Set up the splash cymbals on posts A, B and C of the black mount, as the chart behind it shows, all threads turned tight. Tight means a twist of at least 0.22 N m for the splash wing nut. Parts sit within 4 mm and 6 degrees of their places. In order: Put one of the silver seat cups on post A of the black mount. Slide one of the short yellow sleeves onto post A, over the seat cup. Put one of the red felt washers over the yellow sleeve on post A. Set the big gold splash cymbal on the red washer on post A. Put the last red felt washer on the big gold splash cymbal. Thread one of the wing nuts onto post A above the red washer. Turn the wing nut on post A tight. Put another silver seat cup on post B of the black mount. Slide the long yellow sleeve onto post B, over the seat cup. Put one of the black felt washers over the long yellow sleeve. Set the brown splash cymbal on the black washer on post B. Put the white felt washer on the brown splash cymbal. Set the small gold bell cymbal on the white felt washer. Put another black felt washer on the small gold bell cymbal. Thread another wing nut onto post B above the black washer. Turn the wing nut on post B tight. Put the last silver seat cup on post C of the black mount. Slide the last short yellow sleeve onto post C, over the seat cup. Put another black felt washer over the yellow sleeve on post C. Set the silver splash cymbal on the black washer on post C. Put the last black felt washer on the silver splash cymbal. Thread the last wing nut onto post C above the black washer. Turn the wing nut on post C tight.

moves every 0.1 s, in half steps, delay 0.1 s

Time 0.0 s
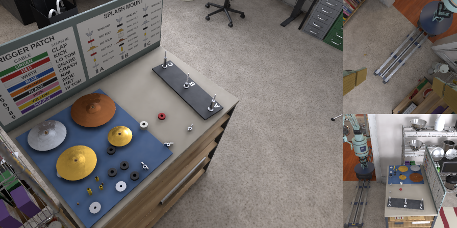C552 R564665195500600500401500516176e489527120

hold
B501499501
B503498502
B505497505
B508494507
B511492510
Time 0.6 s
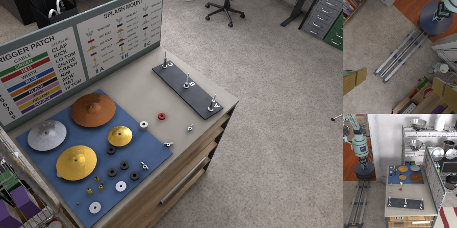C552 R563664198500600500401500515176e490527123

B515490512
B517488515
B519485517
B522483519
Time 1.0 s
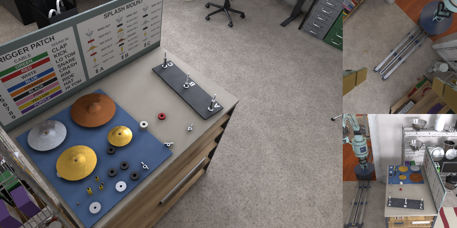C552 R563664209500600500401500511176e493527132

B525481521
B527479523
B529476526
B531473528
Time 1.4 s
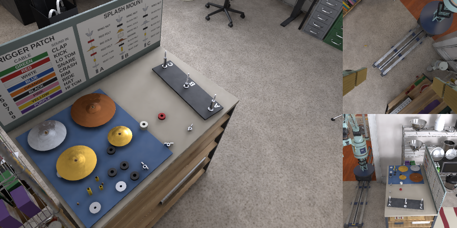C552 R562664227500600500400500504176e498527146

B533470529
B535467531
B537465533
B538461535
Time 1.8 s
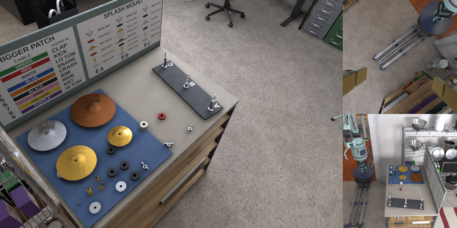C552 R561664251500600500400500495176e504527166

B538458536
B540455537
B540452538
B540448540
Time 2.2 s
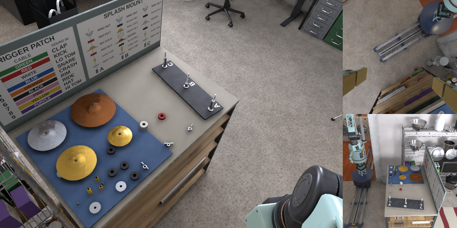C552 R559665281500600500401500484176e512527189

B541445541
B540443542
B539440543
B538437544
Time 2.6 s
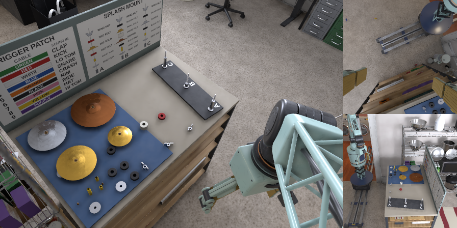C552 R556664311500600500404500472176e522527215

B536435544
B534433544
B533431545
B531430546
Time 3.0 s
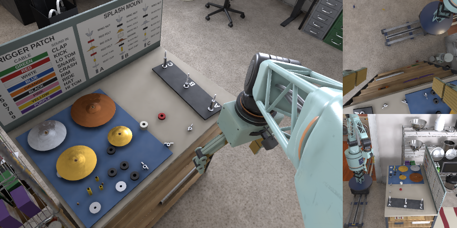C552 R553664341501600500409500460176e532527242

B528429545
B525428545
B523428544
B520428544
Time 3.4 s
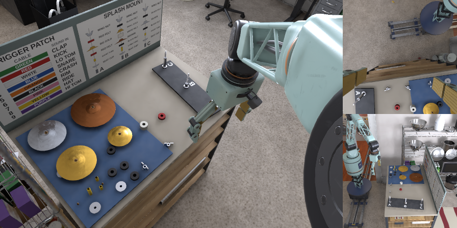C552 R548665369501600500415500447176e542527267

B517428544
B515429543
B513430542
B510432542
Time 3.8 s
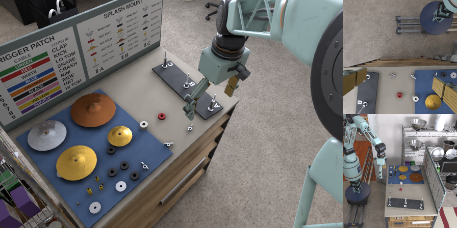C552 R544665391500600500423500437176e551527289

B507434541
B505437540
B503439538
B501441537
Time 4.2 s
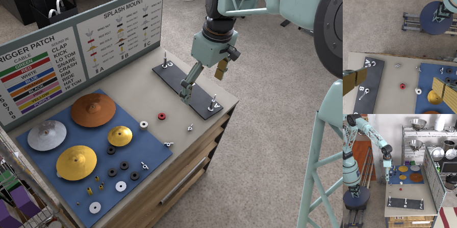C552 R539665408500600500431500428176e559527307

B499444535
B498448533
B497451532
B496454530
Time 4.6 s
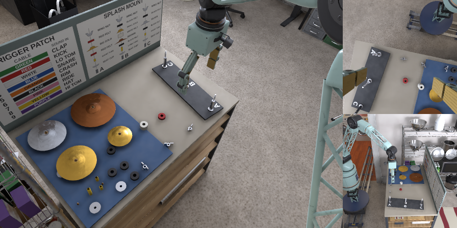C552 R536664420500600500439500421176e565527320

B495458528
B495462526
B495465525
B494468522
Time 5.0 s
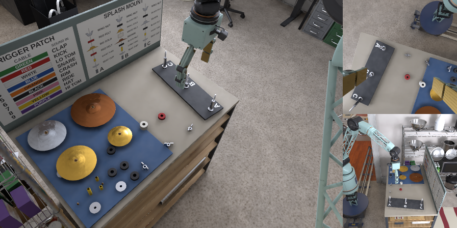C552 R532664428500600500445500416176e570527330

B494471520
B495475518
B495479516
B495482513
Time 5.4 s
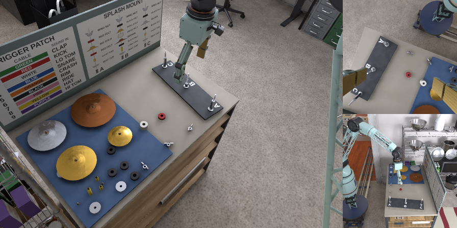C552 R529665432500600500451500413176e573527336

B497485510
B498489508
B497493506
B498495504
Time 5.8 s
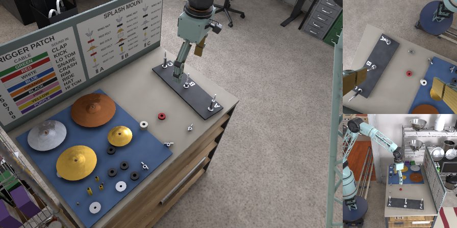C552 R528665433500600500453500412176e575527339

hold
hold
hold
hold
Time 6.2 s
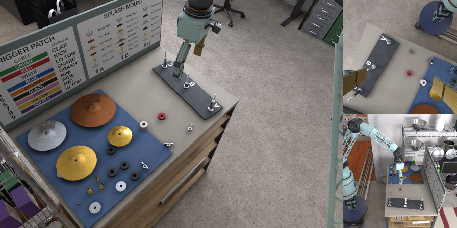C552 R528664433500600500453500411176e575527339

hold
hold
R500498500
R500490500e500490500
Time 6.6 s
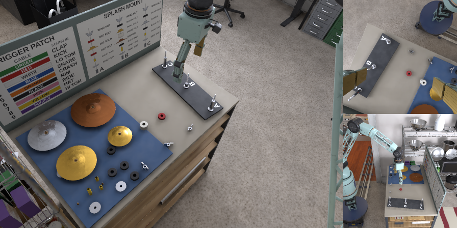C552 R528664433500600500453500411176e575527339

R500476500e500476500
R500462500e500462500
R500452500e500456498
R500448500e500454498
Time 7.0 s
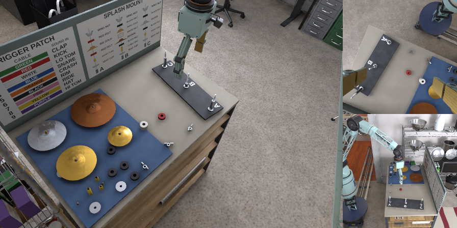C552 R528657434500600500453500411176e575520339

R500452500e500456498
R500458500e500458500
R500458500e500458500
R500458500e500458500
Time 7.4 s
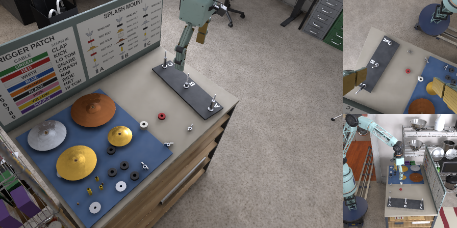C552 R528647434500600500453500411176e575511338

R500460500e500458500
R500460500e500458500
R500458500e500458500
R500462500e500460502
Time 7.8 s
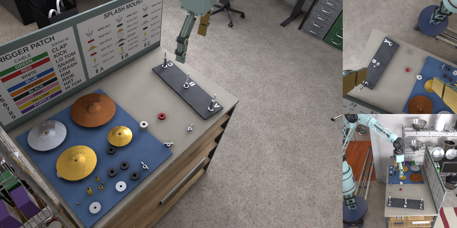C552 R528638433500600500453500411176e575501338

R500476500e497466506
hold
hold
hold
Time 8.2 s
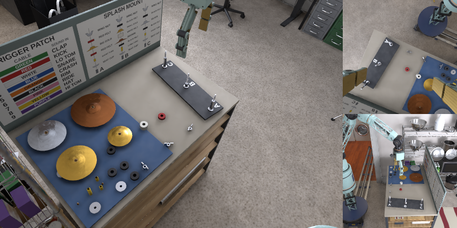C552 R528635433500600500453500411176e575497339

hold
hold
R488508486500500500460
R477520467500500500460
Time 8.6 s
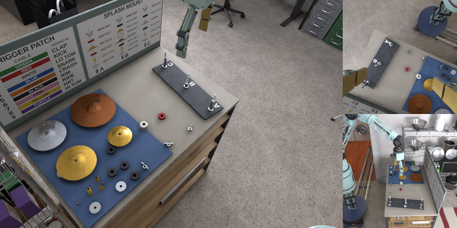C552 R528635433500600500453500412175e575497339

R465532449500498500460
R456538437500498500460
R447546423500498500460
R440552414500496500460
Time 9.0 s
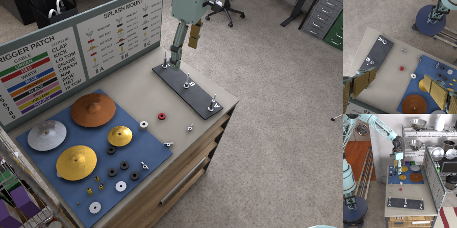C552 R518644419500600500454500411122e570496334

R439556412500496502460
R441556412498498502460
R441554412498498502460
R439556412498498502473
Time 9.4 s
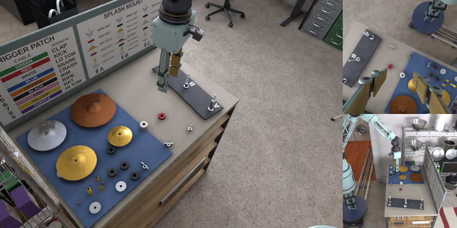C552 R505656400501600501456501410064e561496328

R439556410498498502500
R439556412498496502500
R439554412
R439554412497498504500
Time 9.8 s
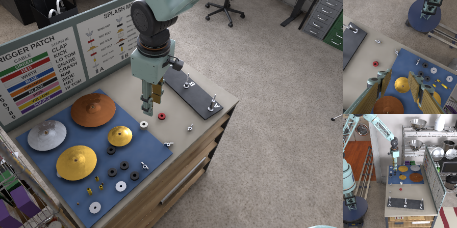C552 R492668381501600501458502409051e550498323

R439556412497498504500
R438556414
R437556411495498503500
R439556412495496503500
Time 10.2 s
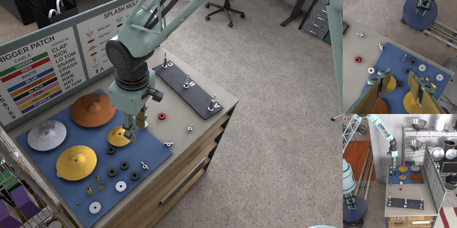C552 R479680361501600501460501409051e537503317

R438556414
R439556412498498502500
R437556411498498502500
R437558411497496504500
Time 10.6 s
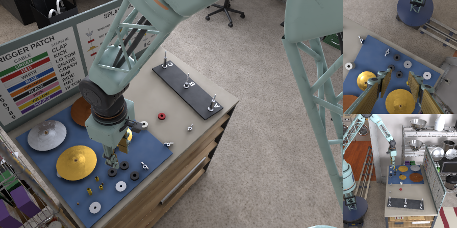C552 R466692342501600501461502408051e522510310

R438558414
R440560416497498504500
R448560426497498504500
R456560439497496504500
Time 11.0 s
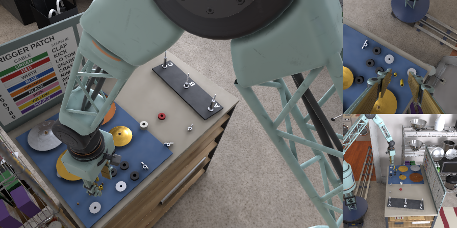C552 R454705324501600501463502407051e508518302

R469556458
R478552474497498504500
R490542488
R497530495
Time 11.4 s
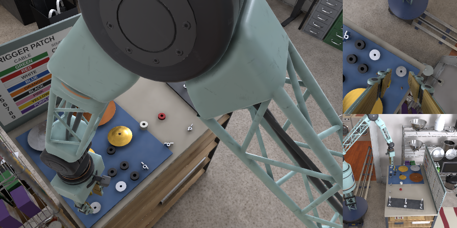C552 R449716318501600501465501406051e499527300

R498514498
R500504500500498502500
hold
hold
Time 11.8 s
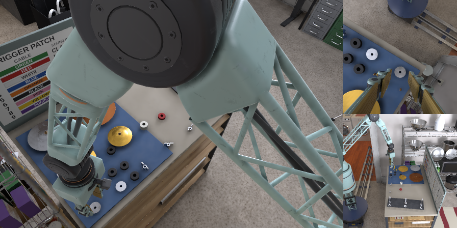C552 R449718317500600500466500406051e498528300

R498514500
R498530500
R498542500
R500542500
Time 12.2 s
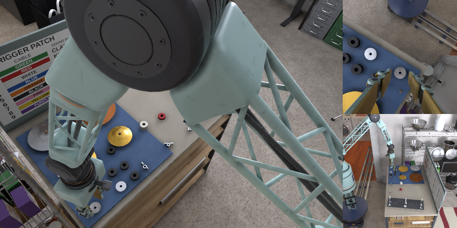C552 R449724317500600500465500406051e495532301

R500530500500500500500
R500520500
hold
hold
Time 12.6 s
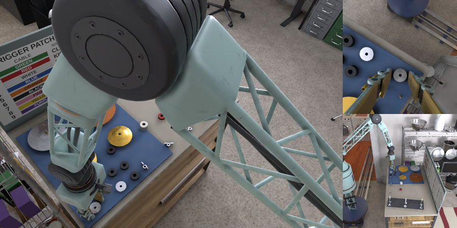C552 R449729317500600500465500406051e492535302

hold
R502500500500500500480
hold
R500500500
hold
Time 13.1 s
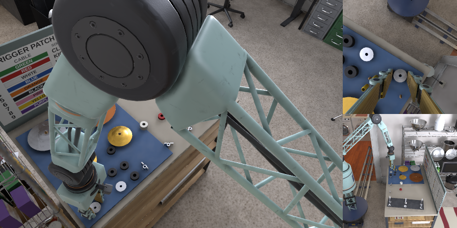C552 R449728317500600500466500406039e492535302

hold
hold
R502482500500504500490
R505462505500506500500
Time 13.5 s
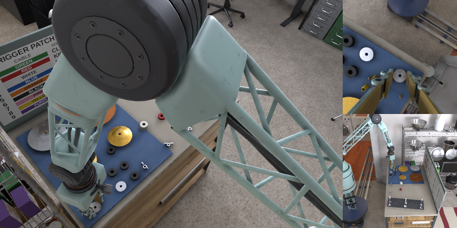C552 R449728317500600500464500407038e493534302

R521444520500510500500
R536442539500514500500
R556448563498516500500
R572456576498514498500
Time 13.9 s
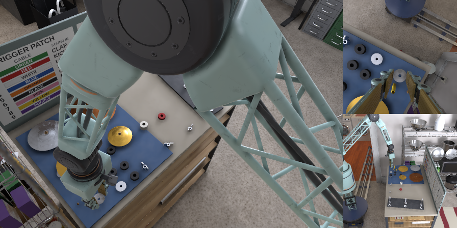C552 R456715325499600500456500410038e503524306

R578468585500514498500
R582476586501516496500
R582480588501516496500
R582482588503516496500
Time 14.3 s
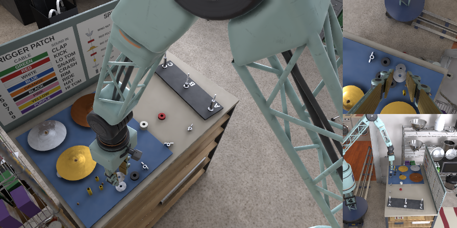C552 R473710344499600499446498416038e517518319

R584480588503514496500
R584480588503514496500
R582480588503516496500
R582480588503516496500
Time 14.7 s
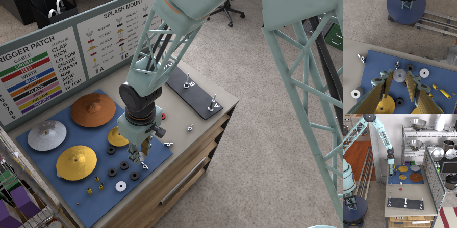C552 R491705363498600499437498423038e531514331

R584480588503516496500
R584480588503514496500
R582480588503514496500
R582480588503516496500
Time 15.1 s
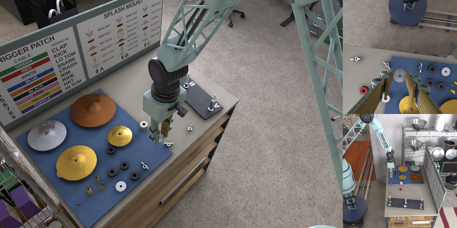C552 R508701382498600499428498430038e545511341

R582482588503516496500
R582480588503514496500
R581480590503514496500
R583480590503516496500
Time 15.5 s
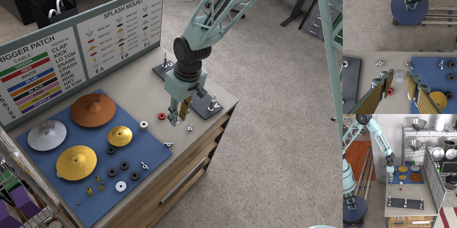C552 R526696401498600499421498439038e559510350

R583482590503516496500
R582482588503514496500
R582482588503514496500
R582482588503516496500
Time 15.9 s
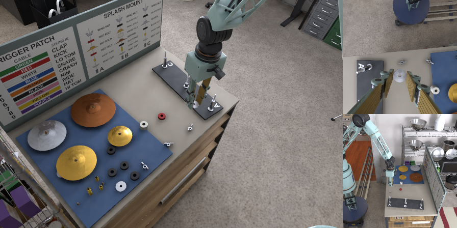C552 R543692420499600499415498448038e572511358

R580486588503516496500
R576490585503516496500
R568502573503516496500
R554514559503514496500
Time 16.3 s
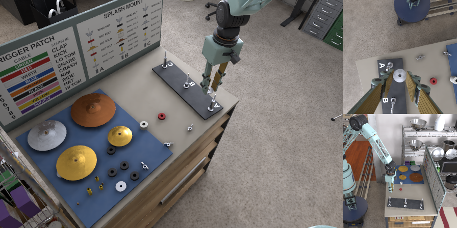C552 R560689437499600498409498459038e582515366

R535528541505514497500
R520534524505514497500
R508532510503510496500
R499520504502504498500
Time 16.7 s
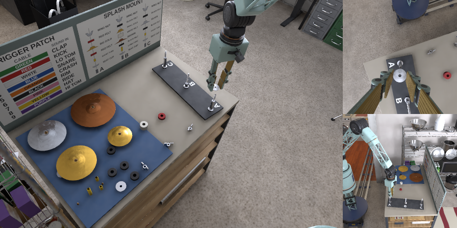C552 R565696443500600499405500468038e584520372

hold
hold
hold
R500500498
R503502494
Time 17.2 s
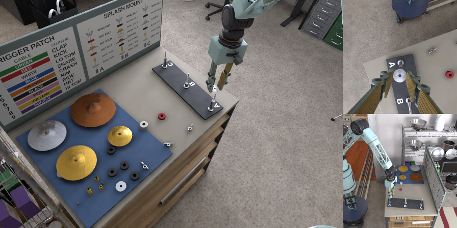C552 R565697443500600500405500468038e584520372

R503502492
R504502491
R502502490
R502502490
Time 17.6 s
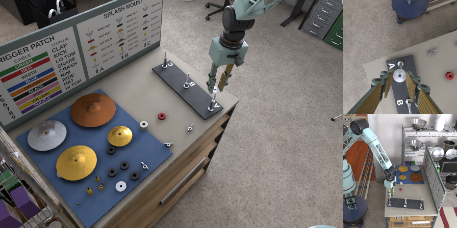C552 R565697442500600500405500468038e584519371

R502502488
R504502491
R503504492
R501504494
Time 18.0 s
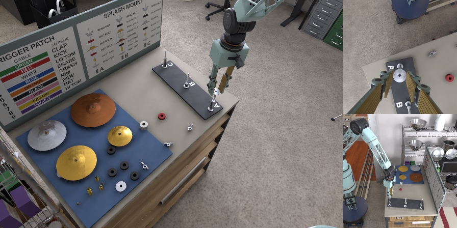C552 R566698439500600500405500468038e584519371

R501504494
R501504496
R500506500
R500508500
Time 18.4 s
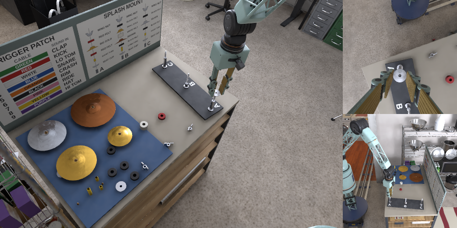C552 R566699438500600500405500468038e584519371

R500510500
R500510500
R500508500
R500506500
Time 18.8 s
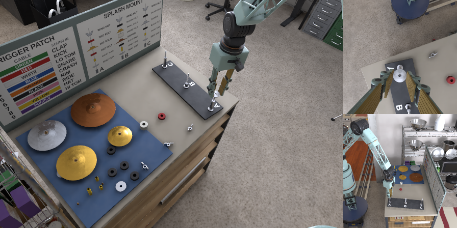C552 R566701439500600500405500468038e584520372

hold
hold
hold
R500514500
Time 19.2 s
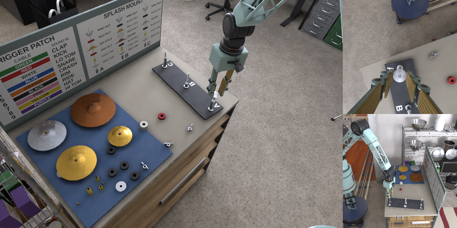C552 R566701439500600500405500468038e584521373

R500530500
R500540500
R500536500
R500524498
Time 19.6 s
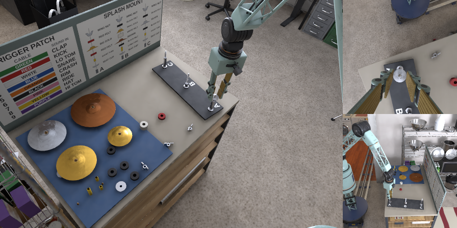C552 R566708439500600500405500468038e583525377

R500514500500500500512
R500504500
hold
hold
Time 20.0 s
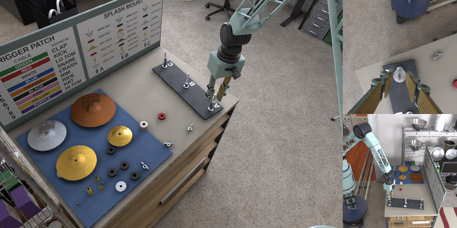C552 R566711439500600500405500468049e582527378

hold
hold
R500480500
R500456498500500500474
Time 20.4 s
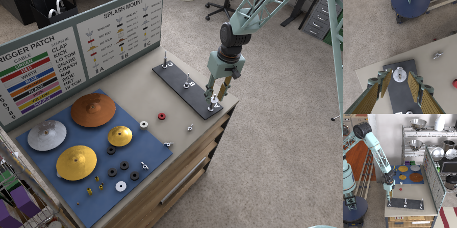C552 R566709439500600500405500468051e583526377

R493428493500498500500
R480420484500494500500
R450436462500490500500
R420460439498486500500
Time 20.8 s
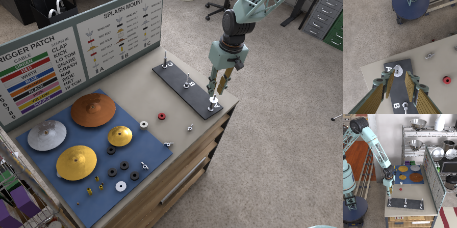C552 R562694434500600501407500464025e582515366

R402488425498484500500
R399504421498484500500
R400514423498482500500
R398516423498482502500
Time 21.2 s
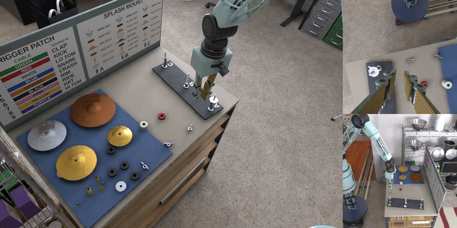C552 R541693418501600501412502453025e568512357

R399516421497484504500
R400514421497484504500
R398514423497484504500
R399516421498484502500
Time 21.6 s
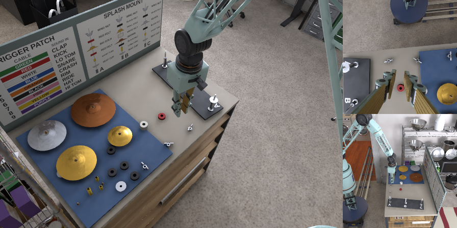C552 R519696401501600501418502443025e553512349

R399516421498484502500
R398516423497482504500
R400514423497484504500
R399516421497484504500
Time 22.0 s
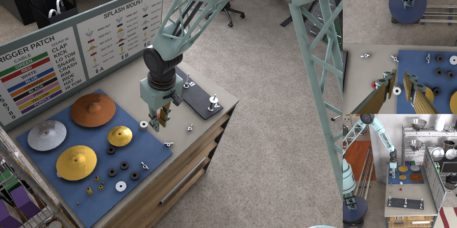C552 R498699384502600501426502433025e538514339

R399516421497484504500
R400516423497484504500
R400514423497482504500
R398516423497482504500
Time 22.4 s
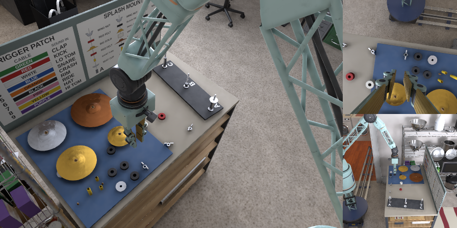C552 R477702367502600502435502424025e524517329

R399518421497484504500
R400520423497484504500
R411526431497484504500
R423532441497484504500
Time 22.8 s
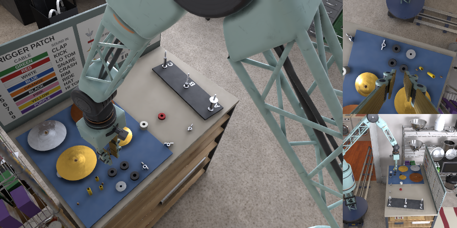C552 R456706351502600501444502417025e510523318

R443540457497484506500
R461544469497484504500
R480540486497488504500
R491530494497492504500
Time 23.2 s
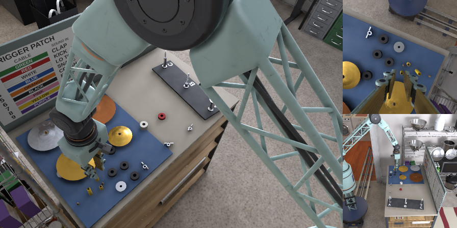C552 R447715344502600501454501411025e502530315

R500516500
hold
R500500500
hold
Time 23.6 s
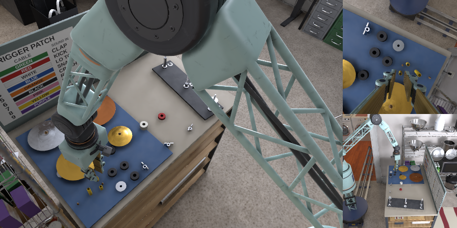C552 R447717344500600500455500411025e501531316

hold
hold
R498516500
R494532499
R494544499500498500500
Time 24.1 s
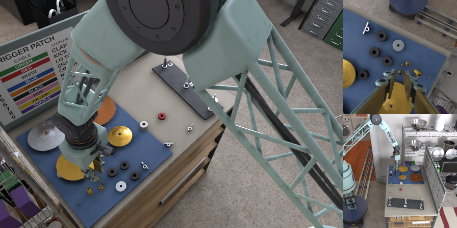C552 R447719344500600500455500411025e499534317

R498542498
R500530498
R500520500
hold
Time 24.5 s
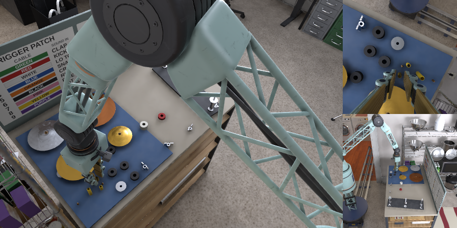C552 R446727343500600500456500410025e496539319

hold
hold
R500500500500500500475
hold
hold
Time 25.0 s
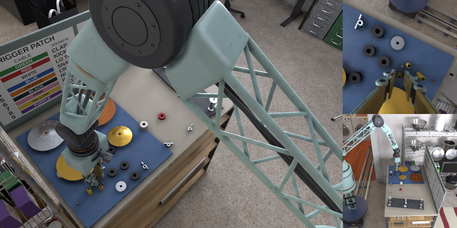C552 R446727344500600500456500410023e496539319

hold
hold
hold
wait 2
R500488500
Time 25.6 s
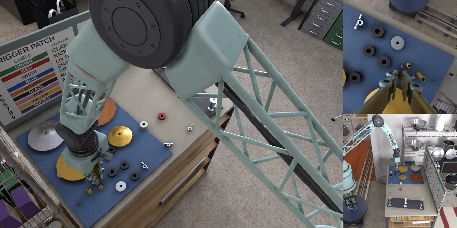C552 R446727344500600500456500410011e496539319

R502472500
R508450503500504500500
R516436511500508500500
R541432532500510500500
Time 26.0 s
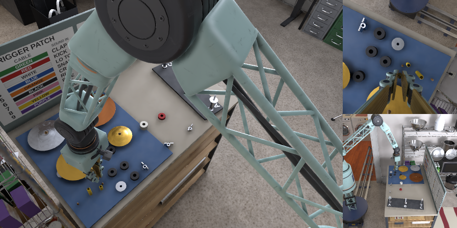C552 R447720344499600500454500411011e502531317

R568438553498512498500
R585454568498516498500
R592468574498516498500
R594480574501516496500
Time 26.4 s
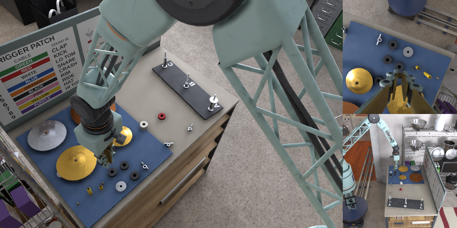C552 R462708356499600500445499416011e516521325

R596482574501516496500
R596482574501514496500
R598482575501514496500
R598484577501516496500
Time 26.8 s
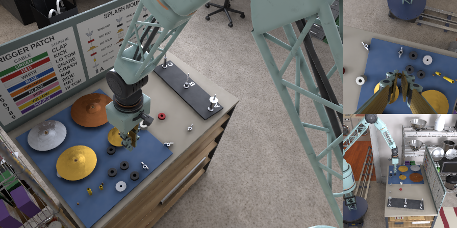C552 R482703372498600499436498423011e530516335

R596484576503516496500
R596482574503516496500
R596482574503516496500
R598484577501514496500
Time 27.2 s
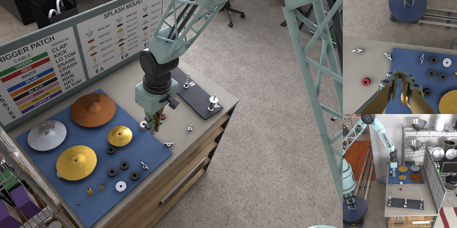C552 R503699388498600499427498431011e545513344

R596484576501514496500
R596482576501516496500
R596482574503516496500
R598484575503516496500
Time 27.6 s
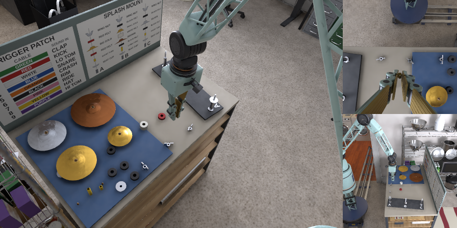C552 R523695404498600499420498440011e560512352

R598482577503516496500
R596482578503514496500
R596484576501514494500
R594488574503516494500
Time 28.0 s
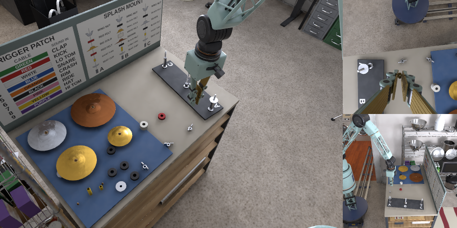C552 R544691421498600499414498449011e574511359

R589494571503516496500
R578504561503516496500
R564516550503516496500
R542530536503514496500
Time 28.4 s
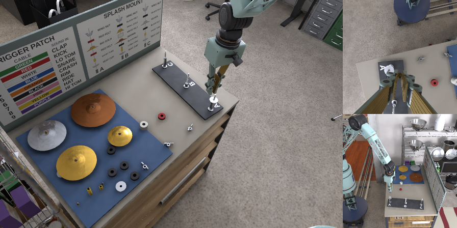C552 R562691435499600499408499460011e584514366

R525536521503514496500
R508530510502510498500
R502518502
R500508500
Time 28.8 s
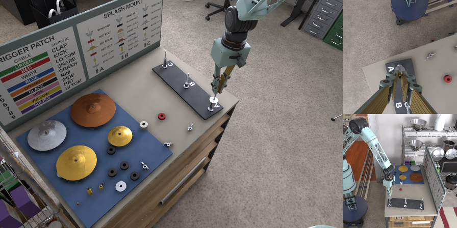C552 R566697439500600499405499468011e585518370

hold
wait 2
R500502500
R500506500
R500508502
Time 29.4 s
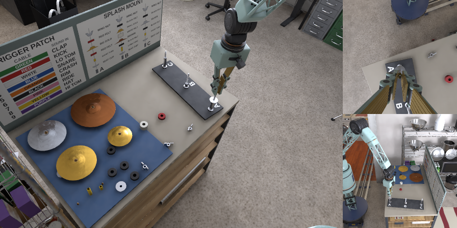C552 R566698439500600500405500468011e585519371

R500508502
R500510500
R500510500
hold
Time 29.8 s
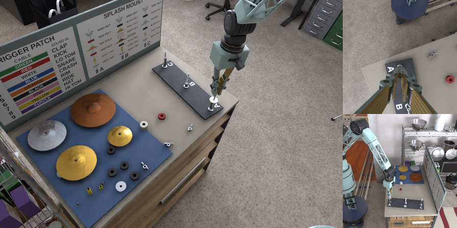C552 R566700439500600500405500468011e584520372

hold
hold
R500512500
R500526500
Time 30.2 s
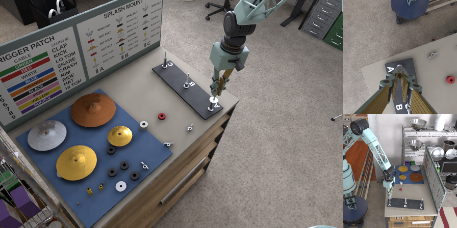C552 R566701439500600500405500468011e584521373

R500534500
R500532498
R500520500
R500512500502500500512
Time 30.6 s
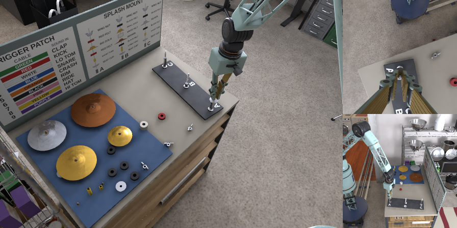C552 R566707439500600500405500468011e583524376

hold
hold
hold
hold
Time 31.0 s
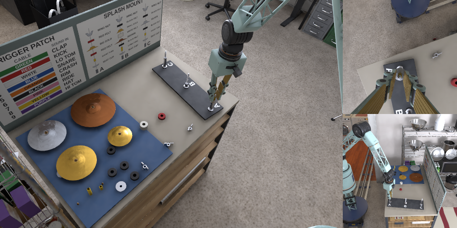C552 R566708439500600500405500468023e583525376

hold
R500482500
R498460500500500500525
R488436498500498500500
R472432495498496500500
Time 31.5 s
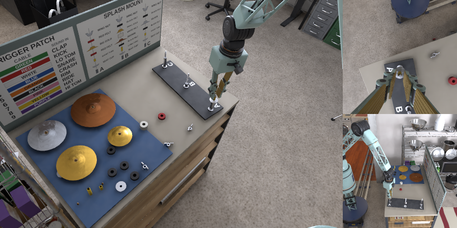C552 R565700439499600501405500467023e584520372

R439456487498494498500
R406490481498492498500
R389520476498490500500
R391534476500488500500
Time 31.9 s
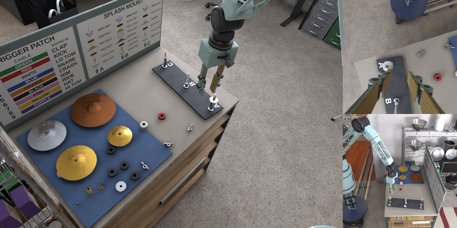C552 R548696435501600500407501462048e573518367

R394538477500488502500
R392542478499490504500
R394546477499490504500
R398546478502490502500
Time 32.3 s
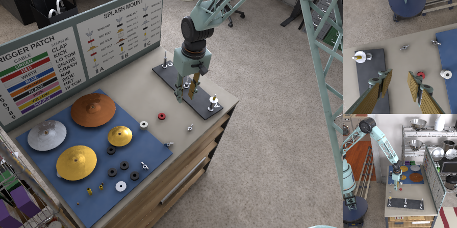C552 R525705430501600499411501455048e557526367

R410548480502490502500
R426550484499490504500
R447552488499490504500
R465548494501490504500
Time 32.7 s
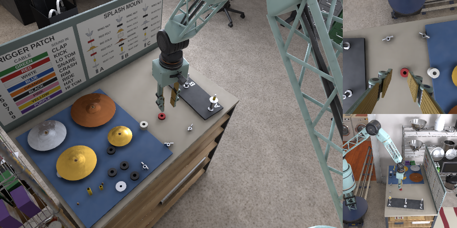C552 R509715426502600499414501448048e545535368

R483538495501492504500
R494528497501494504500
R500516500
hold
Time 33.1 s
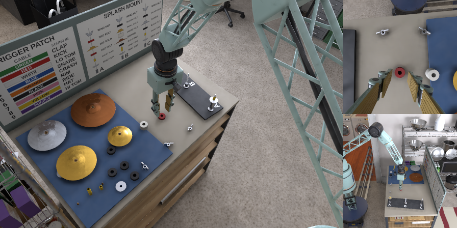C552 R507722425500600500417500444048e542539370

hold
hold
R500512500
R500526500
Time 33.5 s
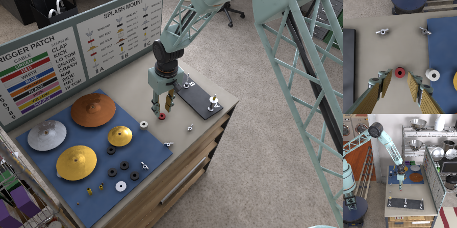C552 R507722425500600500417500444048e542539371

R498536500
R500536500
R500528500500500500500
R500516500
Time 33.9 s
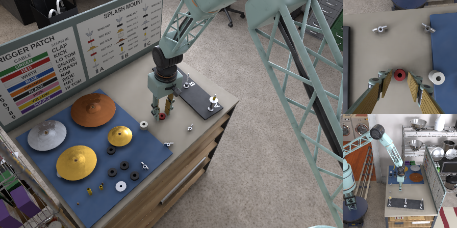C552 R507730425500600500417500445048e540544374

R500506500
hold
hold
R500500500500500500479
hold
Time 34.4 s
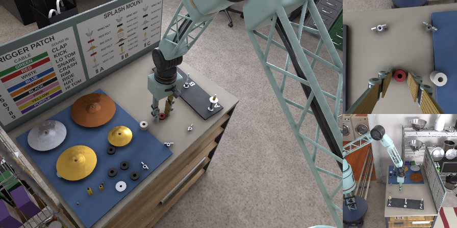C552 R507730425500600500417500445048e540545374

hold
hold
hold
hold
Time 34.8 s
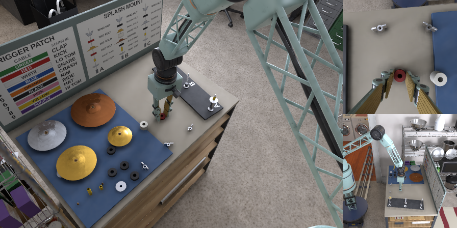C552 R507730425500600500417500444035e540545374

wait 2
R502482500500502500500
R506462501500504500500
R522442504500506500500
R541432509500508500500
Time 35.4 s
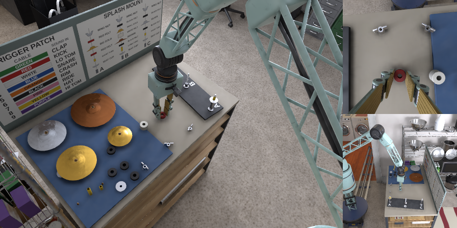C552 R508725425500600501416500446035e543539371

R567428514498510500500
R586430518498510500500
R598438522498508498500
R604444523496508497500
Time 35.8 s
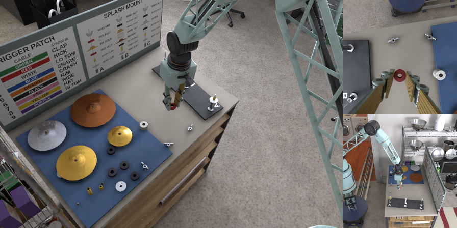C552 R523710429499600501412499452035e558527369

R606448523496510497500
R606450523498510498500
R604452521501510496500
R600458520499508496500
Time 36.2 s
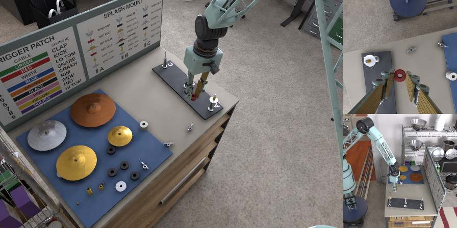C552 R545698434498600500409498458035e574519367

R590472520499508496500
R578490518499510496500
R552512514501510496500
R531526510501508496500
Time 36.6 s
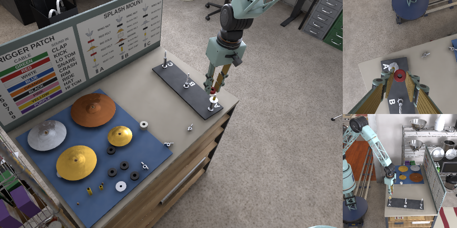C552 R564694438499600500406499465035e585517369

R513528504
R504518501500502498500
R500506500
R498502500
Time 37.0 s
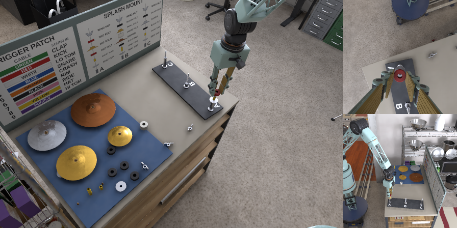C552 R566698439500600500405500468035e585519371

hold
hold
hold
R500502500
R500504500
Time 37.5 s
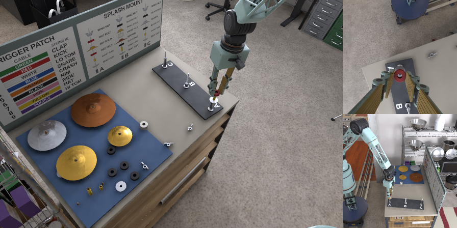C552 R566698439500600500405500468035e584519371

R500508502
R500510500
R500512500
R500510500
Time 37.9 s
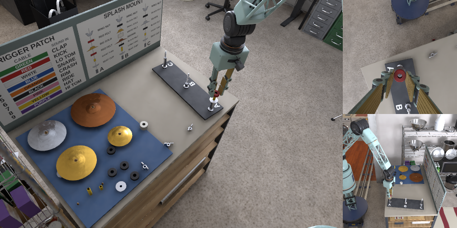C552 R566700439500600500405500468035e584520372

R500510500
R500512500
R500512500
R500512500
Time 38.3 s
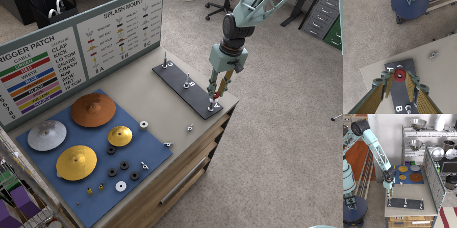C552 R566703439500600500405500468035e584522374

R500510500
R500510500
R500510500
R500510500
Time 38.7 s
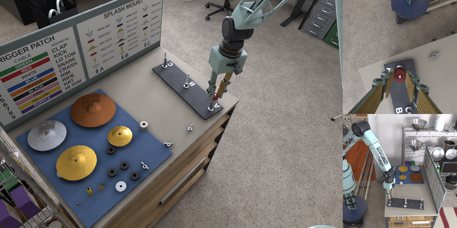C552 R566705439500600500405500468035e583523375

R500510500
R500510498
R500512498
R500512500
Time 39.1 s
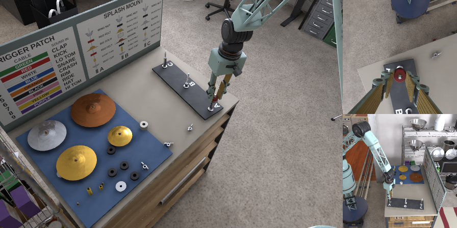C552 R566707439500600500405500468035e583525376

hold
R500504500500500500512
hold
hold
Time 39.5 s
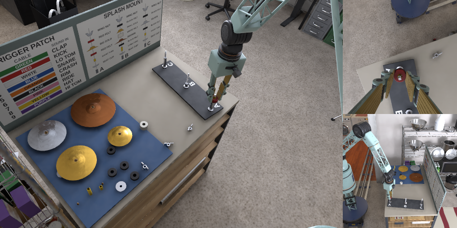C552 R566709439500600500405500468036e583525377

hold
hold
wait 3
R500480500500500500540
R496458497500498500540
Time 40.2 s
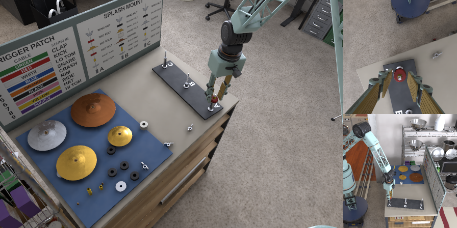C552 R566708439500600500405500468047e583524376

R478442488500492500540
R454442475500488500540
R426460460500486500540
R406480448498486500540
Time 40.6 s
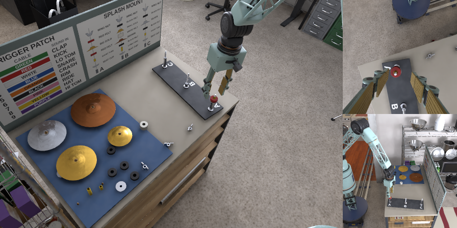C552 R559697435500600501407500462081e579516367

R394500444498486500540
R392508444498486500540
R397510441498484500540
R395512442498484502537
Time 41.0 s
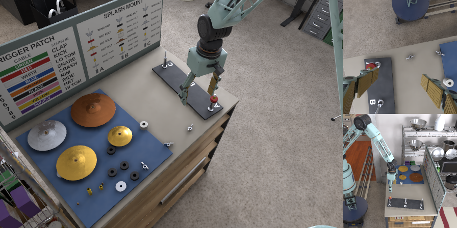C552 R537696423501600501412501452139e564516360

R393512442499486504500
R395512442499486504500
R394514444497486504500
R394514444497486504500
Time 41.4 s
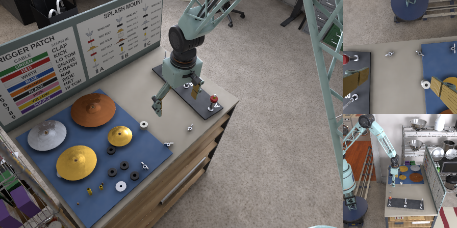C552 R515699410502600501418502443169e549518353

R395512442497486504500
R395512442499486504500
R392512444499486504500
R393512442497486504500
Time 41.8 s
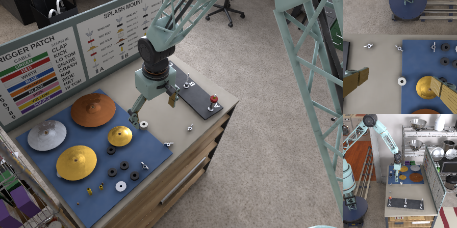C552 R492702397501600501424502434169e534521345

R393514442497486504500
R394514444499486504500
R395512442499486504500
R395512442497486504500
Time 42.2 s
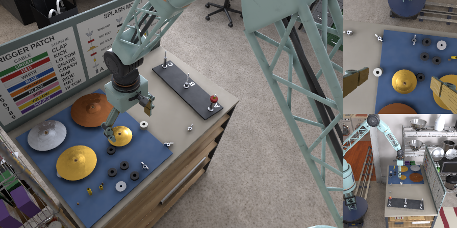C552 R470704385502600501432502427169e520526337

R392514444497484504500
R392512444499484504500
R395514442499486504500
R396516445499486504500
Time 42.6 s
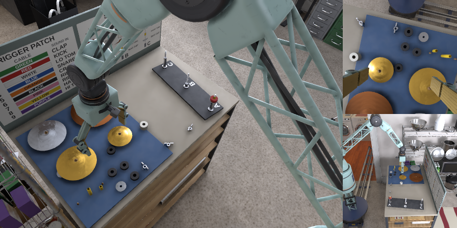C552 R447707372502600500441501420169e507533328

R407524451499486504500
R420530457499486504500
R443538469497486504500
R461542481499486504500
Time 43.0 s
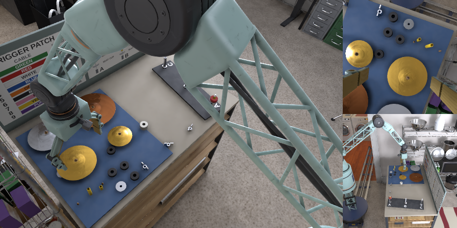C552 R428712361502600501449502414169e496542323

R479538492499490506500
R491528496499492504500
R500516502
hold
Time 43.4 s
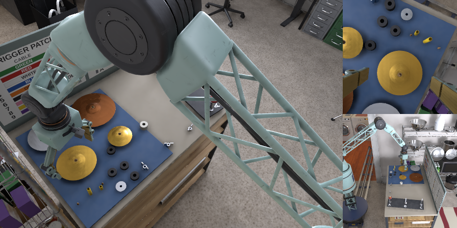C552 R424719359501600500456501410169e493546323

hold
R502498500
R500502500
R500514500
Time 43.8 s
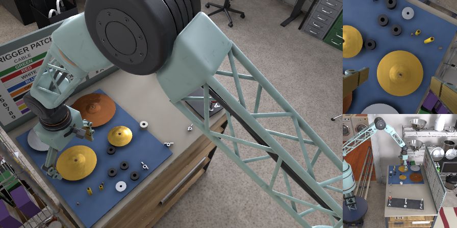C552 R424719359500600500456500410169e493546323

R500528500
R500540500
R500540500
R500532500
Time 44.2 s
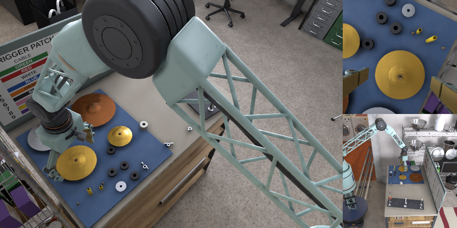C552 R424725359501600500456500410169e490551325

R500518500
R500506500
hold
hold
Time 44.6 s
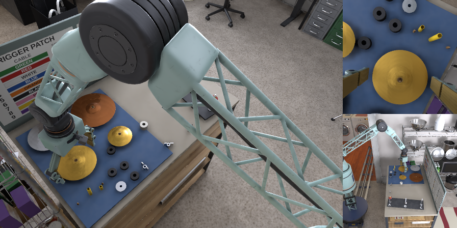C552 R424729360501600500456500410169e489553325

R500500500500500502474
R500500500
R500500500500500500500
hold
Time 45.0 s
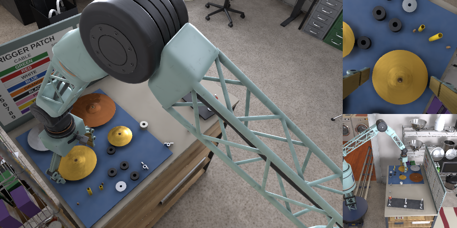C552 R424729360500600500456500410152e490553325

hold
hold
hold
R500500500500500500490
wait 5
R500486500
R502472500
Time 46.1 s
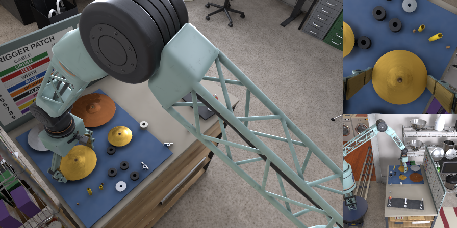C552 R424728360500600500456500410150e490552325

R509450504500504500500
R522438512500508500500
R552438528498512498500
R578446543498514498500
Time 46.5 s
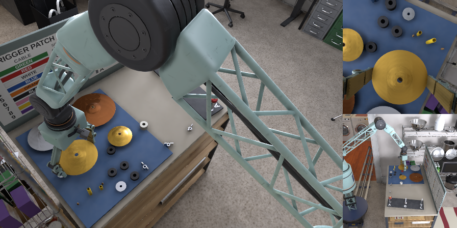C552 R430717362500600501451500413150e497542325

R596462556498514500500
R603474557498514498500
R603484557498514498500
R604486555501516496500
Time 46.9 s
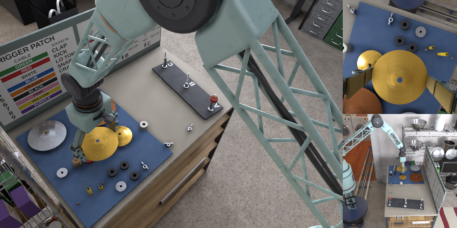C552 R451710374498600499442499419150e511532333

R606486556501516496500
R603486557501514496500
R605486558501514496500
R605486558501514496500
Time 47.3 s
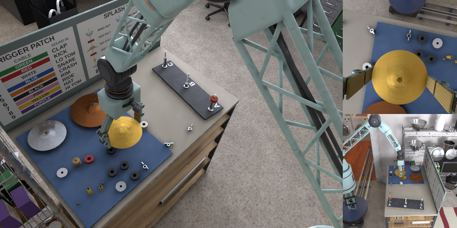C552 R473707387498600500433499426150e524526342

R605486558501516496500
R605488558501516496500
R603486557501514496500
R603486557501514496500
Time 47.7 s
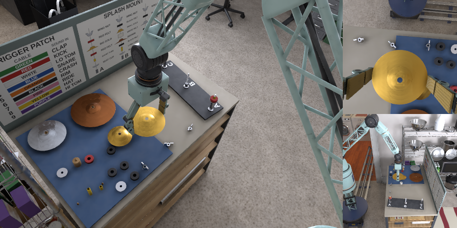C552 R496704399498600500425499434150e539521350

R605486558501516496500
R605488558501516496500
R603486557501514496500
R605486560501514496500
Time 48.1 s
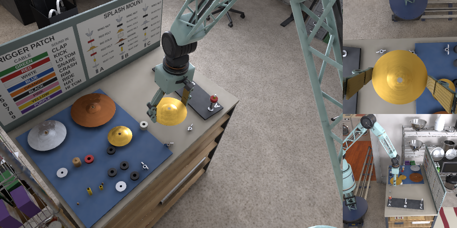C552 R518702412499600499418498442150e554519357

R605486560501516496500
R605486558503516496500
R605486558503516496500
R603488557503514496500
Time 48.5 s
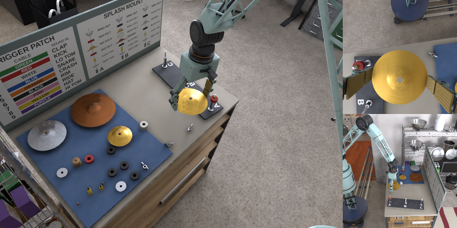C552 R541698424499600499412499452150e569517363

R601494557501514496500
R596502554501514496500
R583516546501516496500
R565528536503514496500
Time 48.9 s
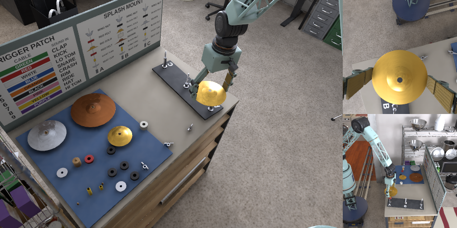C552 R561699435499600498407499462150e582519370

R537538523503510496500
R514540511502508498500
R502532502
R500518500502500498500
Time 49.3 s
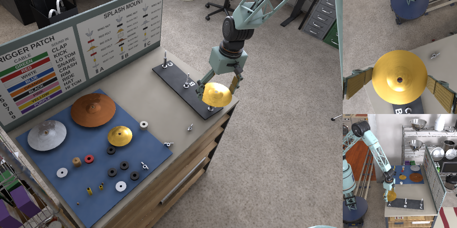C552 R566707439500600499405499468150e583524376

R500506500
hold
hold
hold
R500502500
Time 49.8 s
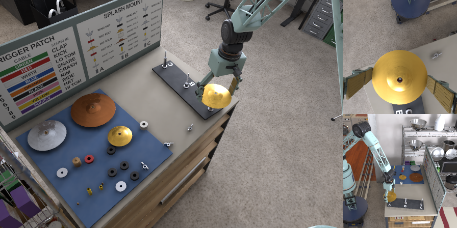C552 R566708439500600500405500468150e583525376

R500504498
R500506498
R500506500
R500508500
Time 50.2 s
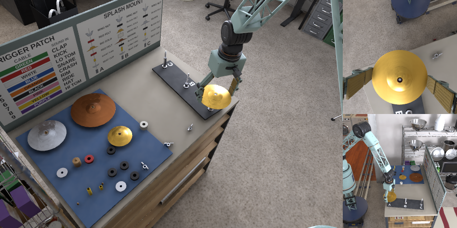C552 R566709438500600500405500468150e583525377

R500510500
R500510500
R500508500
R500508500
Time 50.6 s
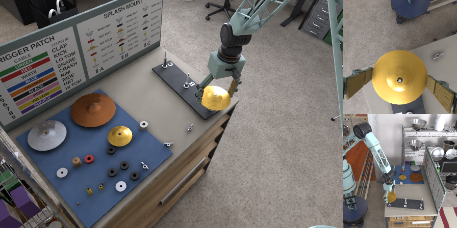C552 R566711438500600500405500468150e583527378

R500508500
R500508500
R500508500
R500510500
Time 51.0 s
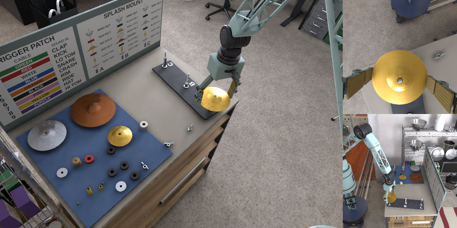C552 R566713438500600500405500468150e582528379

R500510500
R500508498
hold
R500502500500500500516
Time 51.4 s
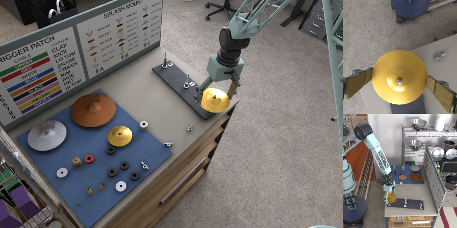C552 R567715438500600500405500468150e582529380

hold
hold
hold
hold
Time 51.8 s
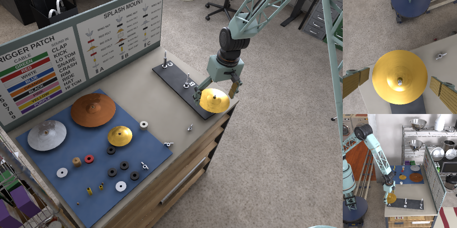C552 R566715438500600500405500468166e582529380

hold
R500480500
R498456500500500500460
R493428495500498500460
R481420491500492500460
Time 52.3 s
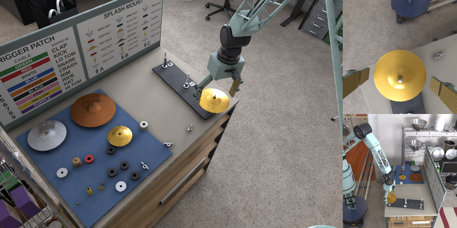C552 R566709438500600500405500468166e583524375

R448432472500486500460
R413456452498482500460
R393484442498478500460
R389502441498478500460
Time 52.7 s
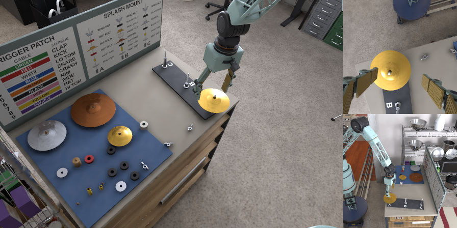C552 R553696431500600500409500457113e574516364

R389512439498478500460
R389514439498478502460
R391514440500478502471
R389514441499478504500
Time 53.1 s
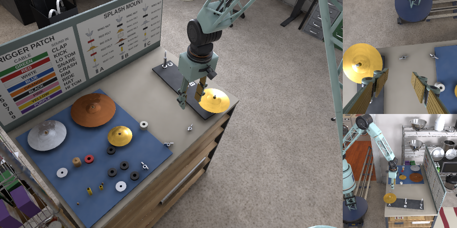C552 R530698418502600501418502443056e558517357

R387514439497478504500
R389512439497478504500
R389514439497478504500
R391514440497478504500
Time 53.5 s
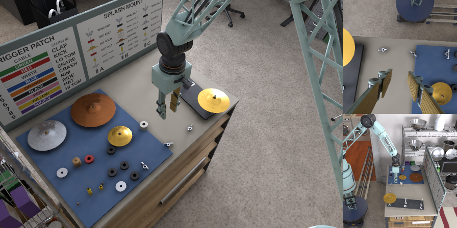C552 R506701404502600501428502430048e542519350

R391514442497478504500
R389514441499478504500
R387516439499478504500
R389514439497478504500
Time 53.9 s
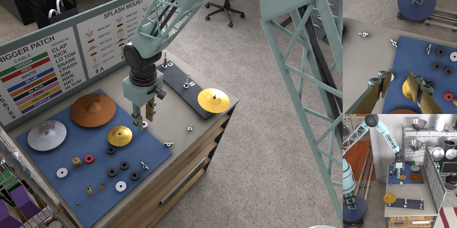C552 R482704391502600501441502419048e527524342

R391512440497480504500
R389514441499480504500
R387516439499478504500
R393518442499478504500
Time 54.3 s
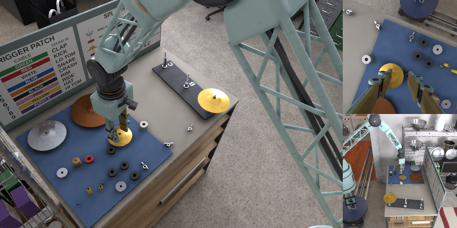C552 R458706378502600501454501411048e513530333

R402524448497478504500
R417530454497478504500
R439538467499478506500
R457542478499480506500
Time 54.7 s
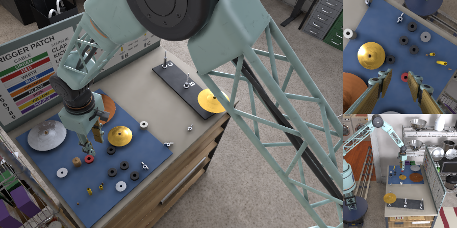C552 R439712367502600500470501405048e501538327

R479538490499484504500
R492530499499488504500
R500516500
hold
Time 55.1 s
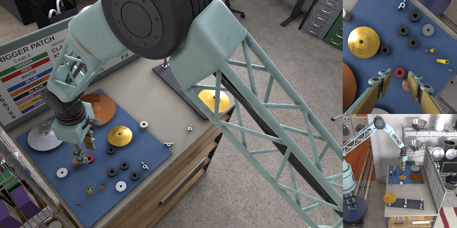C552 R435719364501600500481500402048e498543327

hold
R500500502
hold
hold
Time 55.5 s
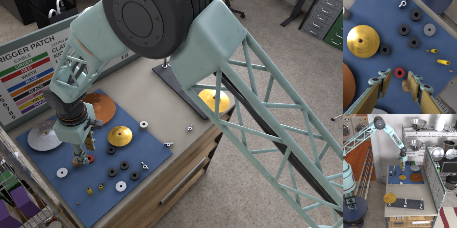C552 R435719365500600500481500402048e498543328

R498500502
hold
hold
hold
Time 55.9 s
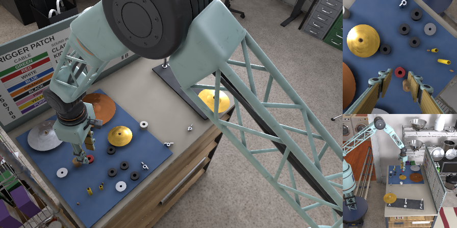C552 R434719365500600500480500402048e498543328

R502514500
R502526500
R500536500
R500536498
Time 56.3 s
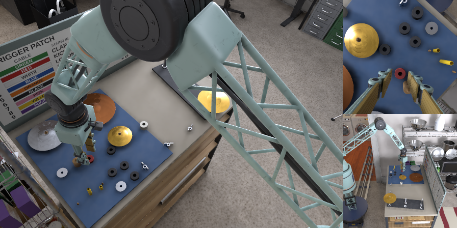C552 R434724365500600500480500402048e496546329

R500528498
R500516500
hold
R500502500
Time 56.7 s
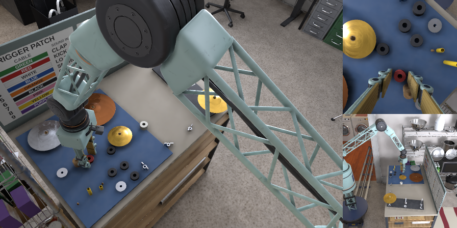C552 R435728365500600500480500402048e495549329

hold
R500500500500500500479
hold
hold
hold
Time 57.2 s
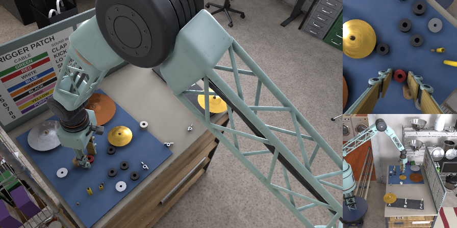C552 R434728365500600500480500402038e495549330

hold
hold
hold
R500500500500500500490
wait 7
R500498498
hold
hold
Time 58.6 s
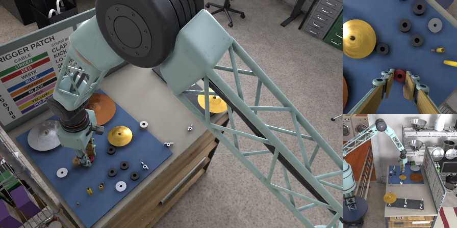C552 R435728365500600500480500402034e495548329

hold
R504482501500504500500
R509462504500508500500
R526444515500514500500
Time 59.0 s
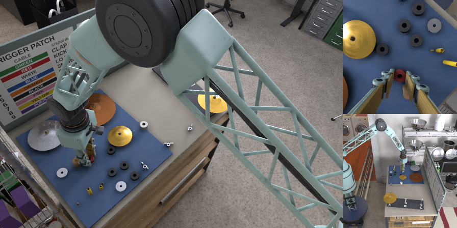C552 R435726365500600500479500402034e497545329

R548440527500518500500
R576446542498520500500
R596456552498520498500
R605468558498520498500
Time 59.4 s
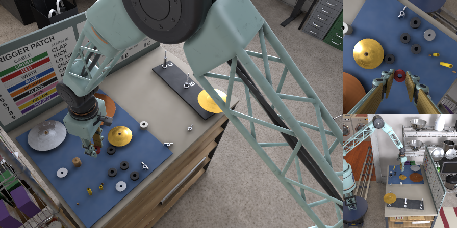C552 R447714372498600501466500406034e509533333

R607474560499520496500
R609478560499522496500
R609480560499522496500
R611478559501520496500
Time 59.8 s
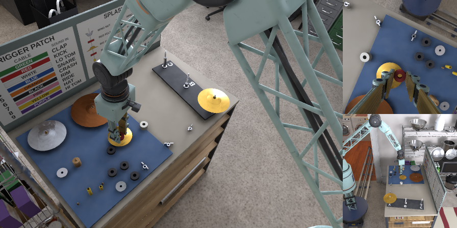C552 R470708385498600499451499413034e524526342

R611476561501520496500
R609478560501520496500
R607480560501520496500
R607478560501520494500
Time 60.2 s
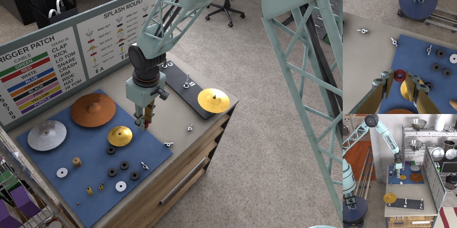C552 R494703398498600499439498421034e540520349

R609478560501520494500
R611478561501520496500
R611480561501520496500
R609480562501520496500
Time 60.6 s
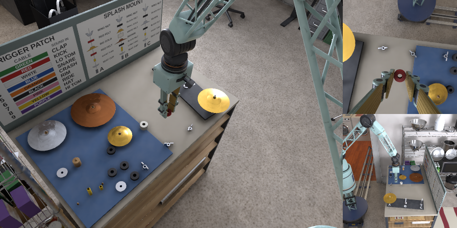C552 R517698411498600500427498431034e556516356

R607478562501522496500
R609476560501522496500
R609478560501520496500
R605484560501520496500
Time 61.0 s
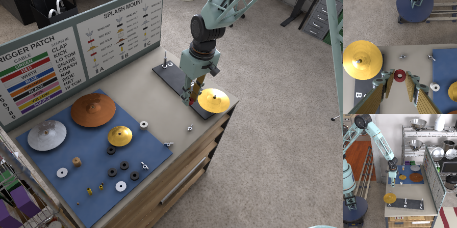C552 R541693424498600499417498444034e572514361

R601488557503520496500
R591500549503520496500
R574512542501520496500
R548528529501520496500
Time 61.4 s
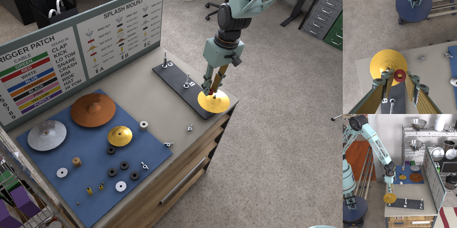C552 R561691435498600499410498457034e584515367

R527536517501518496500
R511530508503512496500
R502520502503506496500
R500508500
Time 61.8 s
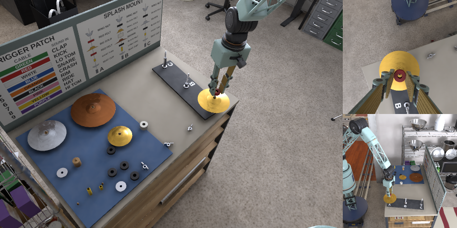C552 R566698439500600499405499468034e585519371

hold
hold
hold
R500504502
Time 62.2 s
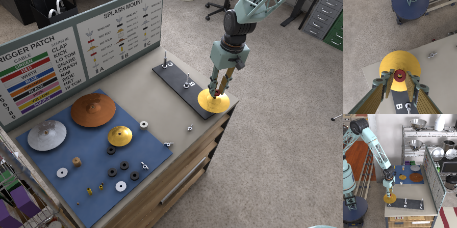C552 R566698438500600500405500468034e584519371

R500508502
R500510500
R500510500
R500510500
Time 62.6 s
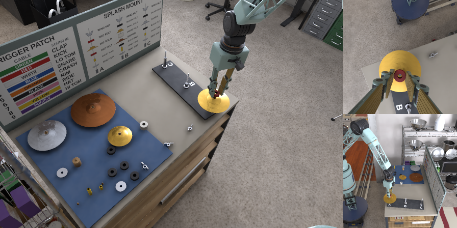C552 R566700439500600500405500468034e584520372

R498512500
R500512500
R500512500
R500510500
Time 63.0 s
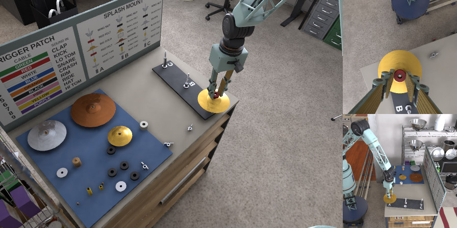C552 R566703439500600500405500468034e584522373

R500510500
R500510500
R500510500
hold
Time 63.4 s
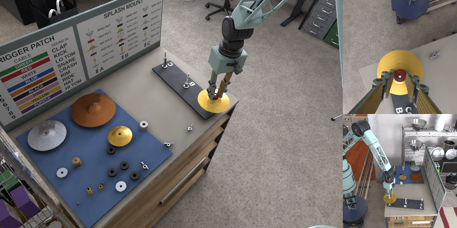C552 R566705439500600500405500468034e583523375

R500502500500500500513
hold
hold
hold
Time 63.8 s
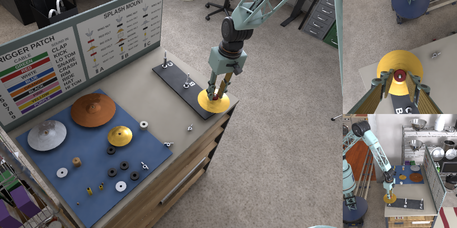C552 R566705439500600500405500468047e583523375

hold
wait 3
R500482500
R498462498500498500506
R495440493500494500500
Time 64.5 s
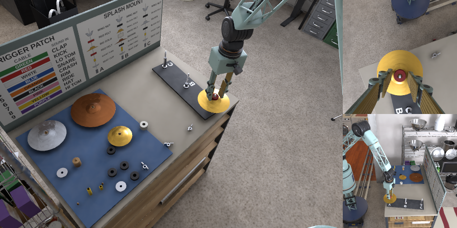C552 R566703439500600500405500468047e584521372

R485436483500488500500
R463462459500476500500
R441498434500466500500
R430530426498462500500
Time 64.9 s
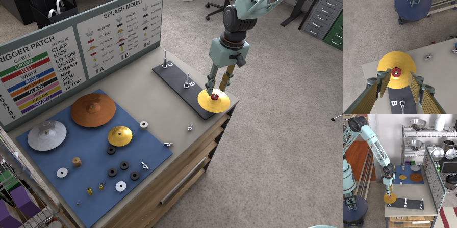C552 R561693432500600501411500455053e580513364

R432544427498462500500
R437556432498462502500
R441562434498462502500
R451564446498462502500
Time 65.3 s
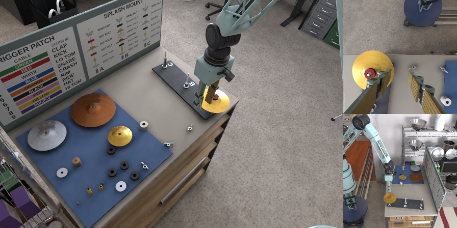C552 R547703417501600501427501432053e568517363

R463564459498462502500
R480562476498472502500
R492554490500484502500
R498540498500492502500
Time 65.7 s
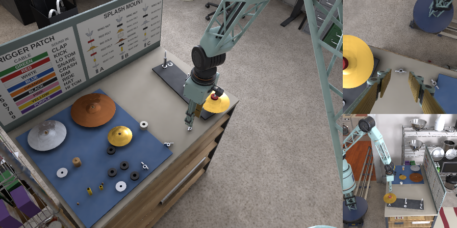C552 R540716409501600500445501416053e560525367

R500526500
R500512500
hold
R500500500
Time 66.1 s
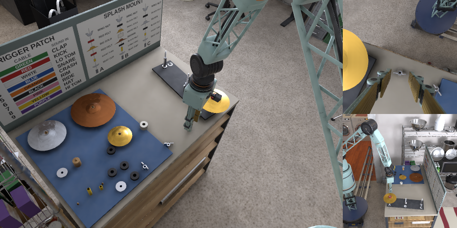C552 R540721409501600500447500415053e559527369

hold
R500502500
R500512500
R500524500
R500532500
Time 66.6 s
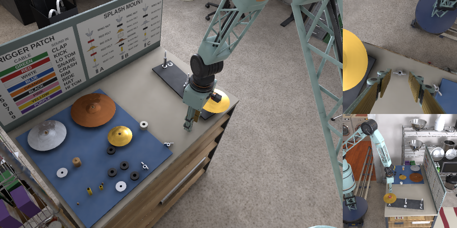C552 R540723409500600500447500415053e558529371

R500532500
R500524502
R500516500
hold
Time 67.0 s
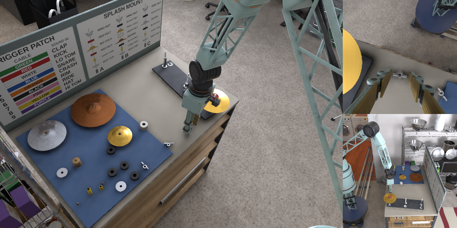C552 R540729409500600500447500415053e557533374

R500502500
hold
R500500500500500502480
hold
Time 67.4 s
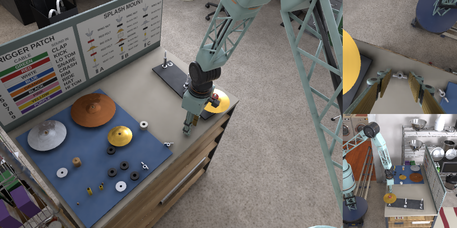C552 R540729409500600500447500415053e557534374

hold
hold
hold
hold
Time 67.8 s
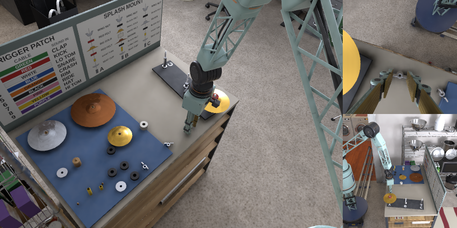C552 R540729409500600500447500415041e557533374

hold
R500500500500500500490
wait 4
R500486500500488500500
R500468500500474500500
R500448500500454500500
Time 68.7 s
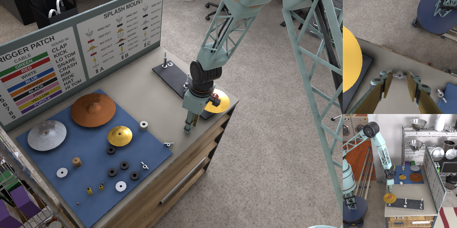C552 R540726409499600500455500411041e558531372

R502434502500436498500
R509420508498428498500
R518414515498430500500
R531422530498430500500
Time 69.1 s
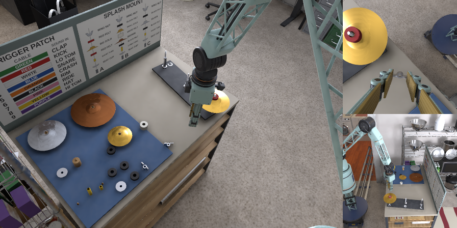C552 R541710411500600501504501400041e564519364

R545430545498428500500
R554444552498430500500
R557452557500432500500
R557462557500432498500
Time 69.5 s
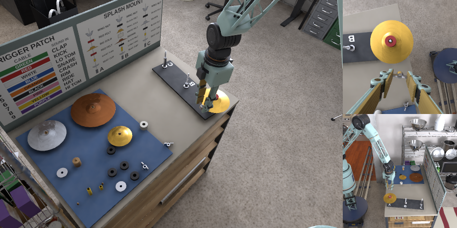C552 R552697421499600499555500416041e576513362

R557468557502432498500
R554482552502432498500
R547496545502432498500
R532514534502438498500
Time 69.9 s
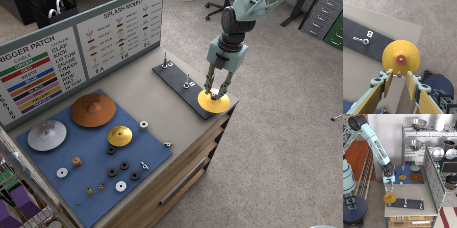C552 R563692433499600499589501455041e584514365

R519526518502452498500
R507524505502472498500
R500516500
R498508500
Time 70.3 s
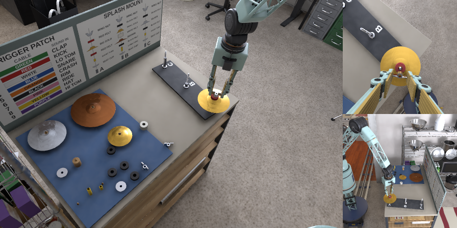C552 R566697435500600499597500477041e584517369

hold
R500500500500500500500
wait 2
R502500502
R503500509
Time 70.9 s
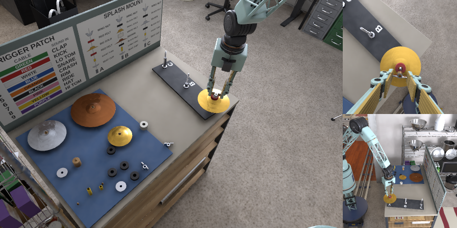C552 R566697435500600499597500477041e584517369

R504500511
R502502511498500500500
R503502509
R503502509
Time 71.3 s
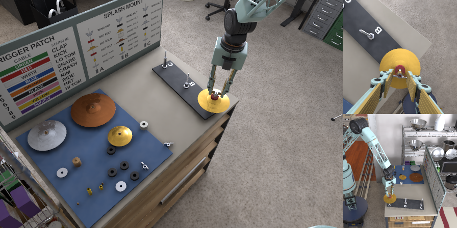C552 R566697437500600498597499477041e584519370

R503500507
R501498506
R499502504
R500506502
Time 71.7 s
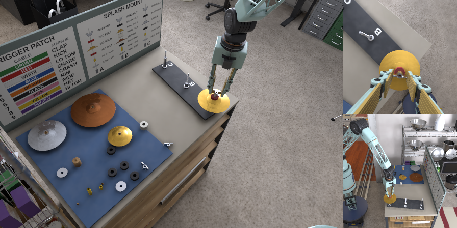C552 R566698439500600498597499477041e585519371

R500508500
R500508500
R500508500
R500508500
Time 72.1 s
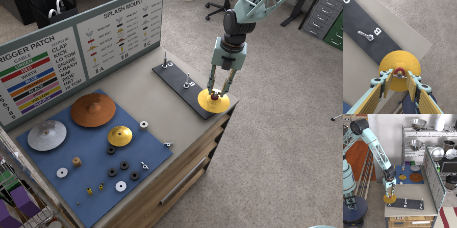C552 R566699439500600499597499477041e584520372

R500508500
R500508500
R500500500
hold
hold
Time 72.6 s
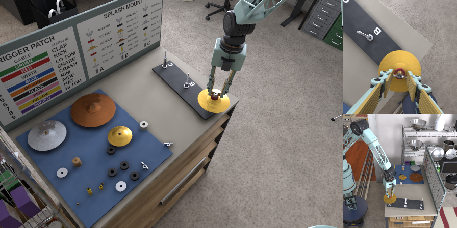C552 R566700439500600499597499477041e584520372

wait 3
R500500500498534500500
R500500500498568500500
R500500500500580500500
R500500500500580498500
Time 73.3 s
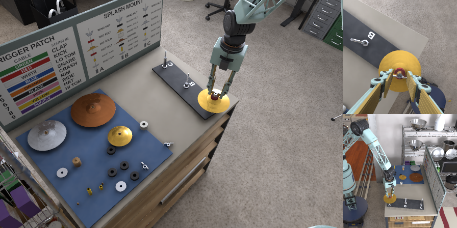C552 R566700439499600498585499447041e585521373

R500500500499580496500
R500500500498580498500
R500500500498580498500
R500500500498580498500
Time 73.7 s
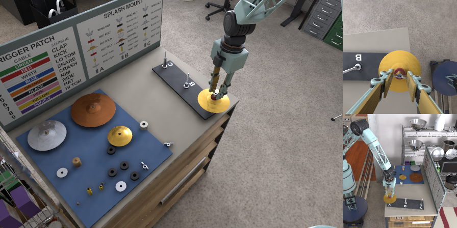C552 R566700439500600499539499408041e585520373

R500500500498580498500
R500500500496582497500
R500500500496582497500
R500500500498580498500
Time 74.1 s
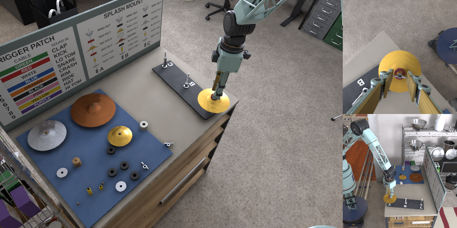C552 R566700439500600498479498402041e584521373

R500500500498580500500
R500500500500582500500
R500500500500582498500
R500500500500580498500
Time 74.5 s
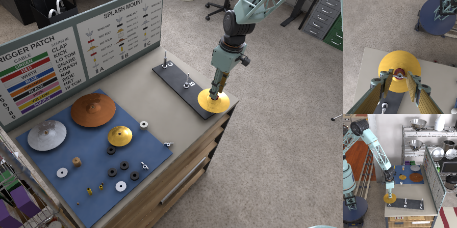C552 R566700439500600498426498432041e584521373

R500500500500580498500
R500500500500580498500
R502500500501580496500
R502500500501580496500
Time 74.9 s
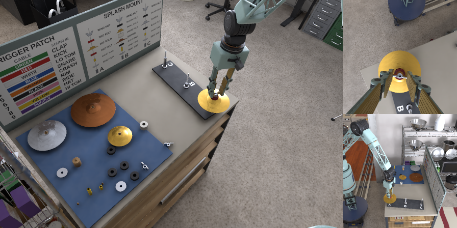C552 R566700439499600497401499486041e585521373

R500500500501582496500
R500500500498582498500
R500500500499580496500
R502500500499580496500
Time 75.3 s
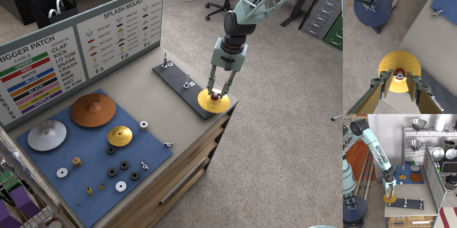C552 R566700439499600498411500546041e585521373

R502500500499580496500
R502500500498582498500
R502500500498582498500
R502500500499582496500
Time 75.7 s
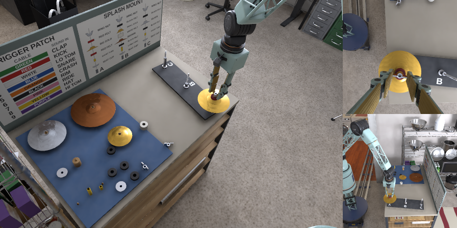C552 R566700439499600498454501589041e585521373

R502500500499580496500
R502500500498580498500
R502500500498580500500
R502500500498582498500
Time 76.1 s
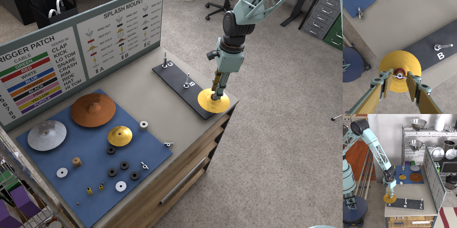C552 R566700439500600499513501599041e585521373

R502500500498582498500
R502500500498580498500
R502500500498580498500
R502500500498580498510
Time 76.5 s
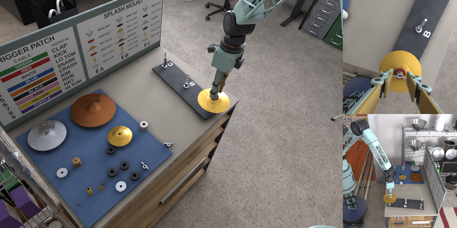C552 R566700439500600498568501574041e584521373

R502500500500562500509
R502500500502530500500
hold
hold
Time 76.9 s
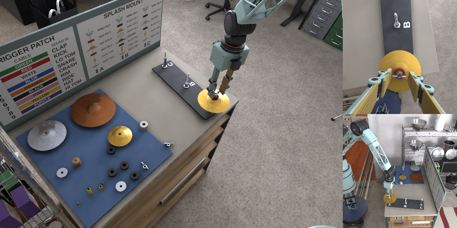C552 R567700439500600498590501544050e585521373

R500500500500476500500
R500500500500444500500
R500500500500424502500
R500498500500420502500
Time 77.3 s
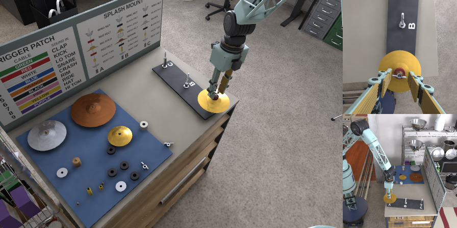C552 R567700439500600498574501567050e585521373

R500498500500420502500
R498498500500418502500
R500500500500418502500
R500500500500420502500
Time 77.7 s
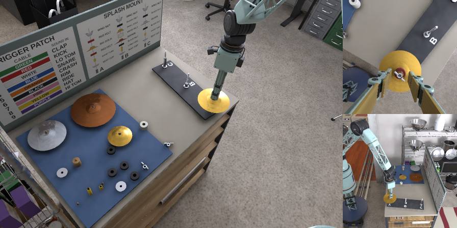C552 R566700439500600498522502598050e585521373

R500498498500420502500
R500498500500420500500
R500498500502420500500
R500500500500420502500
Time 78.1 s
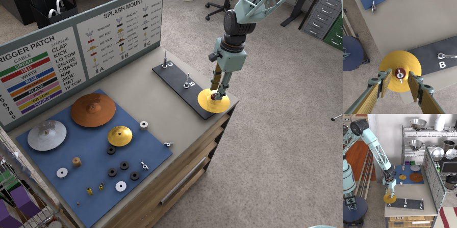C552 R566700439500600498462502593050e584520372

R500498498500418502500
R500500502500420502500
R500500500500420502500
R500498500500420502500
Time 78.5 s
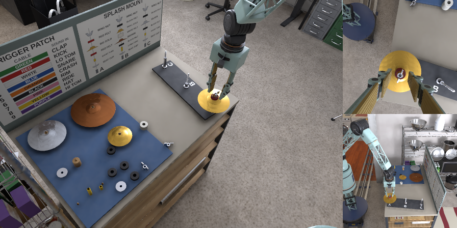C552 R566700439500600498416501554050e584520372

R500498500500420502500
R500498500500420502500
R500500500500418502500
R500498500502420502500
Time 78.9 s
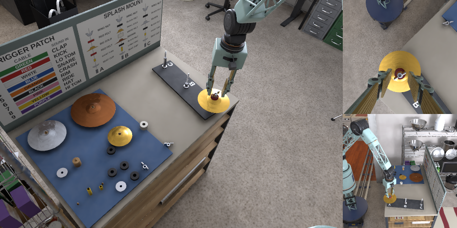C552 R566699439500600497400500496050e585520372

R500498500502420502500
R502498500500420500500
R500500500500418500500
R500500500500418502500
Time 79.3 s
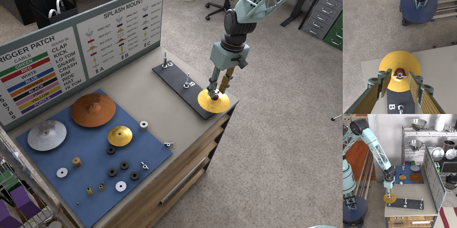C552 R567699439500600498421499439050e585520372

R500498500500420502500
R500498500500420502500
R500500500500440502500
R500500500500474500500
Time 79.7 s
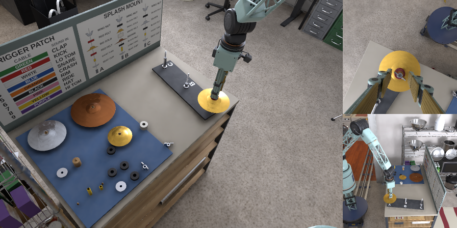C552 R566699439500600498469498405050e585520372

hold
R498500500500500500460
R500500500500500500460
R500500500500500500460
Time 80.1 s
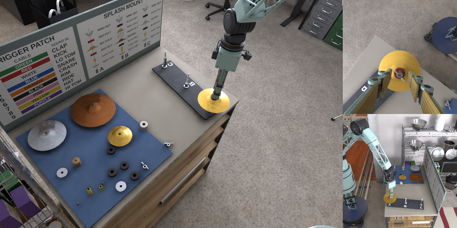C552 R566699439500600498474498403050e585520372

R500500500
R500500500502500500462
R500500500
hold
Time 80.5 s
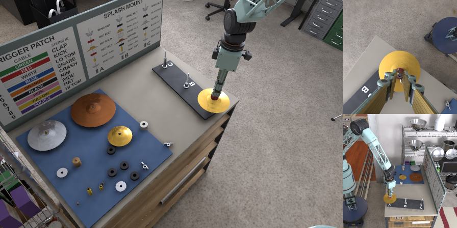C552 R566699439500600498474498403005e584520372

hold
hold
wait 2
R500498500500506500500
R500498500500534500500
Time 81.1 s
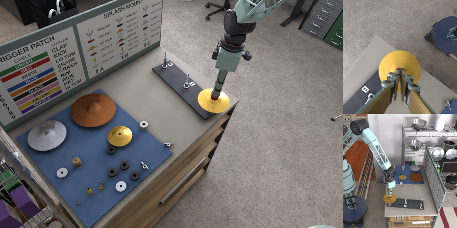C552 R566699439500600498474498404004e585520372

R500498500498566500500
R500498500498580498500
R500498500500580498500
R500498500500580498500
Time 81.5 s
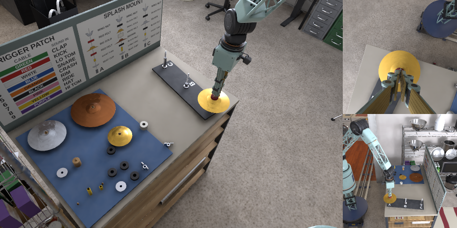C552 R566699439500600498432498426004e585520372

R502498500498582498500
R500498500498582498500
R500498500500582498500
R500498500500582498500
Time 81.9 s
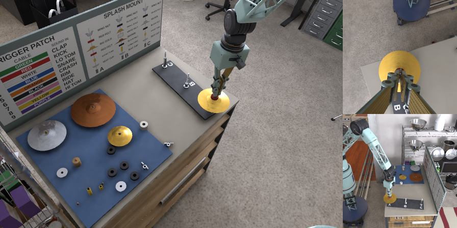C552 R566699439500600498402500479004e584520372

R502498500498580500500
R502498500498580500500
R502498500500582498500
R502498500500582498500
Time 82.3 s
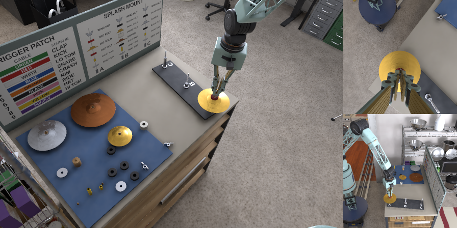C552 R566699439499600498408500539004e585520372

R502498500498580498500
R502498500500580498500
R502498500500580498500
R502498500500582498500
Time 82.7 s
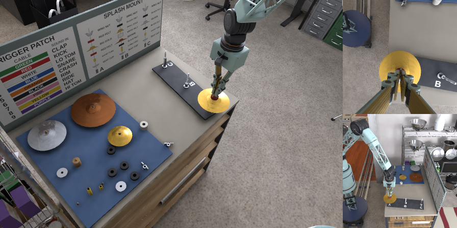C552 R566699439499600498447502585004e585520372

R502498500501582496500
R502498500501582496500
R502498500500580498500
R502498500498582498500
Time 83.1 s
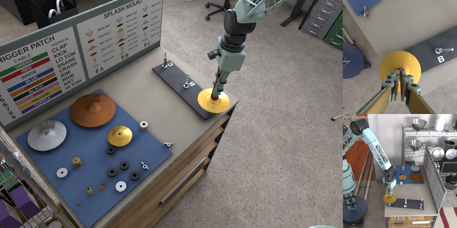C552 R566699439499600498506502600004e585520372

R502498500499582496500
R502498500501582496500
R502500500501580496500
R502500500498580498500
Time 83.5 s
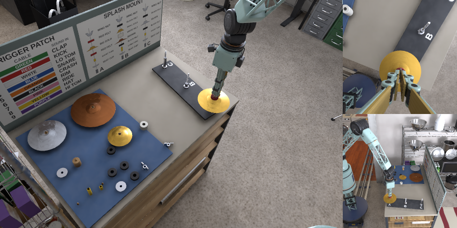C552 R566699439500600499562501578004e585520372

R502500500498576498540
R502500500500548498540
R502500500500516498540
R502500500500502500540
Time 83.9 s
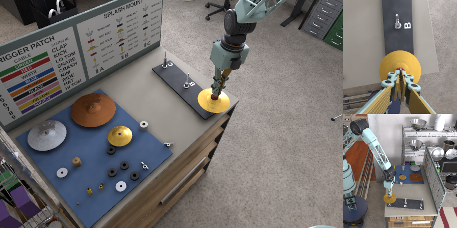C552 R566699439500600498590501544009e585520372

R500500498500498500534
hold
hold
hold
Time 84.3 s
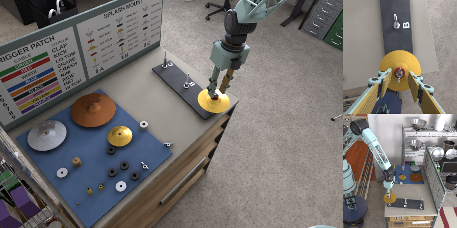C552 R567699439500600498590501544050e585520372

R500500500500494500500
R498500500500466500500
R498500500500436500500
R500500500500420502500
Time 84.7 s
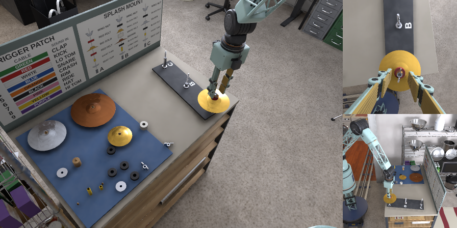C552 R566699439500600498581501559050e584520372

R500500500500416502500
R500500500500418502500
R500500500500418502500
R502500500500418502500
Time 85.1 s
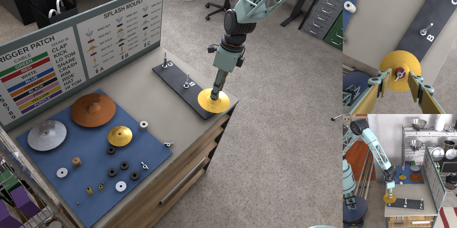C552 R566699439500600498531502595050e585520372

R500500500500418502500
R500500500500418502500
R500500500500418500500
R500500500500418502500
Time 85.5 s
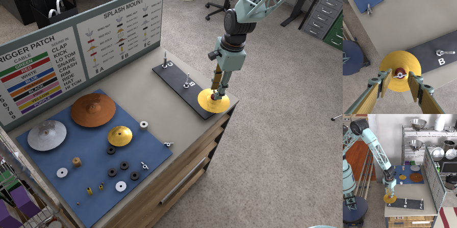C552 R567699439500600498470502595050e585520372

R498500500500418502500
R502500500502418502500
R500500500502418502500
R500500500500420502500
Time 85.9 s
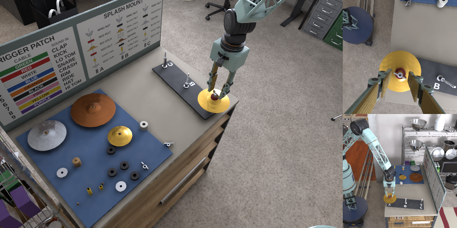C552 R567699439500600498420501559050e585520372

R500500502500418500500
R500500500500418500500
R500500500500418502500
R500500500500418502500
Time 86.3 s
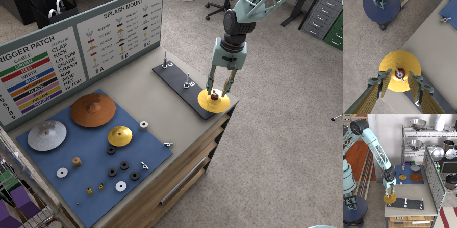C552 R566699439500600498400500501050e585520372

R500500500500418502500
R500500500500418502500
R500500500500418502500
R500500500500418502500
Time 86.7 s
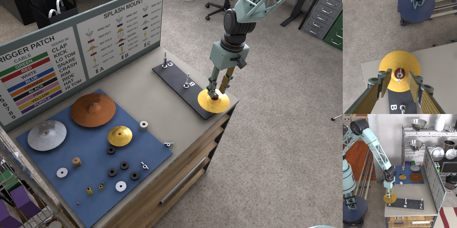C552 R567699439500600498418499443050e585520372

R500500500502418502500
R500500500502418502500
R500500500500418502500
R500500500500420500500
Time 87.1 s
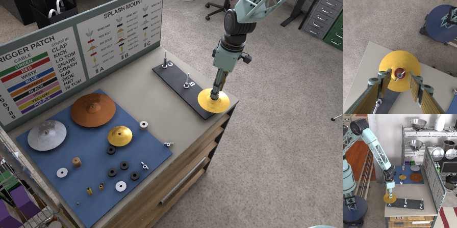C552 R566699439500600498467498406050e585520372

R500500500500418500500
R500500498500418502500
R500500500500418502500
R500500500500418502500
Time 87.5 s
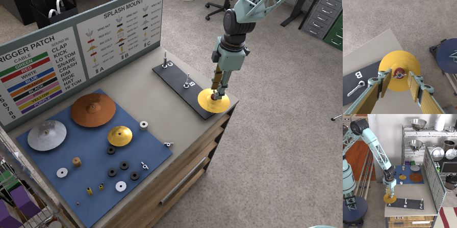C552 R567699439500600498528498404050e585520372

R500500500500418502500
R500500500502418502500
R500500500502420502500
R500500500500424502500
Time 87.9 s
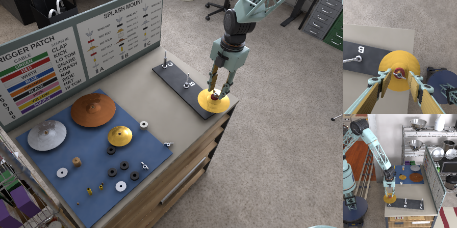C552 R566699439500600498579499438050e585520372

R500500500500452500500
R500500500500484500500
hold
R500500502500502500460
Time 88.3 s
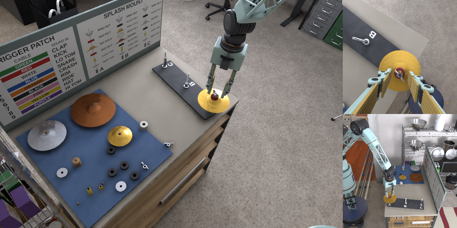C552 R566699438500600498593499464050e585520372

R500500500500502500460
R500500500500500500460
R500500500500500500460
R500500500500500500463
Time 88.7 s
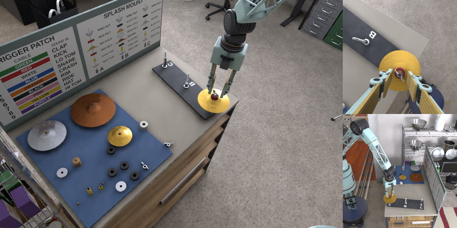C552 R566699439500600498593499463032e585520372

hold
hold
hold
hold
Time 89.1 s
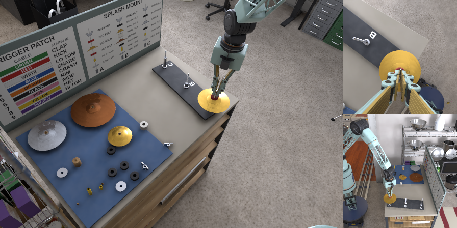C552 R566699439500600498593500463004e585520372

hold
R500500500498534500500
R500500500498568498500
R502500500500582498500
R502500500500582498500
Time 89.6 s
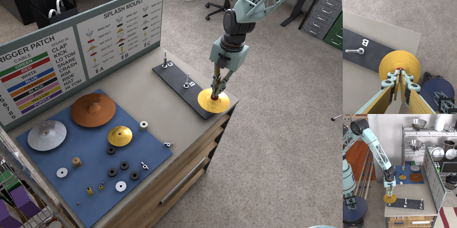C552 R566699439500600498571498430004e584520372

R502500500500582498500
R500500500500582498500
R500500500500584498500
R500500500501584496500
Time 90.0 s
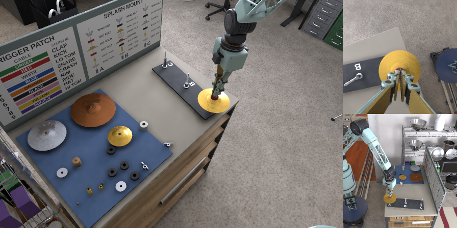C552 R566699439499600498516498401004e585520372

R500500500499582496500
R500500500498582498500
R500500500500582498500
R502500500500582498500
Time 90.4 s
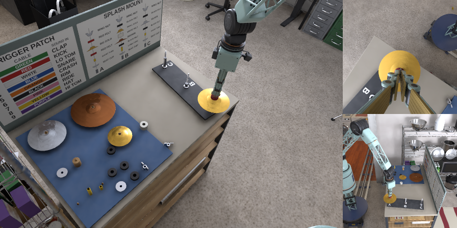C552 R566699439499600498456498410004e585520372

R500500500500582498500
R500500500498582498500
R500500500498582498500
R502500500498582498500
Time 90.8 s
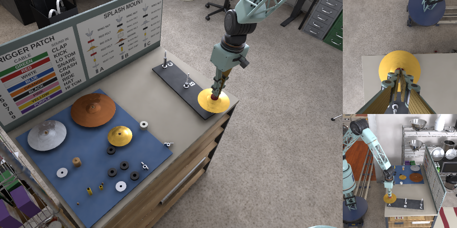C552 R566699439500600499412499453004e585520372

R502500500498582498500
R500500500498584498500
R500500500498584498500
R502500500498582500500
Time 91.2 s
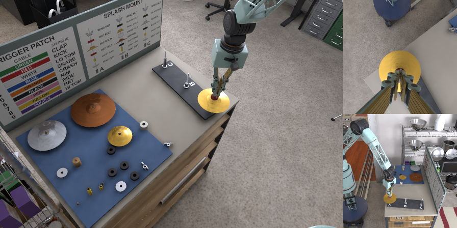C552 R566699439500600499401501513004e584520372

R502500500498582500500
R502500500498582500500
R502500500498582498500
R502500500498582498500
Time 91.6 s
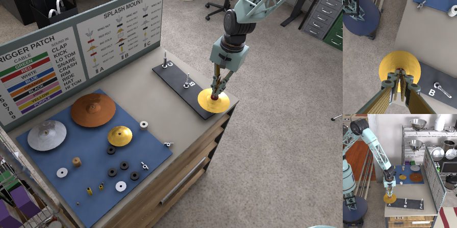C552 R566699439500600498427501569004e585520372

R502500500500582498500
R502500500500582498500
R502500500500584498500
R502500500501584496500
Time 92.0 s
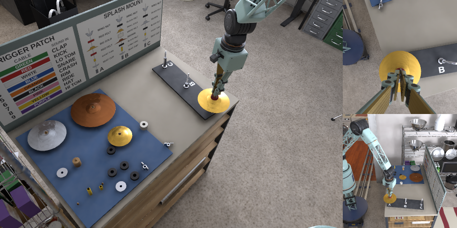C552 R566699439499600498481502598004e585520372

R502500500501582496500
R502500500501582496500
R502500500498582498500
R502500500498582498500
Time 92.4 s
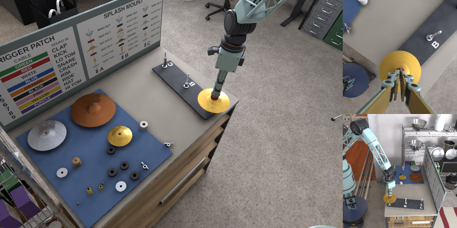C552 R566699439499600498542502591004e585520372

R502500500498582498500
R502500500499584496500
R502500500499578496540
R500500500498548498540
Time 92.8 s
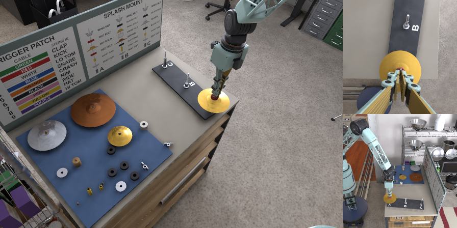C552 R566699439500600498586501551004e585520372

R502500500498516500540
R502500500498502500540
R500500500500498500531
hold
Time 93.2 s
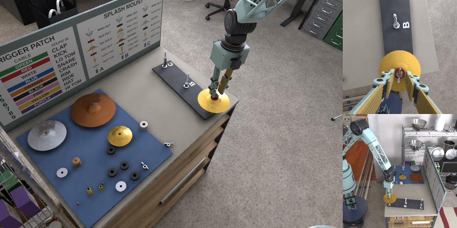C552 R567699439499600498590501544047e585520372

hold
hold
R500500500500496500500
R500500500500466500500
R500500500500434500500
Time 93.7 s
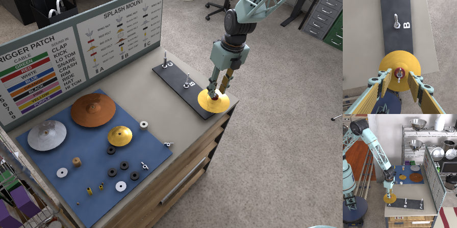C552 R567699439499600498588501548050e585520372

R500500500500420500500
R500500500500418502500
R500502500500418502500
R500502500500418502500
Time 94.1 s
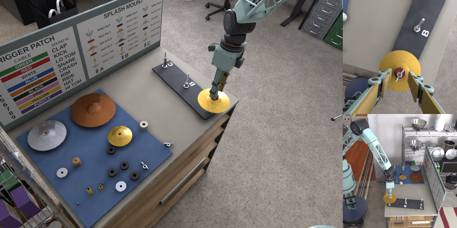C552 R567699439500600498545502589050e585520372

R498500498500418502500
R500498500500418502500
R500500500500418502500
R500500500500418502500
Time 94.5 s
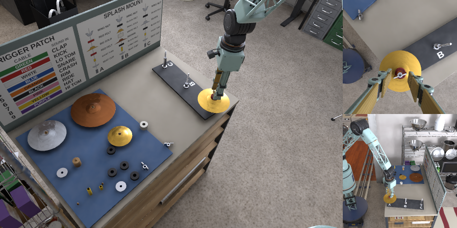C552 R567699439500600498484502599050e585520372

R500500500500418502500
R500500500502418502500
R500502500502418502500
R500500500500418502500
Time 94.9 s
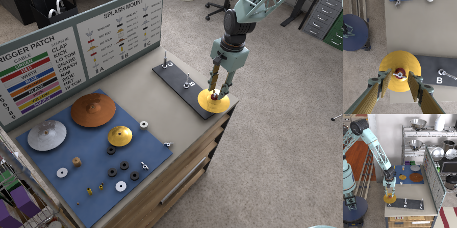C552 R566699439500600498430501571050e585520372

R500498500500418502500
R500500500500418500500
R500500500500418500500
R500500500500418502500
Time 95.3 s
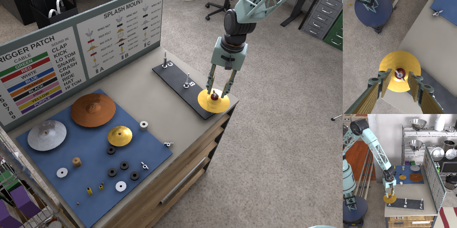C552 R567699439500600498401500517050e584520372

R500500500500418502500
R500500500500420502500
R500500500500420502500
R502500500500418502500
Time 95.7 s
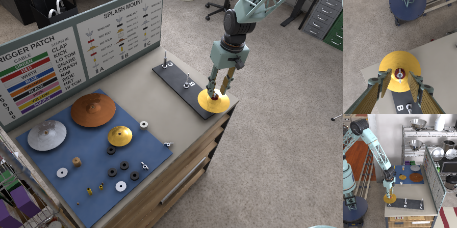C552 R566699439500600498410499457050e585520372

R500500500502418502500
R498500500502418502500
R500500500500418502500
R500500500500418502500
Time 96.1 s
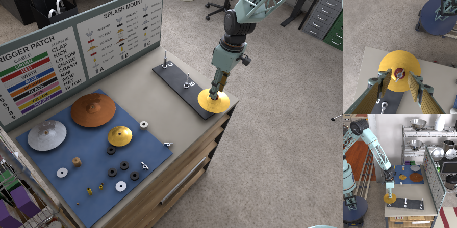C552 R566699439500600498452498412050e585520372

R500502500500418502500
R500500500500418500500
R500500500502418500500
R500500500502418502500
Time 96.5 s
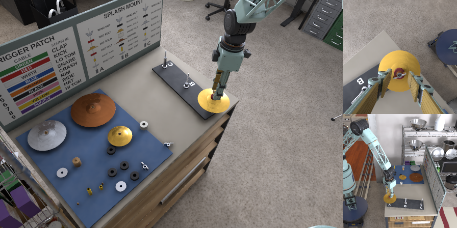C552 R566699439500600498512498401050e584520372

R502498498500418502500
R500500500500418502500
R498500500500418502500
R500500500500418502500
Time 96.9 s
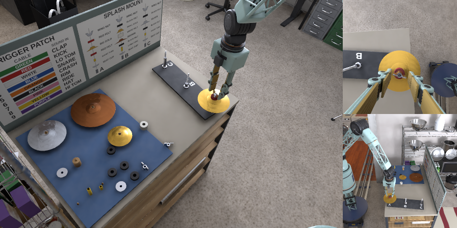C552 R566699439500600498568499427050e585520372

R500500502500424502500
R500500500500452500500
hold
R500500500
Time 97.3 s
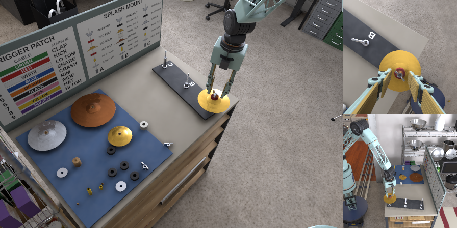C552 R566699439500600498593499464050e584520372

R500500500500502500460
R500500500500500500460
R500500500500500500460
R500500500500500500460
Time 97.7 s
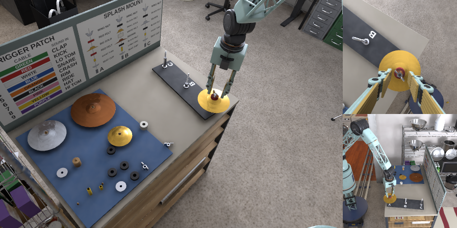C552 R566699439500600498593499464038e584520372

R500500500500500500467
hold
R502500500
hold
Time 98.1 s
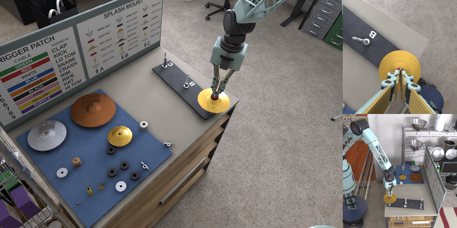C552 R566699439500600498593499464004e584520372

hold
hold
R500500500500536500500
R500500500500570498500
R502500500500582498500
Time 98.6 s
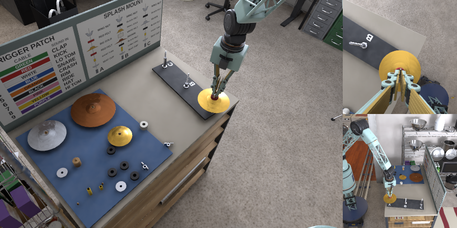C552 R566699439500600498581499441004e585520372

R502500500500582498500
R502500500500582498500
R500500500498582498500
R500500500499582496500
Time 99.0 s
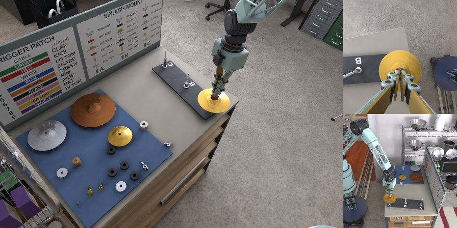C552 R566699439499600498531498405004e585520372

R500500500501582496500
R500500500501582496500
R500500500500582498500
R500500500498582498500
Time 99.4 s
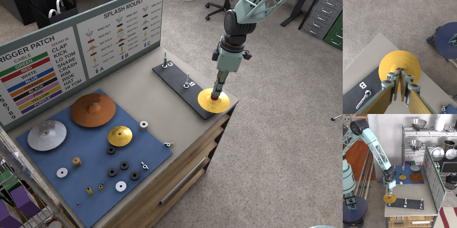C552 R566699439499600498470498405004e585520372

R502500500498582498500
R500500500498582498500
R500500500499582496500
R500500500499582496500
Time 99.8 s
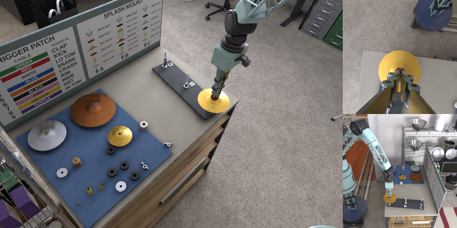C552 R566699439499600499420499440004e585520372

R500500500498582498500
R500500500498584500500
R502500500498584500500
R502500500498582498500
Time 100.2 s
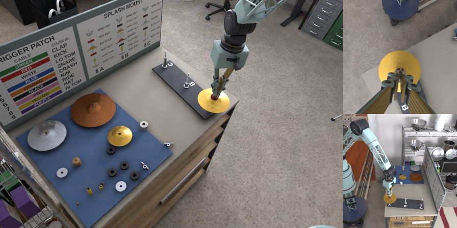C552 R566699439499600498400499498004e585520372

R502500500498582498500
R500500500498582498500
R500500500498582498500
R502500500500582498500
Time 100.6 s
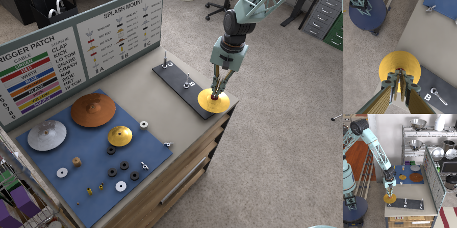C552 R566699439500600498417501556004e584520372

R502500500500582498500
R502500500500582498500
R502500500500582498500
R502500500501584496500
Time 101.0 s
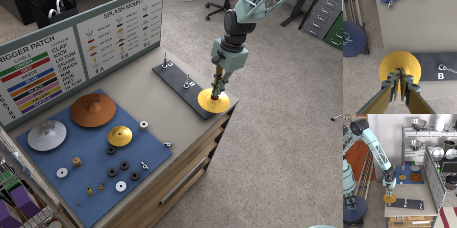C552 R566699439499600498466502594004e585520372

R502500500501584496500
R500500500499582496500
R502500500500580498500
R502500500500582498500
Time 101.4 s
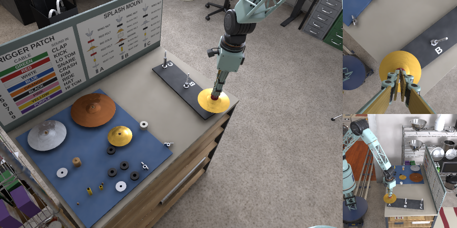C552 R566699439499600498527502596004e585520372

R502500500501584496500
R502500500499582496500
R500500500498582498500
R502502500498576498540
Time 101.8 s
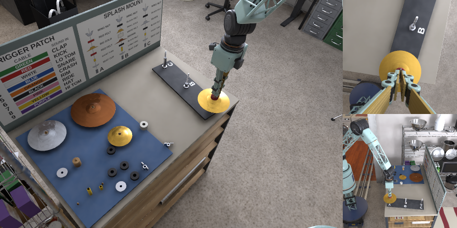C552 R566699439499600498578501562004e585520372

R502500500498548498540
R502500500498516498540
R500500500500502500534
hold
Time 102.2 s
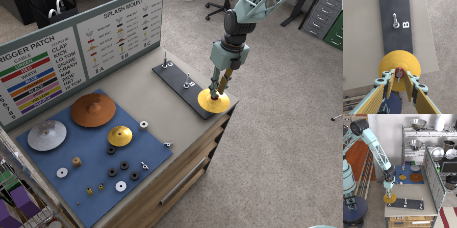C552 R567699439500600498590501544045e585520373

hold
R500500500500494500500
R500500500500466500500
R500500500500434500500
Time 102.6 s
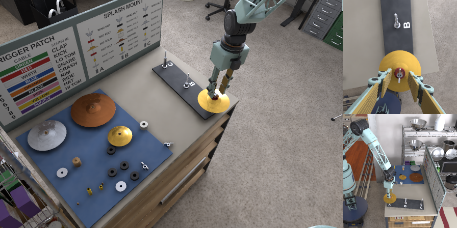C552 R567700439500600498585501553050e585520372

R500500500500420502500
R500500500500418502500
R500500500500420502500
R498500498500418502500
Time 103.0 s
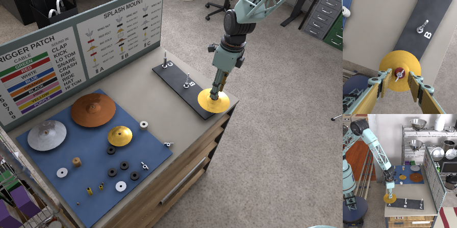C552 R567699439500600498539502592050e585520373

R500500500500418502500
R500500500502418502500
R500500500502420502500
R500500500500420502500
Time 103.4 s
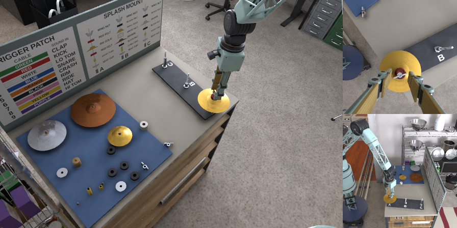C552 R566700439500600498479502598050e585520372

R500500500500420500500
R500502500500420500500
R500500500500420502500
R500500500500418502500
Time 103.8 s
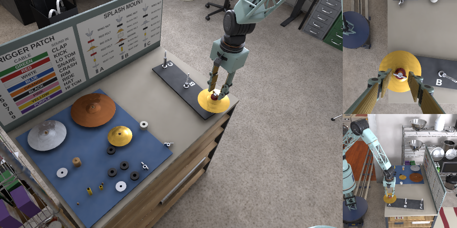C552 R566700439500600498427501568050e584520372

R500500500500424502500
R500500500500454500500
R502500500500484500500
R500500500
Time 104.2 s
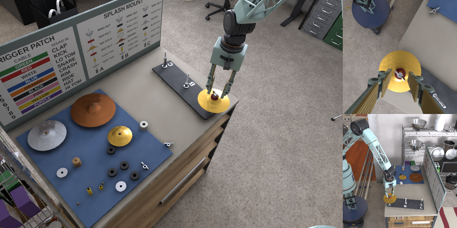C552 R567700439500600498407501537050e584520372

R500500500500502500460
R500500500500502500460
R500500500500500500460
R500500500500500500463
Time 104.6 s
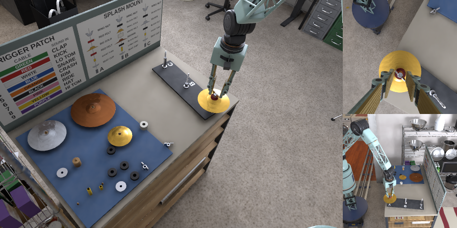C552 R566700439500600498407501537027e584520372

R500500498
hold
hold
hold
R500498498500504500500
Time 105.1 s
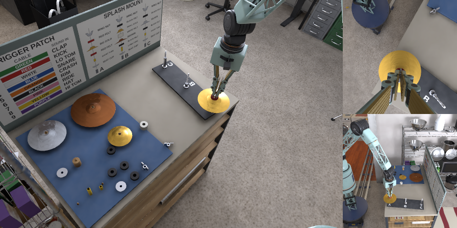C552 R566700439500600498407501537004e584520372

R500498498500534500500
R500498498500566498500
R500498500498580498500
R500498500498582498500
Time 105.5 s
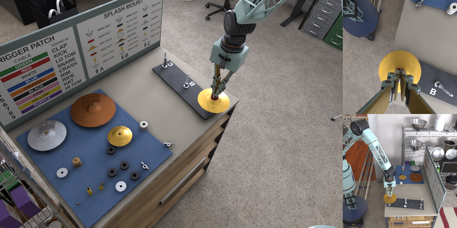C552 R566700439500600498429502571004e584521373

R500498500500582498500
R500498498502580498500
R500498500500580498500
R500498500498580498500
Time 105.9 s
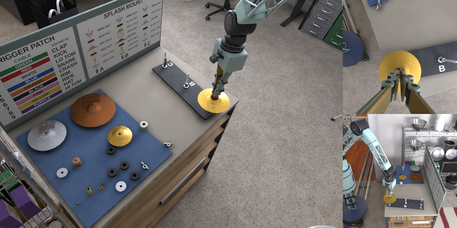C552 R567700439499600499483501598004e585520372

R500498500499582496500
R500498500501582496500
R500498500500582498500
R500498500498576500500
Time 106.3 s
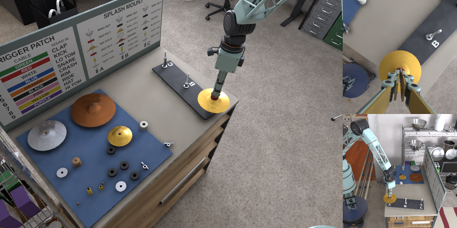C552 R566700439500600498542501591004e585520372

R500498500498548500500
R500498500500520498500
hold
hold
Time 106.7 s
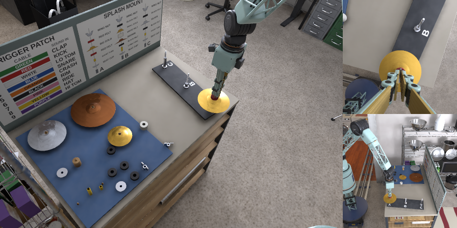C552 R566700439500600498559501581004e585520372

hold
hold
hold
hold
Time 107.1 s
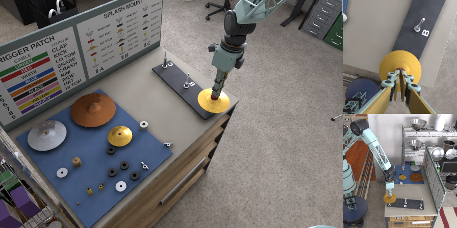C552 R566700439500600498559502581004e585520372

hold
R500498500500504500518
hold
hold
hold
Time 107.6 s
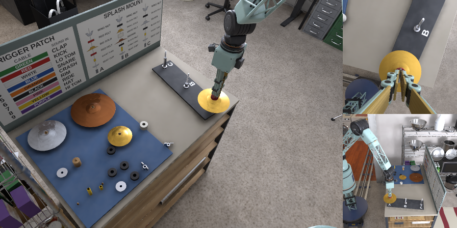C552 R566700439500600498560502580019e585520372

hold
hold
hold
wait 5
R498480500500490500527
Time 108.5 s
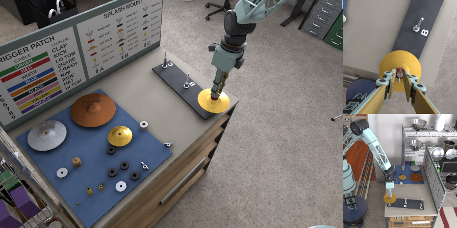C552 R566700439500600498561502579024e585520372

R493460493500476500500
R476450473500458500500
R454458453500442500500
R431478433500436498500
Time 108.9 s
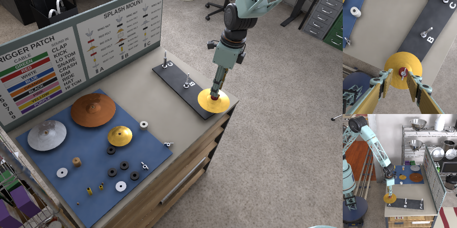C552 R561691433500600499535501594051e583514365

R421498419500436498500
R416512416498436500500
R414520413498434502500
R414522413498436502500
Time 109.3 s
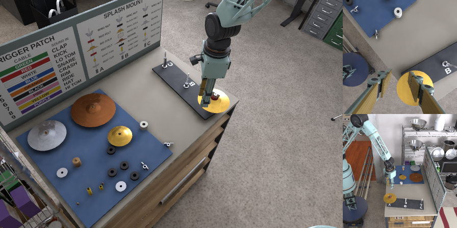C552 R544692415502600500486500599051e570510355

R414522411498436502500
R414522413496436501500
R416522414496436501500
R414522413497434504500
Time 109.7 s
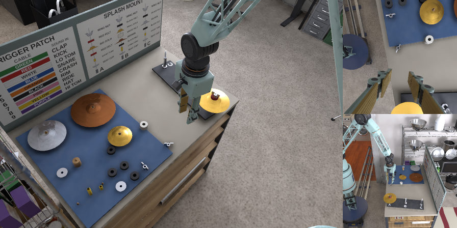C552 R526697396503600501442501581051e556510347

R414522411497434504500
R414520413495436503500
R414522413495436503500
R416522414495436503500
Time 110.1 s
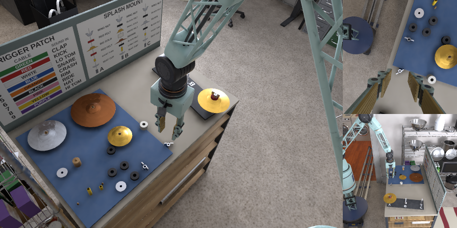C552 R508701377502600501410501544051e542511338

R414522413495436503500
R414524413497436504500
R414522413497434504500
R414524411495434503500
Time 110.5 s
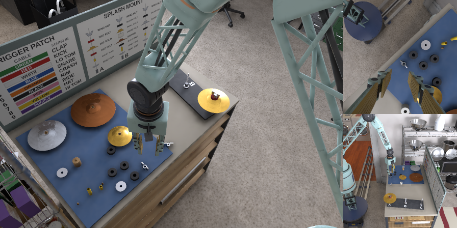C552 R490706358502600502400502496051e527514327

R416528416495436503500
R424532425495436503500
R436534436497436504500
R454542453497436504500
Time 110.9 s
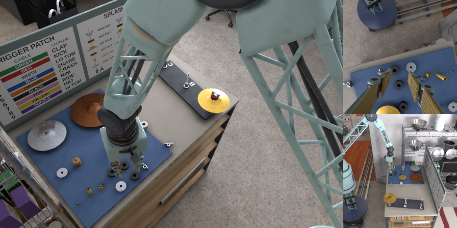C552 R474712342502600501414502449051e514520317

R467544470495438503500
R482540485495452503500
R492532497497470504500
R500516498500486502500
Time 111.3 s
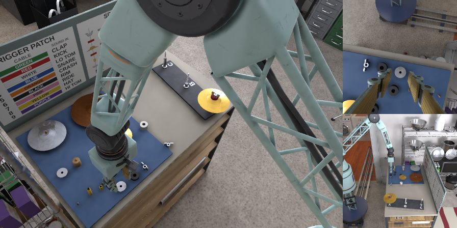C552 R470720338501600500438501422051e507526317

R500504500500496502500
hold
hold
R500512502
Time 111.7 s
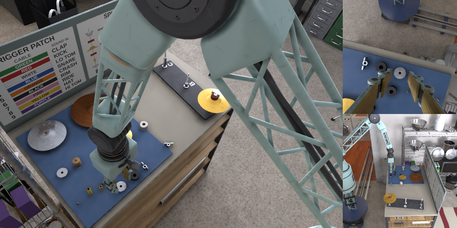C552 R470721337500600500440500420051e507526317

R500524502
R498532502
R498532500
R500524498
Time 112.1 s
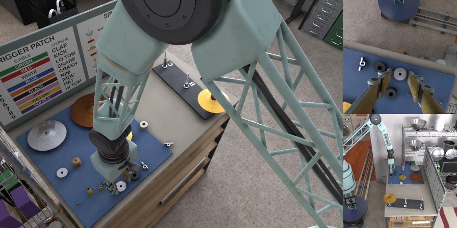C552 R469727338500600500439500420051e503531319

R500514500
hold
R500502500
hold
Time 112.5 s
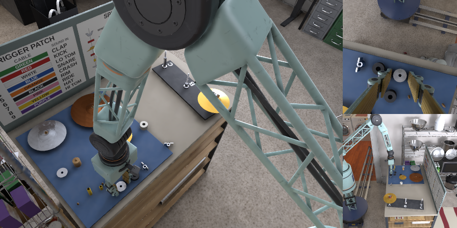C552 R469729338500600500439500420051e502532320

R500500500500500500480
R500500500
hold
hold
hold
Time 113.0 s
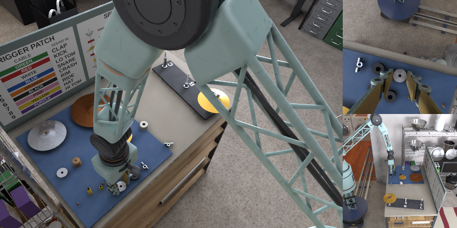C552 R469729338500600500439500420038e502532320

hold
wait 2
R502482502500502500490
R505462507500504500500
R512446525500508500500
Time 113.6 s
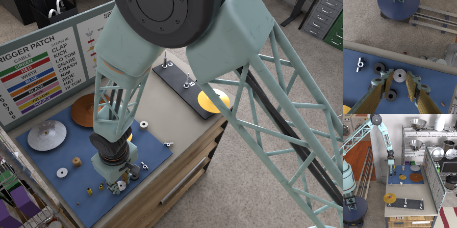C552 R470725338500600500438500421038e505529319

R522442549500510500500
R535448575498510500500
R544458593498510498500
R548472604500512498500
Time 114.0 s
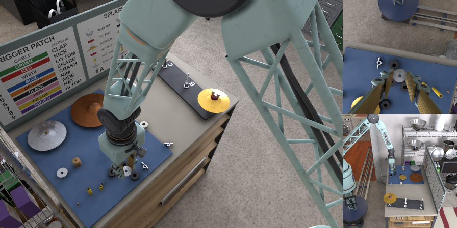C552 R476714353499600499433499426038e517522326

R552478607502512498500
R554480607502512498500
R553482609502510498500
R551482609504510499500
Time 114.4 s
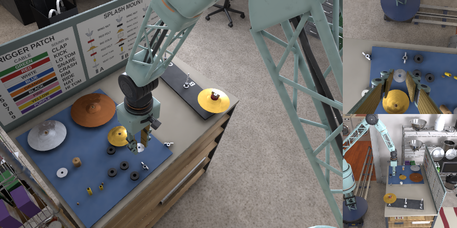C552 R487709376499600498427498432038e529521339

R552482607505512497500
R552482607505512497500
R552484607503510496500
R552482607502510498500
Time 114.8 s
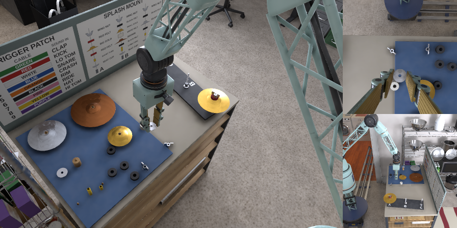C552 R498705399500600498421499438038e539522351

R551482609504510499500
R551482609504512499500
R551482609504512499500
R552482607504510499500
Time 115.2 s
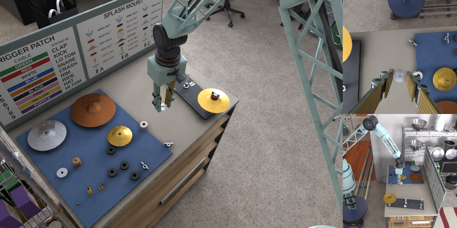C552 R509701423499600498416499445038e549524361

R550482607504510499500
R549482609504512499500
R551482609502512498500
R551482609504510499500
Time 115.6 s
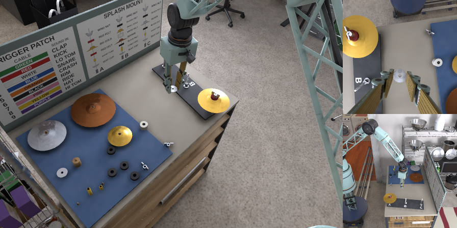C552 R520696446499600498412499452038e558530371

R552484607504510499500
R550486605504512499500
R547494600504512499500
R541504589504510499500
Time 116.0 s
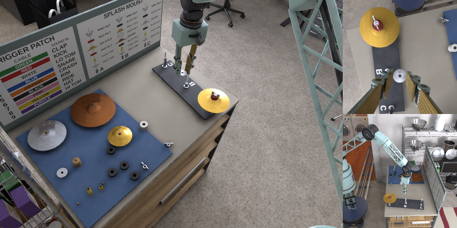C552 R530693468499600498408499460038e566538382

R534516571504510499500
R522528549504510499500
R511536526504510499500
R502530511504508499500
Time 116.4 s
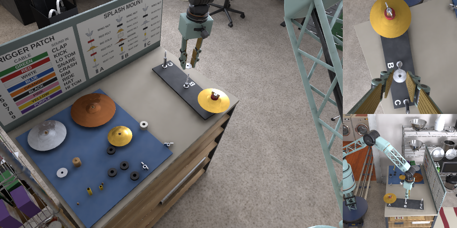C552 R536698479500600498406499467038e568547389

R500520502
hold
hold
hold
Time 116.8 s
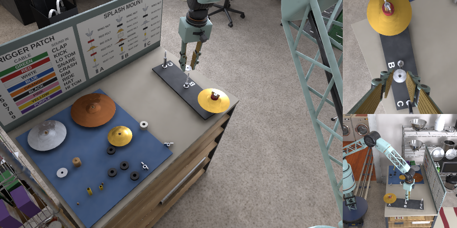C552 R536701480500600500405500468038e568547389

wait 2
R501502496
R501502492
R502500488
R504500489
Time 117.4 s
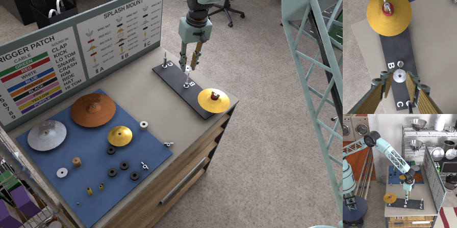C552 R536701479500600500405500468038e568546389

R504502489
R504504491
R504504491
R502504490
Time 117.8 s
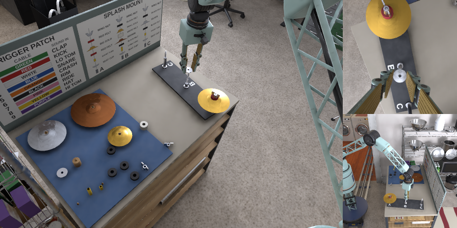C552 R537701476500600500405500468038e568545388

R501502492
R501502494
R503504496
R500508498
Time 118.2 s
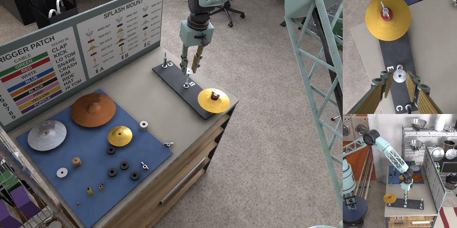C552 R537702475500600500405500468038e568545388

R500508498
R500508500
R500508500
R500510500
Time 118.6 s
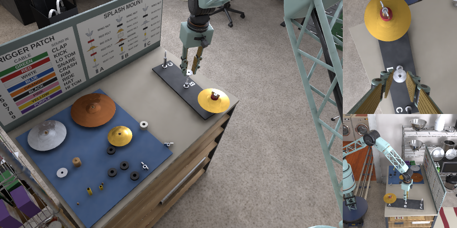C552 R537704475500600500405500468038e568546388

R500508500
hold
hold
R500512500
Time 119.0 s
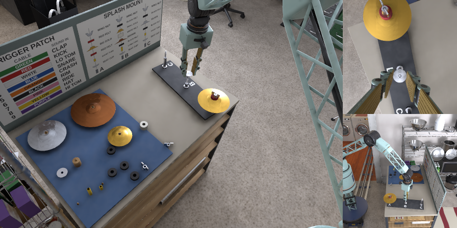C552 R537705475500600500405500468038e568546389

R500528500
R500548500
R500558500
R500556500
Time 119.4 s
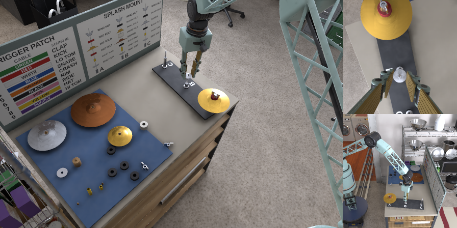C552 R537712475500600499405500468038e567552392

R500542500
R500522498
R500512500500500500513
hold
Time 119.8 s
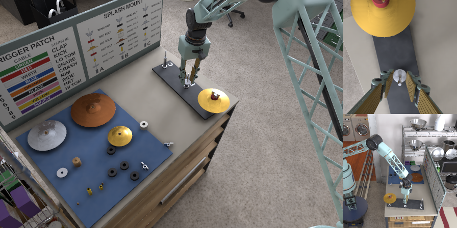C552 R537720475500600500405500468038e566556394

R500500500
hold
hold
hold
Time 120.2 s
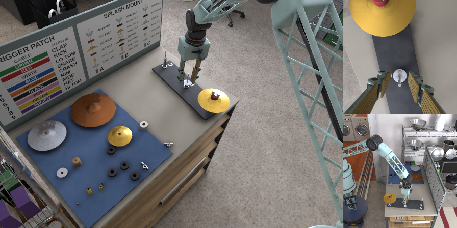C552 R537721475500600500405500468051e566556394

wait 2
R500478500
R500454500
R500426500
R499414496500500500474
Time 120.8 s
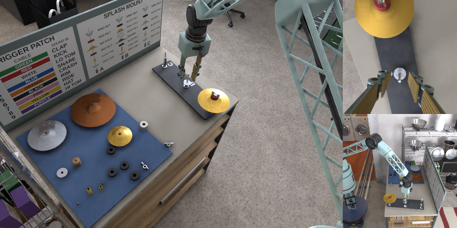C552 R537712475500600500405500468051e567550391

R486406477500496500500
R468408452500492500500
R446438425498490498500
R434472405496486497500
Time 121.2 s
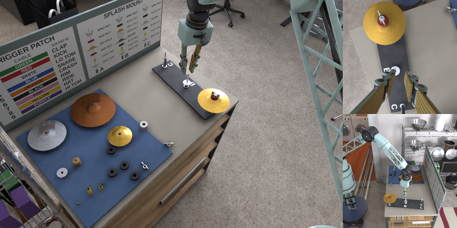C552 R531694465500600501407500464025e566535379

R428496393496484497500
R428504393498484500500
R430506394498484502500
R428508391496484501500
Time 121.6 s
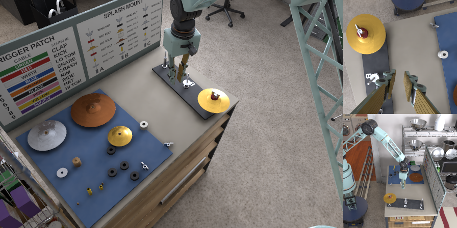C552 R516694443500600502412501453025e556526367

R428506393496486499500
R428506393496486499500
R428508393496484501500
R428506393496484501500
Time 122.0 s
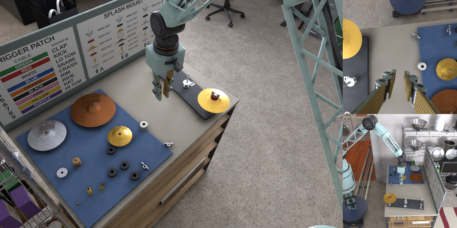C552 R501695420501600502417502444025e546521355

R428506393496484501500
R428508393496486501500
R430508394496486501500
R428508393496484501500
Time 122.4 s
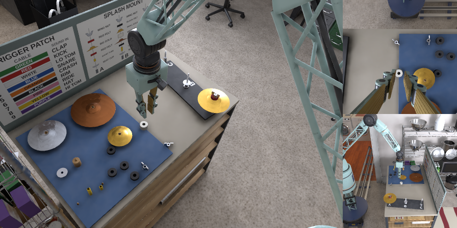C552 R486696397501600502424502435025e535519343

R428508393496484501500
R428506393498484502500
R428506393498486502500
R428508393496486501500
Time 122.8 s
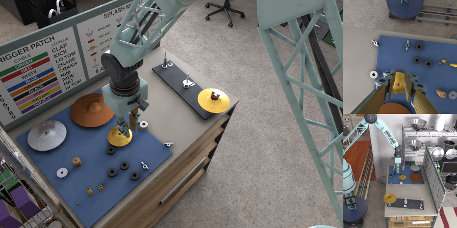C552 R471698374501600502432502427025e525517330

R428508393496484501500
R430508394495484503500
R430508394495484503500
R431510398496486501500
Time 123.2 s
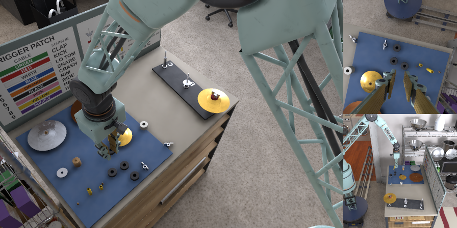C552 R457699351501600501441501419025e515518316

R436518407498486502500
R444526419497484504500
R458534440495484503500
R471540458496486501500
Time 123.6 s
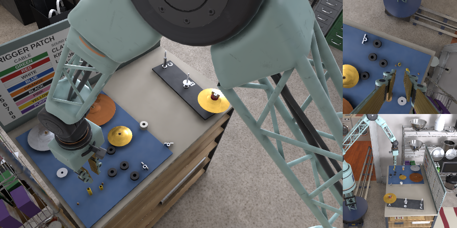C552 R445704333501600501450502413025e505522306

R485538479498490502500
R494528491497492504500
R500516498
hold
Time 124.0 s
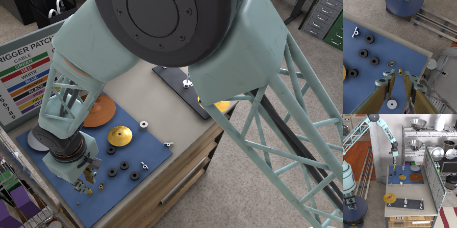C552 R443710330500600500456500410025e501526306

hold
hold
R498510500
R496520497
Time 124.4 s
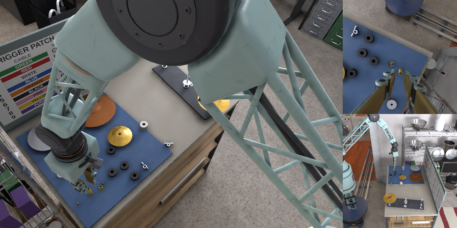C552 R443711330500600500455500410025e501527306

R496534497
R498544498
R498544500
R498534500
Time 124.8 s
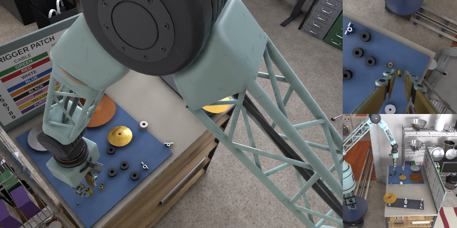C552 R442720330500600500455500410025e496533308

R500518500
R500510500
R500504500
hold
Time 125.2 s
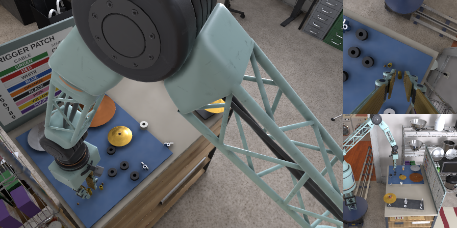C552 R442722330500600500455500410025e495535308

hold
R500500500500500500475
hold
hold
hold
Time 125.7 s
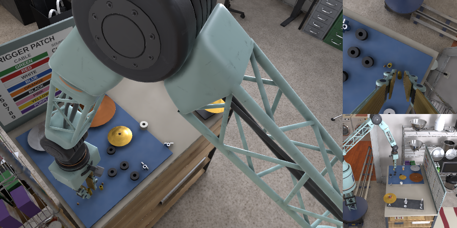C552 R442723330500600500455500410012e495535308

hold
hold
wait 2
R500486500
R502470500
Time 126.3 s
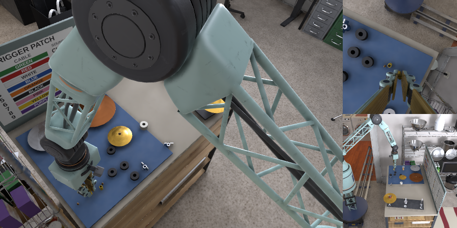C552 R442722330500600500455500410011e495534308

R507448507500502500500
R513436519500506500500
R530432546500510498500
R549442576498512498500
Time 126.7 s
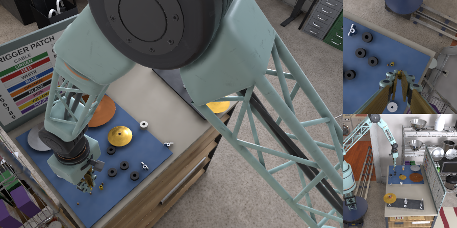C552 R444711333499600500453500412011e504525308

R564460597498514498500
R571474604498516498500
R571484604502516498500
R570488606502514498500
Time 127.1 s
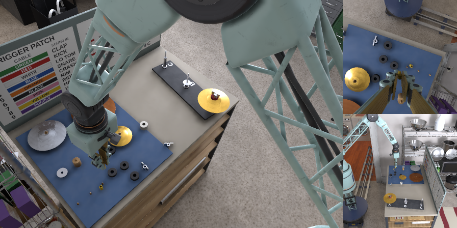C552 R458702353499600498444498417011e516520322

R570486606503514496500
R570486606503514496500
R570486606503514496500
R570486606504514499500
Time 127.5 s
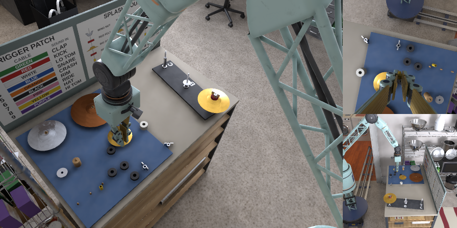C552 R473699376499600498435498424011e527519335

R571486604504514499500
R571488604502516498500
R570488606503516496500
R570488606503514496500
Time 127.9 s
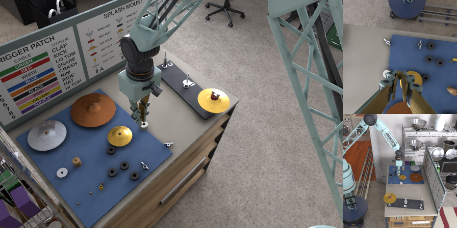C552 R488696399499600498427498432011e539519347

R570486606504514499500
R571486604504514499500
R571486604502514498500
R568488606503514496500
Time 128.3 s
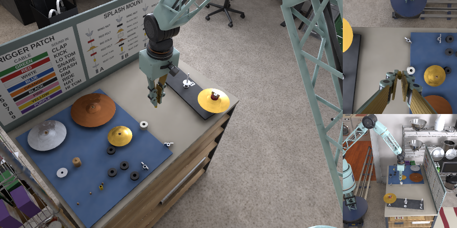C552 R503693421499600498421498439011e550522358

R570488606503514496500
R570488606504514499500
R570486606504514499500
R568488606504514499500
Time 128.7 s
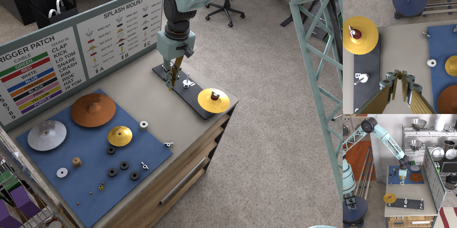C552 R518690444499600498415498448011e560527369

R567492602504516499500
R566496597504516499500
R556508585504514499500
R544520571502514498500
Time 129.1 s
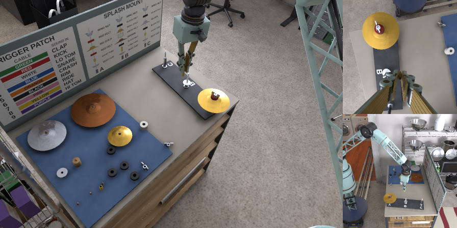C552 R532688466499600498409498458011e568535380

R530532548504514499500
R516536525504512499500
R506530511504508499500
R500520502502504498500
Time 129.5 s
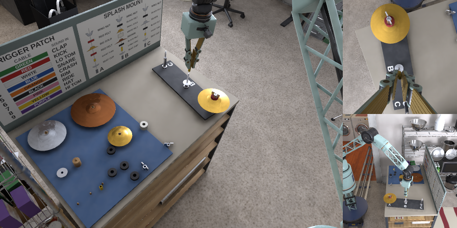C552 R538694475499600499406499467011e570541386

R498510500
hold
hold
hold
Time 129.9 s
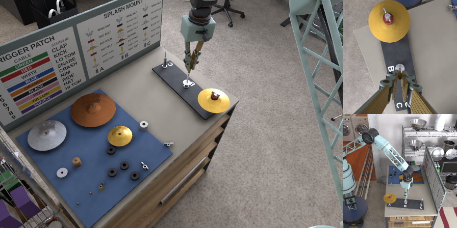C552 R537696475500600499405500468011e569541386

R500504500
R500506500
R500508500
R500508500
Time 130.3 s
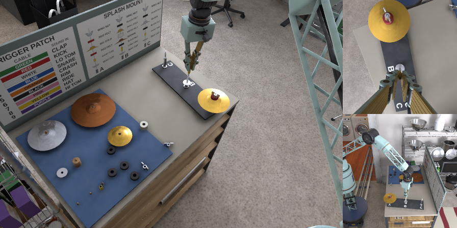C552 R538697475500600499405500468011e569542386

R500510500
R500510500
hold
hold
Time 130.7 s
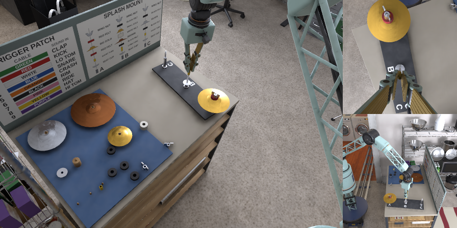C552 R538699475500600499405500468011e569543387

hold
R498512500
R498526500
R500544500
R502554500
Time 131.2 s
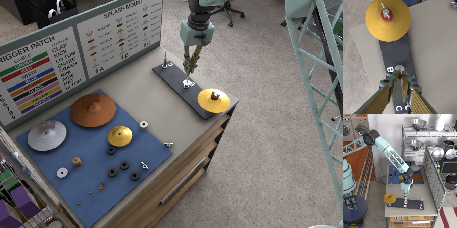C552 R537704475500600499405500468011e568546389

R500550500502500500500
R500538500
R500520498
R500512500502500500512
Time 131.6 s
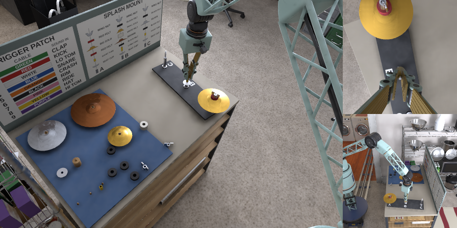C552 R537713475500600500405500468011e567550391

R500504500500500500500
hold
hold
hold
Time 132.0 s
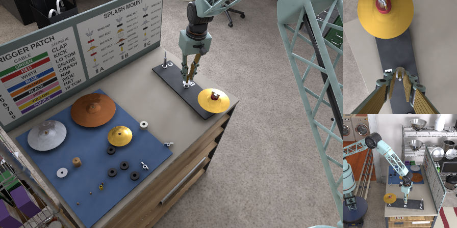C552 R537713475500600500405500468023e567551391

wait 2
R500480500
R498458498500500500525
R491436484500494500500
R479434468500488500500
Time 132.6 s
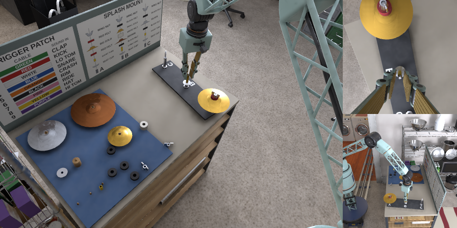C552 R537707474500600500405500467025e568545388

R460448440500482500500
R444470415498478500500
R435494401498476498500
R435504399498476498500
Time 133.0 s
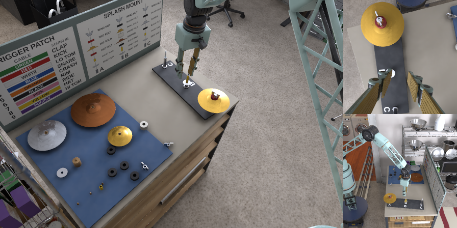C552 R528698460499600501411500454048e562534377

R435508399498476500500
R435510401496476501500
R435512401496476501500
R435512401496476499500
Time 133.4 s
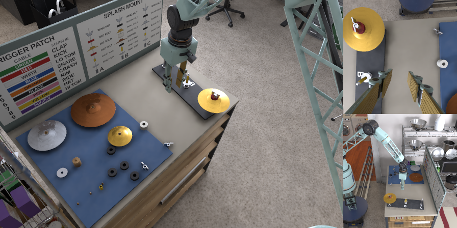C552 R514700438500600501421501439048e552528366

R435512399496476499500
R435510401496476501500
R437510401496476501500
R435512401498476502500
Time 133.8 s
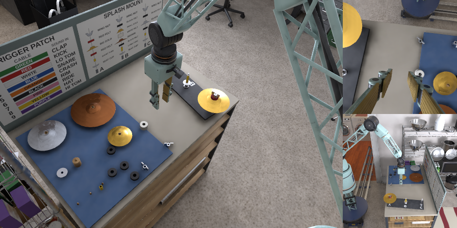C552 R500702416500600501433501426048e542524355

R435512401498476502500
R435512401496476501500
R435510401496476501500
R435510401496476501500
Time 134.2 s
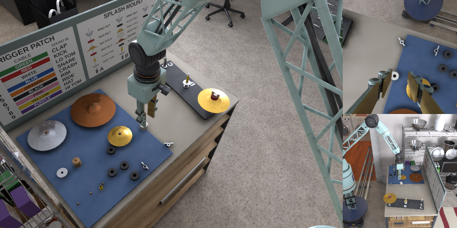C552 R487705395500600501448501415048e531523344

R437510399498476502500
R435512401498476502500
R435514401496476501500
R436516403496476501500
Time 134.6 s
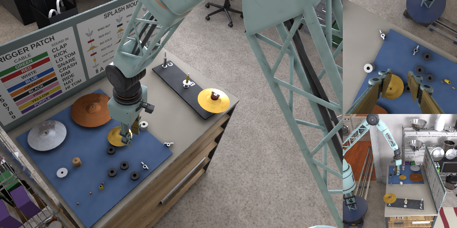C552 R473707373501600501464501407048e520523332

R442522414498476502500
R450528426498476502500
R465536447498476502500
R476540465496478501500
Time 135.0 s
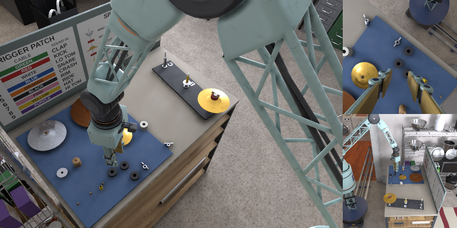C552 R462712355501600501482502402048e510526322

R487536481495482503500
R495528495497488504500
R502514500
hold
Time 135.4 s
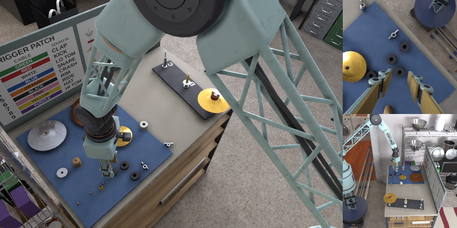C552 R459719351501600500493500400048e506530323

hold
R500500500
hold
hold
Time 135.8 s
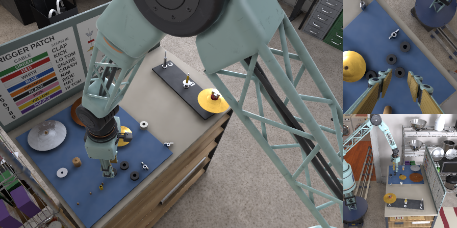C552 R459719351500600500493500400048e506530324

R498500500
hold
hold
hold
R502514500
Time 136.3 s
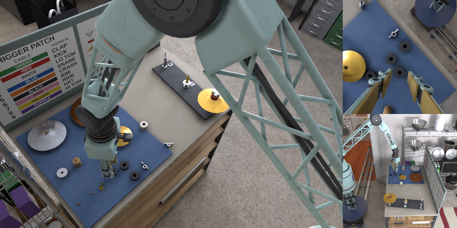C552 R459719351500600500493500400048e506530323

R502526500
R500536502
R500536500
R500528500
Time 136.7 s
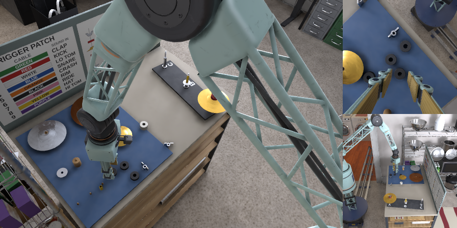C552 R459725351500600500493500400048e503535326

R500516500
hold
hold
hold
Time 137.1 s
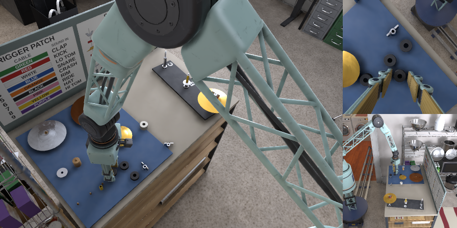C552 R459728351500600500493500400048e502537326

R500500500500500500479
hold
hold
hold
hold
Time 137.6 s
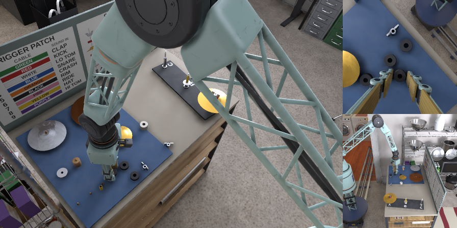C552 R459728351500600500493500400035e502537326

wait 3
R500500500500500500490
hold
hold
R502498500
hold
hold
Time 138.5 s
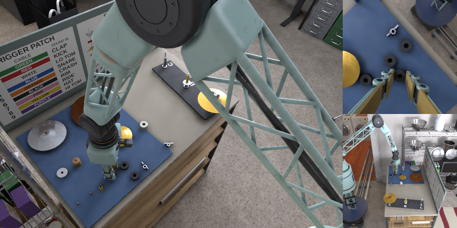C552 R460728351500600500493500400034e502536326

hold
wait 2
R500482502500504500500
R505462507500508500500
R516446523500516500500
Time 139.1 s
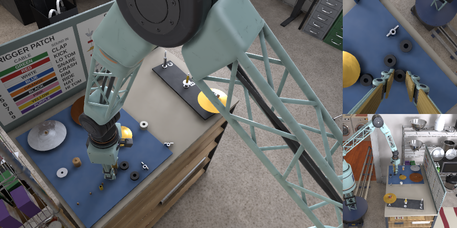C552 R460726352500600500491500400034e504534325

R529442544500522500500
R544450569498522498500
R557458588498522498500
R563472599500524498500
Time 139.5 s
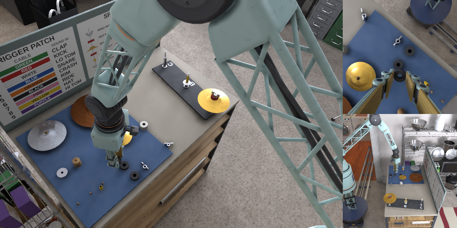C552 R467714363499600500476500403034e516526332

R565476601502524498500
R565480603502522498500
R565482601502522498500
R565482601502524498500
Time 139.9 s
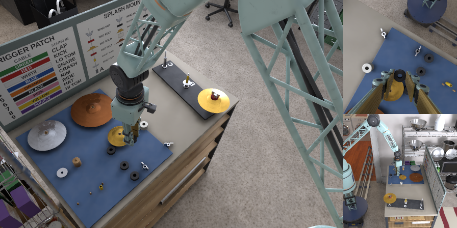C552 R481709385499600499460498408034e528524344

R565482601502524498500
R565482601503522496500
R565482601503522496500
R565482599503522496500
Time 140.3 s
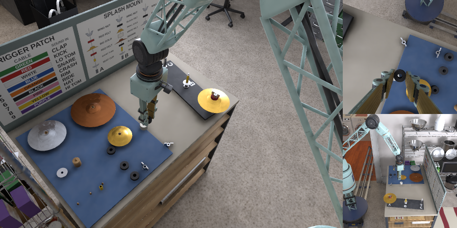C552 R495705407499600498444498417034e540525355

R565482601504524499500
R565482601504524499500
R565480601504522499500
R565480601502522498500
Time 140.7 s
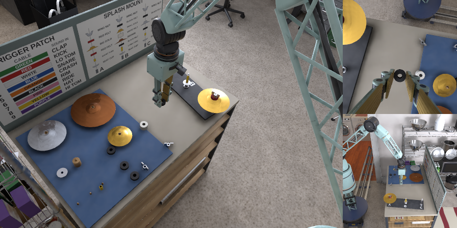C552 R509700429499600499431499428034e551527365

R563482601502522498500
R563482601502522498500
R563484601504524499500
R563486599504524499500
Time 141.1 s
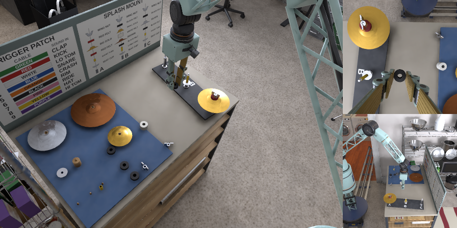C552 R522696451499600498419498441034e561532375

R561492592504522499500
R552504583504522499500
R540514568504522499500
R526528545504524499500
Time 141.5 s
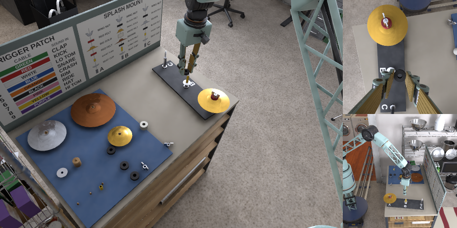C552 R535695470499600498410498456034e569540384

R514536525502522498500
R506530509502514498500
R502518502
hold
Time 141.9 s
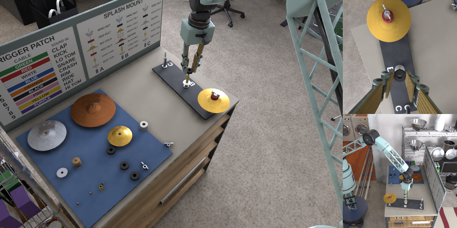C552 R538701475500600499405499468034e569544388

R498504500
hold
hold
hold
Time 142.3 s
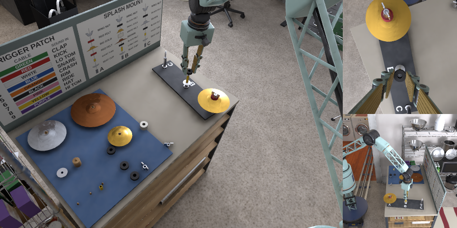C552 R537702475500600500405500468034e569544388

R500502500
R500504500
R500508500
R498510498
R498510500
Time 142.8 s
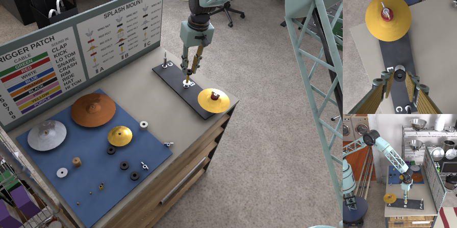C552 R537703475500600499405499468034e569545388

R500510500
R502510500
R500510500
R500508500
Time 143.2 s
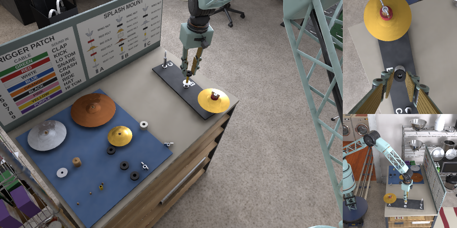C552 R537705475500600499405500468034e568546389

R500510500
R500510500
R500510500
hold
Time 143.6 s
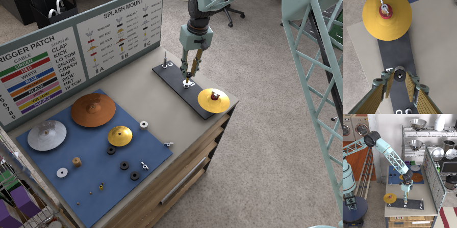C552 R537707475500600499405499468034e568548390

hold
hold
hold
hold
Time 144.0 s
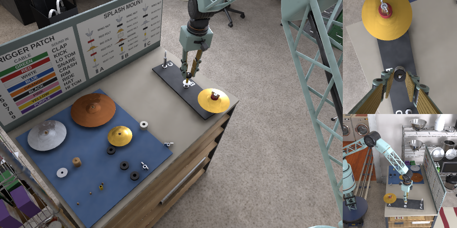C552 R537708475500600500405500468034e568548390

R500510500
R500520500
R500534500
R500540500
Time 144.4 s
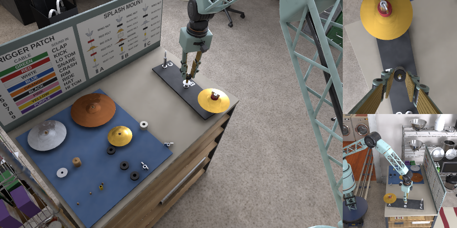C552 R537712474500600499405500468034e568550391

R500540500
R500528500
R500516500
R500508500502500500512
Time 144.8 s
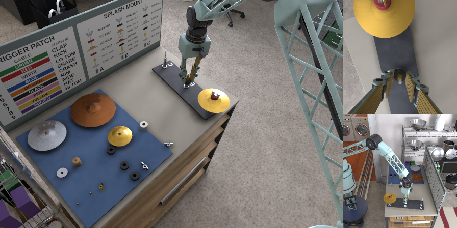C552 R537718475500600499405499468034e567554393

R500504500
hold
hold
hold
hold
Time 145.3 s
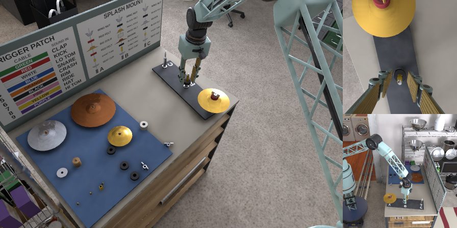C552 R537719475500600500405500468047e567554393

R500482500
R500458500
R500432500
R496420499498500500477
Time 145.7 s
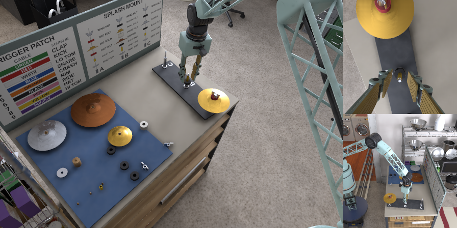C552 R537710475499600501405500468047e568549390

R475416491495498505500
R448424482492496513500
R419460473488494522500
R398496469484492530500
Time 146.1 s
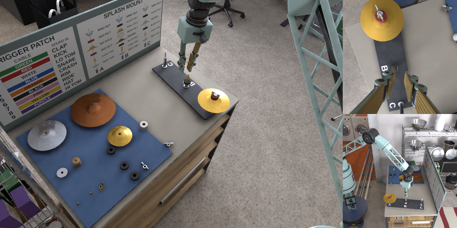C552 R527695471491600496407490465024e568542385

R390520466482490531500
R389528464482490533500
R389530464481492535500
R391532464481492537500
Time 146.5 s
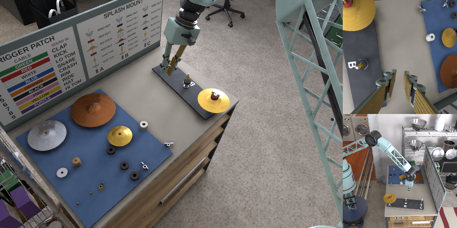C552 R504700463472594483414467462024e563551389

R391532464483490538500
R393532464483492538500
R390532466483492538500
R391534464483492538500
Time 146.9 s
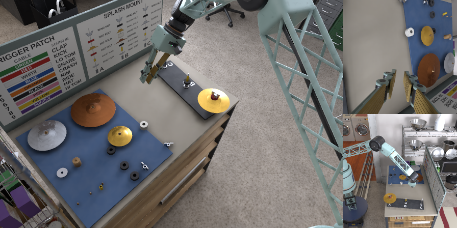C552 R481706455453583469427444462024e557565395

R393538464483492538500
R402540466483492538500
R418546473481492537500
R433550478481494535500
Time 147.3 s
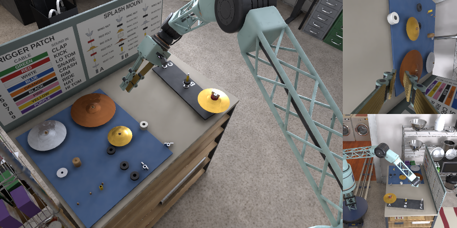C552 R461714448439566456444425465024e550586401

R456550486486496532500
R475546489489498526500
R491536496493500517500
R498526500
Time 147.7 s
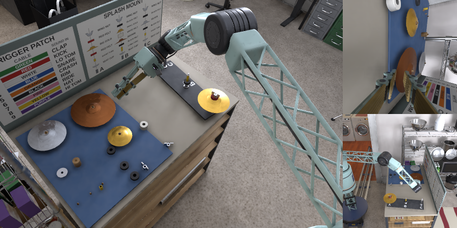C552 R454723446431551448458414470024e549606406

R500512500
hold
hold
hold
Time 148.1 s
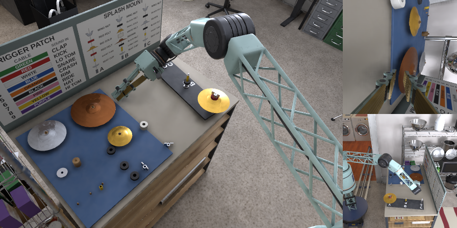C552 R454725446430550449460413471024e550607406

R493502495
R484506489
R482506487
R484502489
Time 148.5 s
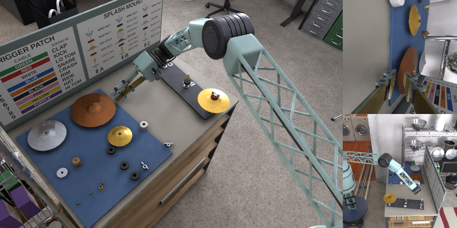C552 R452726444430550449460413471024e548607405

R487500492
R487500492
R489498492
R489496492
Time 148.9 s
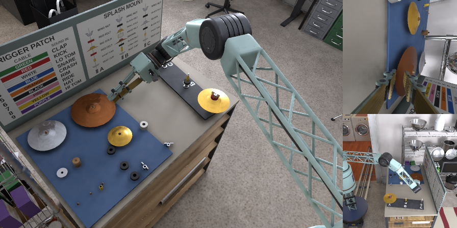C552 R449725442430550449459414470024e546606404

R489494492
R487496492
R487496492
R487496492
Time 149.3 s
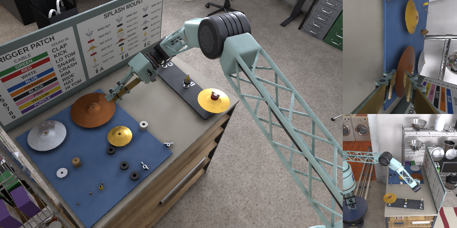C552 R447725441430550449459414470024e545605404

R491496492
R495498495
hold
hold
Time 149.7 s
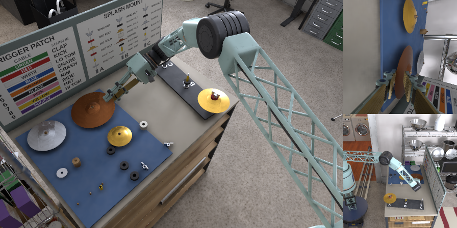C552 R446724440430550449459414470024e544604403

R500500500500500500476
hold
hold
hold
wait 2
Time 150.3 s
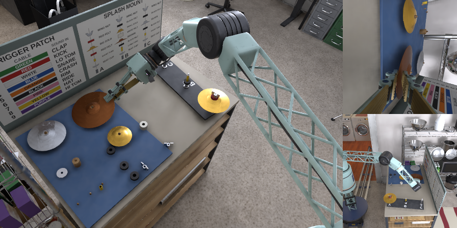C552 R446724440430550449460413471012e544605403

hold
hold
R500502500500500502500
R500500500497500506500
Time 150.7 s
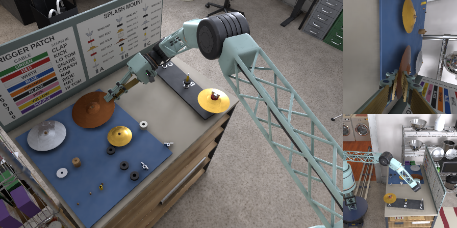C552 R446723440429548448462412472011e545606404

R500496500495500507500
R500494500492500509500
R498490500490500512500
R498490500487500518500
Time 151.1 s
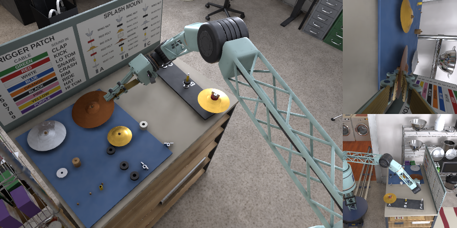C552 R445722440426539445469408477007e546613406

R500488498484500520500
R500482498486500520500
R500474500492500513500
R500466500
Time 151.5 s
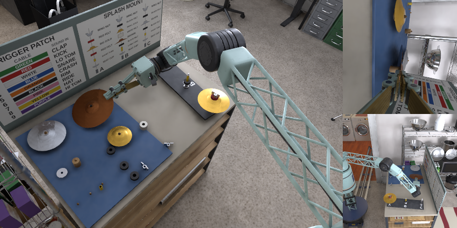C552 R445718439422522442482402487002e548622407

R500456498
R502446500
R513430504498502502500
R531420510497504504500
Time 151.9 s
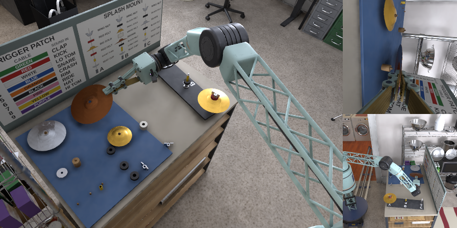C552 R445708440421522442483402487001e549610407

R565430520497508506500
R594450531497510506500
R613470539497512508500
R617484538497510508500
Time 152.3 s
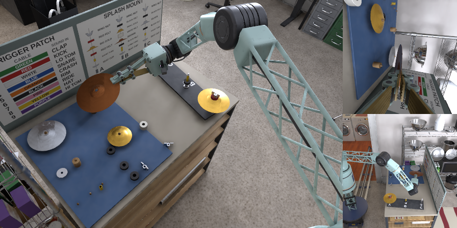C552 R461695445415518450485402490001e563595409

R617492538497510508500
R617494539497510508500
R619494538497510508500
R619494538497512508500
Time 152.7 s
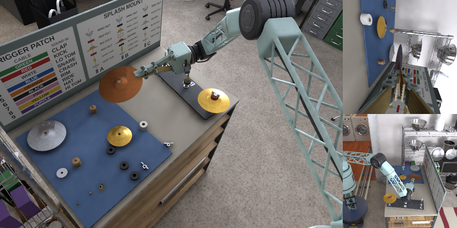C552 R485693453410514458488401493001e581592413

R617494538497512508500
R617494538497512508500
R617496538497512508500
R620496536497512508500
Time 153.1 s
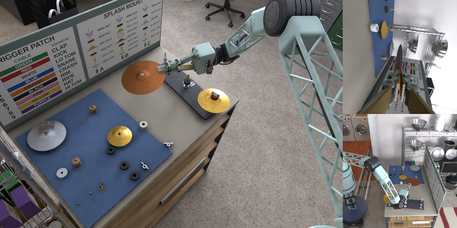C552 R511692461406509467492400496001e600592416

R618494536497512508500
R615494537497512506500
R615496537499514506500
R615498537499514508500
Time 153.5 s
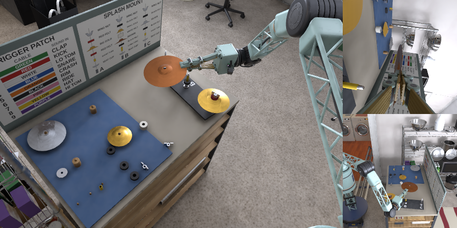C552 R536691469403505477496400498001e619594417

R610510534497514508500
R598528532497512508500
R565550520499510508500
R533566510499508506500
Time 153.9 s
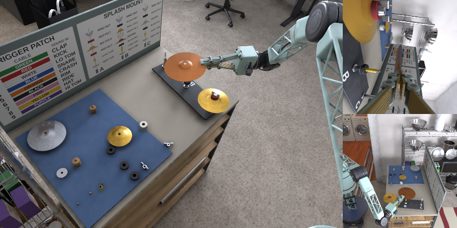C552 R559694477401500486500400500001e634602418

R508564503
R502550502
R498532500
R498518498500502500500
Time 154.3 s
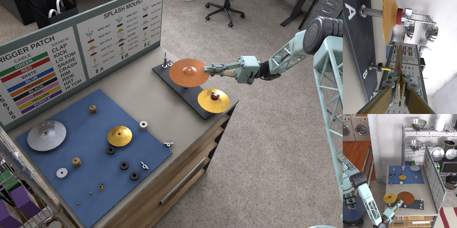C552 R561707477401498488502400500001e636613419

R498508500
R500502500
hold
hold
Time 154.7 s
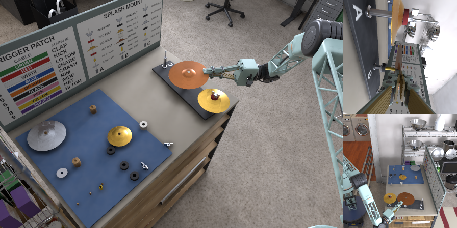C552 R561709477401499489501400500001e636613419

R500500500
R500502500
R500506500
R500508500
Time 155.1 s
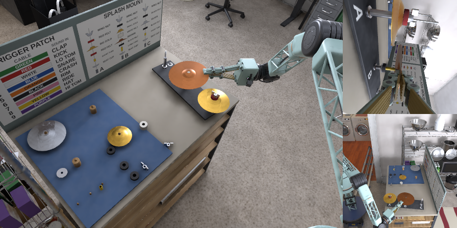C552 R561709477401499489501400500001e636614419

R502508500
R502508500
R500510500
R498510500
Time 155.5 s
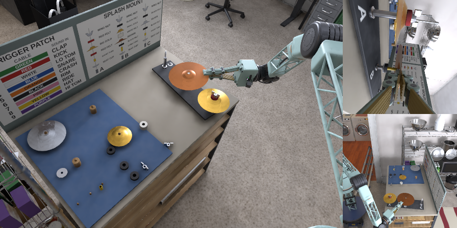C552 R561711477401499488501400500001e636616420

R500510500
R500510498
R500510498
R500510500
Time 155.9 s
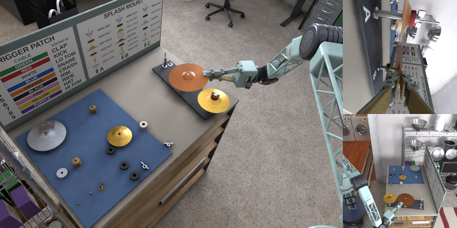C552 R561713477401499489501400500001e636618420

R500510500500500502500
R500510500
R500506500
hold
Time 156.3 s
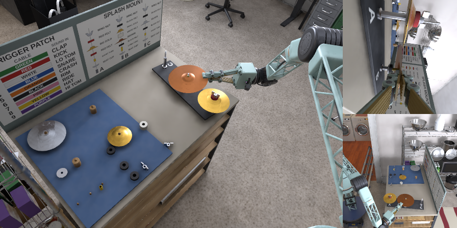C552 R561716477401498488502400500001e636620420

R500500500
hold
hold
R500504500500500500500
R500510500501500496500
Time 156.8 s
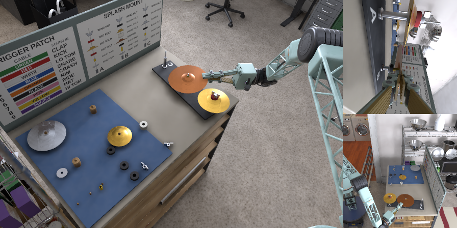C552 R561716477401499489501400500001e636620420

R500512500501500494500
R500512500501500494500
R500512500501500494500
R500510500501500494500
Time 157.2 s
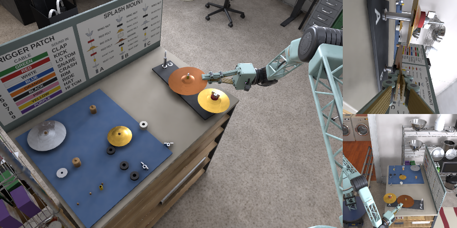C552 R561719477401504489497400499001e636619420

R500506498
R500502500498500498500
R500502500
hold
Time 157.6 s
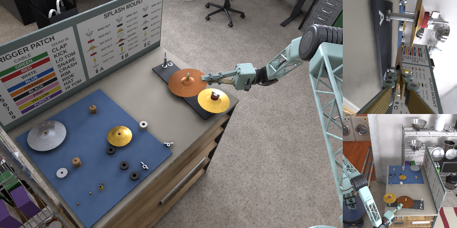C552 R561720477401507489493400500001e636618420

hold
hold
hold
R500498500500500500516
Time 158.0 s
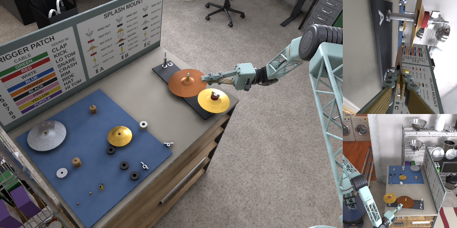C552 R561721477401507489493400500001e636618420

hold
hold
hold
hold
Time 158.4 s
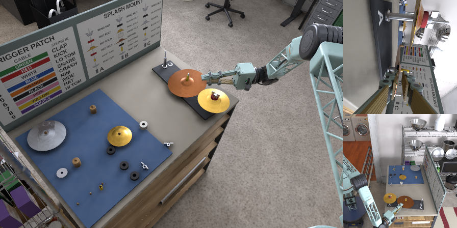C552 R561720477401507489493400500022e636617420

hold
R502502500
R504506501501500494500
R510512502502500488500
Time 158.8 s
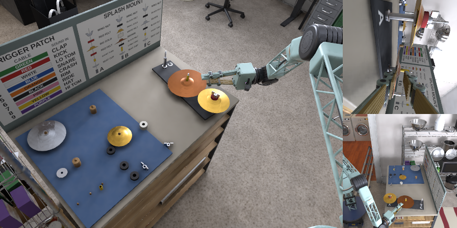C552 R561721477401507489493400500022e636617420

R520512502502500486500
R530512503501500486500
R538504505501500486500
R538496503502500488500
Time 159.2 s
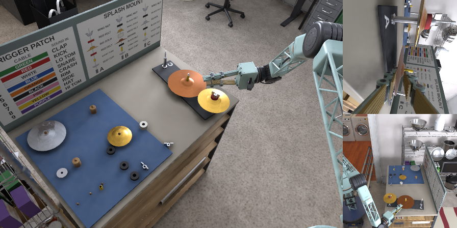C552 R566723478402516489484401499022e639613419

R526496503
hold
hold
hold
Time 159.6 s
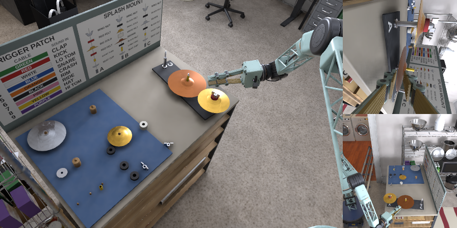C552 R570723478403520489480402498022e641610418

R500480500
R500458500500498498526
R500432498501498496500
R493420495503496492500
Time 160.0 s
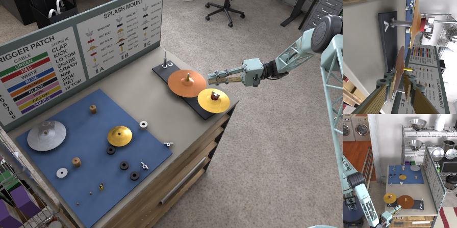C552 R570717478403521489479402497023e641602417

R471424479507492483500
R449436458511488474500
R427458442514484468500
R417478430515482464500
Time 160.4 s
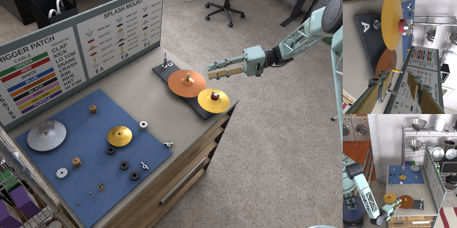C552 R563702472407534487467406490048e630576411

R410494427515480462500
R408500424515480462500
R408502424515482462500
R408504424515482462500
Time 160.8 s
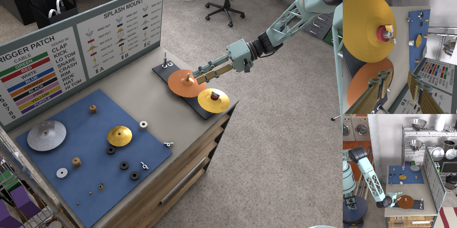C552 R544701456421558482446420474048e609553401

R408502424515482460500
R408502424515482460500
R410500425515482462500
R413500429515484464500
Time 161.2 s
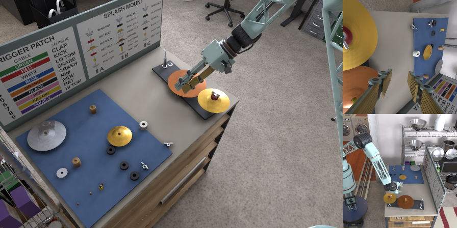C552 R524701439441579482432440458048e585536386

R415502430515484464500
R415502430515484464500
R417504432514486466500
R420506437514486468500
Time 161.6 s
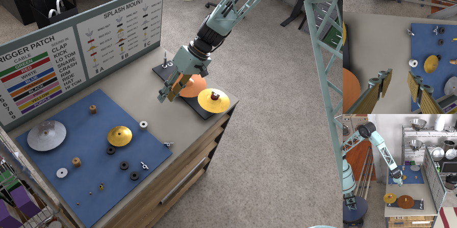C552 R506702424465593487425464445048e561527370

R424512437514486468500
R431522443514486466500
R441534453514486468500
R463546471511490474500
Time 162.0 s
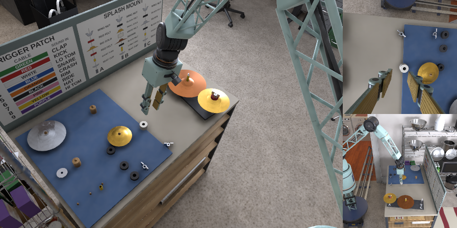C552 R490705411489599495426489434048e539528357

R484552485507494483500
R497546495503496492500
R500530500502498498500
R502514498
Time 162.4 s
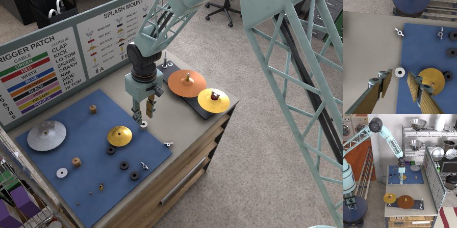C552 R487715408500600500428500430048e530534357

hold
hold
hold
R498514502
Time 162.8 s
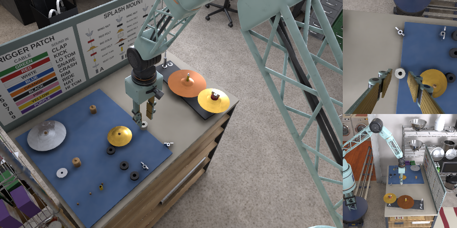C552 R487716408500600500428500430048e530534357

R496530501
R496542501
R498542500
R500532500
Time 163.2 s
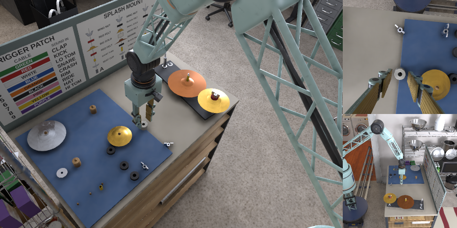C552 R486723408500600500428500431048e528540360

R500520500
R500508500
hold
hold
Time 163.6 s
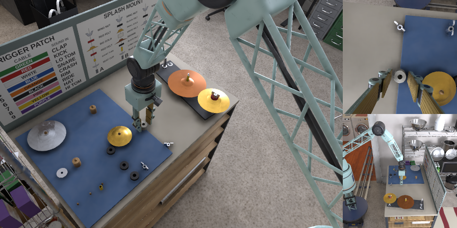C552 R486727408500600500428500431048e527542361

R500500500500500500479
R500500500
hold
hold
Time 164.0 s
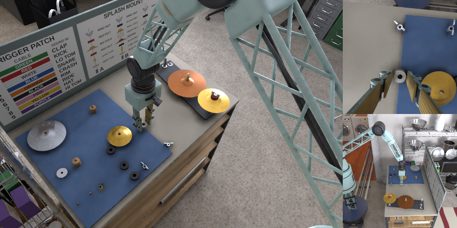C552 R486727408500600500428500431035e527542361

hold
hold
R500500500500500500490
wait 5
R502482502500502500500
R503464505500506500500
R515446517500508500500
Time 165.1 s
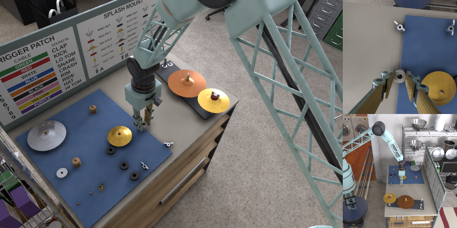C552 R486724409500600500427500431034e528539360

R526442533500510500500
R543442555498512500500
R556448571498514500500
R562456582498512500500
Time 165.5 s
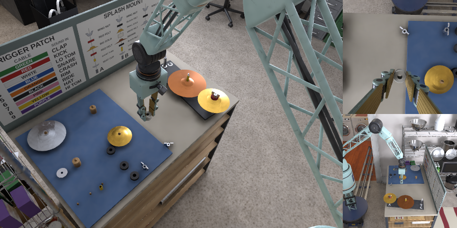C552 R493712417499600500422500437034e538533362

R566464585500512498500
R568470585502512498500
R568470585502512498500
R566470585502512498500
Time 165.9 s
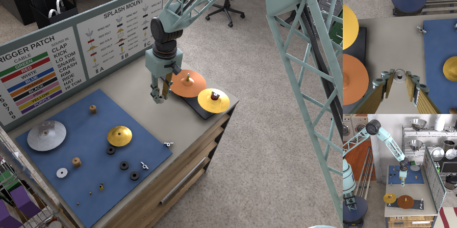C552 R507704436499600499417499445034e550532369

R566470585503514496500
R566472583503514496500
R566470583502512498500
R564476583502512498500
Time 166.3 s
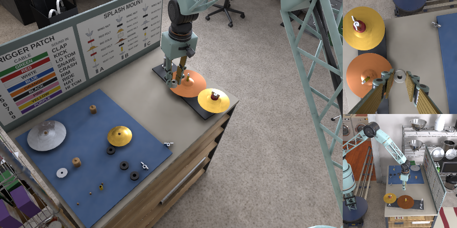C552 R522697454500600499411499453034e561534377

R563482580502512498500
R556494571502512498500
R545508557502512498500
R530524538504512499500
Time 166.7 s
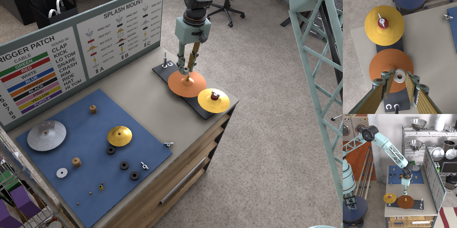C552 R534694471500600498408499462034e568540384

R515532521504512499500
R506526509
R502516502
hold
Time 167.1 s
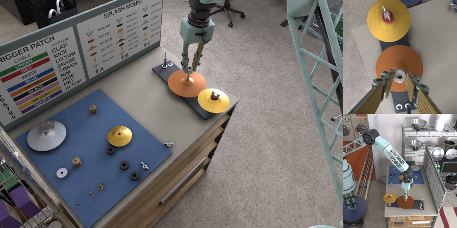C552 R537699475500600499405500468034e569544387

R498502500
hold
hold
hold
R500504498
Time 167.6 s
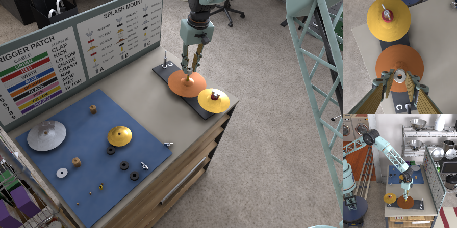C552 R537700475500600500405500468034e569543387

R500506498
R500510500
R500510500
R500510500
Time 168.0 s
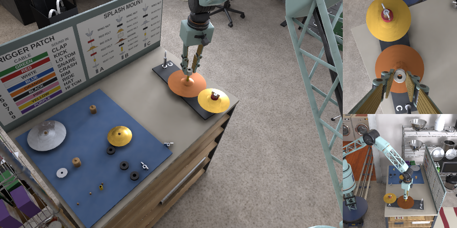C552 R537702475500600500405500468034e568544387

R500510500
R500510500
R500510500
R500510500
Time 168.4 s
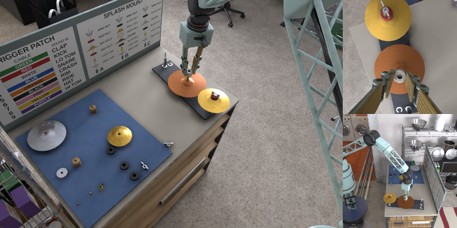C552 R537704475500600500405500468034e568546388

R500510500
R500510500
R500508500
R500506500
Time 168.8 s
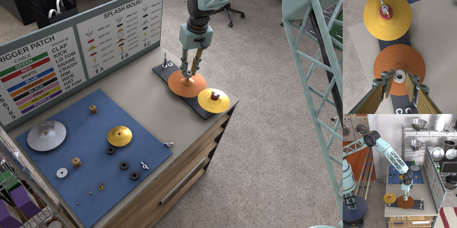C552 R537706475500600500405500468034e568547389

hold
hold
hold
R500510500
R500522500
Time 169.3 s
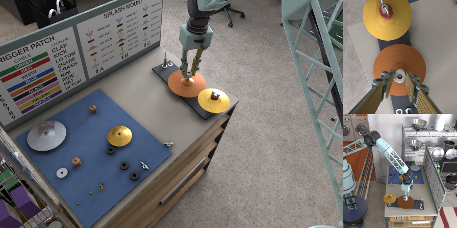C552 R537706475500600500405500468034e568547389

R500532500
R500532500
R500522500
R500512500500500500512
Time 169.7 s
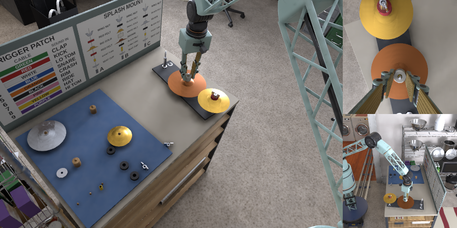C552 R537713475500600500405500468034e567551391

hold
hold
R500500500
hold
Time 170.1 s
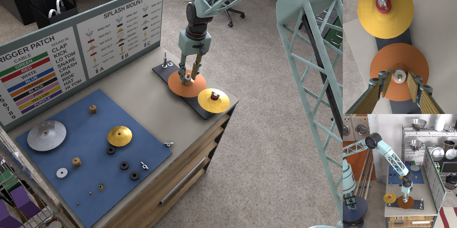C552 R537713475500600500405500468047e567551391

hold
R500480500
R498458498500500500540
R488436486500500500540
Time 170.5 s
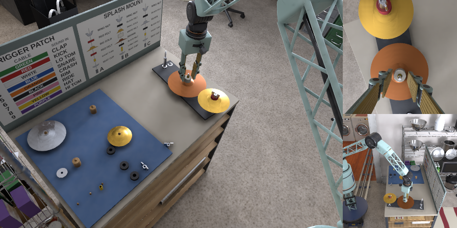C552 R537709475500600500405500468047e567548390

R471434468500500500540
R447448444500498500540
R427472422498496500540
R416496412498496500540
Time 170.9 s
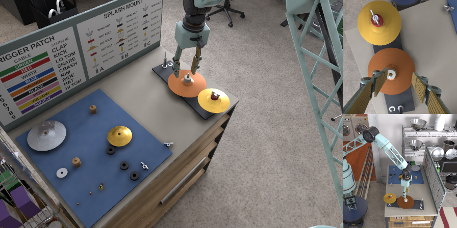C552 R527698463500600501406500466088e563538380

R414506411498496500533
R417508410498496500500
R414510411498496500500
R415510409
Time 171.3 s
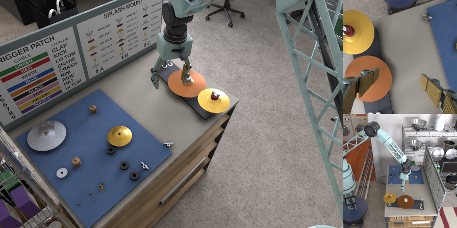C552 R509700444501600501407501464121e551533370

R417512410496496501500
R417512410
R416512412498496502500
R415510409498496502500
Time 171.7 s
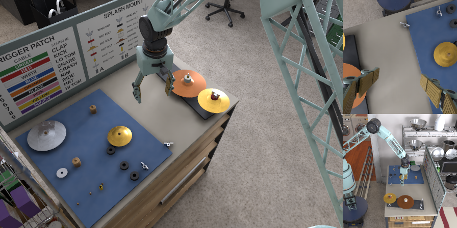C552 R491702424501600501408501462121e538531360

R417512410498496502500
R416512412498496502500
R418516412498496502500
R425522421497496504500
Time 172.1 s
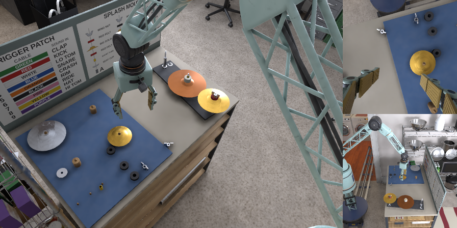C552 R474705405501600501409502459121e526531349

R437528434497496504500
R454534451
R470540466498496502500
R483538483
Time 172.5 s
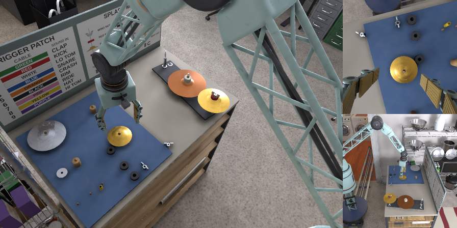C552 R463712393501600501410502457121e517535344

R493528495
R500514500
hold
R500500500
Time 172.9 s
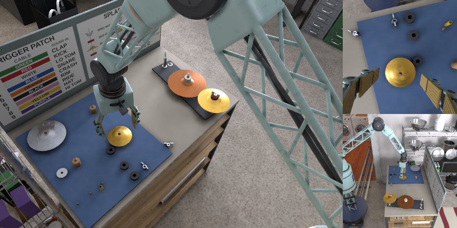C552 R462716392501600500410501456121e515537345

hold
R500504500
R500514500
R498528500
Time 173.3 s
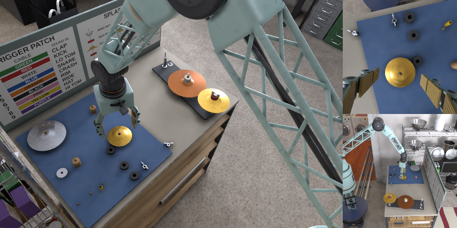C552 R462717392500600500410500456121e515538346

R498540500
R498542500
R500532500
R500518500
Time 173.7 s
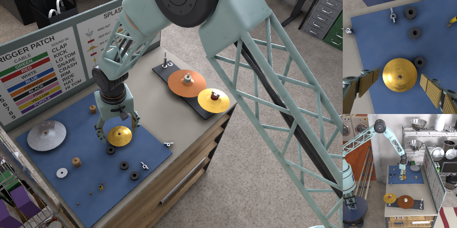C552 R462726392501600500410501456121e512544348

hold
R500502500
hold
R500500500500500500474
hold
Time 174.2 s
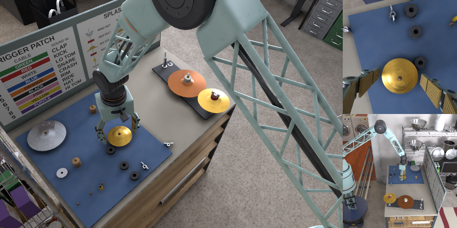C552 R462726392500600500410500456121e512544348

hold
hold
hold
hold
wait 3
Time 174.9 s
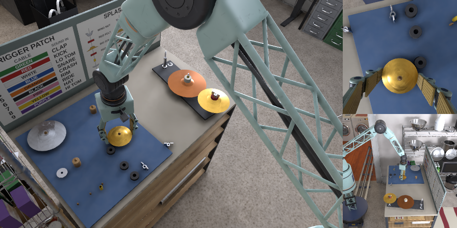C552 R462726392500600500410500456102e512544348

hold
hold
R500500500500500500490
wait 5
R500488500
R502472500
R507450507
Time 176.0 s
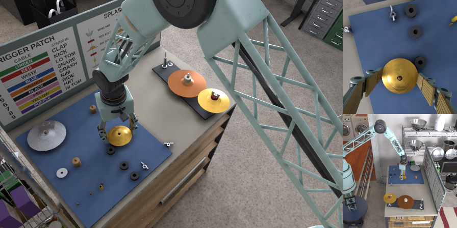C552 R462724392500600500410500456102e513542348

R517438519
R541438542498502500500
R561446566498504500500
R575460581498504500500
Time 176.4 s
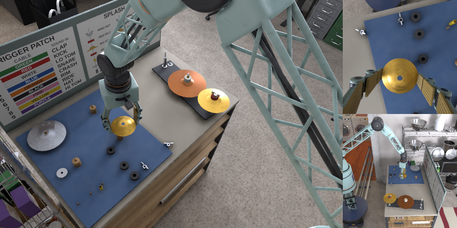C552 R470711401500600500410500457102e522534349

R580472586498504498500
R582482588500504498500
R582486588502504498500
R582486586502504498500
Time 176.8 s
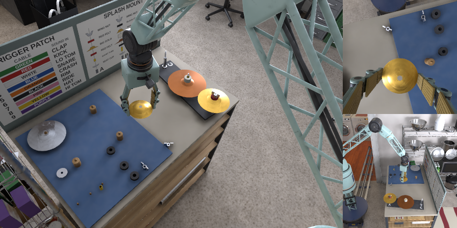C552 R487706420499600499408499460102e536533360

R580484586
R580484588503504496500
R582486588
R582486588502504498500
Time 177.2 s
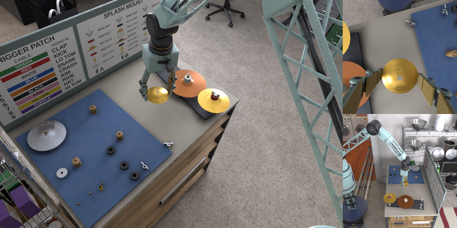C552 R504703439500600499407499462102e548534369

R582486588
R582484588504504499500
R582484588
R578490585502504498500
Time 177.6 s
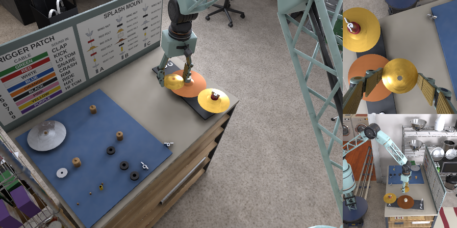C552 R522699458499600499407499465102e560537378

R575500581502504498500
R565514569502504498500
R549526554504504499500
R529538532
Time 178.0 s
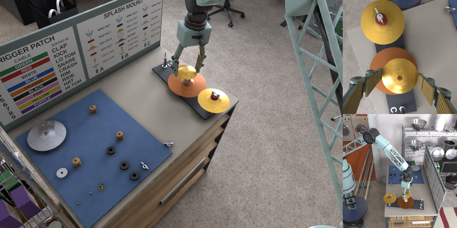C552 R536701473499600498405499467102e568544387

R512542512
R502532502
R498518500502500498500
R498506498
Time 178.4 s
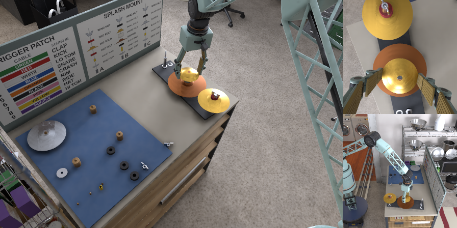C552 R538708475500600500405500468102e568548390

hold
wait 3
R500502500
R500506500
R500508500
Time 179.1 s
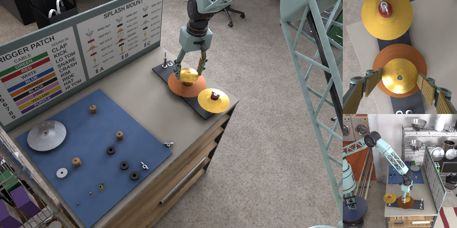C552 R537709475500600500405500468102e568548390

R500510500
R500510500
R500510500
R500510500
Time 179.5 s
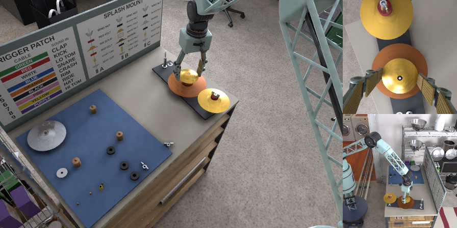C552 R537711475500600500405500468102e567550391

R500510500
R500510500
R500508500
R500508500
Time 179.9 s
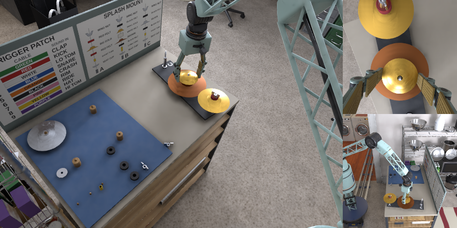C552 R537713475500600500405500468102e567551391

R500510500
R500510500
R500506500
R500504500
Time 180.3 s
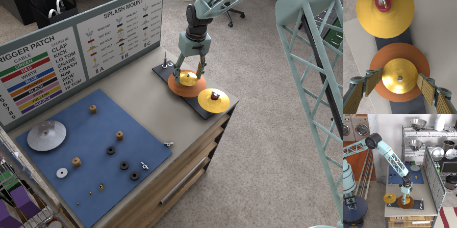C552 R537715475500600500405500468102e567552392

R500502498500500500516
hold
R500500500
hold
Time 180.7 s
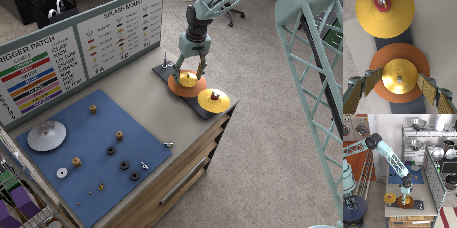C552 R537716475500600500405500468118e567552392

hold
hold
hold
hold
R500480500
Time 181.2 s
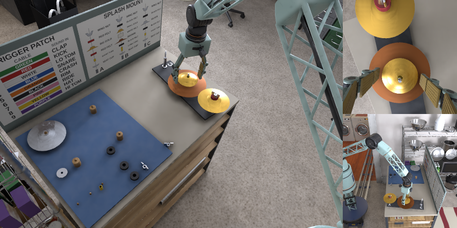C552 R537716475500600500405500468118e567552392

R500456500500500500460
R497428493500498500460
R489420484500496500460
R470432452500492500500
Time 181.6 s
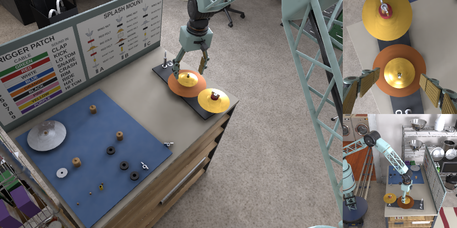C552 R537703473500600501406500466107e568543387

R452456418498488498460
R439482399498484498460
R436500395498484500469
R438512395496486499500
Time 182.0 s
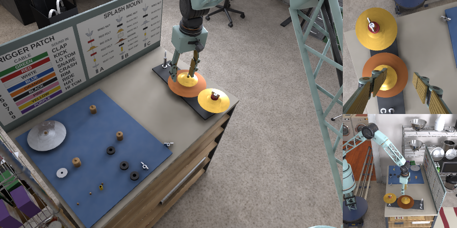C552 R525697453500600502410501457068e561531374

R436514395496486499500
R434514394496484499500
R438514393496484501500
R438514393496486501500
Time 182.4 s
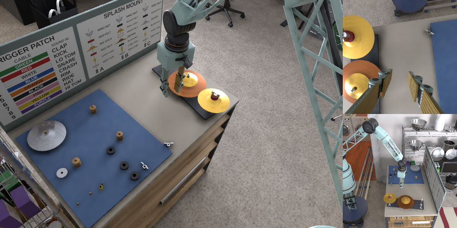C552 R512700431501600502415501447048e551526364

R438514393496486501500
R436514395496484501500
R436516395496484501500
R438514395496486501500
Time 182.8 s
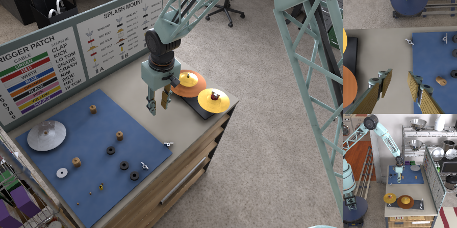C552 R498703408500600502422501438048e541523353

R438514395498486502500
R438514395498486502500
R436514395496484501500
R438516395496484501500
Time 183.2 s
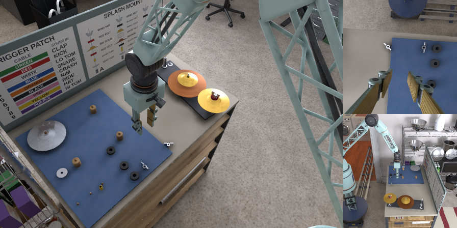C552 R485706385500600502429502430048e529521341

R439518398496486501500
R446524407496486501500
R451530422496486501500
R464540443496486501500
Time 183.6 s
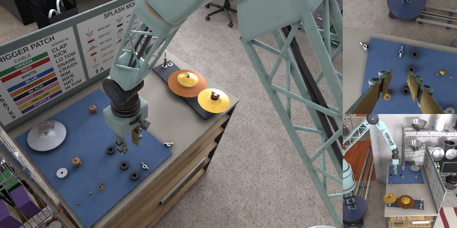C552 R474711365501600501437502422048e518523330

R477542459498486502500
R489538480498488502500
R495528493498492502500
R500514500
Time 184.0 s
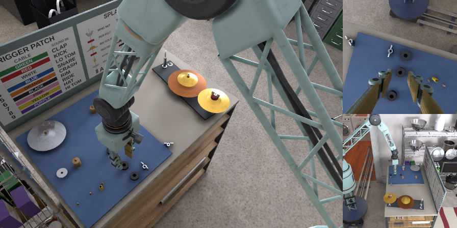C552 R470719359501600501444501417048e512528329

hold
hold
hold
R498514500
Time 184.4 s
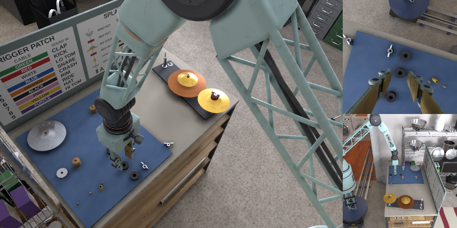C552 R470719359500600500444500417048e512528330

R498528500
R498536502
R500534500
R500526500500500502500
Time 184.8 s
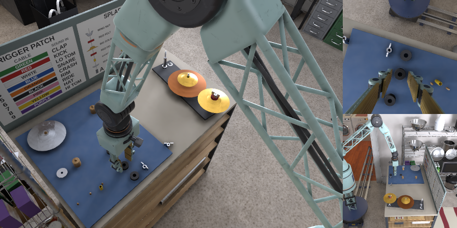C552 R470726359501600500444500417048e509533332

R500518500
R500506500
hold
hold
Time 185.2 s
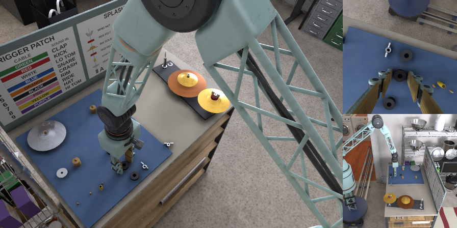C552 R470728359500600500444500417048e508535333

R500500500500500500479
R500500500
hold
hold
hold
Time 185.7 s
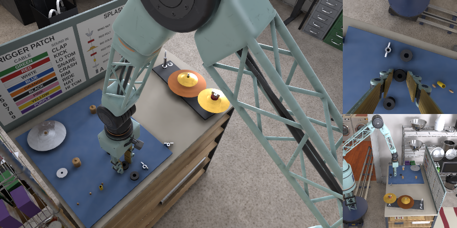C552 R470728359500600500444500417035e508535333

hold
hold
R500500500500500500490
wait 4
R502482502500502500500
R505462507500504500500
R516444523500510500500
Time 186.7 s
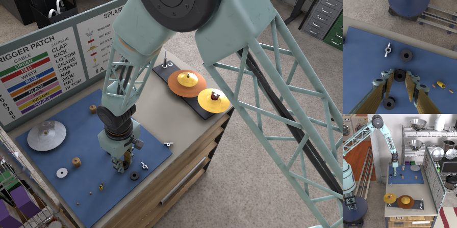C552 R470726360500600500443500418034e510532332

R526442545500512500500
R542448573498514500500
R555456591498514498500
R561468602500514498500
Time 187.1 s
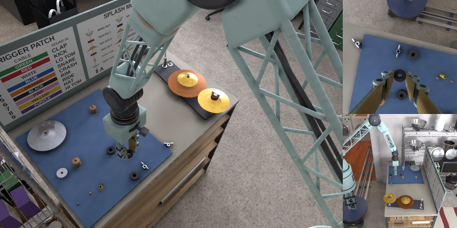C552 R477714371499600500436499423034e522525338

R562476605502514498500
R560480604502514498500
R560480604502514498500
R562480605503514496500
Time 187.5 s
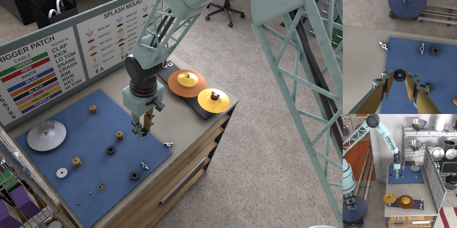C552 R490708394499600498428498430034e535524350

R562480605505514497500
R562480605504514499500
R563480603502514498500
R560480604502514498500
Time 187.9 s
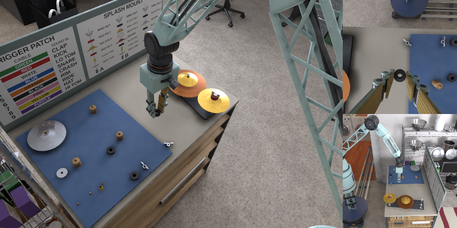C552 R503703416499600499421498438034e546526360

R560480604504514499500
R562478605504514499500
R562480605504514499500
R560480604502514498500
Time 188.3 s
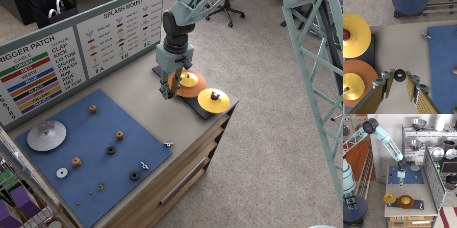C552 R516699439499600499415498447034e557529370

R561482602502514498500
R559484602504514499500
R557490598504512499500
R550502584505512497500
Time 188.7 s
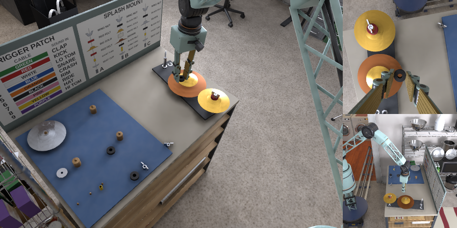C552 R529695461499600498410498456034e566536380

R540514568504514499500
R526528547504514499500
R513534527504512499500
R504530511504508499500
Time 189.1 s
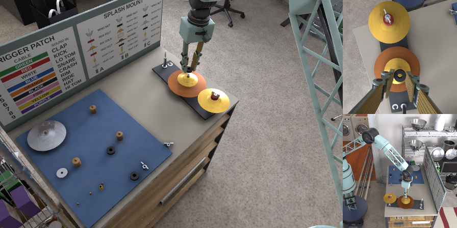C552 R537698474499600498406499465034e569544387

R500518502502504498500
hold
R498504500
hold
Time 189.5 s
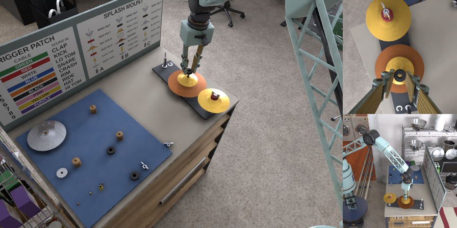C552 R537702475500600500405500468034e568545388

hold
R500502498
R500504498
R500506498
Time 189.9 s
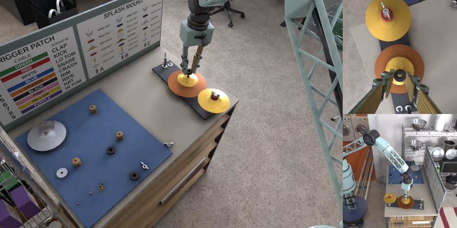C552 R537702475500600500405500468034e568545388

R500510500
R500512500
R500512500
R500510500
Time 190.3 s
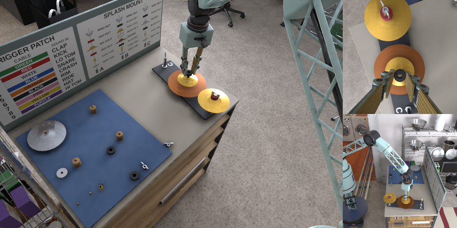C552 R537705475500600499405500468034e568546389

R500510500
R500510500
R500510500
R500510500
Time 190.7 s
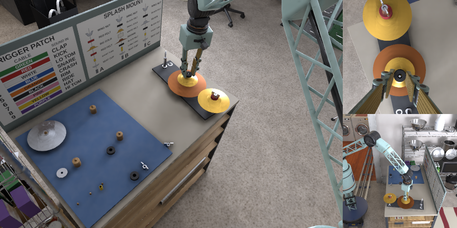C552 R537707475500600500405500468034e568547389

R500512500
R500510500
hold
R500502500500500500512
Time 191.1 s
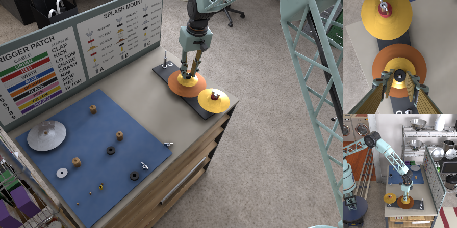C552 R537709475500600500405500468034e568548390

hold
hold
hold
hold
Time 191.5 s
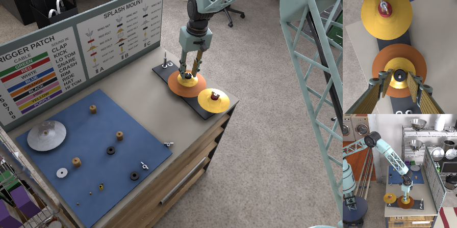C552 R537709475500600500405500468047e568548390

hold
R500482498500500500506
R499462492500502500500
R493450470
R486456445500504500500
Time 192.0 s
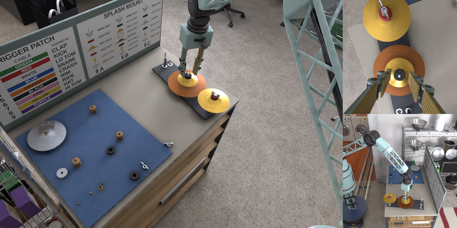C552 R537702472500600500405500469053e568543386

R476474418500504500500
R472492399500504500500
R471508393498504500500
R471514393496504499500
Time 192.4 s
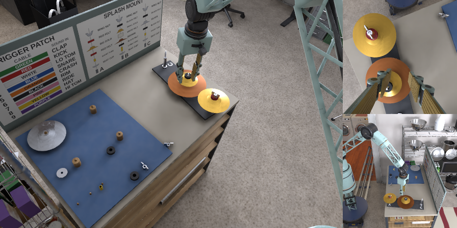C552 R532700452499600502404500472053e565531375

R471518393496504499500
R471520393496504499500
R471518391496504499500
R471518393
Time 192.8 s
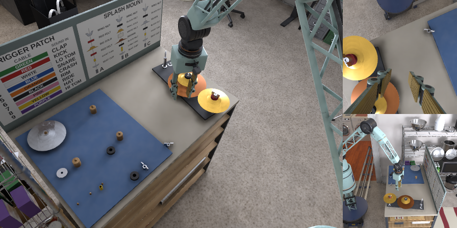C552 R526704429500600502403500475053e558524366

R471520393496504499500
R473520393
R473520393496504501500
R472524395496504501500
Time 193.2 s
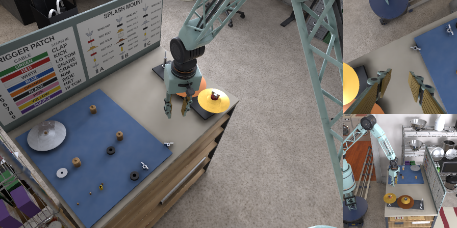C552 R520708405500600502403500477053e551520357

R474530408496504499500
R477536423496504499500
R486540445496504501500
R490542464496504501500
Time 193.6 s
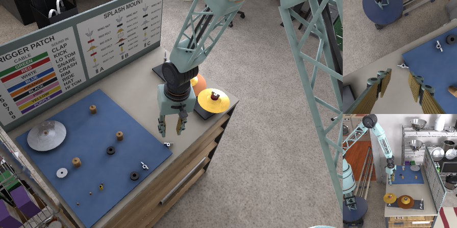C552 R515715388500600502402501481053e542521352

R495536483
R497528495
R500514498
hold
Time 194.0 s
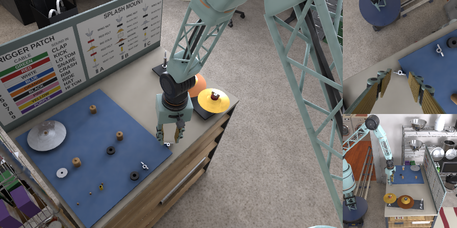C552 R515721386500600500402500482053e539526355

hold
hold
R502508502497502506500
R504514503494502511500
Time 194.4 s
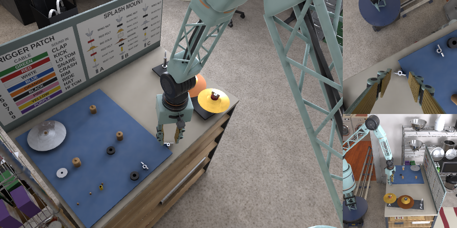C552 R515722386499600499402499482053e540526356

R506518503494502513500
R502524502494502513500
R500530502496502513500
R500526502
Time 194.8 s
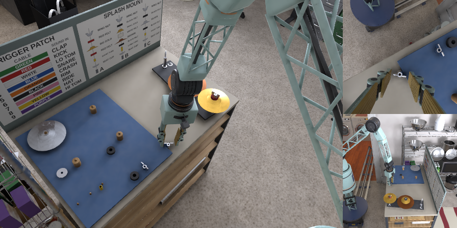C552 R515727386490599495402489484053e543530363

R500514500
R498504500
hold
hold
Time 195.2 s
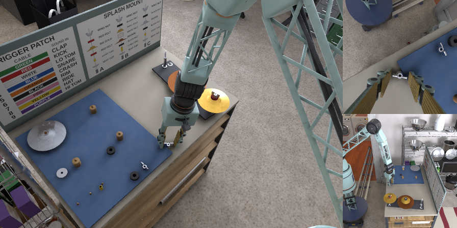C552 R515729386489599495402488484053e543532364

R500500500500500500481
hold
hold
hold
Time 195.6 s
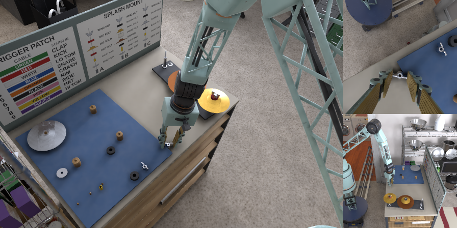C552 R515729386489599495402488484041e543532364

hold
hold
R502486500500490500500
R501470504500474500490
R503454515500456498500
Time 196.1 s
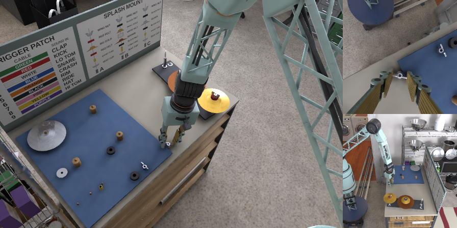C552 R515726387489599494404488475041e544529363

R507446530501440496500
R515446550501434496500
R520448569502432498500
R522458579502432498500
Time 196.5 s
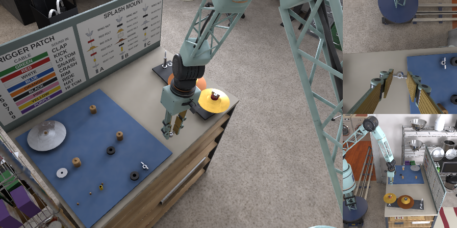C552 R518714397494599491426489434041e550524361

R523466584505432497500
R521472585507434497500
R523474587506432499500
R523476587506432499500
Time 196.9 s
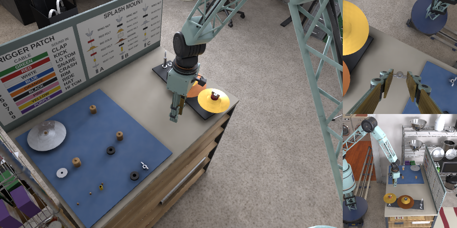C552 R523707415499600491468491406041e555525365

R523476587506432499500
R523474587506432501500
R523474587506434501500
R523474587506434501500
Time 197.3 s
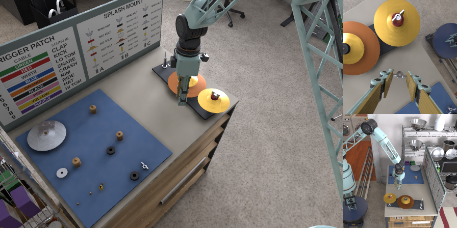C552 R528702434502600493519493402041e560528370

R521474587506432501500
R523476585506432503500
R523478585506434503500
R523482585506434503500
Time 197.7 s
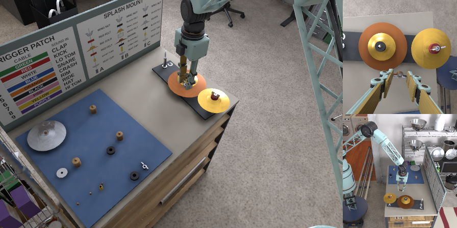C552 R533696453502600496565496424041e565532376

R522488583506432503500
R517502572505432505500
R514512557503436505500
R510524536504446503500
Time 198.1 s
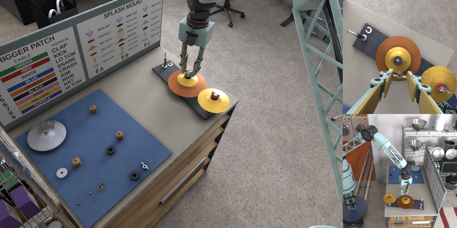C552 R537695468500600498594499465041e568538383

R503530519504458503500
R501524506504476503500
R500514500
R500506498
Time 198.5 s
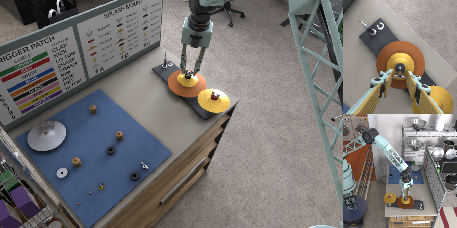C552 R537700471499600499599501484041e569541385

hold
hold
hold
R501500504
R503502509
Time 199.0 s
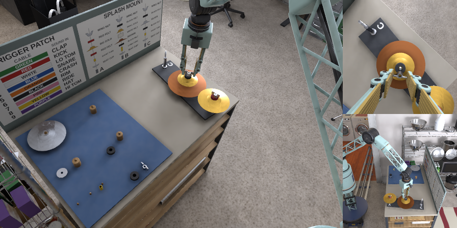C552 R537701471499600500599501484041e569541386

R502502511
R502500511
R500498510
R500500510
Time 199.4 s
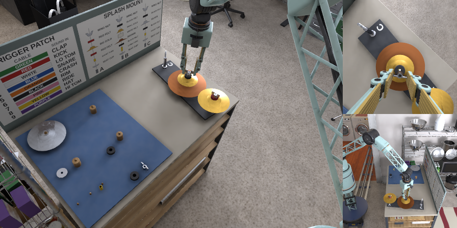C552 R537701473499600499599501484041e569543387

R501502506
R501502504
R502502502
R500506502
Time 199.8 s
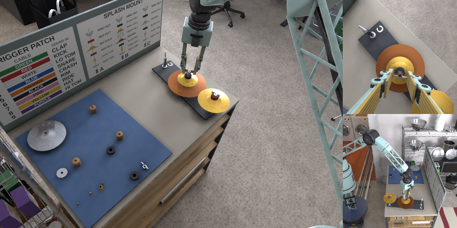C552 R538701475499600499599501484041e569544387

R500508500
R500510500
R500510500
R500508500
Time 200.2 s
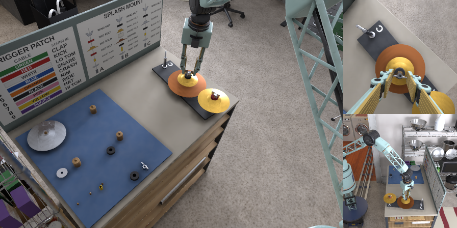C552 R538703475499600500599501484041e569545388

R500508500500500498500
R500508498
R500508498
hold
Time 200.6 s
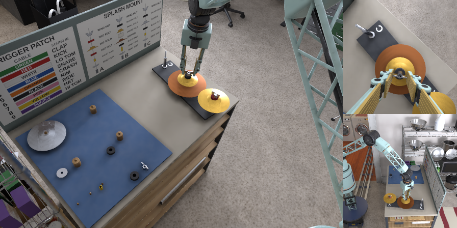C552 R537704475500600500599500484041e568545388

R500500500500500500500
hold
hold
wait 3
R500500500500534500500
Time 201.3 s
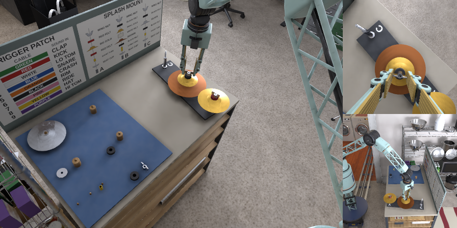C552 R537704475500600500599500484041e568545388

R500500500498568500500
R500500500498580500500
R500500500500580500500
R500500500500580500500
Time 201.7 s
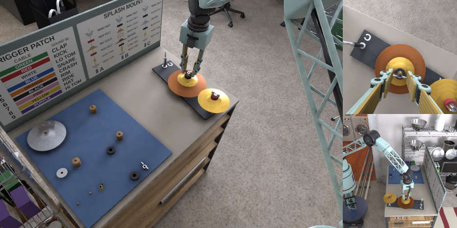C552 R537704475499600499580500440041e569545388

R500500500500580500500
R500500500500580500500
R500500500498580500500
R500500500498580500500
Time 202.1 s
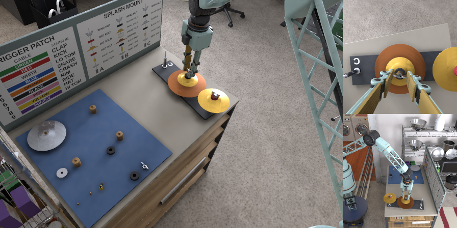C552 R537704475500600500532500405041e569545388

R500500500500580500500
R500500500498580500500
R500500500498582500500
R500500500498582500500
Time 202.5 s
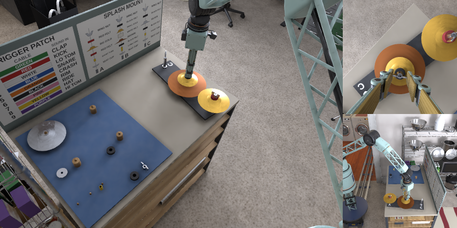C552 R537704475499600500472500404041e569545388

R500500500498580500500
R500500500498580500500
R500500500498582500500
R500500500500582500500
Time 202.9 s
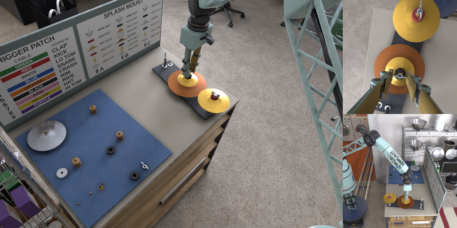C552 R537704475500600499422499438041e568546388

R500500500500580500500
R502500500500580500500
R502500500498580500500
R502500500500582500500
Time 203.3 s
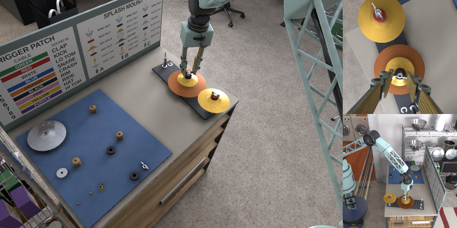C552 R537704475500600500400500494041e569546388

R500500500500582500500
R502500500500580500500
R502500500498580500500
R502500500498580500500
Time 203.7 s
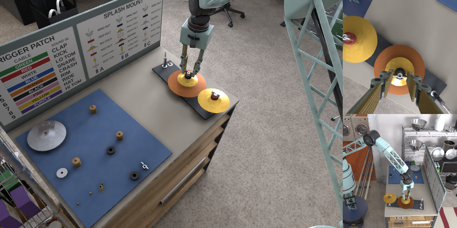C552 R537704475499600500415500552041e569546388

R502500500500582498500
R502500500500580498500
R502500500498580498500
R502502500498582500500
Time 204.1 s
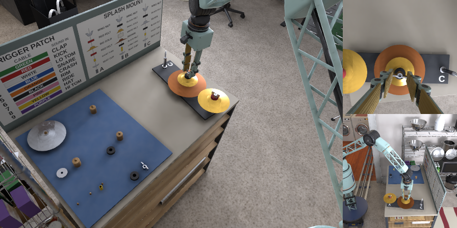C552 R538704475499600500460500592041e569545388

R502500500498582500500
R502500500498580500500
R502500500498580500500
R502500500498582500500
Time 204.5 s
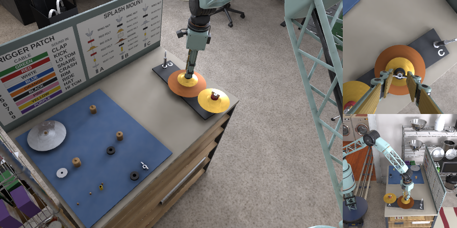C552 R538704475499600500520500598041e569545388

R502500500498580500500
R502500500498580500500
R502502500498580500510
R502502500498562500509
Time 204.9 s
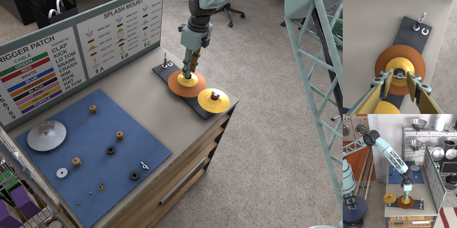C552 R538704475499600500573500568041e569545388

R502502500498530500500
R500500500500506500500
hold
R498498498500478500500
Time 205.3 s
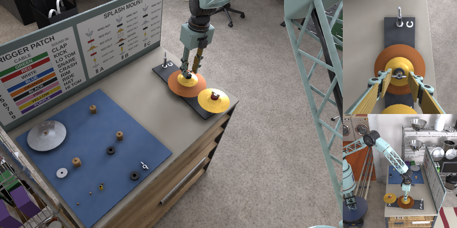C552 R538704475500600500586500552050e569545388

R500500500500444500500
R500500500500424500500
R500498500500418500500
R500498500500420500500
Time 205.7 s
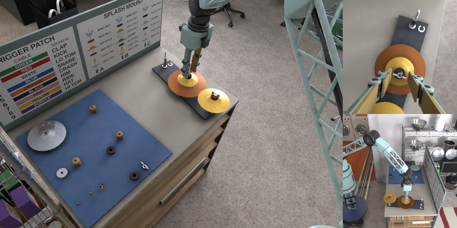C552 R538704475500600500557500582050e569545388

R500498500500420500500
R500500500500420500500
R498500500500418500500
R500498500500418502500
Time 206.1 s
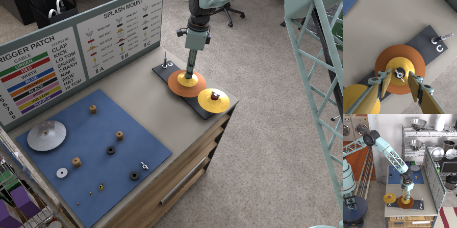C552 R538704475500600500499500600050e568545388

R500498500500420502500
R502500500500420500500
R500500500500420500500
R500498500500420500500
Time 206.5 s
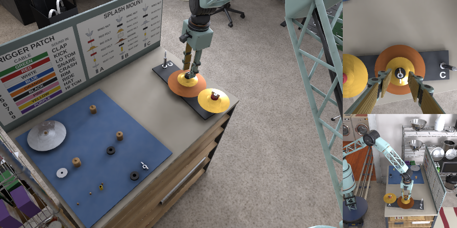C552 R538703475500600500442500581050e569545388

R500498500500420500500
R498498500500420500500
R500500500500420500500
R500498500500418500500
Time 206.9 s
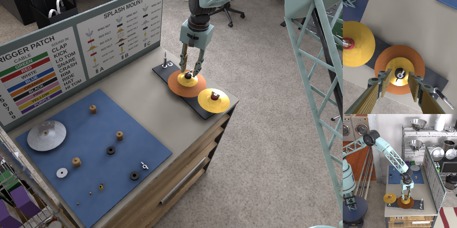C552 R538703475500600499406500533050e569545388

R500498500500420500500
R500498500500420502500
R500500500500420502500
R500500502502420500500
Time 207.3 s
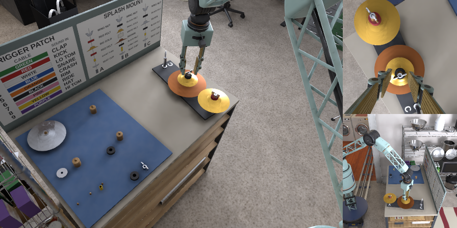C552 R538703475499600499404499473050e569545388

R500500500502420500500
R500498500500418500500
R502498500500420500500
R500500500500420500500
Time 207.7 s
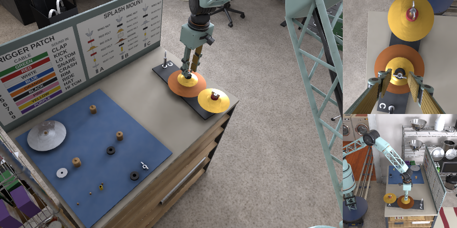C552 R538702475500600500437499422050e569545388

R500498500500420500500
R500498500500440500500
R500500500500474500500
R500500500
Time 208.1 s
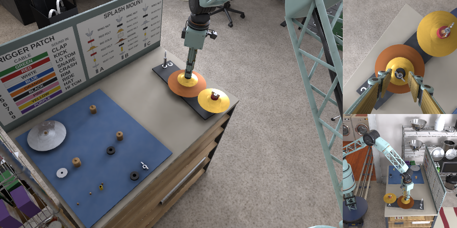C552 R538702475500600499482499402050e569545388

R500500500500500500460
R500500500500500500460
R500500500500500500460
hold
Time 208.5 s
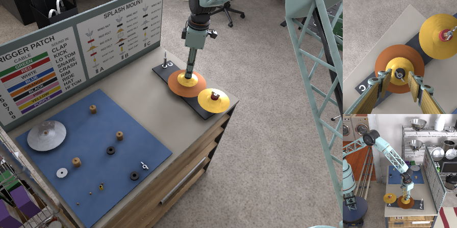C552 R538702475500600500482499402040e569545388

R500500500500500500460
hold
hold
hold
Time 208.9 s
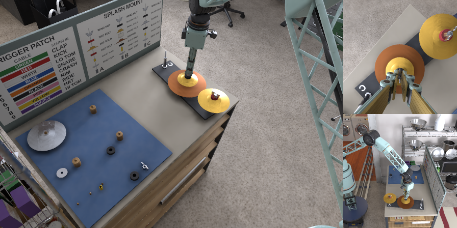C552 R538702475500600500482499402004e569545388

hold
hold
R500500500500534500500
R500500500500568500500
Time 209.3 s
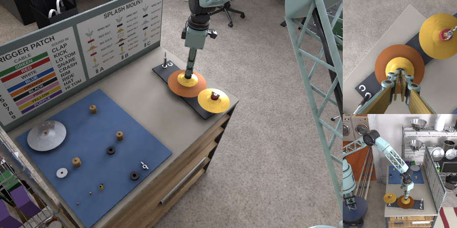C552 R538702475500600499473499404004e569545388

R500500500500582500500
R500500500500582500500
R500500500500580500500
R500500502500580500500
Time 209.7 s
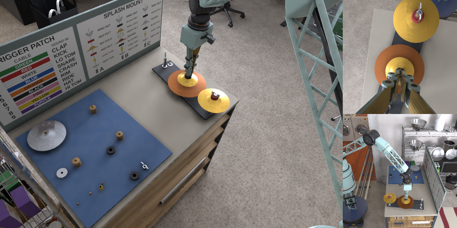C552 R538702475500600500422500437004e569545388

R500500502500582500500
R500500502500582500500
R500500502500580500500
R500500502500580500500
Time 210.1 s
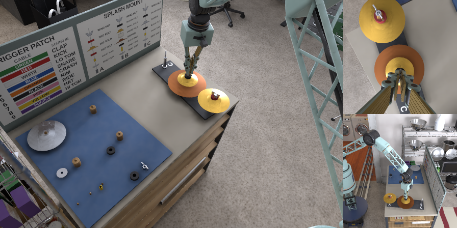C552 R537702475500600500400500493004e569544388

R500500502498582500500
R502500502500582500500
R502500502500580500500
R502500500500580500500
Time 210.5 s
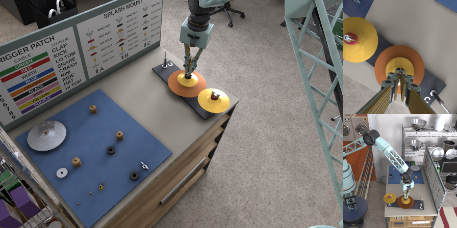C552 R537702475500600500415500552004e569545388

R502500500500582500500
R502500500500582500500
R502500500500580500500
R502500500498580500500
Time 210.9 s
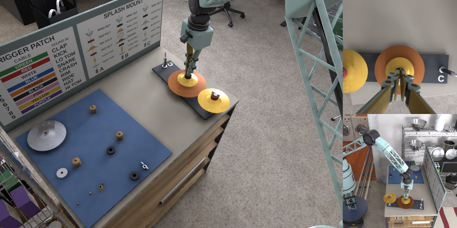C552 R537702475500600500460500592004e569545388

R502500500500582500500
R502500500500582500500
R502500500500582500500
R502500500498580500500
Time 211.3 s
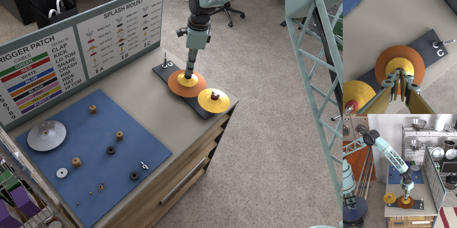C552 R537703475499600500521500598004e569545388

R502500500500580500500
R502500500500582500500
R502500500500580498500
R502500500498576500540
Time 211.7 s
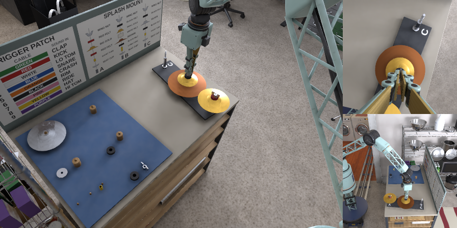C552 R537703475499600500573501568004e569545388

R502500500500546500540
R502500500500516500540
R498500498500502498533
hold
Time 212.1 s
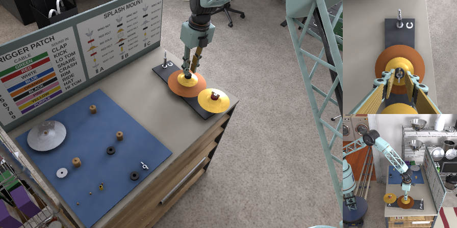C552 R538703475499600500586501551046e569545388

hold
R500500500500494500500
R500500500500466502500
R500500500500434500500
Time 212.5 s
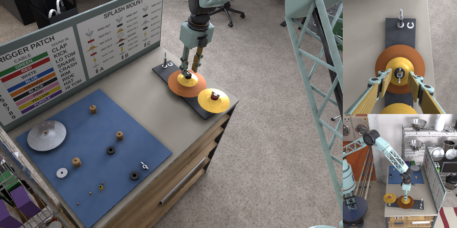C552 R537703475499600500580501560050e569545388

R500500500500418500500
R498500500500416500500
R502500500500418500500
R502500500500418500500
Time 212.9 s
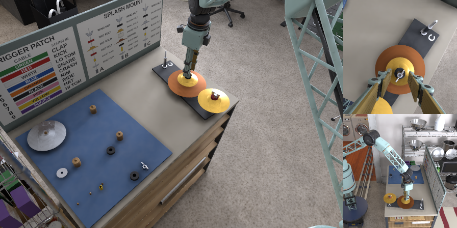C552 R538703475500600500530500595050e569545388

R500500500500418500500
R500500500500418500500
R500500500500418500500
R500500500500420500500
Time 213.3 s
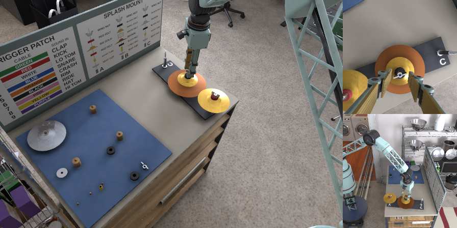C552 R538703475500600500468500595050e569545388

R500500500500418502500
R500500500500418502500
R500500500500418500500
R500500500500418500500
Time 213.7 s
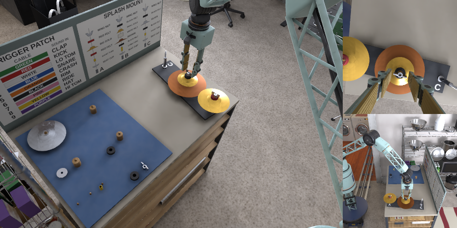C552 R538703475499600500419500559050e569545388

R500500500500418500500
R500500500500418500500
R498500500500418500500
R500500500502418500500
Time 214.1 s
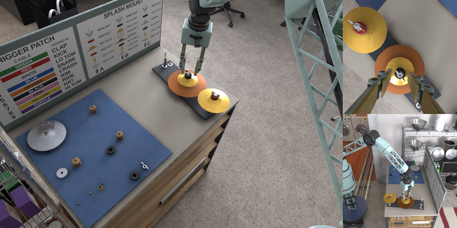C552 R537703475500600499400500501050e569545388

R502500500502418500500
R500500500500418500500
R500500500500418500500
R500500500500418500500
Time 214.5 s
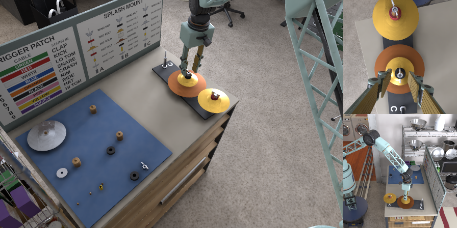C552 R538703475500600500418500442050e569545388

R500500500500418500500
R500500500500418500500
R500500500500420500500
R500498500500418500500
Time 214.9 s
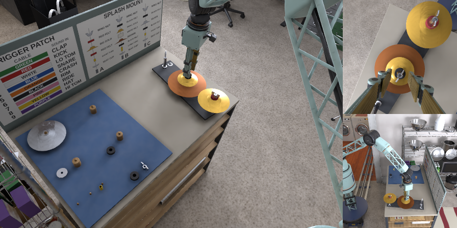C552 R538702475500600500467500406050e569545388

R500500500500418500500
R500502500500418500500
R500500500500418502500
R500500500500418502500
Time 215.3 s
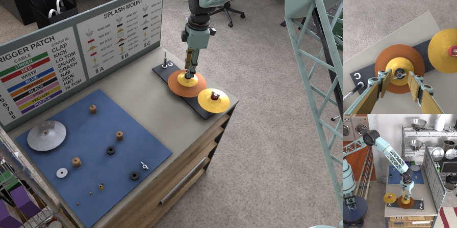C552 R537703475500600499529500404050e569545388

R500500500500418500500
R500500500502418500500
R500500500502418500500
R502500500500418500500
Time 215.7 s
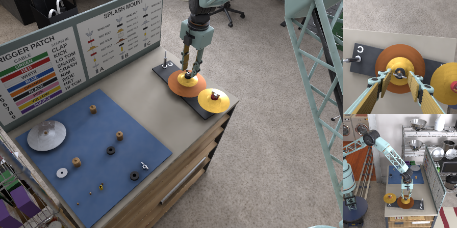C552 R538703475500600500579500439050e569545388

R500500500500424500500
R500502500500454500500
R500498500500484500500
hold
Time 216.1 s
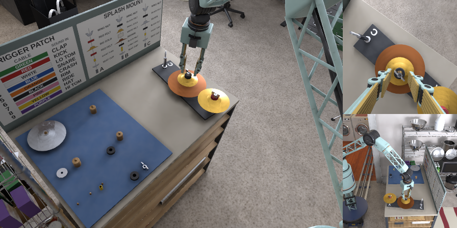C552 R538702475500600500596500472050e569545388

R500500500500502500460
R500500500500502500460
R500500500500500500460
R500502500500500500460
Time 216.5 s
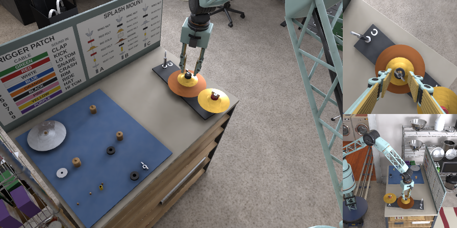C552 R538702475500600500596500471037e569545388

R500500500500500500462
hold
hold
hold
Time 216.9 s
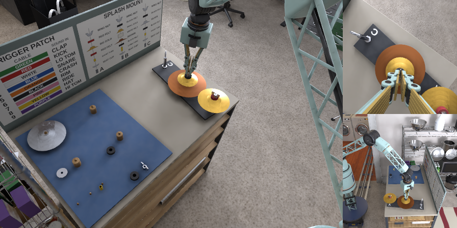C552 R537703475500600500596500471004e569545388

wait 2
R500500500500534500500
R500500500500568500500
R500500500500582500500
R500500500500584500500
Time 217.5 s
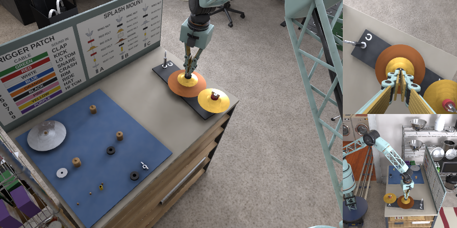C552 R538703475500600500581500442004e569545388

R500500500500582500500
R500500500500582500500
R500500500500582500500
R500500500498582500500
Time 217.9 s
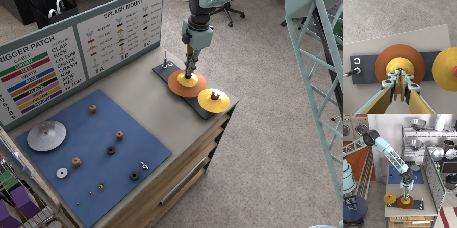C552 R538703475499600500532500405004e569545388

R500500500498582500500
R500500500500582500500
R500500500500582500500
R500500500500582500500
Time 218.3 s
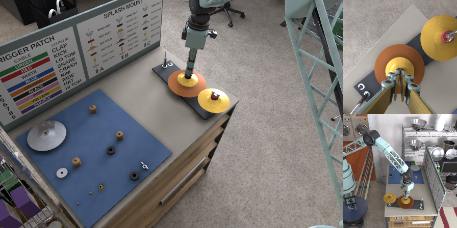C552 R538703475499600500471500404004e569545388

R500500500498582500500
R500500500500582500500
R500500502500582500500
R500500502498584500500
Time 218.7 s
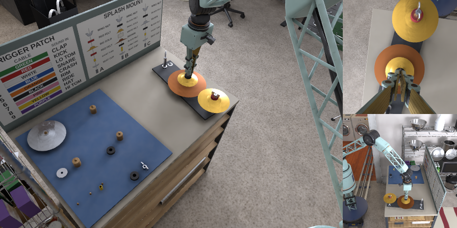C552 R538703475499600500421499439004e569545388

R500500502498582500500
R500500502498582500500
R500500502500582500500
R500500502500582500500
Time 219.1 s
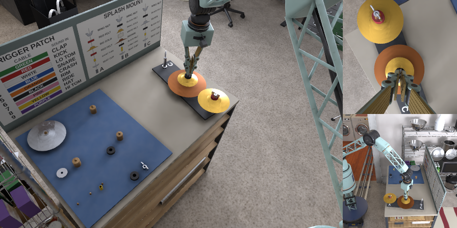C552 R537703475499600500400499497004e569545388

R500500502500582500500
R502500502500582500500
R502500502500582500500
R502500500498582500500
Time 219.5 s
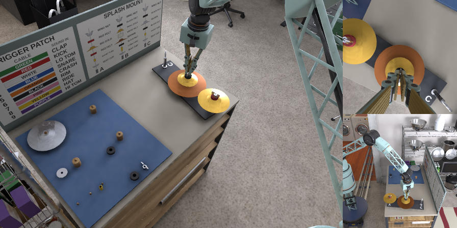C552 R537703475499600500417500556004e569545388

R502500500498582500500
R502500500500582500500
R502500500500582500500
R502500500500582500500
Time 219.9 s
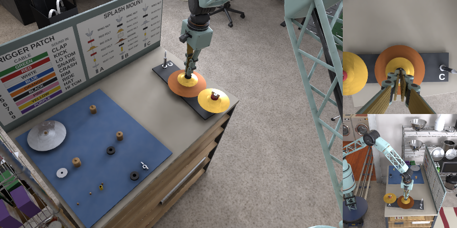C552 R537703475500600500465500594004e569545388

R502500500500584500500
R502500500500584500500
R502500500498582500500
R502500500500582500500
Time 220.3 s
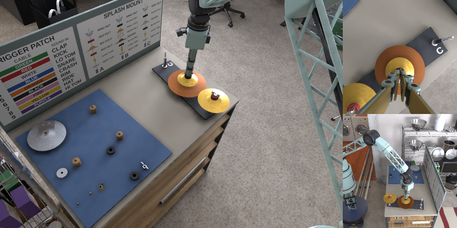C552 R537703475499600500526501596004e569545388

R502500500500582500500
R502500500500582500500
R502500500498576500540
R502500500500548498540
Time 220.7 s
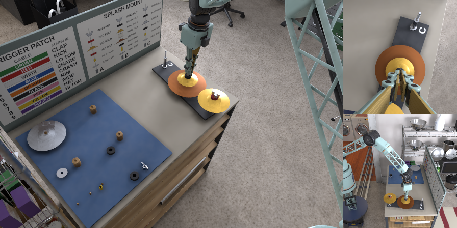C552 R537703475499600500577501564004e569545388

R502500500500518498540
R500500498500502500540
hold
hold
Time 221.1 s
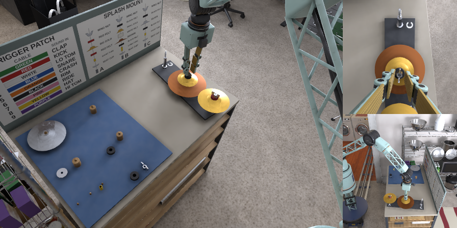C552 R538703475499600500586501552045e569545388

hold
hold
R500500500500494500500
R500500500500466500500
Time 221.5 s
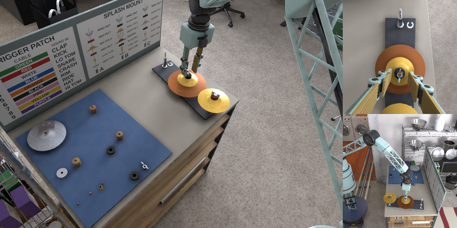C552 R538703475499600500584501553049e569545388

R500500500500434500500
R500500500500420500500
R500500500500418500500
R500500500500418500500
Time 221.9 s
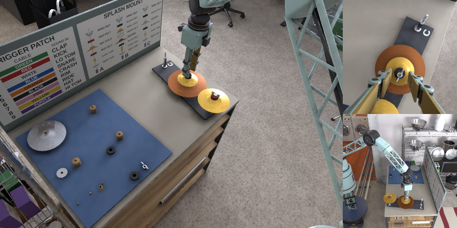C552 R538703475500600500544500590049e569545388

R500500500500418500500
R500500500500418500500
R500500500500418500500
R500500500500418500500
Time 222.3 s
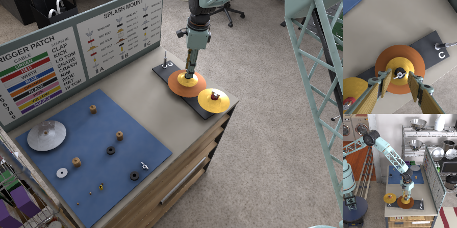C552 R538703475500600500484500599049e569545388

R500500500500418502500
R500500500500418502500
R500500500500418500500
R500500500500418500500
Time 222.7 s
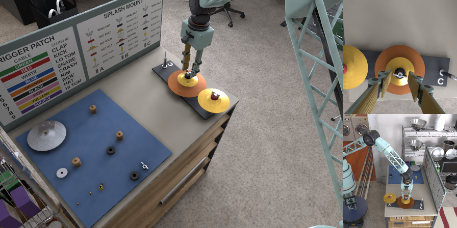C552 R538703475500600499429500571049e569545388

R500500500500418500500
R500500500502418500500
R500500500502418500500
R500500500500418500500
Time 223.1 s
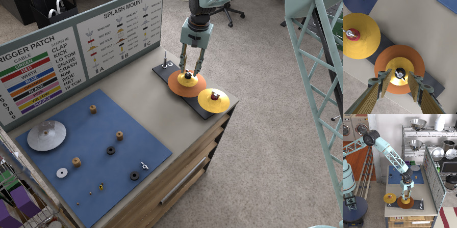C552 R538703475500600500401500516049e569545388

R500500502500418500500
R500500500500418500500
R500500500500418500500
R500500500500418500500
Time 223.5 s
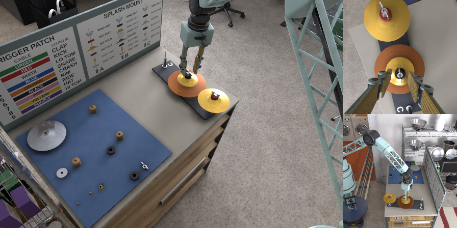C552 R538703475500600500410500456049e569545388

R500502500500418500500
R500500500500418500500
R500500500500418500500
R500500500500418500500
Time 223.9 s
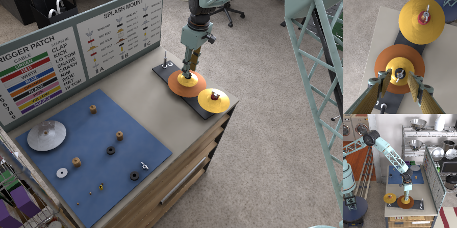C552 R538703475500600500453500411049e569545388

R500500500500418500500
R500500500500418502500
R500500500500418502500
R500498500502418500500
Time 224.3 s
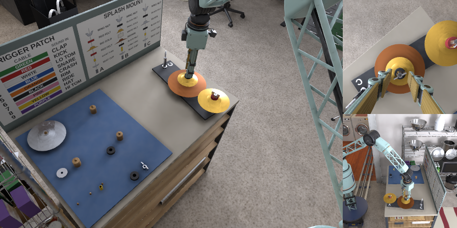C552 R538703475499600499514499401049e569545388

R500500500502418500500
R500500500500418500500
R502500500500418500500
R500500500500418500500
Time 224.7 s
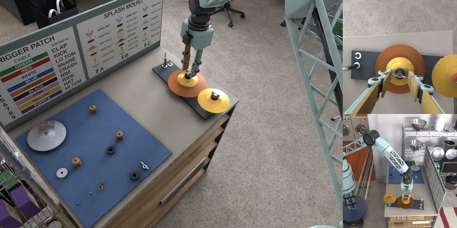C552 R538703475500600500569500428049e569545388

R500500500500418500500
R500502500500424500500
R500502500500454500500
R500498500500484500500
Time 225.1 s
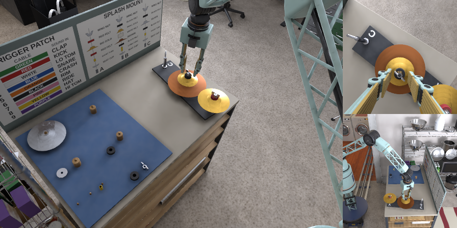C552 R538703475500600500596500471049e569545388

hold
R500500500500502500460
R500500500500502500460
R500500500500500500460
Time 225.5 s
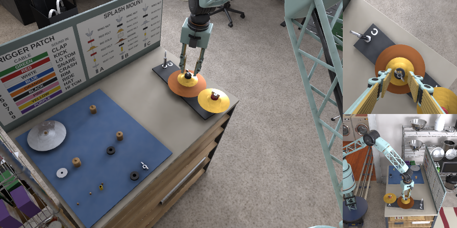C552 R538703475500600499596500472049e569545388

hold
R500500500500500500462
hold
hold
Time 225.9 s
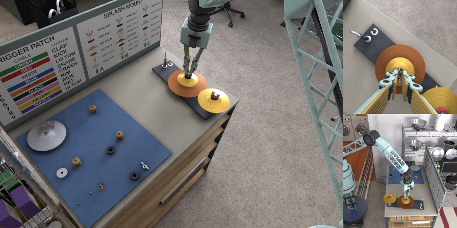C552 R537703475500600500596500472005e569545388

hold
hold
hold
R500500498500534500500
R500500498500570500500
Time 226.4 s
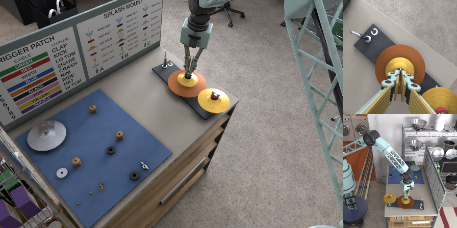C552 R537703475500600500595500469004e569545388

R500500500500582500500
R500500500500582500500
R500500500500584500500
R500500500500582500500
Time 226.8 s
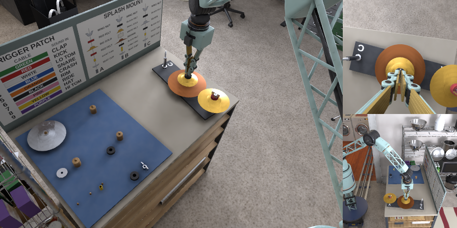C552 R538703475499600500560500420004e569545388

R500500500498582500500
R500500500498582500500
R500500500500582500500
R500500500500582500500
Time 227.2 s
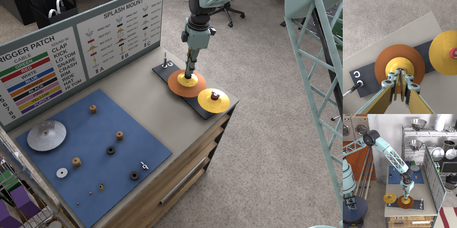C552 R538703475499600499502499400004e569545388

R500500500500582500500
R500500500498582500500
R500500500500582500500
R500500500500584500500
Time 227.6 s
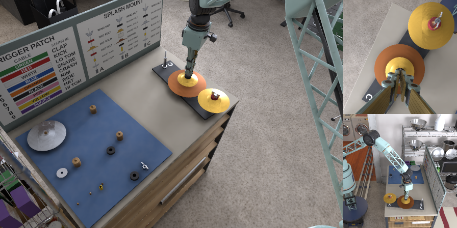C552 R538703475499600500443499418004e569545388

R500500502498582500500
R500500502498582500500
R500500502500582500500
R500500502500582498500
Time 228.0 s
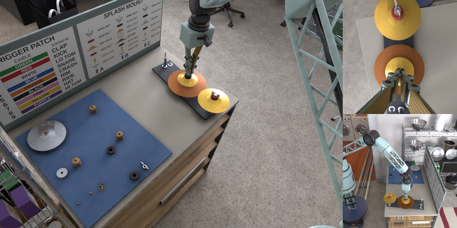C552 R538703475499600500406499466004e569545388

R500500502500582500500
R500500502500584500500
R502500502500584500500
R502500502500582500500
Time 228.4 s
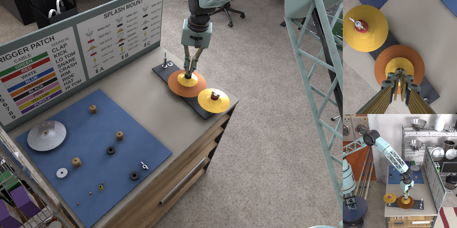C552 R537703475500600500404500528004e568545388

R502500502500582502500
R502500500500582500500
R502500500500582500500
R502500500500582500500
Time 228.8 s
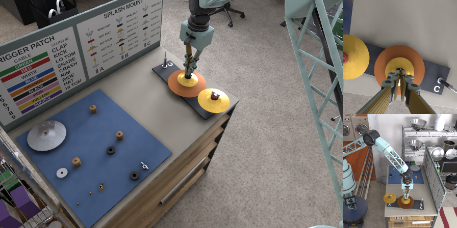C552 R537703475500600500438500578004e569545388

R502500500500584500500
R502500500498582500500
R502500500498582500500
R502500500500582500500
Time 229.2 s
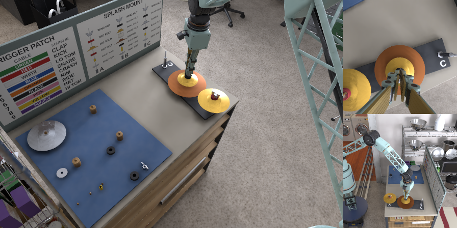C552 R537703475500600499495501600004e569545388

R502500500500582500500
R502500500500582500500
R502500500500582500500
R502500500500582498500
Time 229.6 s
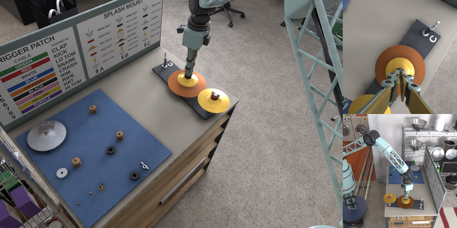C552 R537703475499600499554501584004e569545388

R502500500500578500540
R502500500500548500540
R502500500498516500540
R500500500500502500540
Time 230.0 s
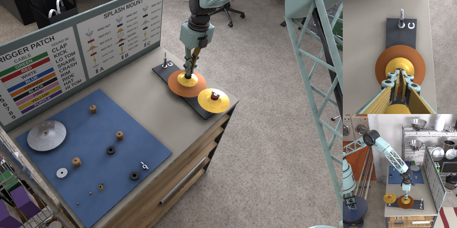C552 R538703475499600500586501552015e569545388

R500502500500498500528
R498500498
hold
hold
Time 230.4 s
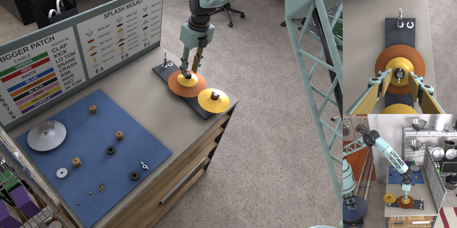C552 R537703475499600500585501552050e569545388

R500500500500496500500
R500500500500466500500
R500500500500436500500
R500500500500420500500
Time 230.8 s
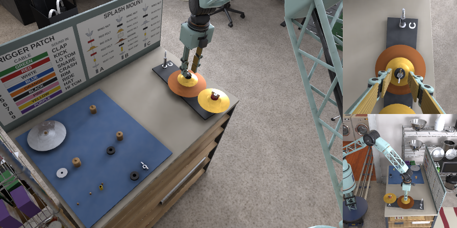C552 R537703475499600499575501566050e569545388

R500500500500418500500
R500500500500420500500
R500500500502418500500
R500500500502420500500
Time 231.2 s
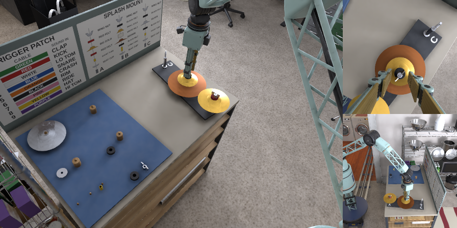C552 R537703475500600499523501597050e569545388

R500500500500420500500
R500500500500420500500
R500502500500418500500
R502498500500418500500
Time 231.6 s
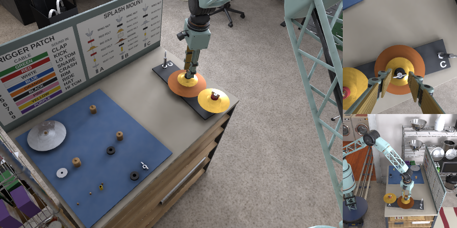C552 R537703475500600500463500593050e569545388

R500500500500418500500
R500500500500420500500
R500500500500420500500
R500500500500424500500
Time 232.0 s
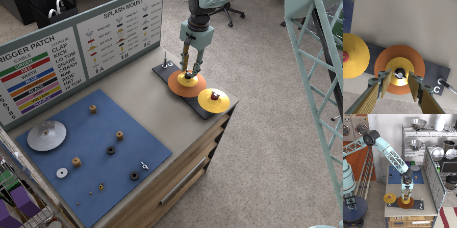C552 R538703475500600500416500555050e569545388

R500500500500454500500
R500500500500484500500
hold
R500500500500502500460
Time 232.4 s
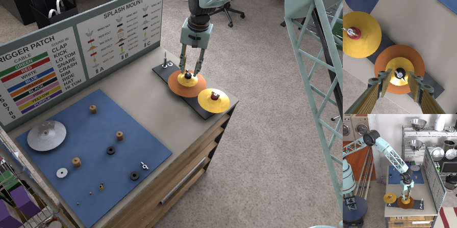C552 R538703475500600500404500528050e569545388

R500500500500502500460
R500500500500500500460
hold
hold
hold
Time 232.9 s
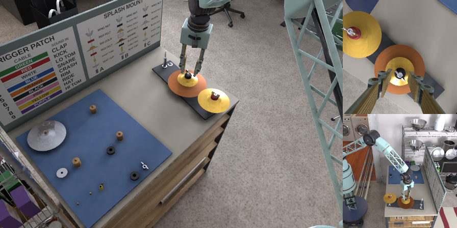C552 R538703475500600500404500528050e569545388

hold
R500500500500500500460
R500500500500500500490
R500500500500500500484
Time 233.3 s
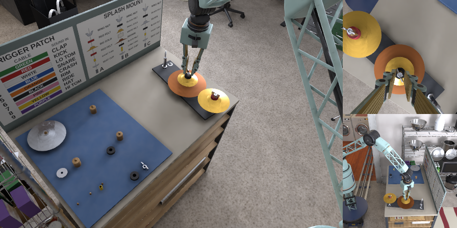C552 R537703475500600500404500528008e569545388

hold
hold
hold
hold
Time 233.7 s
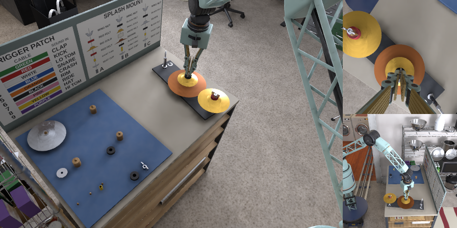C552 R537703475500600500404500528004e569545388

R500498500500506500500
R500498500500536500500
R500498500500566500500
R500498500500578500500
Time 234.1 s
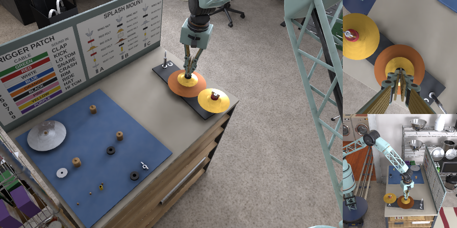C552 R537703475500600500411500546004e569545388

R500500500500580500500
R500500500500582500500
R500500500500582500500
R500500500500582500500
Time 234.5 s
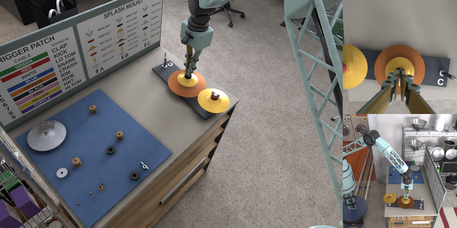C552 R538703475500600500453500588004e569545388

R500500500500582500500
R500500500500582500500
R500500500500582500500
R500500500498582500500
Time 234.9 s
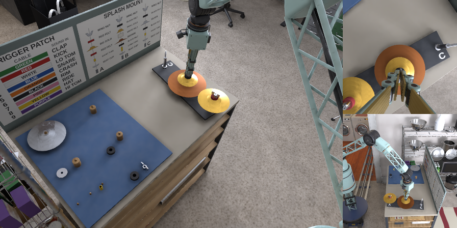C552 R538703475500600500513500599004e569545388

R500500500498576500500
R500500500500548500500
hold
hold
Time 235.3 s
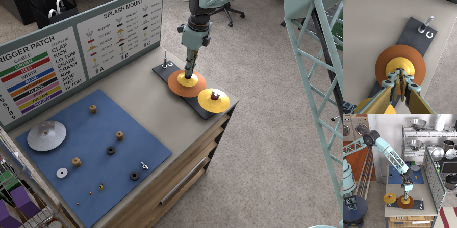C552 R538703475500600500553500585004e569545388

hold
R500500500500514500500
R500500500500524500500
R500500500500520500500
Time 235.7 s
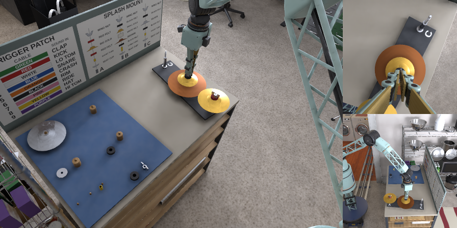C552 R538703475500600500558500582004e569545388

hold
hold
R500500500500504500518
hold
hold
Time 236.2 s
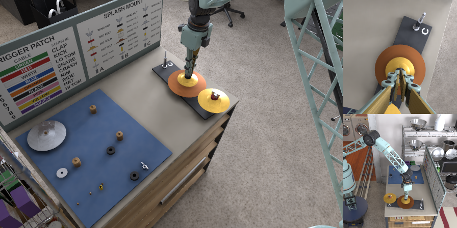C552 R538703475500600500562500579004e569545388

hold
hold
hold
hold
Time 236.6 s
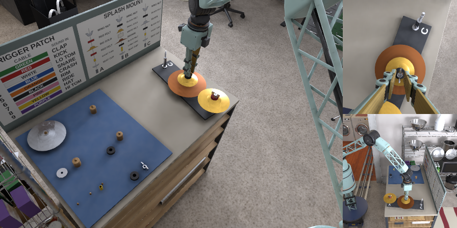C552 R538703475500600500563500578024e569545388

hold
R498480500500494500527
R493460495500486500500
R476448475500476500500
R455452455500468500500
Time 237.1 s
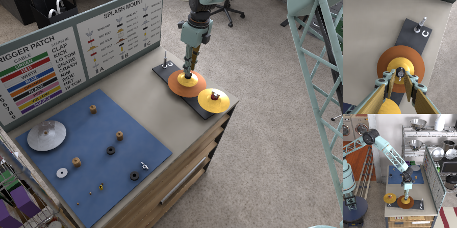C552 R535697473499600500555500584040e568540385

R433470435500464500500
R421488423498462500500
R413506417498462498500
R413510417498462500500
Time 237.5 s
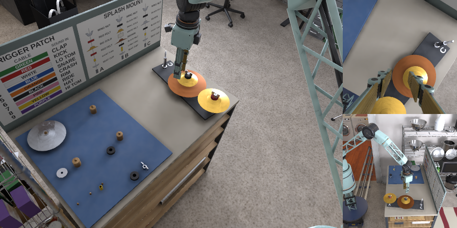C552 R520693457500600501530499596051e559533375

R414512415498462500500
R415514418498464502500
R413516417498464502500
R414514415498464502500
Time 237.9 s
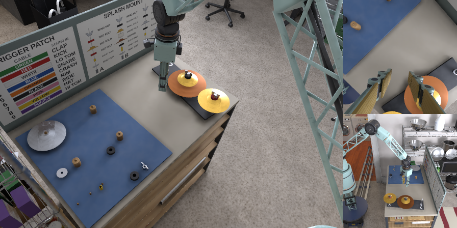C552 R501696439500600501502499600051e547530366

R414514415498464502500
R413512417498462502500
R415512418498462502500
R415514418498464502500
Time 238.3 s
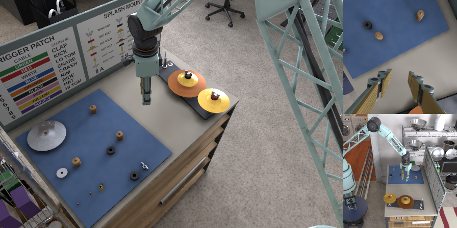C552 R483699420501600501474499596051e534530356

R415514418498464502500
R413514417498462502500
R414514415498462502500
R416514416498464502500
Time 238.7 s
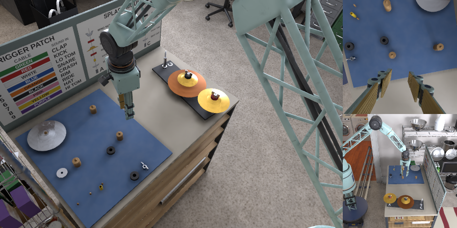C552 R464702402501600501448500585051e522531346

R415514418498464502500
R413514417498462502500
R414514415498464502500
R416514416497464504500
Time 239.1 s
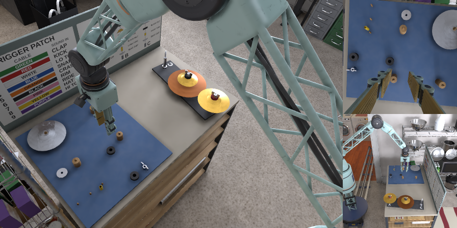C552 R446705383502600501426500568051e510534335

R415514418497462504500
R413514417497462504500
R411516417498464502500
R417518418498464502500
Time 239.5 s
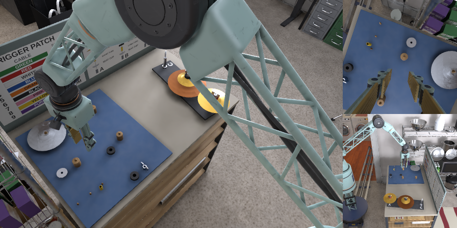C552 R428708365501600500410501544051e499540324

R426524428499464504500
R436532440499462504500
R453538455497462504500
R469540470497466504500
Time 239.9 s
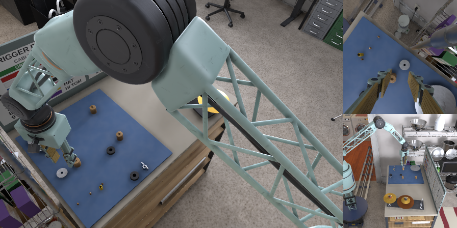C552 R414714351502600501402501517051e489547316

R486536485499474504500
R493528495499482504500
R500516500
R502504502500498502500
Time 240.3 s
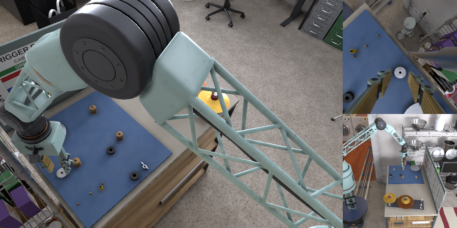C552 R412721349500600500400500503051e486551316

hold
hold
R498512500
R498524500
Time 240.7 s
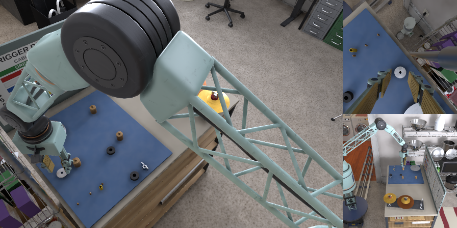C552 R412721349500600500400500503051e486551316

R498534500
R498532500
R500524498
R500516500
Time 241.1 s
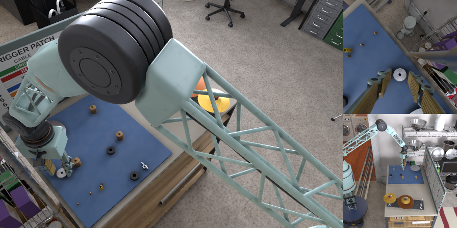C552 R411728349500600500400500503051e484556317

hold
hold
hold
R500500500500500500480
hold
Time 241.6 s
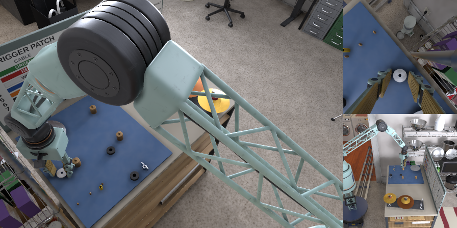C552 R411728349500600500400500503051e484556317

hold
hold
hold
hold
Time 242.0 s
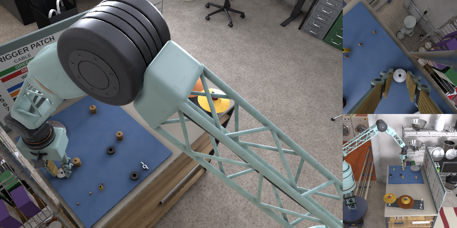C552 R411729349500600500400500503039e483556317

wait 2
R500482500500500500490
R500460500
R504436509500498500500
R514428523498496498500
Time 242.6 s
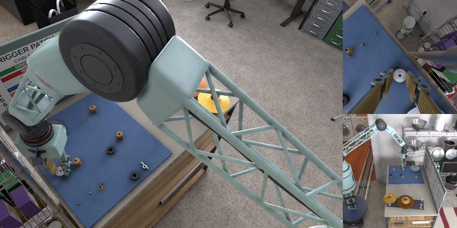C552 R412721350499600501400499502038e486551316

R532432550498494498500
R547444578498492498500
R556462597498492500500
R558476604498492500500
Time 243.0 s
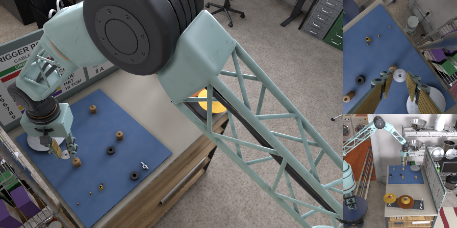C552 R420709365500600500400499497038e496543324

R559484602500492498500
R559486602502492498500
R559484602504492499500
R561484602502492498500
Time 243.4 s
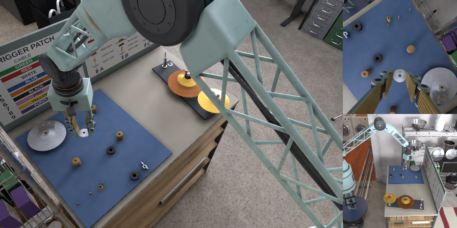C552 R433705387499600499400499491038e505542337

R561486602502492498500
R559488602502492498500
R559486602502492498500
R558484604502492498500
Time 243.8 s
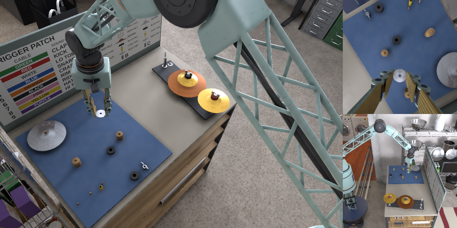C552 R446702410500600499401500484038e514543350

R560486604502492498500
R561486602504492501500
R561486602504492501500
R561486602502492498500
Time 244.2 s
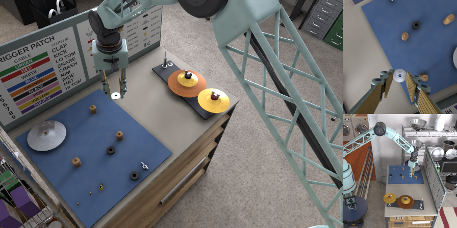C552 R459698432499600499402499478038e523546361

R558486604502492498500
R558486604502492498500
R561484602504492501500
R561488602504492501500
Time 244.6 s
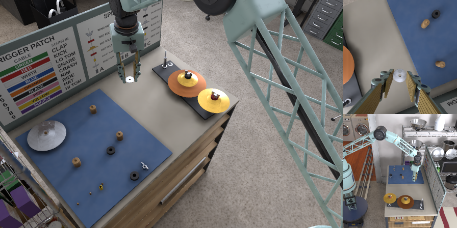C552 R471695455500600499404500472038e532552373

R559486602504492501500
R558486604504492499500
R558488604502492498500
R560486604502492498500
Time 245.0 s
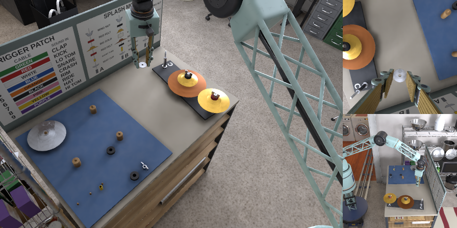C552 R484692477500600499406500466038e540562385

R558488604504492501500
R559488602504492501500
R557492600504492501500
R554498597504492501500
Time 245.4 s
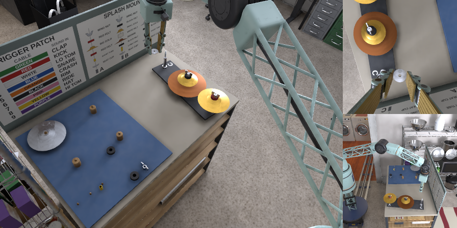C552 R497689499500600499408499460038e547578397

R546510584502492498500
R538520570502492498500
R524534547504492499500
R511536526504492501500
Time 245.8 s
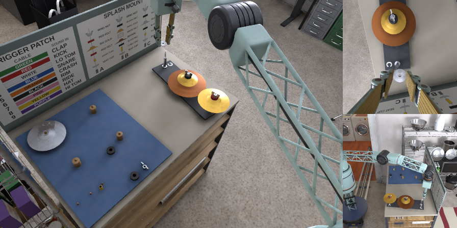C552 R506693514500600499411499454038e552602406

R502528511
R497520504
R498506500
R498502500500498500500
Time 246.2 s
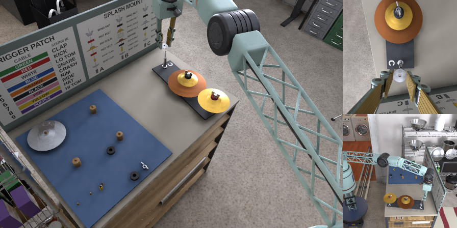C552 R506697515500600500412500452038e552604407

hold
R500500500500500500500
hold
hold
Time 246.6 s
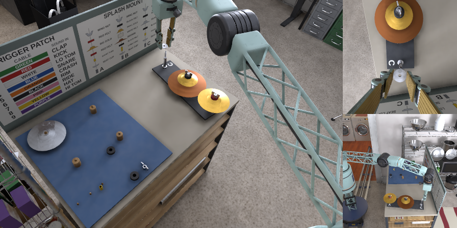C552 R506697516500600500412500452038e552604407

hold
R501500496
R503500492
R506500491
R506502489
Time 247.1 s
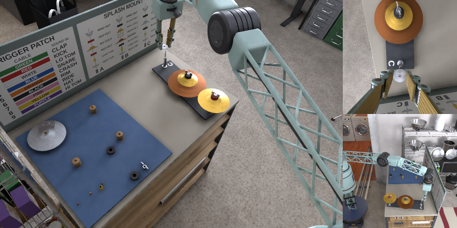C552 R506697514500600500412500452038e552599406

R506502489
R506500491
R506502491
R503504492
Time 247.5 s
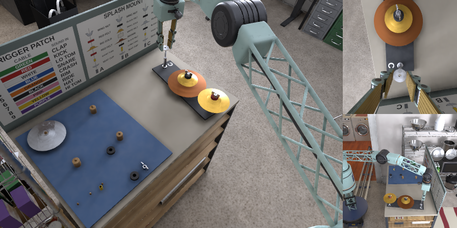C552 R508698512500600500412500452038e553593405

R503500492
R503502494
R501504496
R500508498
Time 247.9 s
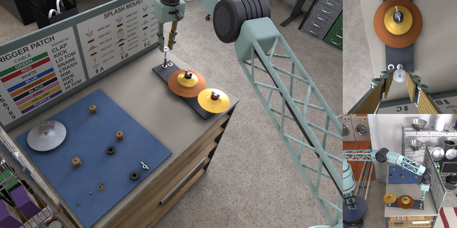C552 R508698511500600500412500452038e553591404

R500508500
R500508500
R500508500
R500510500
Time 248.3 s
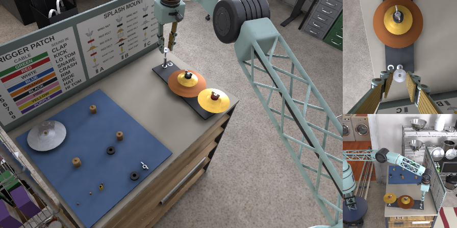C552 R508700511500600500412500452038e553591404

R500508500
hold
R500500500
hold
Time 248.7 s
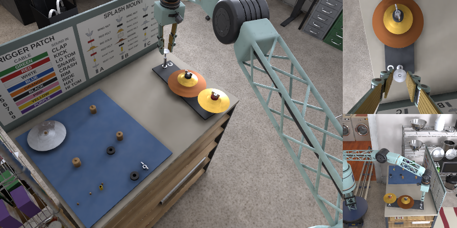C552 R508701511500600500412500452038e553592404

hold
R500514500
R500528500
R500540500
R500536500
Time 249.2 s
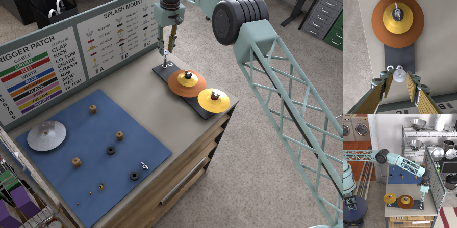C552 R508706511500600500412500452038e553595405

R500526502
R500516502500500500512
hold
hold
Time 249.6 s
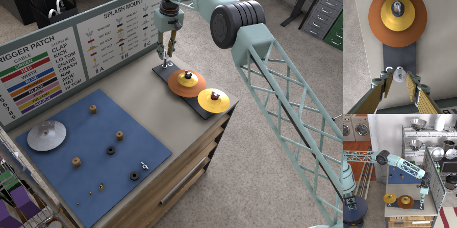C552 R508711511500600500412500452038e553598406

hold
hold
hold
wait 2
R500478500
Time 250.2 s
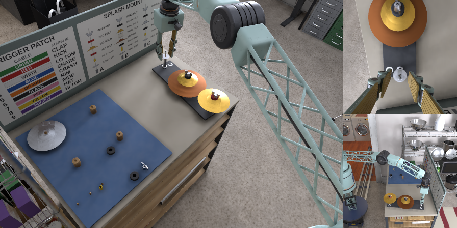C552 R508711511500600500412500452051e553597406

R498456498500498500474
R496430487498492500500
R491424470494482497500
R481436436491468492500
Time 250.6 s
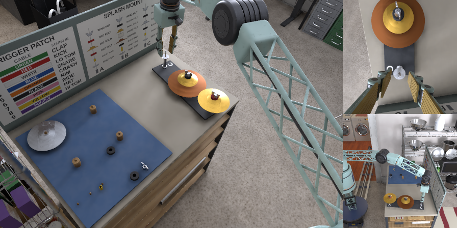C552 R508700509500600499414500448043e553589403

R471462401490456490500
R465488380488452488500
R464502376488450488500
R462512375488450486500
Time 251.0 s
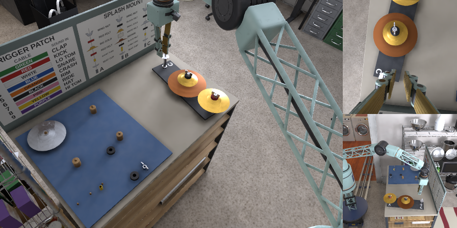C552 R502693488507600495435501424025e545569392

R463514377489450484500
R464512376489450484500
R465512378491450484500
R463514377493450484500
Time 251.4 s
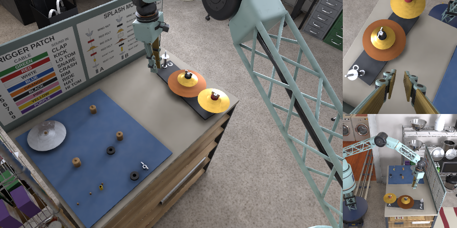C552 R495696462520598495467501405025e534556378

R461514377493452482500
R463512377495452483500
R463512377497452483500
R465512378499452484500
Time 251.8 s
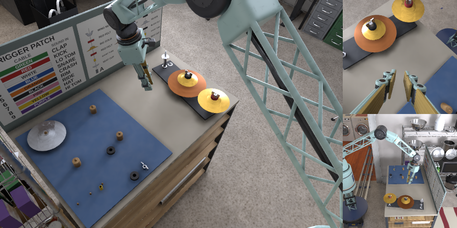C552 R487699436531595503504502400025e521547361

R463514379499452484500
R463514379501452484500
R463512379503452484500
R463512379505452485500
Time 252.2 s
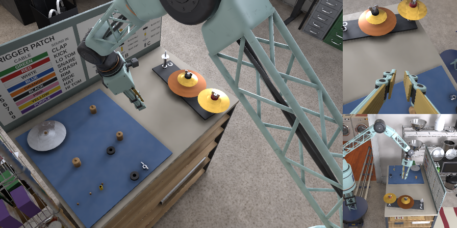C552 R480702410538591518540502408025e509540341

R463514379504452487500
R463514379506452487500
R465512380506452487500
R463512379508452489500
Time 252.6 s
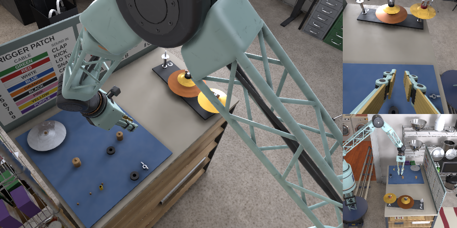C552 R472705384537585538571501429025e498536318

R463514381510454492500
R463512381510454492500
R463514381510452492500
R465514380511452494500
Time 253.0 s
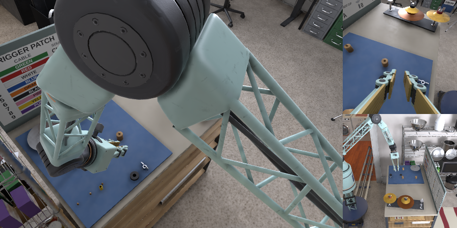C552 R464708358525578557591500459025e490535293

R465518382511452496500
R466524394511452498500
R473530412513452498500
R481536438512454500500
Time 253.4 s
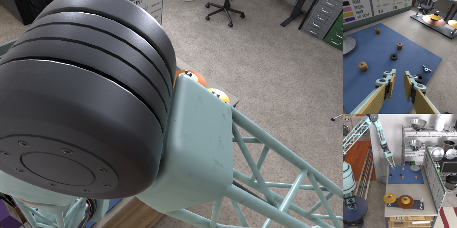C552 R457712334503571570600500495025e482539269

R485540457512456502500
R492538478508464501500
R496530491506474501500
R498518500502486500500
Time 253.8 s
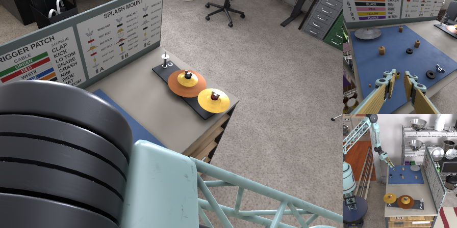C552 R454720325481565574597500525025e476548263

hold
hold
hold
R502498502496512499500
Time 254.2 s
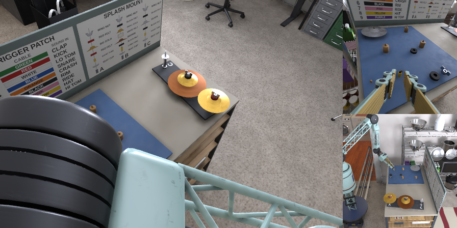C552 R454721325478564574596500529025e475549263

R502494502492526499500
R500490502490536498500
R498488502488542498500
R495488505486546499500
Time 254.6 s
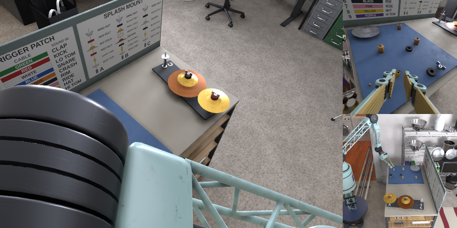C552 R454720326493568573600500509025e478545264

R495488507484548501500
R494490509483548503500
R492490511485548503500
R492494511485548503500
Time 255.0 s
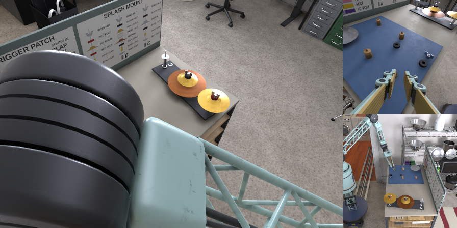C552 R453717327517576563596500474025e480543272

R492494511487546506500
R492494513486546508500
R490496512488548510500
R490498512488548510500
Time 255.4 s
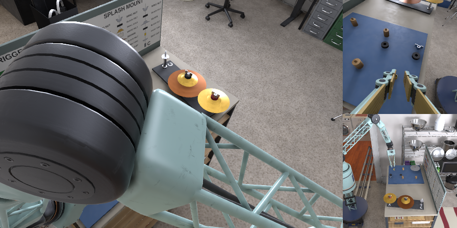C552 R451716329533582546581500442025e481544282

R492498513488546510500
R491498515490546510500
R492500513492548513500
R492502513492548513500
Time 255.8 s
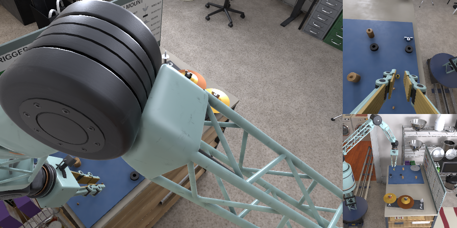C552 R448715332539588527556500417025e482545294

R492504513494546513500
R494508511494546513500
R497510506495546515500
R499510504498534512500
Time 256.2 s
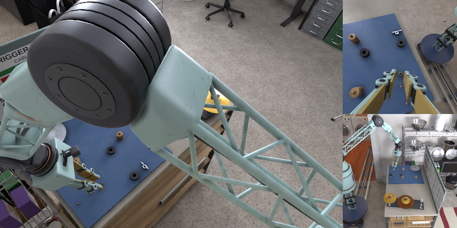C552 R447716334537592509524500403025e485546304

R500510500499518506500
R500508498
R502504500500502502500
hold
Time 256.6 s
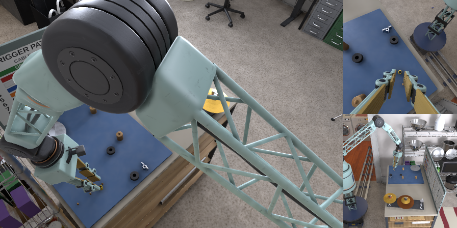C552 R446718334535594504511500401025e486546306

R500500502
hold
hold
R500500500500512502500
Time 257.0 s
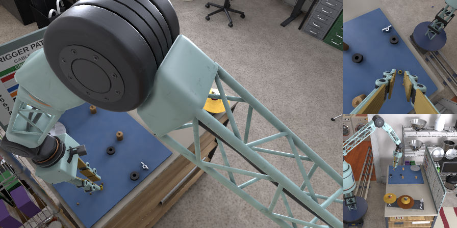C552 R447718335534594504511500401025e486546306

R500498500499524506500
R502494500498536510500
R502492498500544512500
R504494499502548513500
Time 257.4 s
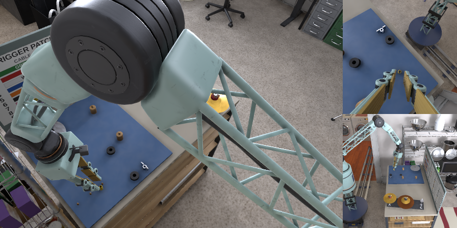C552 R447718334529596498491500400025e489543310

R506494499502548511500
R506492499502548511500
R506494499504548511500
R506496499504548511500
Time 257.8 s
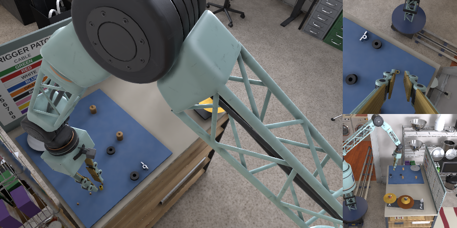C552 R448716334519598491455501410025e495537313

R506496499506548511500
R508496499506546509500
R510494500506546509500
R508496499509548508500
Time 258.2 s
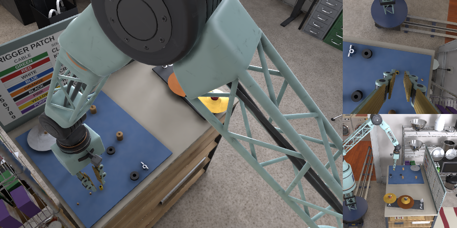C552 R449715334508599491427500432025e500531314

R508500499509548506500
R507500497509546506500
R508502499509544504500
R506504499508534501500
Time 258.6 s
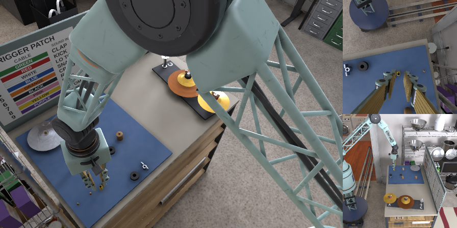C552 R451715334501600496407499462025e502528312

R502506500506522501500
R500506500504510501500
R500504500
R500504500
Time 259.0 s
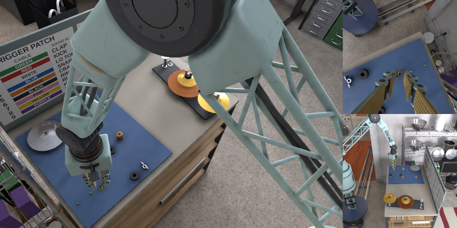C552 R452717334500600500403500476025e502528311

hold
hold
hold
R500516500
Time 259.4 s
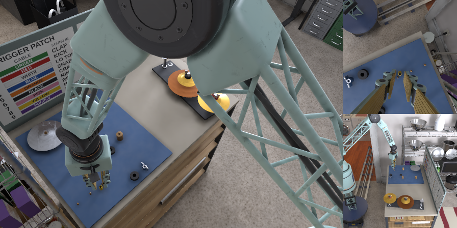C552 R452717334500600500403500476025e502528311

R498530498
R498542498
R500542498
R500532500
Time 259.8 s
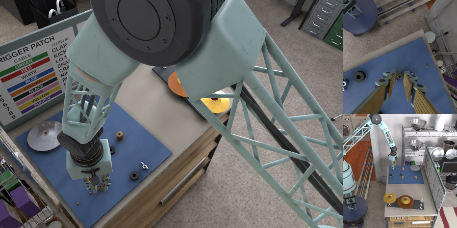C552 R452725334500600500403500476025e498534313

R500520500
hold
hold
hold
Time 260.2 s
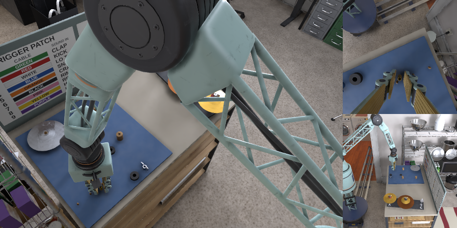C552 R452727334500600500403500476025e496535313

R500500500500500500475
hold
hold
hold
hold
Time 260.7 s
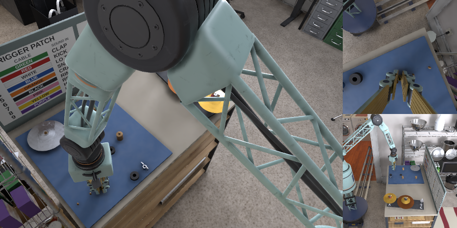C552 R452727334500600500403500476011e496535313

hold
R500486500
R500470502
R503448509
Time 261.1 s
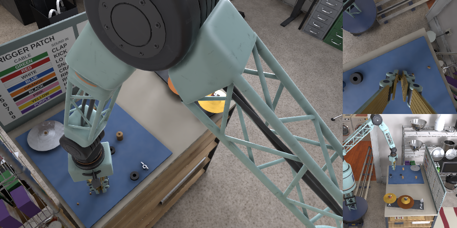C552 R452724334500600500403500476011e498533313

R507436519
R519434552498498498500
R529442587498496498500
R535458610498494500500
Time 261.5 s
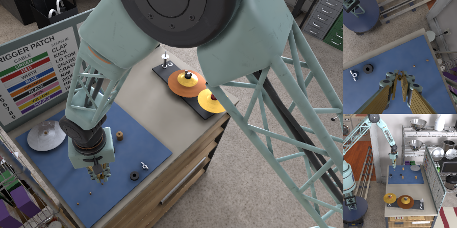C552 R455711344500600500403500474011e508524316

R540472617
R541482619502496498500
R541486619504496499500
R539486619504496499500
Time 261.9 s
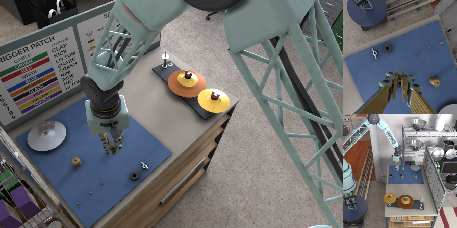C552 R463706369499600498404499471011e518524331

R539486621504496499500
R541488619504496499500
R541486619504496499500
R541486619504496499500
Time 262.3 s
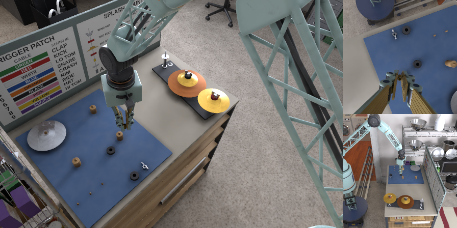C552 R472702395499600498405499468011e526527344

R541486621504496499500
R539486619504496499500
R539486619504496499500
R541486619504496499500
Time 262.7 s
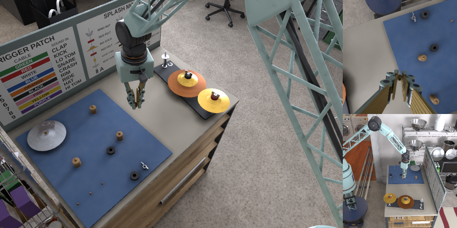C552 R480699421500600498406499465011e534532357

R541486621504496501500
R539486621504494501500
R539488619
R539488619504496499500
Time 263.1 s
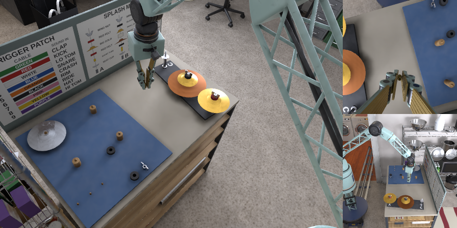C552 R489695446500600498408499461011e541540370

R539486619504496499500
R539486619504496501500
R539488619504496501500
R539488621506496501500
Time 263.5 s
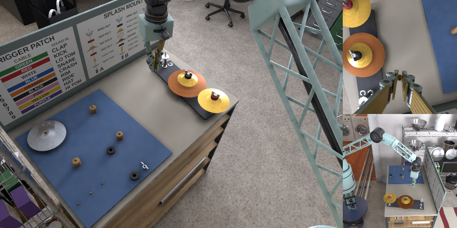C552 R497692472500600498409499458011e547552383

R539490619504496499500
R538492615504496499500
R537498612506496501500
R531508597506496501500
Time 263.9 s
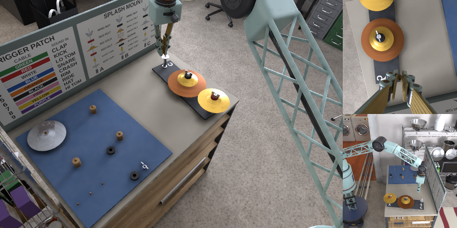C552 R505689497500600498410499456011e552570396

R524520580504496501500
R514534555504494499500
R508540532
R502532513504498501500
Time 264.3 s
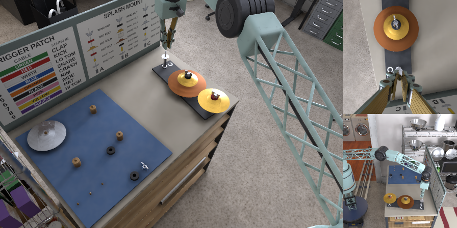C552 R510695509500600498412500453011e554588403

R497520504
hold
R498502500
hold
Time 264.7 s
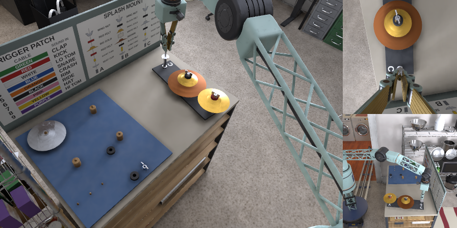C552 R509697510500600500412500452011e554588403

hold
hold
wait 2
R498502500
R498506500
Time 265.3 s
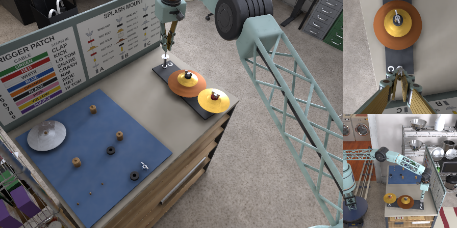C552 R509698510500600500412500452011e554588403

R500510500
R500510500
R500508500
R500506500
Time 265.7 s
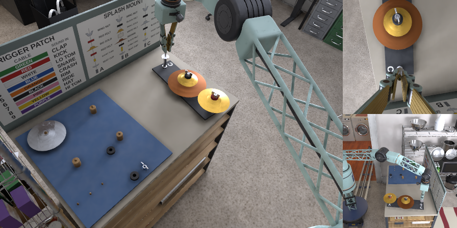C552 R509700510500600500412500452011e554589404

hold
hold
hold
R500512500
R500524500
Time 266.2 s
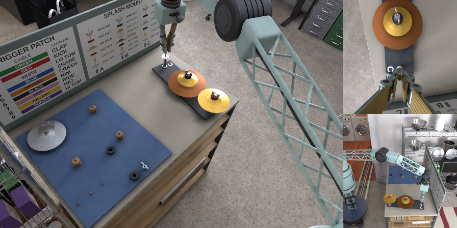C552 R509701510500600500412500452011e554590404

R500534500
R500532500
R500522500
R500512500502500500512
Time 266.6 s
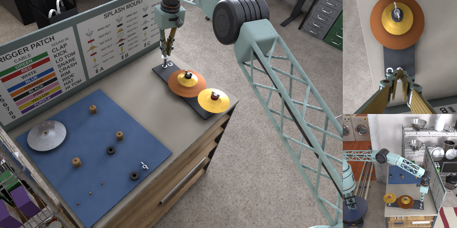C552 R509707510500600499412500452011e553593405

R500502500
hold
hold
hold
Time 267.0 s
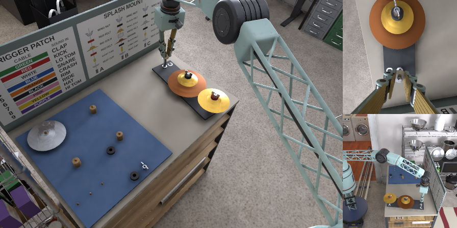C552 R509708510500600500412500452023e553592404

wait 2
R500480500
R498458498500498500525
R493438482
R486436465498496500500
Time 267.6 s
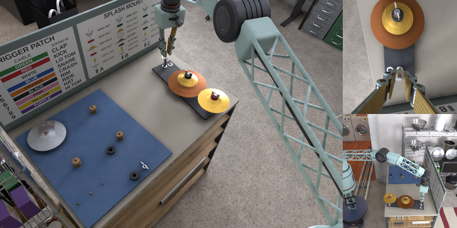C552 R509702509500600500412500452023e554586403

R471450434498494498500
R460472407500492498500
R455494390500492500500
R455504388498492500500
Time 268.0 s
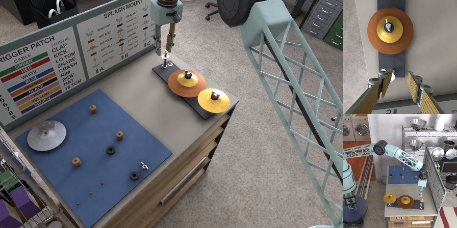C552 R502693493500600501415500448048e549564391

R455512390496492499500
R453516392496492499500
R455514392496492499500
R456514393496492499500
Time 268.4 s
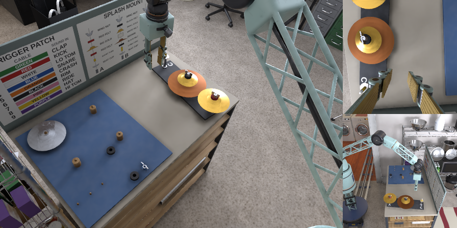C552 R493696469500600502418501443048e543550379

R455514392496492499500
R455514392496492499500
R455516392496492499500
R455516392496492499500
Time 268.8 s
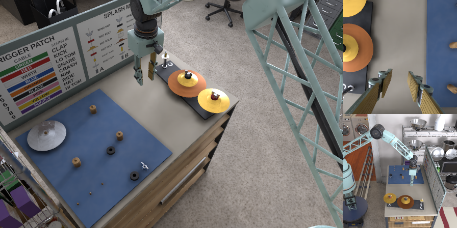C552 R483699446500600502422501438048e536541367

R455514392496492499500
R455516392496492499500
R455514392496492499500
R455514392496492501500
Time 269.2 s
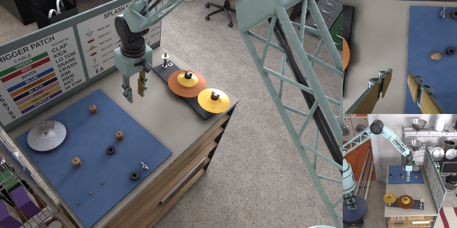C552 R474703422500600502425501433048e528535356

R454516394496492501500
R455516392496492499500
R452518394496492499500
R456520394496492499500
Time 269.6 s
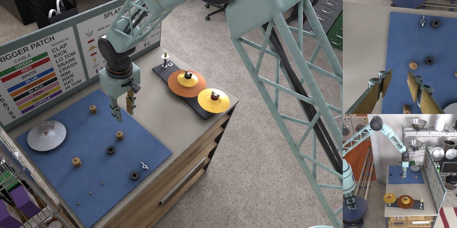C552 R464706399501600501430501429048e519532344

R460526405496492501500
R466532421498492502500
R476538443498492502500
R485540461496492501500
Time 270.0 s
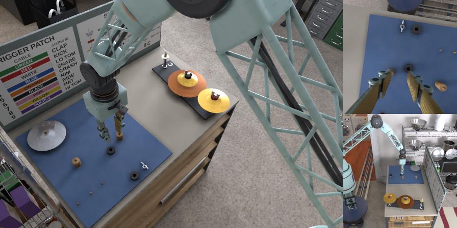C552 R456712380501600502434502425048e511534336

R493536481496494501500
R497528493498496502500
R500514500
hold
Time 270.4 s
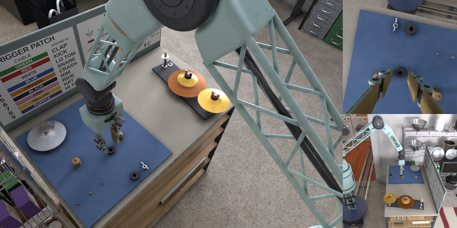C552 R455719375500600500437500422048e508537336

hold
R500500500
R500504500
R500514500
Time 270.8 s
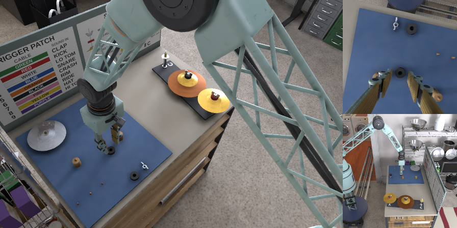C552 R455719376500600500437500422048e508538337

R498524500
R498534500
R498536500
R500528500
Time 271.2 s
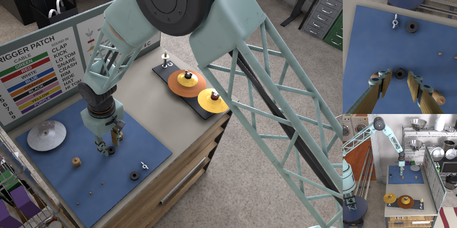C552 R455725376500600500437500422048e505542339

R500516500
hold
R500502500
hold
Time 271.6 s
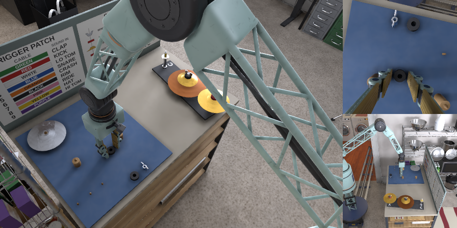C552 R454728376500600500437500422048e505544339

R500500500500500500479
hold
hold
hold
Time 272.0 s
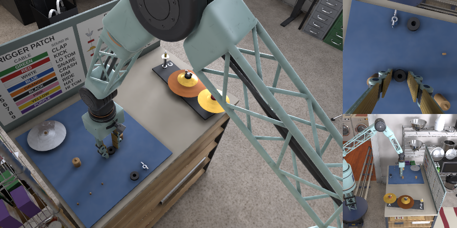C552 R454728376500600500437500422036e505544339

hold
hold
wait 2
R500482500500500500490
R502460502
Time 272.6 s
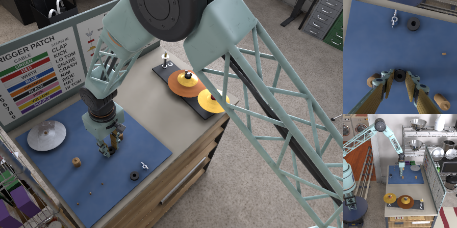C552 R454727376500600500437500422035e505543339

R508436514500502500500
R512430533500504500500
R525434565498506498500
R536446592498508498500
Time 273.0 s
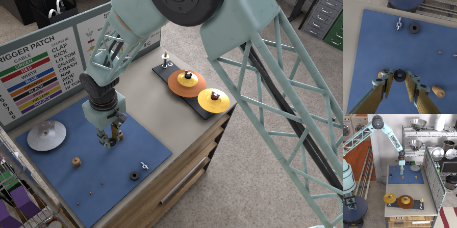C552 R457713383500600501435500424035e513534339

R543464609498508500500
R548474614500508500500
R548480614502508498500
R546482614502508498500
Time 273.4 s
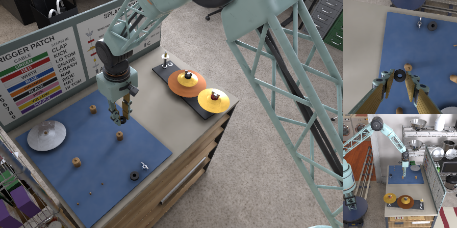C552 R467706407500600498431499428034e523535351

R546482614504508499500
R546482614504508499500
R546482614504510499500
R546482616504510501500
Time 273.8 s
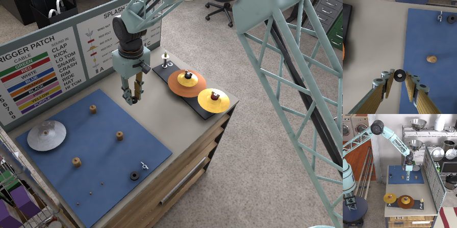C552 R477702431500600498426499433034e532540363

R546482614504508501500
R548482614504508501500
R546482614504508499500
R546482614502508498500
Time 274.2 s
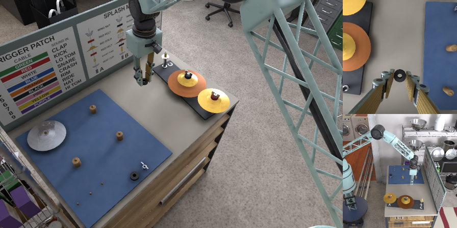C552 R487697456500600498422499437034e540547375

R544484614504508499500
R546484614504508501500
R546482614504508501500
R546482614504508501500
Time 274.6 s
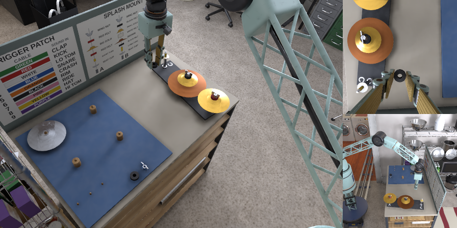C552 R497693481500600498419499442034e547560388

R545488612504508499500
R542494607504508499500
R536506594504508501500
R529518576504508501500
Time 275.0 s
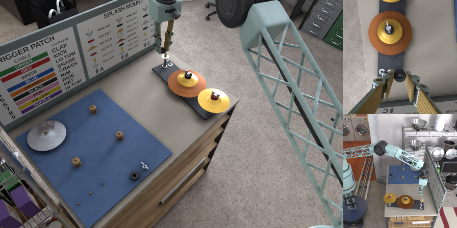C552 R506691503500600498415499447034e552580400

R517532552504508501500
R508538532504508499500
R503532515504506499500
R497520504
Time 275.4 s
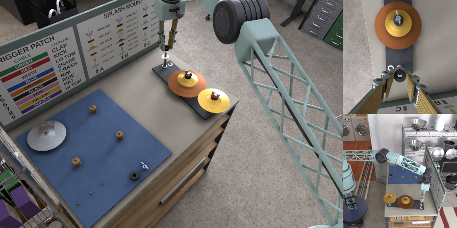C552 R509698511500600499412500452034e554593405

hold
hold
hold
hold
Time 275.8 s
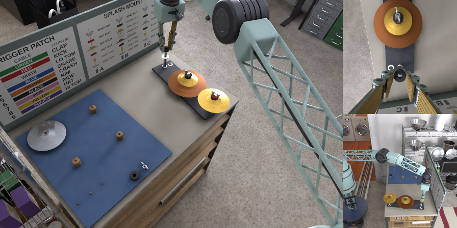C552 R508698511500600500412500452034e553592404

R500502500
R502504500
R502506500
R500508500
R500508500
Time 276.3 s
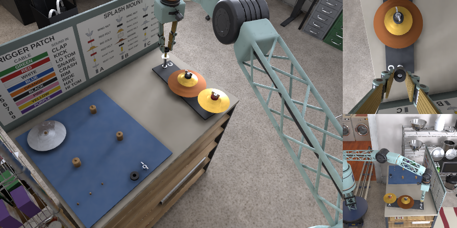C552 R509699511500600500412500452034e553593405

R500510500
R500510498
R498510500
R500510500
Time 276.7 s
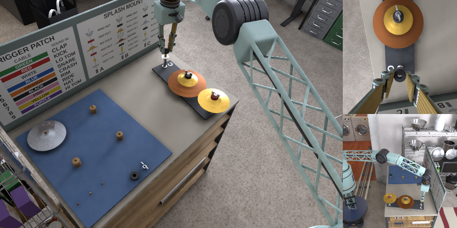C552 R509702511500600500412500452034e553593405

R500512500
R500510500
R500510500
R500510500
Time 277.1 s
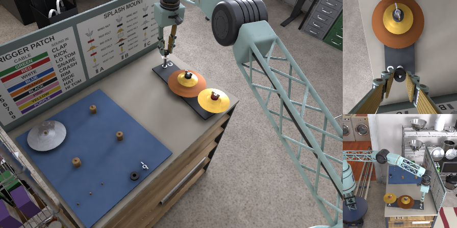C552 R509704511500600500412500452034e553594405

R500512500
R500510500
R500510500
R500512500
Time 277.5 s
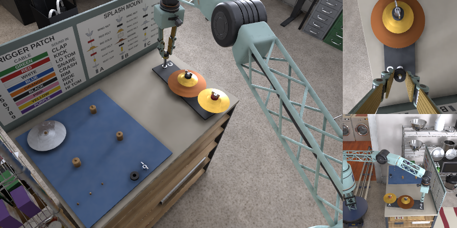C552 R509706511500600500412500452034e553595405

R500512500
R500510500
R500508500
R500506500500500500513
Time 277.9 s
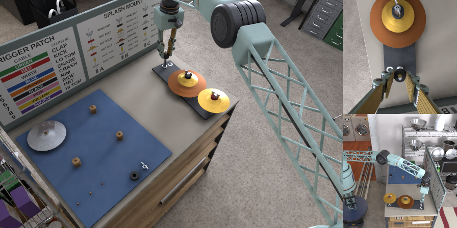C552 R509708511500600500412500452034e553597405

hold
hold
R500500500
hold
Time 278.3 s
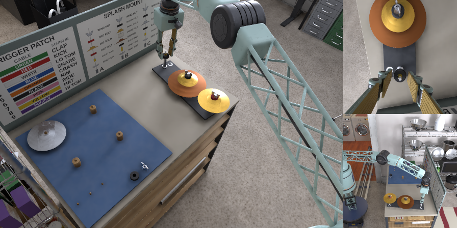C552 R509709511500600500412500452047e553597405

hold
R500478500500500500540
R497456495500498500540
R479440480500496500540
R458442460500492500540
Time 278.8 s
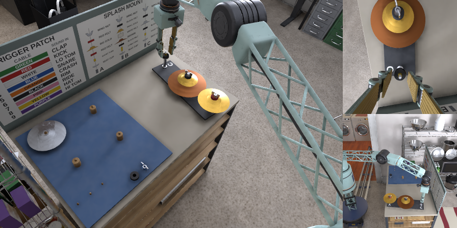C552 R508703510500600500413500451056e552591404

R434458437500490500540
R419478420500490498540
R410498413498490498540
R409508410498490500540
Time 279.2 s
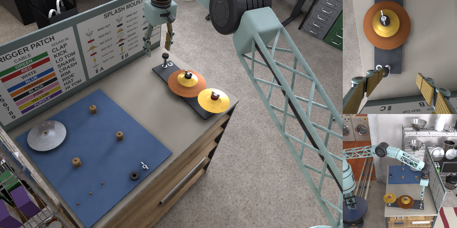C552 R493696496500600501416501445113e543575394

R411510411498490500540
R410510413498490500534
R408512412498492502500
R410510413498492502500
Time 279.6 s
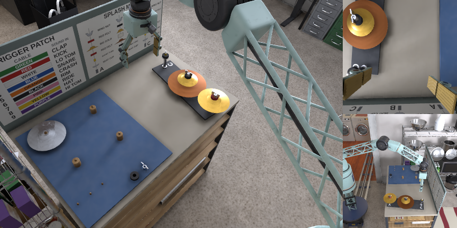C552 R474698476501600501421501439169e531568383

R410508413498490502500
R410512413498490502500
R410512413498490502500
R410510413498490502500
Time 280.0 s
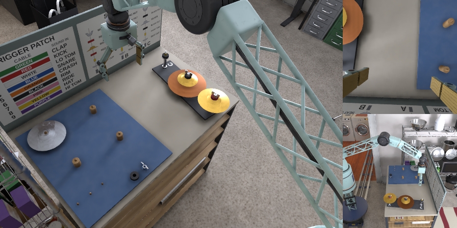C552 R455701457501600501425501434169e520565373

R410510413498490502500
R410510413498490502500
R409510410500490502500
R410512413500492502500
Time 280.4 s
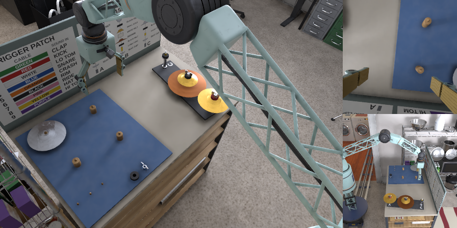C552 R435703438501600500430501428169e508565362

R410512413498492502500
R410512413498490502500
R410512413498490502500
R411512411500490502500
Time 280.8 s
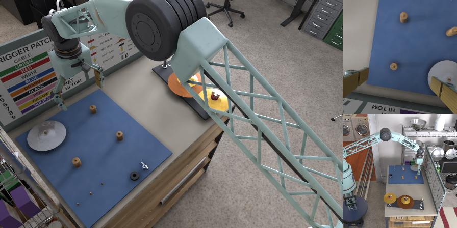C552 R416705419501600500435501424169e496569351

R410514413500490502500
R410516415500490502500
R421522423498490502500
R433530433498490502500
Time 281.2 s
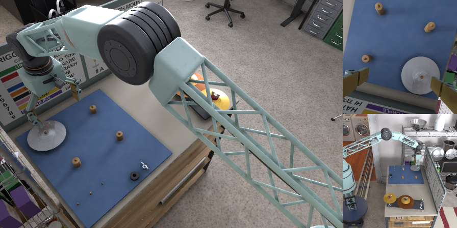C552 R397708400501600501441501419169e485576340

R452536453500490502500
R465540467499492504500
R482538485499494504500
R495530495499496504500
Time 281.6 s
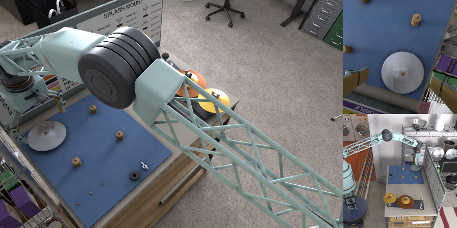C552 R387716390501600500446501416169e480584336

R498514500
R500502500500498502500
R500500500
hold
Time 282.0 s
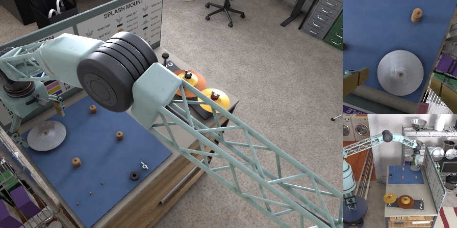C552 R387719389500600500448500414169e480584336

R500504500
R500514498
R500528498
R498540498
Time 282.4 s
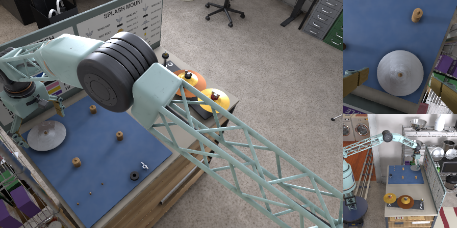C552 R387721389500600500448500414169e479586336

R498542500
R500532500
R500518500
R500506500
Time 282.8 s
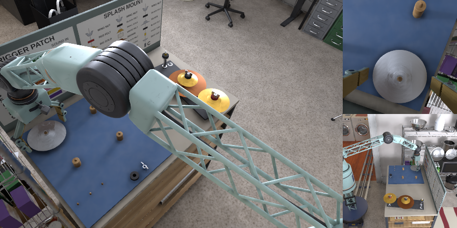C552 R387729389500600500448500414169e478591337

hold
hold
R500500500500500500474
R500500500
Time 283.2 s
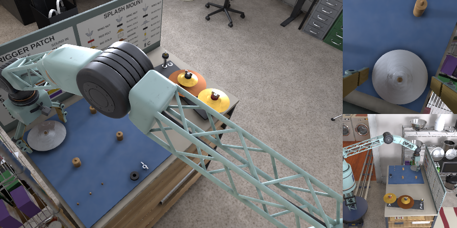C552 R387729389500600500448500414169e478591337

hold
hold
hold
hold
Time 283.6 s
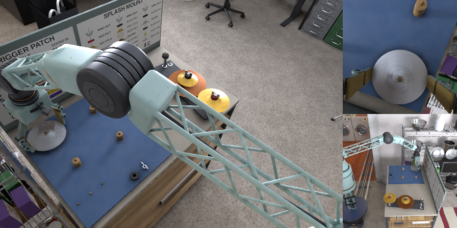C552 R387729389500600500448500415151e478591337

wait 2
R500488500
R502472502
R509448508500504500500
R521434520498506500500
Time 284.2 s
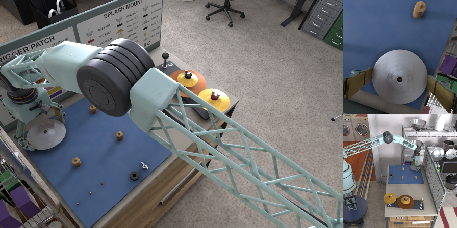C552 R387724390500600501447500415151e479586337

R545434545498506500500
R569446569498508500500
R585464582498510498500
R590476587498510498500
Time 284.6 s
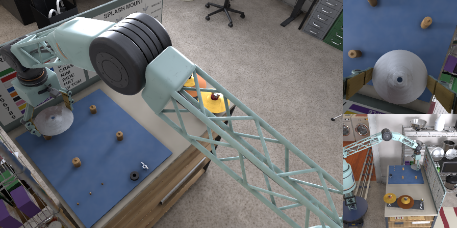C552 R401712403499600500442500418151e489575344

R588484587500510498500
R590484587500510498500
R590484587500510498500
R589486589500510498500
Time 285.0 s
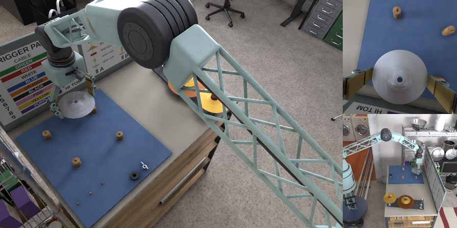C552 R420709422499600499436499423151e500569355

R590486587500510498500
R590486587503510496500
R590488587503510496500
R590486585502510498500
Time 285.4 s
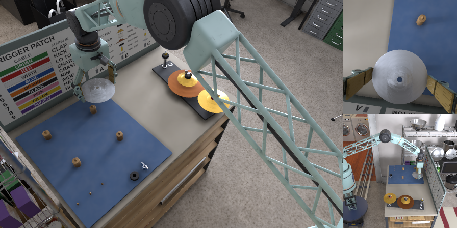C552 R439706441500600500431500428151e511567366

R590486587500510498500
R590484587500510498500
R590486587502510498500
R590488587502510498500
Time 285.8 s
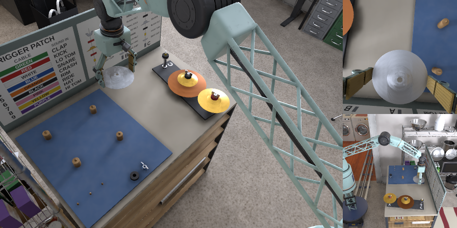C552 R458703460500600499426499433151e523567377

R590486587502510498500
R588488587502510498500
R588486587502510498500
R590486587502510498500
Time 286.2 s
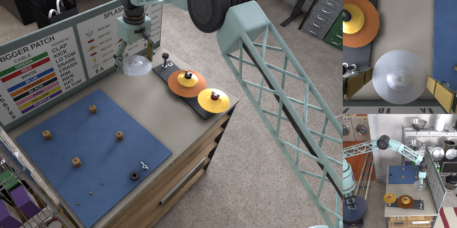C552 R477700479500600500421500439151e535571387

R590486587502510498500
R588488587502510500500
R586492585502510500500
R583500580502510498500
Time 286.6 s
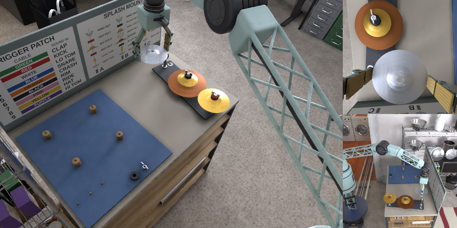C552 R496697498500600499416499445151e547580397

R571516570502510498500
R555528555502510498500
R531540532502508498500
R514542515
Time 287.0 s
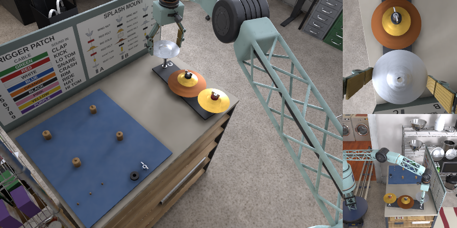C552 R509703510500600499413499451151e553593405

R501534504504502499500
R498518502
R498506498
R498500500500500500500
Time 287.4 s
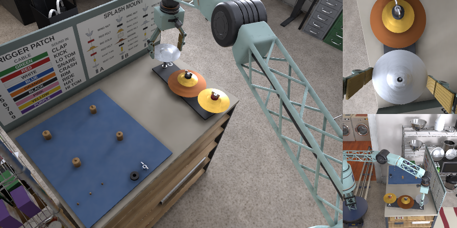C552 R509708511500600501412501452151e553594405

R500498500
hold
R500500500
R500502500
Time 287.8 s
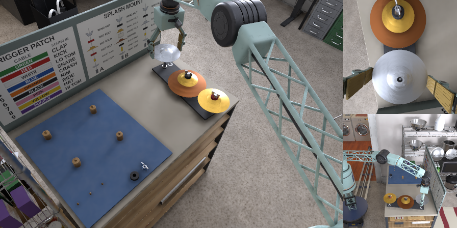C552 R509708511500600500412500452151e553595405

R498504500
R498506500
R500508500
R500510500
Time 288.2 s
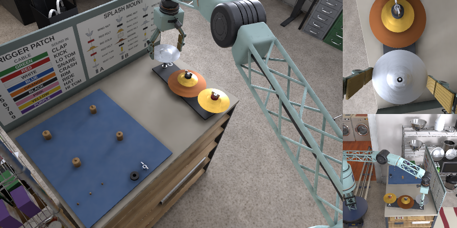C552 R509709511501600500412501452151e553596405

R500510500
R500510500
R500508500
R500508500
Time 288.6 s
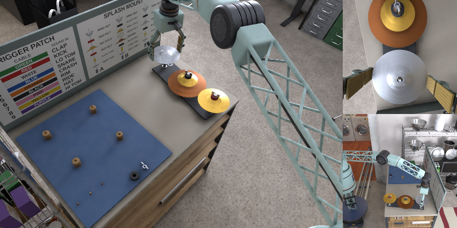C552 R509711511500600500412500452151e553597405

R500508500
R500510500
R500510500
R500508500
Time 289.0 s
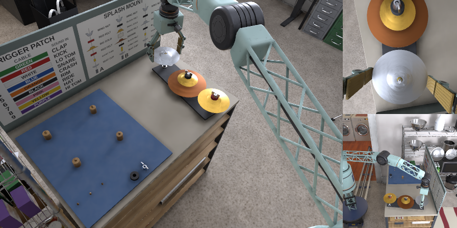C552 R509714511500600500412500452151e553598406

R500506500
R500504500
R500504500500500500515
hold
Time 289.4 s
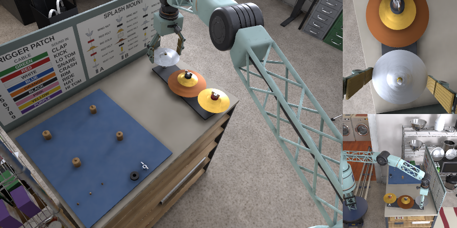C552 R509715511500600500412500452151e552599406

hold
hold
hold
hold
R500480500
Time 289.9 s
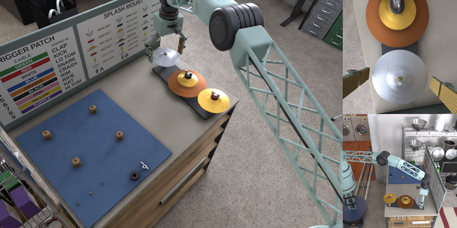C552 R509715511500600500412500452166e552599406

R500458498500500500460
R497436481500496500460
R493436458500492500460
R488450433500488500460
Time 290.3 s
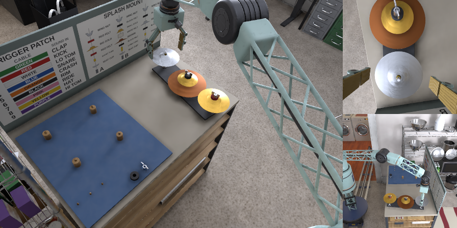C552 R508704507500600501414500450150e553586402

R485468412498486500460
R482488399498486498460
R480498389498484498460
R479504382496482499460
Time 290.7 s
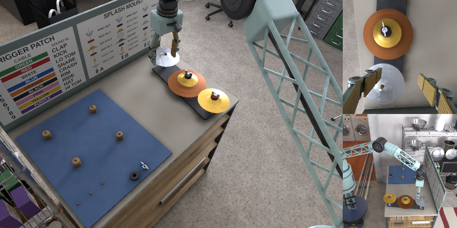C552 R504700486500600502420501440093e550561390

R479506380496482499460
R477506378496484499470
R478506376494482499500
R479508380494482499500
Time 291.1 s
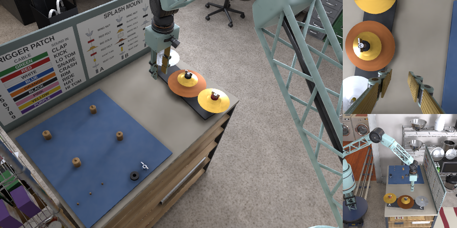C552 R500702459500600502428501430048e547544377

R479510380494482499500
R477508380494484497500
R477508380496484497500
R477510380496482499500
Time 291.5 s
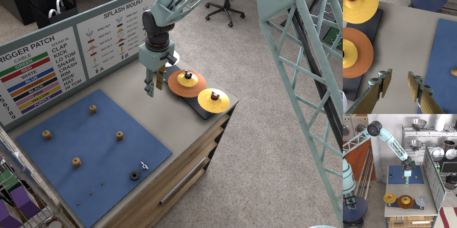C552 R496704433500600502438502422048e542533365

R479506380494482499500
R477508380494482499500
R477510380494482499500
R477508380496484499500
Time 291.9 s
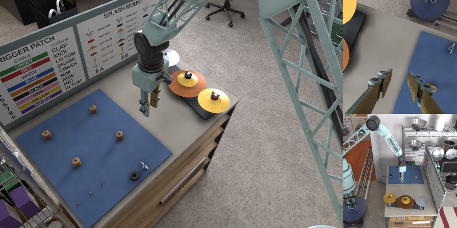C552 R492705407500600502449502414048e536525352

R477508382496484499500
R477510380494482499500
R479508382494482499500
R479510382496482499500
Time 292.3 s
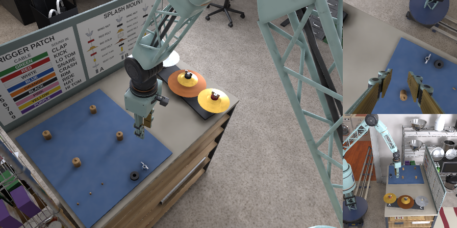C552 R487707381500600502461502408048e530520339

R477512380496482501500
R478516386496482501500
R481522401496484499500
R486530422494484499500
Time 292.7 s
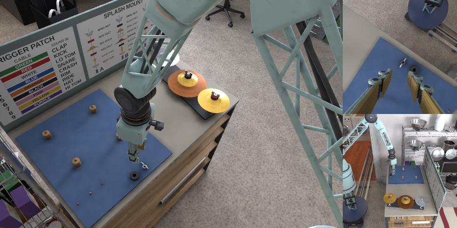C552 R483710357500600502473502404048e522518327

R488540443494482499500
R492540468496484501500
R496534487498490502500
R501522496498494502500
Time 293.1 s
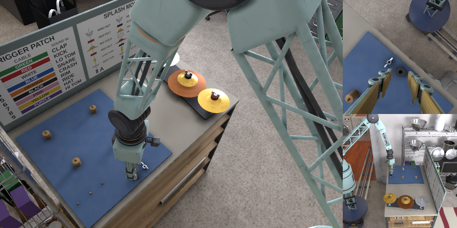C552 R482718349500600501484501401048e515523325

hold
R500500500498500500500
hold
hold
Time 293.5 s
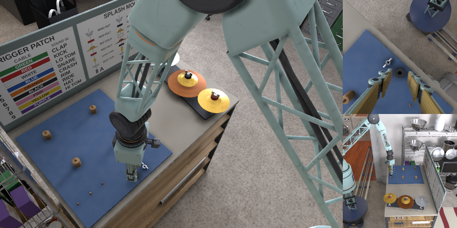C552 R482719348500600500485500401048e515524326

R498514500
R498528500
R498538502
R500536502
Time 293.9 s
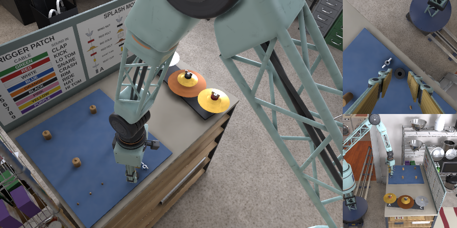C552 R481724348501600500485500401048e512528328

R500528500
R500518500
hold
R500500500
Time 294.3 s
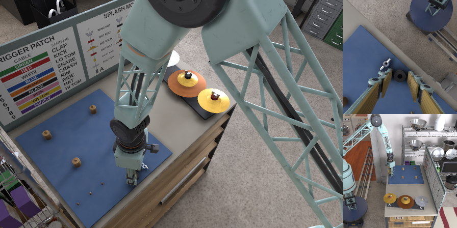C552 R481728349500600500485500401048e509531330

R498500500500500500479
hold
R500500500
hold
hold
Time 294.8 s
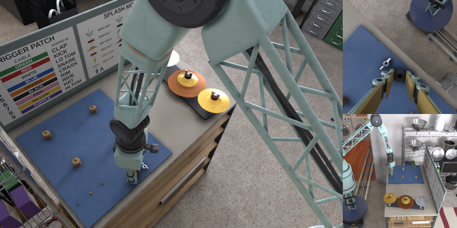C552 R481728348500600500485500401035e509531330

hold
hold
R500500500500500500490
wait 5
R499482504500504500500
R500462510500506500500
R507444530500510500500
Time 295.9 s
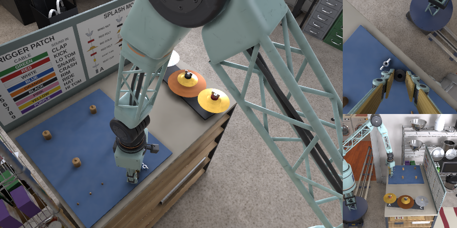C552 R481726349500600500483500401034e512528329

R510442555500516500500
R515448586498518500500
R519460607500516500500
R521470620500516498500
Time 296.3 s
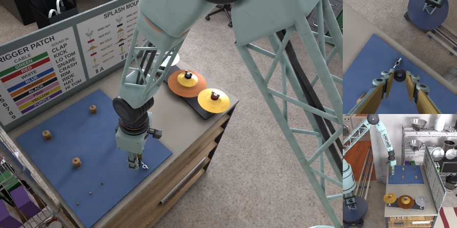C552 R484714363500600499472499404034e523522335

R523476622502518498500
R522480624504516499500
R522482626504516499500
R522482624504518499500
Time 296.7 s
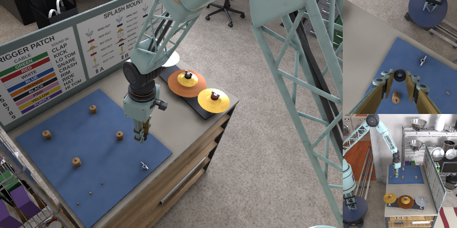C552 R488709389500600498461498408034e532524347

R522482624504518499500
R522482624504516499500
R522482624504516499500
R522482624504516501500
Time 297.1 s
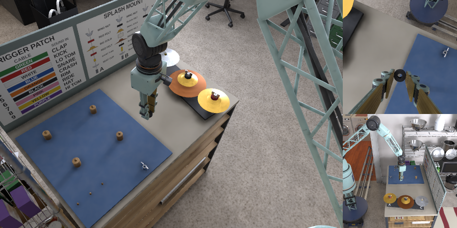C552 R492704416500600498449498414034e539530359

R523482622504516501500
R522480624506516499500
R520482624506518499500
R521482622504518499500
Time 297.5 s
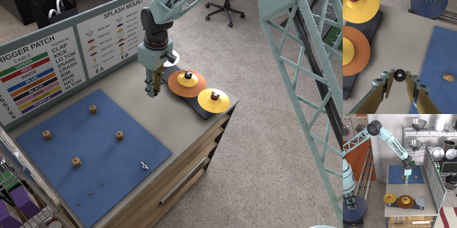C552 R497699442500600498439499421034e545538371

R523484622504516501500
R520484624504516501500
R520482624504516501500
R520482626506516501500
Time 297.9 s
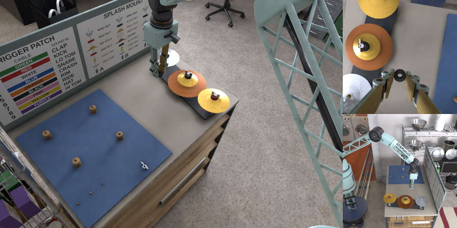C552 R501695468501600497429499429034e549551384

R520486624506518501500
R521488620506518499500
R518494611504516499500
R515504598504516501500
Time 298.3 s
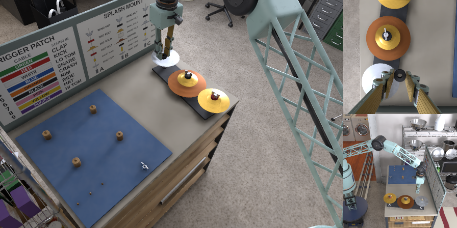C552 R506691494501600498421499439034e552571396

R513516586504516501500
R509532561504516501500
R504540535504516499500
R499534516504512499500
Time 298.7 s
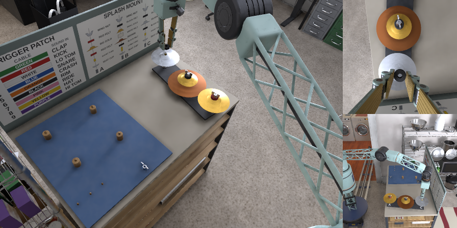C552 R509695510500600498414499449034e553593405

R497522506
R498510500
hold
hold
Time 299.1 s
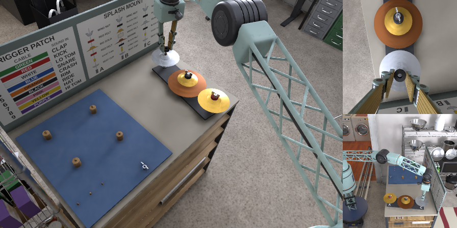C552 R508698511501600499412500452034e553593405

hold
R500502500
R500504500
R500506500
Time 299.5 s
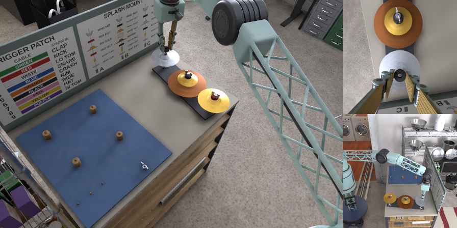C552 R508699511501600499412500452034e553593405

R500508500
R500510500
R500510500
R500512500
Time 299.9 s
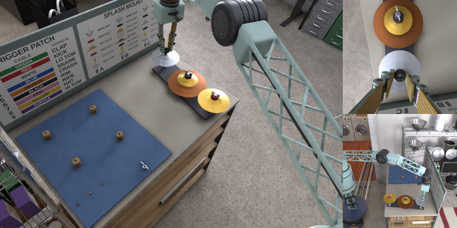C552 R508701511501600499412500452034e553594405

R500512500
R500512500
R500510500
R500510500
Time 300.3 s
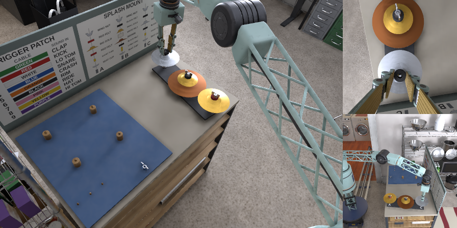C552 R508703511501600499412500452034e553595405

R500512500
R500512500
R500508500
R500504500500500500512
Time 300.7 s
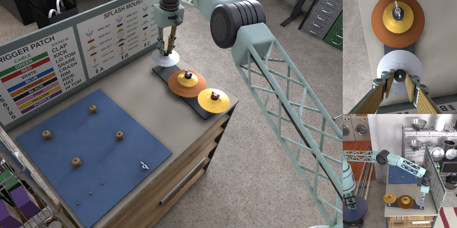C552 R508705511501600499412500452034e553597405

hold
R500502500
hold
hold
hold
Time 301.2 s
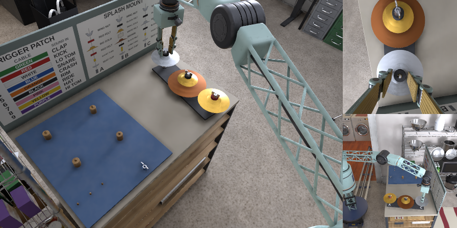C552 R508705511501600499412500452046e553597405

R498480498500494500506
R497460491500488500500
R496448467500478500500
R494452444500472500500
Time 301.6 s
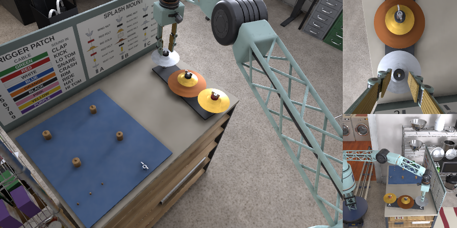C552 R508699508501600499417500444052e553588403

R490466421500468500500
R488484408500468500500
R486498398498470500500
R486504388498468500500
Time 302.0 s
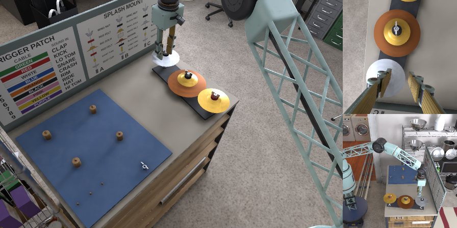C552 R506695489500600501432501426052e552562391

R487510382496464499500
R486512377496464499500
R483514379496464497500
R485512379496464497500
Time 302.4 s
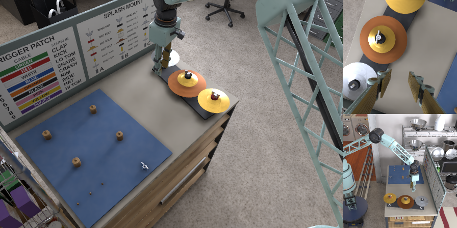C552 R503698463500600502455502411052e549543378

R485512379494464499500
R485512379494464499500
R485512379494464499500
R483514381494464499500
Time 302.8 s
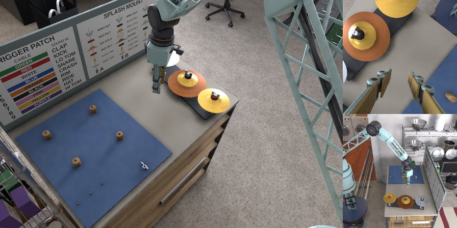C552 R500700437500600502481502402052e545532366

R485514381494464497500
R483514379496464497500
R483514379496464499500
R483514381494464499500
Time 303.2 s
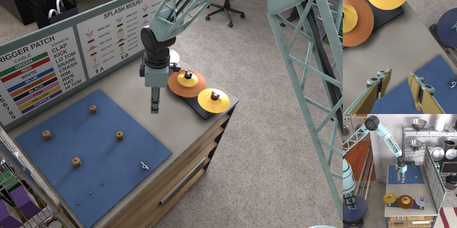C552 R497703411500600503508503400052e540524354

R485514381494466499500
R483514381494466499500
R485514379496464499500
R483516381496464499500
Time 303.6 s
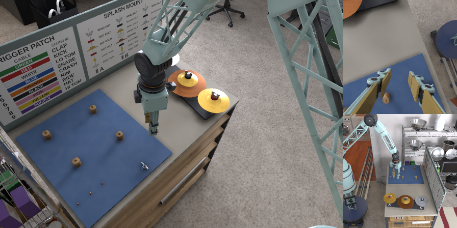C552 R494706385500600502534502406052e534519342

R484520387496464499500
R488528400494464499500
R490536419494464499500
R492542444494464499500
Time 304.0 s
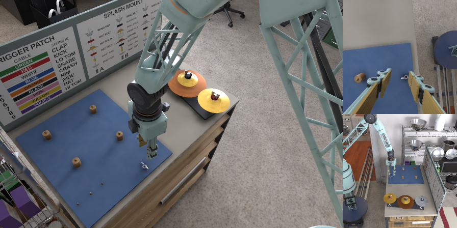C552 R492712363500600502558501419052e526518333

R494540466496468499500
R497536485496478499500
R499524496498488502500
R498512500498494502500
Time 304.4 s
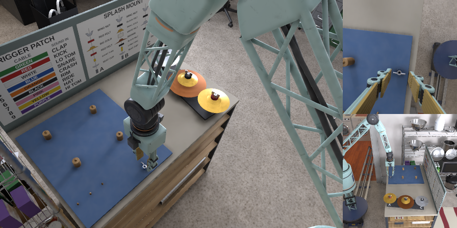C552 R491719358500600501572500431052e521523334

hold
hold
R500500502
hold
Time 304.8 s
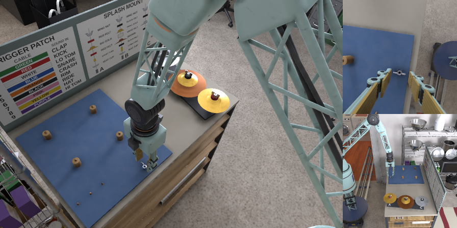C552 R491719358500600500573500431052e521523334

hold
R500510500
R500522500
R498532502
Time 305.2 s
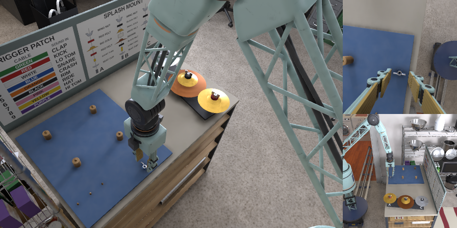C552 R491721358500600500573500431052e520525335

R500534502
R500526500
R500516500
hold
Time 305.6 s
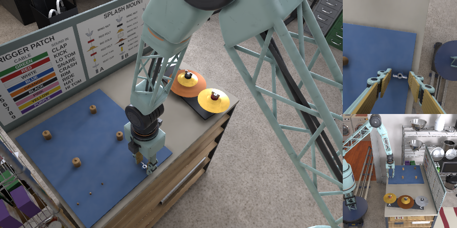C552 R491727358500600500573500431052e517530338

R500502500
hold
R500500500500500500481
hold
hold
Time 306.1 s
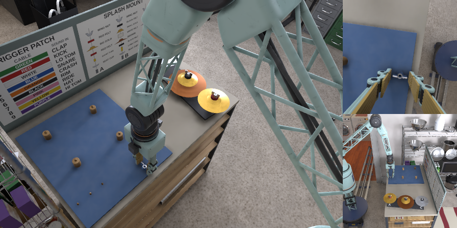C552 R491727359500600500573500431052e517530338

hold
hold
hold
hold
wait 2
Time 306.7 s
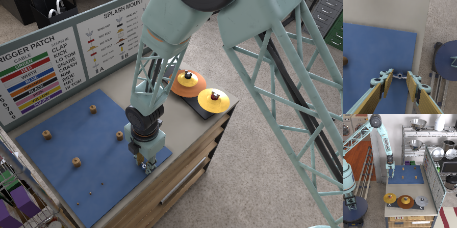C552 R491727359500600500573500431041e517530338

hold
hold
R500500500500500500490
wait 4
R502480502500498500500
R501460508500496500500
R505444527500492500500
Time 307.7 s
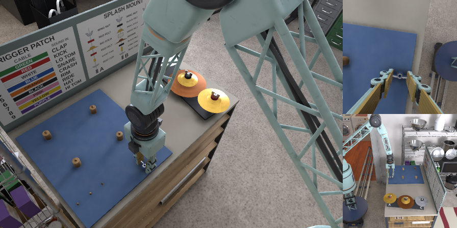C552 R491723359500600500574500432041e519526336

R506442554500488500500
R511448585498488500500
R513456610498488500500
R515468621500488500500
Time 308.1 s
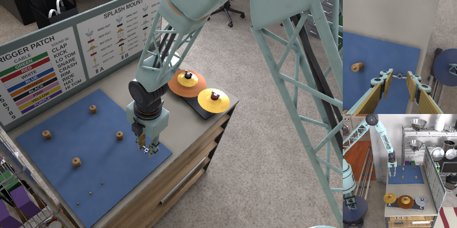C552 R493712376500600498580499439041e530521341

R516476623502488500500
R516478623504488499500
R516480625504488499500
R516478623504488499500
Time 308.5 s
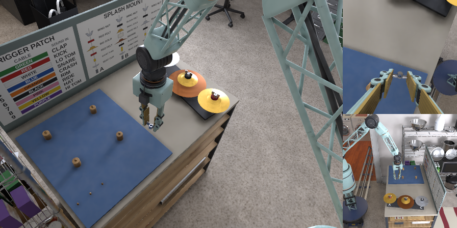C552 R496706402500600497585498447041e538525353

R516480623506488501500
R514480623506486501500
R514478623504486501500
R514480623504488501500
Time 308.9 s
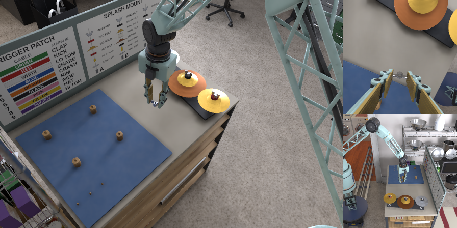C552 R499701428500600497590499456041e544531364

R516480623504488501500
R516480623504488501500
R514480624504488501500
R514482623504488501500
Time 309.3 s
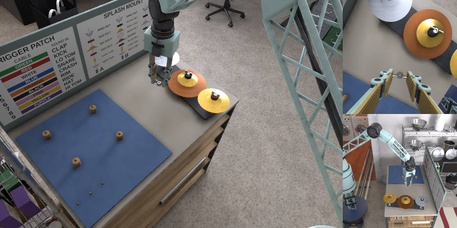C552 R502696455500600496594499465041e548541376

R514480623506488501500
R516480625506488501500
R514482624506488501500
R515486621504488501500
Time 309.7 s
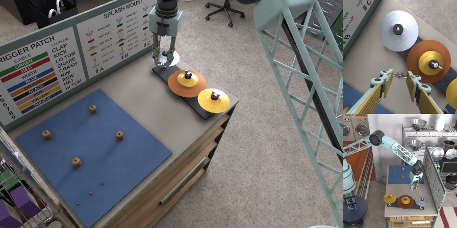C552 R505691481500600497596499474041e552556388

R514490614504488501500
R512502602506488501500
R509516585506486501500
R504532558504486499500
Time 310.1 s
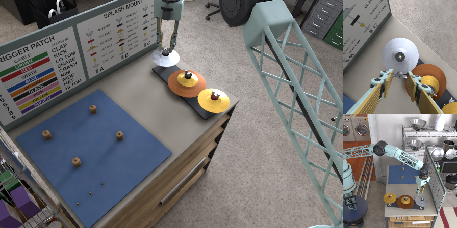C552 R508690503500600497599499483041e553579400

R502540535504488499500
R499534514
R499520504504498501500
hold
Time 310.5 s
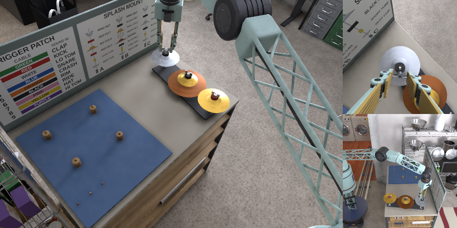C552 R508697507501600498599499489041e553587403

hold
hold
hold
R499502504
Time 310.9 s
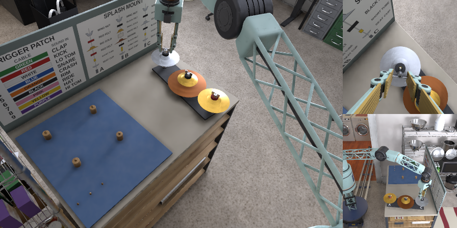C552 R508697507501600499599499489041e553587403

R500502510
R500502512
R500502510
R501500508
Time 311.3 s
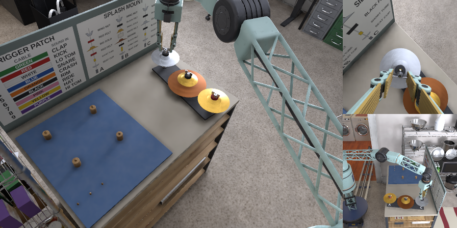C552 R508697509501600498599499489041e553591404

R501502508
R501502506
R501502504
R500502502
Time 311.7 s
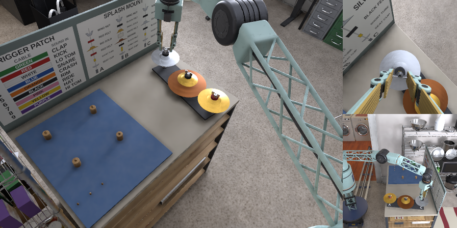C552 R508698511501600498599499489041e553594405

R500506502
R500508500
R500508500
R500508500
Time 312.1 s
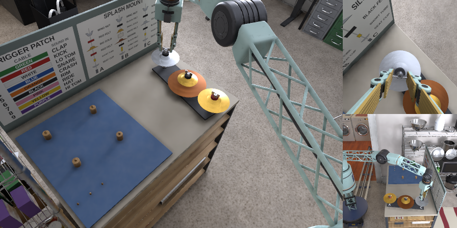C552 R508699511501600499599499489041e553595405

R500508500
R500510500
R500508500
R500500500
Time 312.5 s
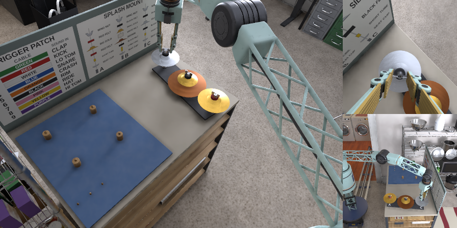C552 R508700511501600499599499489041e553595405

hold
hold
hold
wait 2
R500500500500506500500
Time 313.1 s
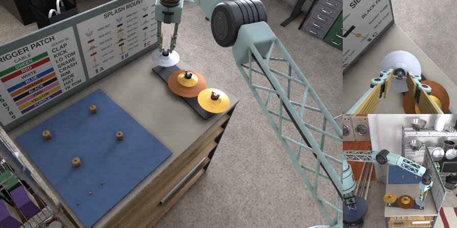C552 R508700511501600499599499489041e553595405

R498500500500534500500
R500500500500564500500
R500500500500578498500
R500502500500580498500
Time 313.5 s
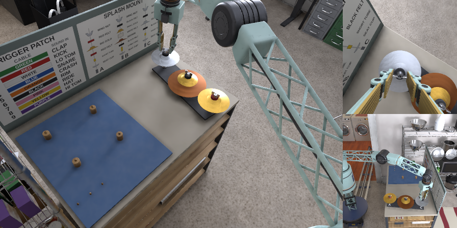C552 R509700511500600499587499451041e553595405

R498502500500580498500
R498500500500580498500
R498500500500582498500
R498502500498580498500
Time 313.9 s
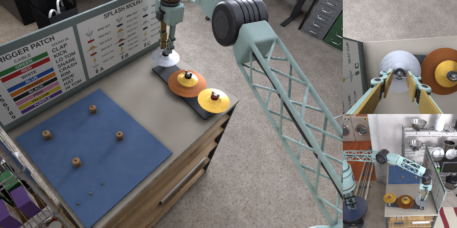C552 R509700511500600499543499410041e553594405

R498502500498580498500
R498502500500582498500
R498500500500580500500
R498500500500580500500
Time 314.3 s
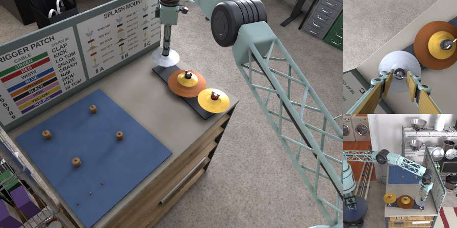C552 R509700511501600498484499401041e553595405

R498502500500580500500
R498502500500580498500
R498502500500580498500
R498502500500580498500
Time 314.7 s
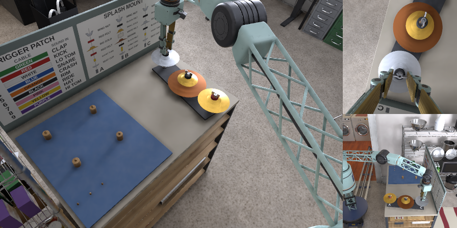C552 R509700511501600498430499428041e553596405

R498502500502582498500
R498502500502582498500
R500500502500580498500
R500500502500580498500
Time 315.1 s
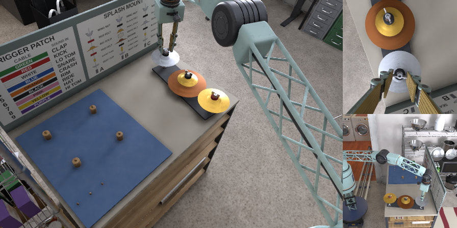C552 R509700511500600498402500482041e553595405

R498500500500580498500
R498500500502580498500
R500500500501580496500
R500500502500580498500
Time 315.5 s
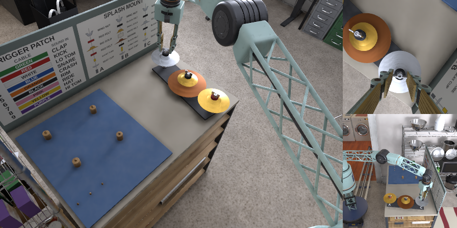C552 R508700511500600499409501541041e553594405

R500500502500582498500
R500500500500582498500
R500500500498580498500
R500500500498580498500
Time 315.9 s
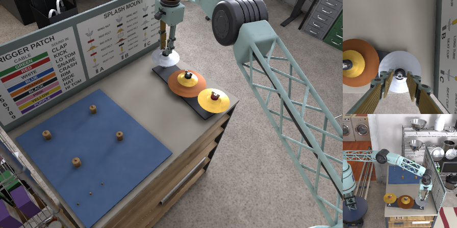C552 R508700511500600499449501586041e553594405

R500500500498582498500
R500500500500580498500
R500500500498580498500
R500500500498580498500
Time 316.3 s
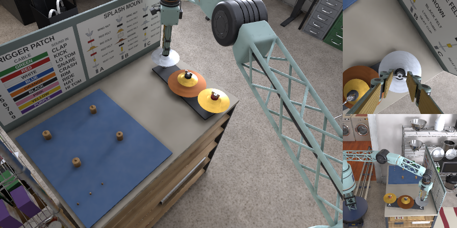C552 R508700511500600498507502600041e553595405

R500500500500580498500
R500500500500580498500
R500500500500582498500
R500500500500580498510
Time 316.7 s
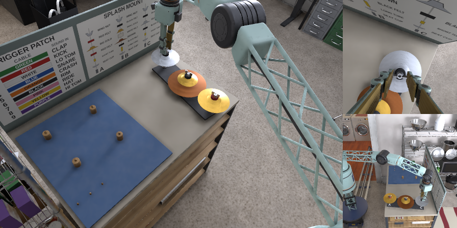C552 R508700511501600498564501577041e553597405

R500502500502560498509
R500502500502528498500
hold
hold
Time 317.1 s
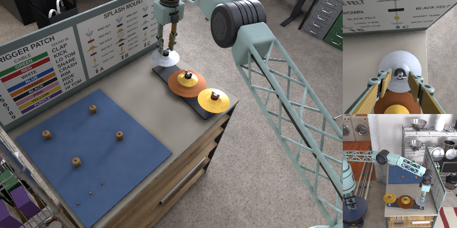C552 R508701511501600499582500557050e553596405

R500498498500478502500
R500498500500444502500
R502498500500424502500
R500500500500420500500
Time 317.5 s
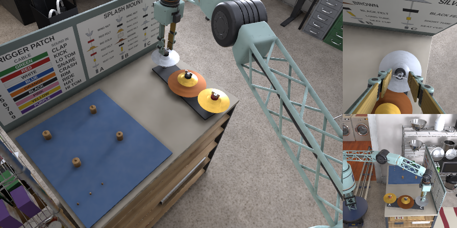C552 R508701511500600499558501581050e553595405

R500498500500418500500
R498496500500418502500
R500498500498420502500
R502498500498420502500
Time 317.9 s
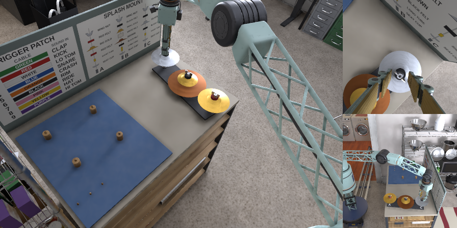C552 R508700511500600498501502600050e553595405

R500500500500420502500
R500502500500420500500
R500498500500418500500
R498500500500420502500
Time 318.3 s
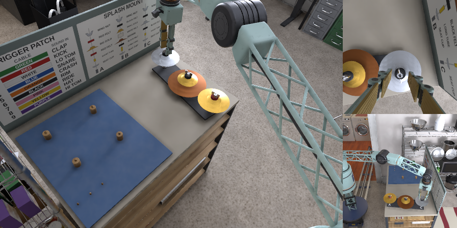C552 R508700511501600498443502582050e553595405

R500498498500420502500
R500498500500420502500
R500500502500420500500
R502498500500420500500
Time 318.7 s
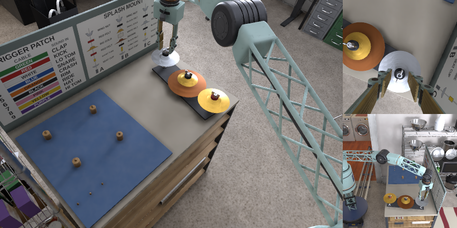C552 R508700511501600499406501535050e553595405

R500498500500420502500
R500498500498420502500
R500498500498418502500
R500500500500420502500
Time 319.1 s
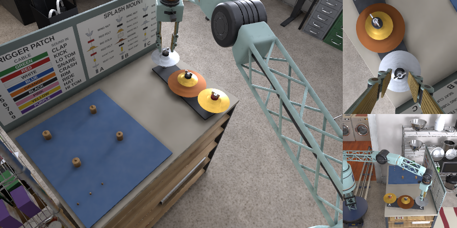C552 R508699511500600498403500474050e553596405

R500500500500420502500
R500500500500420500500
R500500500500420500500
R500498500500418502500
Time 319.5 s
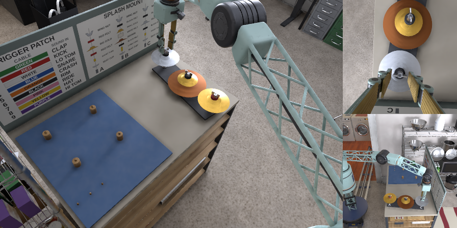C552 R508699511501600498436499424050e553595405

R500498500500418502500
R500500500500420502500
R498498500500442500500
R500500500500474500500
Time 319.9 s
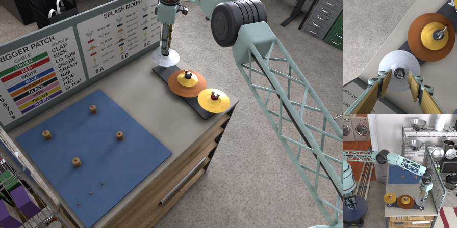C552 R508699511501600498486498401050e553595405

R500500500
R502500500500502500460
R500500500500502500460
R500500500500500500460
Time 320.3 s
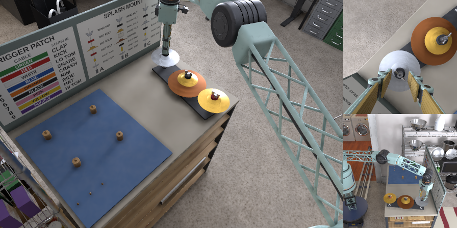C552 R508699511501600498488498401047e553595405

R500498500500500500460
R500500500500500500465
hold
hold
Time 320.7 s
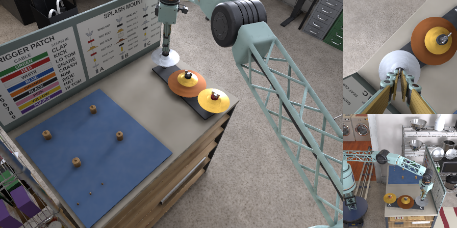C552 R508699511501600498488498401004e553595405

hold
hold
hold
R500500500500534500500
R500500500500568498500
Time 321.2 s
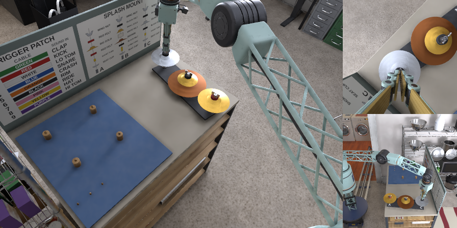C552 R508699511500600498478498402004e553595405

R500500500500580498500
R500500500500580498500
R500500500500582498500
R500500500500582498500
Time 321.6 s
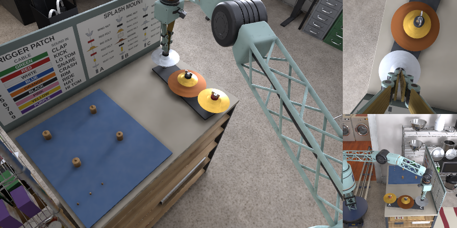C552 R508699511500600499426499433004e553594405

R500500500500580498500
R500500500500580498500
R500500500500582498500
R500500500500582498500
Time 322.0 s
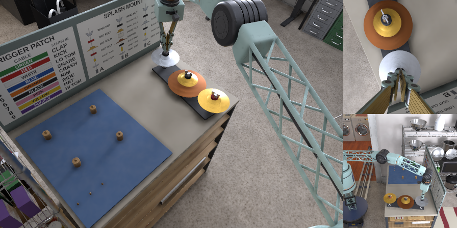C552 R508699511501600499401501487004e553594405

R500500500500580500500
R500500500500580500500
R500500500500582498500
R498500500500582498500
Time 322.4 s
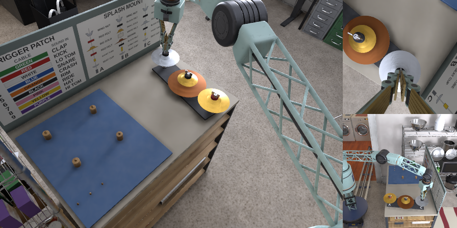C552 R509699511501600498412501547004e553595405

R498500500500580498500
R498500500502580498500
R498500500502580498500
R498500500502582498500
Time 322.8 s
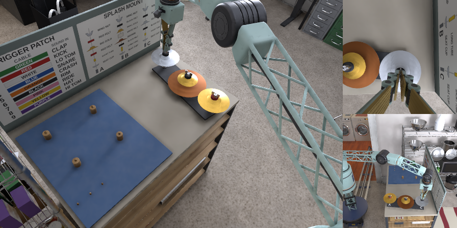C552 R509699511500600498454502589004e553595405

R498500500500582498500
R498500500500580498500
R498500500500580498500
R498500500500582498500
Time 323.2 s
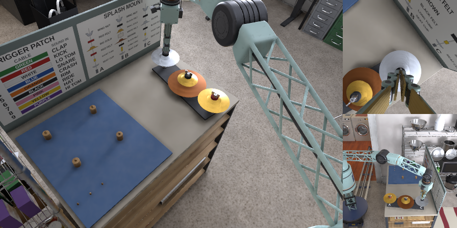C552 R509699511500600499514501599004e553594405

R498500502500580498500
R498500502500580498500
R498500502500580498500
R498500502500576498540
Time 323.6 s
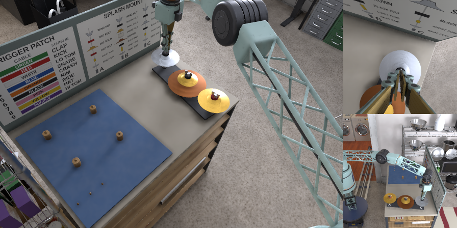C552 R509699511500600498568501573004e553594405

R498500502500548498540
R498500502500516498540
R498500502500500500540
R498500502500498500540
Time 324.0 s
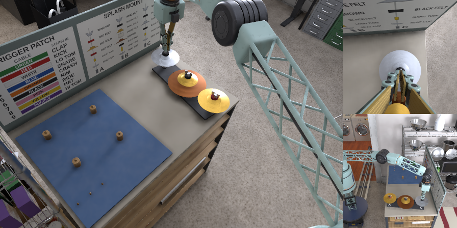C552 R508699511500600499582500557009e553594405

R500500500498500500540
hold
hold
hold
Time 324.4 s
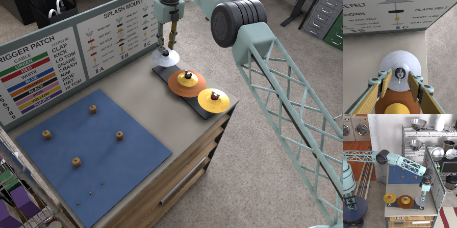C552 R508699511501600498582501557049e553596405

hold
R500500500500494500500
R500500500500464500500
R500500500500434502500
R500502500500420502500
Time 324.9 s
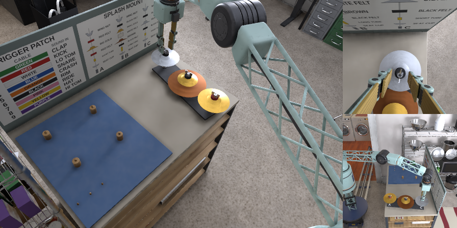C552 R508699511501600498571501571049e553596405

R500500500500418502500
R500500500500418502500
R500500500500418502500
R500500500500418502500
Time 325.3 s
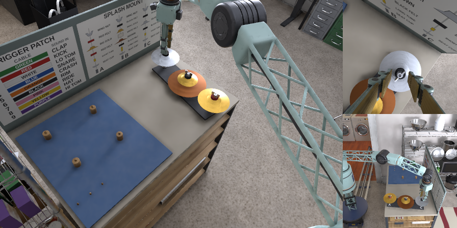C552 R508699511500600498517502599049e553595405

R500500500500418502500
R500500500500418500500
R500500500500418500500
R500500500500418502500
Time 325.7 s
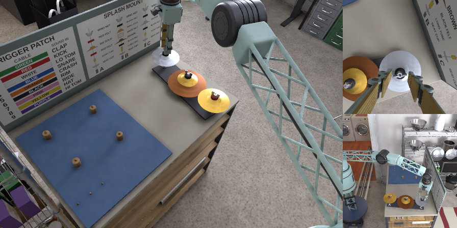C552 R508699511501600498456502590049e553595405

R502500500500418502500
R500500500500418502500
R498500500500418502500
R500498500500418500500
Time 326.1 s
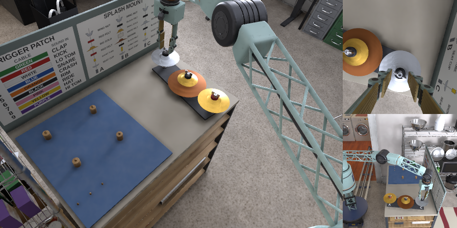C552 R508699511500600498412501547049e553595405

R500498500500418500500
R500500500500418502500
R500500500498418502500
R500500500500418502500
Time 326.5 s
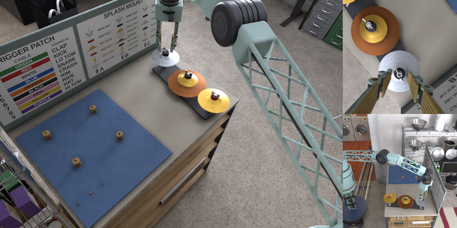C552 R508699511500600498401500487049e553595405

R498502500500418502500
R502500498500418500500
R502500502500418500500
R500500500500420502500
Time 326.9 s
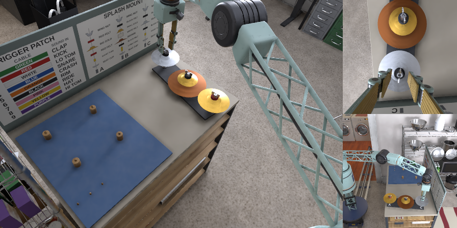C552 R508699511501600498427499431049e553595405

R500500500500420502500
R500500500500418502500
R498500500500418500500
R500500500500418500500
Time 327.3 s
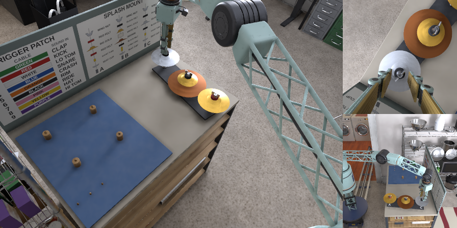C552 R508699511500600498481498402049e553595405

R500500500500418502500
R500500500500418502500
R500500500500418502500
R500500500500418502500
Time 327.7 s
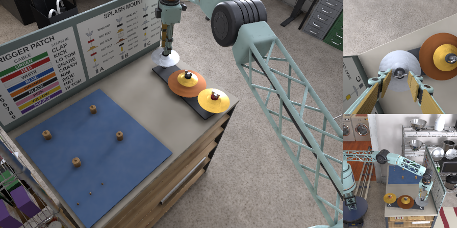C552 R508699511500600498542498409049e553595405

R500500500500418500500
R500498500500418500500
R498498500500418502500
R502502500498424502500
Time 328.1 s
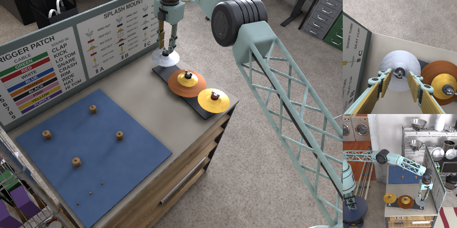C552 R508699511501600499587499451049e553595405

R502500500500454500500
R500502500500484500500
R498500500
R500500502500502500460
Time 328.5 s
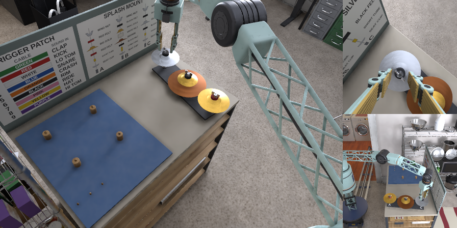C552 R508699511501600498598499478049e553595405

R500500500500502500460
R500500500500500500460
R500502500500500500460
R500502500500500500466
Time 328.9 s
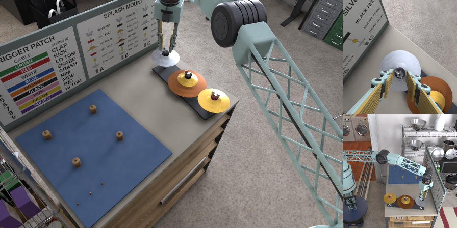C552 R508699511501600498597499477028e553595405

R500500500
hold
hold
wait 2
R500498500500534500500
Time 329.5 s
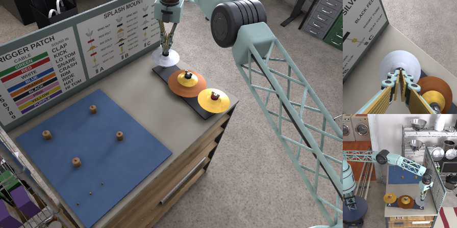C552 R508699511501600498597499477004e553596405

R500500500500570500500
R500500500500582498500
R498500500500582498500
R498500500500582498500
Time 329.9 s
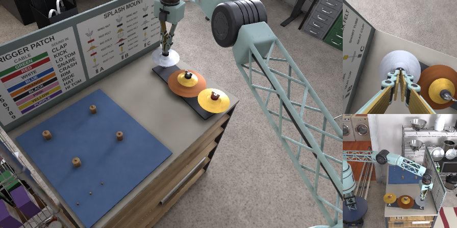C552 R508699511500600498575498434004e553596405

R500500500502582498500
R500500500503582496500
R500500500501582496500
R498500500498582498500
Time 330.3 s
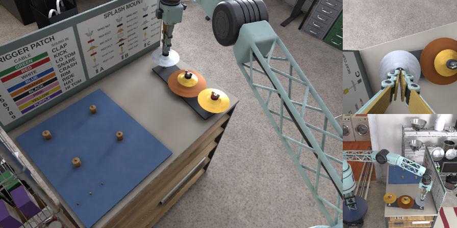C552 R508699511500600499523499403004e553594405

R498500500500582498500
R498500500500582498500
R500500500500582498500
R500500502498582498500
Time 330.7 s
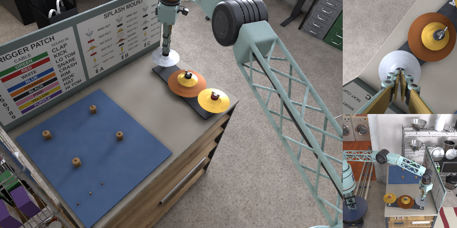C552 R508699511500600499462499407004e553594405

R498500500500582498500
R498500500501582496500
R498500500500582498500
R500500502500582500500
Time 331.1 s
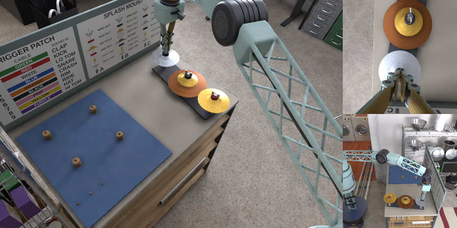C552 R508699511501600499415500447004e553594405

R500500500500582500500
R500500500500584498500
R498500500500584498500
R498500500500582500500
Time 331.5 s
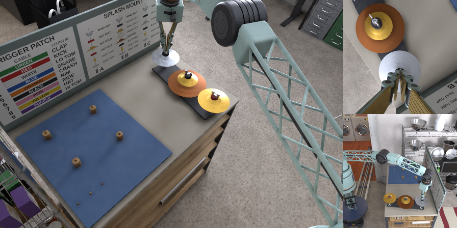C552 R508699511501600498400501507004e553595405

R500500500500582500500
R500500500500582498500
R500500500500582498500
R498500500502582498500
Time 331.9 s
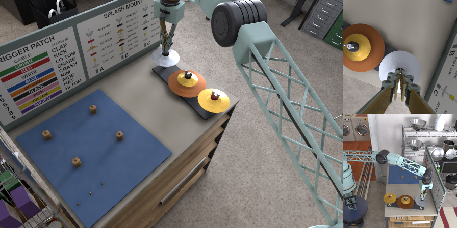C552 R508699511501600498423502563004e553596405

R500500500502582498500
R498500500500582498500
R500500500500582498500
R498500500501582496500
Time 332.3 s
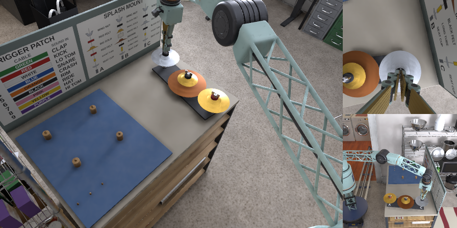C552 R508699511500600498474502597004e553594405

R500500500501582496500
R498500500500584498500
R500500500500582498500
R498500500500582498500
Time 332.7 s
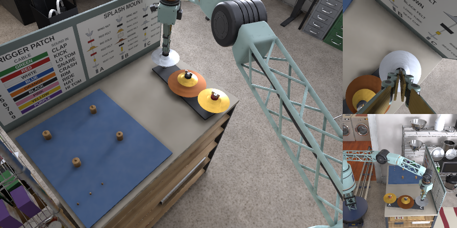C552 R508699511500600499536501593004e553595405

R500500500500582498500
R500500500500576498540
R500500500500548500540
R500500500500518500540
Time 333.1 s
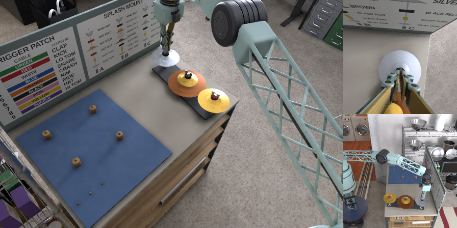C552 R508699511501600499580500560005e553594405

R500500500500502500540
hold
hold
hold
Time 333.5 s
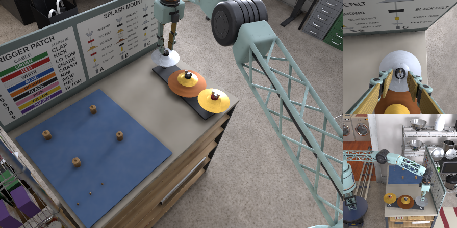C552 R508699511500600499582500557049e553594405

hold
R500500500500494500500
R500500500498466500500
R500500500498434500500
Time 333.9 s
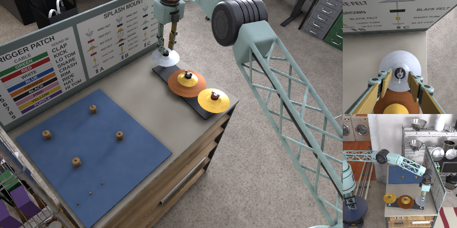C552 R508699511501600498576501566049e553595405

R500500500500420502500
R500500500500418502500
R500500500500418502500
R498502500500418502500
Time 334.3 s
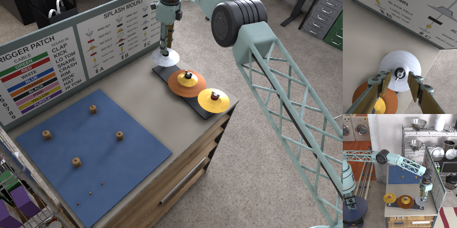C552 R508699511500600498524502597049e553595405

R500500500500418502500
R500498500500418500500
R500502500500418500500
R500500500500418502500
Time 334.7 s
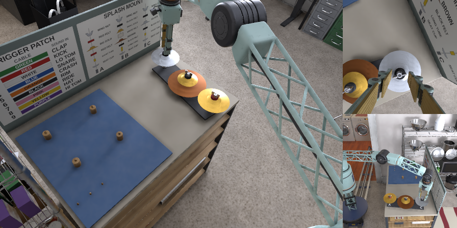C552 R508699511501600499463502593049e553595405

R502500500500418502500
R500500500500418502500
R500498500500418502500
R500498500500418500500
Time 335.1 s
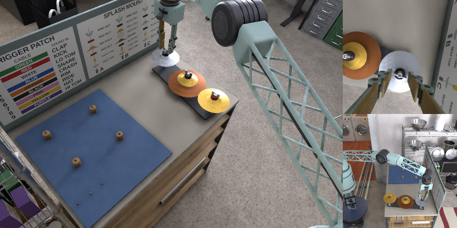C552 R508699511500600499416501554049e553594405

R500500500500418500500
R498500500500418502500
R500500500498418502500
R502500500498418500500
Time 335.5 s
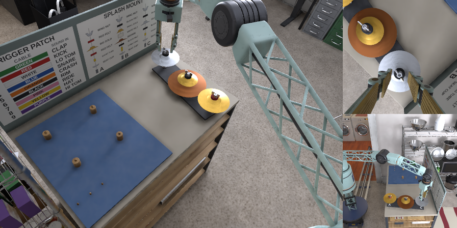C552 R508699511500600498400500494049e553595405

R500500500500418500500
R500502500500418502500
R500500500500418502500
R500502500500418502500
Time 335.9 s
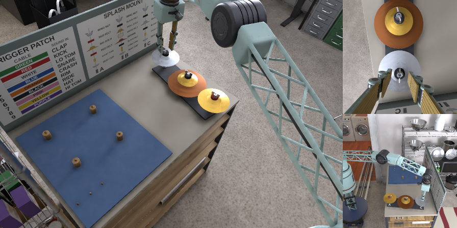C552 R508699511501600498422499437049e553595405

R500500500500418502500
R500500500500418502500
R500500500500420500500
R500500500500420500500
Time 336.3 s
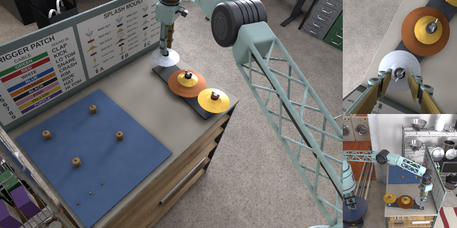C552 R508699511501600498473499404049e553595405

R500500500500418502500
R500500500500418502500
R500498500500418502500
R498500500500418502500
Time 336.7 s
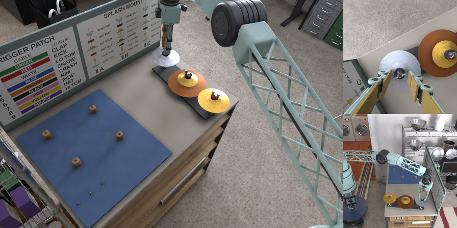C552 R508699511500600498534498406049e553595405

R500502500500418500500
R500500500500418500500
R500500500500418502500
R502500500500418502500
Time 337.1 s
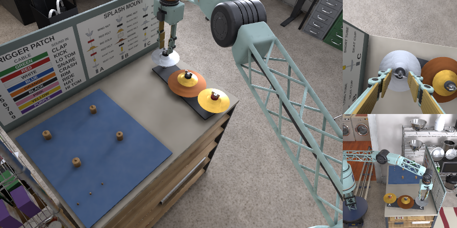C552 R508699511501600498583499444049e553595405

R502500500500424502500
R498500500500452500500
hold
hold
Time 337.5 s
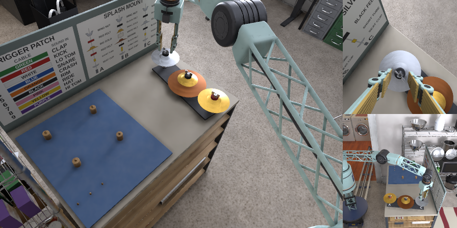C552 R508699511501600499598499478049e553595405

R502500500500502500460
R502500500500500500460
R500498500500500500460
R498498500500500500461
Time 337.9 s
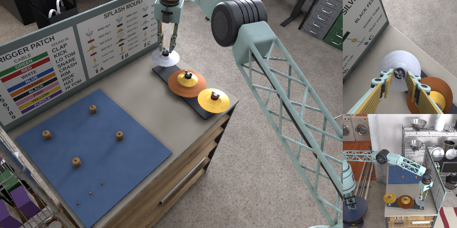C552 R508699511501600499597499478029e553595405

hold
hold
hold
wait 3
R500500500500534500500
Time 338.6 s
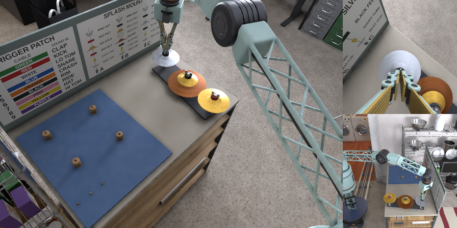C552 R508699511501600499597499477004e553595405

R500500500500570500500
R500500500500582500500
R498500500500582498500
R498500500500582498500
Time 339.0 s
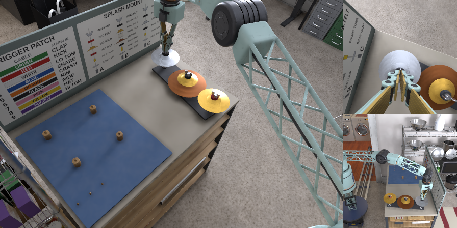C552 R508699511500600498576499435004e553595405

R498500500500582498500
R500500500502582498500
R500500500501584496500
R500500500501582496500
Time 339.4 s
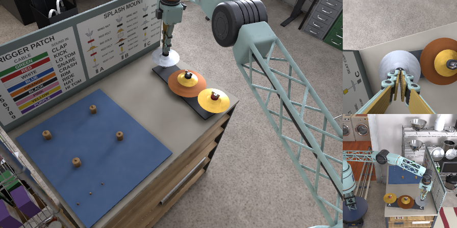C552 R508699511500600499523499403004e553594405

R498500500500582498500
R498500500500582498500
R498500500500582498500
R500500500500582498500
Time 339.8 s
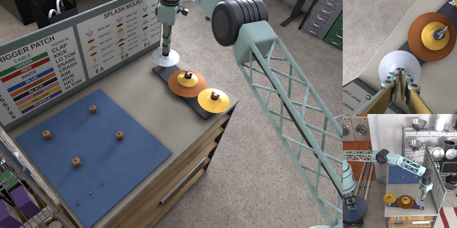C552 R508699511501600498462499407004e553594405

R500500500500582498500
R500500500500582500500
R500500500500582500500
R498500500500582498500
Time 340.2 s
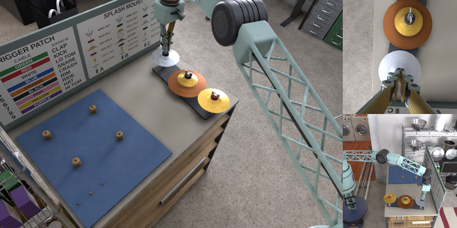C552 R508700511500600499415500447004e553594405

R498500500500582498500
R498500500500582498500
R500500500500582500500
R500500500500582500500
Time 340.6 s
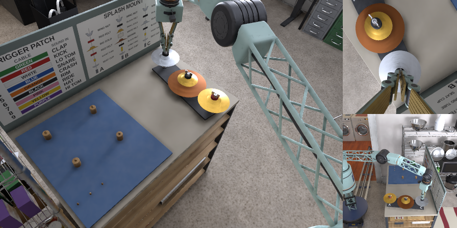C552 R508700511501600499400501506004e553595405

R500500500500582500500
R498500500500582498500
R498500500500582498500
R498500500500582498500
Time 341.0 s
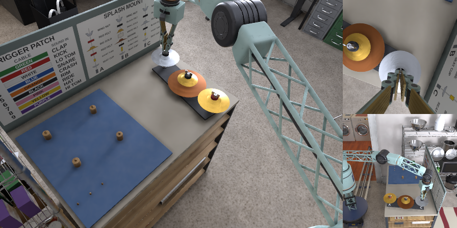C552 R508700511501600498423502563004e553596405

R500500500502582498500
R500500500502584498500
R500500500500582498500
R498500500498582498500
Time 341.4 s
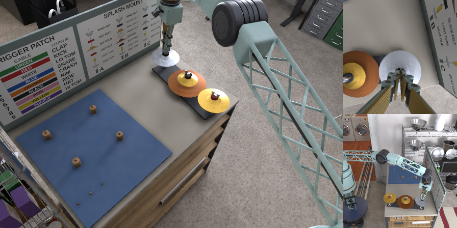C552 R508700511500600499474501597004e553594405

R498500500501582496500
R498500500501582496500
R498500500500582498500
R500500500500582498500
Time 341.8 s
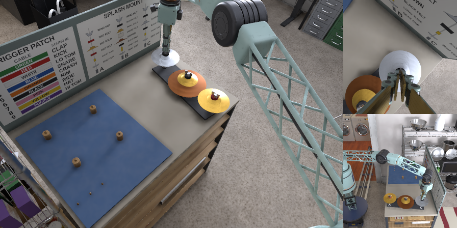C552 R508700511500600498535501594004e553595405

R500500500500582498500
R498500500500576498540
R498500500498548500540
R498500500498518500540
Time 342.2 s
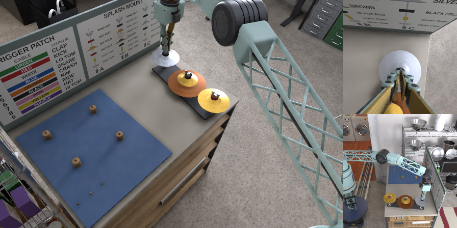C552 R508700511500600499580500559004e553595405

R500500500500502500540
R502500500500498498528
hold
hold
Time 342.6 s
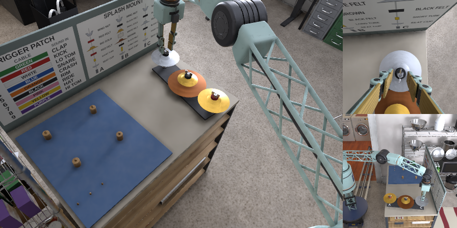C552 R508699511501600499582500557050e553595405

hold
R500500500500494502500
R500502500500466502500
R500500500500436502500
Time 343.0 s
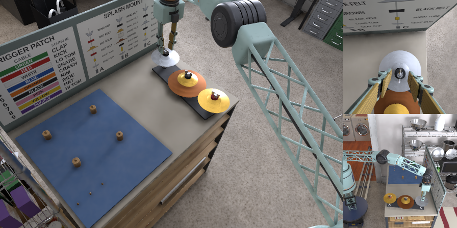C552 R508700511500600498579501561050e553595405

R498500500500422500500
R500500500500418500500
R500500500500418502500
R502500500500418502500
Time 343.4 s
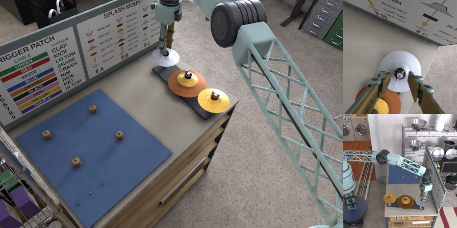C552 R508700511501600499532501595050e553595405

R500500500500420502500
R498500500500420502500
R500500500500420500500
R500500500500418500500
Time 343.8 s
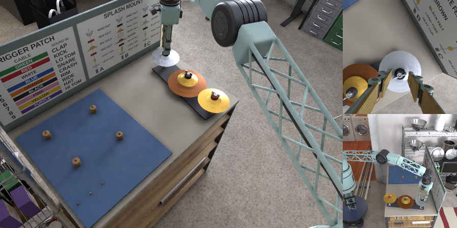C552 R508700511500600499472501596050e553595405

R500498500498418502500
R500498500498418502500
R500502500500420502500
R500502498500420502500
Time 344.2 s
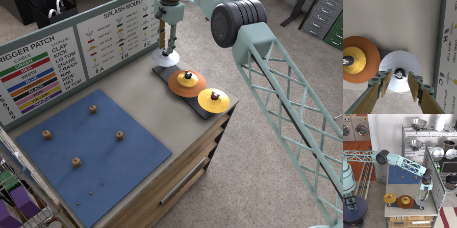C552 R508700511500600498421502562050e553595405

R500500500500426500500
R500500500500452500500
R500500500
hold
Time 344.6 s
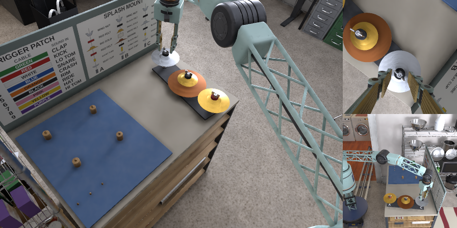C552 R508700511501600498403501522050e553595405

R500500500500502500460
R500500500500500500460
R500500500500500500460
hold
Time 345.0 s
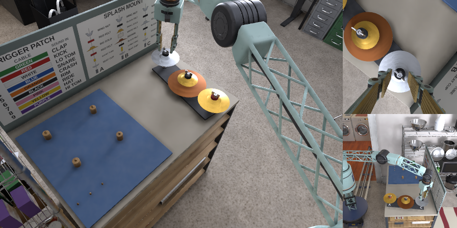C552 R508700511501600498403501522044e553595405

R500500500500500500462
hold
hold
hold
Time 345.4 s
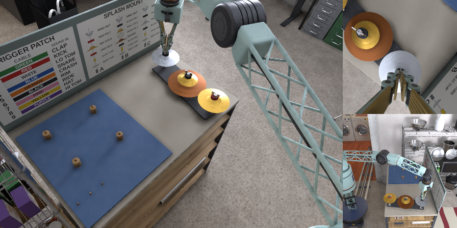C552 R508700511501600498403501522004e553596405

R500498500500506500500
R500500500500536500500
R498500500500566498500
R498500500500580498500
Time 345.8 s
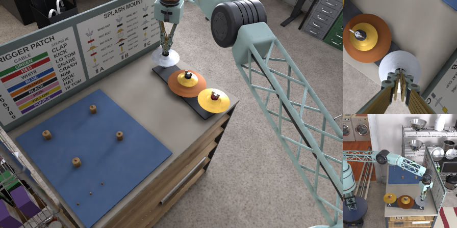C552 R508700511500600498408501540004e553596405

R498500500502582498500
R500500500502582498500
R500500500500582498500
R500500500500582498500
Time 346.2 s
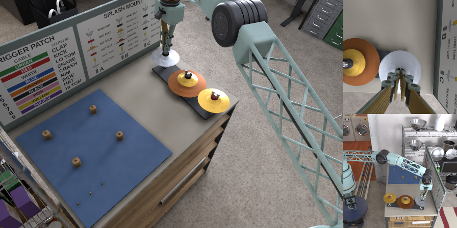C552 R509700511500600498448502586004e553596405

R498500500500582498500
R498500500501582496500
R498500500501582496500
R498500500502582498500
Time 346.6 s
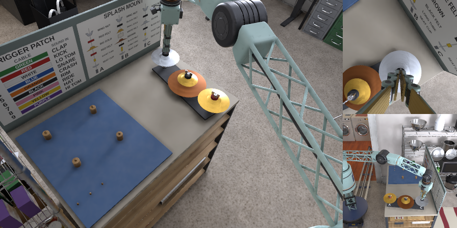C552 R508700511501600498508502600004e553596405

R500500500500578498500
R498500500498550500500
hold
hold
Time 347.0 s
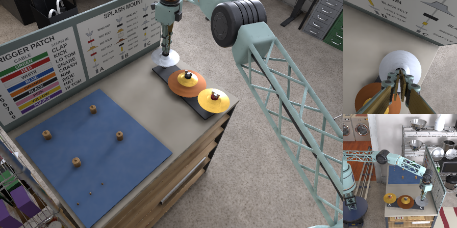C552 R508700511501600498548502587004e553596405

hold
R500500500500504500518
hold
hold
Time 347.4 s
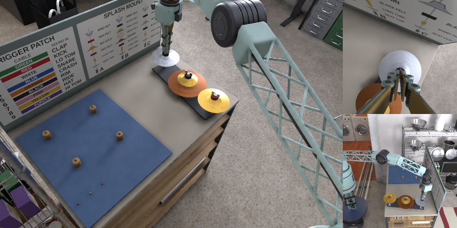C552 R508700511501600499549501587004e553595405

hold
hold
hold
hold
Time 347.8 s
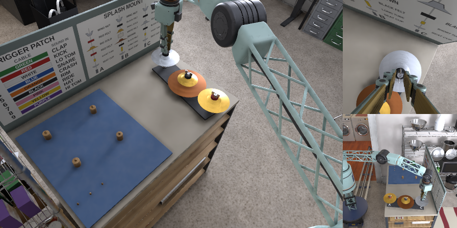C552 R508700511501600498550501587024e553595405

hold
R500480500500500500536
R500460500
R503436492
R507426483
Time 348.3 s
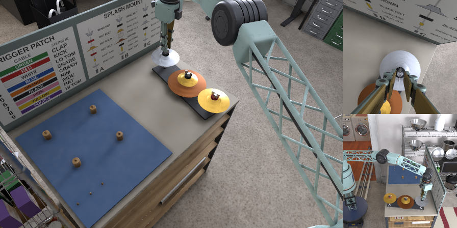C552 R508694511501600499550501587029e553590404

R514426466
R518436455
R521450449
R521462449
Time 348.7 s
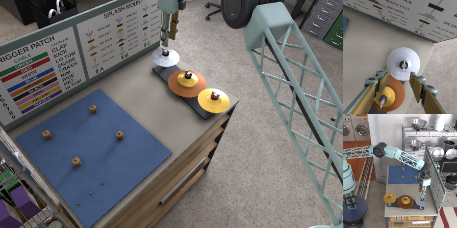C552 R512680503500600499550500587060e557568396

R518476458
R514484470
R507492485
hold
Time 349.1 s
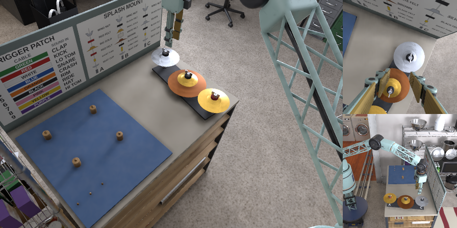C552 R515675495500600499550500587060e559556391

R500500500
hold
hold
hold
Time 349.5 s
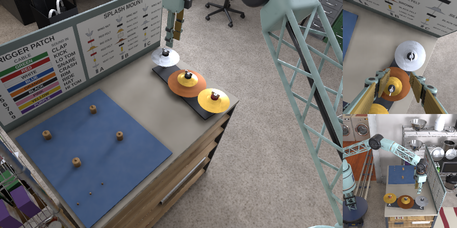C552 R516675495501600499550501587060e559557392

hold
hold
hold
hold
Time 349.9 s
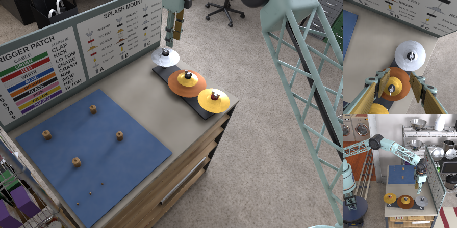C552 R515675495501600498550501587060e559557392

hold
hold
hold
hold
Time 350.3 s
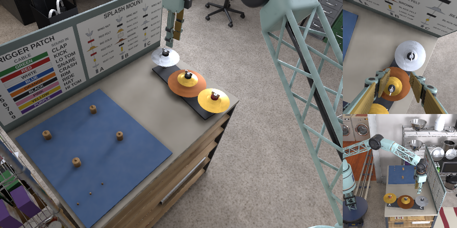C552 R515675495501600498550501587060e559557392

done
